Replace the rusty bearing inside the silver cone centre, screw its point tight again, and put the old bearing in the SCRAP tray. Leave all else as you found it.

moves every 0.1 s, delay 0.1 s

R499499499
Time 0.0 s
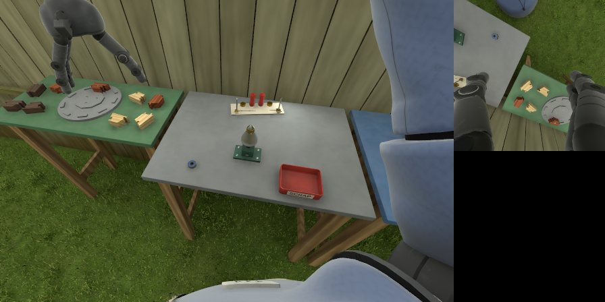C549 R420566368499600499402499478152t500408677i515590678m485590678e529460352

B500500495
R499499498 B500500483
B500500467
B500500452
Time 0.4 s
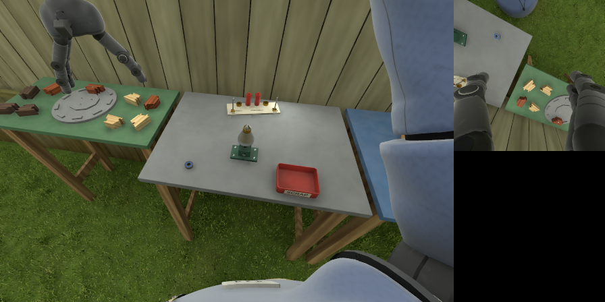C550 R421566368500600499402500478152t500408677i515590678m485590678e530460351

B500500440
B500500433
B500500430
B500500433
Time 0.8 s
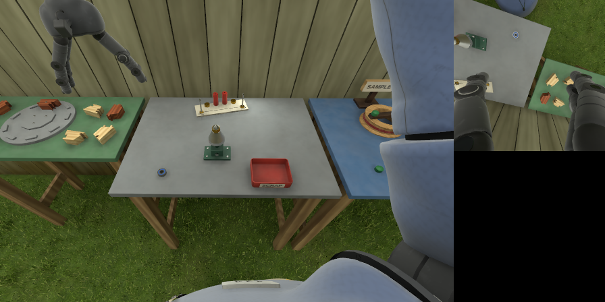C550 R420566368499600499402499478152t500408677i515590678m485590678e529460351

B500500440
B500500450
B500500465
B500500482
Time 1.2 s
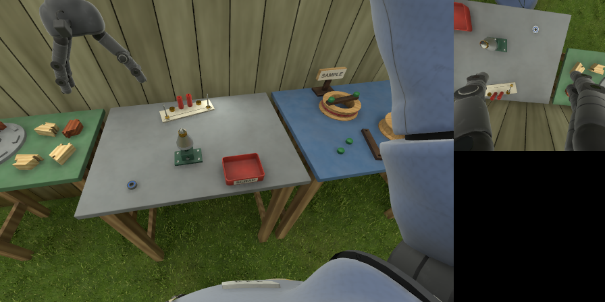C550 R420566368499600499402499478152t500408677i515590678m485590678e527460352

hold
hold
hold
hold
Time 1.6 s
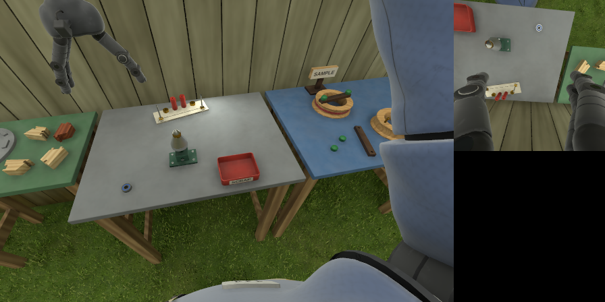C549 R420566368499600499402499478152t500408677i515590678m485590678e529460352

R507502498500504500500t500501500i500499500m500499500
R514506497500508500500t500510500i500490500m500490500
R521509496500511500500t500512500i500488500m500488500e520503507
R526510495501513500500t500511500i500489500m500489500e523495501
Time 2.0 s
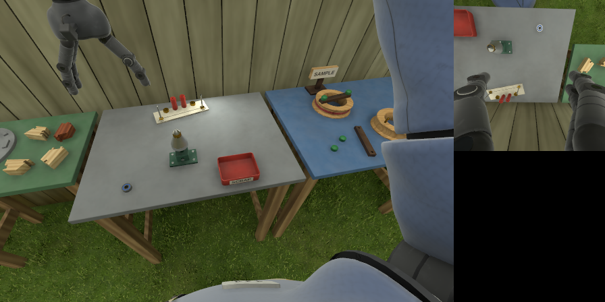C550 R426569368499600499401499488142t500417677i515582679m485582679e535461354

R529511494500514500500t500508499i500490499m500490499e525497502
R529511494500515500500t500507500i500489500m500489500e526504507
R529513496500515500500t500506500i500489500m500489500
R529512496500515499500t500506500i500489500m500489500
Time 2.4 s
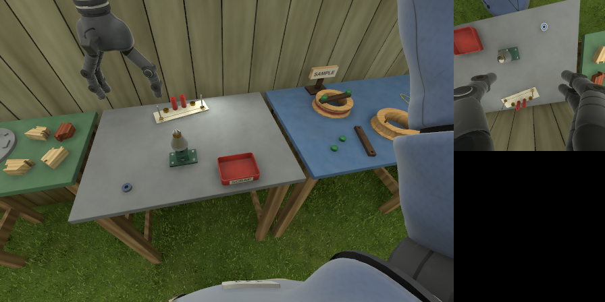C549 R438574366499600500400499510120t500426677i515569678m485569678e546461356

R529512495500515499500t500507500i500489500m500489500
R528512494500515499500t500507500i500489500m500489500
R528513494500515500500t500508500i500489500m500489500e526510508
R527513494500515500500t500508500i500488500m500488500
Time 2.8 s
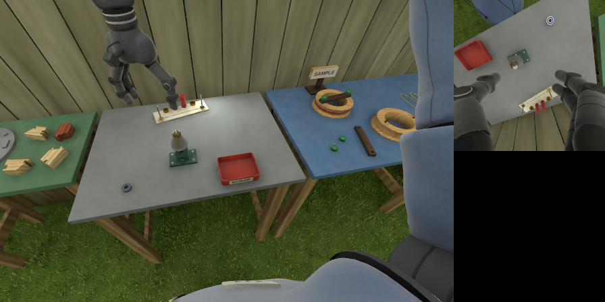C550 R451580364499600500405499532099t500434677i515556678m485556678e558465359

R525516495500515500500t500509500i500488500m500488500
R522520496500514499500t500509500i500488500m500488500
R516521497500511499500t500509500i500488500m500488500
R510519497500508499500t500509500i500488500m500488500
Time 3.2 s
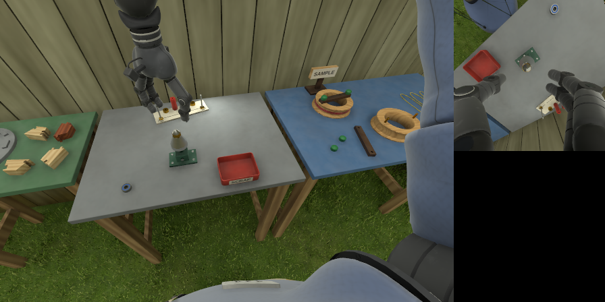C550 R460588363500600500413500550075t500445677i515542678m485542678e565471363

R504514498t500510500i500488500m500488500e503508505
R501508498t500511500i500489500m500489500
R500503498t500512500i500494500m500494500
Rt500512500i500496500m500496500
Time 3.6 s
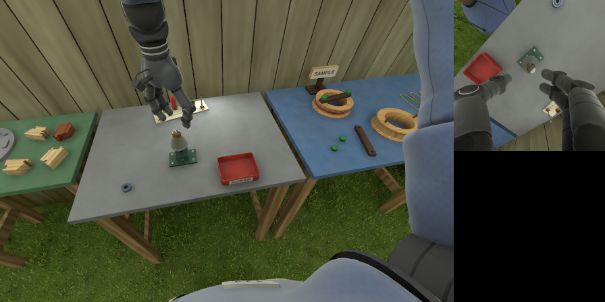C550 R462592363500600500415500553050t500457677i515530678m485530678e566473364

R499500499t500513500
R499500499t500504499i500495499m500495499
R499500499t500516495i500486496m500486496
Rt500504499i500498499m500498499
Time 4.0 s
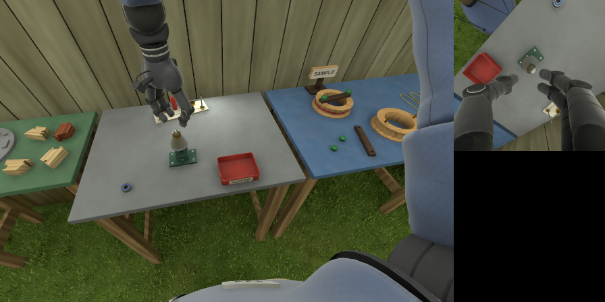C550 R462593363500600500415500553033t500468676i515524677m485524677e565473365

Rt500515496i500492497m500492497
Rt500497502i500507502m500507502
Ri500506502m500506502
hold
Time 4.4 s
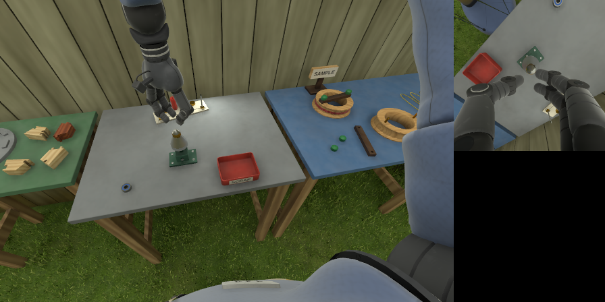C550 R462593363500600500415500553023t500476675i515522677m485522676e565473365

hold
R499498498
hold
hold
hold
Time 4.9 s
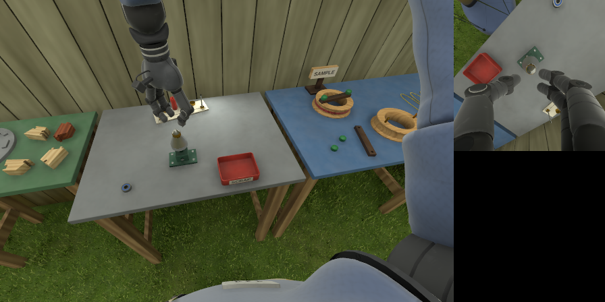C550 R462592363500600500415500553033t500471676i515527678m485527678e565473365

R497507497500502500500
R495516496500504500500
R495524497500505500500
R496527497500505500500e493518511
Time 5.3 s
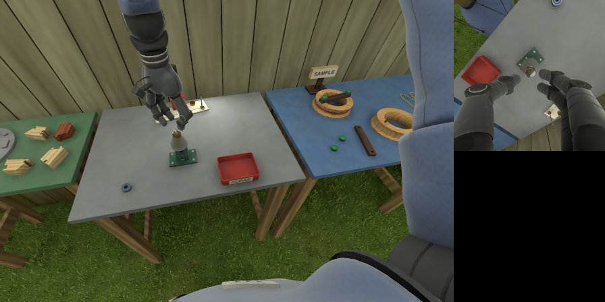C549 R460599362500600500418500557033t500471676i515527678m485527678e563477367

R497523497500504500500e495514509
R499515498
R499507499
R499503498
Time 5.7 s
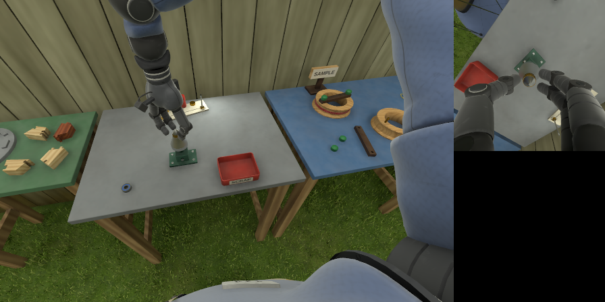C550 R460606362500600500420500560033t500471676i515527678m485527678e561481370

hold
R500500499
hold
hold
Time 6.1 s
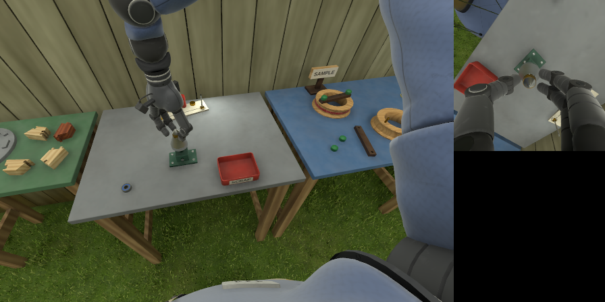C550 R460607362500600500420500560033t500471676i515527678m485527678e561482370

R499499500t500503500i500496500m500496500
R500500501t500504500i500495500m500495500
Ri500495500m500495500
Rt500504500i500495500m500495500
Rt500504500i500495500m500495500
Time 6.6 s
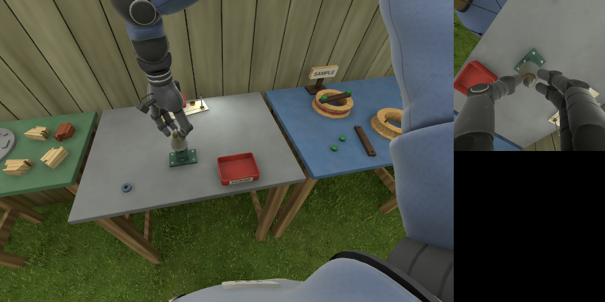C550 R460607362500600500420500560025t500475676i515523678m485523678e561482370

Rt500504500i500495500m500495500
Rt500499500i500495500m500495500
Ri500495500m500495500
Ri500495500m500500499
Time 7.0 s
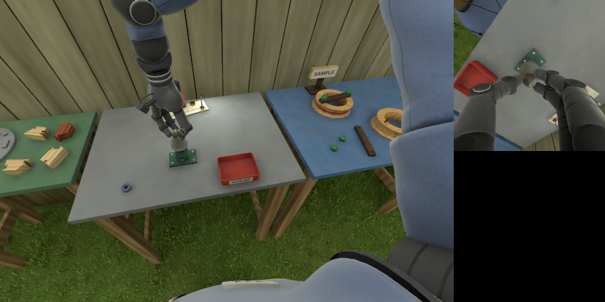C550 R460607362500600500420500560019t500476677i515517678m485518679e561482370

R499499499t500506498i500496498m500495498
Rt500521492i500487494m500485494
Rt500527489i500482492m500480492
Ri500482492
Rm500481492
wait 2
R499498499500480500500t500525488i500481491m500480491
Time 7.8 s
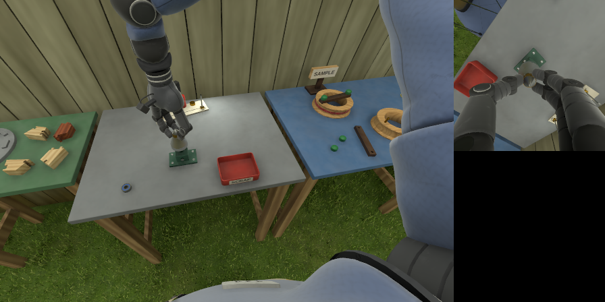C550 R460607362500600500420500560014t500478676i515514677m485516678e561482370

R499498498500459500500t500530485i500477489m500476489e499491495
R499498498500450500500t500533483i500475488m500474488
R499498498500449500500i500476489e498489494
R499498498500449500500i500477489
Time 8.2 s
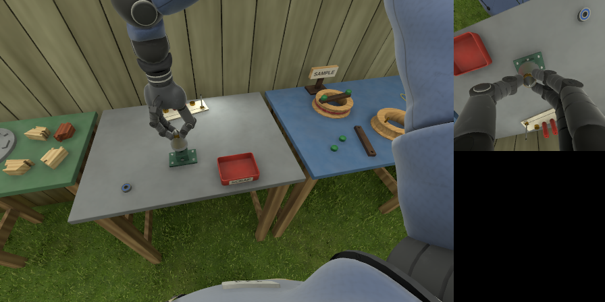C550 R460607362500600500400500508012t500479676i515513677m485515677e561479369

R499498498500448499500e496489493
R499498498500448499500
R499498498500449499500e496488493
R499498498500449500500
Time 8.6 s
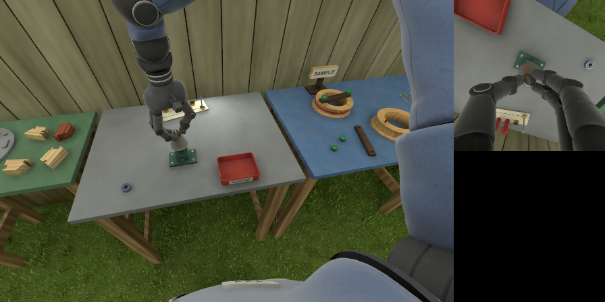C550 R460607362500600500427500431012t500479676i515512677m485515677e559473365

R500498498500449500500e496488492
R500498498500449499500
R499498498500449499500e494488492
R499498498500449500500
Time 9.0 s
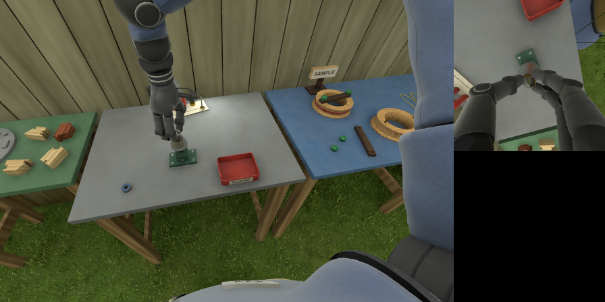C550 R460607362500600500493500400012t500479676i515512677m485515677e557468361

R500498499500449500500e495488491
R500498499500449499500
R499498499501450499500
R499498499500450500500e494489491
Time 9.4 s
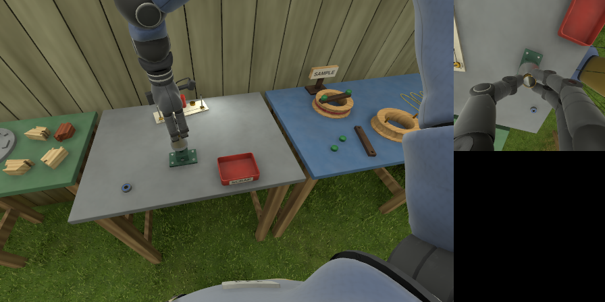C550 R461607362500600500562499422012t500479676i515513677m485515677e555463358

R500498499500449500500
R500498499500449500500e493488490
R499498499500449500500
R499498500500450500500
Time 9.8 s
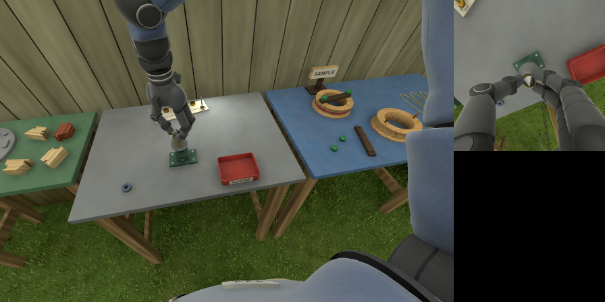C549 R460607363500600499599500485012t500479676i515513677m485515678e551458353

R499498500500450500500e492489489
R499498500500450500500
R499498500500449500500
R499498500500449500500e490489489
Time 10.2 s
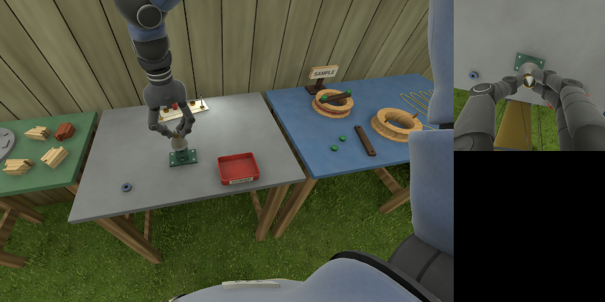C549 R460607363501600499583500555012t500479676i515512677m485515678e547453349

R499498500500450500500
R498498500500450500500
R498497500500450500500e490489488
R498497500500450500500
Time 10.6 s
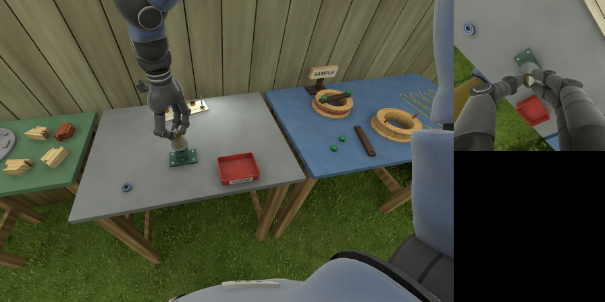C549 R460607362500600500525500597012t500479676i515512677m485515678e543448343

R498498500500462500500t500534482i500479490m500474487
R498497500500482500500
hold
hold
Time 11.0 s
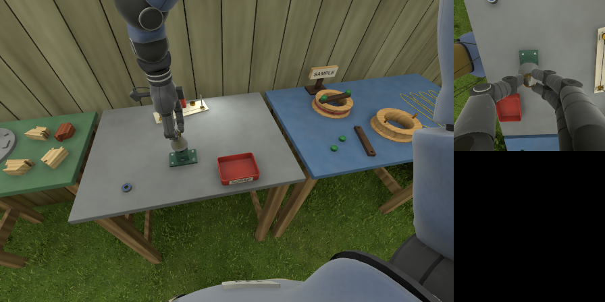C549 R460607362501600500490500599012t500479676i515512677m485515677e540446341

R499499499500500500500
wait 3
R499499499500500500500
hold
hold
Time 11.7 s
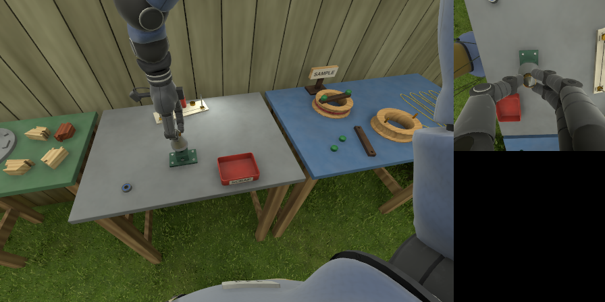C549 R460607362500600500489500599012t500479676i515512677m485515678e541446341

hold
Rt500530485i500481491m500476489
Rt500514495i500491497m500489496
Rt500499500i500501500m500501500
Rt500498500i500502500m500502500
Rt500497500i500503500m500503500
Rt500497500i500504500m500503500
Rt500494500i500512500m500509500
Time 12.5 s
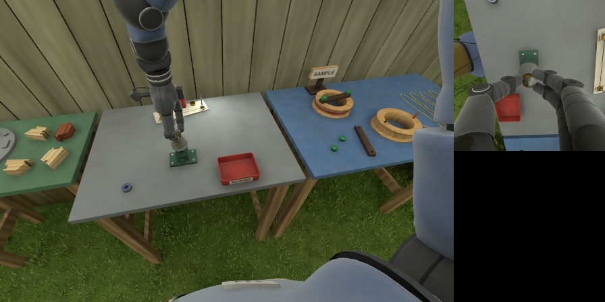C549 R460607362500600500489500599018t500475676i515515677m485519678e541446341

Rt500494500i500512500m500509500
Rt500497500i500509501m500506500
Rt500501500
R500499499500501500500
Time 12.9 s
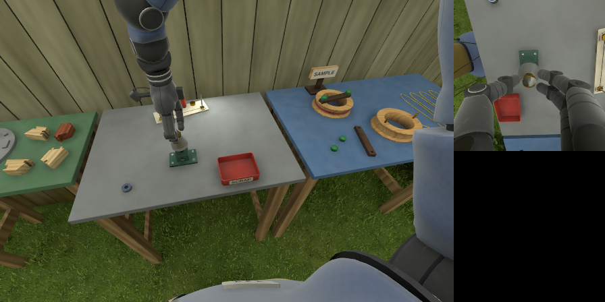C549 R460607362500600500489500599033t500470676i515526677m485526678e541446341

R499499499500515500500e514515518
R499498500501534500500
R500498501501546500500
R499498499500549500500
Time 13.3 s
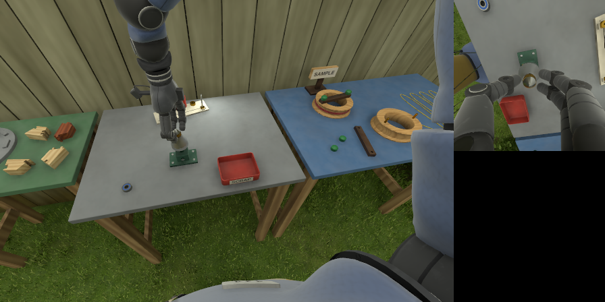C550 R460607363500600500522500598032t500472676i515527678m485527678e546451347

R499499497500550501500
R500499498501550500500
R500499499501550500500e507513512
R499499499500550500500
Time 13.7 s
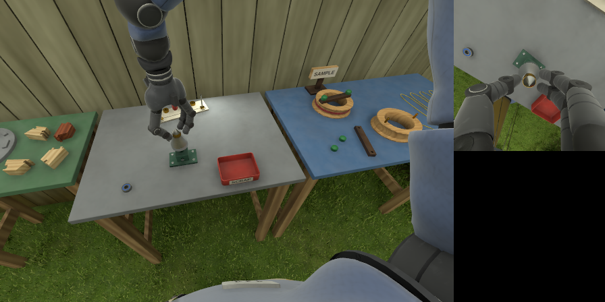C549 R460607362500600500582500558032t500472676i515527678m485527678e551457353

R499499499500550500500e508513512
R500500499500551500500
R500499499501550500500e507513511
R500499498500550500500
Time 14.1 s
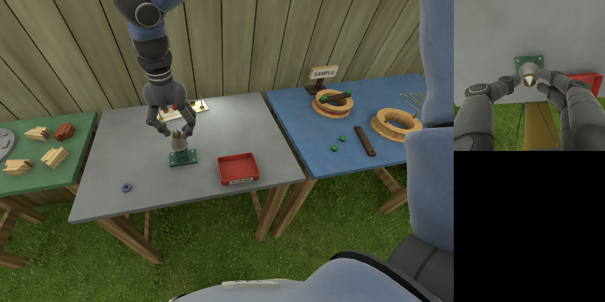C549 R460607363500600500599500487032t500472676i515527678m485527678e554463357

R500499498500550500500e507513510
R500499499501551500500
R499499499501551500500e505513509
R499499498500550500500
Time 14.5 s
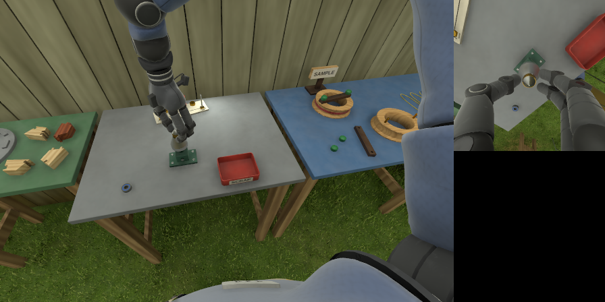C550 R460607363500600500564500424032t500472676i515527678m485527678e557468361

R499499498500550500500e506513509
R500499499500550500500
R499499498501550500500e506512509
R500500498500550500500
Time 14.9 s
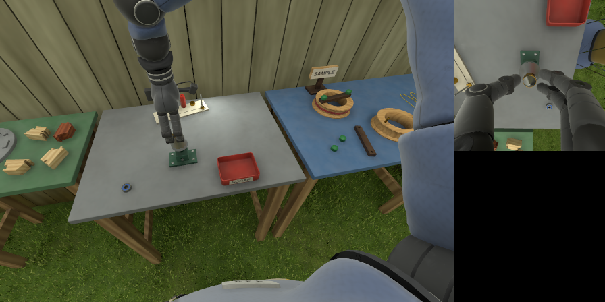C550 R461607362500600500496500400032t500472676i515527678m485527678e560473365

R499499498500550500500e504512508
R499499499500551500500
R499499498501551500500e503512507
R499499498501549500500
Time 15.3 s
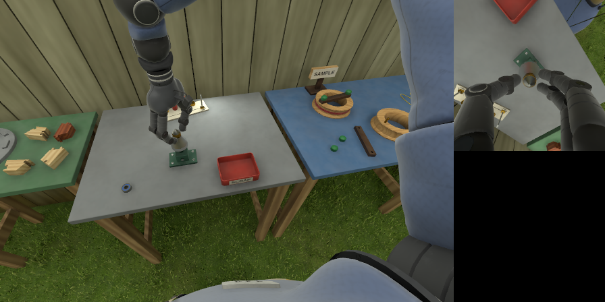C550 R460607362500600500430500429032t500472676i515527678m485527678e561478368

R499499498500546500500e503511506
R499499498500545500500e501503502
R499499499500547500500e500502501
R498498498500549500500
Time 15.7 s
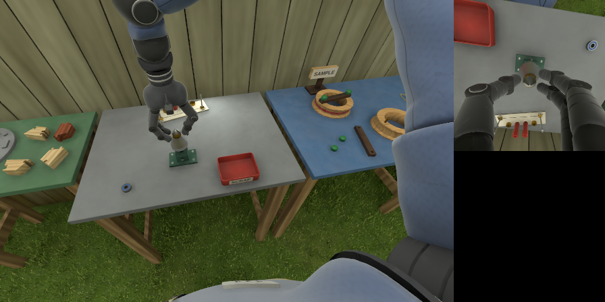C550 R460607362500600500401500490032t500472676i515527678m485527678e561479369

R499499499500550500500e503512507
R499499500501548500500
R499499499501532500500
hold
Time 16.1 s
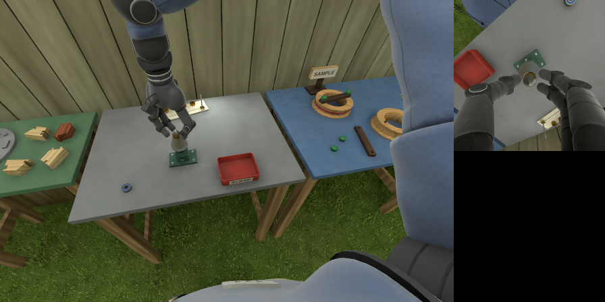C550 R460607362500600500414500551032t500472676i515527678m485527678e562483371

R499499498500502500500
hold
R499499499
hold
hold
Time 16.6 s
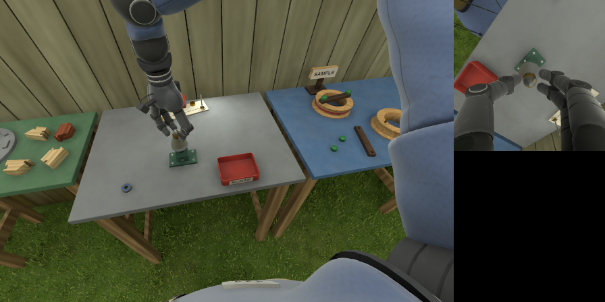C550 R460607362500600500420500560032t500472676i515527678m485527678e562484371

Rt500504501i500495500m500495500
hold
Rt500504500i500495500m500495500
Rt500506500i500495500m500495500
Rt500506500i500495500m500495500
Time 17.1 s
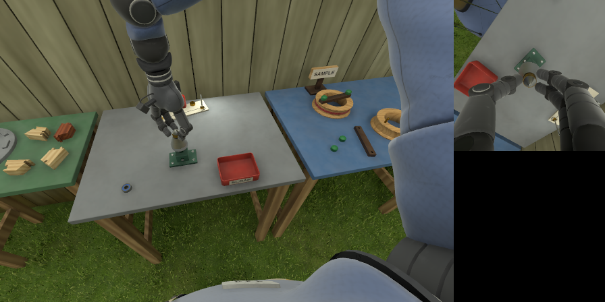C550 R460607362500600500420500560022t500476677i515522678m485521678e562484371

Rt500501500i500495500m500495500
Rt500499499i500495500m500499500
Ri500495500
Ri500498500
Rt500507498i500497498m500495498
Rt500512497i500495498m500492498
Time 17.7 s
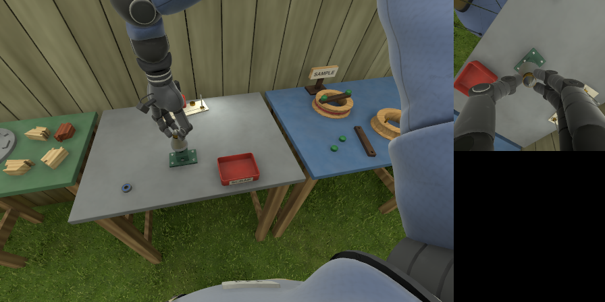C550 R460607362500600500420500560017t500478676i515516678m485518678e562484371

Rt500511497m500493498
R499498499500491500500t500510497i500493498m500492498e501497498
R499498499500471500500i500493497m500492497
R499498499500456500500t500510496i500492497e499491495
R499499499500450500500t500512496m500491497
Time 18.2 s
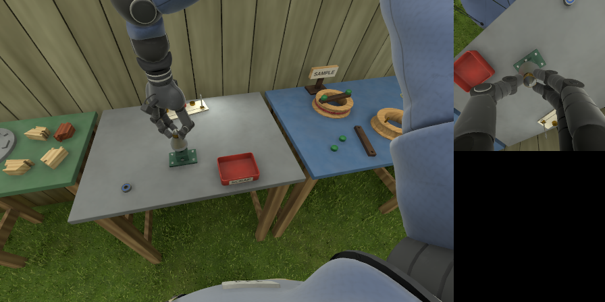C550 R460607362500600500404500527015t500478677i515516678m485517678e562481370

R499499499500450500500t500514495i500491496m500490496e498490494
R499498499500450499500
R499498499500449499500e497489494
R499498499500449500500
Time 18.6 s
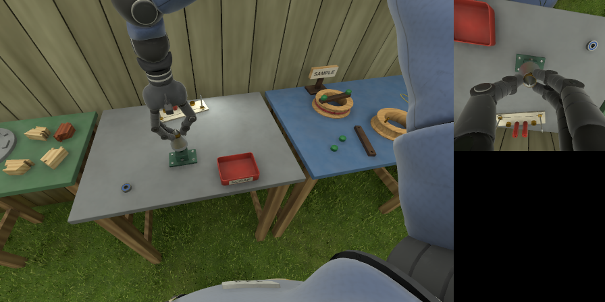C550 R460607362500600500407500464015t500478677i515515677m485517678e560477368

R499498499500449500500e499490494
R500498499500450500500
R499498499500450499500e496489493
R499498499500450499500e495488492
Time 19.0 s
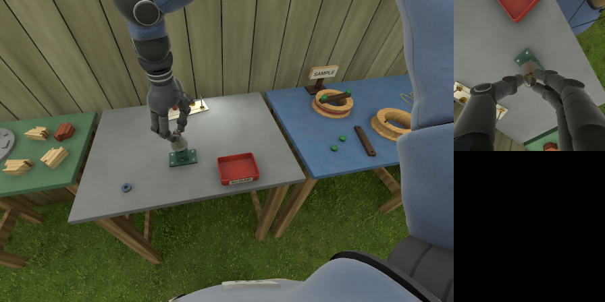C550 R460607362500600500464500407015t500479677i515515677m485517678e559472364

R499498499500450500500
R499498499499450500500e497489493
R499498499500449500500
R499498499500449499500e493488492
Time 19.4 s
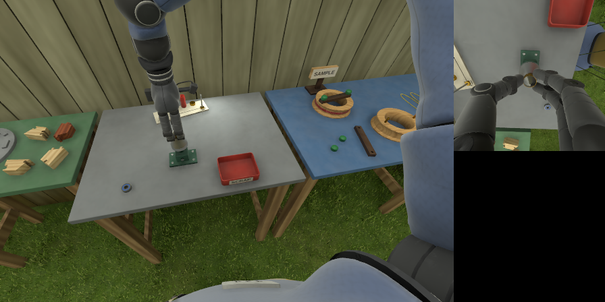C550 R460607362500600500537500407015t500479676i515516677m485517678e557467360

R500498499500450499500
R499498499500450500500e494489491
R499498499500449500500
R500498499500449500500e493489490
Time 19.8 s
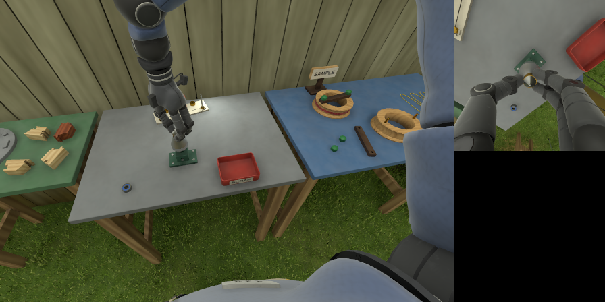C550 R460607363500600500590500456015t500479677i515515677m485517678e554461356

R500498499500450500500
R500498499500450499500e492489490
R499498499500449499500
R499498499500450500500e491489490
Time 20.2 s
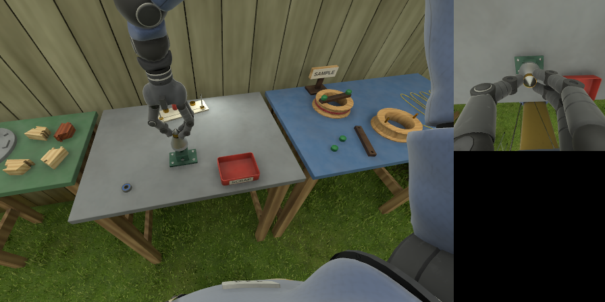C550 R460607362500600500598500520015t500479677i515515677m485517678e551457353

R500498499500450500500
R500498499500450500500
R500498499500450499500e490489488
R500498500500449499500
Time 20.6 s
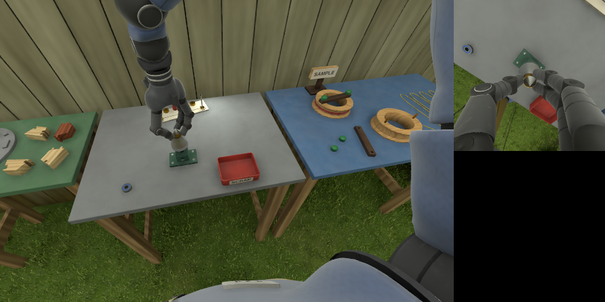C550 R460607362500600500552500586015t500478677i515515677m485517678e546451347

R499498499500449500500e489489488
R500498500500453500500
R500498500500471500500
R499498500500489500500
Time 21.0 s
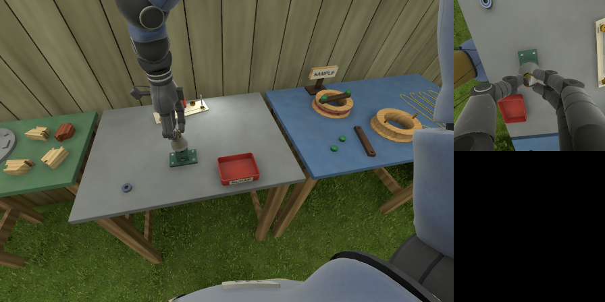C549 R460607362500600500492500600015t500479677i515515677m485517678e543447342

hold
hold
R499499499500500500500
hold
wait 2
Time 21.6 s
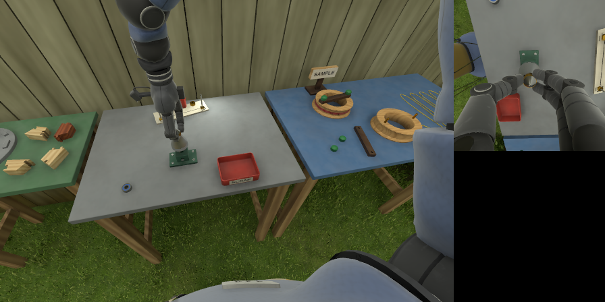C549 R460607362500600499490501599015t500479677i515515677m485517678e543447342

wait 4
Ri500493498m500491497
R499498499500501500500t500506498i500496499m500496499
R499498500501503500500t500499500i500501500m500501500
R500498500501504500500t500498500i500501500m500501500
R500498500501506500500t500498500i500503500m500503500
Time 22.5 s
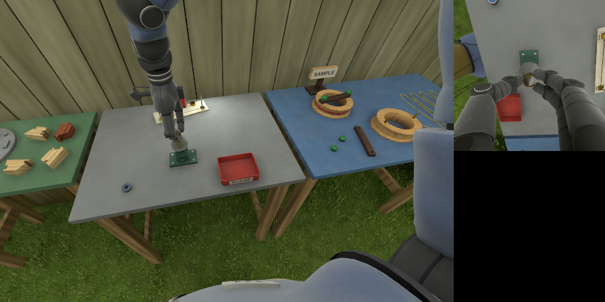C549 R460607362500600500492500600017t500477677i515516678m485518678e543447342

R499499499500522500500t500497500i500504500m500504500
R499499499500539500500t500495500i500509500m500507500e506510512
R500499499500548500500t500495499m500506500
R499499499500550500500t500498499m500505500
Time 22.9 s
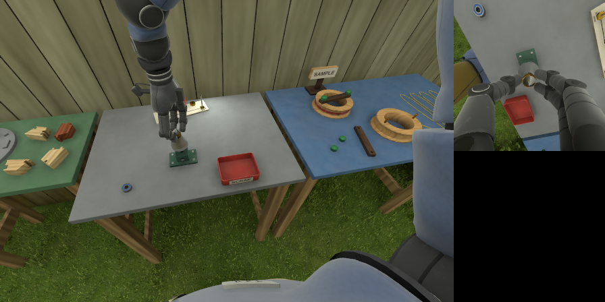C549 R460607362500600500523500597025t500473677i515520678m485522678e545449345

R499499499500550500500e508513513
R499499499500550500500t500501500i500502500
R500499499501550500500
R500500498501550500500e508514512
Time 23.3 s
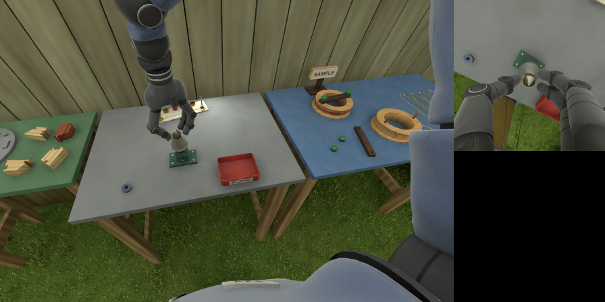C549 R460607363500600499587500549032t500471676i515526678m485526678e550456352

R500500499500550500500
R499499499500550500500e508513511
R500499499500550500500
R499499498501550500500e507512510
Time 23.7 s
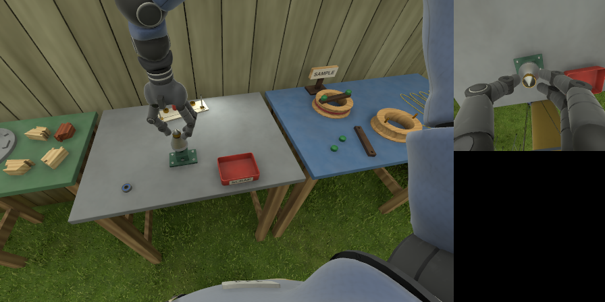C550 R460607363500600500598500478032t500472676i515527678m485527678e554461356

R500499498501550500500
R500499498500550500500e506513511
R500499499500550500500
R499499499500550500500e506513510
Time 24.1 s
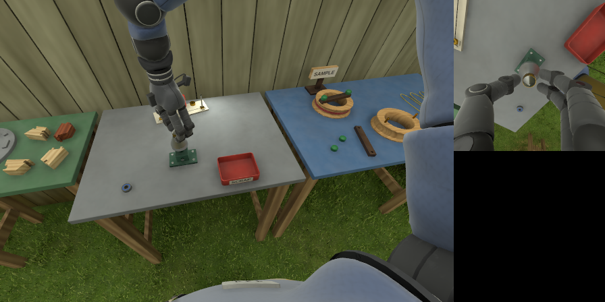C550 R461607363500600500557500418032t500472676i515527678m485527678e557466360

R499500498500550500500
R499499498501550500500e506513509
R500499498501550500500
R499498498500550500500e505512508
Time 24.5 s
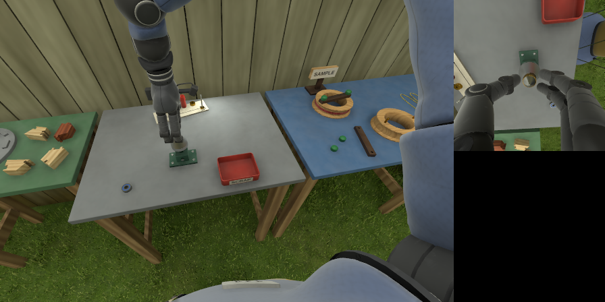C550 R461607362500600500487500401032t500472676i515527678m485527678e559471363

R500499498500549500500
R499499498500550500500e504513508
R499500499500550500500
R499499499500550500500e503513508
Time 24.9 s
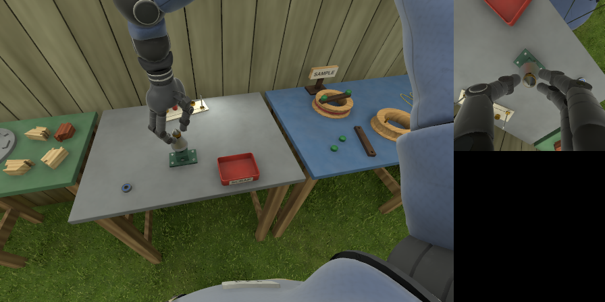C550 R461607362500600500424500435032t500472676i515527678m485527678e561476367

R499499498501550500500
R498499498501550500500e503511507
R499500498500550500500
R499499499500550500500e503512507
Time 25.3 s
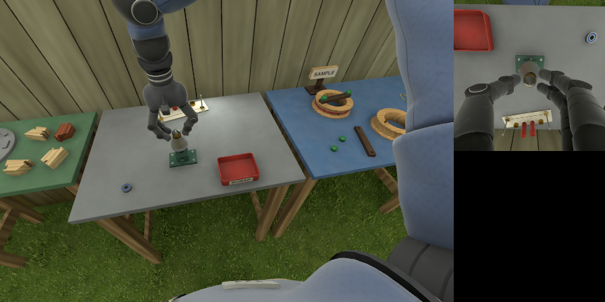C550 R460607362500600500400500503032t500472676i515527678m485527678e562481369

R499499499501549500500
R498499499501537500500
R499499499500518500500
hold
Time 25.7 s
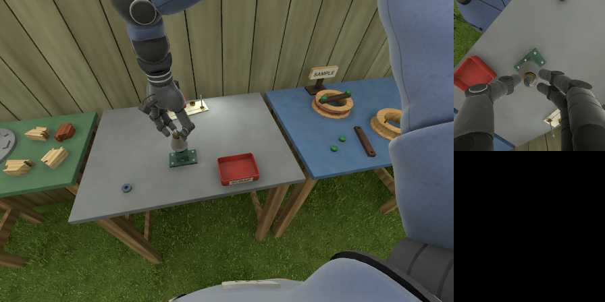C550 R460607362500600500419500559032t500472676i515527678m485527678e562485371

hold
Rm500499500
Rt500504500i500496500m500495500
hold
Rt500504500m500495500
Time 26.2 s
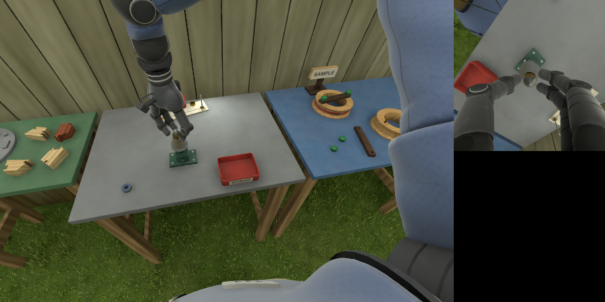C550 R460607362500600500420500560027t500474676i515524678m485523678e562485371

Rt500504500i500496500m500495500
Rt500504500i500496500m500495500
Rt500501500i500496500m500495500
Rt500499500i500496500m500495500
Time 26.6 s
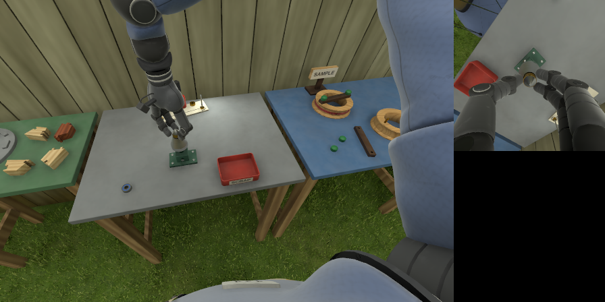C550 R460607362500600500420500560020t500477677i515520678m485518678e562485371

Ri500496501m500499500
Ri500496501
Ri500495500m500501499
Ri500498500
Rt500506498i500496498m500494498
Rt500510497i500493497m500491498
Rt500512496i500490496m500489497
R500499498500487500500t500509497i500492497m500492498e500496497
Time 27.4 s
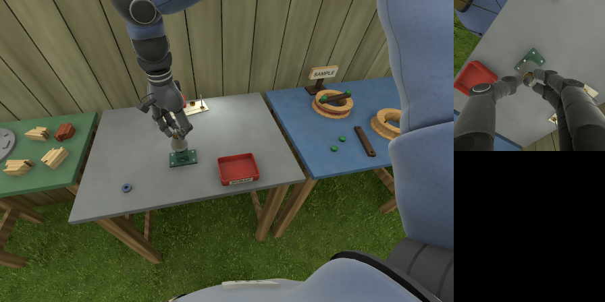C550 R460607362500600500420500560016t500478676i515515678m485516678e562485371

R500499498500467500500
R499498498500454500500t500509497i500492497m500492497e499491495
R499499499500450500500t500510496i500491496m500490496
R499499498500450499500t500512496i500489496m500489496e497490495
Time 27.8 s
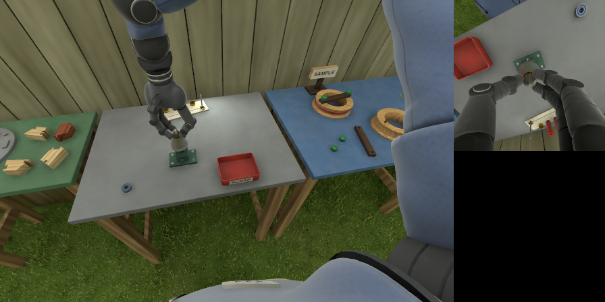C550 R460607362500600500401500515015t500478676i515515678m485516678e562481370

R500499498500449499500i500490496
R500499499500449499500e498489494
R500498499499450500500t500513495
R500498499499450500500e498489493
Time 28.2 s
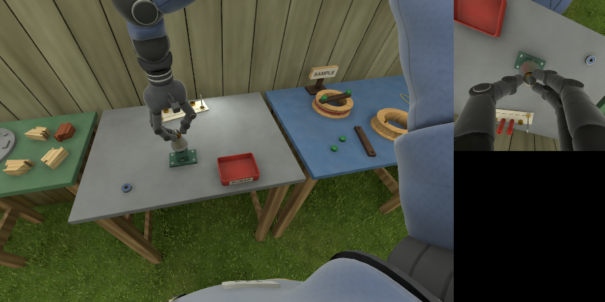C550 R460607362500600500423500437015t500478676i515514678m485516678e560476366

R500499499500449500500
R499499499500449500500e495489493
R500498499500450499500
R500498499500450499500
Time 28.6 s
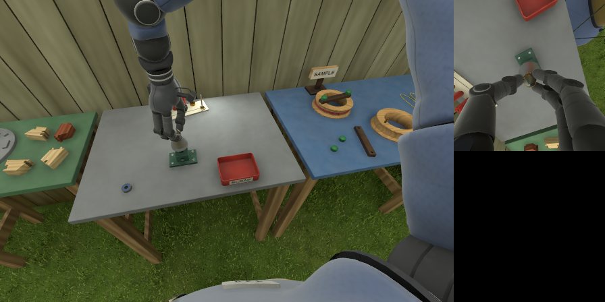C550 R460607362500600500486499401015t500478676i515514678m485516678e558470363

R500499499500449500500e495489492
R500498499500449500500
R500498499500450500500
R499499499500450500500e494490492
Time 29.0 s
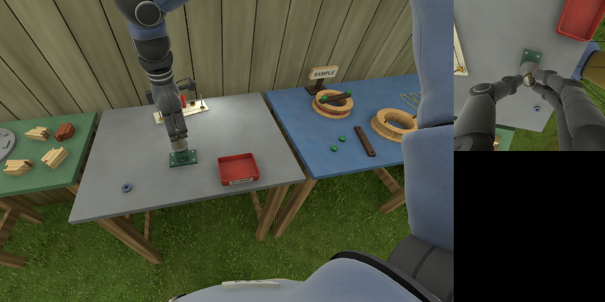C549 R460607362500600499556500417015t500478676i515514678m485516678e557466360

R499499499500450500500
R499498499500449499500
R500498499500449499500e492489491
R499498499500450500500
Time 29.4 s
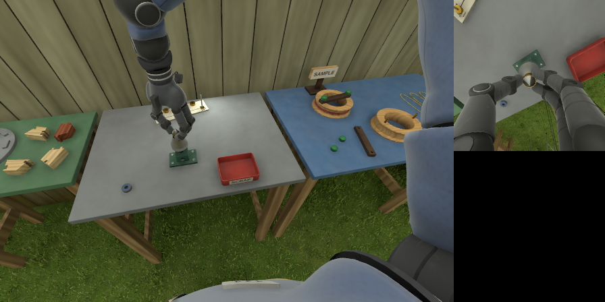C550 R460607362500600499597499477015t500478676i515514678m485516678e553460355

R499498499500450500500i500492497e493488489
R500498499500450500500
R499498499500449500500e491488489
R499498499500449500500
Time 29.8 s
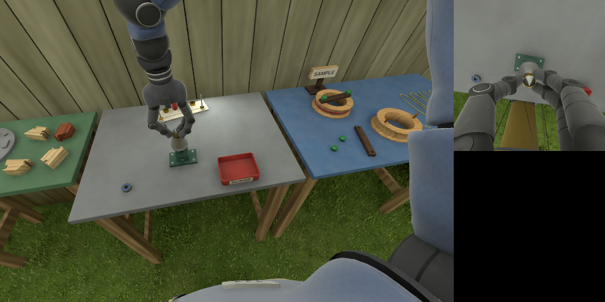C550 R460606362500600499587500549015t500478676i515515678m485516678e550455351

R499498499500449500500
R499498499500450500500e490489489
R499498499500450500500
R499498499500450500500
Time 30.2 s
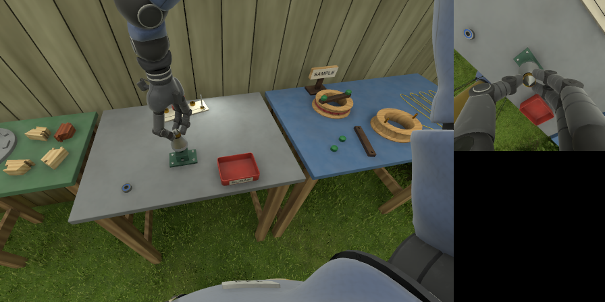C549 R460607362500600500531500595015t500478676i515515678m485516678e545450345

R499498499500456500500e491492489
R499498499500474500500
hold
hold
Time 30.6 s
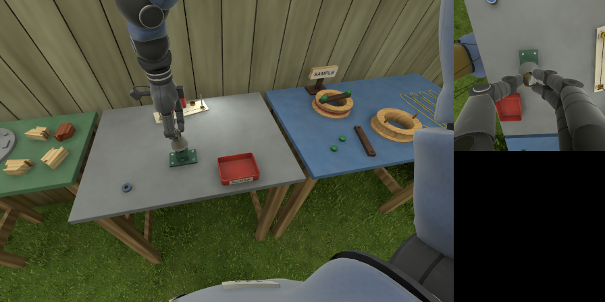C549 R460607362500600500490500600015t500478676i515515678m485516678e543447342

Rt500511496i500493497
R499498499501502500500t500505498i500497499m500496498
R499498499501503500500t500499500i500501500m500501500
R499498499500506500500t500498500i500502500m500502500
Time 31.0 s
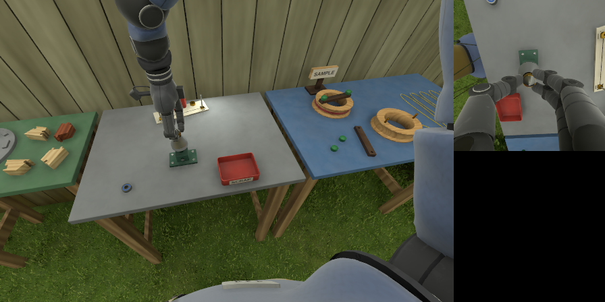C549 R460606362500600500493500600016t500477676i515515678m485516678e543447342

R499499499500522500500t500497500i500503500m500503500
R499499499500540500500t500497500i500504500m500504500
R499499499500548500500t500494500i500510500m500509500e509512514
R500499499500550500500t500497500
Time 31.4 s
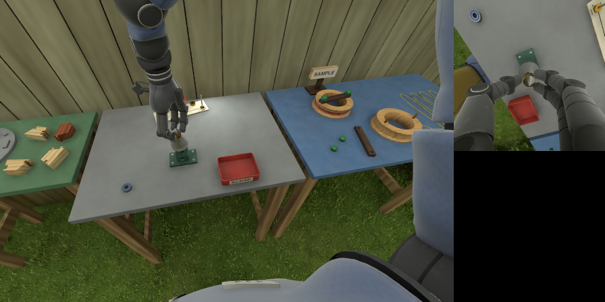C549 R460606362500600500540500592025t500473676i515520678m485521678e546451346

R500499498501550500500t500499500m500505500e509513513
R499500498501550500500m500502500
R499499499500550500500e508513512
R500499500500550500500t500501500
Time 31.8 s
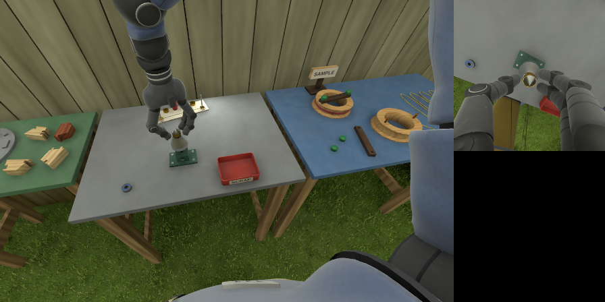C549 R460606362500600500591500541032t500471676i515526678m485526678e550455351

R500499499501550500500e509513512
R499499499501550501500
R499500498500550500500e507513512
R500500499500550500500
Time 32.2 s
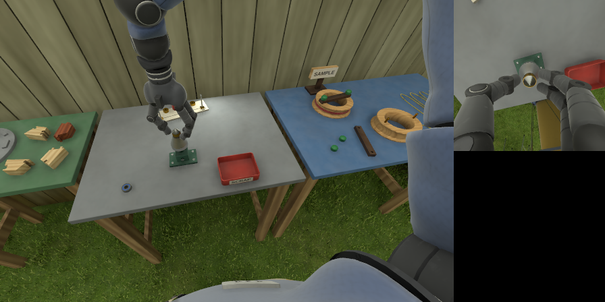C550 R460606363500600500595500468032t500472676i515526678m485526678e554461356

R499499498500550500500e507512510
R500499498500550500500
R500499499501549500500
R500499499501549500500e506513510
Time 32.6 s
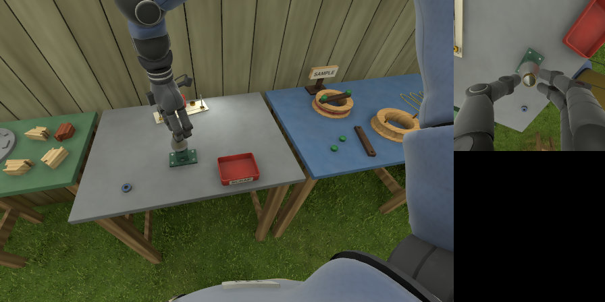C549 R460606362500600500550500413032t500472676i515526678m485526678e557466360

R500499498500550500500
R499499498500550500500e505512509
R499500498500550500500
R499499498500550500500e504512508
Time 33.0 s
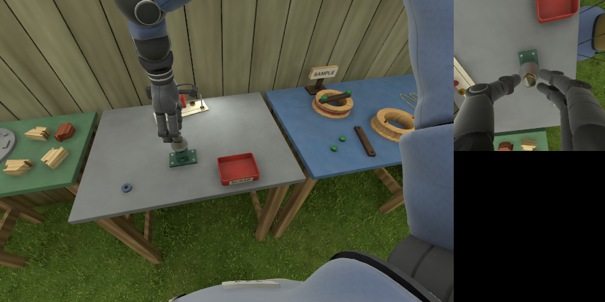C550 R460607362500600500488500401032t500472676i515526678m485526678e559470363

R500499498500550500500
R499499498501550500500
R499499499501550500500e503513508
R499499498500550500500
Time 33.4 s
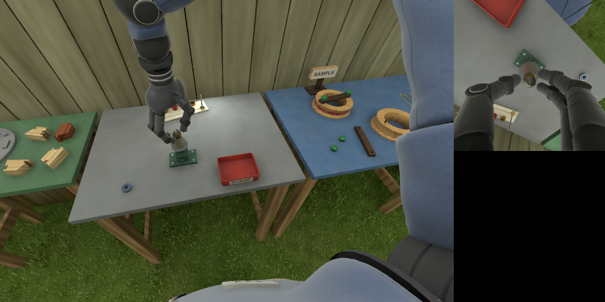C550 R460607362500600500418500442032t500472676i515526678m485526678e561476367

R499499498500550500500e504512507
R499499498500550500500
R498499499500550500500e502511506
R499499499500550500500
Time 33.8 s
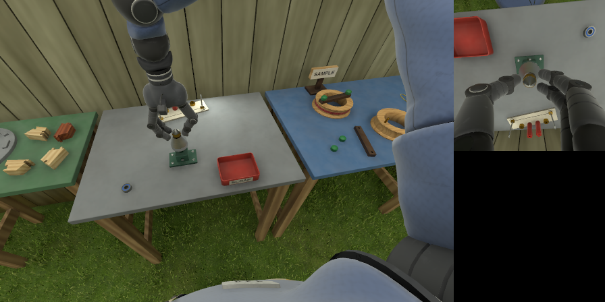C550 R460607362500600500400500503032t500472676i515526678m485526678e562480369

R499499499501550500500e502511506
R499499498501537500500
R499499499500518500500
hold
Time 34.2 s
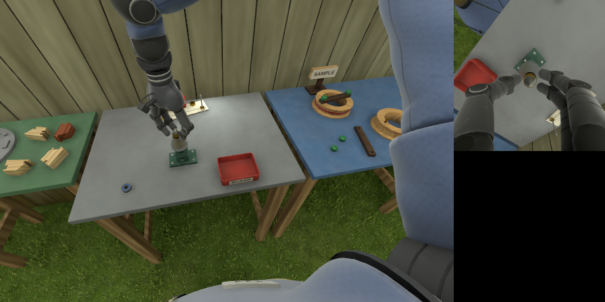C550 R460607362500600500420500560032t500472676i515526678m485526678e562484371

R499499499
Ri500499500m500499500
Rt500504500i500495500m500495500
hold
Rt500504500i500495500m500495500
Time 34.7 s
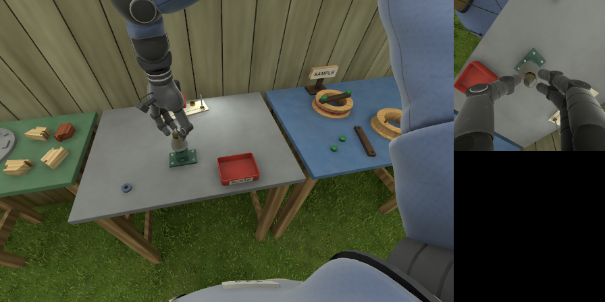C550 R460607362500600500420500560026t500475676i515523678m485523678e562484371

Rt500504500i500495500m500495500
Rt500504500i500495500m500495500
Rt500504500i500495500m500495500
Rt500499500i500495500m500498500
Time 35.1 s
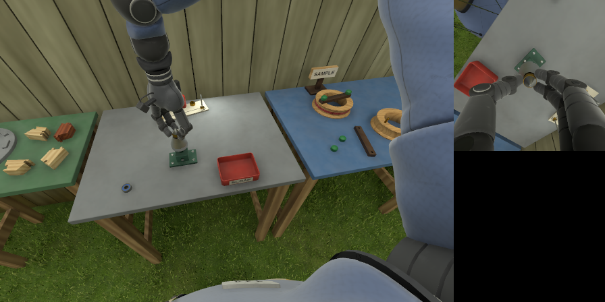C550 R460607362500600500420500560018t500478677i515518678m485519679e562484371

Ri500499500m500500499
Rt500506498i500497499m500495498
Rt500512496i500494497m500491497
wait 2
R499499499500487500500
R499499499500467500500e498493496
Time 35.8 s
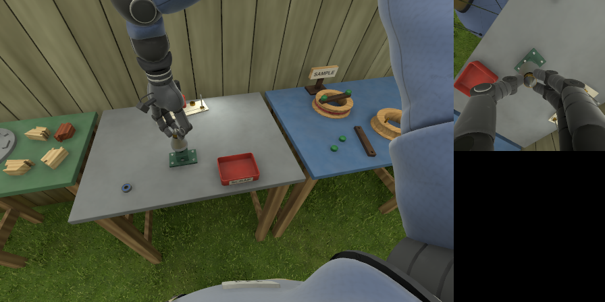C550 R460607362500600500416500554015t500479676i515516677m485518678e562484371

R499498499500454500500i500495498m500492497
R499498499500450500500t500512496i500494498m500491497
R499499499500449500500t500514495i500493497m500489496e498491495
R499498499500450500500
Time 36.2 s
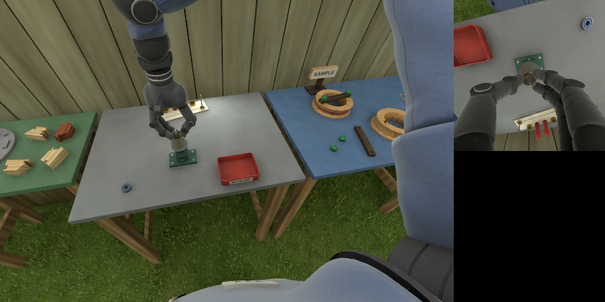C550 R460607362500600500401500487014t500479676i515515677m485517678e561479368

R499498499500450499500e496489493
R499499499500449499500i500493498
R498498498500449500500e497489493
R499498498500449500500
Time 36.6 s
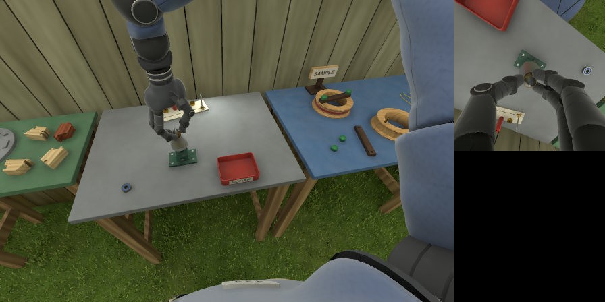C550 R460606362500600500429500430014t500479676i515515677m485517678e560475366

R499498498500450500500e496489493
R499499499500450500500
R499499498500449500500e495489493
R499498498500449499500
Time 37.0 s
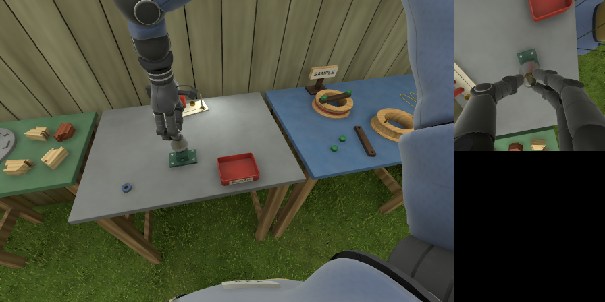C550 R460607362499600500504500400014t500479676i515515677m485517678e558469362

R498498498500450499500
R499499498500450500500e495490492
R499498498499449500500
R499498498500449499500
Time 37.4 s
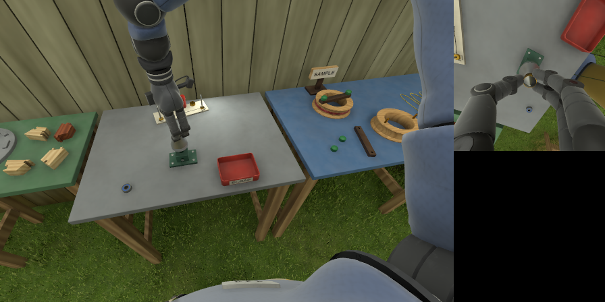C550 R460607363500600500571500429014t500479676i515515677m485517678e556464358

R499499498500450499500e493489491
R499498498500450500500
R500498498500449500500e494489490
R500499498500449500500
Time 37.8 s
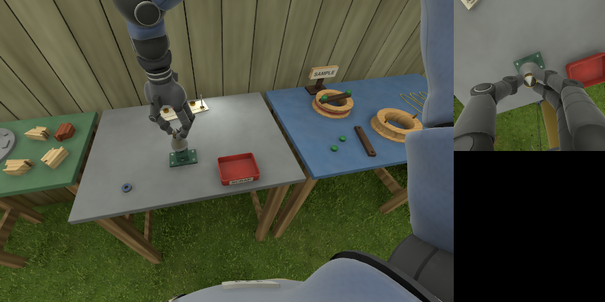C550 R460606363500600500600500495014t500479676i515515677m485517678e553459354

R500498498500450499500e491488490
R500498499500450499500
R500498499500449499500e491489489
R500498499499449500500
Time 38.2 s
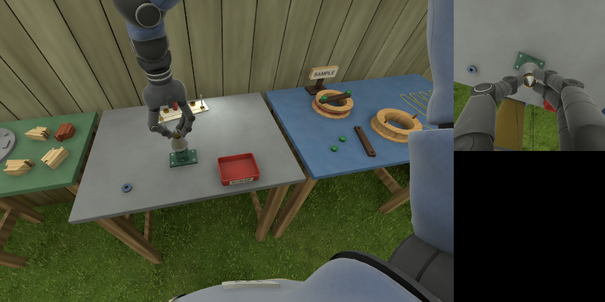C549 R460607362500600500582500557014t500479676i515515677m485517678e550455351

R500498499500450500500e490489488
R500498499500450500500
R500498499500450499500
R500498500500456499500e490492490
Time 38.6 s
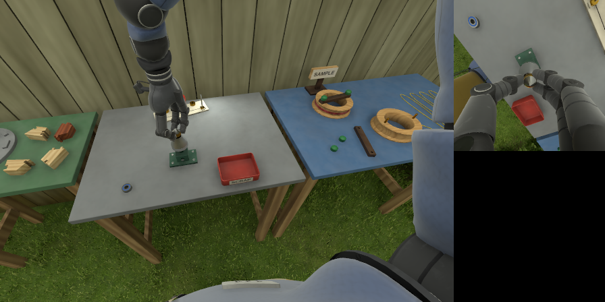C549 R460607362500600500513500599014t500479676i515515677m485517678e545449344

R500498500500474500500
R499498500500491500500
hold
hold
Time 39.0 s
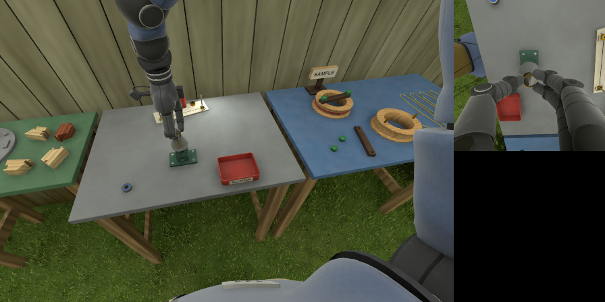C549 R460606362500600500490500599014t500479676i515515677m485517678e543447343

R499499499500500500500
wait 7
R499498499500501500500t500512495i500495498m500491497
R499498500501503500500t500505498i500498499m500496499
R499498500501504500500t500499500i500501500m500501500
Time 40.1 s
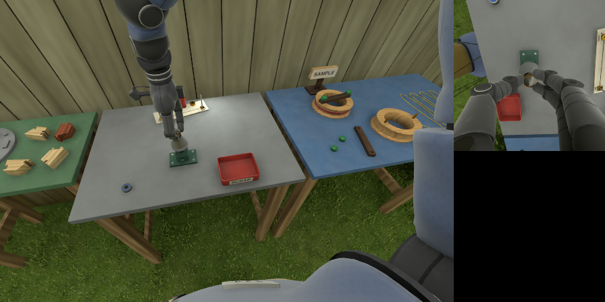C549 R460606362500600499491501600014t500479676i515515677m485517678e543447343

R499498500500506500500t500498500i500502500m500502500
R499499500500522500500t500498500i500504500m500503500
R499499499500540500500t500497500i500505500m500504500e507510511
R499499499500548500500t500494500i500509501m500507500
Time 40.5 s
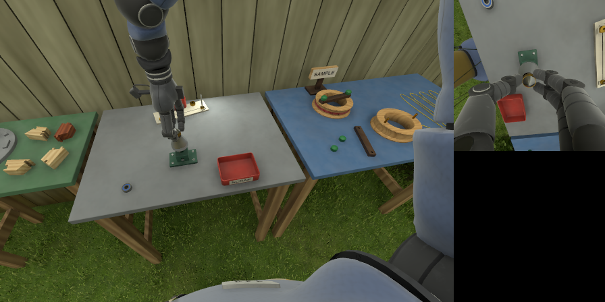C549 R460606362500600500514500599020t500475677i515517677m485520678e545450345

R500499499501550500500
R500499498501550500500t500498500i500506501e509513514
R500499498500550500500i500503500m500502500
R499499499500550500500e508513512
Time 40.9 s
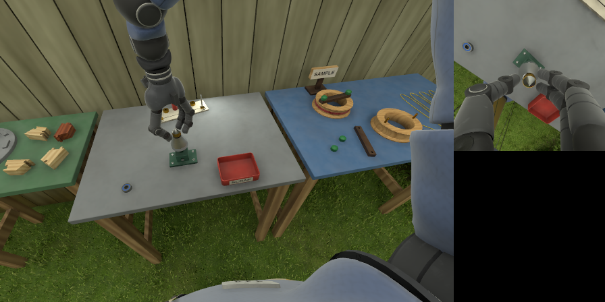C550 R460606362500600500577500564032t500471677i515525678m485526678e550455350

R499500499500550500500
R499499499501549500500e508513512
R500499499501550500500
R500499498500550500500e507513511
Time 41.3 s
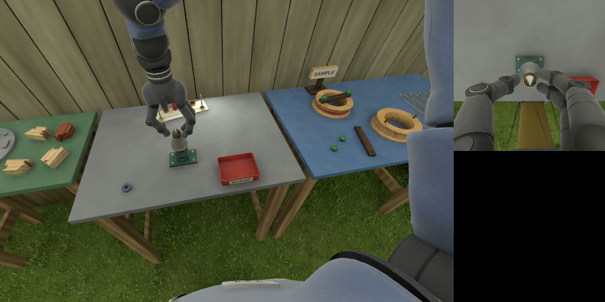C550 R460606363500600500600500496032t500471677i515526678m485526678e553460355

R500499499500550500500
R499499499501549500500e507513510
R500500499501550500500
R499499498500550500500e506513510
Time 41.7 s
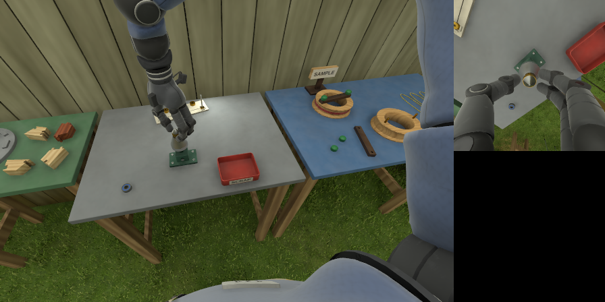C550 R460606363500600500572500430032t500471677i515526678m485526678e556465359

R500499498500550500500
R500499498501549500500e506512509
R499500498501550500500
R499499498500550500500e505513509
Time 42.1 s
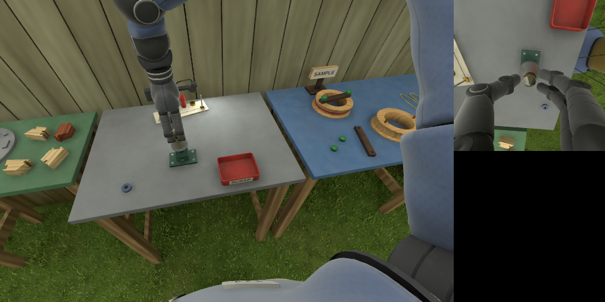C550 R461606362500600500506500400032t500471677i515526678m485526678e558470363

R499499499500550500500
R499499498500550500500e505512508
R499499498500550500500
R499499498501550500500e505512508
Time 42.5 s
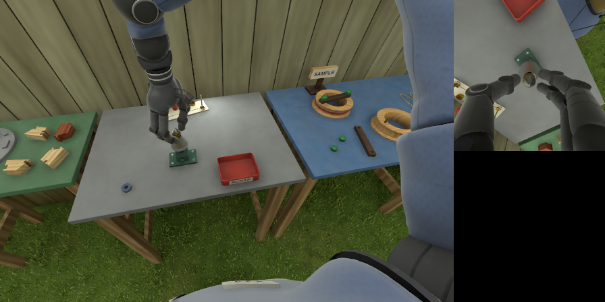C550 R460606362500600500438500422032t500471677i515526678m485526678e560475366

R499499499501550500500
R499499499500548500500e504512507
R499499498500533500500
R499499498500514500500
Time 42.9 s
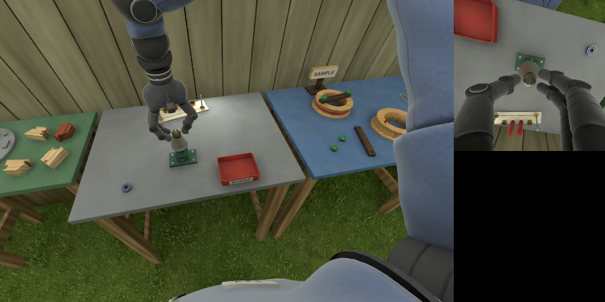C550 R460606362500600500402500481032t500471677i515526678m485526678e561479368

hold
hold
Rt500503500i500497500m500497500
Rt500506500i500495500m500494500
Ri500495500
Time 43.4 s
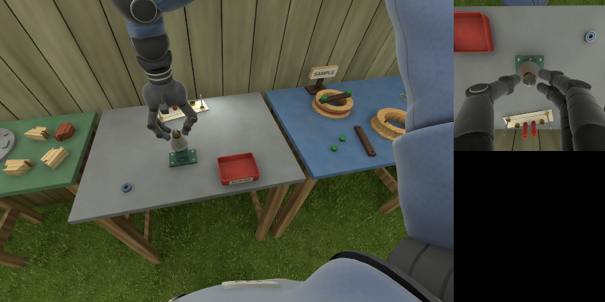C550 R460606362500600500401500486030t500473677i515525678m485525678e561479368

Rt500506500i500495500m500494500
Rt500501500i500495500m500494500
Ri500495500m500494500
Ri500495500m500494500
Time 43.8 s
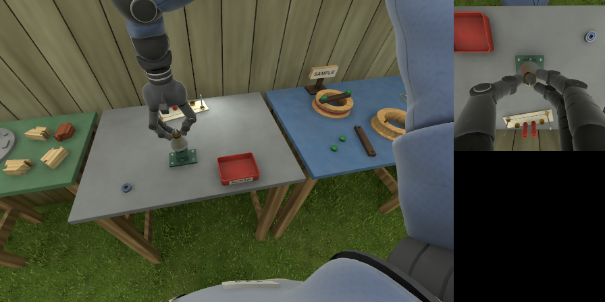C550 R460606362500600500401500486019t500477677i515519678m485519679e561479368

Ri500495500m500499499
Ri500495500m500500499
Rt500502499i500499500m500497499
Rt500507498i500497498m500493498
Rt500511496i500494497m500489497
R500499499500499500500t500511496i500493497
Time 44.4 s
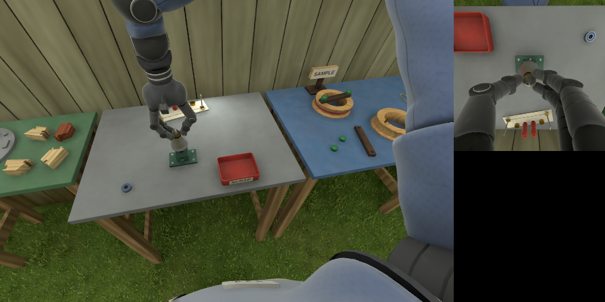C550 R460606362500600500401500486017t500476677i515515679m485517679e561479368

R500499499500484500500
R499499499500464500500t500510496i500493497e498492496
R499498499500452500500t500511496i500492497m500489496
R499498499500450500500t500512496m500488496
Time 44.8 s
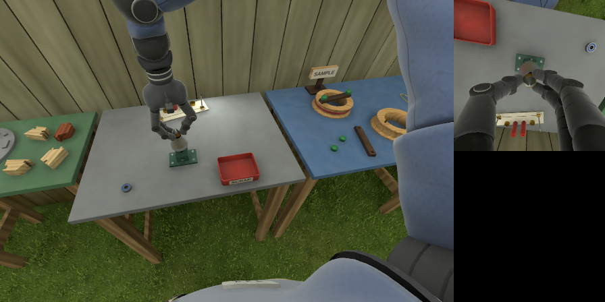C550 R460606362500600500411499454015t500478676i515514678m485516678e561476367

R499498499500450500500t500514495i500491496m500487495e497489493
R499498499500449499500i500491497
R499498499501449499500
R499498499500449500500e497489493
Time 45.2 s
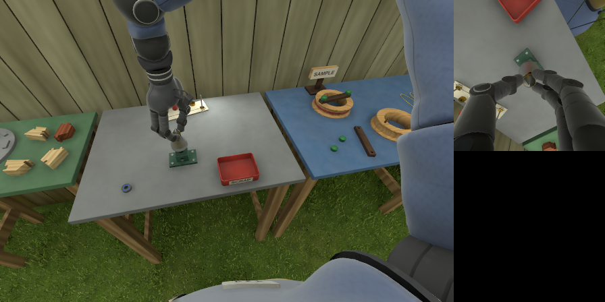C550 R460606362500600500466500406014t500478676i515514677m485515678e559472364

R499498499500450500500
R499498499500450500500e495489492
R499498499500449500500
R499498499500449500500e495489491
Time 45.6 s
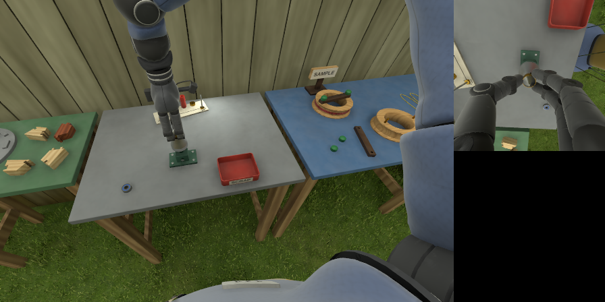C550 R460606362500600500538500408014t500478676i515514678m485516678e557467360

R499497499500450500500
R499497499500450500500
R498497499500450499500e492488491
R498497499500449500500
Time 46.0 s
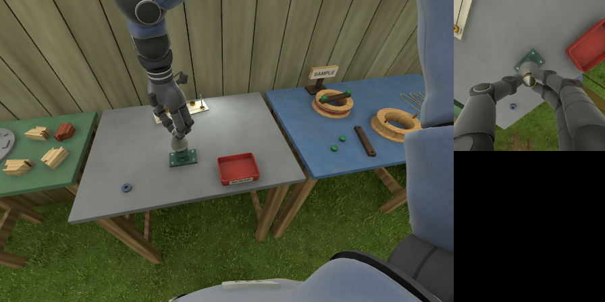C550 R460606362500600499591500458014t500478676i515514678m485516678e554461356

R499497499500449500500e492487489
R499497499500450500500
R499497498500450500500
R499497499500450500500e493489490
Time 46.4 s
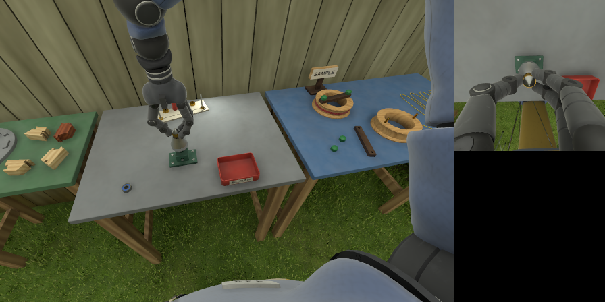C550 R460606362500600500595500530014t500478677i515514678m485516679e551456352

R499497499500449500500
R499497498500449500500
R499498498500450500500e491489488
R499498499500450500500
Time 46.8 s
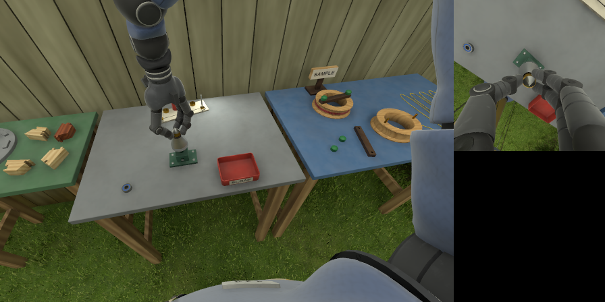C549 R460606362500600500550500587014t500478677i515513678m485516678e547451346

R499498499500450499500
R499498499500462499500
R500499499500482500500
hold
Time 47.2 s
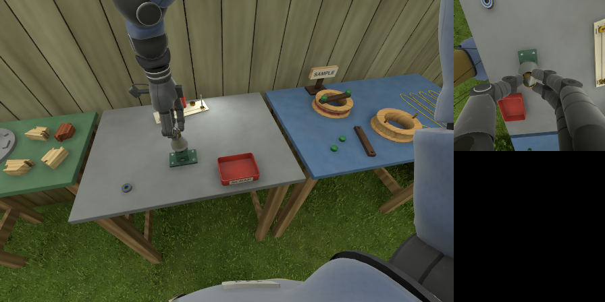C549 R460605362501600500491500600014t500478677i515513678m485516678e544447343

hold
R499497499
R499489500
R500480504e505491491
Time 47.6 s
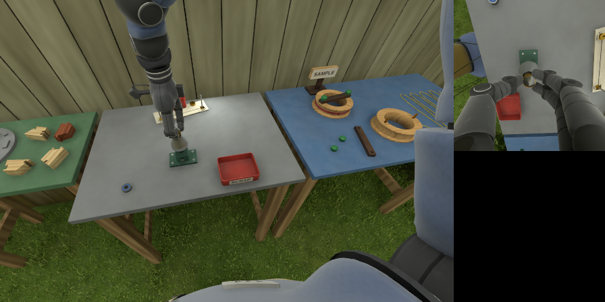C549 R460605362500600500490500600014t500478677i515513678m485516678e545447342

R503479520500501500500
R506484536500502500500
R509492548500505500500
R509500551500508500500
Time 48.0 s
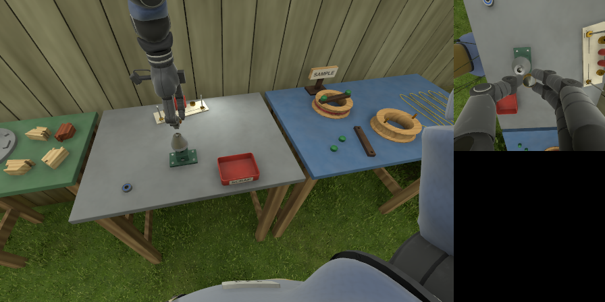C549 R462598374500600500492500600014t500478677i515513678m485516678e549446342

R508513548500510499500e496519519
R507525541501511499500e494526525
R505539529501511499500e501540537
R503548518501511500500e505547541
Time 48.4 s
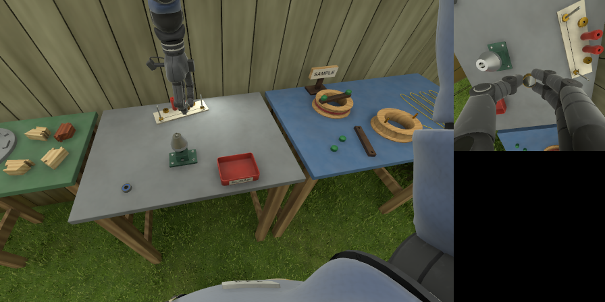C550 R465603391500600499505501600014t500478677i515513678m485516678e548453348

R502553509501511500500e508554542
R500551502502509500500e503549535
R500545499502506500500
R499535498
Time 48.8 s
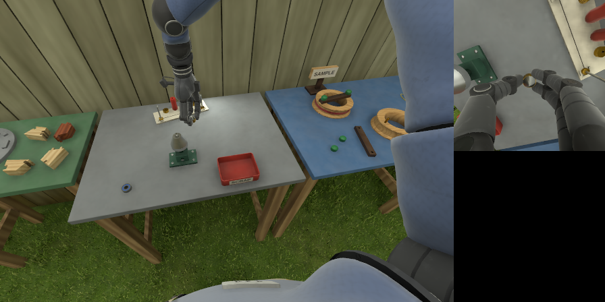C550 R466627397500600499521501598014t500478677i515513678m485516678e549476366

R499523498e497522512
R499513498e503520511
R499507498e506518510
R500505499e504515508
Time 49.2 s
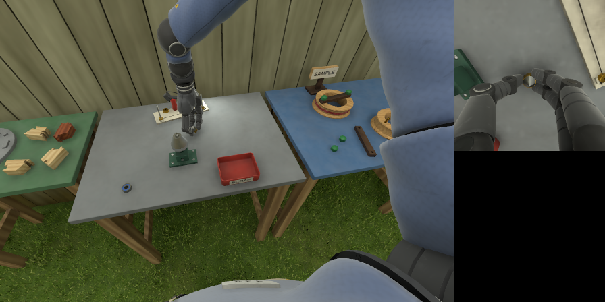C550 R466637397500600500522500597014t500478677i515513678m485516678e550483371

R499503499e502510505
Re500507504
hold
hold
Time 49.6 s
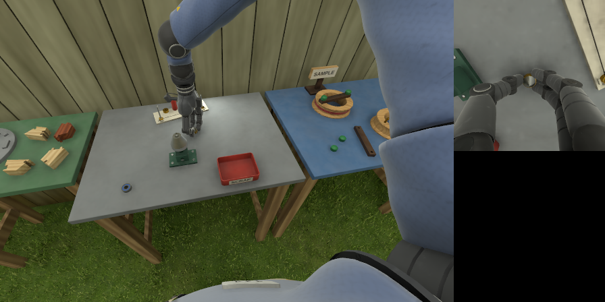C549 R466637397500600500522500598014t500478676i515513678m485516678e551485372

R499502499t500510497i500494498m500491497
Rt500503499i500498499m500497499
R499501499t500499500i500501500m500501500
R499499499t500498500i500502500m500502500
R499491498t500497500i500503500m500503500
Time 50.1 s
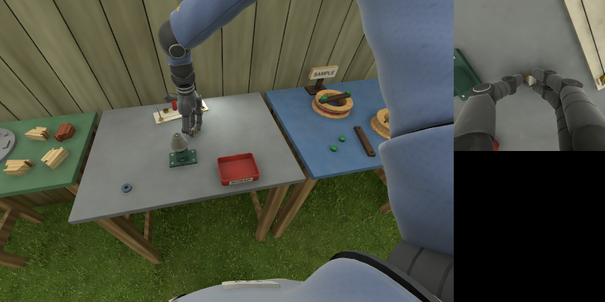C550 R466637397500600500522500598016t500477676i515514678m485517678e551485372

R500479498t500496500i500504500m500504500
R500463498500500500500t500487500i500518500m500515500
R499452498t500480500i500524500m500522499
R498447496t500479500i500526500m500524499
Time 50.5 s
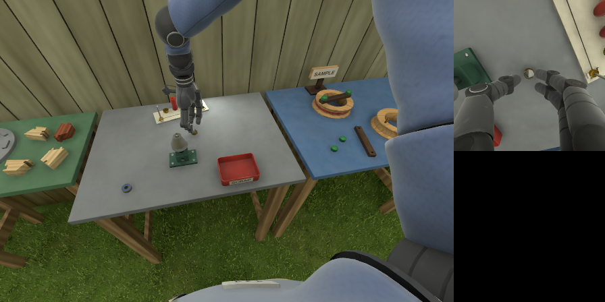C550 R466627397500600500522500598033t500469677i515524678m485525679e553480369

R498446494t500488500
R497447488e506470479
R495451479m500503500
R493465465
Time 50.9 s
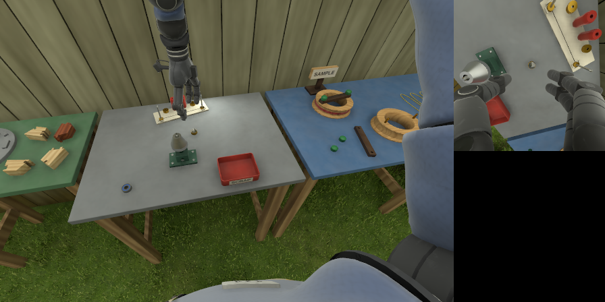C550 R465602392500600500522500598069t500453677i515545678m485545678e558463358

R491480455
R491492449
R490499448e495495496
R491513453e491502502
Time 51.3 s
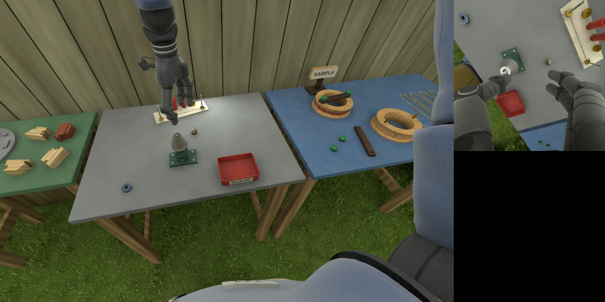C550 R462597375500600501522499598070t500453677i515545678m485546678e559459355

R492526462
R495538479
R498541493
R500535499
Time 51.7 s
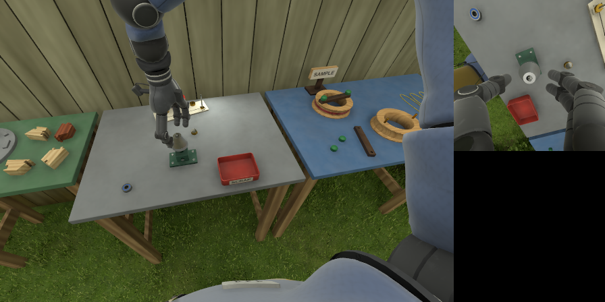C549 R460612362501600500522500598070t500453677i515545678m485546678e552465359

R500523499
R500510498
hold
hold
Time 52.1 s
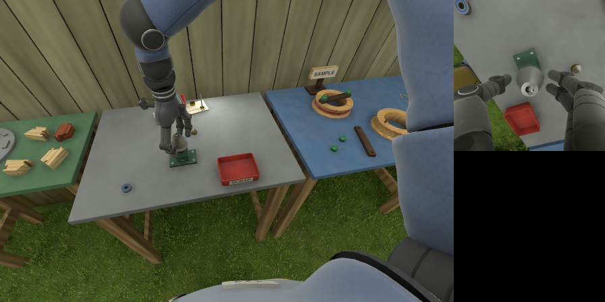C550 R460618362500600500522500598070t500453677i515545678m485546678e551470362

hold
R499499499t500504500i500496500m500496500
Rt500505500i500495500m500495500
Rt500505500
Rt500505500i500495500m500495500
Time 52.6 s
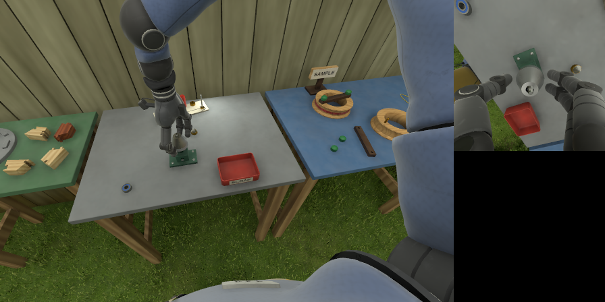C550 R460618362500600500522500598063t500456677i515542678m485542678e551470362

Rt500505500i500495500m500495500
Rt500505500i500495500m500495500
Rt500505500i500495500m500495500
Rt500505500i500495500m500495500
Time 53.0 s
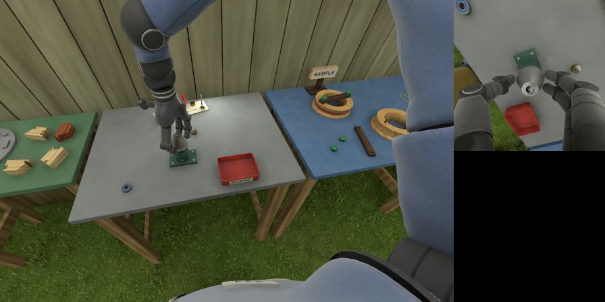C550 R460618362500600500522500598052t500462677i515537678m485537678e551469362

Rt500505500i500495500m500495500
Rt500501500i500499500m500499500
Rt500506498i500496499m500497499
Rt500511497i500492498m500493498
R499498499t500514496i500490497m500490498
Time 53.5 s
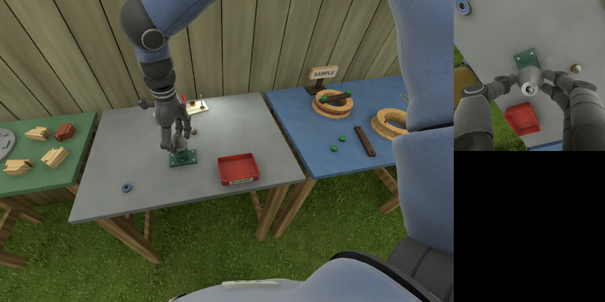C550 R460618362500600500522500598048t500464677i515535678m485535678e551470362

R499489499e502493495
R499479499t500513497i500489498m500490498
R499466499
R497459499
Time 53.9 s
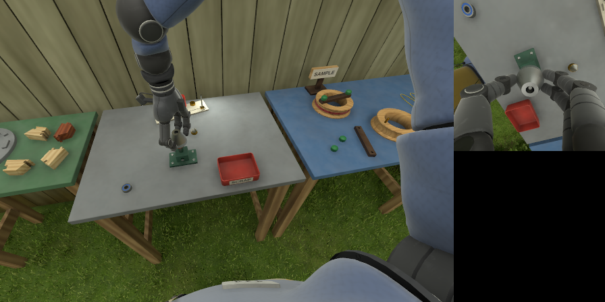C550 R460610362500600500522500598047t500465676i515534678m485534678e553464359

R486460505
R473469511
R461486516e468499497
R457504518e460509503
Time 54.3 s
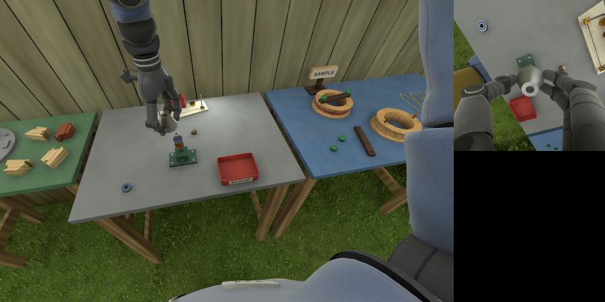C549 R450598366500600500522500598047t500465676i515534678m485534678e547459355

R464523515e462520511
R475537510e469527517
R485546506e476531519
R492549502
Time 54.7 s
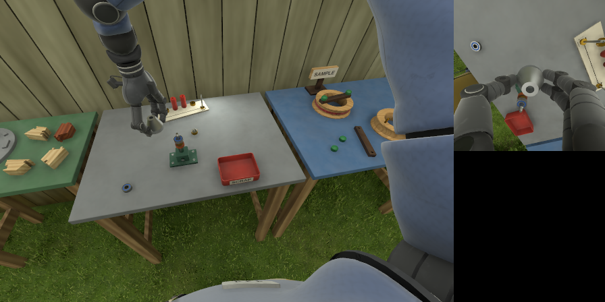C550 R440610371501600499522501598047t500465676i515534678m485534678e536466358

R496549500
R499546499
R500538499
R500527498
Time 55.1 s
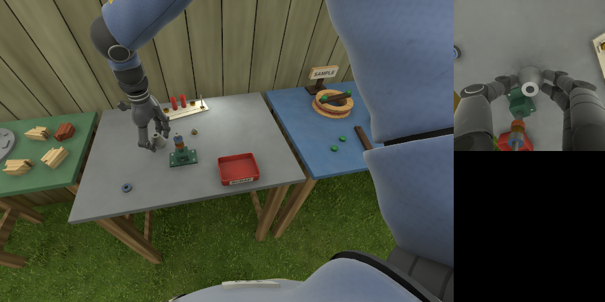C550 R438630372501600499522500598047t500465676i515534678m485534678e529479365

R499516498
R500509498
R500503499
hold
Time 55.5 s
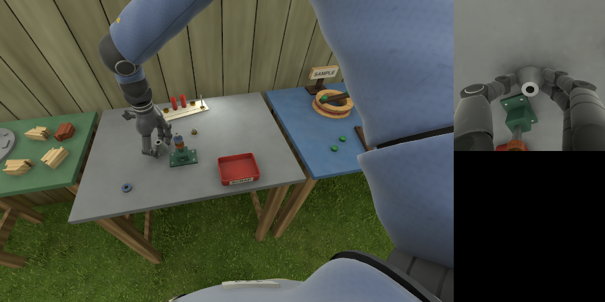C550 R438637372500600500522500598046t500465676i515534678m485534678e527485368

hold
Rt500510498i500492498m500493499
Rt500503499i500497499m500498499
R499498499t500499500i500501500m500501500
R499496499t500498500i500502500m500502500
R499489498t500497500i500502500m500502500
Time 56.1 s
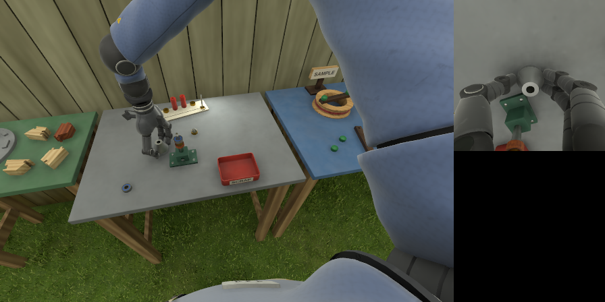C550 R438636372500600500522500598050t500463677i515536678m485536678e527485368

R500479498t500498500
R500466499e507479490
R500457499e510473486
R500450498
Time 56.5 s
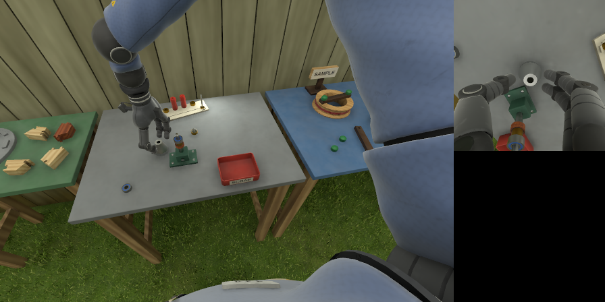C550 R438624372500600500522500598053t500461677i515537678m485537678e530476363

R503449497
R508449495
R515453492
R527464487
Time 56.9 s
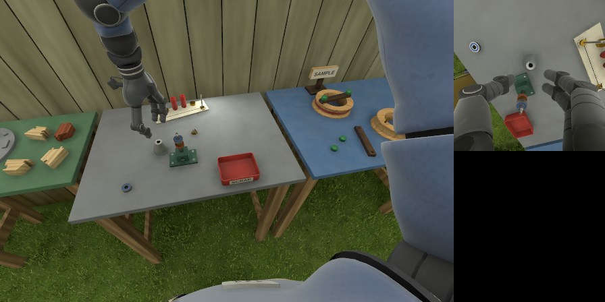C550 R442603370500600500522500598053t500461677i515537678m485537678e540463357

R537478483
R541497481e536492497
R538513482e529501503
R523528489e512512511
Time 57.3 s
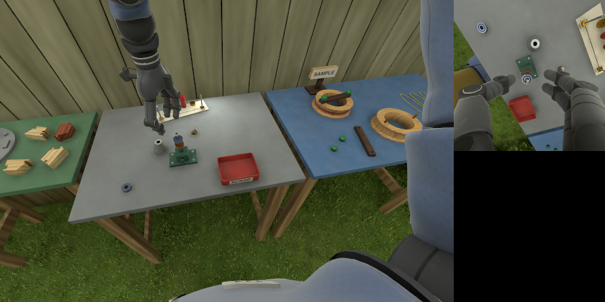C549 R456599364500600500522500598053t500461677i515537678m485537678e551459354

R507536495e496520516
R499532498
R499522499
R500509498
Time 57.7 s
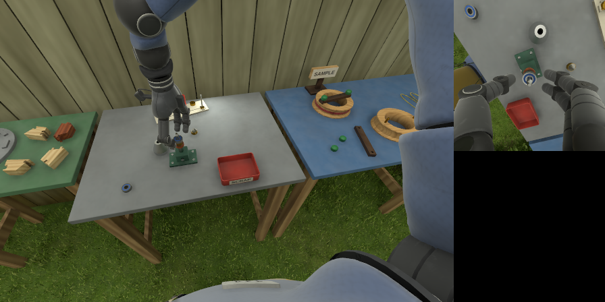C550 R460613362501600500522500598053t500461677i515537678m485537678e552466360

R500502498
hold
hold
hold
hold
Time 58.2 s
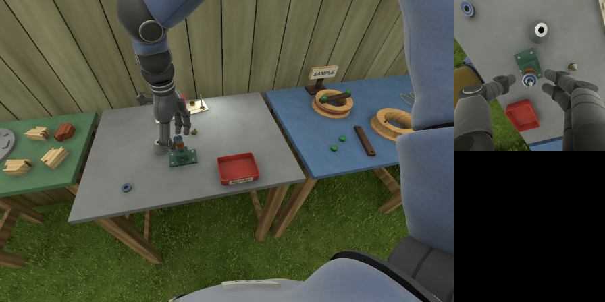C549 R460614362500600500522500598053t500461677i515537678m485537678e552467360

Rt500505500i500495500m500495500
hold
Rt500505500i500495500
Rt500505500i500495500m500495500
Rt500505500i500495500m500495500
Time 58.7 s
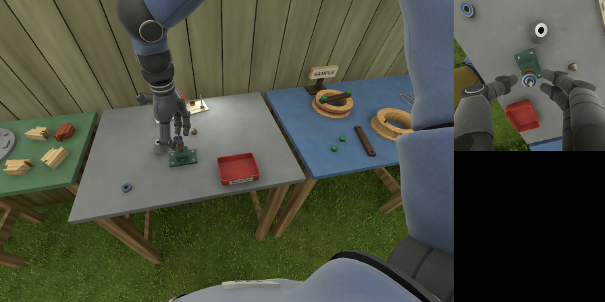C550 R460614362500600500522500598043t500466676i515532678m485532678e552467360

Rt500505500i500495500
Rt500505500i500495500m500495500
Rt500505500i500495500m500496500
Rt500505500i500495500m500496500
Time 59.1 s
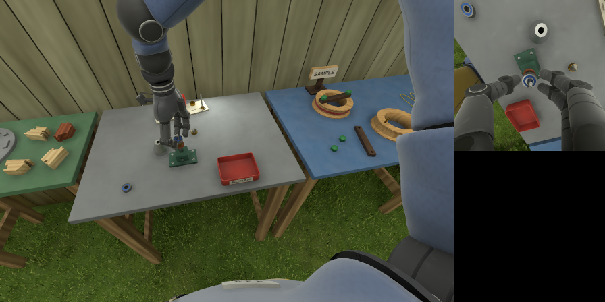C550 R460614362500600500522500598032t500472676i515527678m485527678e552467360

Rt500505500i500495500m500496500
Rt500500501i500495500m500496500
Rt500499500i500495500m500496500
Ri500495500m500496500
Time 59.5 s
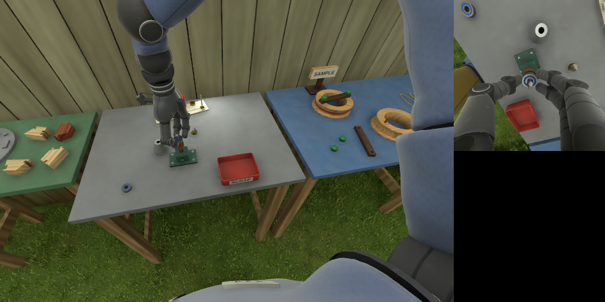C549 R460614362500600500522500598024t500475677i515522678m485523678e552467360

Ri500495500m500496500
Ri500500499m500496501
Rm500495500
Rt500507498i500494498m500496499
Rt500520493i500484495m500487494
Rt500526489i500479492m500482491
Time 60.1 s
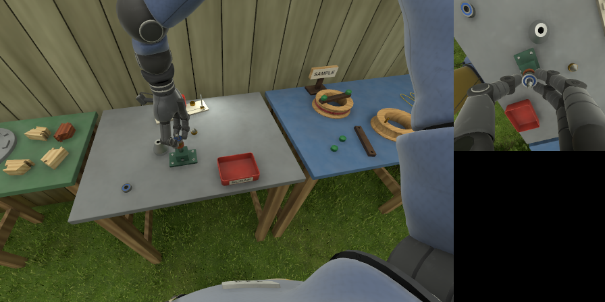C550 R460614362500600500522500598019t500476676i515518678m485518678e552467360

hold
R499495499i500480492m500482493
R499488499m500483493
R499482499t500525489i500478491m500482492
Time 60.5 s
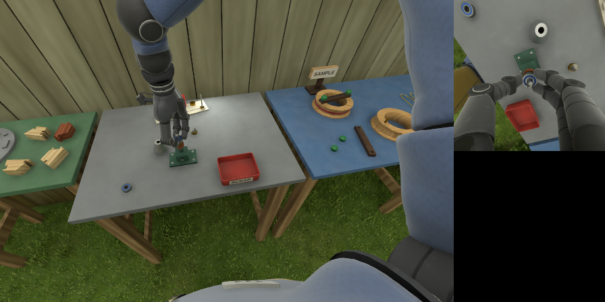C550 R460613362500600500522500598017t500477676i515517678m485517677e552466360

R499478499t500528487i500475490m500479491
R500474500t500531484i500473487m500476489
R502464502t500533484i500472487m500475489
R510466512e519485488
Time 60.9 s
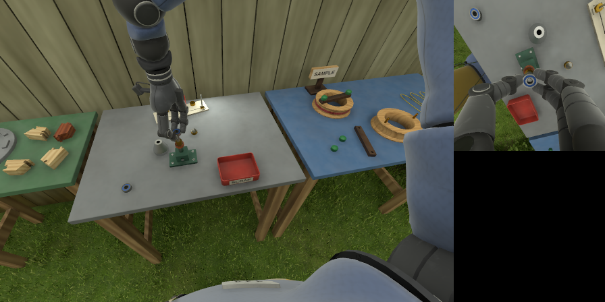C550 R461602363500600500522500598016t500478676i515517678m485517677e557460355

R522482527500500500500t500532484i500472486e524493494
R530495538t500530486i500473488m500477490e527501500
R533500542t500525489i500477490m500481492e527506503
R531509538t500524489i500478490m500482492e521511506
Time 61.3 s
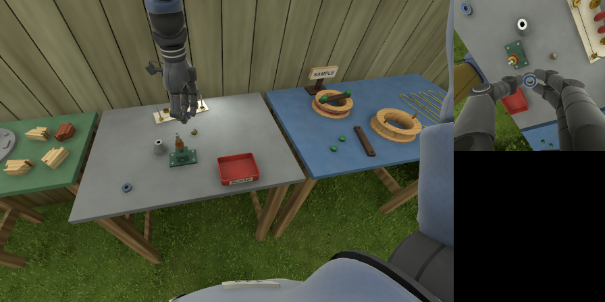C550 R472598377500600500522500598016t500478676i515517678m485516677e568459354

R527522532e514517512
R520536524t500528487i500475488m500480491e506523518
R512545516t500531485i500472487m500477490e499528521
R506551508t500532484i500471486m500476489e494532523
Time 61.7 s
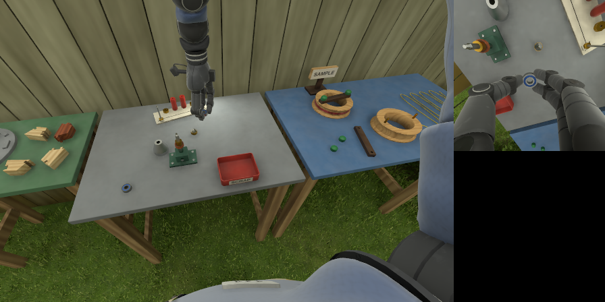C550 R481612389500600499522501598016t500478676i515517678m485517677e571468360

R503552502e491533523
R501547500
R499539498e500537521
R499528498e506536519
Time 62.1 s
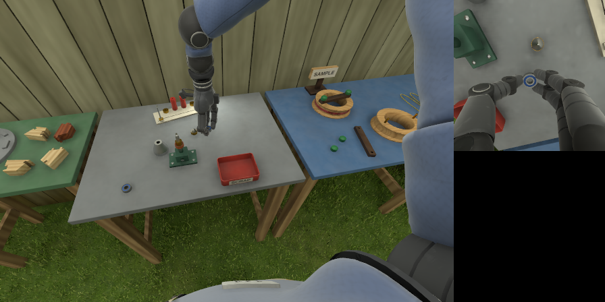C550 R482631390500600500522500598016t500478676i515517678m485516677e568477367

R500517499t500530486i500472487m500478491e505525512
R500507499t500525489i500476489m500482492
Rt500522491i500478490m500484494
Rt500524490i500477490m500482493
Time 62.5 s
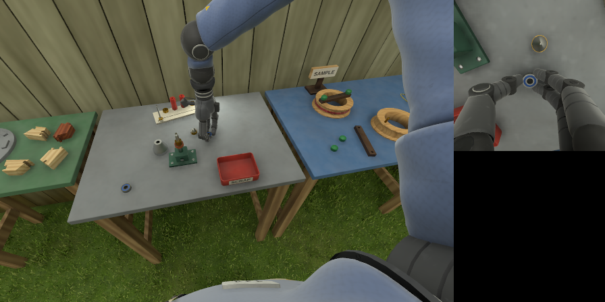C550 R482637390500600500522500597016t500478676i515517678m485517677e569487372

Rt500528487i500475488m500480491
Rt500531485i500472486m500477490
Rt500516494i500485494m500488496
R499499499t500499500i500500501m500500501
Rt500498500i500502500m500502500
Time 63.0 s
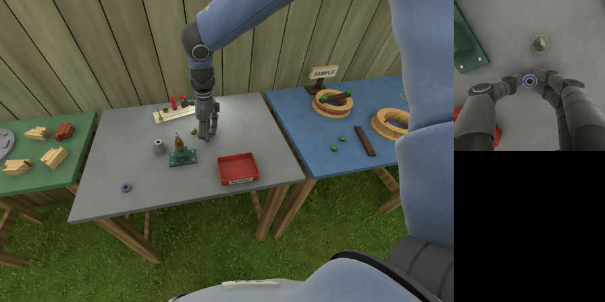C550 R482637390500600500522500598018t500477676i515517678m485517678e570487372

R499498499t500498500i500503500m500503500
Rt500498500i500504500m500504500
R499497500t500495500i500510500m500509500
R499492499t500493500i500510500m500509500
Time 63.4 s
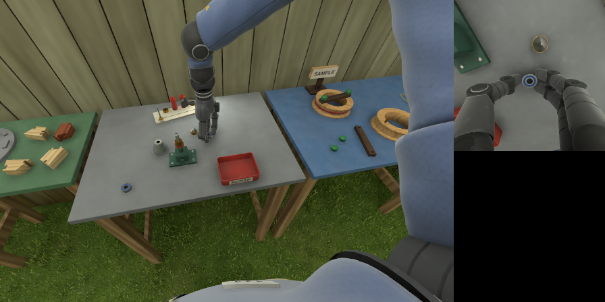C550 R482637390500600500522500598026t500473676i515521678m485522678e570487372

R499483499t500496500i500507500m500506500
R500472499t500501500
R499460498
R498451497i500499500
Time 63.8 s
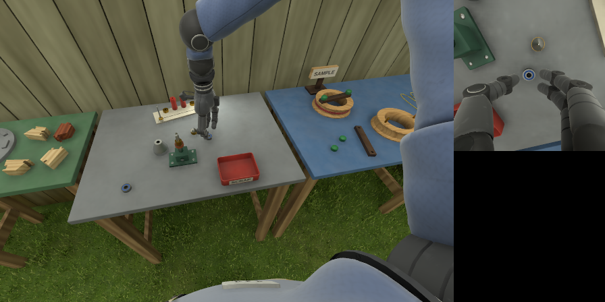C550 R482626390499600500522500598035t500470676i515528678m485528678e572480368

R497448496e506471482
R494448493e503471481
R490449487e500473482
R483458478e495479485
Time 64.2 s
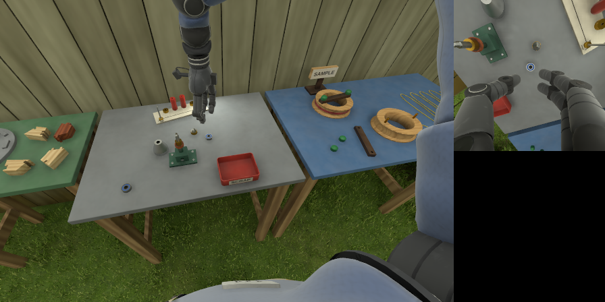C550 R480605387500600501522500598033t500471676i515527678m485528678e575468360

R475472469e486485491
R469486462e478491496
R466495459
R468505460
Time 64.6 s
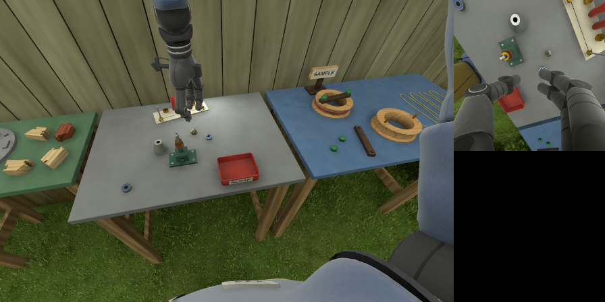C549 R468597372500600501522499598033t500471676i515527678m485528678e566462357

R472516465
R481528475
R491536488e483521516
R498536496e490522516
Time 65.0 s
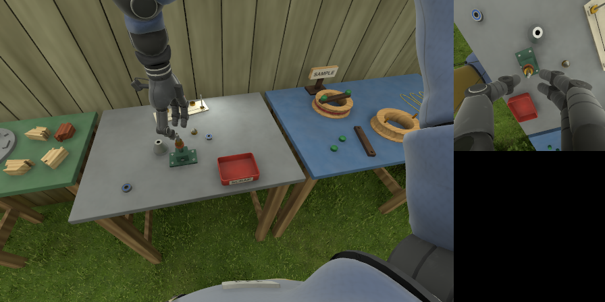C549 R460608362501600500522500598033t500471676i515527678m485528678e556467361

R500528499e494518512
R500516499e497512508
hold
R499500498
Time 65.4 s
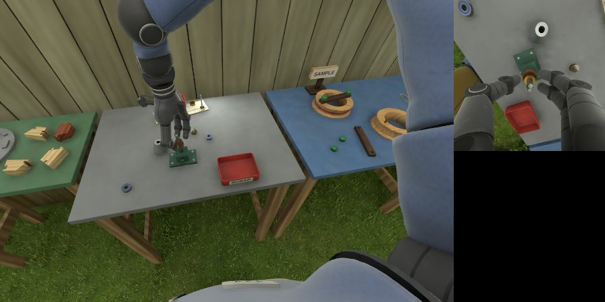C550 R460616362500600500522500598033t500471676i515527678m485528678e553472364

hold
hold
Rt500504500i500495500m500495500
hold
Rt500504500i500495500m500495500
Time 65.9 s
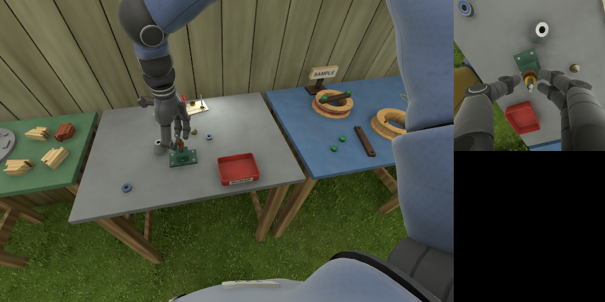C550 R460617362500600500522500598030t500473676i515525678m485526678e554472364

Rt500504501i500495500m500495500
Rt500504501i500495500m500495500
Rt500504500i500495500m500495500
Rt500506500i500495500m500495500
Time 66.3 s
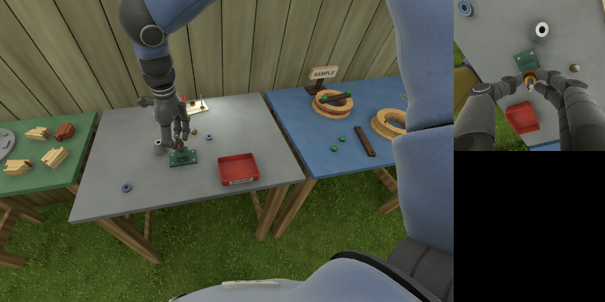C550 R460616362500600500522500598019t500478677i515520678m485520678e554472364

Rt500506500i500495500m500495500
Rt500502500i500495500m500495500
Rt500499500i500494500m500494500
Rt500504498i500498499m500498499
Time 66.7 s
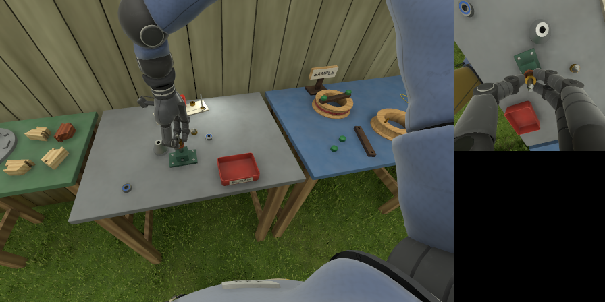C550 R460616362500600500522500598012t500481677i515516679m485516679e554472364

Rt500509497i500497498m500496498
Rt500512496i500495497m500495497
Rt500512496i500494497m500494497
R499493499t500510496i500493497m500493497
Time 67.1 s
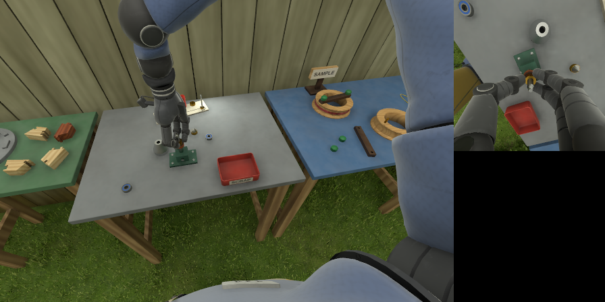C550 R460616362500600500522500598011t500482677i515516678m485516678e553472364

R499484499i500492497
R499472500
R499461500
R489459503
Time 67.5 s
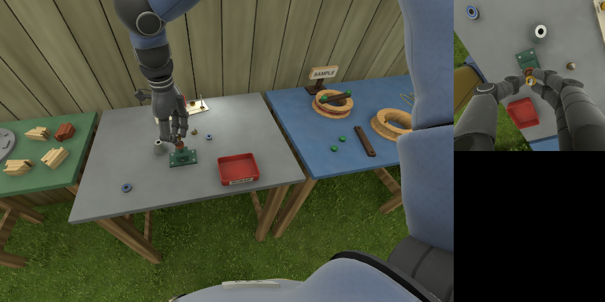C550 R460609362500600500522500598009t500482677i515515678m485514678e555469362

R473468509e483487490
R458482515e466496495
R451493518e458504499
R450499519e456509502
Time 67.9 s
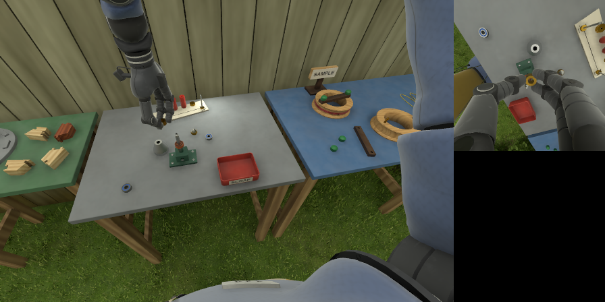C549 R448598367500600500522500598009t500483677i515515678m485515678e549463358

R451502518e456511502
R456511515
R463526513
R473539510
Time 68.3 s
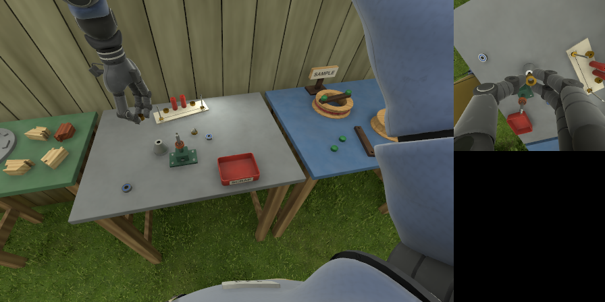C549 R427603375501600499522501598009t500483677i515515678m485515678e526470359

R483547506
R491550502
R496550500
R499546499
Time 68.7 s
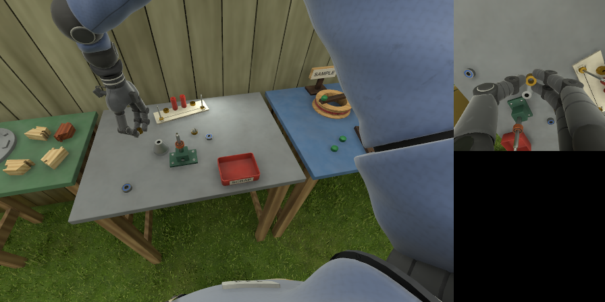C550 R422624377501600499522500598009t500483677i515515678m485515678e518484364

R500538499
R500527499
R500516499
R500507499
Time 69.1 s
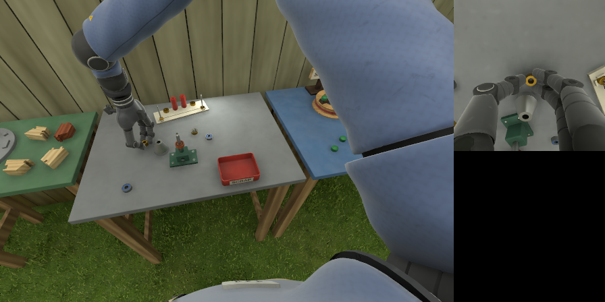C550 R422637377500600500522500598009t500483677i515515678m485515678e515492368

R500501499
hold
hold
Rt500504499i500496499m500497499
Rt500501500i500499500m500499500
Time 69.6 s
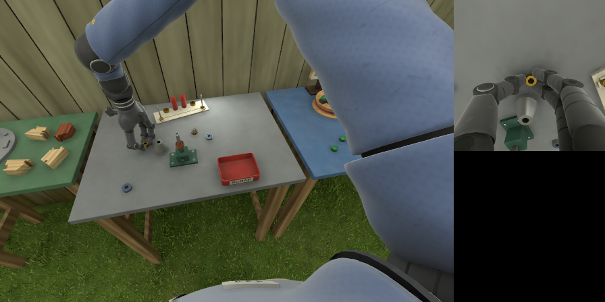C550 R422637377500600500522500598009t500483676i515515678m485515678e516492368

R500499499t500498500i500501500m500501500
R500497499t500497500i500503500m500503500
R499489499t500496500i500504500m500504500
R499478499t500492500i500509500m500509500
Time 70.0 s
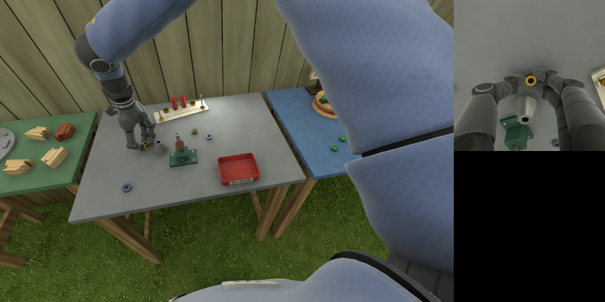C550 R422637377500600500522500598014t500480677i515517678m485517678e516492368

R499465498t500488500i500513500m500513500
R500457498t500490500e507474488
R501450498
R504448497
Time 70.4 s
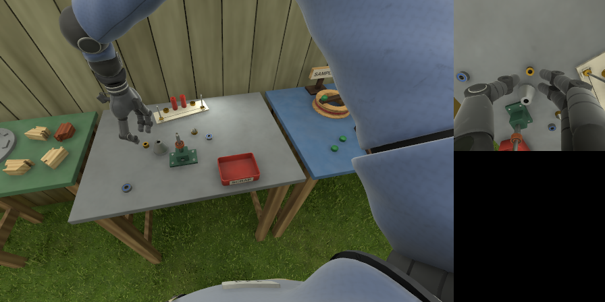C550 R422618377500600500522500598038t500469677i515530678m485530678e520480363

R509448495
R516453493
R527464488
R539477484
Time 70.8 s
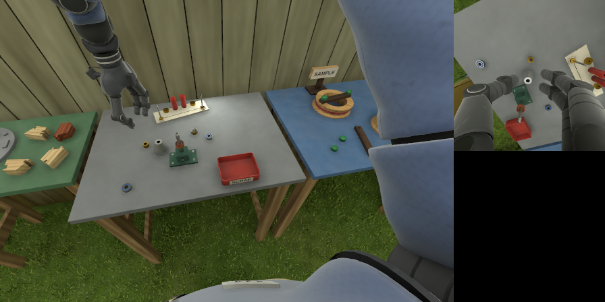C550 R427601375499600501522500598040t500468677i515531678m485530678e527470359

R545489481
R548496480
R548501480e542493500
R545505481
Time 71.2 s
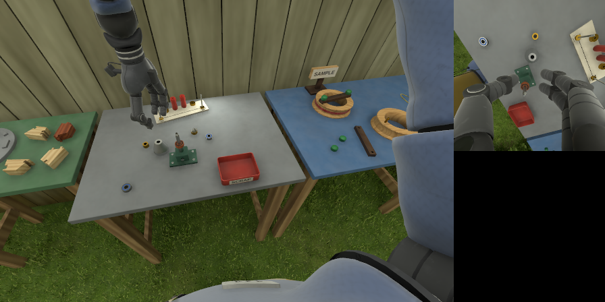C550 R449597366499600501522499598040t500468677i515531678m485530678e550463357

R534519485
R522534490
R510543495
R502542498e491524517
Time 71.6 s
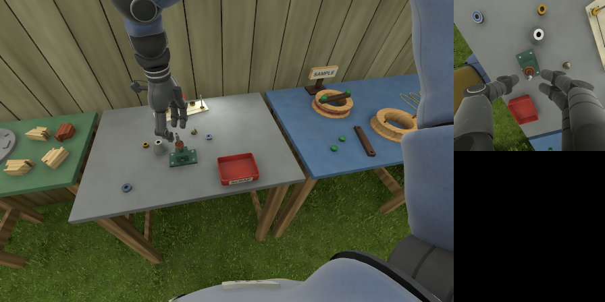C549 R460610362500600500522500598040t500468677i515531678m485530678e556469362

R499532498
R499520498
R500509498
hold
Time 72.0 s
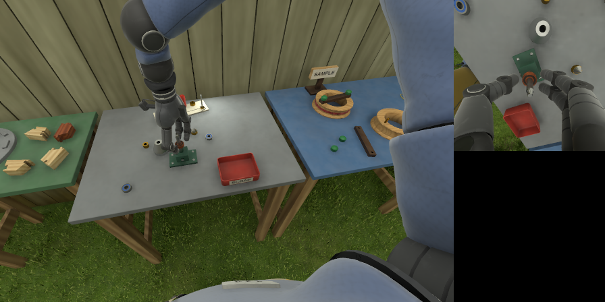C550 R460620362500600500522500598040t500468677i515531678m485530678e553475366

hold
R499499499
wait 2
R499499499t500505500i500494500m500495500
hold
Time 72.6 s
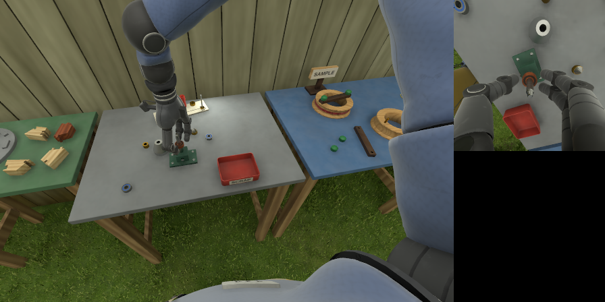C550 R460620362500600500522500598039t500469677i515530678m485530678e553475366

Rt500505500i500494500m500495500
Rt500505500i500494500m500495500
Rt500505500i500494500m500495500
Rt500505500i500494500m500495500
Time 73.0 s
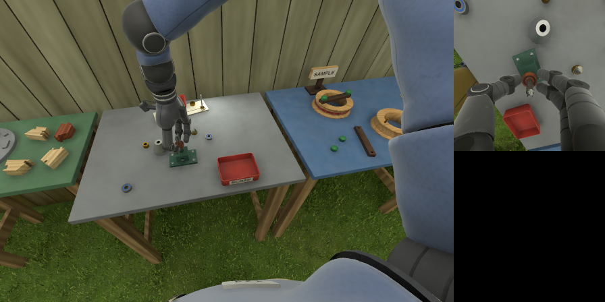C550 R460620362500600500522500598025t500475677i515522679m485523678e553475366

Rt500500499i500494500m500495500
Rt500499500i500494500m500495500
Ri500499500m500495500
Rt500508498i500495498m500496499
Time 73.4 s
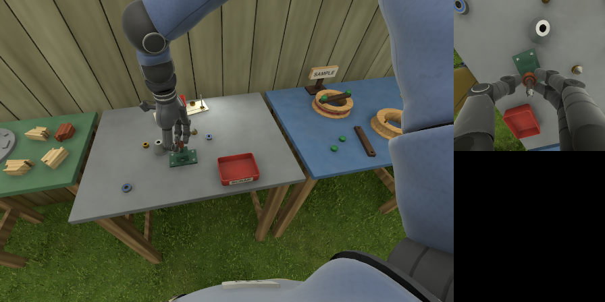C550 R460620362500600500522500598022t500474677i515518679m485519679e553475366

Rt500522491i500485493m500487494
Rt500532485i500476489m500479490
R499495499t500525489i500481492m500483493
R499488499i500481492
R499482499t500527488i500477490m500482492
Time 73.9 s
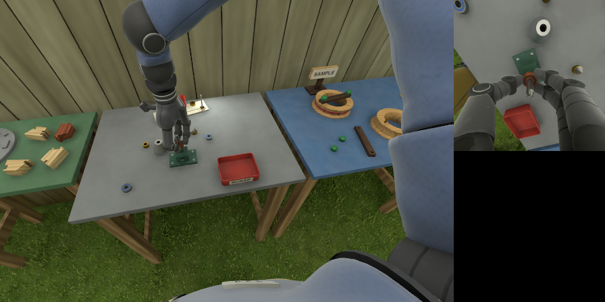C550 R460620362500600500522500598017t500478676i515517678m485517677e553474365

R499479499t500530485i500475488m500479490
R499479499t500533483i500472487m500476489
R499476499
R499475500
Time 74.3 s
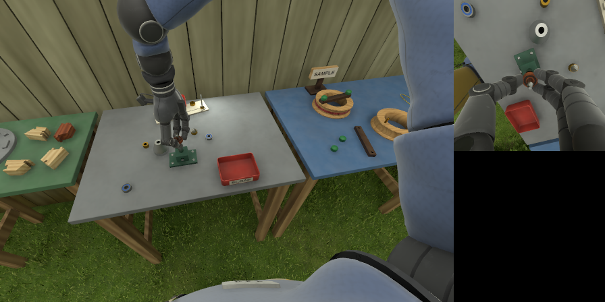C550 R460614362500600500522500598016t500478676i515517678m485517677e555471363

R499473499
R503471498500502500500e511486489
R512469495500504500500e519485488
R522479493500509500500t500530485i500473487m500479490e527489490
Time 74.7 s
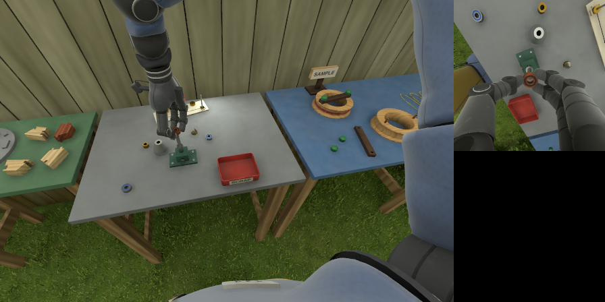C550 R461602362500600500524500597016t500479675i515518678m485516677e561463358

R531490490500514500500t500525489i500477490m500483493
R536497488500518500500t500523491i500479491m500485494
R536498488500519500500t500524489i500478490m500483493
R536499488499519499500t500528487i500475489m500481492
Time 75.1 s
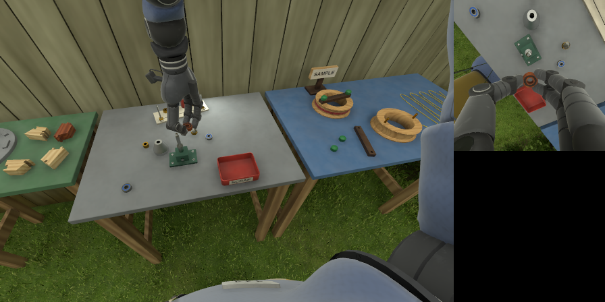C549 R475598358499600501544500590016t500478676i515518678m485517677e576463356

R536499488499518499500t500531484i500473487m500478490e535502494
R536498488500519499500t500528487i500475489m500481492
R536498487500519499500i500476489
R536503488500519499500i500475489
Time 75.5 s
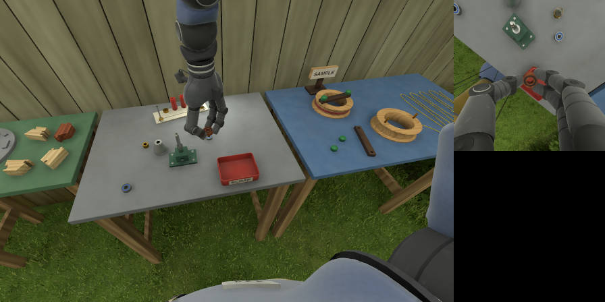C549 R490597353500600500567500574016t500478676i515518678m485517677e591464353

R534509489500518500500t500531485i500473487m500478490
R529516490500518500500t500532484i500471486m500477489e527513499
R524524492500519499500e517516505
R517532493500516499500e508521512
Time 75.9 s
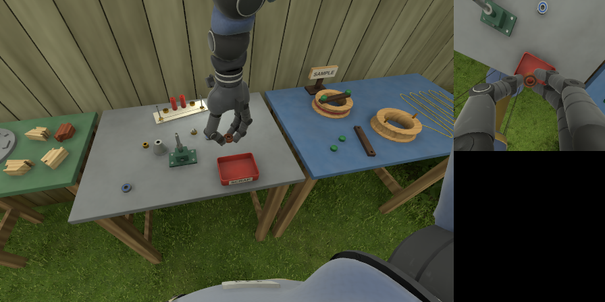C549 R504603350499600500585500553016t500478675i515518678m485516677e602469352

R511540495500510499500e502526519
R506538497e497526520
R503530497500501500500e497521515
R501518498
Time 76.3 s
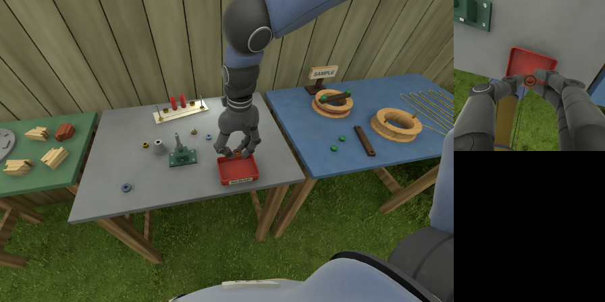C550 R509619348500600500591500542016t500478675i515518678m485516677e601478360

R500509498
Rt500528487i500475488m500481492
R499499499t500523491i500479491m500485494
R499499499
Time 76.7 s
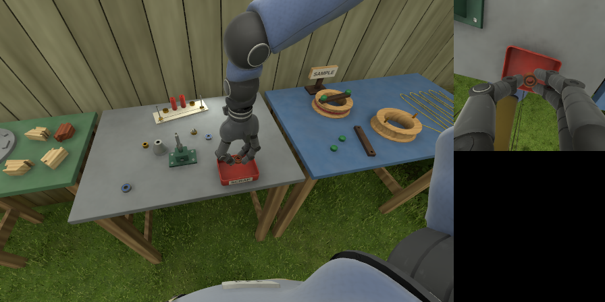C550 R509623348500600500591500542016t500478676i515518678m485516677e600480361

hold
hold
R500508500
R500518501
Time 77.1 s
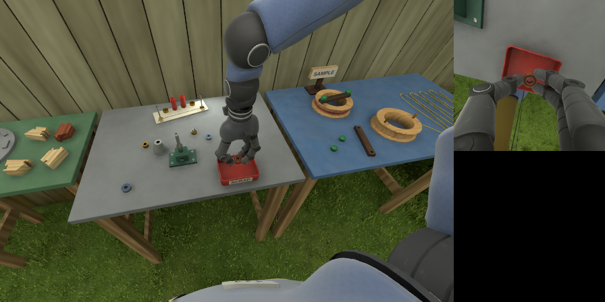C549 R509623348500600500591500542016t500478676i515517678m485516677e600481362

R500526501
R500526501
R500520499t500525489i500477490m500484494
R500511498t500528486i500475488m500481492e502516507
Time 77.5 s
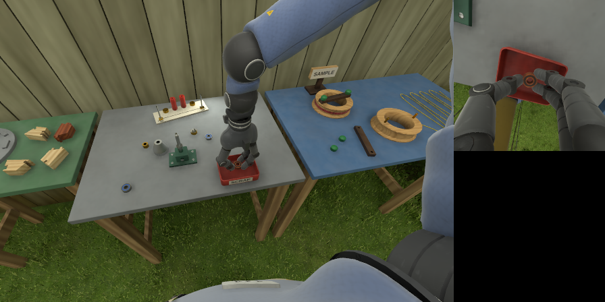C550 R509633349500600500591500542016t500478676i515517678m485516677e598488366

R499504498t500528487m500482493e504511504
Rt500523490i500479490m500485494e504507502
hold
hold
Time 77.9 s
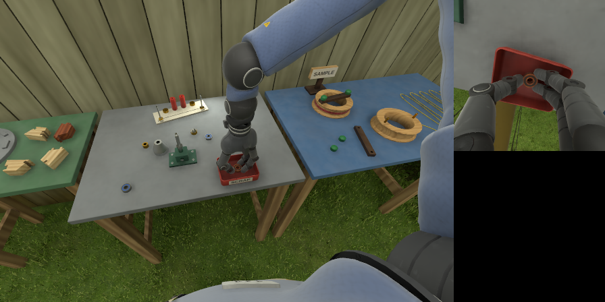C550 R509636349500600500591500542016t500478676i515518678m485517677e598492368

Rt500518493i500483493m500489495
R500498500t500506498i500494498m500496499
Rt500499500i500501500m500501500
R499497499t500498500i500502500m500502500
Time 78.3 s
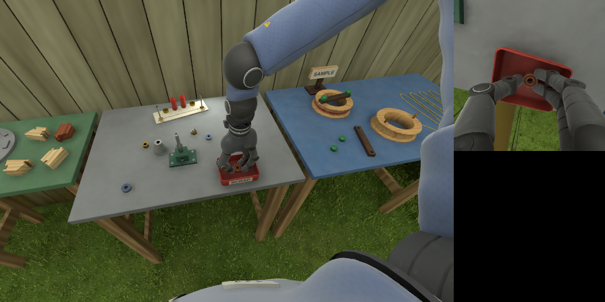C550 R509636349500600500591500541019t500477676i515519678m485518678e599492368

Rt500497500i500503500m500503500
R499496499i500502500m500503500
R499490499t500498500i500502500
R499482499i500504500m500503500
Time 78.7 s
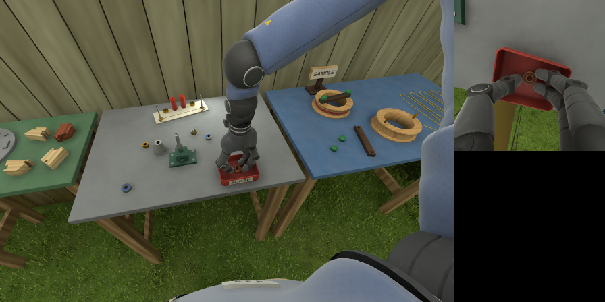C550 R509634349500600500591500542025t500474676i515522678m485521678e599491367

R498473498t500501500m500503500
R497465498t500501500m500503500
R493459497e506473482
R489456497e502470481
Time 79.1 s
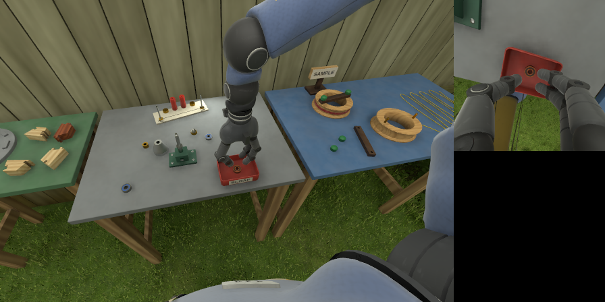C550 R508621348500600500591500541027t500474676i515525678m485524678e602481361

R487455497t500499500
R487457497m500501500
R488463497
R491470497e500484487
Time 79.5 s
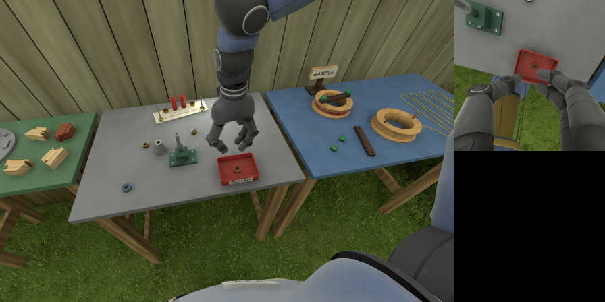C549 R503603348500600500591500542029t500473676i515525678m485525678e602471354

R494483498
hold
hold
hold
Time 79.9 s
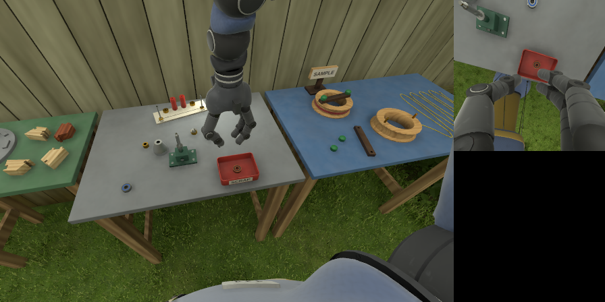C549 R502599347500600500591500542029t500473676i515525678m485525678e601468352

hold
Rt500491504i500509503m500509504
Rt500469507i500530505m500530506
Rt500453504i500546503m500549503
Rt500447498i500555497m500551498
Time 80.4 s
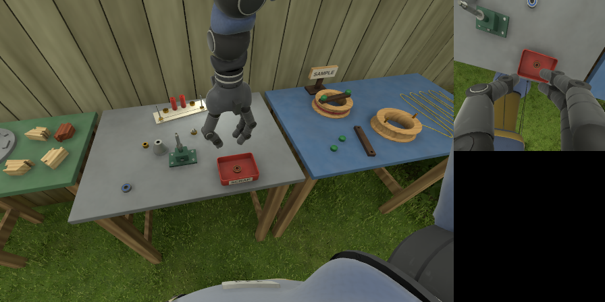C549 R502599347500600500591500542063t500456682i515541683m485542683e601468352

Rt500464495i500541495m500539495
Rt500479495i500523495m500522495
Rt500491496m500510497
hold
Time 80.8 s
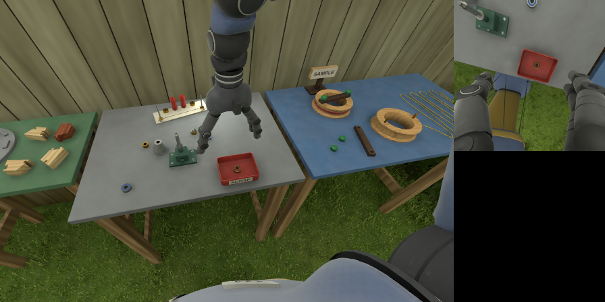C549 R502599347500600500591500542152t500411678i515589679m485588679e601468352

R498498499t500502499i500497500m500497500
R489498497500497500500t500511500i500489500m500489500
R478499495500494500500t500513500i500489500m500489500
R465500492500490500500t500511499i500490499m500490499
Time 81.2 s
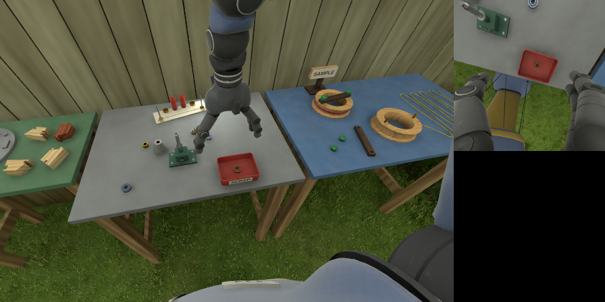C549 R500599347500600500590500543150t500413677i515586679m485585679e599467353

R455499490500487500500t500507499i500490499m500490499e454493509
R448498489500485500500t500506500i500489500m500489500
R446498488501484500500t500505500i500488500m500488500
R447499488500484500500t500506500i500488500m500488500e448498506
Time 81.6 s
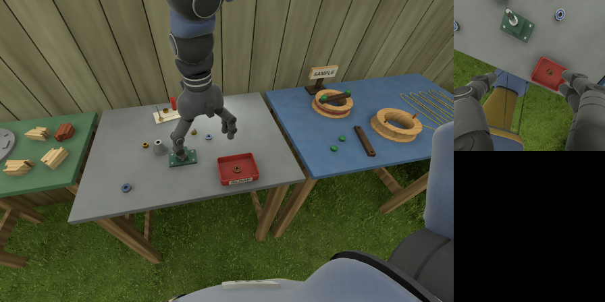C549 R480599343501600500579500561121t500426677i515570678m485570678e574464357

R447499488500484501500t500507500i500489500m500489500e448498503
R446499488500484501500t500508500i500488500m500488500e450499502
R446499488500484501500t500508500i500488500m500488500e449500500
R446499488500484501500t500509500i500488499m500488499e450501498
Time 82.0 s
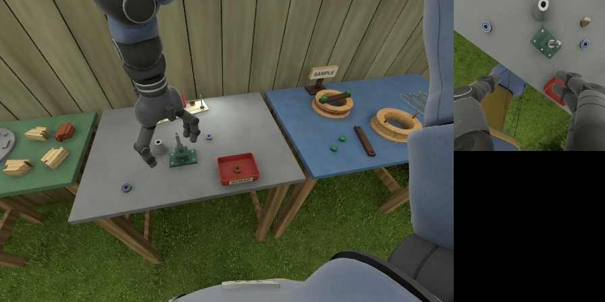C549 R458599338501600500563499578099t500434677i515556678m485556678e550462357

R446499488500484501500t500509500i500488493m500488493e451502496
R446500488500484501500t500509500i500488488m500488488e451503493
R447501489500485501500t500509500i500487484m500487484
R450508490500485501500t500509499i500489488m500489488
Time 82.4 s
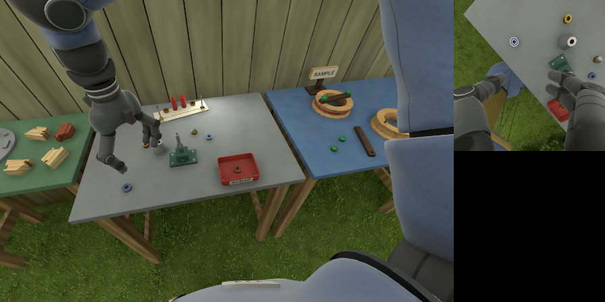C549 R435599334501600500542500591072t500445677i515540670m485540670e529463354

R455519490500485501500t500512491i500496493m500497493
R469534493501488501500t500512487i500497498m500498498
R484546496501492501500t500512484m500498499
R495550498t500510492i500499500m500499500e477529512
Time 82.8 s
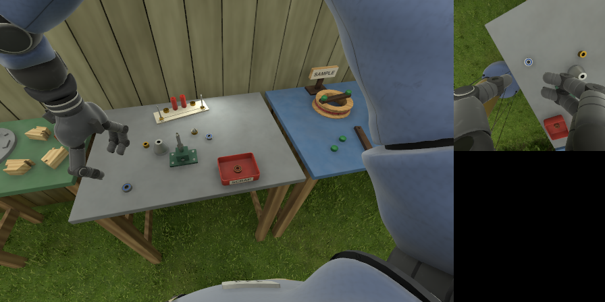C549 R420607331501600500526500597052t500458670i515532660m485533660e515468353

R500546499500499501500t500507501i500494498m500494498
R501534499t500496504i500499500m500499500
R501524499t500499497
R500513499t500501495
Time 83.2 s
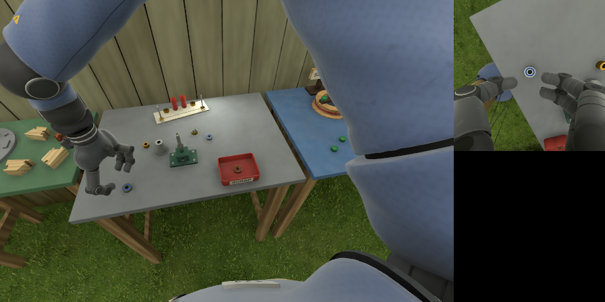C550 R419628330500600500522500598042t500465664i515529660m485529659e506481358

R500505499t500504495
R500501499t500506497i500495498m500495498
Rt500502499i500501500m500501500
Ri500501500m500501500
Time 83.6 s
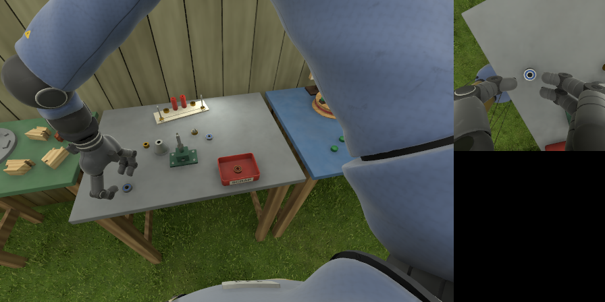C549 R419630330500600500522500597037t500469658i515528659m485528659e505482359

hold
R500500499
R500508499t500499500
R500518499
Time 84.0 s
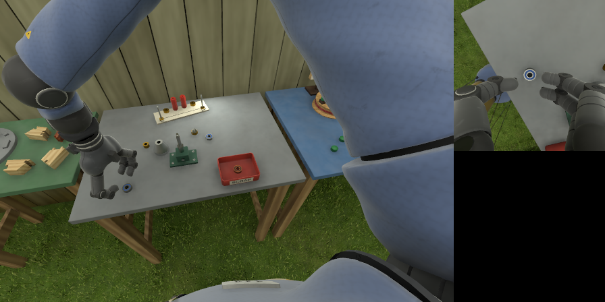C549 R419631330500600500522500597039t500469658i515530660m485530660e505482359

R499524500
R499523500
R500517499
R501509499
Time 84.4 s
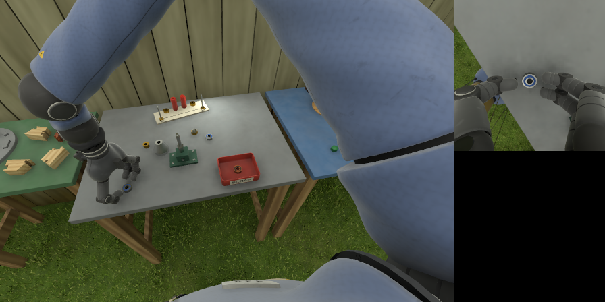C549 R419640331500600500522500597040t500468658i515530660m485530660e502488361

R500503499
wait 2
R500500499
hold
Rt500505500i500495500m500495500
hold
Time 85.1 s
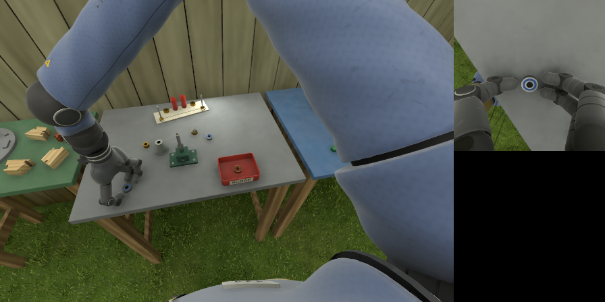C549 R419642331500600500522500597039t500468658i515530660m485530660e501490361

hold
Rt500503500i500496500m500496500
Ri500496501m500496501
Rt500497501i500496501m500496501
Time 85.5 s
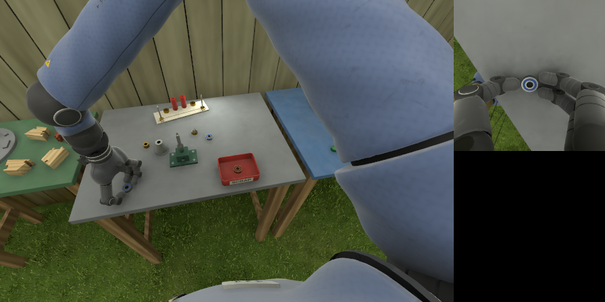C549 R419642331500600500522500597029t500473658i515525660m485525660e501490361

Ri500495500m500496500
Ri500495500m500495500
Ri500495500m500495500
Ri500495500m500495500
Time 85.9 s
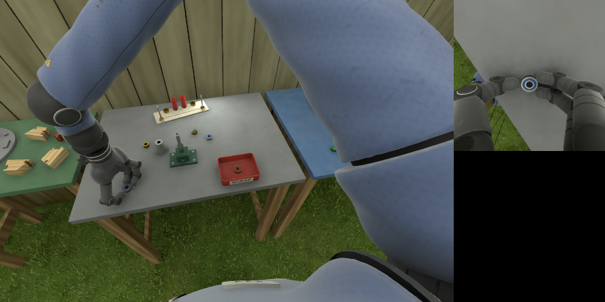C549 R419642331500600500522500597026t500471658i515520660m485521660e501490361

Ri500495500m500495500
Ri500495500m500495500
Ri500495500m500495500
Rt500504500i500500499m500500499
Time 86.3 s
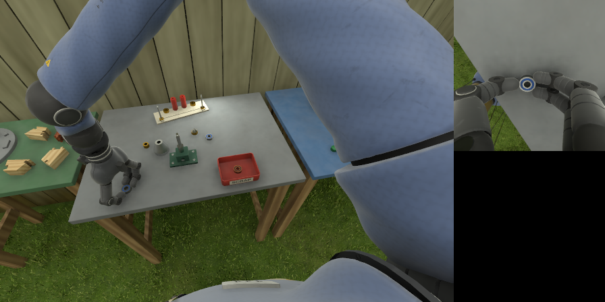C549 R419642331500600500522500597022t500471658i515515660m485515660e501490361

Rt500506499i500500499m500500499
Rt500507499i500500499m500500499
Rt500506499i500497499m500497499
Rm500496499
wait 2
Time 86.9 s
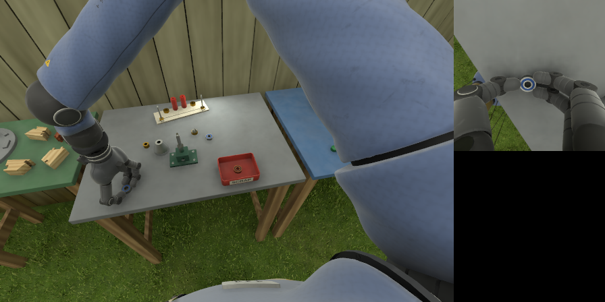C549 R419642331500600500522500597020t500473659i515515660m485516660e501490361

R500497499
R500494499
R500487499
R500479499
R500467499e509477491
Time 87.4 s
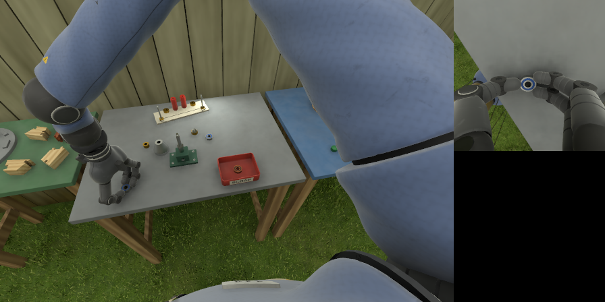C550 R419639330500600500522500597019t500474659i515515661m485516661e503487360

R499456500
R501448501
R504446502500500499500
R510446506
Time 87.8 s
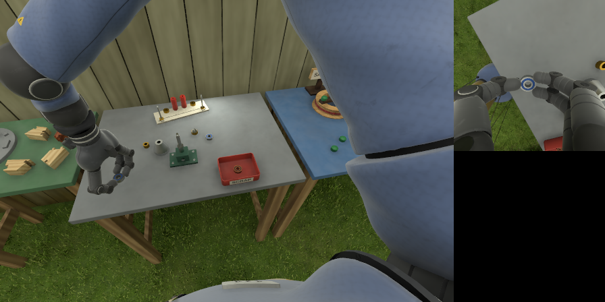C549 R420620331499600500522500597019t500474659i515515661m485516661e511473355

R516450511i500496498m500495497
R527465520
R537480527e544487503
R543492532e545493506
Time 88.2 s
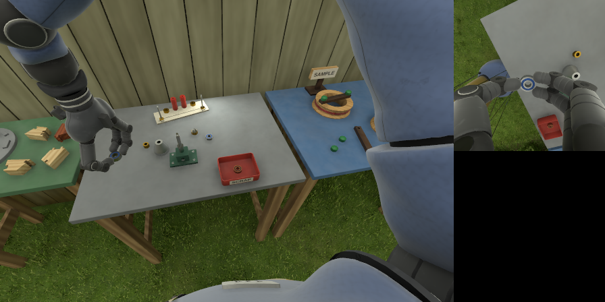C549 R429603338500600500522500598019t500474659i515515661m485516661e528464354

R544497532e545497507
R544499532e544500508
R543500531e542501506
R540502529e538503506
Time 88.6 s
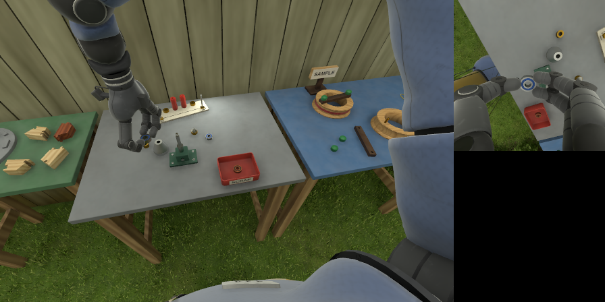C550 R447601352499600500522500598019t500474659i515515661m485516661e547462357

R535506526e532505506
R524511517
R512514508
R503510502
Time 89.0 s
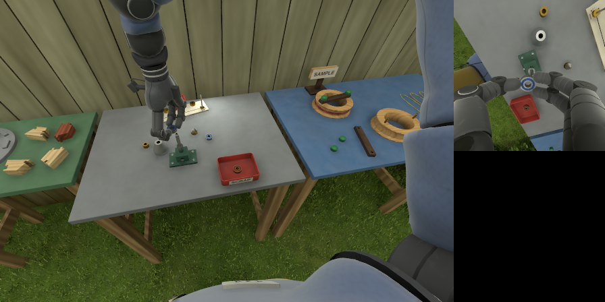C550 R459604361499600500522500598019t500474659i515515661m485516661e556464359

hold
hold
hold
R499502499
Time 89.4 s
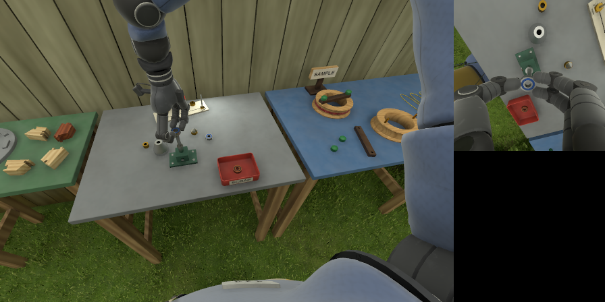C550 R460607362500600500522500598019t500474659i515515661m485516661e556466360

R499507501
R499509501
R499508500
R499506498
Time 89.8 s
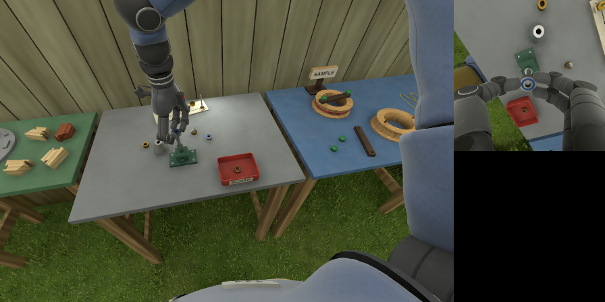C550 R460610363500600500522500597019t500474659i515515661m485516661e555468361

R499505498
hold
hold
hold
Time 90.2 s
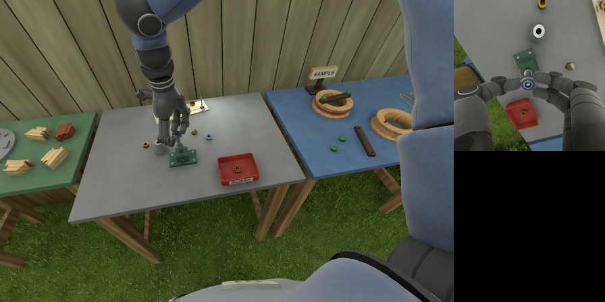C550 R460612363500600500522500597019t500474659i515515660m485516661e555469362

Rt500502499i500498499m500498499
R500499498t500499500i500499500m500499500
Rt500498500i500501500m500502500
R500497498t500497500i500503500m500503500
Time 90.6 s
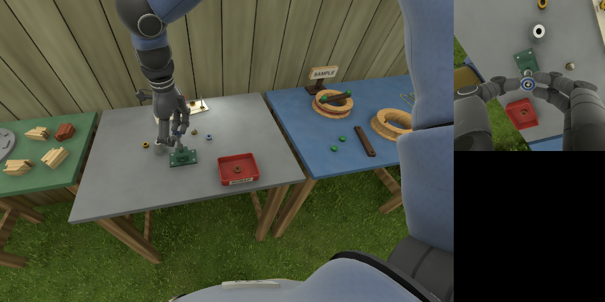C550 R460612363500600500522500597021t500472659i515516661m485517661e555469362

R499492495t500496500i500504500m500504500
R499488493t500496500i500510500m500509500
R499490494t500500499i500510499
Rt500503500i500509498m500505499
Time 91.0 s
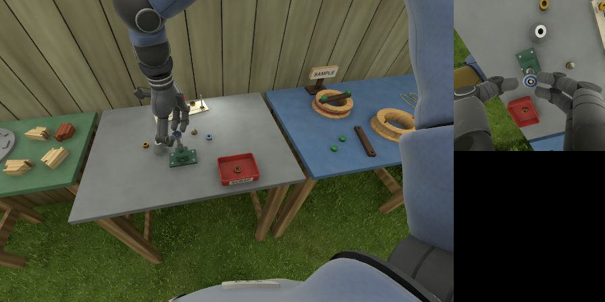C549 R460609361500600500522500598033t500469659i515524661m485524661e555467360

Ri500503499m500502499
Ri500499500
hold
R499499499
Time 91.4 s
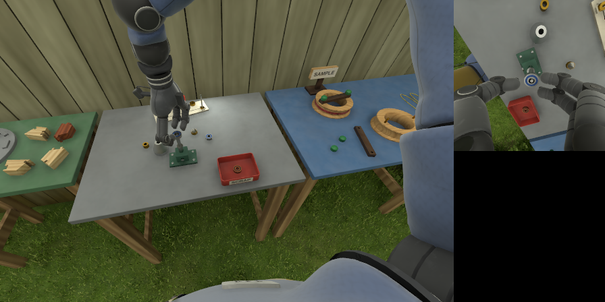C550 R460608361500600500522500598031t500472659i515527660m485526660e555467360

Rt500509500i500493500m500492500
Rt500512500i500488500m500488500
Ri500488500
Rt500498499i500499499m500500499
Rt500500499i500499499m500499499
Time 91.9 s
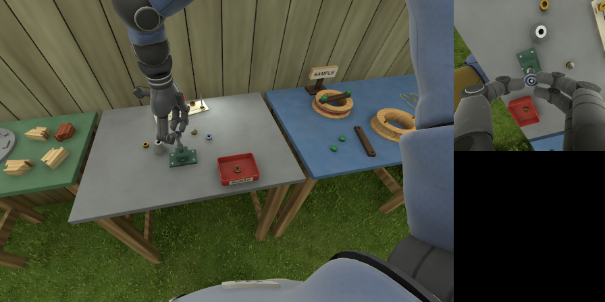C550 R460608361500600500522500598010t500483659i515516660m485516660e555467360

Rt500501500i500498500m500498500
hold
Rt500501500i500500501m500500501
Rt500502499i500499499m500499499
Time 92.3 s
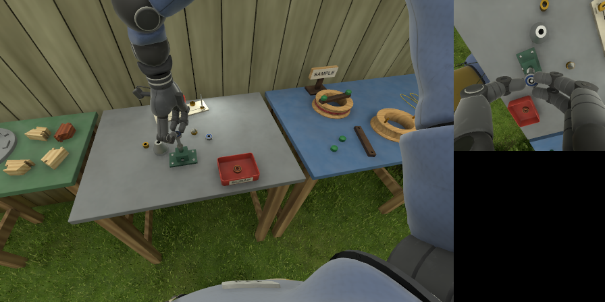C550 R460608361500600500522500598010t500483658i515515660m485515660e555467360

Rt500502500i500499500m500499500
R499501499t500502499i500498499
R499504499t500502499i500497499m500498499
R499507499t500502499m500498499
R499508499t500500501i500500501m500499500
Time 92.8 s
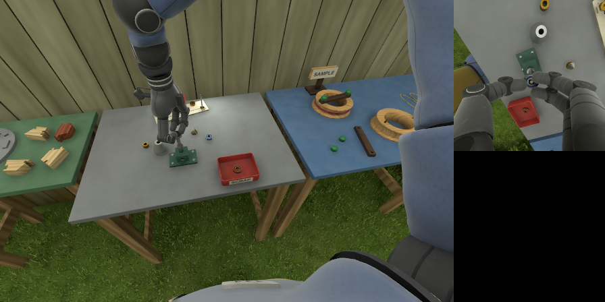C549 R460610361500600500522500597005t500486657i515513659m485513659e555468361

R500509498t500501500i500500501m500499500
R500510498t500501500e496506503
R500512498
R500513498i500500501
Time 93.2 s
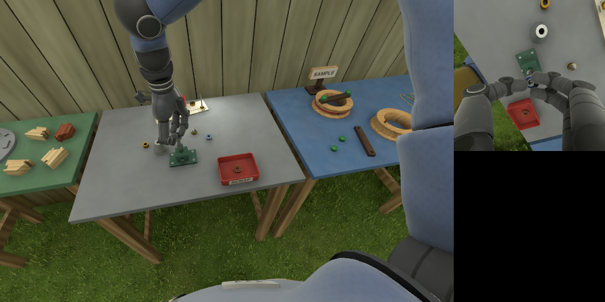C549 R460613361500600501522499597002t500487656i515512658m485512658e554469362

R500514499
R500514499
R500513499
R500513498
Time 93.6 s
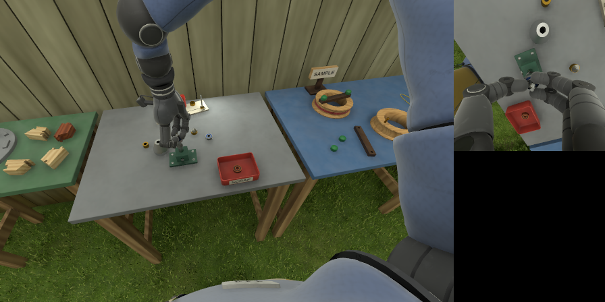C549 R460616362500600501522499597002t500487656i515511658m485511657e552471364

R500513498
R500513498
R500513498
R500514498
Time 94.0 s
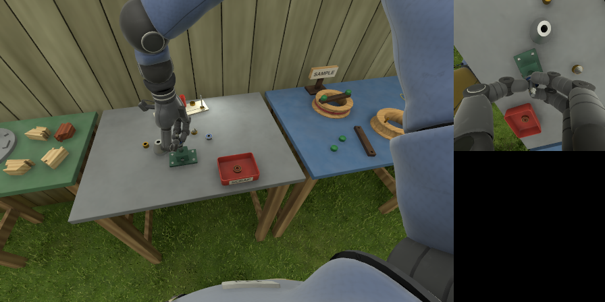C549 R460620361500600501522499597002t500487656i515512658m485511657e551473365

R500514499
R500513499
R500513498
hold
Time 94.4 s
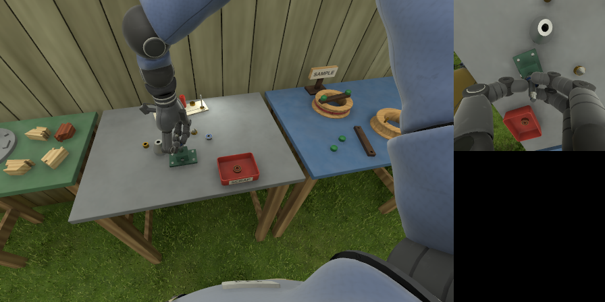C549 R460622362500600501522499597002t500487655i515512657m485512657e551475367

hold
R500502499
R500490499t500496503i500504503m500504503e503493496
R500473498t500490504i500510503m500511503e508483489
R498457498t500486502i500514502m500514502e511475484
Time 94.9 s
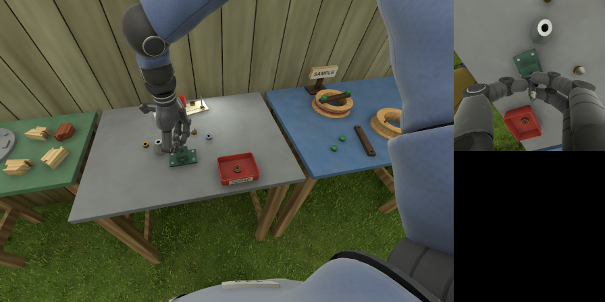C550 R460619361500600500522500597005t500485657i515513659m485513659e552471363

R489454502t500488502i500512501m500512501
R477461508t500493500
R463479514
R453492519
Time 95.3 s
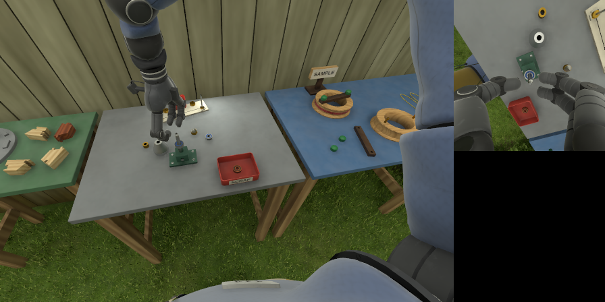C549 R454602364500600501522500598031t500472659i515526660m485526660e549464359

R449500520
R450502519e454510500
R455512517
R461525515
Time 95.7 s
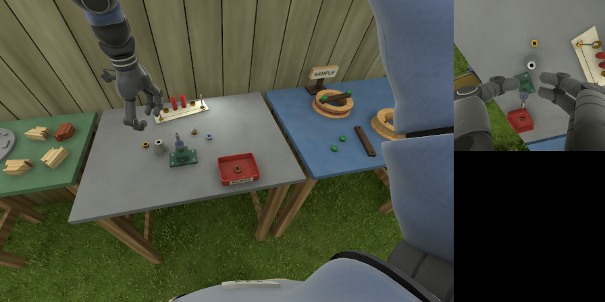C550 R433603372501600500522500598033t500472659i515527660m485527660e530469358

R471538511
R481547507
R491549503
R496545500
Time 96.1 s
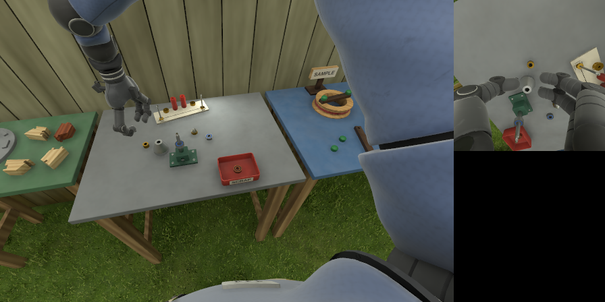C550 R422620377501600499522500597033t500472659i515527660m485527660e518482363

R499534498
R500523499
R500512499
R499505499
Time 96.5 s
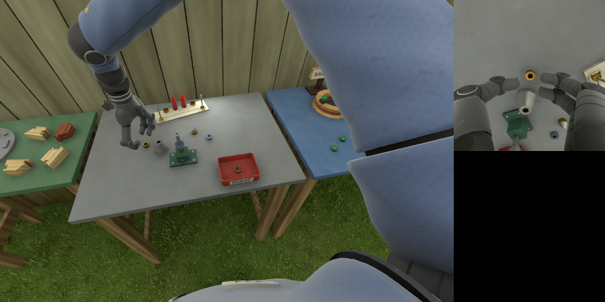C550 R422633377500600500522500597033t500472659i515527660m485527660e516489366

R499501499
hold
hold
hold
R500506499
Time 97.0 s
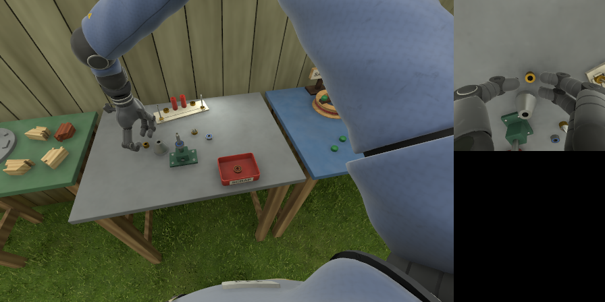C550 R422634377500600500522500597033t500472659i515527660m485527660e516489367

R499514499
R499517499
R499515499
R499511499
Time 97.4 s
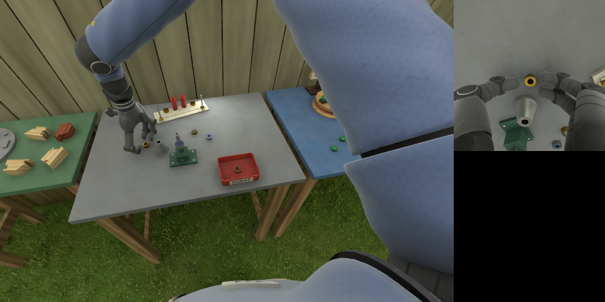C550 R422640377500600500522500597033t500472659i515527660m485527660e514493368

R499506499
R500502499
hold
hold
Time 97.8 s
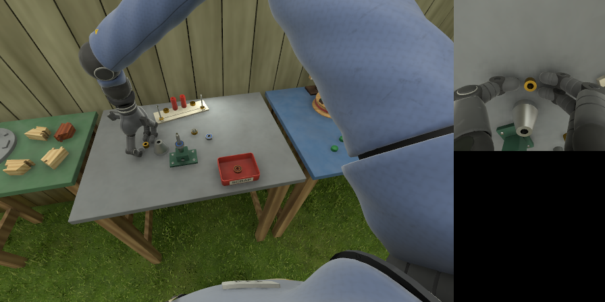C550 R422642377500600500522500597032t500472659i515527660m485527660e514495369

hold
Rt500507500i500495500m500495500
hold
Ri500495500m500495500
Ri500495500m500495500
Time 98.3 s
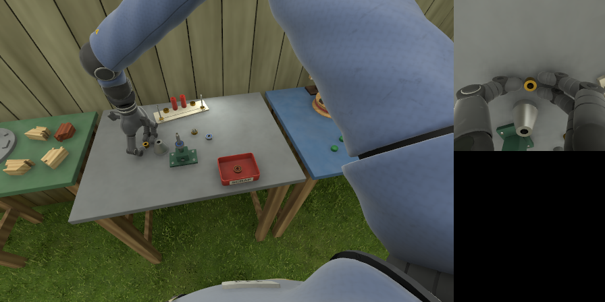C550 R422642377500600500522500597022t500478658i515522660m485522660e514495369

R499500499i500495500m500495500
Rt500502500i500495500m500495500
Rt500502500i500495500m500495500
Rt500503500i500495500m500495500
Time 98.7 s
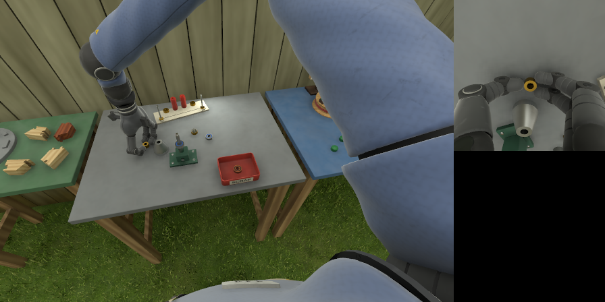C550 R422642377500600500522500597016t500479658i515518660m485518660e514495369

Rt500504500i500495500m500495500
Rt500499500i500495500m500501500
Rt500500499i500500499m500499499
Rt500502499i500499499m500498499
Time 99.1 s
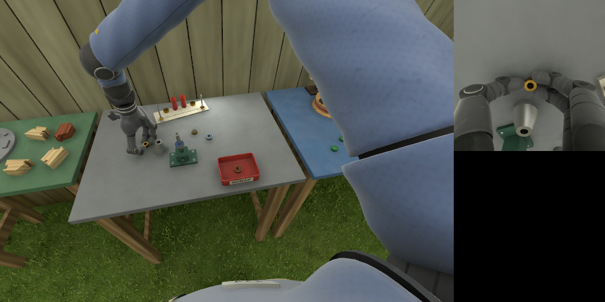C550 R422642377500600500522500597012t500480658i515513660m485516660e514495369

Rt500503499m500497499
Rt500503499
Rt500503499i500498499m500497499
hold
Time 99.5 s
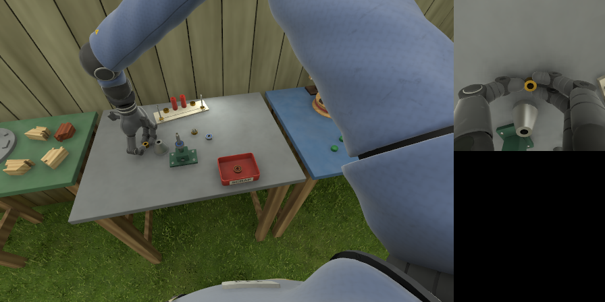C550 R422642377500600500522500597011t500481658i515514660m485515660e514495369

hold
R500497499
R500493499
R499486499
R499478498
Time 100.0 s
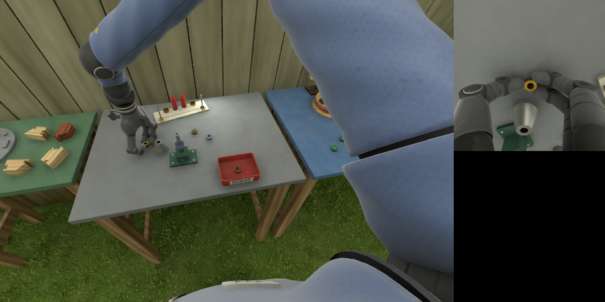C550 R422641377500600500522500597011t500481658i515514660m485515660e514493368

R499466499e504479491
R500455499
R502447498
R505444496
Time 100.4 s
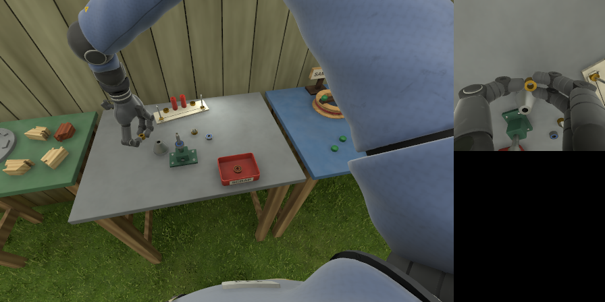C550 R422625377500600501522500598011t500481658i515514660m485515660e519481363

R512445494
R520451491
R533466486
R544481481
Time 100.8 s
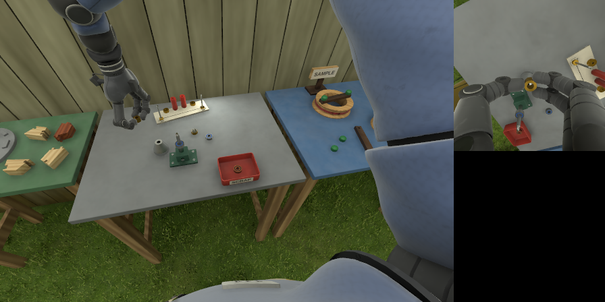C550 R427606375500600501522499598011t500481658i515514660m485515660e527471359

R550493479
R552499478e545491500
R549503479
R542506481
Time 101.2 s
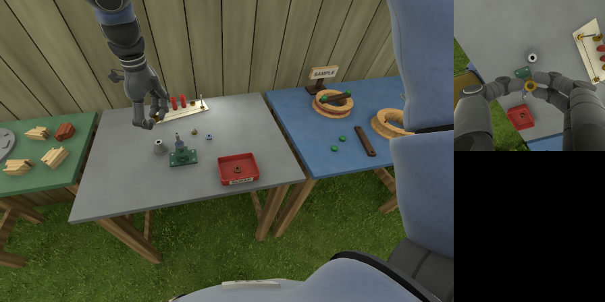C550 R450601366499600501522499598011t500481658i515514660m485515660e550463358

R528512487
R514515493
R504510497
R500503498
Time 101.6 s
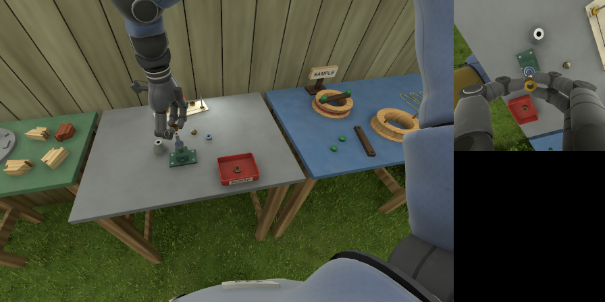C549 R460607362500600501522500598011t500481658i515514660m485515660e556466360

hold
hold
R499502499
R498506499
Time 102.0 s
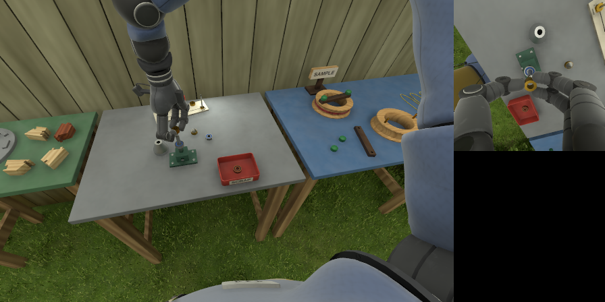C549 R460607362500600500522500598011t500481658i515514660m485515660e556466360

R498508499
R499509499
R499513499
R499517498
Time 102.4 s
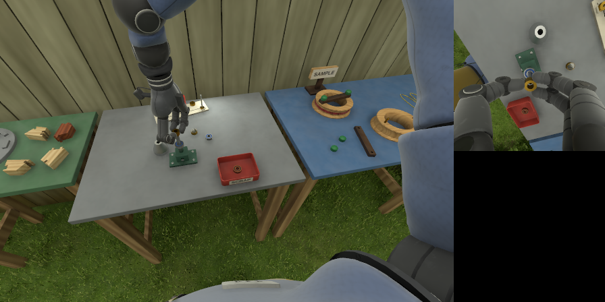C550 R460611362500600500522500598011t500481658i515514660m485515660e554469362

R499518498e493511507
R500517499
R500514499
R500509499
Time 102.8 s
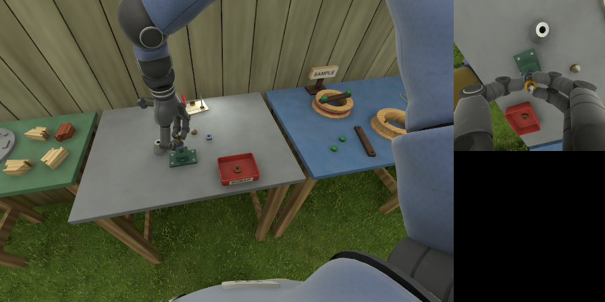C550 R460619362500600500522500597011t500481658i515514660m485515660e552473365

R499504499
hold
hold
hold
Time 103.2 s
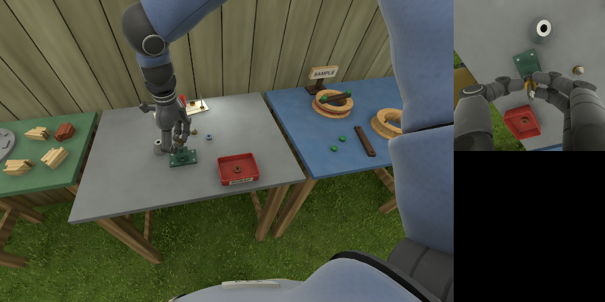C550 R460621362500600500522500597011t500481658i515514660m485515660e551474365

R500498499t500501500i500499500m500498499
Rt500500501i500499500m500499500
R499497499t500498500i500502500m500502500
R499496498t500497500i500503500m500503500
R499488498t500496499i500505500m500505500
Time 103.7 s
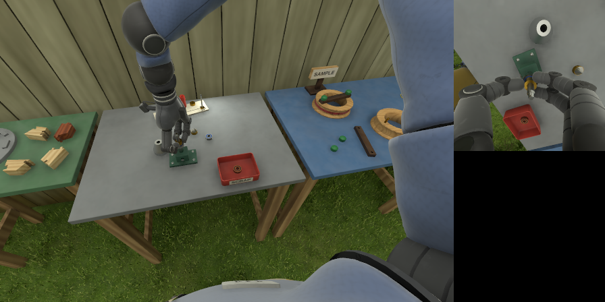C550 R460620362500600500522500597013t500480659i515515660m485516660e552473365

R500478499t500492500i500510500m500509500
R500465500t500490500i500514500m500513500
R502458502t500492501e514477484
R512465516t500495500i500507500e521482487
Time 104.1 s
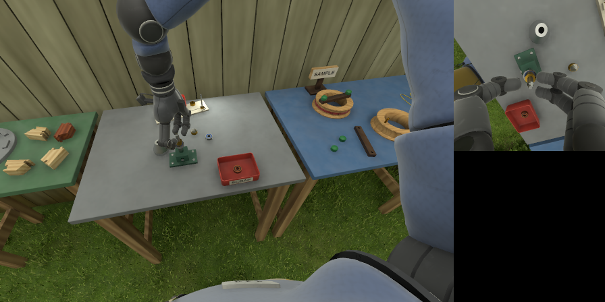C550 R460610362500600501522500598033t500471658i515526660m485526660e556466360

R524479530e528493493
R532492539e531502499
R533499541e528505502
R531512537e521511507
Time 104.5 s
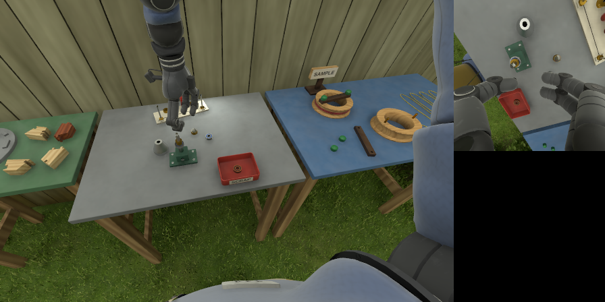C549 R471602375500600500522500598040t500468658i515530660m485531660e569464358

R526525532
R518538522
R512545514
R506547507
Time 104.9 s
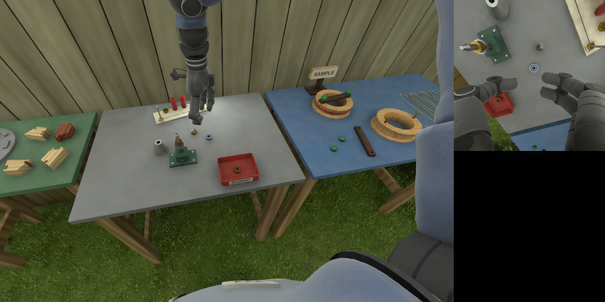C550 R480615388500600500522500598040t500468658i515530660m485531660e572474364

R502544502e491527517
R500534499
R500522498
R500511499
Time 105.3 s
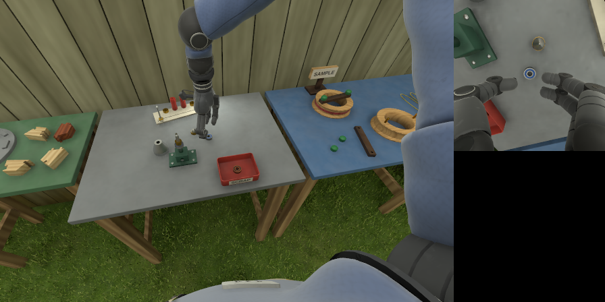C550 R482631389500600500522500598040t500468658i515530660m485531660e570481369

R500505499
hold
hold
hold
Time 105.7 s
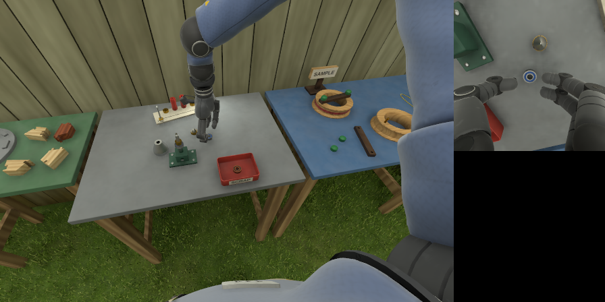C550 R482634389500600500522500597040t500468658i515530660m485531660e569484370

R499505499
R498513499
R498516500
R498515500
R499510499
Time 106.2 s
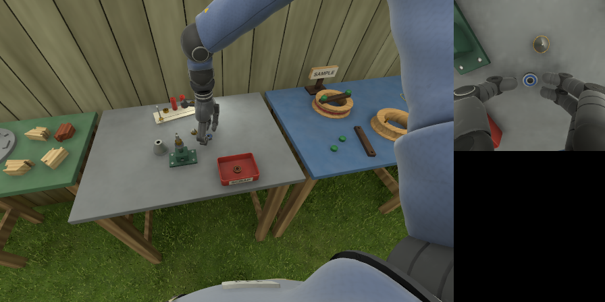C550 R482640389500600500522500597040t500468658i515530660m485531660e568488373

R499505499
R499501499500500500500
hold
hold
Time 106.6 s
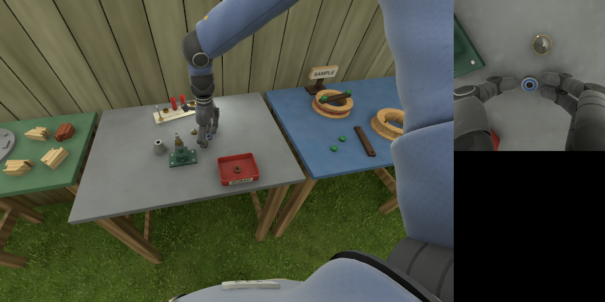C550 R481642390500600500522500597040t500468658i515530660m485531660e567489373

R499501499t500507500i500495500m500495500
hold
R500501498m500495500
R500501498i500495500m500495500
Ri500495500m500495500
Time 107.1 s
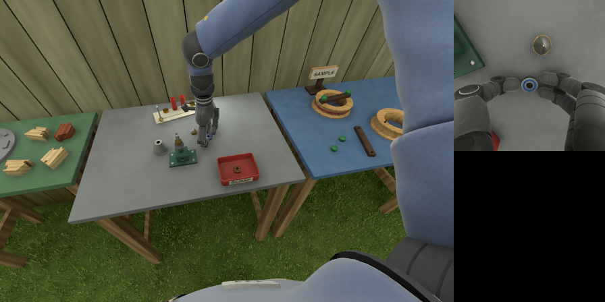C550 R481642390500600500522500597029t500474658i515526660m485526660e567489373

Rt500501500
Rt500502501i500496501m500496501
Rt500503501i500496501m500496501
Rt500503501i500496501m500495501
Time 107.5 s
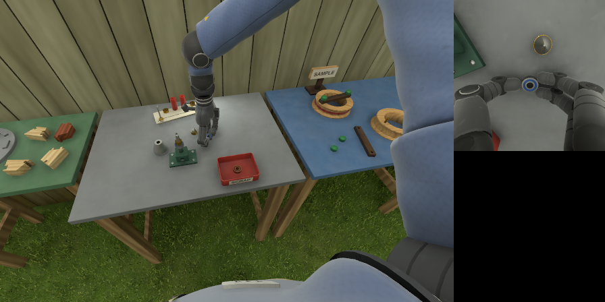C550 R481642390500600500522500597023t500475658i515521660m485522660e567489373

Rt500498500i500495500m500501500
Ri500495500
Rt500501499i500499499m500498499
Rt500504499m500496499
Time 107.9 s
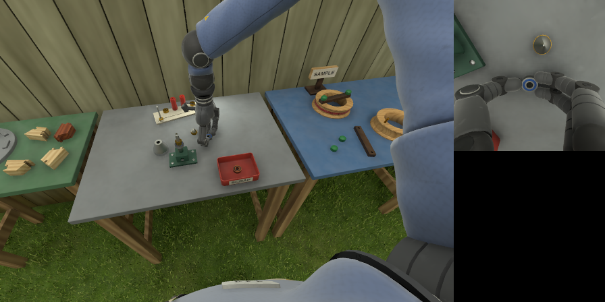C550 R481642390500600500522500597022t500475658i515517660m485521660e567489373

Rt500505499
hold
Ri500499500
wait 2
R499498499
R499495499
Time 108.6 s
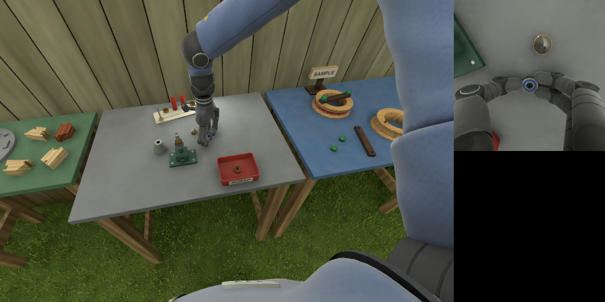C550 R481642389500600500522500597020t500476658i515517660m485521660e567489373

R499488499
R500481499
R500470499e505482490
R499460499
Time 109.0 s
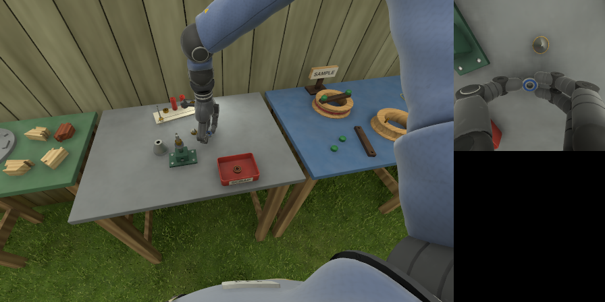C550 R481635389500600500522500597020t500477658i515518660m485521660e569484370

R498452498
R497449496
R494448492
R490450487e500472481
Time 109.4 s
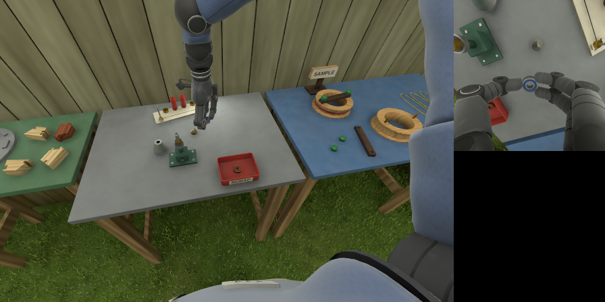C550 R480614388499600501522500597020t500477658i515518660m485521660e573472363

R482458478
R475470469
R470485462
R468496460
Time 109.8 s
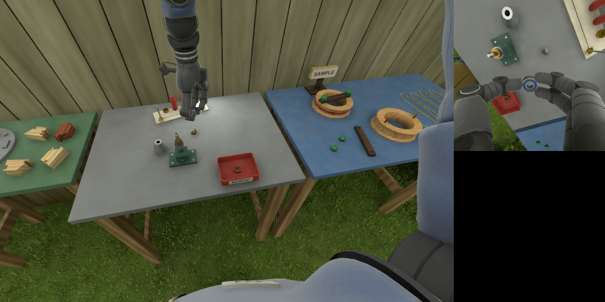C549 R471601376500600501522499598020t500477658i515518660m485521660e568464358

R470503461
R473507466e474502503
R482511477
R491513488
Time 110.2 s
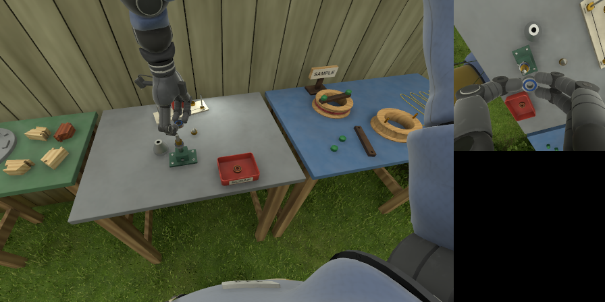C549 R461604363501600501522499598020t500477658i515518660m485521660e557464358

R498509495
hold
hold
hold
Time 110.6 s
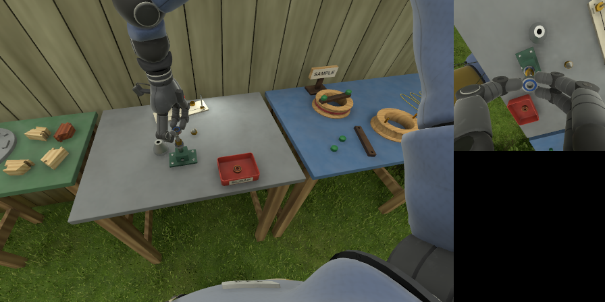C550 R460607362500600500522500598020t500477658i515518660m485521660e556465359

hold
hold
R498503500
R496506500
R497508500
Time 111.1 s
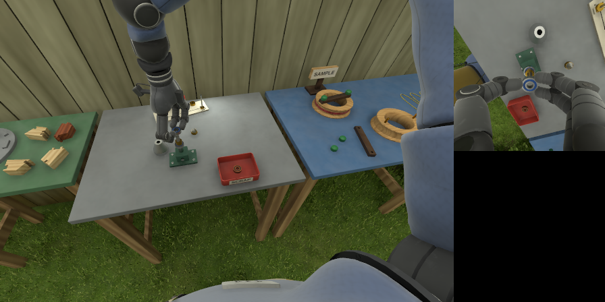C549 R460608362500600500522500597020t500477658i515518660m485521660e555466360

R498508499
R499507499
R500506499
hold
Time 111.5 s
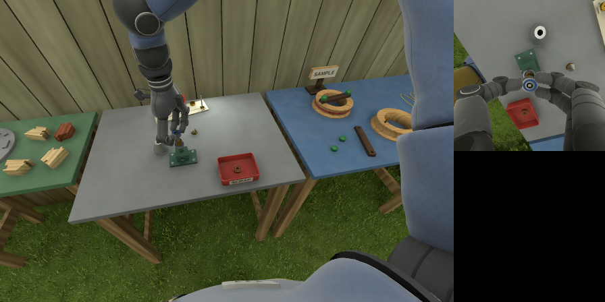C550 R460612362500600500522500597020t500477658i515518660m485521660e554469362

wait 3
Rt500501500m500498499
R499498499t500500501i500499500m500499500
Rt500498500i500502500m500502500
R499497498t500497500i500503500m500503500
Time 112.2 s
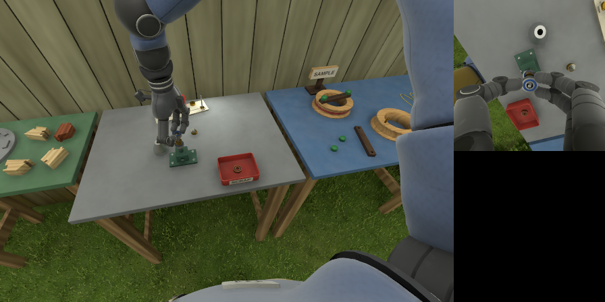C550 R460612362500600500522500597020t500476659i515517660m485521661e554469362

R500492496t500496499i500505500m500504500
R501488495i500505500m500504500
R501490496i500506500
hold
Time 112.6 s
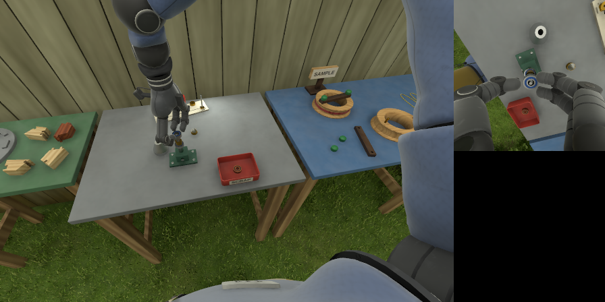C550 R460609361500600500522500598029t500472658i515522660m485525661e555467360

hold
Rt500500501m500500499
Rt500506501i500496500m500495499
R499499498t500513501i500488500m500487500
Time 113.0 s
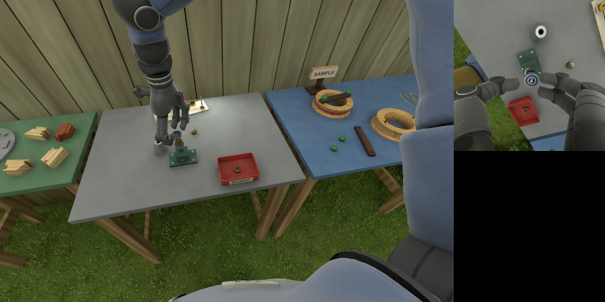C550 R460608361500600500522500597031t500472658i515526660m485526660e555467360

Rt500502499i500499499m500498499
Rt500501500i500498500m500498500
Rt500501500i500495500m500495500
Rt500505500i500496500m500495500
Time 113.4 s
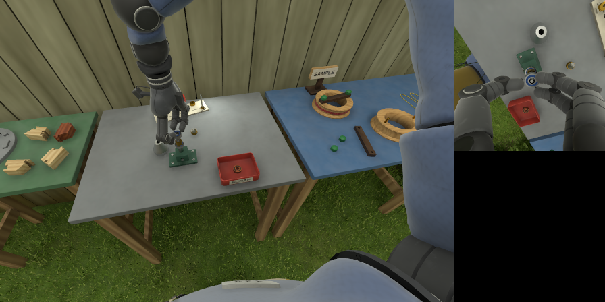C550 R460608361500600500522500598020t500477658i515521660m485520660e555467360

Rt500504500i500495500m500495500
Rt500504500i500497500m500497500
Rt500499500i500499500m500499500
Rt500501499i500498499m500498499
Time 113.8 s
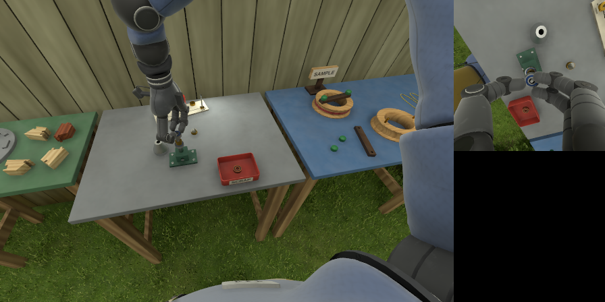C550 R460608361500600500522500598010t500482659i515515660m485514660e555467360

Ri500499500m500499500
Rt500502499i500498499m500498499
Rt500503500i500499500m500500501
Rt500501500m500499500
Rt500501501m500501501
R499502499
R499506499
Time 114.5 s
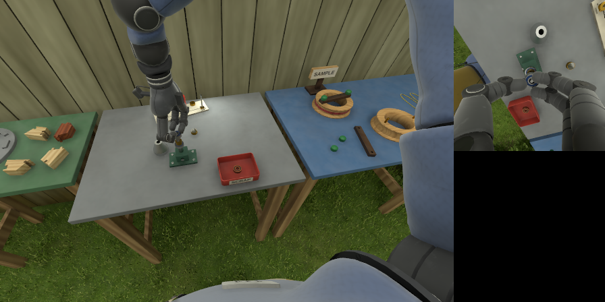C549 R460609361500600500522500597006t500484658i515514660m485513660e555467361

R499508499
R500508499
R500509499i500500501m500501500
R500511499e496506504
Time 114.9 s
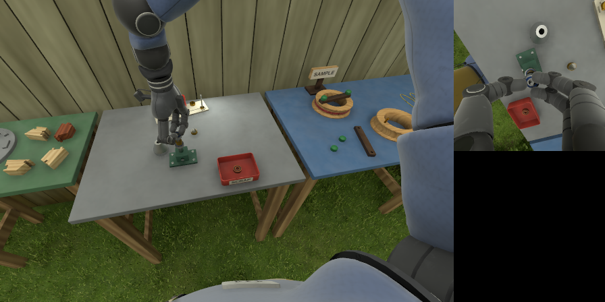C549 R460611361500600500522500597005t500485658i515513659m485513659e554469362

R500512499t500500501m500501501
R499513498i500501502
R499513498t500499502m500502502
R500512499
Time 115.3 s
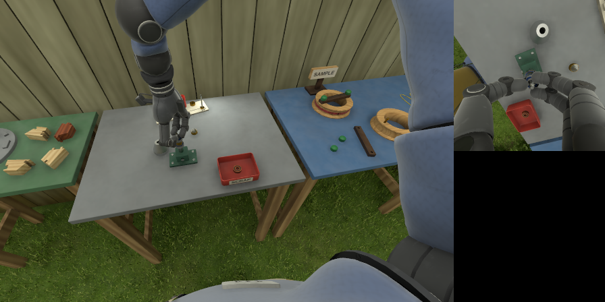C549 R460615361500600500522500597004t500486657i515513659m485513659e553470363

R500512499i500502503m500502503
R500513498t500498503
R500514498t500498502i500502502
Rt500500501i500500501m500500501
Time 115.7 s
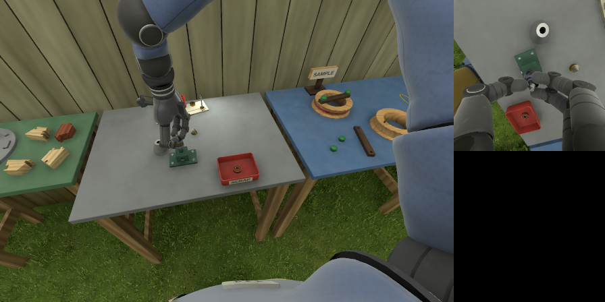C549 R460616362500600501522499597004t500486657i515513658m485513658e552471364

Rt500501501i500499501
R500513498
R500511498
R500503498t500499502i500502502m500502502
R500492498t500495503i500505503m500505503
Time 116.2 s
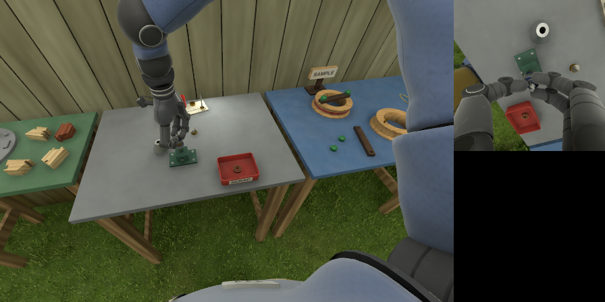C549 R460616362500600501522500597004t500486656i515512658m485513658e552471364

R500479498t500492502i500508502m500508502
R499467498
R500466497e508481487
R499473498
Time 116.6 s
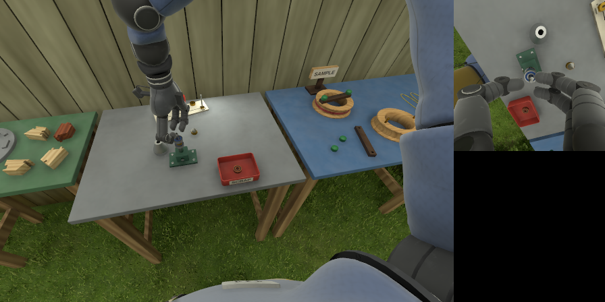C550 R460605361500600500522500598019t500478658i515520660m485520660e556465359

R499485499
R499495500
hold
hold
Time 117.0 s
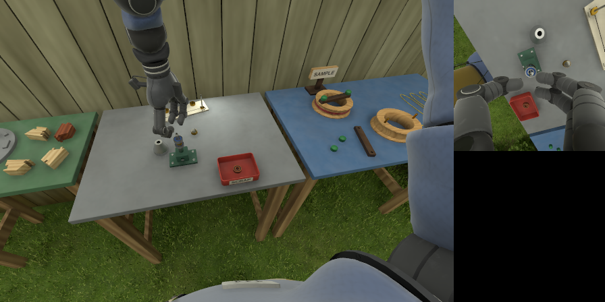C550 R460602361500600500522500598020t500478658i515520660m485520660e557463357

Rt500500501i500501501m500500501
Rt500492508i500508507m500508507
Rt500471519i500530518m500530518
Rt500448520i500548519m500548519
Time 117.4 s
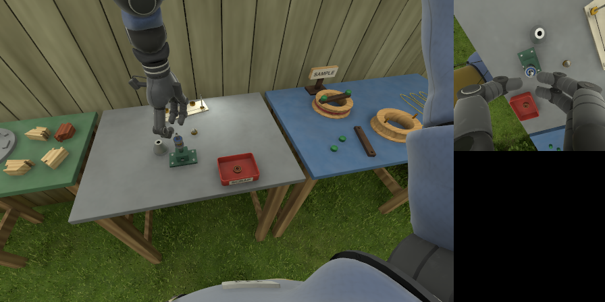C549 R460602361500600500522500598037t500469667i515529668m485529668e557463357

Rt500445512i500556512m500556512
Rt500461501m500539502
Rt500477496i500524498m500524498
Rt500489497i500511497m500512497
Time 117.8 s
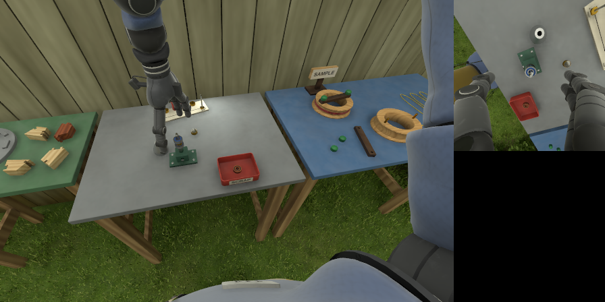C550 R460602361500600500522500598143t500416679i515582680m485582680e557463357

hold
R498499499t500504500i500499499m500497499
R490498503t500512500i500489500m500489500
R481498508i500488500m500488500
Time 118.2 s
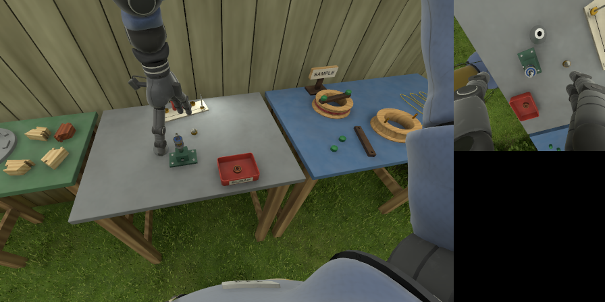C549 R459601362500600500522500598148t500414677i515585679m485585678e556463358

R469498513t500510499i500489499m500489499
R461501517t500507499i500490499m500489499
R460513517t500507500i500489500m500489500
R465526515t500506500i500488500m500488500e463521510
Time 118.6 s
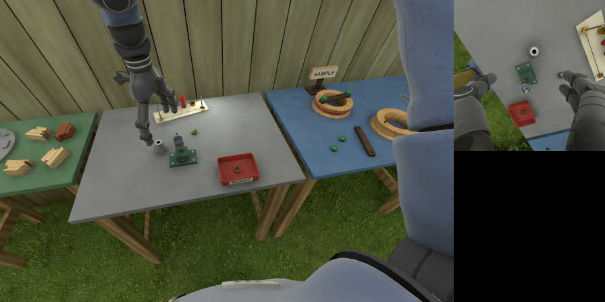C549 R444603369501600499522500597122t500425677i515571678m485570678e542466359

R477535510t500506500i500488500m500487500e471525512
R489538505t500507500i500488500m500488500e482526514
R497532501t500508500i500488500m500488500e491522513
R499521499t500508500i500488500m500487500
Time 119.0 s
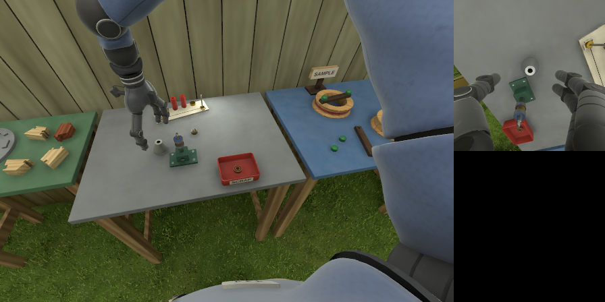C550 R438618372501600499522500597100t500433677i515556678m485556678e533476364

R499511498t500509500i500489500
R499505498t500509500i500495500m500495500
Rt500510500i500496500m500497500
Rt500510500
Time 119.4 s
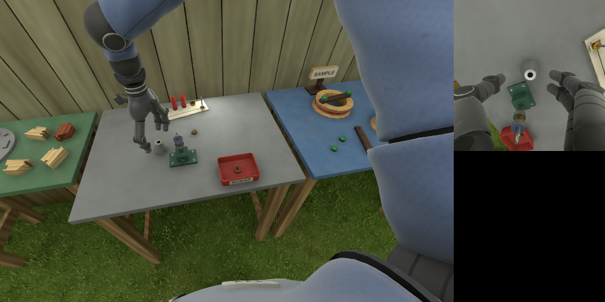C550 R438622372500600500522500597082t500442677i515547678m485547678e532478365

Rt500504500i500499500m500499500
Ri500496500m500496500
R500500499t500504500i500499500m500499500
R500507499t500503500i500498500m500499500
R499516499t500506500i500497500m500497500
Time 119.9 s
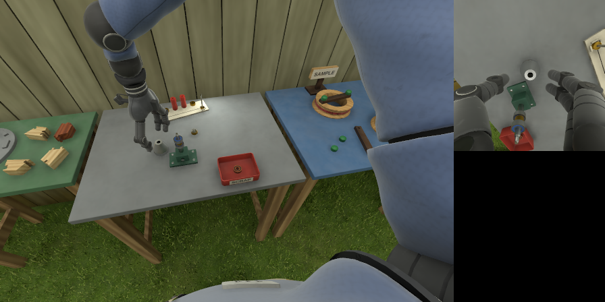C550 R438622372500600500522500597072t500450677i515545678m485545678e532479366

R499526500t500501500i500501500m500501500
R499530500t500501500
R499526499
R499517499
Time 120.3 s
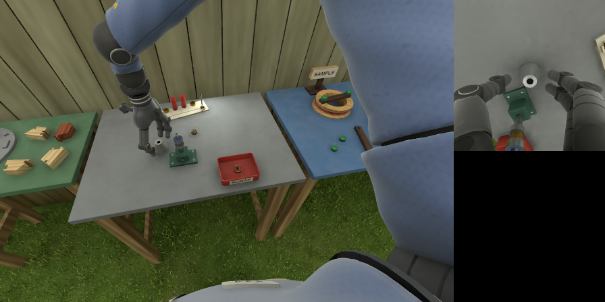C550 R438632372500600500522500597069t500453677i515544678m485544678e530485368

R499508499
hold
hold
hold
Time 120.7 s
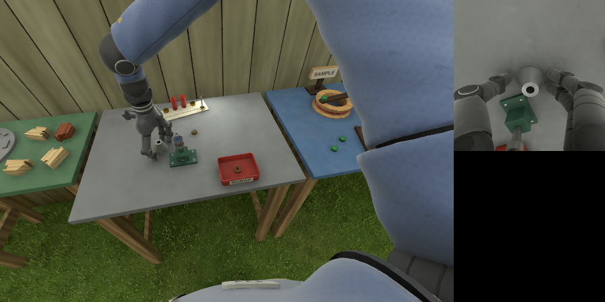C550 R438637372500600500522500597070t500453677i515545678m485545678e528488370

Rt500505500i500495500m500495500
hold
Rt500505500i500495500
Rt500505500i500495500m500495500
Rt500505500i500495500m500495500
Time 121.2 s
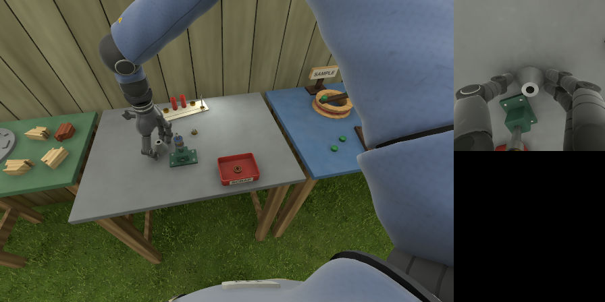C550 R438637372500600500522500597061t500457677i515541678m485541678e528488370

Rt500506500i500495500m500495500
Rt500506500i500495500m500495500
Rt500506500i500495500m500495500
Rt500500499i500495500m500499500
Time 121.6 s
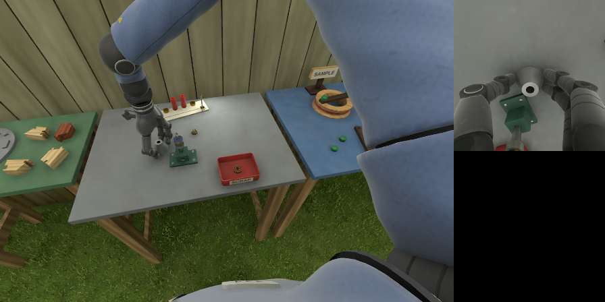C550 R438637372500600500522500597050t500463677i515536678m485536678e528488370

Rt500505498i500497499m500497499
Rt500510497i500493498m500493498
Rt500515497i500491498m500491498
R500493499t500514497i500491498m500491498
R500483499t500514497i500490498
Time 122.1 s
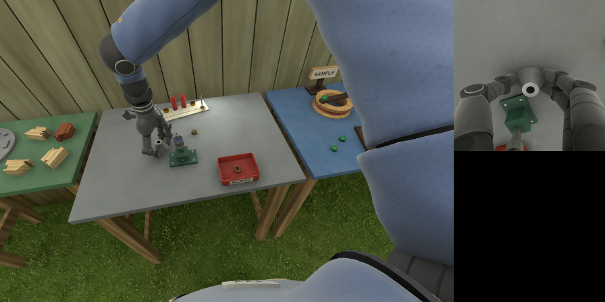C550 R438636372500600500522500597046t500465676i515534678m485535678e529487370

R499469499m500490498
R499456498e508474487
R500447498e511468484
R503443497e514468483
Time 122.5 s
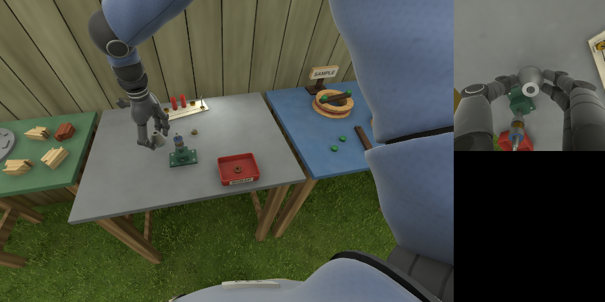C550 R438619372500600500522500597046t500465677i515534678m485535678e533476364

R508445495e520469483
R516448491e526470483
R527459486e533475486
R539475481e541483491
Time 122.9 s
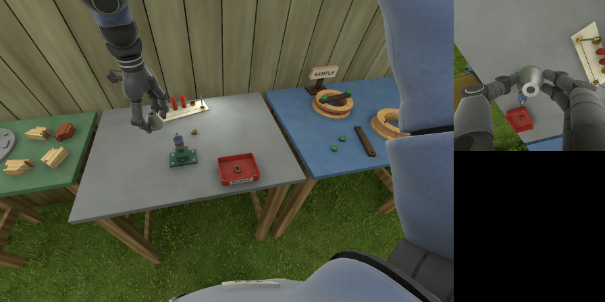C550 R443600370500600501522500598046t500465677i515534678m485535678e541466359

R542496480e538495498
R536514483e528505505
R522524488499501499500e513512510
R509525494e501514511
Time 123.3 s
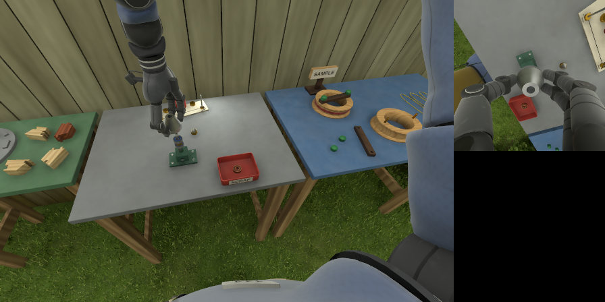C549 R460602362500600500523500597046t500465677i515534678m485535678e556463358

R501516498
R499507498
hold
hold
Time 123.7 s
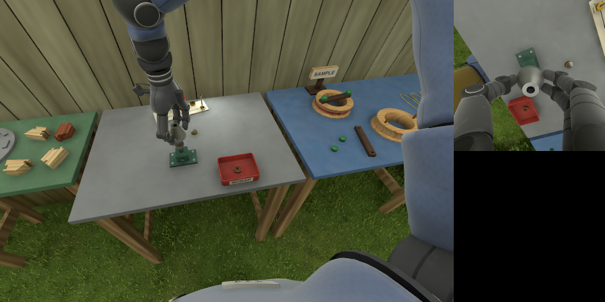C550 R460607362500600500523500597046t500465677i515534678m485535678e556466360

hold
R499499499
R498502499
R498504499
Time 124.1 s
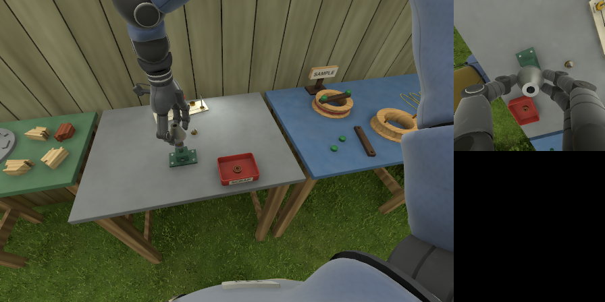C550 R460608362500600500523500597046t500465677i515534678m485535678e555466360

R499504499
R499504499
R499504498
R499505498
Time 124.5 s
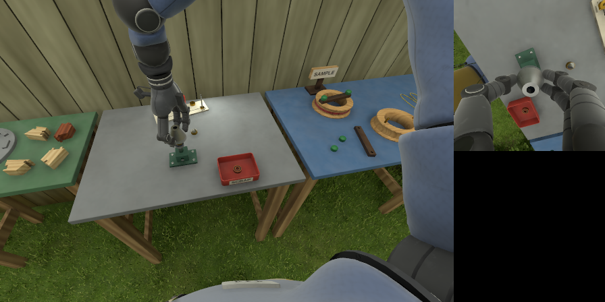C550 R460610362500600500523500597046t500465677i515534678m485535678e555467361

R499505499
R499505499
R499504499
R500504499
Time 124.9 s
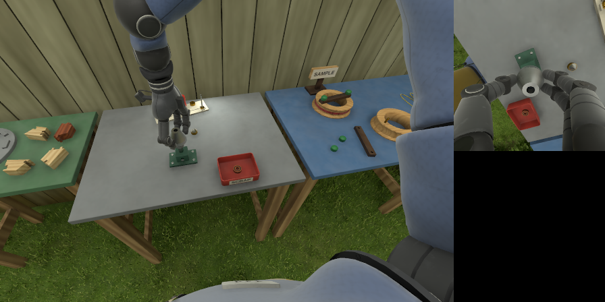C550 R460613362500600500523500597046t500465677i515534678m485535678e554469362

R500504499
R499504499
R499504499
R499504499
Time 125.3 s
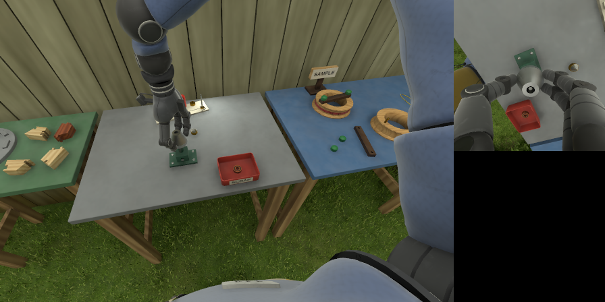C550 R460615362500600500523500597046t500465677i515534678m485535678e553471363

R500505499
R500505499
R499504499
R499504499
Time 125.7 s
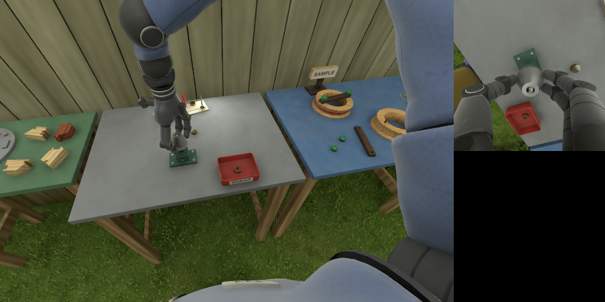C550 R460618362500600500523500597046t500465677i515534678m485534678e553472364

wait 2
Rt500512497i500491498m500491498
Rt500502501i500501501m500501502
Rt500479506i500516504m500520505
Rt500459505i500535505m500541504
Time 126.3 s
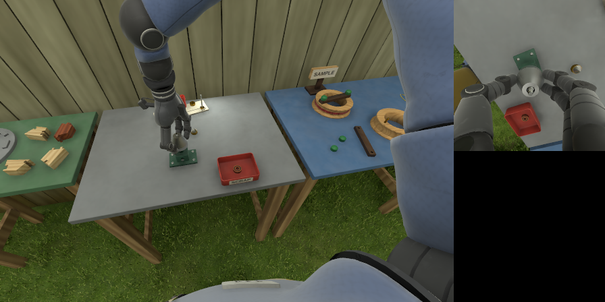C549 R460618362500600500523500597048t500464677i515535679m485536679e552473365

Rt500448499i500551500m500545500
Rt500461495i500541496m500533497
Rt500481495m500519496
Rt500493498i500510497m500512497
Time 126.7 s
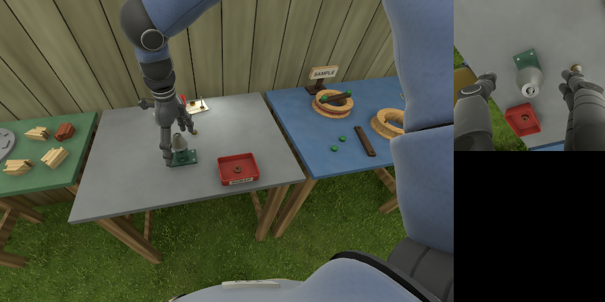C550 R460618362500600500523500597141t500416680i515581681m485579681e552473365

Rt500495498m500507498
R500498499t500503499i500496500m500498499
R499493499t500511499i500488500m500489499
R499487499
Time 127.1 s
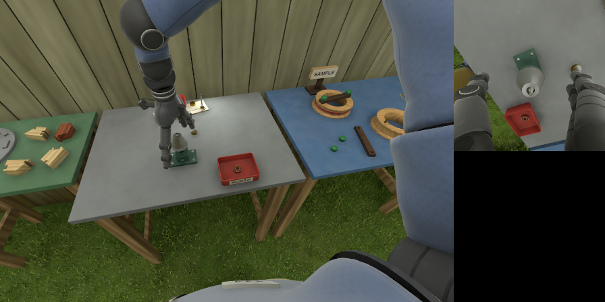C550 R460618362500600500523500597152t500411677i515587679m485587679e553472364

R499481498t500510499i500491499m500490499
R499476499t500508499i500490499m500489499e506486490
R500470500t500507500i500489500m500488500
R500468504t500506500i500489500m500488500
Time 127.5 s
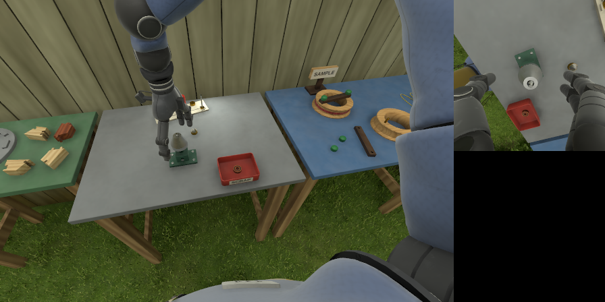C550 R460609362500600500523500597125t500424676i515573678m485572678e555466360

R502474515t500507500i500488500m500487500
R505483526t500507500i500489500m500487500
R506492533t500508500i500489500m500488500
R506497534t500508500i500488500m500487500
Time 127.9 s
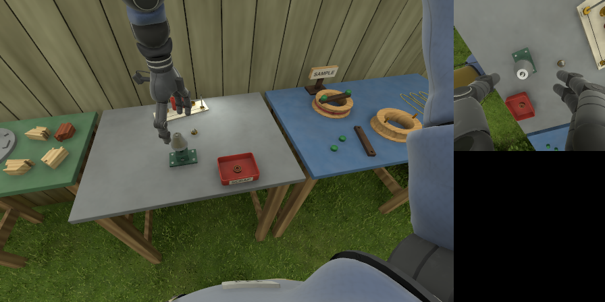C549 R462600370500600500523500597103t500432677i515559678m485557678e560464358

R506499534t500509500i500488500m500488495e502503503
R506501533t500509500i500488494m500488490
R505507531t500510500i500488488m500487483
R505515528t500510500i500487483m500488487
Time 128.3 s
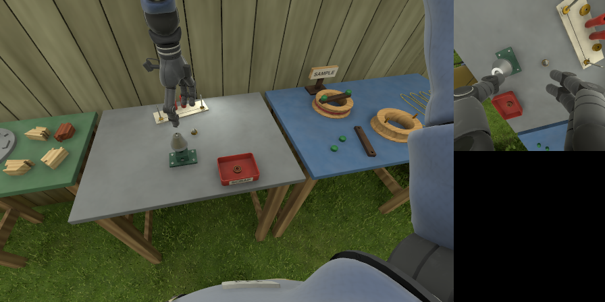C550 R464601385500600499523501597078t500442677i515544675m485541671e560466360

R504523523t500510497i500489487m500491492
R503528517t500512490i500495493m500497498
R502531511t500512485i500497497m500497499
R501532507t500512485i500497499
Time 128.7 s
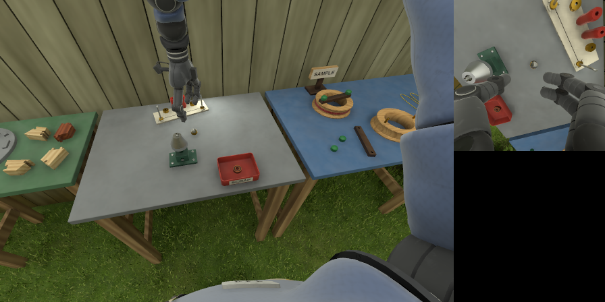C550 R466612394500600499523501597052t500457671i515532661m485531661e559474365

R501530504t500510491
R500526502t500503502m500498499e494517510
R499521500t500495505m500499500e495513507
R499516499t500499498
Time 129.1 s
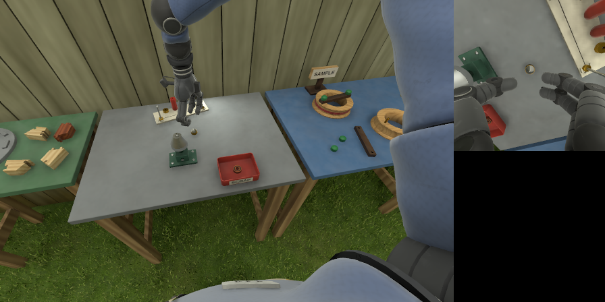C550 R466624396500600499523500597040t500467662i515530660m485529660e556480369

R500510499t500502495
R500505499t500505495m500501500
R500502499t500503499
Rt500502500
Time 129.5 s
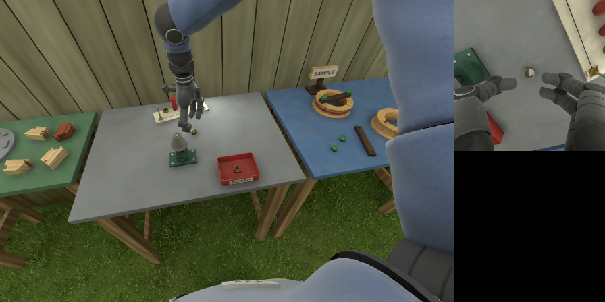C550 R466628396500600500523500597039t500467658i515530660m485529660e556482370

R499499499
hold
hold
R499501499
R499509499
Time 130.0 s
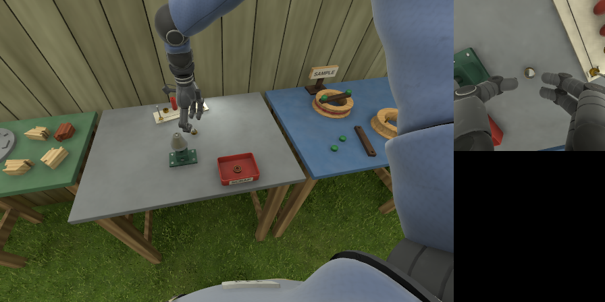C550 R466629397500600500523500597038t500469659i515530660m485530660e556482370

R499519499501499500500
R498526499
R498526498
R499519498500500500500
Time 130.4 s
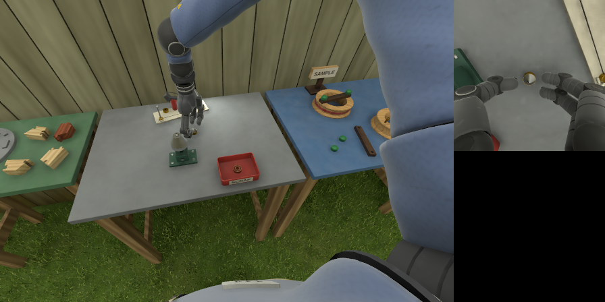C550 R466639397500600500522500597038t500469659i515530660m485530660e553489373

R499511498
hold
hold
hold
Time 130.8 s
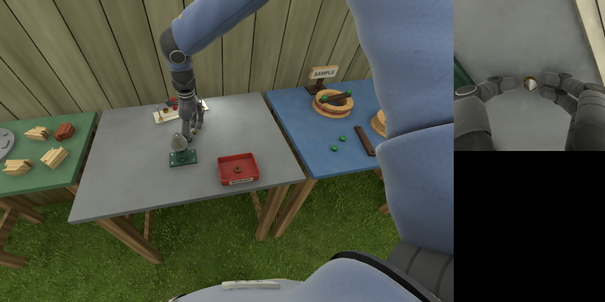C550 R466642396500600500522500597038t500469658i515530660m485530660e553491374

R500500499t500504500i500496500m500496500
R500501499t500505500m500495500
Ri500495500
Ri500496500m500495500
Rt500502500i500496500m500495500
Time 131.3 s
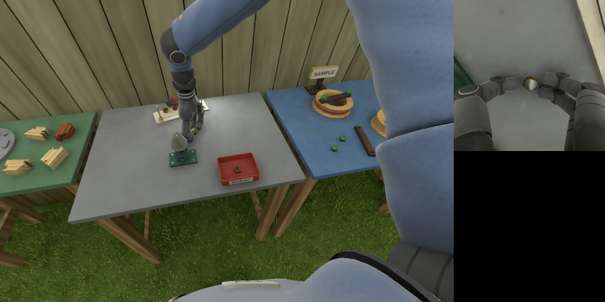C550 R466642396500600500522500597029t500473658i515525660m485525660e553491375

Ri500496500
Rt500503501i500496501m500496501
Rt500503501i500496501m500496501
Rt500504501i500496501m500496501
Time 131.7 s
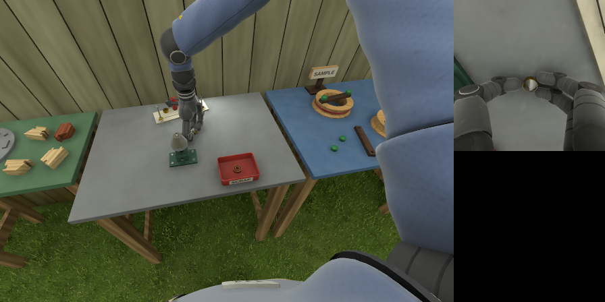C550 R466642396500600500522500597022t500476658i515520660m485520660e553491375

Rt500504500i500495500m500495500
Rt500501500i500495500m500499500
Rt500499500i500495500
Rt500500499i500500499m500499500
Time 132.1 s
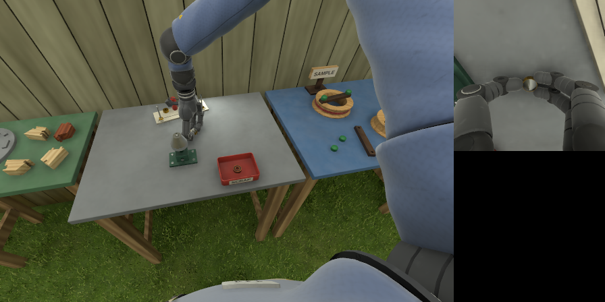C550 R466642397500600500522500597017t500477659i515516660m485518660e553491375

Rt500503499i500499499m500497499
Rt500506498i500498498m500496498
Rt500507498i500496499m500495498
Rt500506498
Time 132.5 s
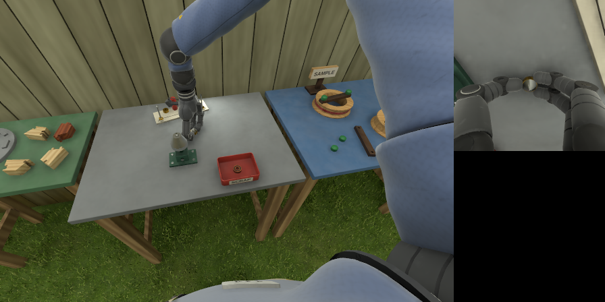C550 R466642396500600500522500597016t500478658i515516659m485518660e553491375

Rm500494498
Ri500496498
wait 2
R499498499
R499495499
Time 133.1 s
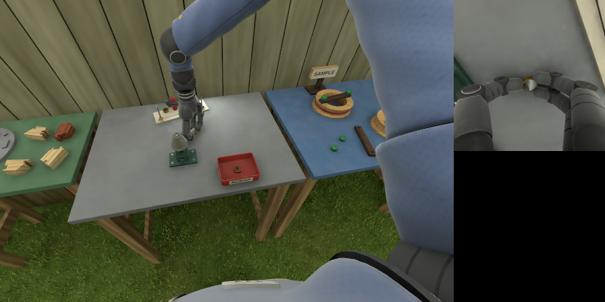C550 R466642396500600500522500597016t500478658i515516660m485518660e553491374

R499488499
R500481499
R500470498
R499459498e506476488
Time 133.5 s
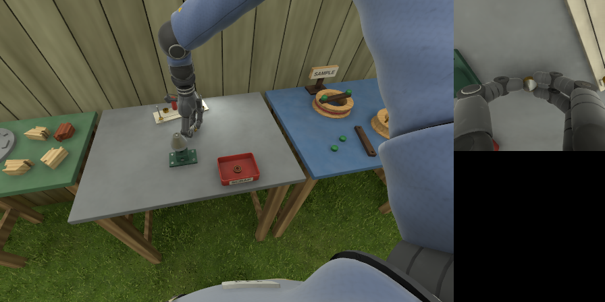C550 R466635396500600500522500597015t500479658i515516660m485518660e555486372

R498451498e506471485
R498447496
R498447491
R497450484
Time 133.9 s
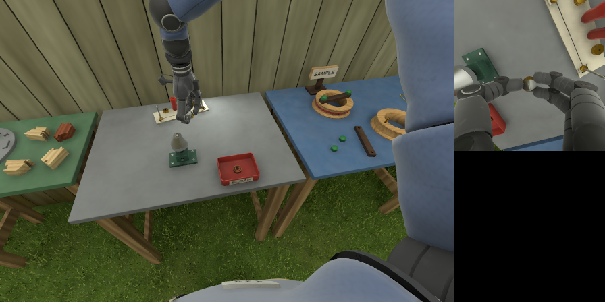C550 R466614395500600501522499598015t500479658i515516660m485518660e559473365

R494460472
R492471461
R491485453e499488491
R490495449e496492494
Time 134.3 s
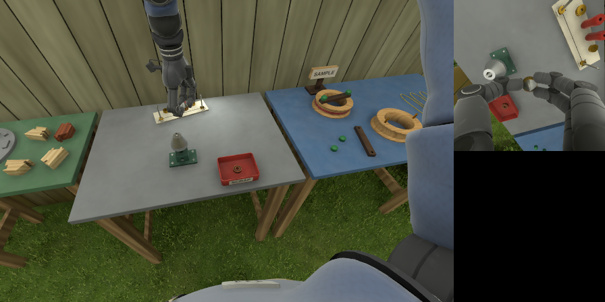C550 R464601383500600501522499598015t500479658i515516660m485518660e560466360

R491504451e493498499
R493507457e493502502
R495512472e494506505
R497514486
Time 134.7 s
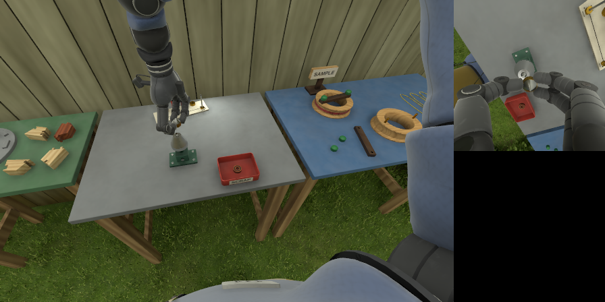C549 R461604363500600501522499598015t500479658i515516660m485518660e557464359

R499509495
R499503498
Rm500493496
hold
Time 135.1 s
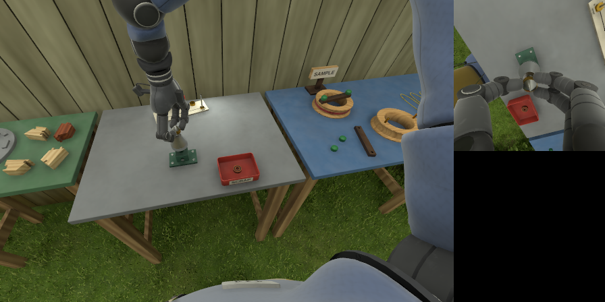C550 R460607362500600500522500598015t500479658i515516660m485518660e556465359

hold
R499501500
R498502500
R498503499
R498503499
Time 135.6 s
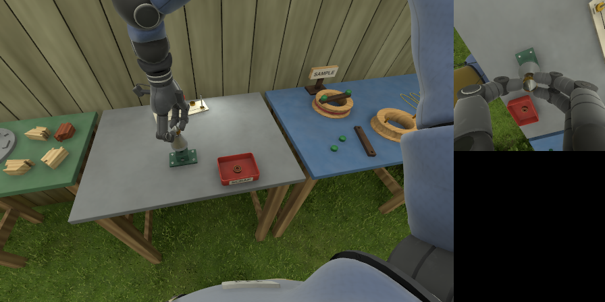C550 R460608362500600500522500598015t500479658i515516660m485518660e555466360

R499503499
R500503499
hold
hold
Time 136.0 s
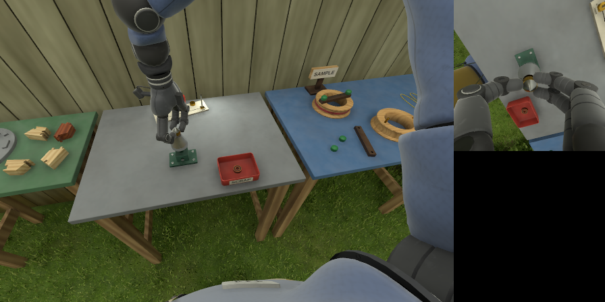C550 R460610362500600500522500598015t500478658i515516660m485518660e555467361

hold
R499499499500520500500
R499499499500541501500e505512508
R499500500500549501500
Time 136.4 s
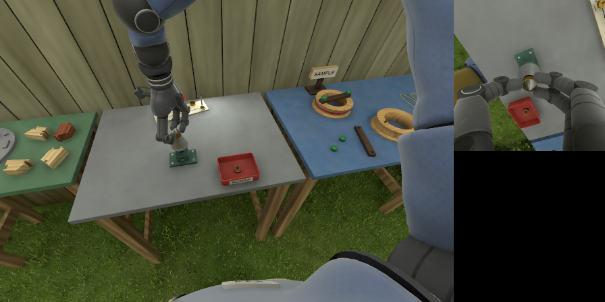C549 R460610362500600500541500591016t500478658i515516660m485518660e556469362

R499500500500549500500
R499500500500550500500
R499500500501550500500e505514509
R499500500501550500500
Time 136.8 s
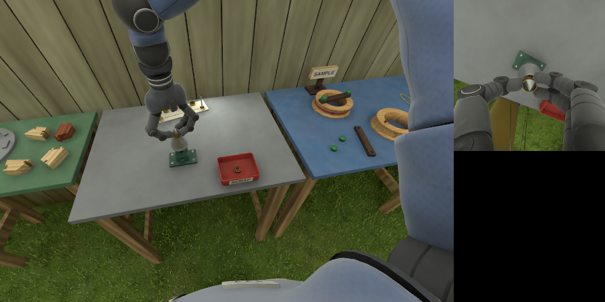C549 R460610363500600500587500549016t500478658i515515660m485518660e557474365

R499500500500549500500e505513508
R499500500500549501500
R499500500501549501500
R499500500501550500500e504512507
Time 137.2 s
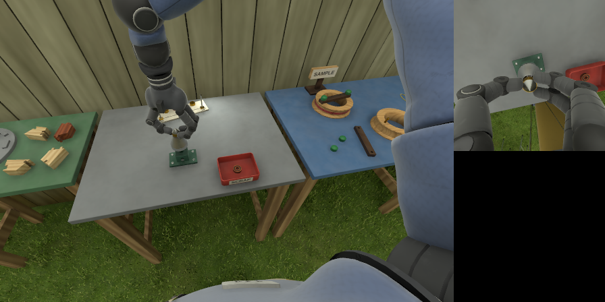C549 R460610363500600500598499479016t500478658i515515659m485518660e559479368

R499500500500550500500
R499500500500550500500
R500500500501549501500e507514507
R500500499501549500500
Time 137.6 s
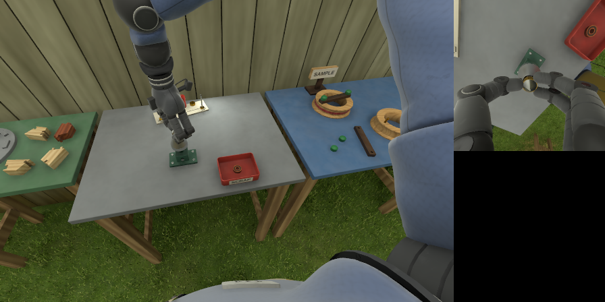C549 R460610363500600499551499414016t500478658i515516659m485519660e562485372

R500500499501550500500e504512506
R500500499500550500500
R500500499501550500500e505512506
R500500499501550500500
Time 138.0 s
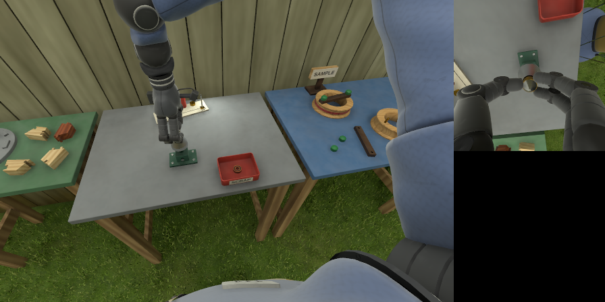C549 R461610363500600499481499402016t500478658i515516659m485519660e563490374

R500500499501550500500e503511505
R500500499500549500500
R500500499500549500500e502510504
R499500499501550500500
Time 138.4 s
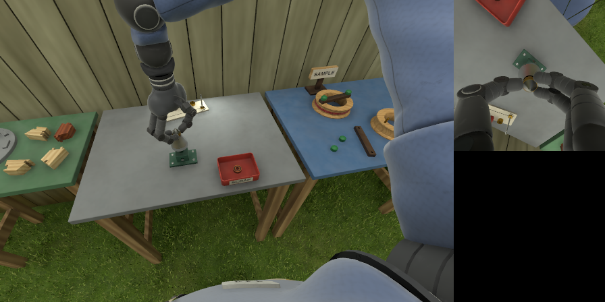C549 R461610362499600499421499439016t500478658i515516659m485519660e564494376

R499500499501550500500
R499500499500550500500e501511504
R499500499500550500500
R499500499500549499500
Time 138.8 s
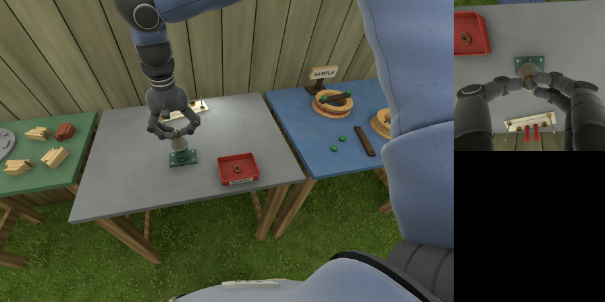C550 R460610362499600500400499508016t500478658i515516659m485518660e564498377

R499500499500548500500e500510504
R499500499501547500500e499493498
R500500499501537500500e499487495
R500499499500519499500
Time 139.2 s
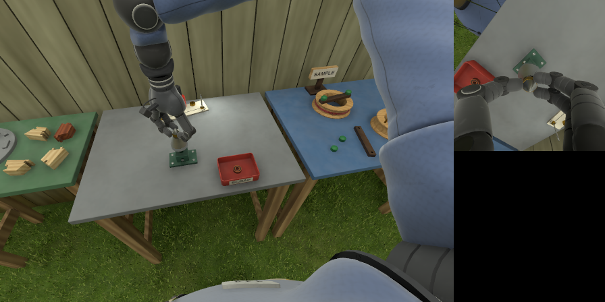C550 R460610362499600500428499570016t500478658i515516659m485518660e564497377

hold
R500500499500501500500
hold
hold
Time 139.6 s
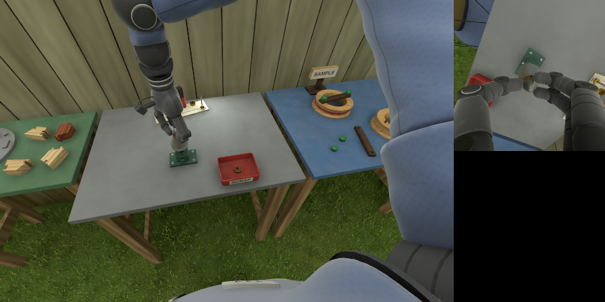C550 R460610362499600500436499577016t500478658i515516659m485518660e564496377

R499499499500500500500
hold
hold
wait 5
R500499499500499500500t500504498i500497499m500495498e500496498
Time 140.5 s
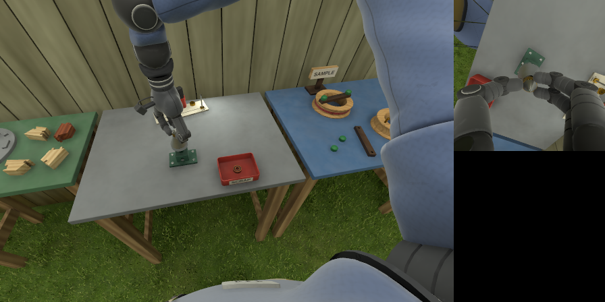C550 R460610362499600501436499577016t500478658i515516659m485518660e564496377

R501500499500497499500t500501500i500499500m500498500e499490496
R501500500500496499500t500499500i500501500m500501500e499488495
R501500500500494500500t500498500i500502500m500502500e500490495
R501500501499478500500t500497500i500504500m500504500
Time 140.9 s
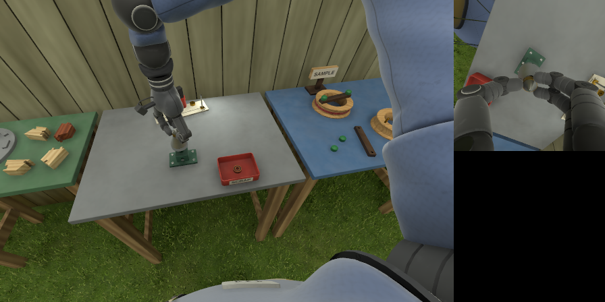C549 R460610362500600501433499574018t500477659i515516660m485518660e563491375

R501499501499461499500t500496500i500505500m500505500e499491496
R499499500500452499500t500495500i500509500m500506500
R498499499500451500500t500498500i500508500m500504500e498490495
R499499499500451500500i500505500
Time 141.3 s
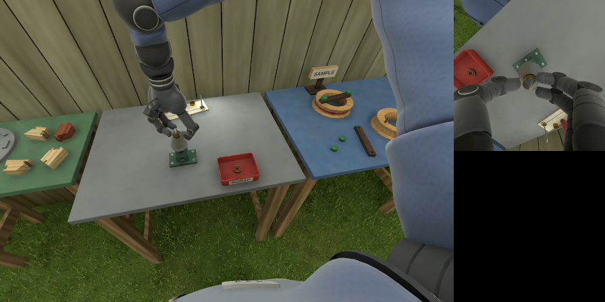C550 R460611362500600500404500527028t500473658i515523660m485524660e562487372

R499498499500450500500i500501500e499490495
R499499499500450500500
R498499499500451500500e497491495
R499499499500452499500e498498499
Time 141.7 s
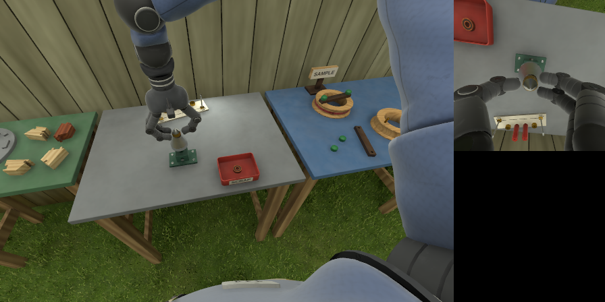C550 R460610363499600500410499456030t500473659i515526660m485525660e561482370

R499499498500453499500
R499499498499454500500
R499499498500453500500e497493496
R499498499500451500500
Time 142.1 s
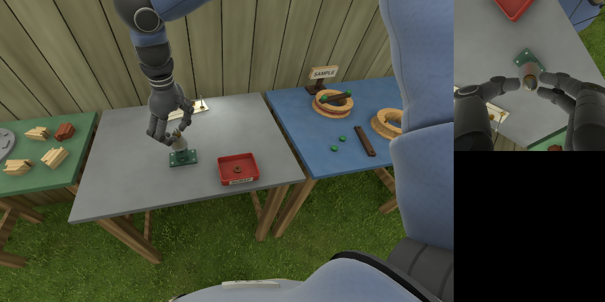C550 R460610362500600499459499409030t500473659i515526660m485525660e560480369

R498498499500451499500e495489494
R499499499500451499500
R499499498500451500500e496489493
R500499498500450500500
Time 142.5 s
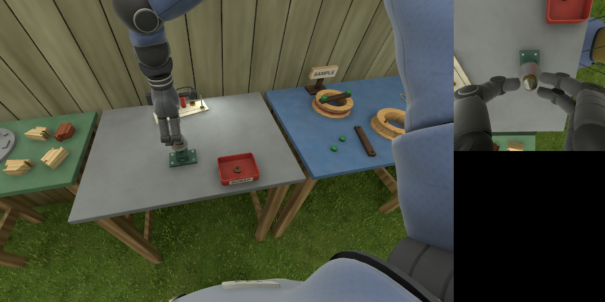C550 R460610363500600500530500405030t500473659i515526660m485525660e558475366

R500499498500450500500e496489493
R499499498500451500500
R499498498500451500500e495489493
R500499498500451499500
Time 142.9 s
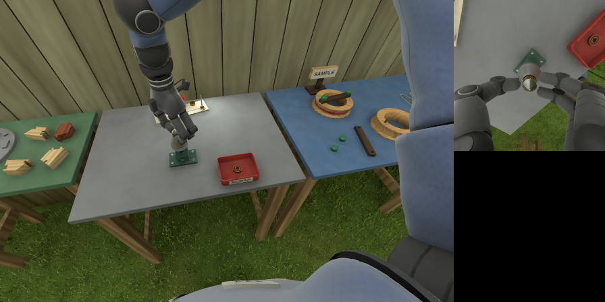C550 R460610362500600500586500449030t500473659i515526660m485525660e556470363

R500499499500451499500e495489492
R500499499500450500500
R500499499500450500500e496490492
R500498499500451500500
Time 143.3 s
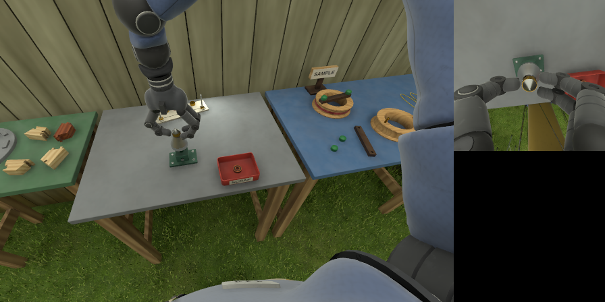C550 R460610362500600500598500519030t500473659i515526660m485525660e553465359

R500498499500451500500e494489492
R500499499500451499500
R500499499500451499500
R499499499499451500500e494491491
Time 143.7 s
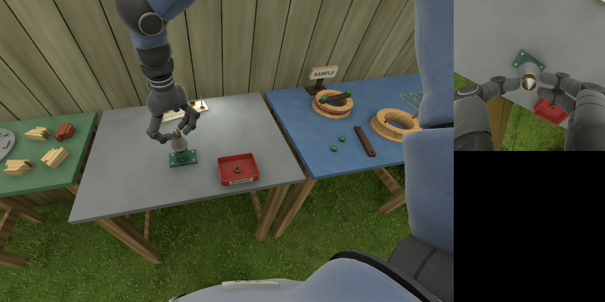C549 R460611362500600501561499579030t500473659i515526660m485525660e550460355

R500499500499460500500
R499498499500478500500
hold
hold
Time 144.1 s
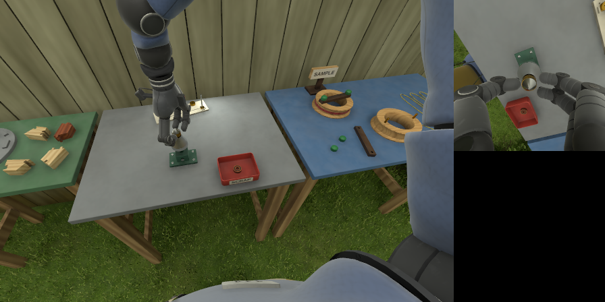C549 R461610362500600500518500598030t500473659i515526660m485525660e549457353

Rt500504500i500497500m500497500
Rt500505500i500496500m500495500
Rt500505500i500496500m500495500
Rt500499500i500496500m500495500
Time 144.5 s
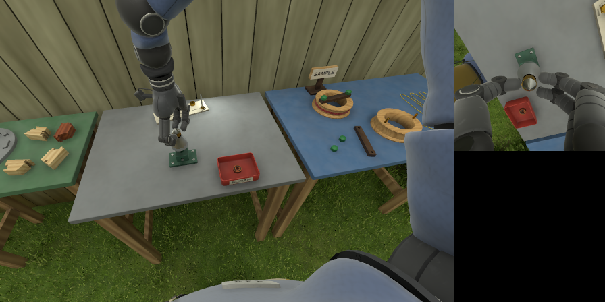C549 R461610362500600500519500598024t500476659i515523660m485522660e549457352

Ri500496501m500495500
Ri500496501m500495500
Ri500495500m500495500
Ri500495500m500495500
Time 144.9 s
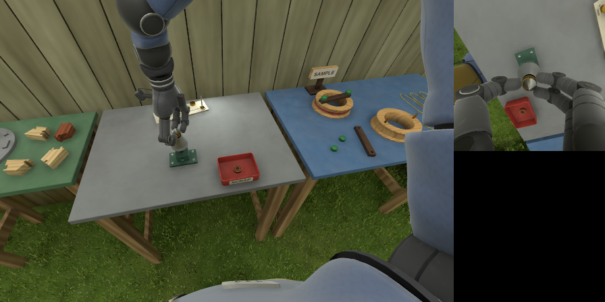C549 R461610362500600500519500598021t500475659i515519660m485517660e549457353

Ri500495500m500495500
Rt500503499i500499499m500499499
Rt500506498i500497498m500497498
Rt500509496i500495496m500495496
R499499498500502500500t500509496i500494496m500494496
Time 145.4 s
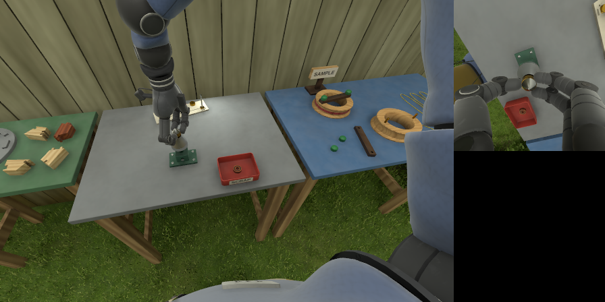C550 R461611362500600500519500598016t500477658i515516660m485514660e549457352

R500499499500518500500t500509496i500492496m500492496
R499498499500537500500i500492497m500493497
R499498499501548500500e507512510
R499499499501550500500
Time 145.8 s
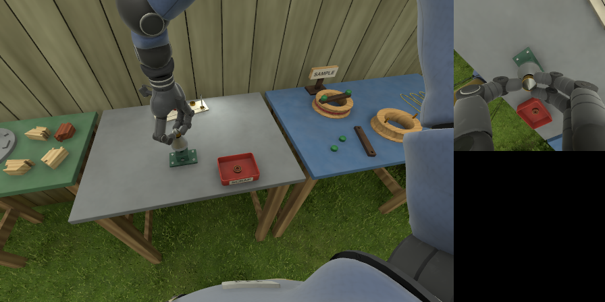C550 R460610362500600500560500580014t500477658i515516660m485513660e551460355

R499499499500550500500e506512510
R499499499500550500500
R499499499501549500500
R499499499501549500500e507514511
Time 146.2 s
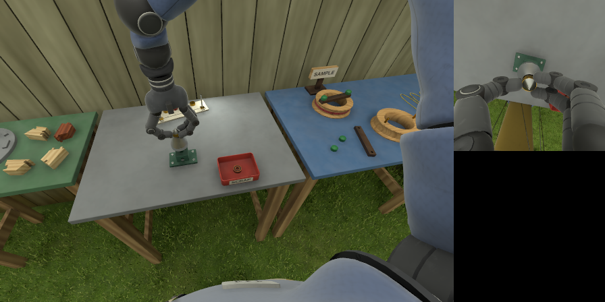C549 R460611362500600500598500520014t500477658i515516660m485513660e554466360

R499499499500550500500
R499499499500550500500e506513510
R499499500500550500500
R499499500501549500500e506513509
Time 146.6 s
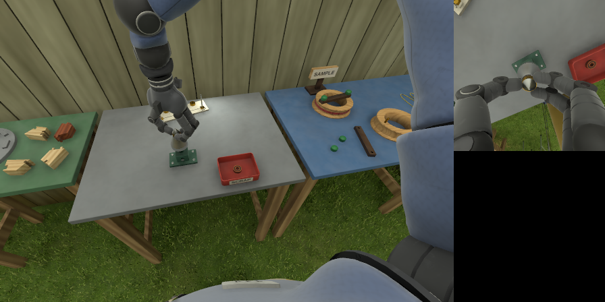C550 R460611362500600500591500458014t500477658i515515660m485513660e556470363

R499499500501549500500
R499499499500550500500e506513508
R499499500500550501500
R499499500500549500500e506513508
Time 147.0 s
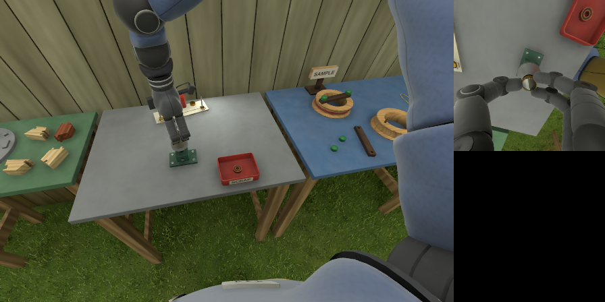C549 R460611362500600500531500405014t500477658i515516660m485514660e558476367

R500499500500549500500
R500499500501550500500e504512507
R500499500501550500500
R500499499500549500500e504513507
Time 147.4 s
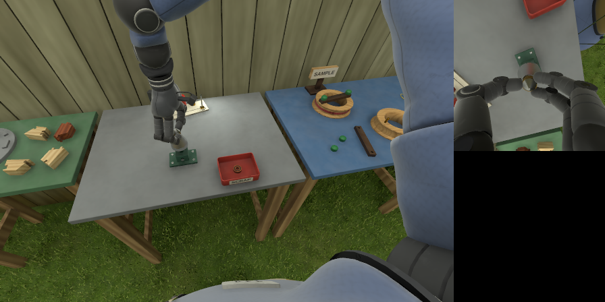C550 R460611362500600500468500405014t500478658i515516660m485514660e560480369

R500499499500550500500
R500499499500550500500e504512506
R500499499501550500500
R500499499501549500500
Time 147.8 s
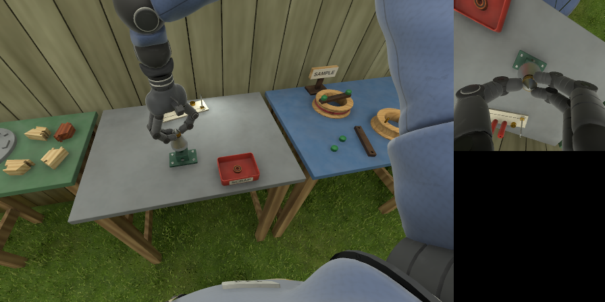C550 R460611363500600500409500459014t500478658i515516660m485513660e561486372

R500499499500549500500e505512506
R500499499500550501500
R500499499501550500500e504512506
R500499499501549500500e502511505
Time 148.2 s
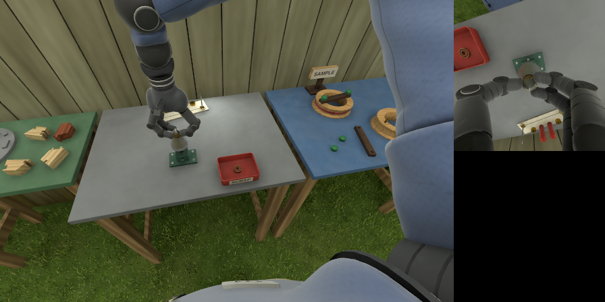C550 R460611363499600500402499521014t500478658i515516660m485513660e563489374

R500499498500549500500
R500499498500539500500e503509504
R500499499500520500500
hold
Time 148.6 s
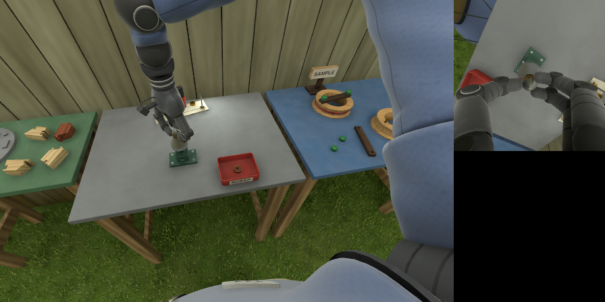C550 R461611363500600500433500574014t500478658i515516660m485513660e564494376

hold
R499499499500498500500t500506497i500494497m500495498e499495498
R499499499500497500500t500502499i500498499m500498499e498491496
R499499498500497500500t500499500i500501500m500501500e498488494
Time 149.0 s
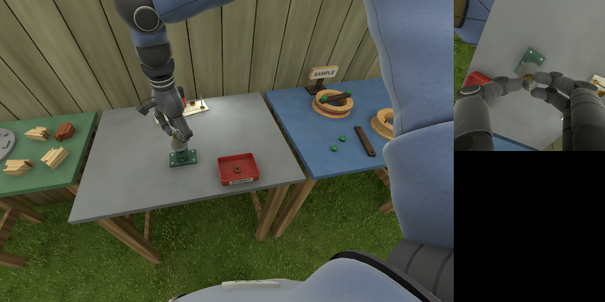C550 R460611363500600500432500574015t500477658i515516660m485513660e563491375

R500499499500494500500t500498500i500502500m500502500e498488494
R500499499500478500500t500497500i500503500m500503500
R500499499500460500500t500496500i500504500m500504500e499492496
R499499499500452500500t500495500i500508500m500512500
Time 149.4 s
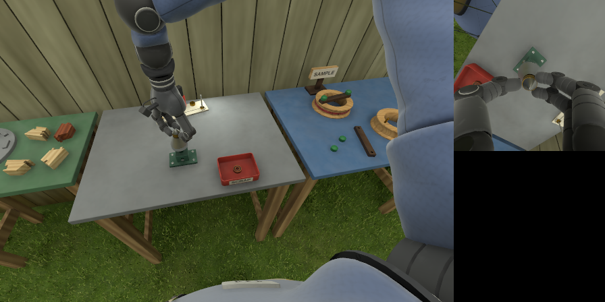C550 R461611363500600500413500549021t500474658i515520661m485516660e562486372

R499499499500451499500t500498500i500508499m500513500e496489495
R498499499500452499500i500505499m500508500
R498498499500454500500t500501500i500501500m500502500e499499499
R499499499500454500500
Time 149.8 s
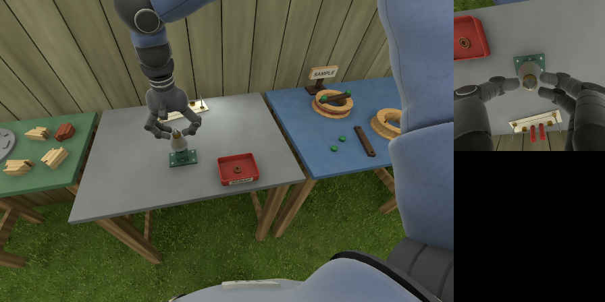C549 R460611363500600500402500482032t500472658i515527660m485527660e561483371

R499499499500453500500
R499499498500452499500m500499500e496491495
R498499498500451499500
R498498498500450500500e496489494
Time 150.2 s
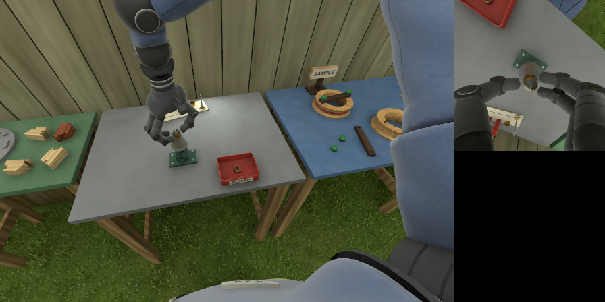C550 R460611363500600500437500422031t500472658i515526660m485526660e559479369

R499498499499451500500
R500499499500451500500e496490494
R499500499500451500500
R499498498500451500500e494489492
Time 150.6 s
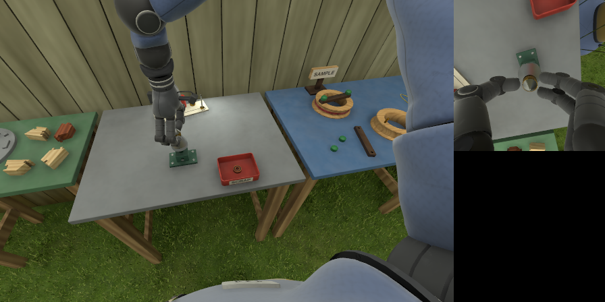C550 R460611363500600500505500400030t500472658i515526660m485526660e558475366

R499499498500451499500
R500498498500451499500
R499499498500451500500e496490493
R500499499500451500500
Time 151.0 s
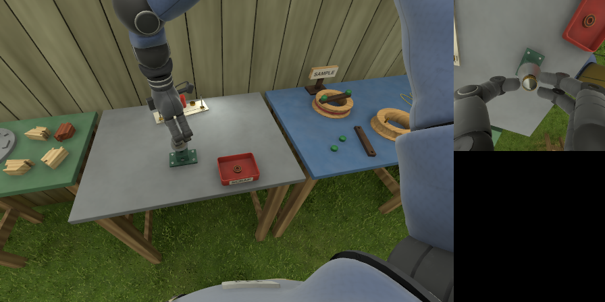C549 R460611362501600500563499422030t500473658i515526660m485526660e556471363

R499498499500451500500e495489492
R500499498500451500500
R500499498500451500500e494489492
R500499499500451500500
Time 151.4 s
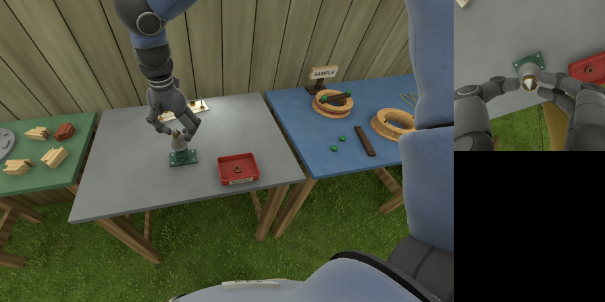C550 R460611362500600500600500492030t500473658i515526660m485526660e553464358

R500498499500451499500
R500499499500451499500e493490491
R499499499500451500500
R500499499500451500500e493489490
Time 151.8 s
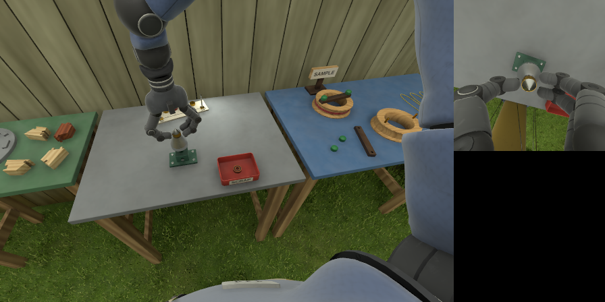C549 R460611362500600500580500560030t500473658i515526660m485526660e550459354

R500498499500451500500
R500498499500451499500
R499499499500460499500e493493493
R499499500500479500500
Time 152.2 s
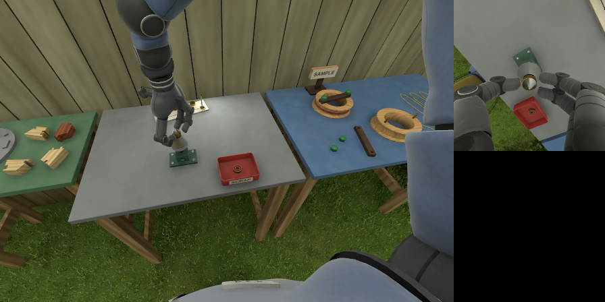C549 R461611362500600501524499597030t500473658i515526660m485526660e546454350

R500499499500494500500
hold
hold
Rt500505500i500495500m500495500
hold
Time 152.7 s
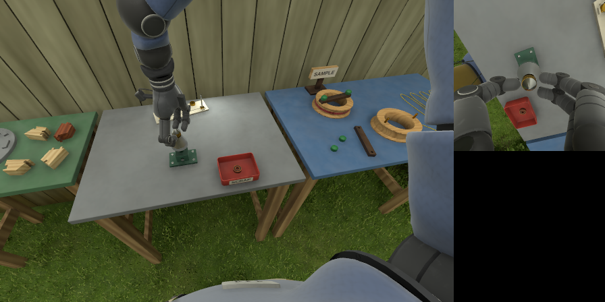C549 R461611362500600500519500598030t500473658i515526660m485526660e546454350

R499499499i500495500m500495500
Rt500498500i500495500m500495500
Ri500495500m500495500
Ri500495500m500495500
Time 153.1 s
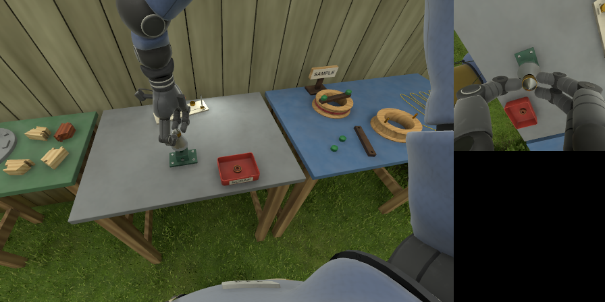C549 R461611362500600500519500598021t500476658i515520660m485520660e546454350

Ri500495500m500495500
Ri500500499m500495500
Ri500500499m500495500
Rt500503500i500498499m500499500
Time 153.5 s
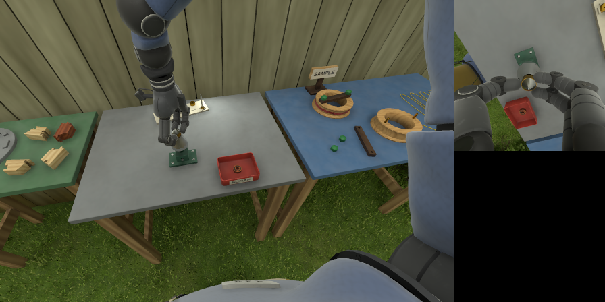C550 R461611362500600500519500598019t500474658i515517661m485515660e546454350

Rt500506498i500495498m500498498
Rt500509497i500492497m500496497
Rm500495497
Rt500506498i500493498
R499498499500509500500
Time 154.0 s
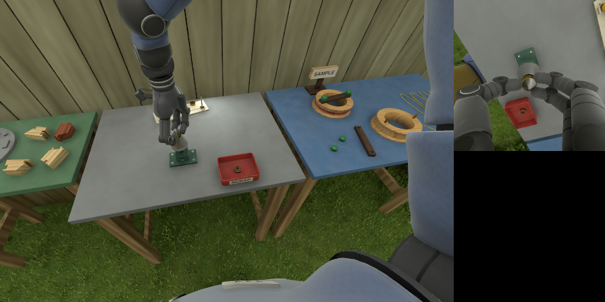C550 R461611362500600500519500598015t500477658i515516660m485513660e546454350

R499499499500528500500e505507508
R499499499500543500500t500506497i500493497
R499499499500549500500t500507497i500492496m500495498e508513512
R498499499501550500500t500508496m500494497
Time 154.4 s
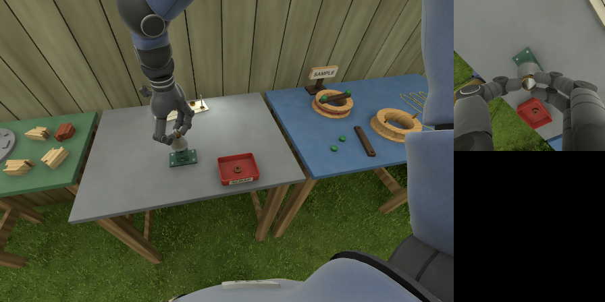C549 R461611362500600500560500580015t500477658i515516660m485513659e549458353

R498499499501549500500t500509496i500492496
R498499499500549500500e508513511
R498499499500550501500
R498499499500550500500
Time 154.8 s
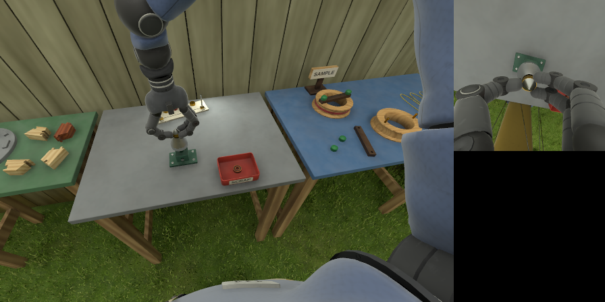C549 R460611362500600500596500529014t500477658i515515660m485513659e551462357

R499499500500549500500e505513511
R499499500500549500500
R499499500501549500500e505513509
R499499500501550500500
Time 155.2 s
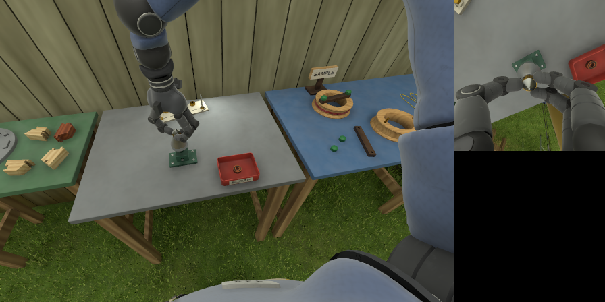C549 R460611362500600500587500450014t500478658i515516660m485513659e555468362

R499499500500550500500e505513509
R499499500500549500500
R499499500500549500500
R500499500500550500500e507514509
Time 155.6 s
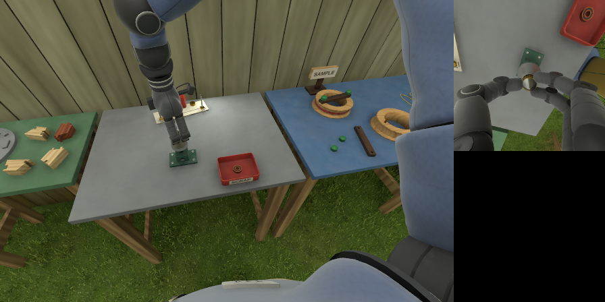C549 R460611362500600500540500408014t500478658i515516660m485513660e556472364

R500499500500550500500i500491495m500495498
R500499499501549500500e504512507
R500499500501549500500
R500499499500549500500e505513507
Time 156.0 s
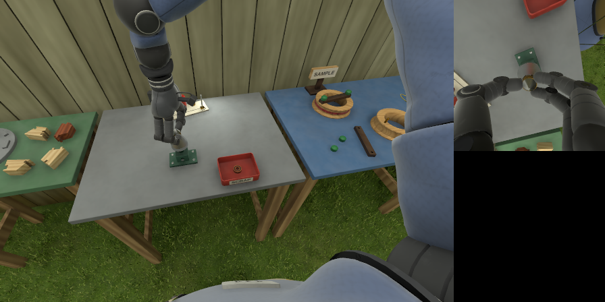C550 R460611362500600500469500405014t500478658i515516660m485513660e559477367

R500499499500549500500
R500499499500550500500e505513507
R500499499501550500500
R500499499501549500500e505512507
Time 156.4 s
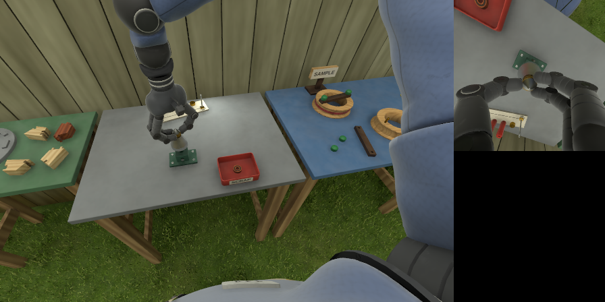C550 R460611363500600499409500458014t500478658i515516660m485513660e561483371

R500499499500549500500
R500499498500549500500e504512506
R500499498501549500500
R500499498501549500500e503511505
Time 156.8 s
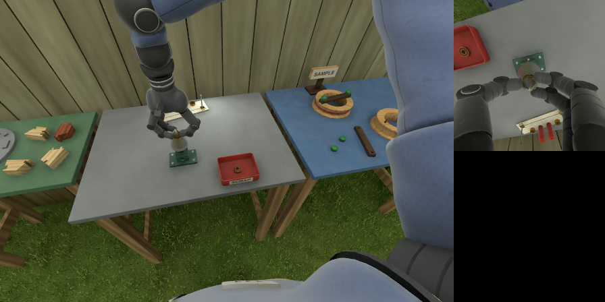C550 R460611363500600500404500528014t500478658i515516660m485513660e562488373

R500499498500546501500
R499499498500530500500
hold
hold
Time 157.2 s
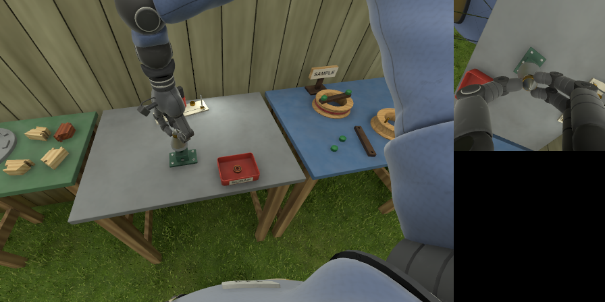C550 R460611362500600500432500573014t500478658i515516660m485513660e562491374

R499499499
Rt500506497i500493497m500496499
R499499499500499500500t500502499i500497499m500499500
R499499498500498500500t500499500i500501500m500501500
R500499498500497500500t500498500i500502500m500502500
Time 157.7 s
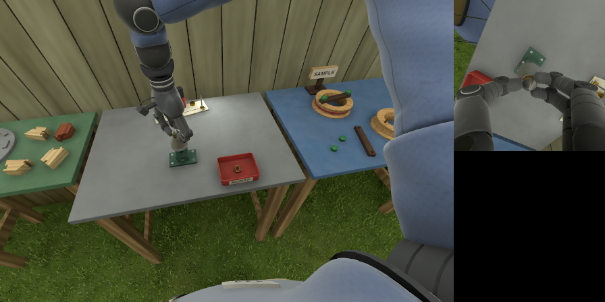C550 R460611363500600500431500573014t500477658i515516660m485513660e563491375

R500499498500494500500t500497500i500503500m500504500
R499500499500479500500t500496500i500504500m500504500e499495498
R499499499500461500500t500495500i500508500m500512500
R498498499500453500500t500498500i500509499m500512499e498490495
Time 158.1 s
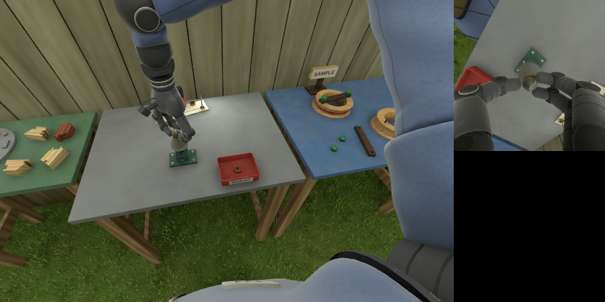C550 R460611362500600500421500562021t500474658i515520660m485517660e563490374

R499499499500451500500i500505500m500507500
R499499499500451500500t500501500i500501500e497491495
R499499499500451499500
R499499499500451500500m500499500e496490495
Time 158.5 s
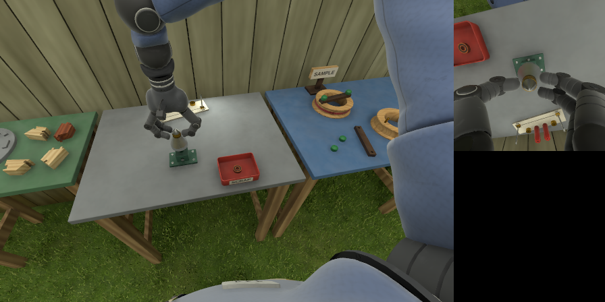C550 R460611363500600500401500487031t500472658i515526660m485526660e561484371

R498499499500451500500
R499498499500451500500
R499499499500451500500e496491494
R499499499500451500500
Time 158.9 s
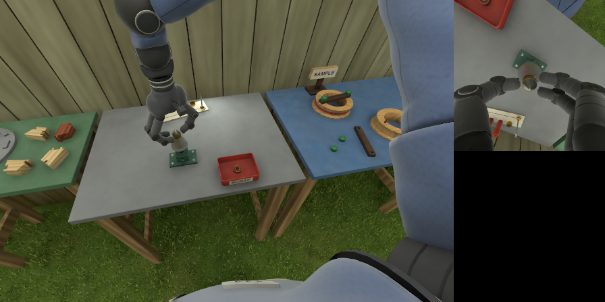C550 R460611363500600499434499425030t500473658i515526660m485526660e560480369

R499498498500451500500e495489493
R499498498500451499500
R499499499500451499500e495489494
R499499499500451500500
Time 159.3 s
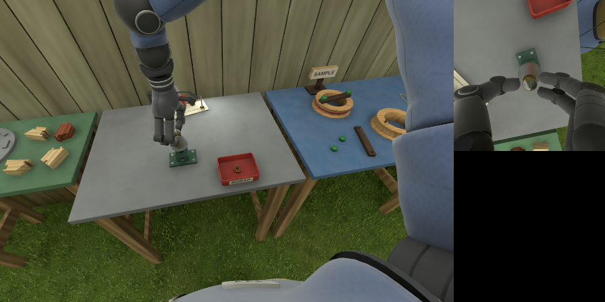C550 R460611362500600500501500400030t500473658i515526660m485526660e557475366

R499499498500452500500e496490493
R500499498500452500500
R499498498500451500500e495488492
R500499498500451500500
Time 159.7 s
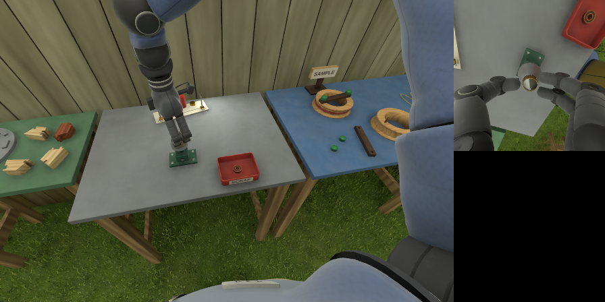C550 R460611362500600500566500425030t500473658i515526660m485526660e555469362

R499498498500451500500
R500499499500451499500e494490492
R500499499500451499500
R500499498500451500500e493488491
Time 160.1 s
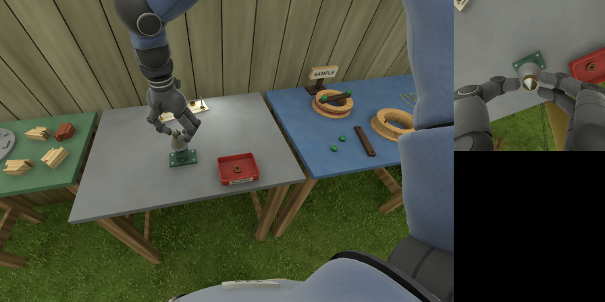C550 R460611362501600500599500488030t500473658i515526660m485526660e552464358

R500499498500451500500
R500498499500452500500
R499499499500452500500e494490491
R500499500500451499500
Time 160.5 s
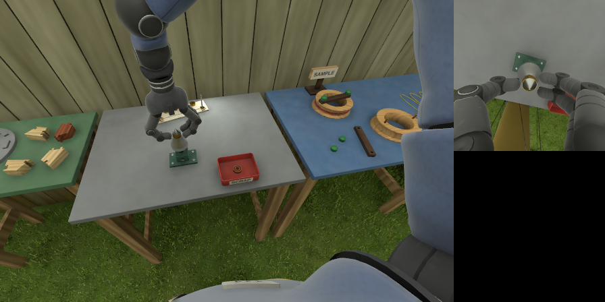C549 R460611362500600500583500556030t500473658i515526660m485526660e549459354

R500498499500451499500
R500498499499451500500e493491491
R500499500499464500500
R499499500500483500500
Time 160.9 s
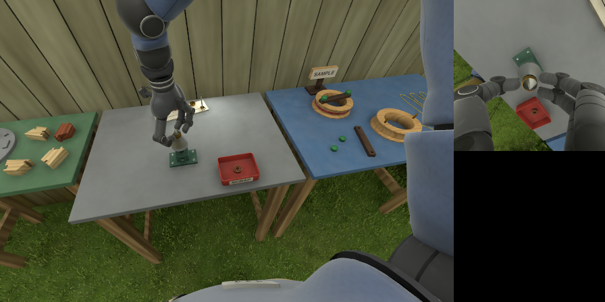C549 R461611362500600500527500596030t500473658i515526660m485526660e546455350

hold
hold
Ri500499500
Rt500505500i500495500m500495500
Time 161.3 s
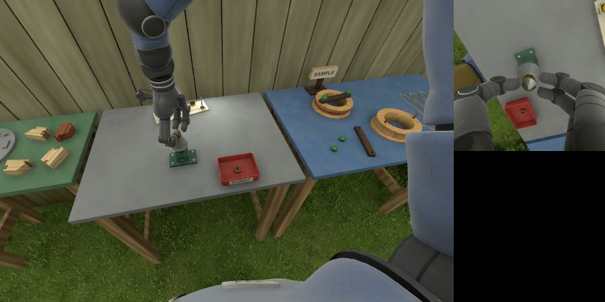C549 R461611362500600500519500598030t500473658i515526660m485526660e546454350

hold
Ri500495500m500495500
Rt500498500i500495500m500495500
Ri500495500m500495500
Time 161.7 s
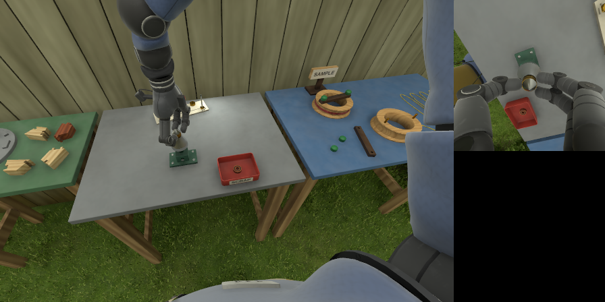C549 R461611362500600500519500598021t500476659i515520660m485520660e546454350

Ri500495500m500495500
Ri500495500m500495500
Ri500499500m500495500
Ri500501500m500495500
Rt500504499i500498499m500499499
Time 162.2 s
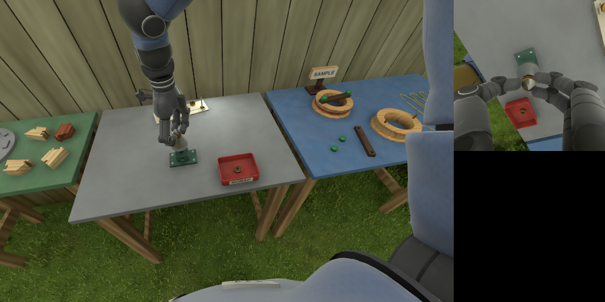C550 R461611362500600500519500598019t500474658i515517661m485514661e546454350

Rt500507498i500495498m500497498
Rt500510496i500492496m500495496
R499499498500512500500t500507497i500493497m500495497
R499498498501532500500t500506498
R499498499501545500500t500506498m500495498e508512511
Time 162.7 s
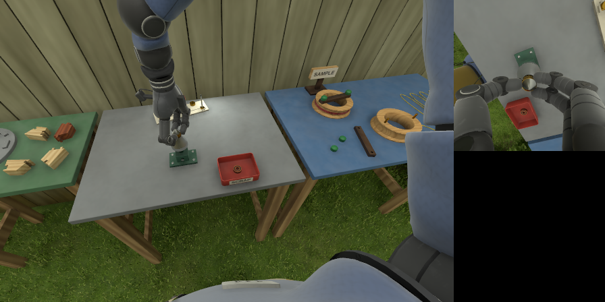C549 R461611362500600500532500595015t500477658i515516660m485514660e547456352

R499499499500550500500t500507498i500492497m500494498
R499499498500550500500t500509496i500491496m500493497e508513511
R499499499500549500500
R498499499501549500500m500494497e506512511
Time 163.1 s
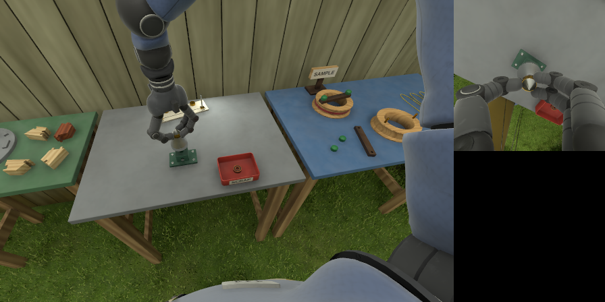C550 R460611362500600500586500551014t500477658i515516660m485513660e551461356

R499499499501550500500
R498499499500549500500e506513510
R498499499500549500500
R499499499501550500500
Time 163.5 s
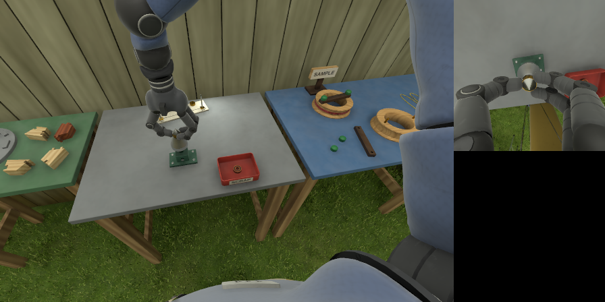C549 R460611362500600500598500481014t500478658i515516660m485514660e553466360

R499499499501550500500e507514511
R499499499500549500500
R499499500500549500500e506512509
R499499500500549500500
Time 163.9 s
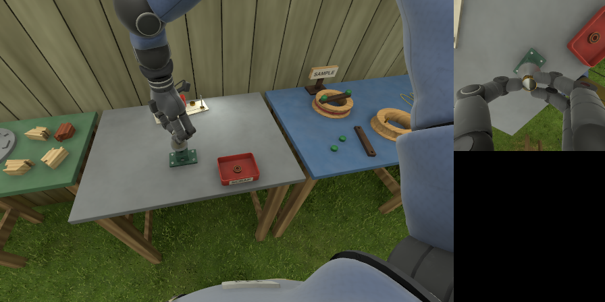C549 R460611362500600500560500420014t500478658i515516660m485513660e556472364

R499499500501550500500e505513508
R499499500501549500500
R499499499500549500500e506513508
R499499500500549501500
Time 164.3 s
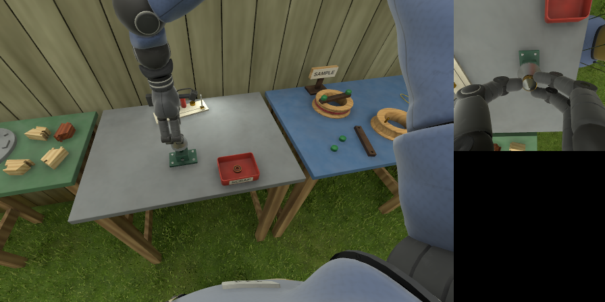C549 R460611362500600500492500400014t500478658i515516660m485513660e558477367

R500499500501549500500e506513508
R500499499500550500500
R500499499500550500500e504512507
R500499499500549500500
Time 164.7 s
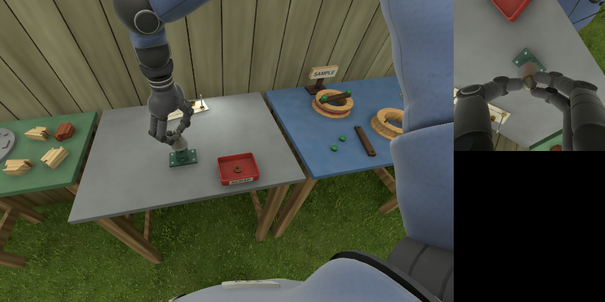C550 R460611363500600499428499431014t500478658i515515660m485513660e560482370

R500499499501549500500e503512506
R500499499501550500500
R500499499501549500500e504512506
R500499499500549500500
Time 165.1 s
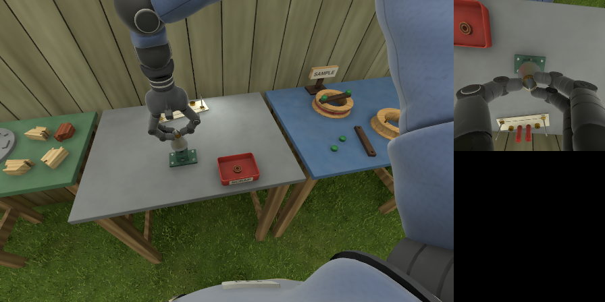C550 R460611363500600500400500496014t500478658i515515660m485513660e562486372

R500499498500550500500e504511506
R500499498500550500500m500495498
R500499498501543500500e504510505
R500499498501525500500
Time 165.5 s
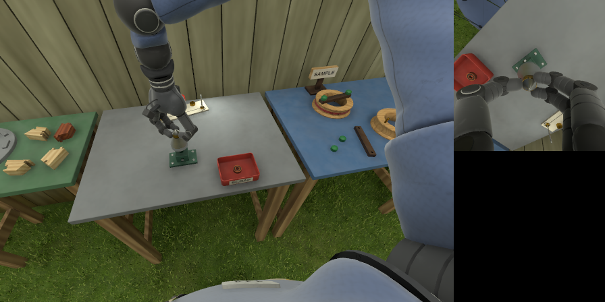C550 R460611362500600500422500563014t500478658i515516660m485514660e563491374

hold
R499499499500501500500
hold
R500499499500499500500t500506497i500494497m500496498
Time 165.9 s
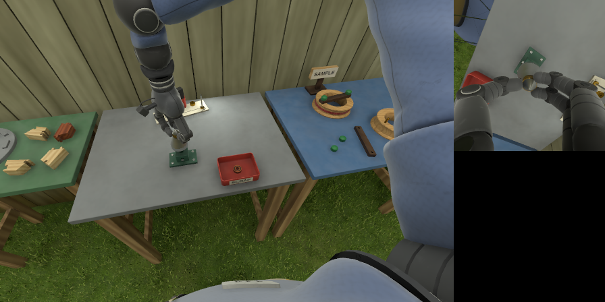C550 R460611363500600500433500574014t500478658i515515660m485514660e563491375

R500499499500498500500t500501500i500498500m500499500
R500499499500497500500t500499500i500501500m500501500
R500499499500497500500t500498500i500502500m500503500
R500500499500492500500t500497500i500503500m500504500
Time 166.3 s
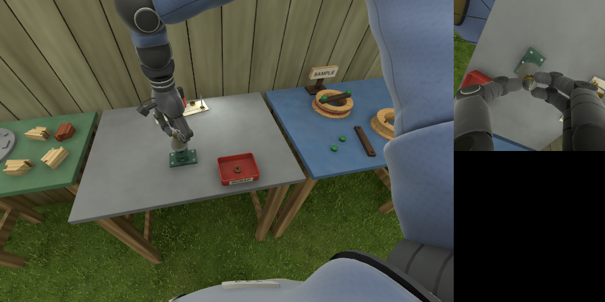C550 R461611363500600500430500572017t500476659i515517661m485515660e563491375

R499500499500474500500t500495500i500507500m500507500e499495498
R499499499500458499500t500494500i500510500m500512500
R499499499500451499500t500498500i500510500m500508500e497490495
R499499499500450500500i500504500
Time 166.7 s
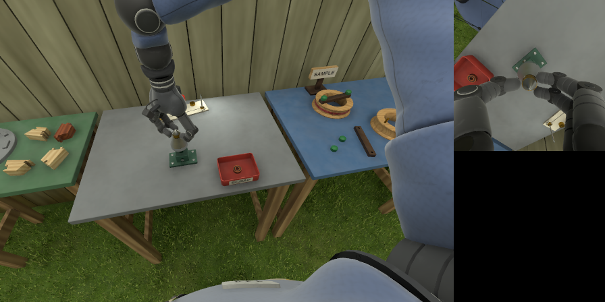C550 R460612363500600500407500536030t500471659i515524660m485523660e562488373

R498498499500450500500t500502500e499490495
R499499499500450500500i500498500
R498499499500450500500e496490495
R498499499500449499500
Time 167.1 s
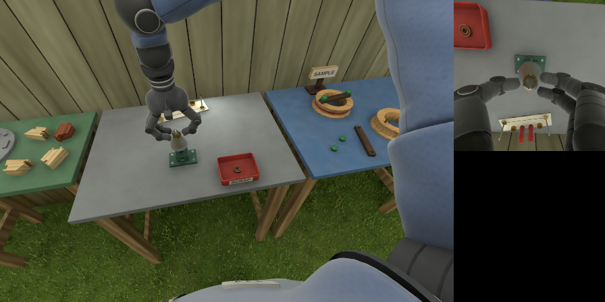C550 R460611363499600500407499464031t500473659i515526660m485526660e561483371

R498498499500450499500e495489494
R498499498499450500500
R499498498500450500500e497490494
R499499498500450500500
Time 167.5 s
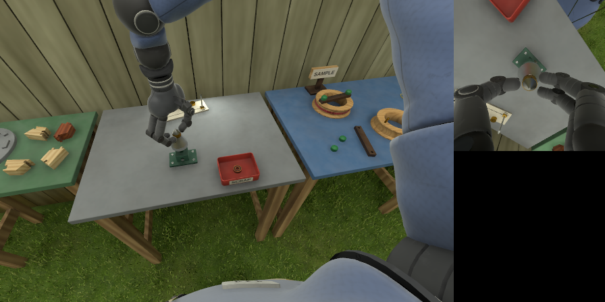C550 R460611363500600499456499410030t500473659i515526660m485526660e559478368

R499499498500450500500e495488493
R499499499500450500500
R499498498500450500500
R500499498500450499500e494489493
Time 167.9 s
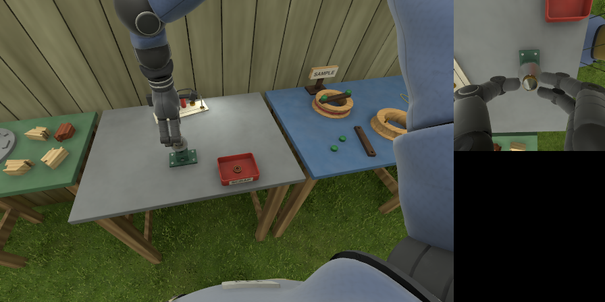C550 R460611362500600500528500404030t500473659i515526660m485526660e557473365

R500498498500450499500
R500498498500450500500e494488491
R500499498500450500500
R500499499500450500500
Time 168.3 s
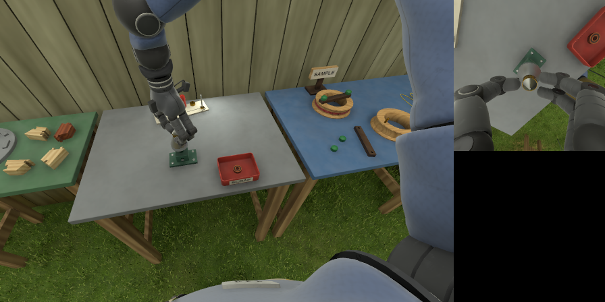C550 R460611362500600500580500440030t500473659i515526660m485526660e554469362

R500499498500450500500e494489492
R500499499500450500500
R500498499500450500500
R500499499500450499500e493490491
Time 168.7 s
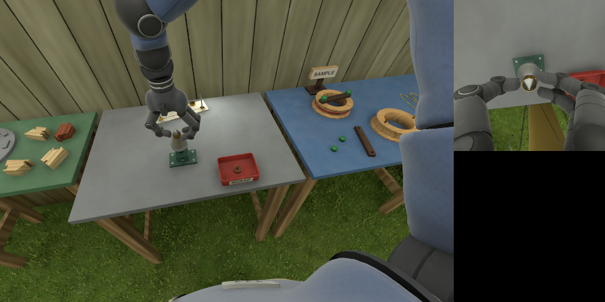C549 R460612362500600500598500519030t500473659i515526660m485526660e552463357

R500499499500450499500
R499498498500450500500e493489490
R500498499500452500500
R500498500500468500500
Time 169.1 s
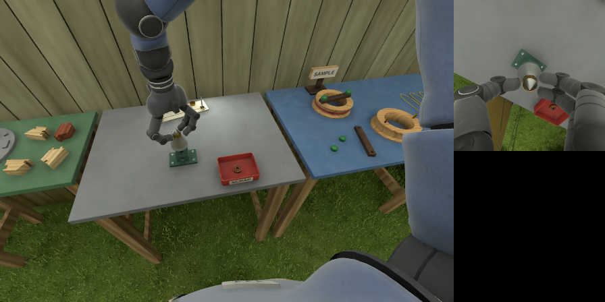C550 R460611362500600500560500580030t500473659i515526660m485526660e548457352

hold
R500499499500498500500
hold
R499499499t500503500i500497500m500496500
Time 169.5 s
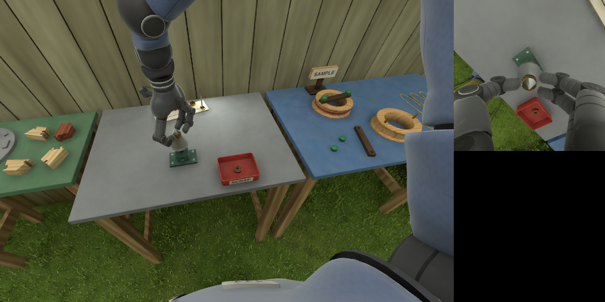C549 R461611362500600500544500590030t500473659i515526660m485526660e548457352

Rt500504500i500495500m500495500
Rt500504500i500495500m500495500
Rt500504500i500495500m500495500
Rt500498500i500495500m500495500
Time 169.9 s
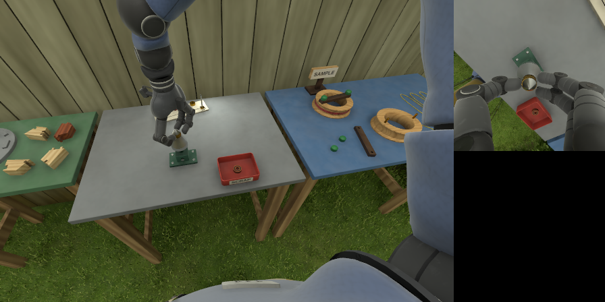C549 R461611362500600500544500590023t500476659i515521660m485521660e548457352

Ri500495500m500495500
Ri500495500m500495500
Ri500501500m500495500
Ri500501500m500495500
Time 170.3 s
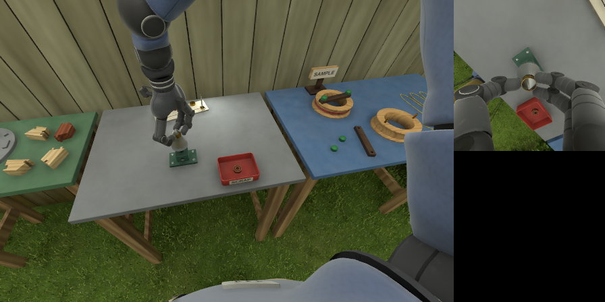C550 R461611362500600500544500590019t500474659i515517660m485515660e548457352

Rm500498500
Rt500510496i500493497m500495496
Rt500516492i500487494m500490493
R499499498500502500500t500517491i500486493m500488492
R499498499500518500500t500515493m500489494e502504504
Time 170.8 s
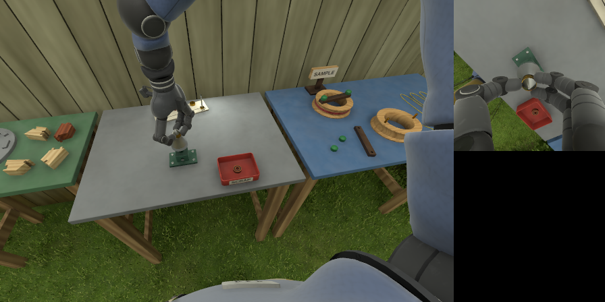C550 R461611362500600500544500590015t500477658i515516660m485513659e548457352

R499498499500537500500t500515493i500487493m500488494
R499498499500548500500t500516492i500486493e507512511
R499498499500550500500t500518489i500484491m500486492
R499498499500550500500t500520488i500482490m500485491
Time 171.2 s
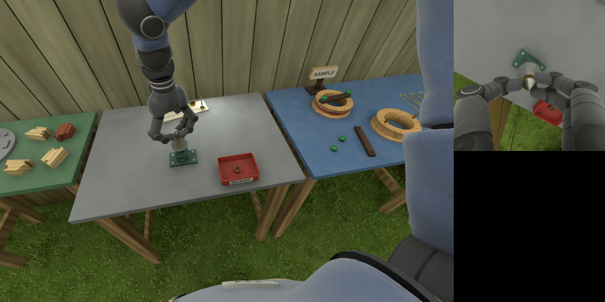C549 R461612362500600500584500555013t500478658i515516659m485512659e550461356

R500499499500550500500t500521487m500484490e508513510
R499498499501549500500
R499498499501549500500i500482490
R499498499500550500500e508514511
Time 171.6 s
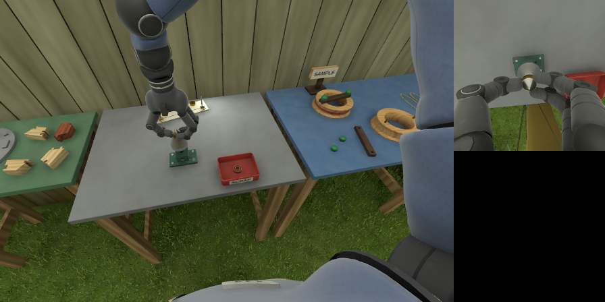C550 R460611362500600500600500494012t500479658i515515659m485512659e552464359

R499498499500550500500
R499498499501549500500e506513509
R499498499501549501500
R499498499500550501500e506513509
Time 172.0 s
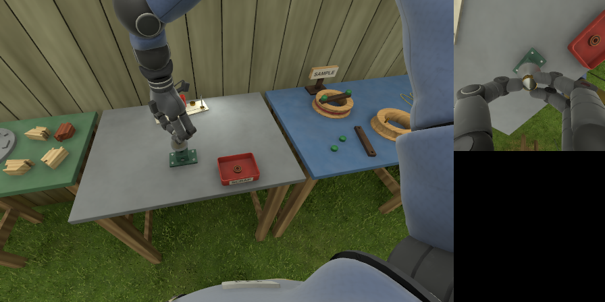C550 R460611362500600500564500423012t500479658i515515659m485512659e556471364

R499498499500550500500
R499498499500549500500
R499498499500549500500e507514508
R499498499501550500500
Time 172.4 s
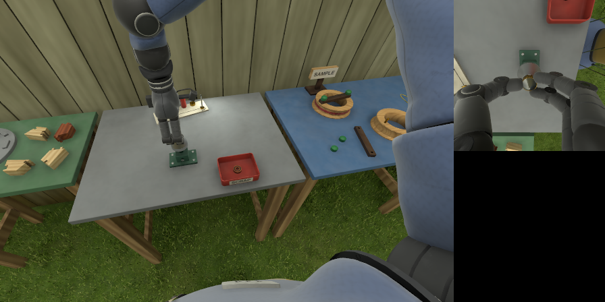C550 R460612362500600499496499400012t500479658i515516659m485512659e558477367

R499498499501548500500e504512507
R499498499500538500500
R499498498500527500500m500485492
R499498498501520500500e503505503
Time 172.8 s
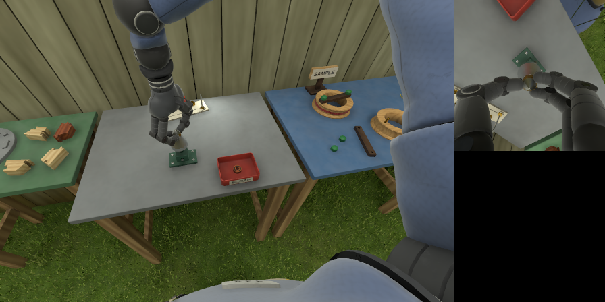C550 R460612362500600499439499421012t500479658i515515659m485511659e559481369

R499498498501519500500
R499498498500519500500
R499499498500518500500e502504502
R499499498501518500500
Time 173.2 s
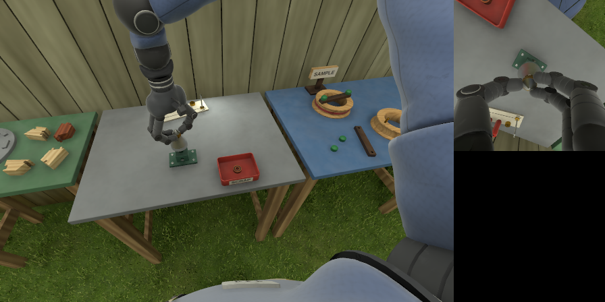C550 R460612363500600499419499441012t500479658i515515659m485512659e560483370

R499498498501519500500
R499498499500519500500
R499499499500519500500
R499499498500515500500
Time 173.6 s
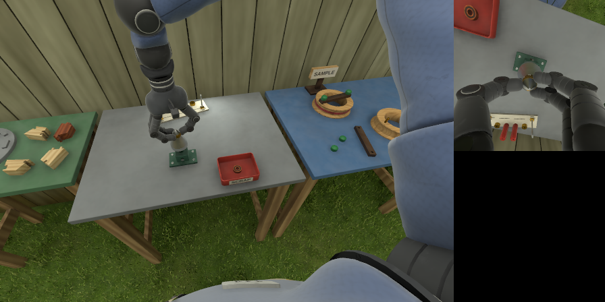C550 R460611363499600499406499465012t500478658i515515659m485512660e561485371

R498498499501510500500
R498499499501508499500
R498499499500507499500e500500501
R498499500500507500500
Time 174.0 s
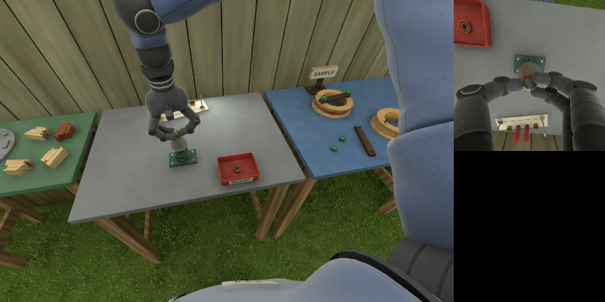C550 R460611363500600500402500479012t500478658i515514659m485513660e561485372

R499499500500507500500
R499499500500511500500
R499499500500516500500m500482490
R499499501500515500500
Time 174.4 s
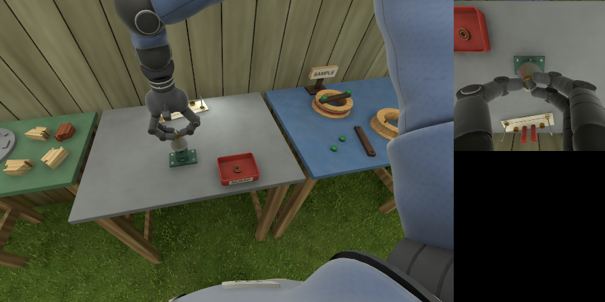C549 R460612362499600500400499491012t500478658i515513659m485514660e562486373

R499499501500511499500
R499499500500508499500
R499499499500507500500e500500500
R499499499500507500500
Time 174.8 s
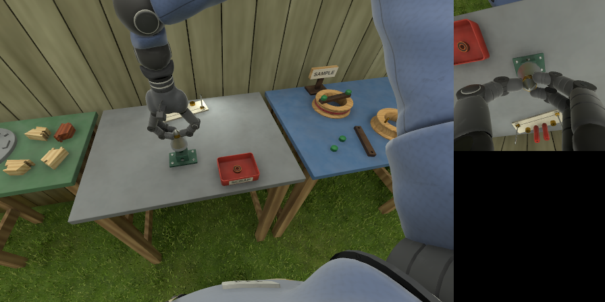C550 R460612363500600500400500506012t500478658i515514659m485512659e562487373

R499499499500507500500
R499499499500507500500
R499499499500499500500
hold
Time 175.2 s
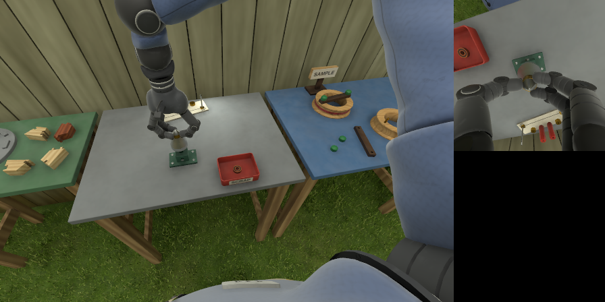C550 R460612363499600500401499513012t500478658i515514659m485512659e562487373

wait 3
Rt500514492i500489494m500489495
R499498499t500504498i500497499m500497499
Rt500499500i500501500m500501500
R499497499t500498500i500502500m500502500
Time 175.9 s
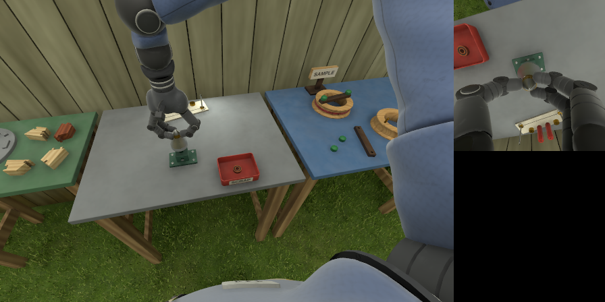C550 R460611363499600500400499509015t500477658i515515660m485513660e562487373

Rt500497499i500503499m500503499
R500496499t500496499i500506499m500507499
R499488499t500487501i500516499m500519499
R499477498t500485507i500527508m500526508
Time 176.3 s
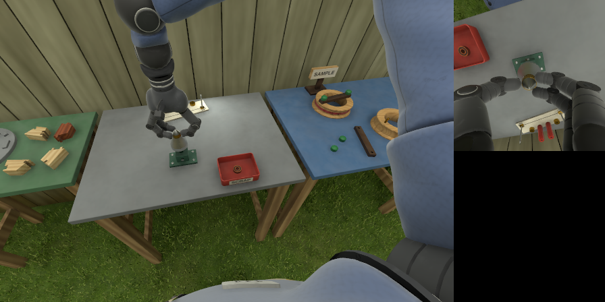C550 R460609363499600500401499510027t500471658i515522659m485521659e562486372

R499465498t500482516i500521515m500522515e506480489
R499456498t500489515i500512514e508474485
R499453499i500504509m500506509
R499456499i500502504m500503504
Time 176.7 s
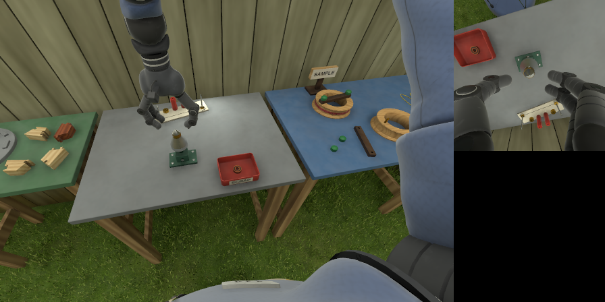C549 R460593363499600500401499510067t500454674i515544674m485543674e566476366

R499465499e503474483
R499477499i500501501m500501501e499471480
R499486499e499480486
R499493499t500499500
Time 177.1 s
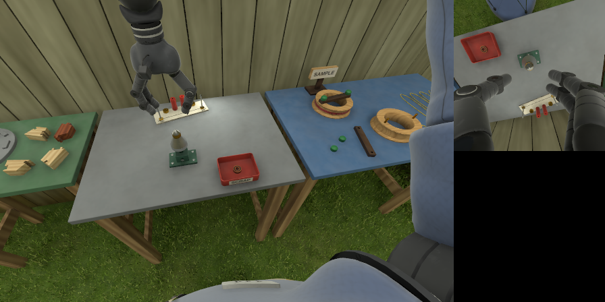C549 R460582363499600500401499510069t500454675i515546676m485546676e566465359

hold
hold
hold
hold
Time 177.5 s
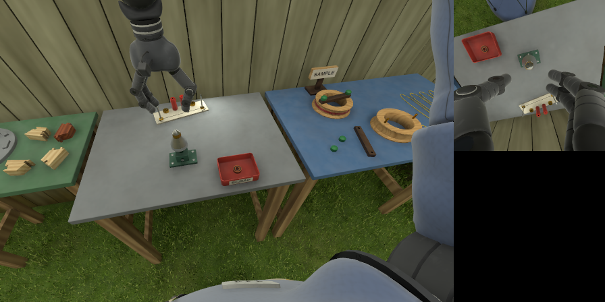C550 R460582363499600500401499510069t500453675i515545676m485545676e566465359

hold
hold
hold
hold
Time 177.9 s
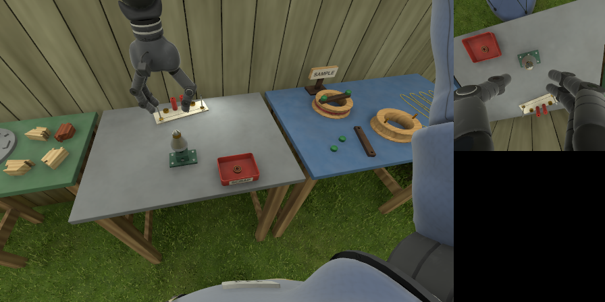C549 R460582363499600500401499510069t500453675i515545676m485545676e566465359

hold
hold
hold
hold
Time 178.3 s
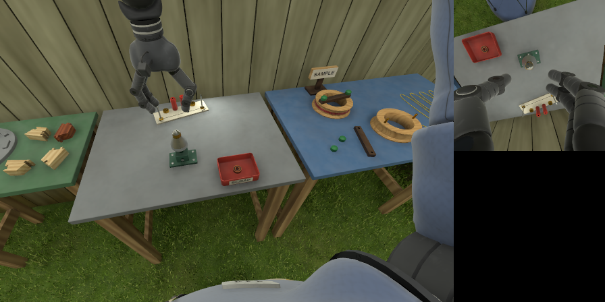C550 R460582363499600500401499510069t500453675i515545676m485545676e566465359

done
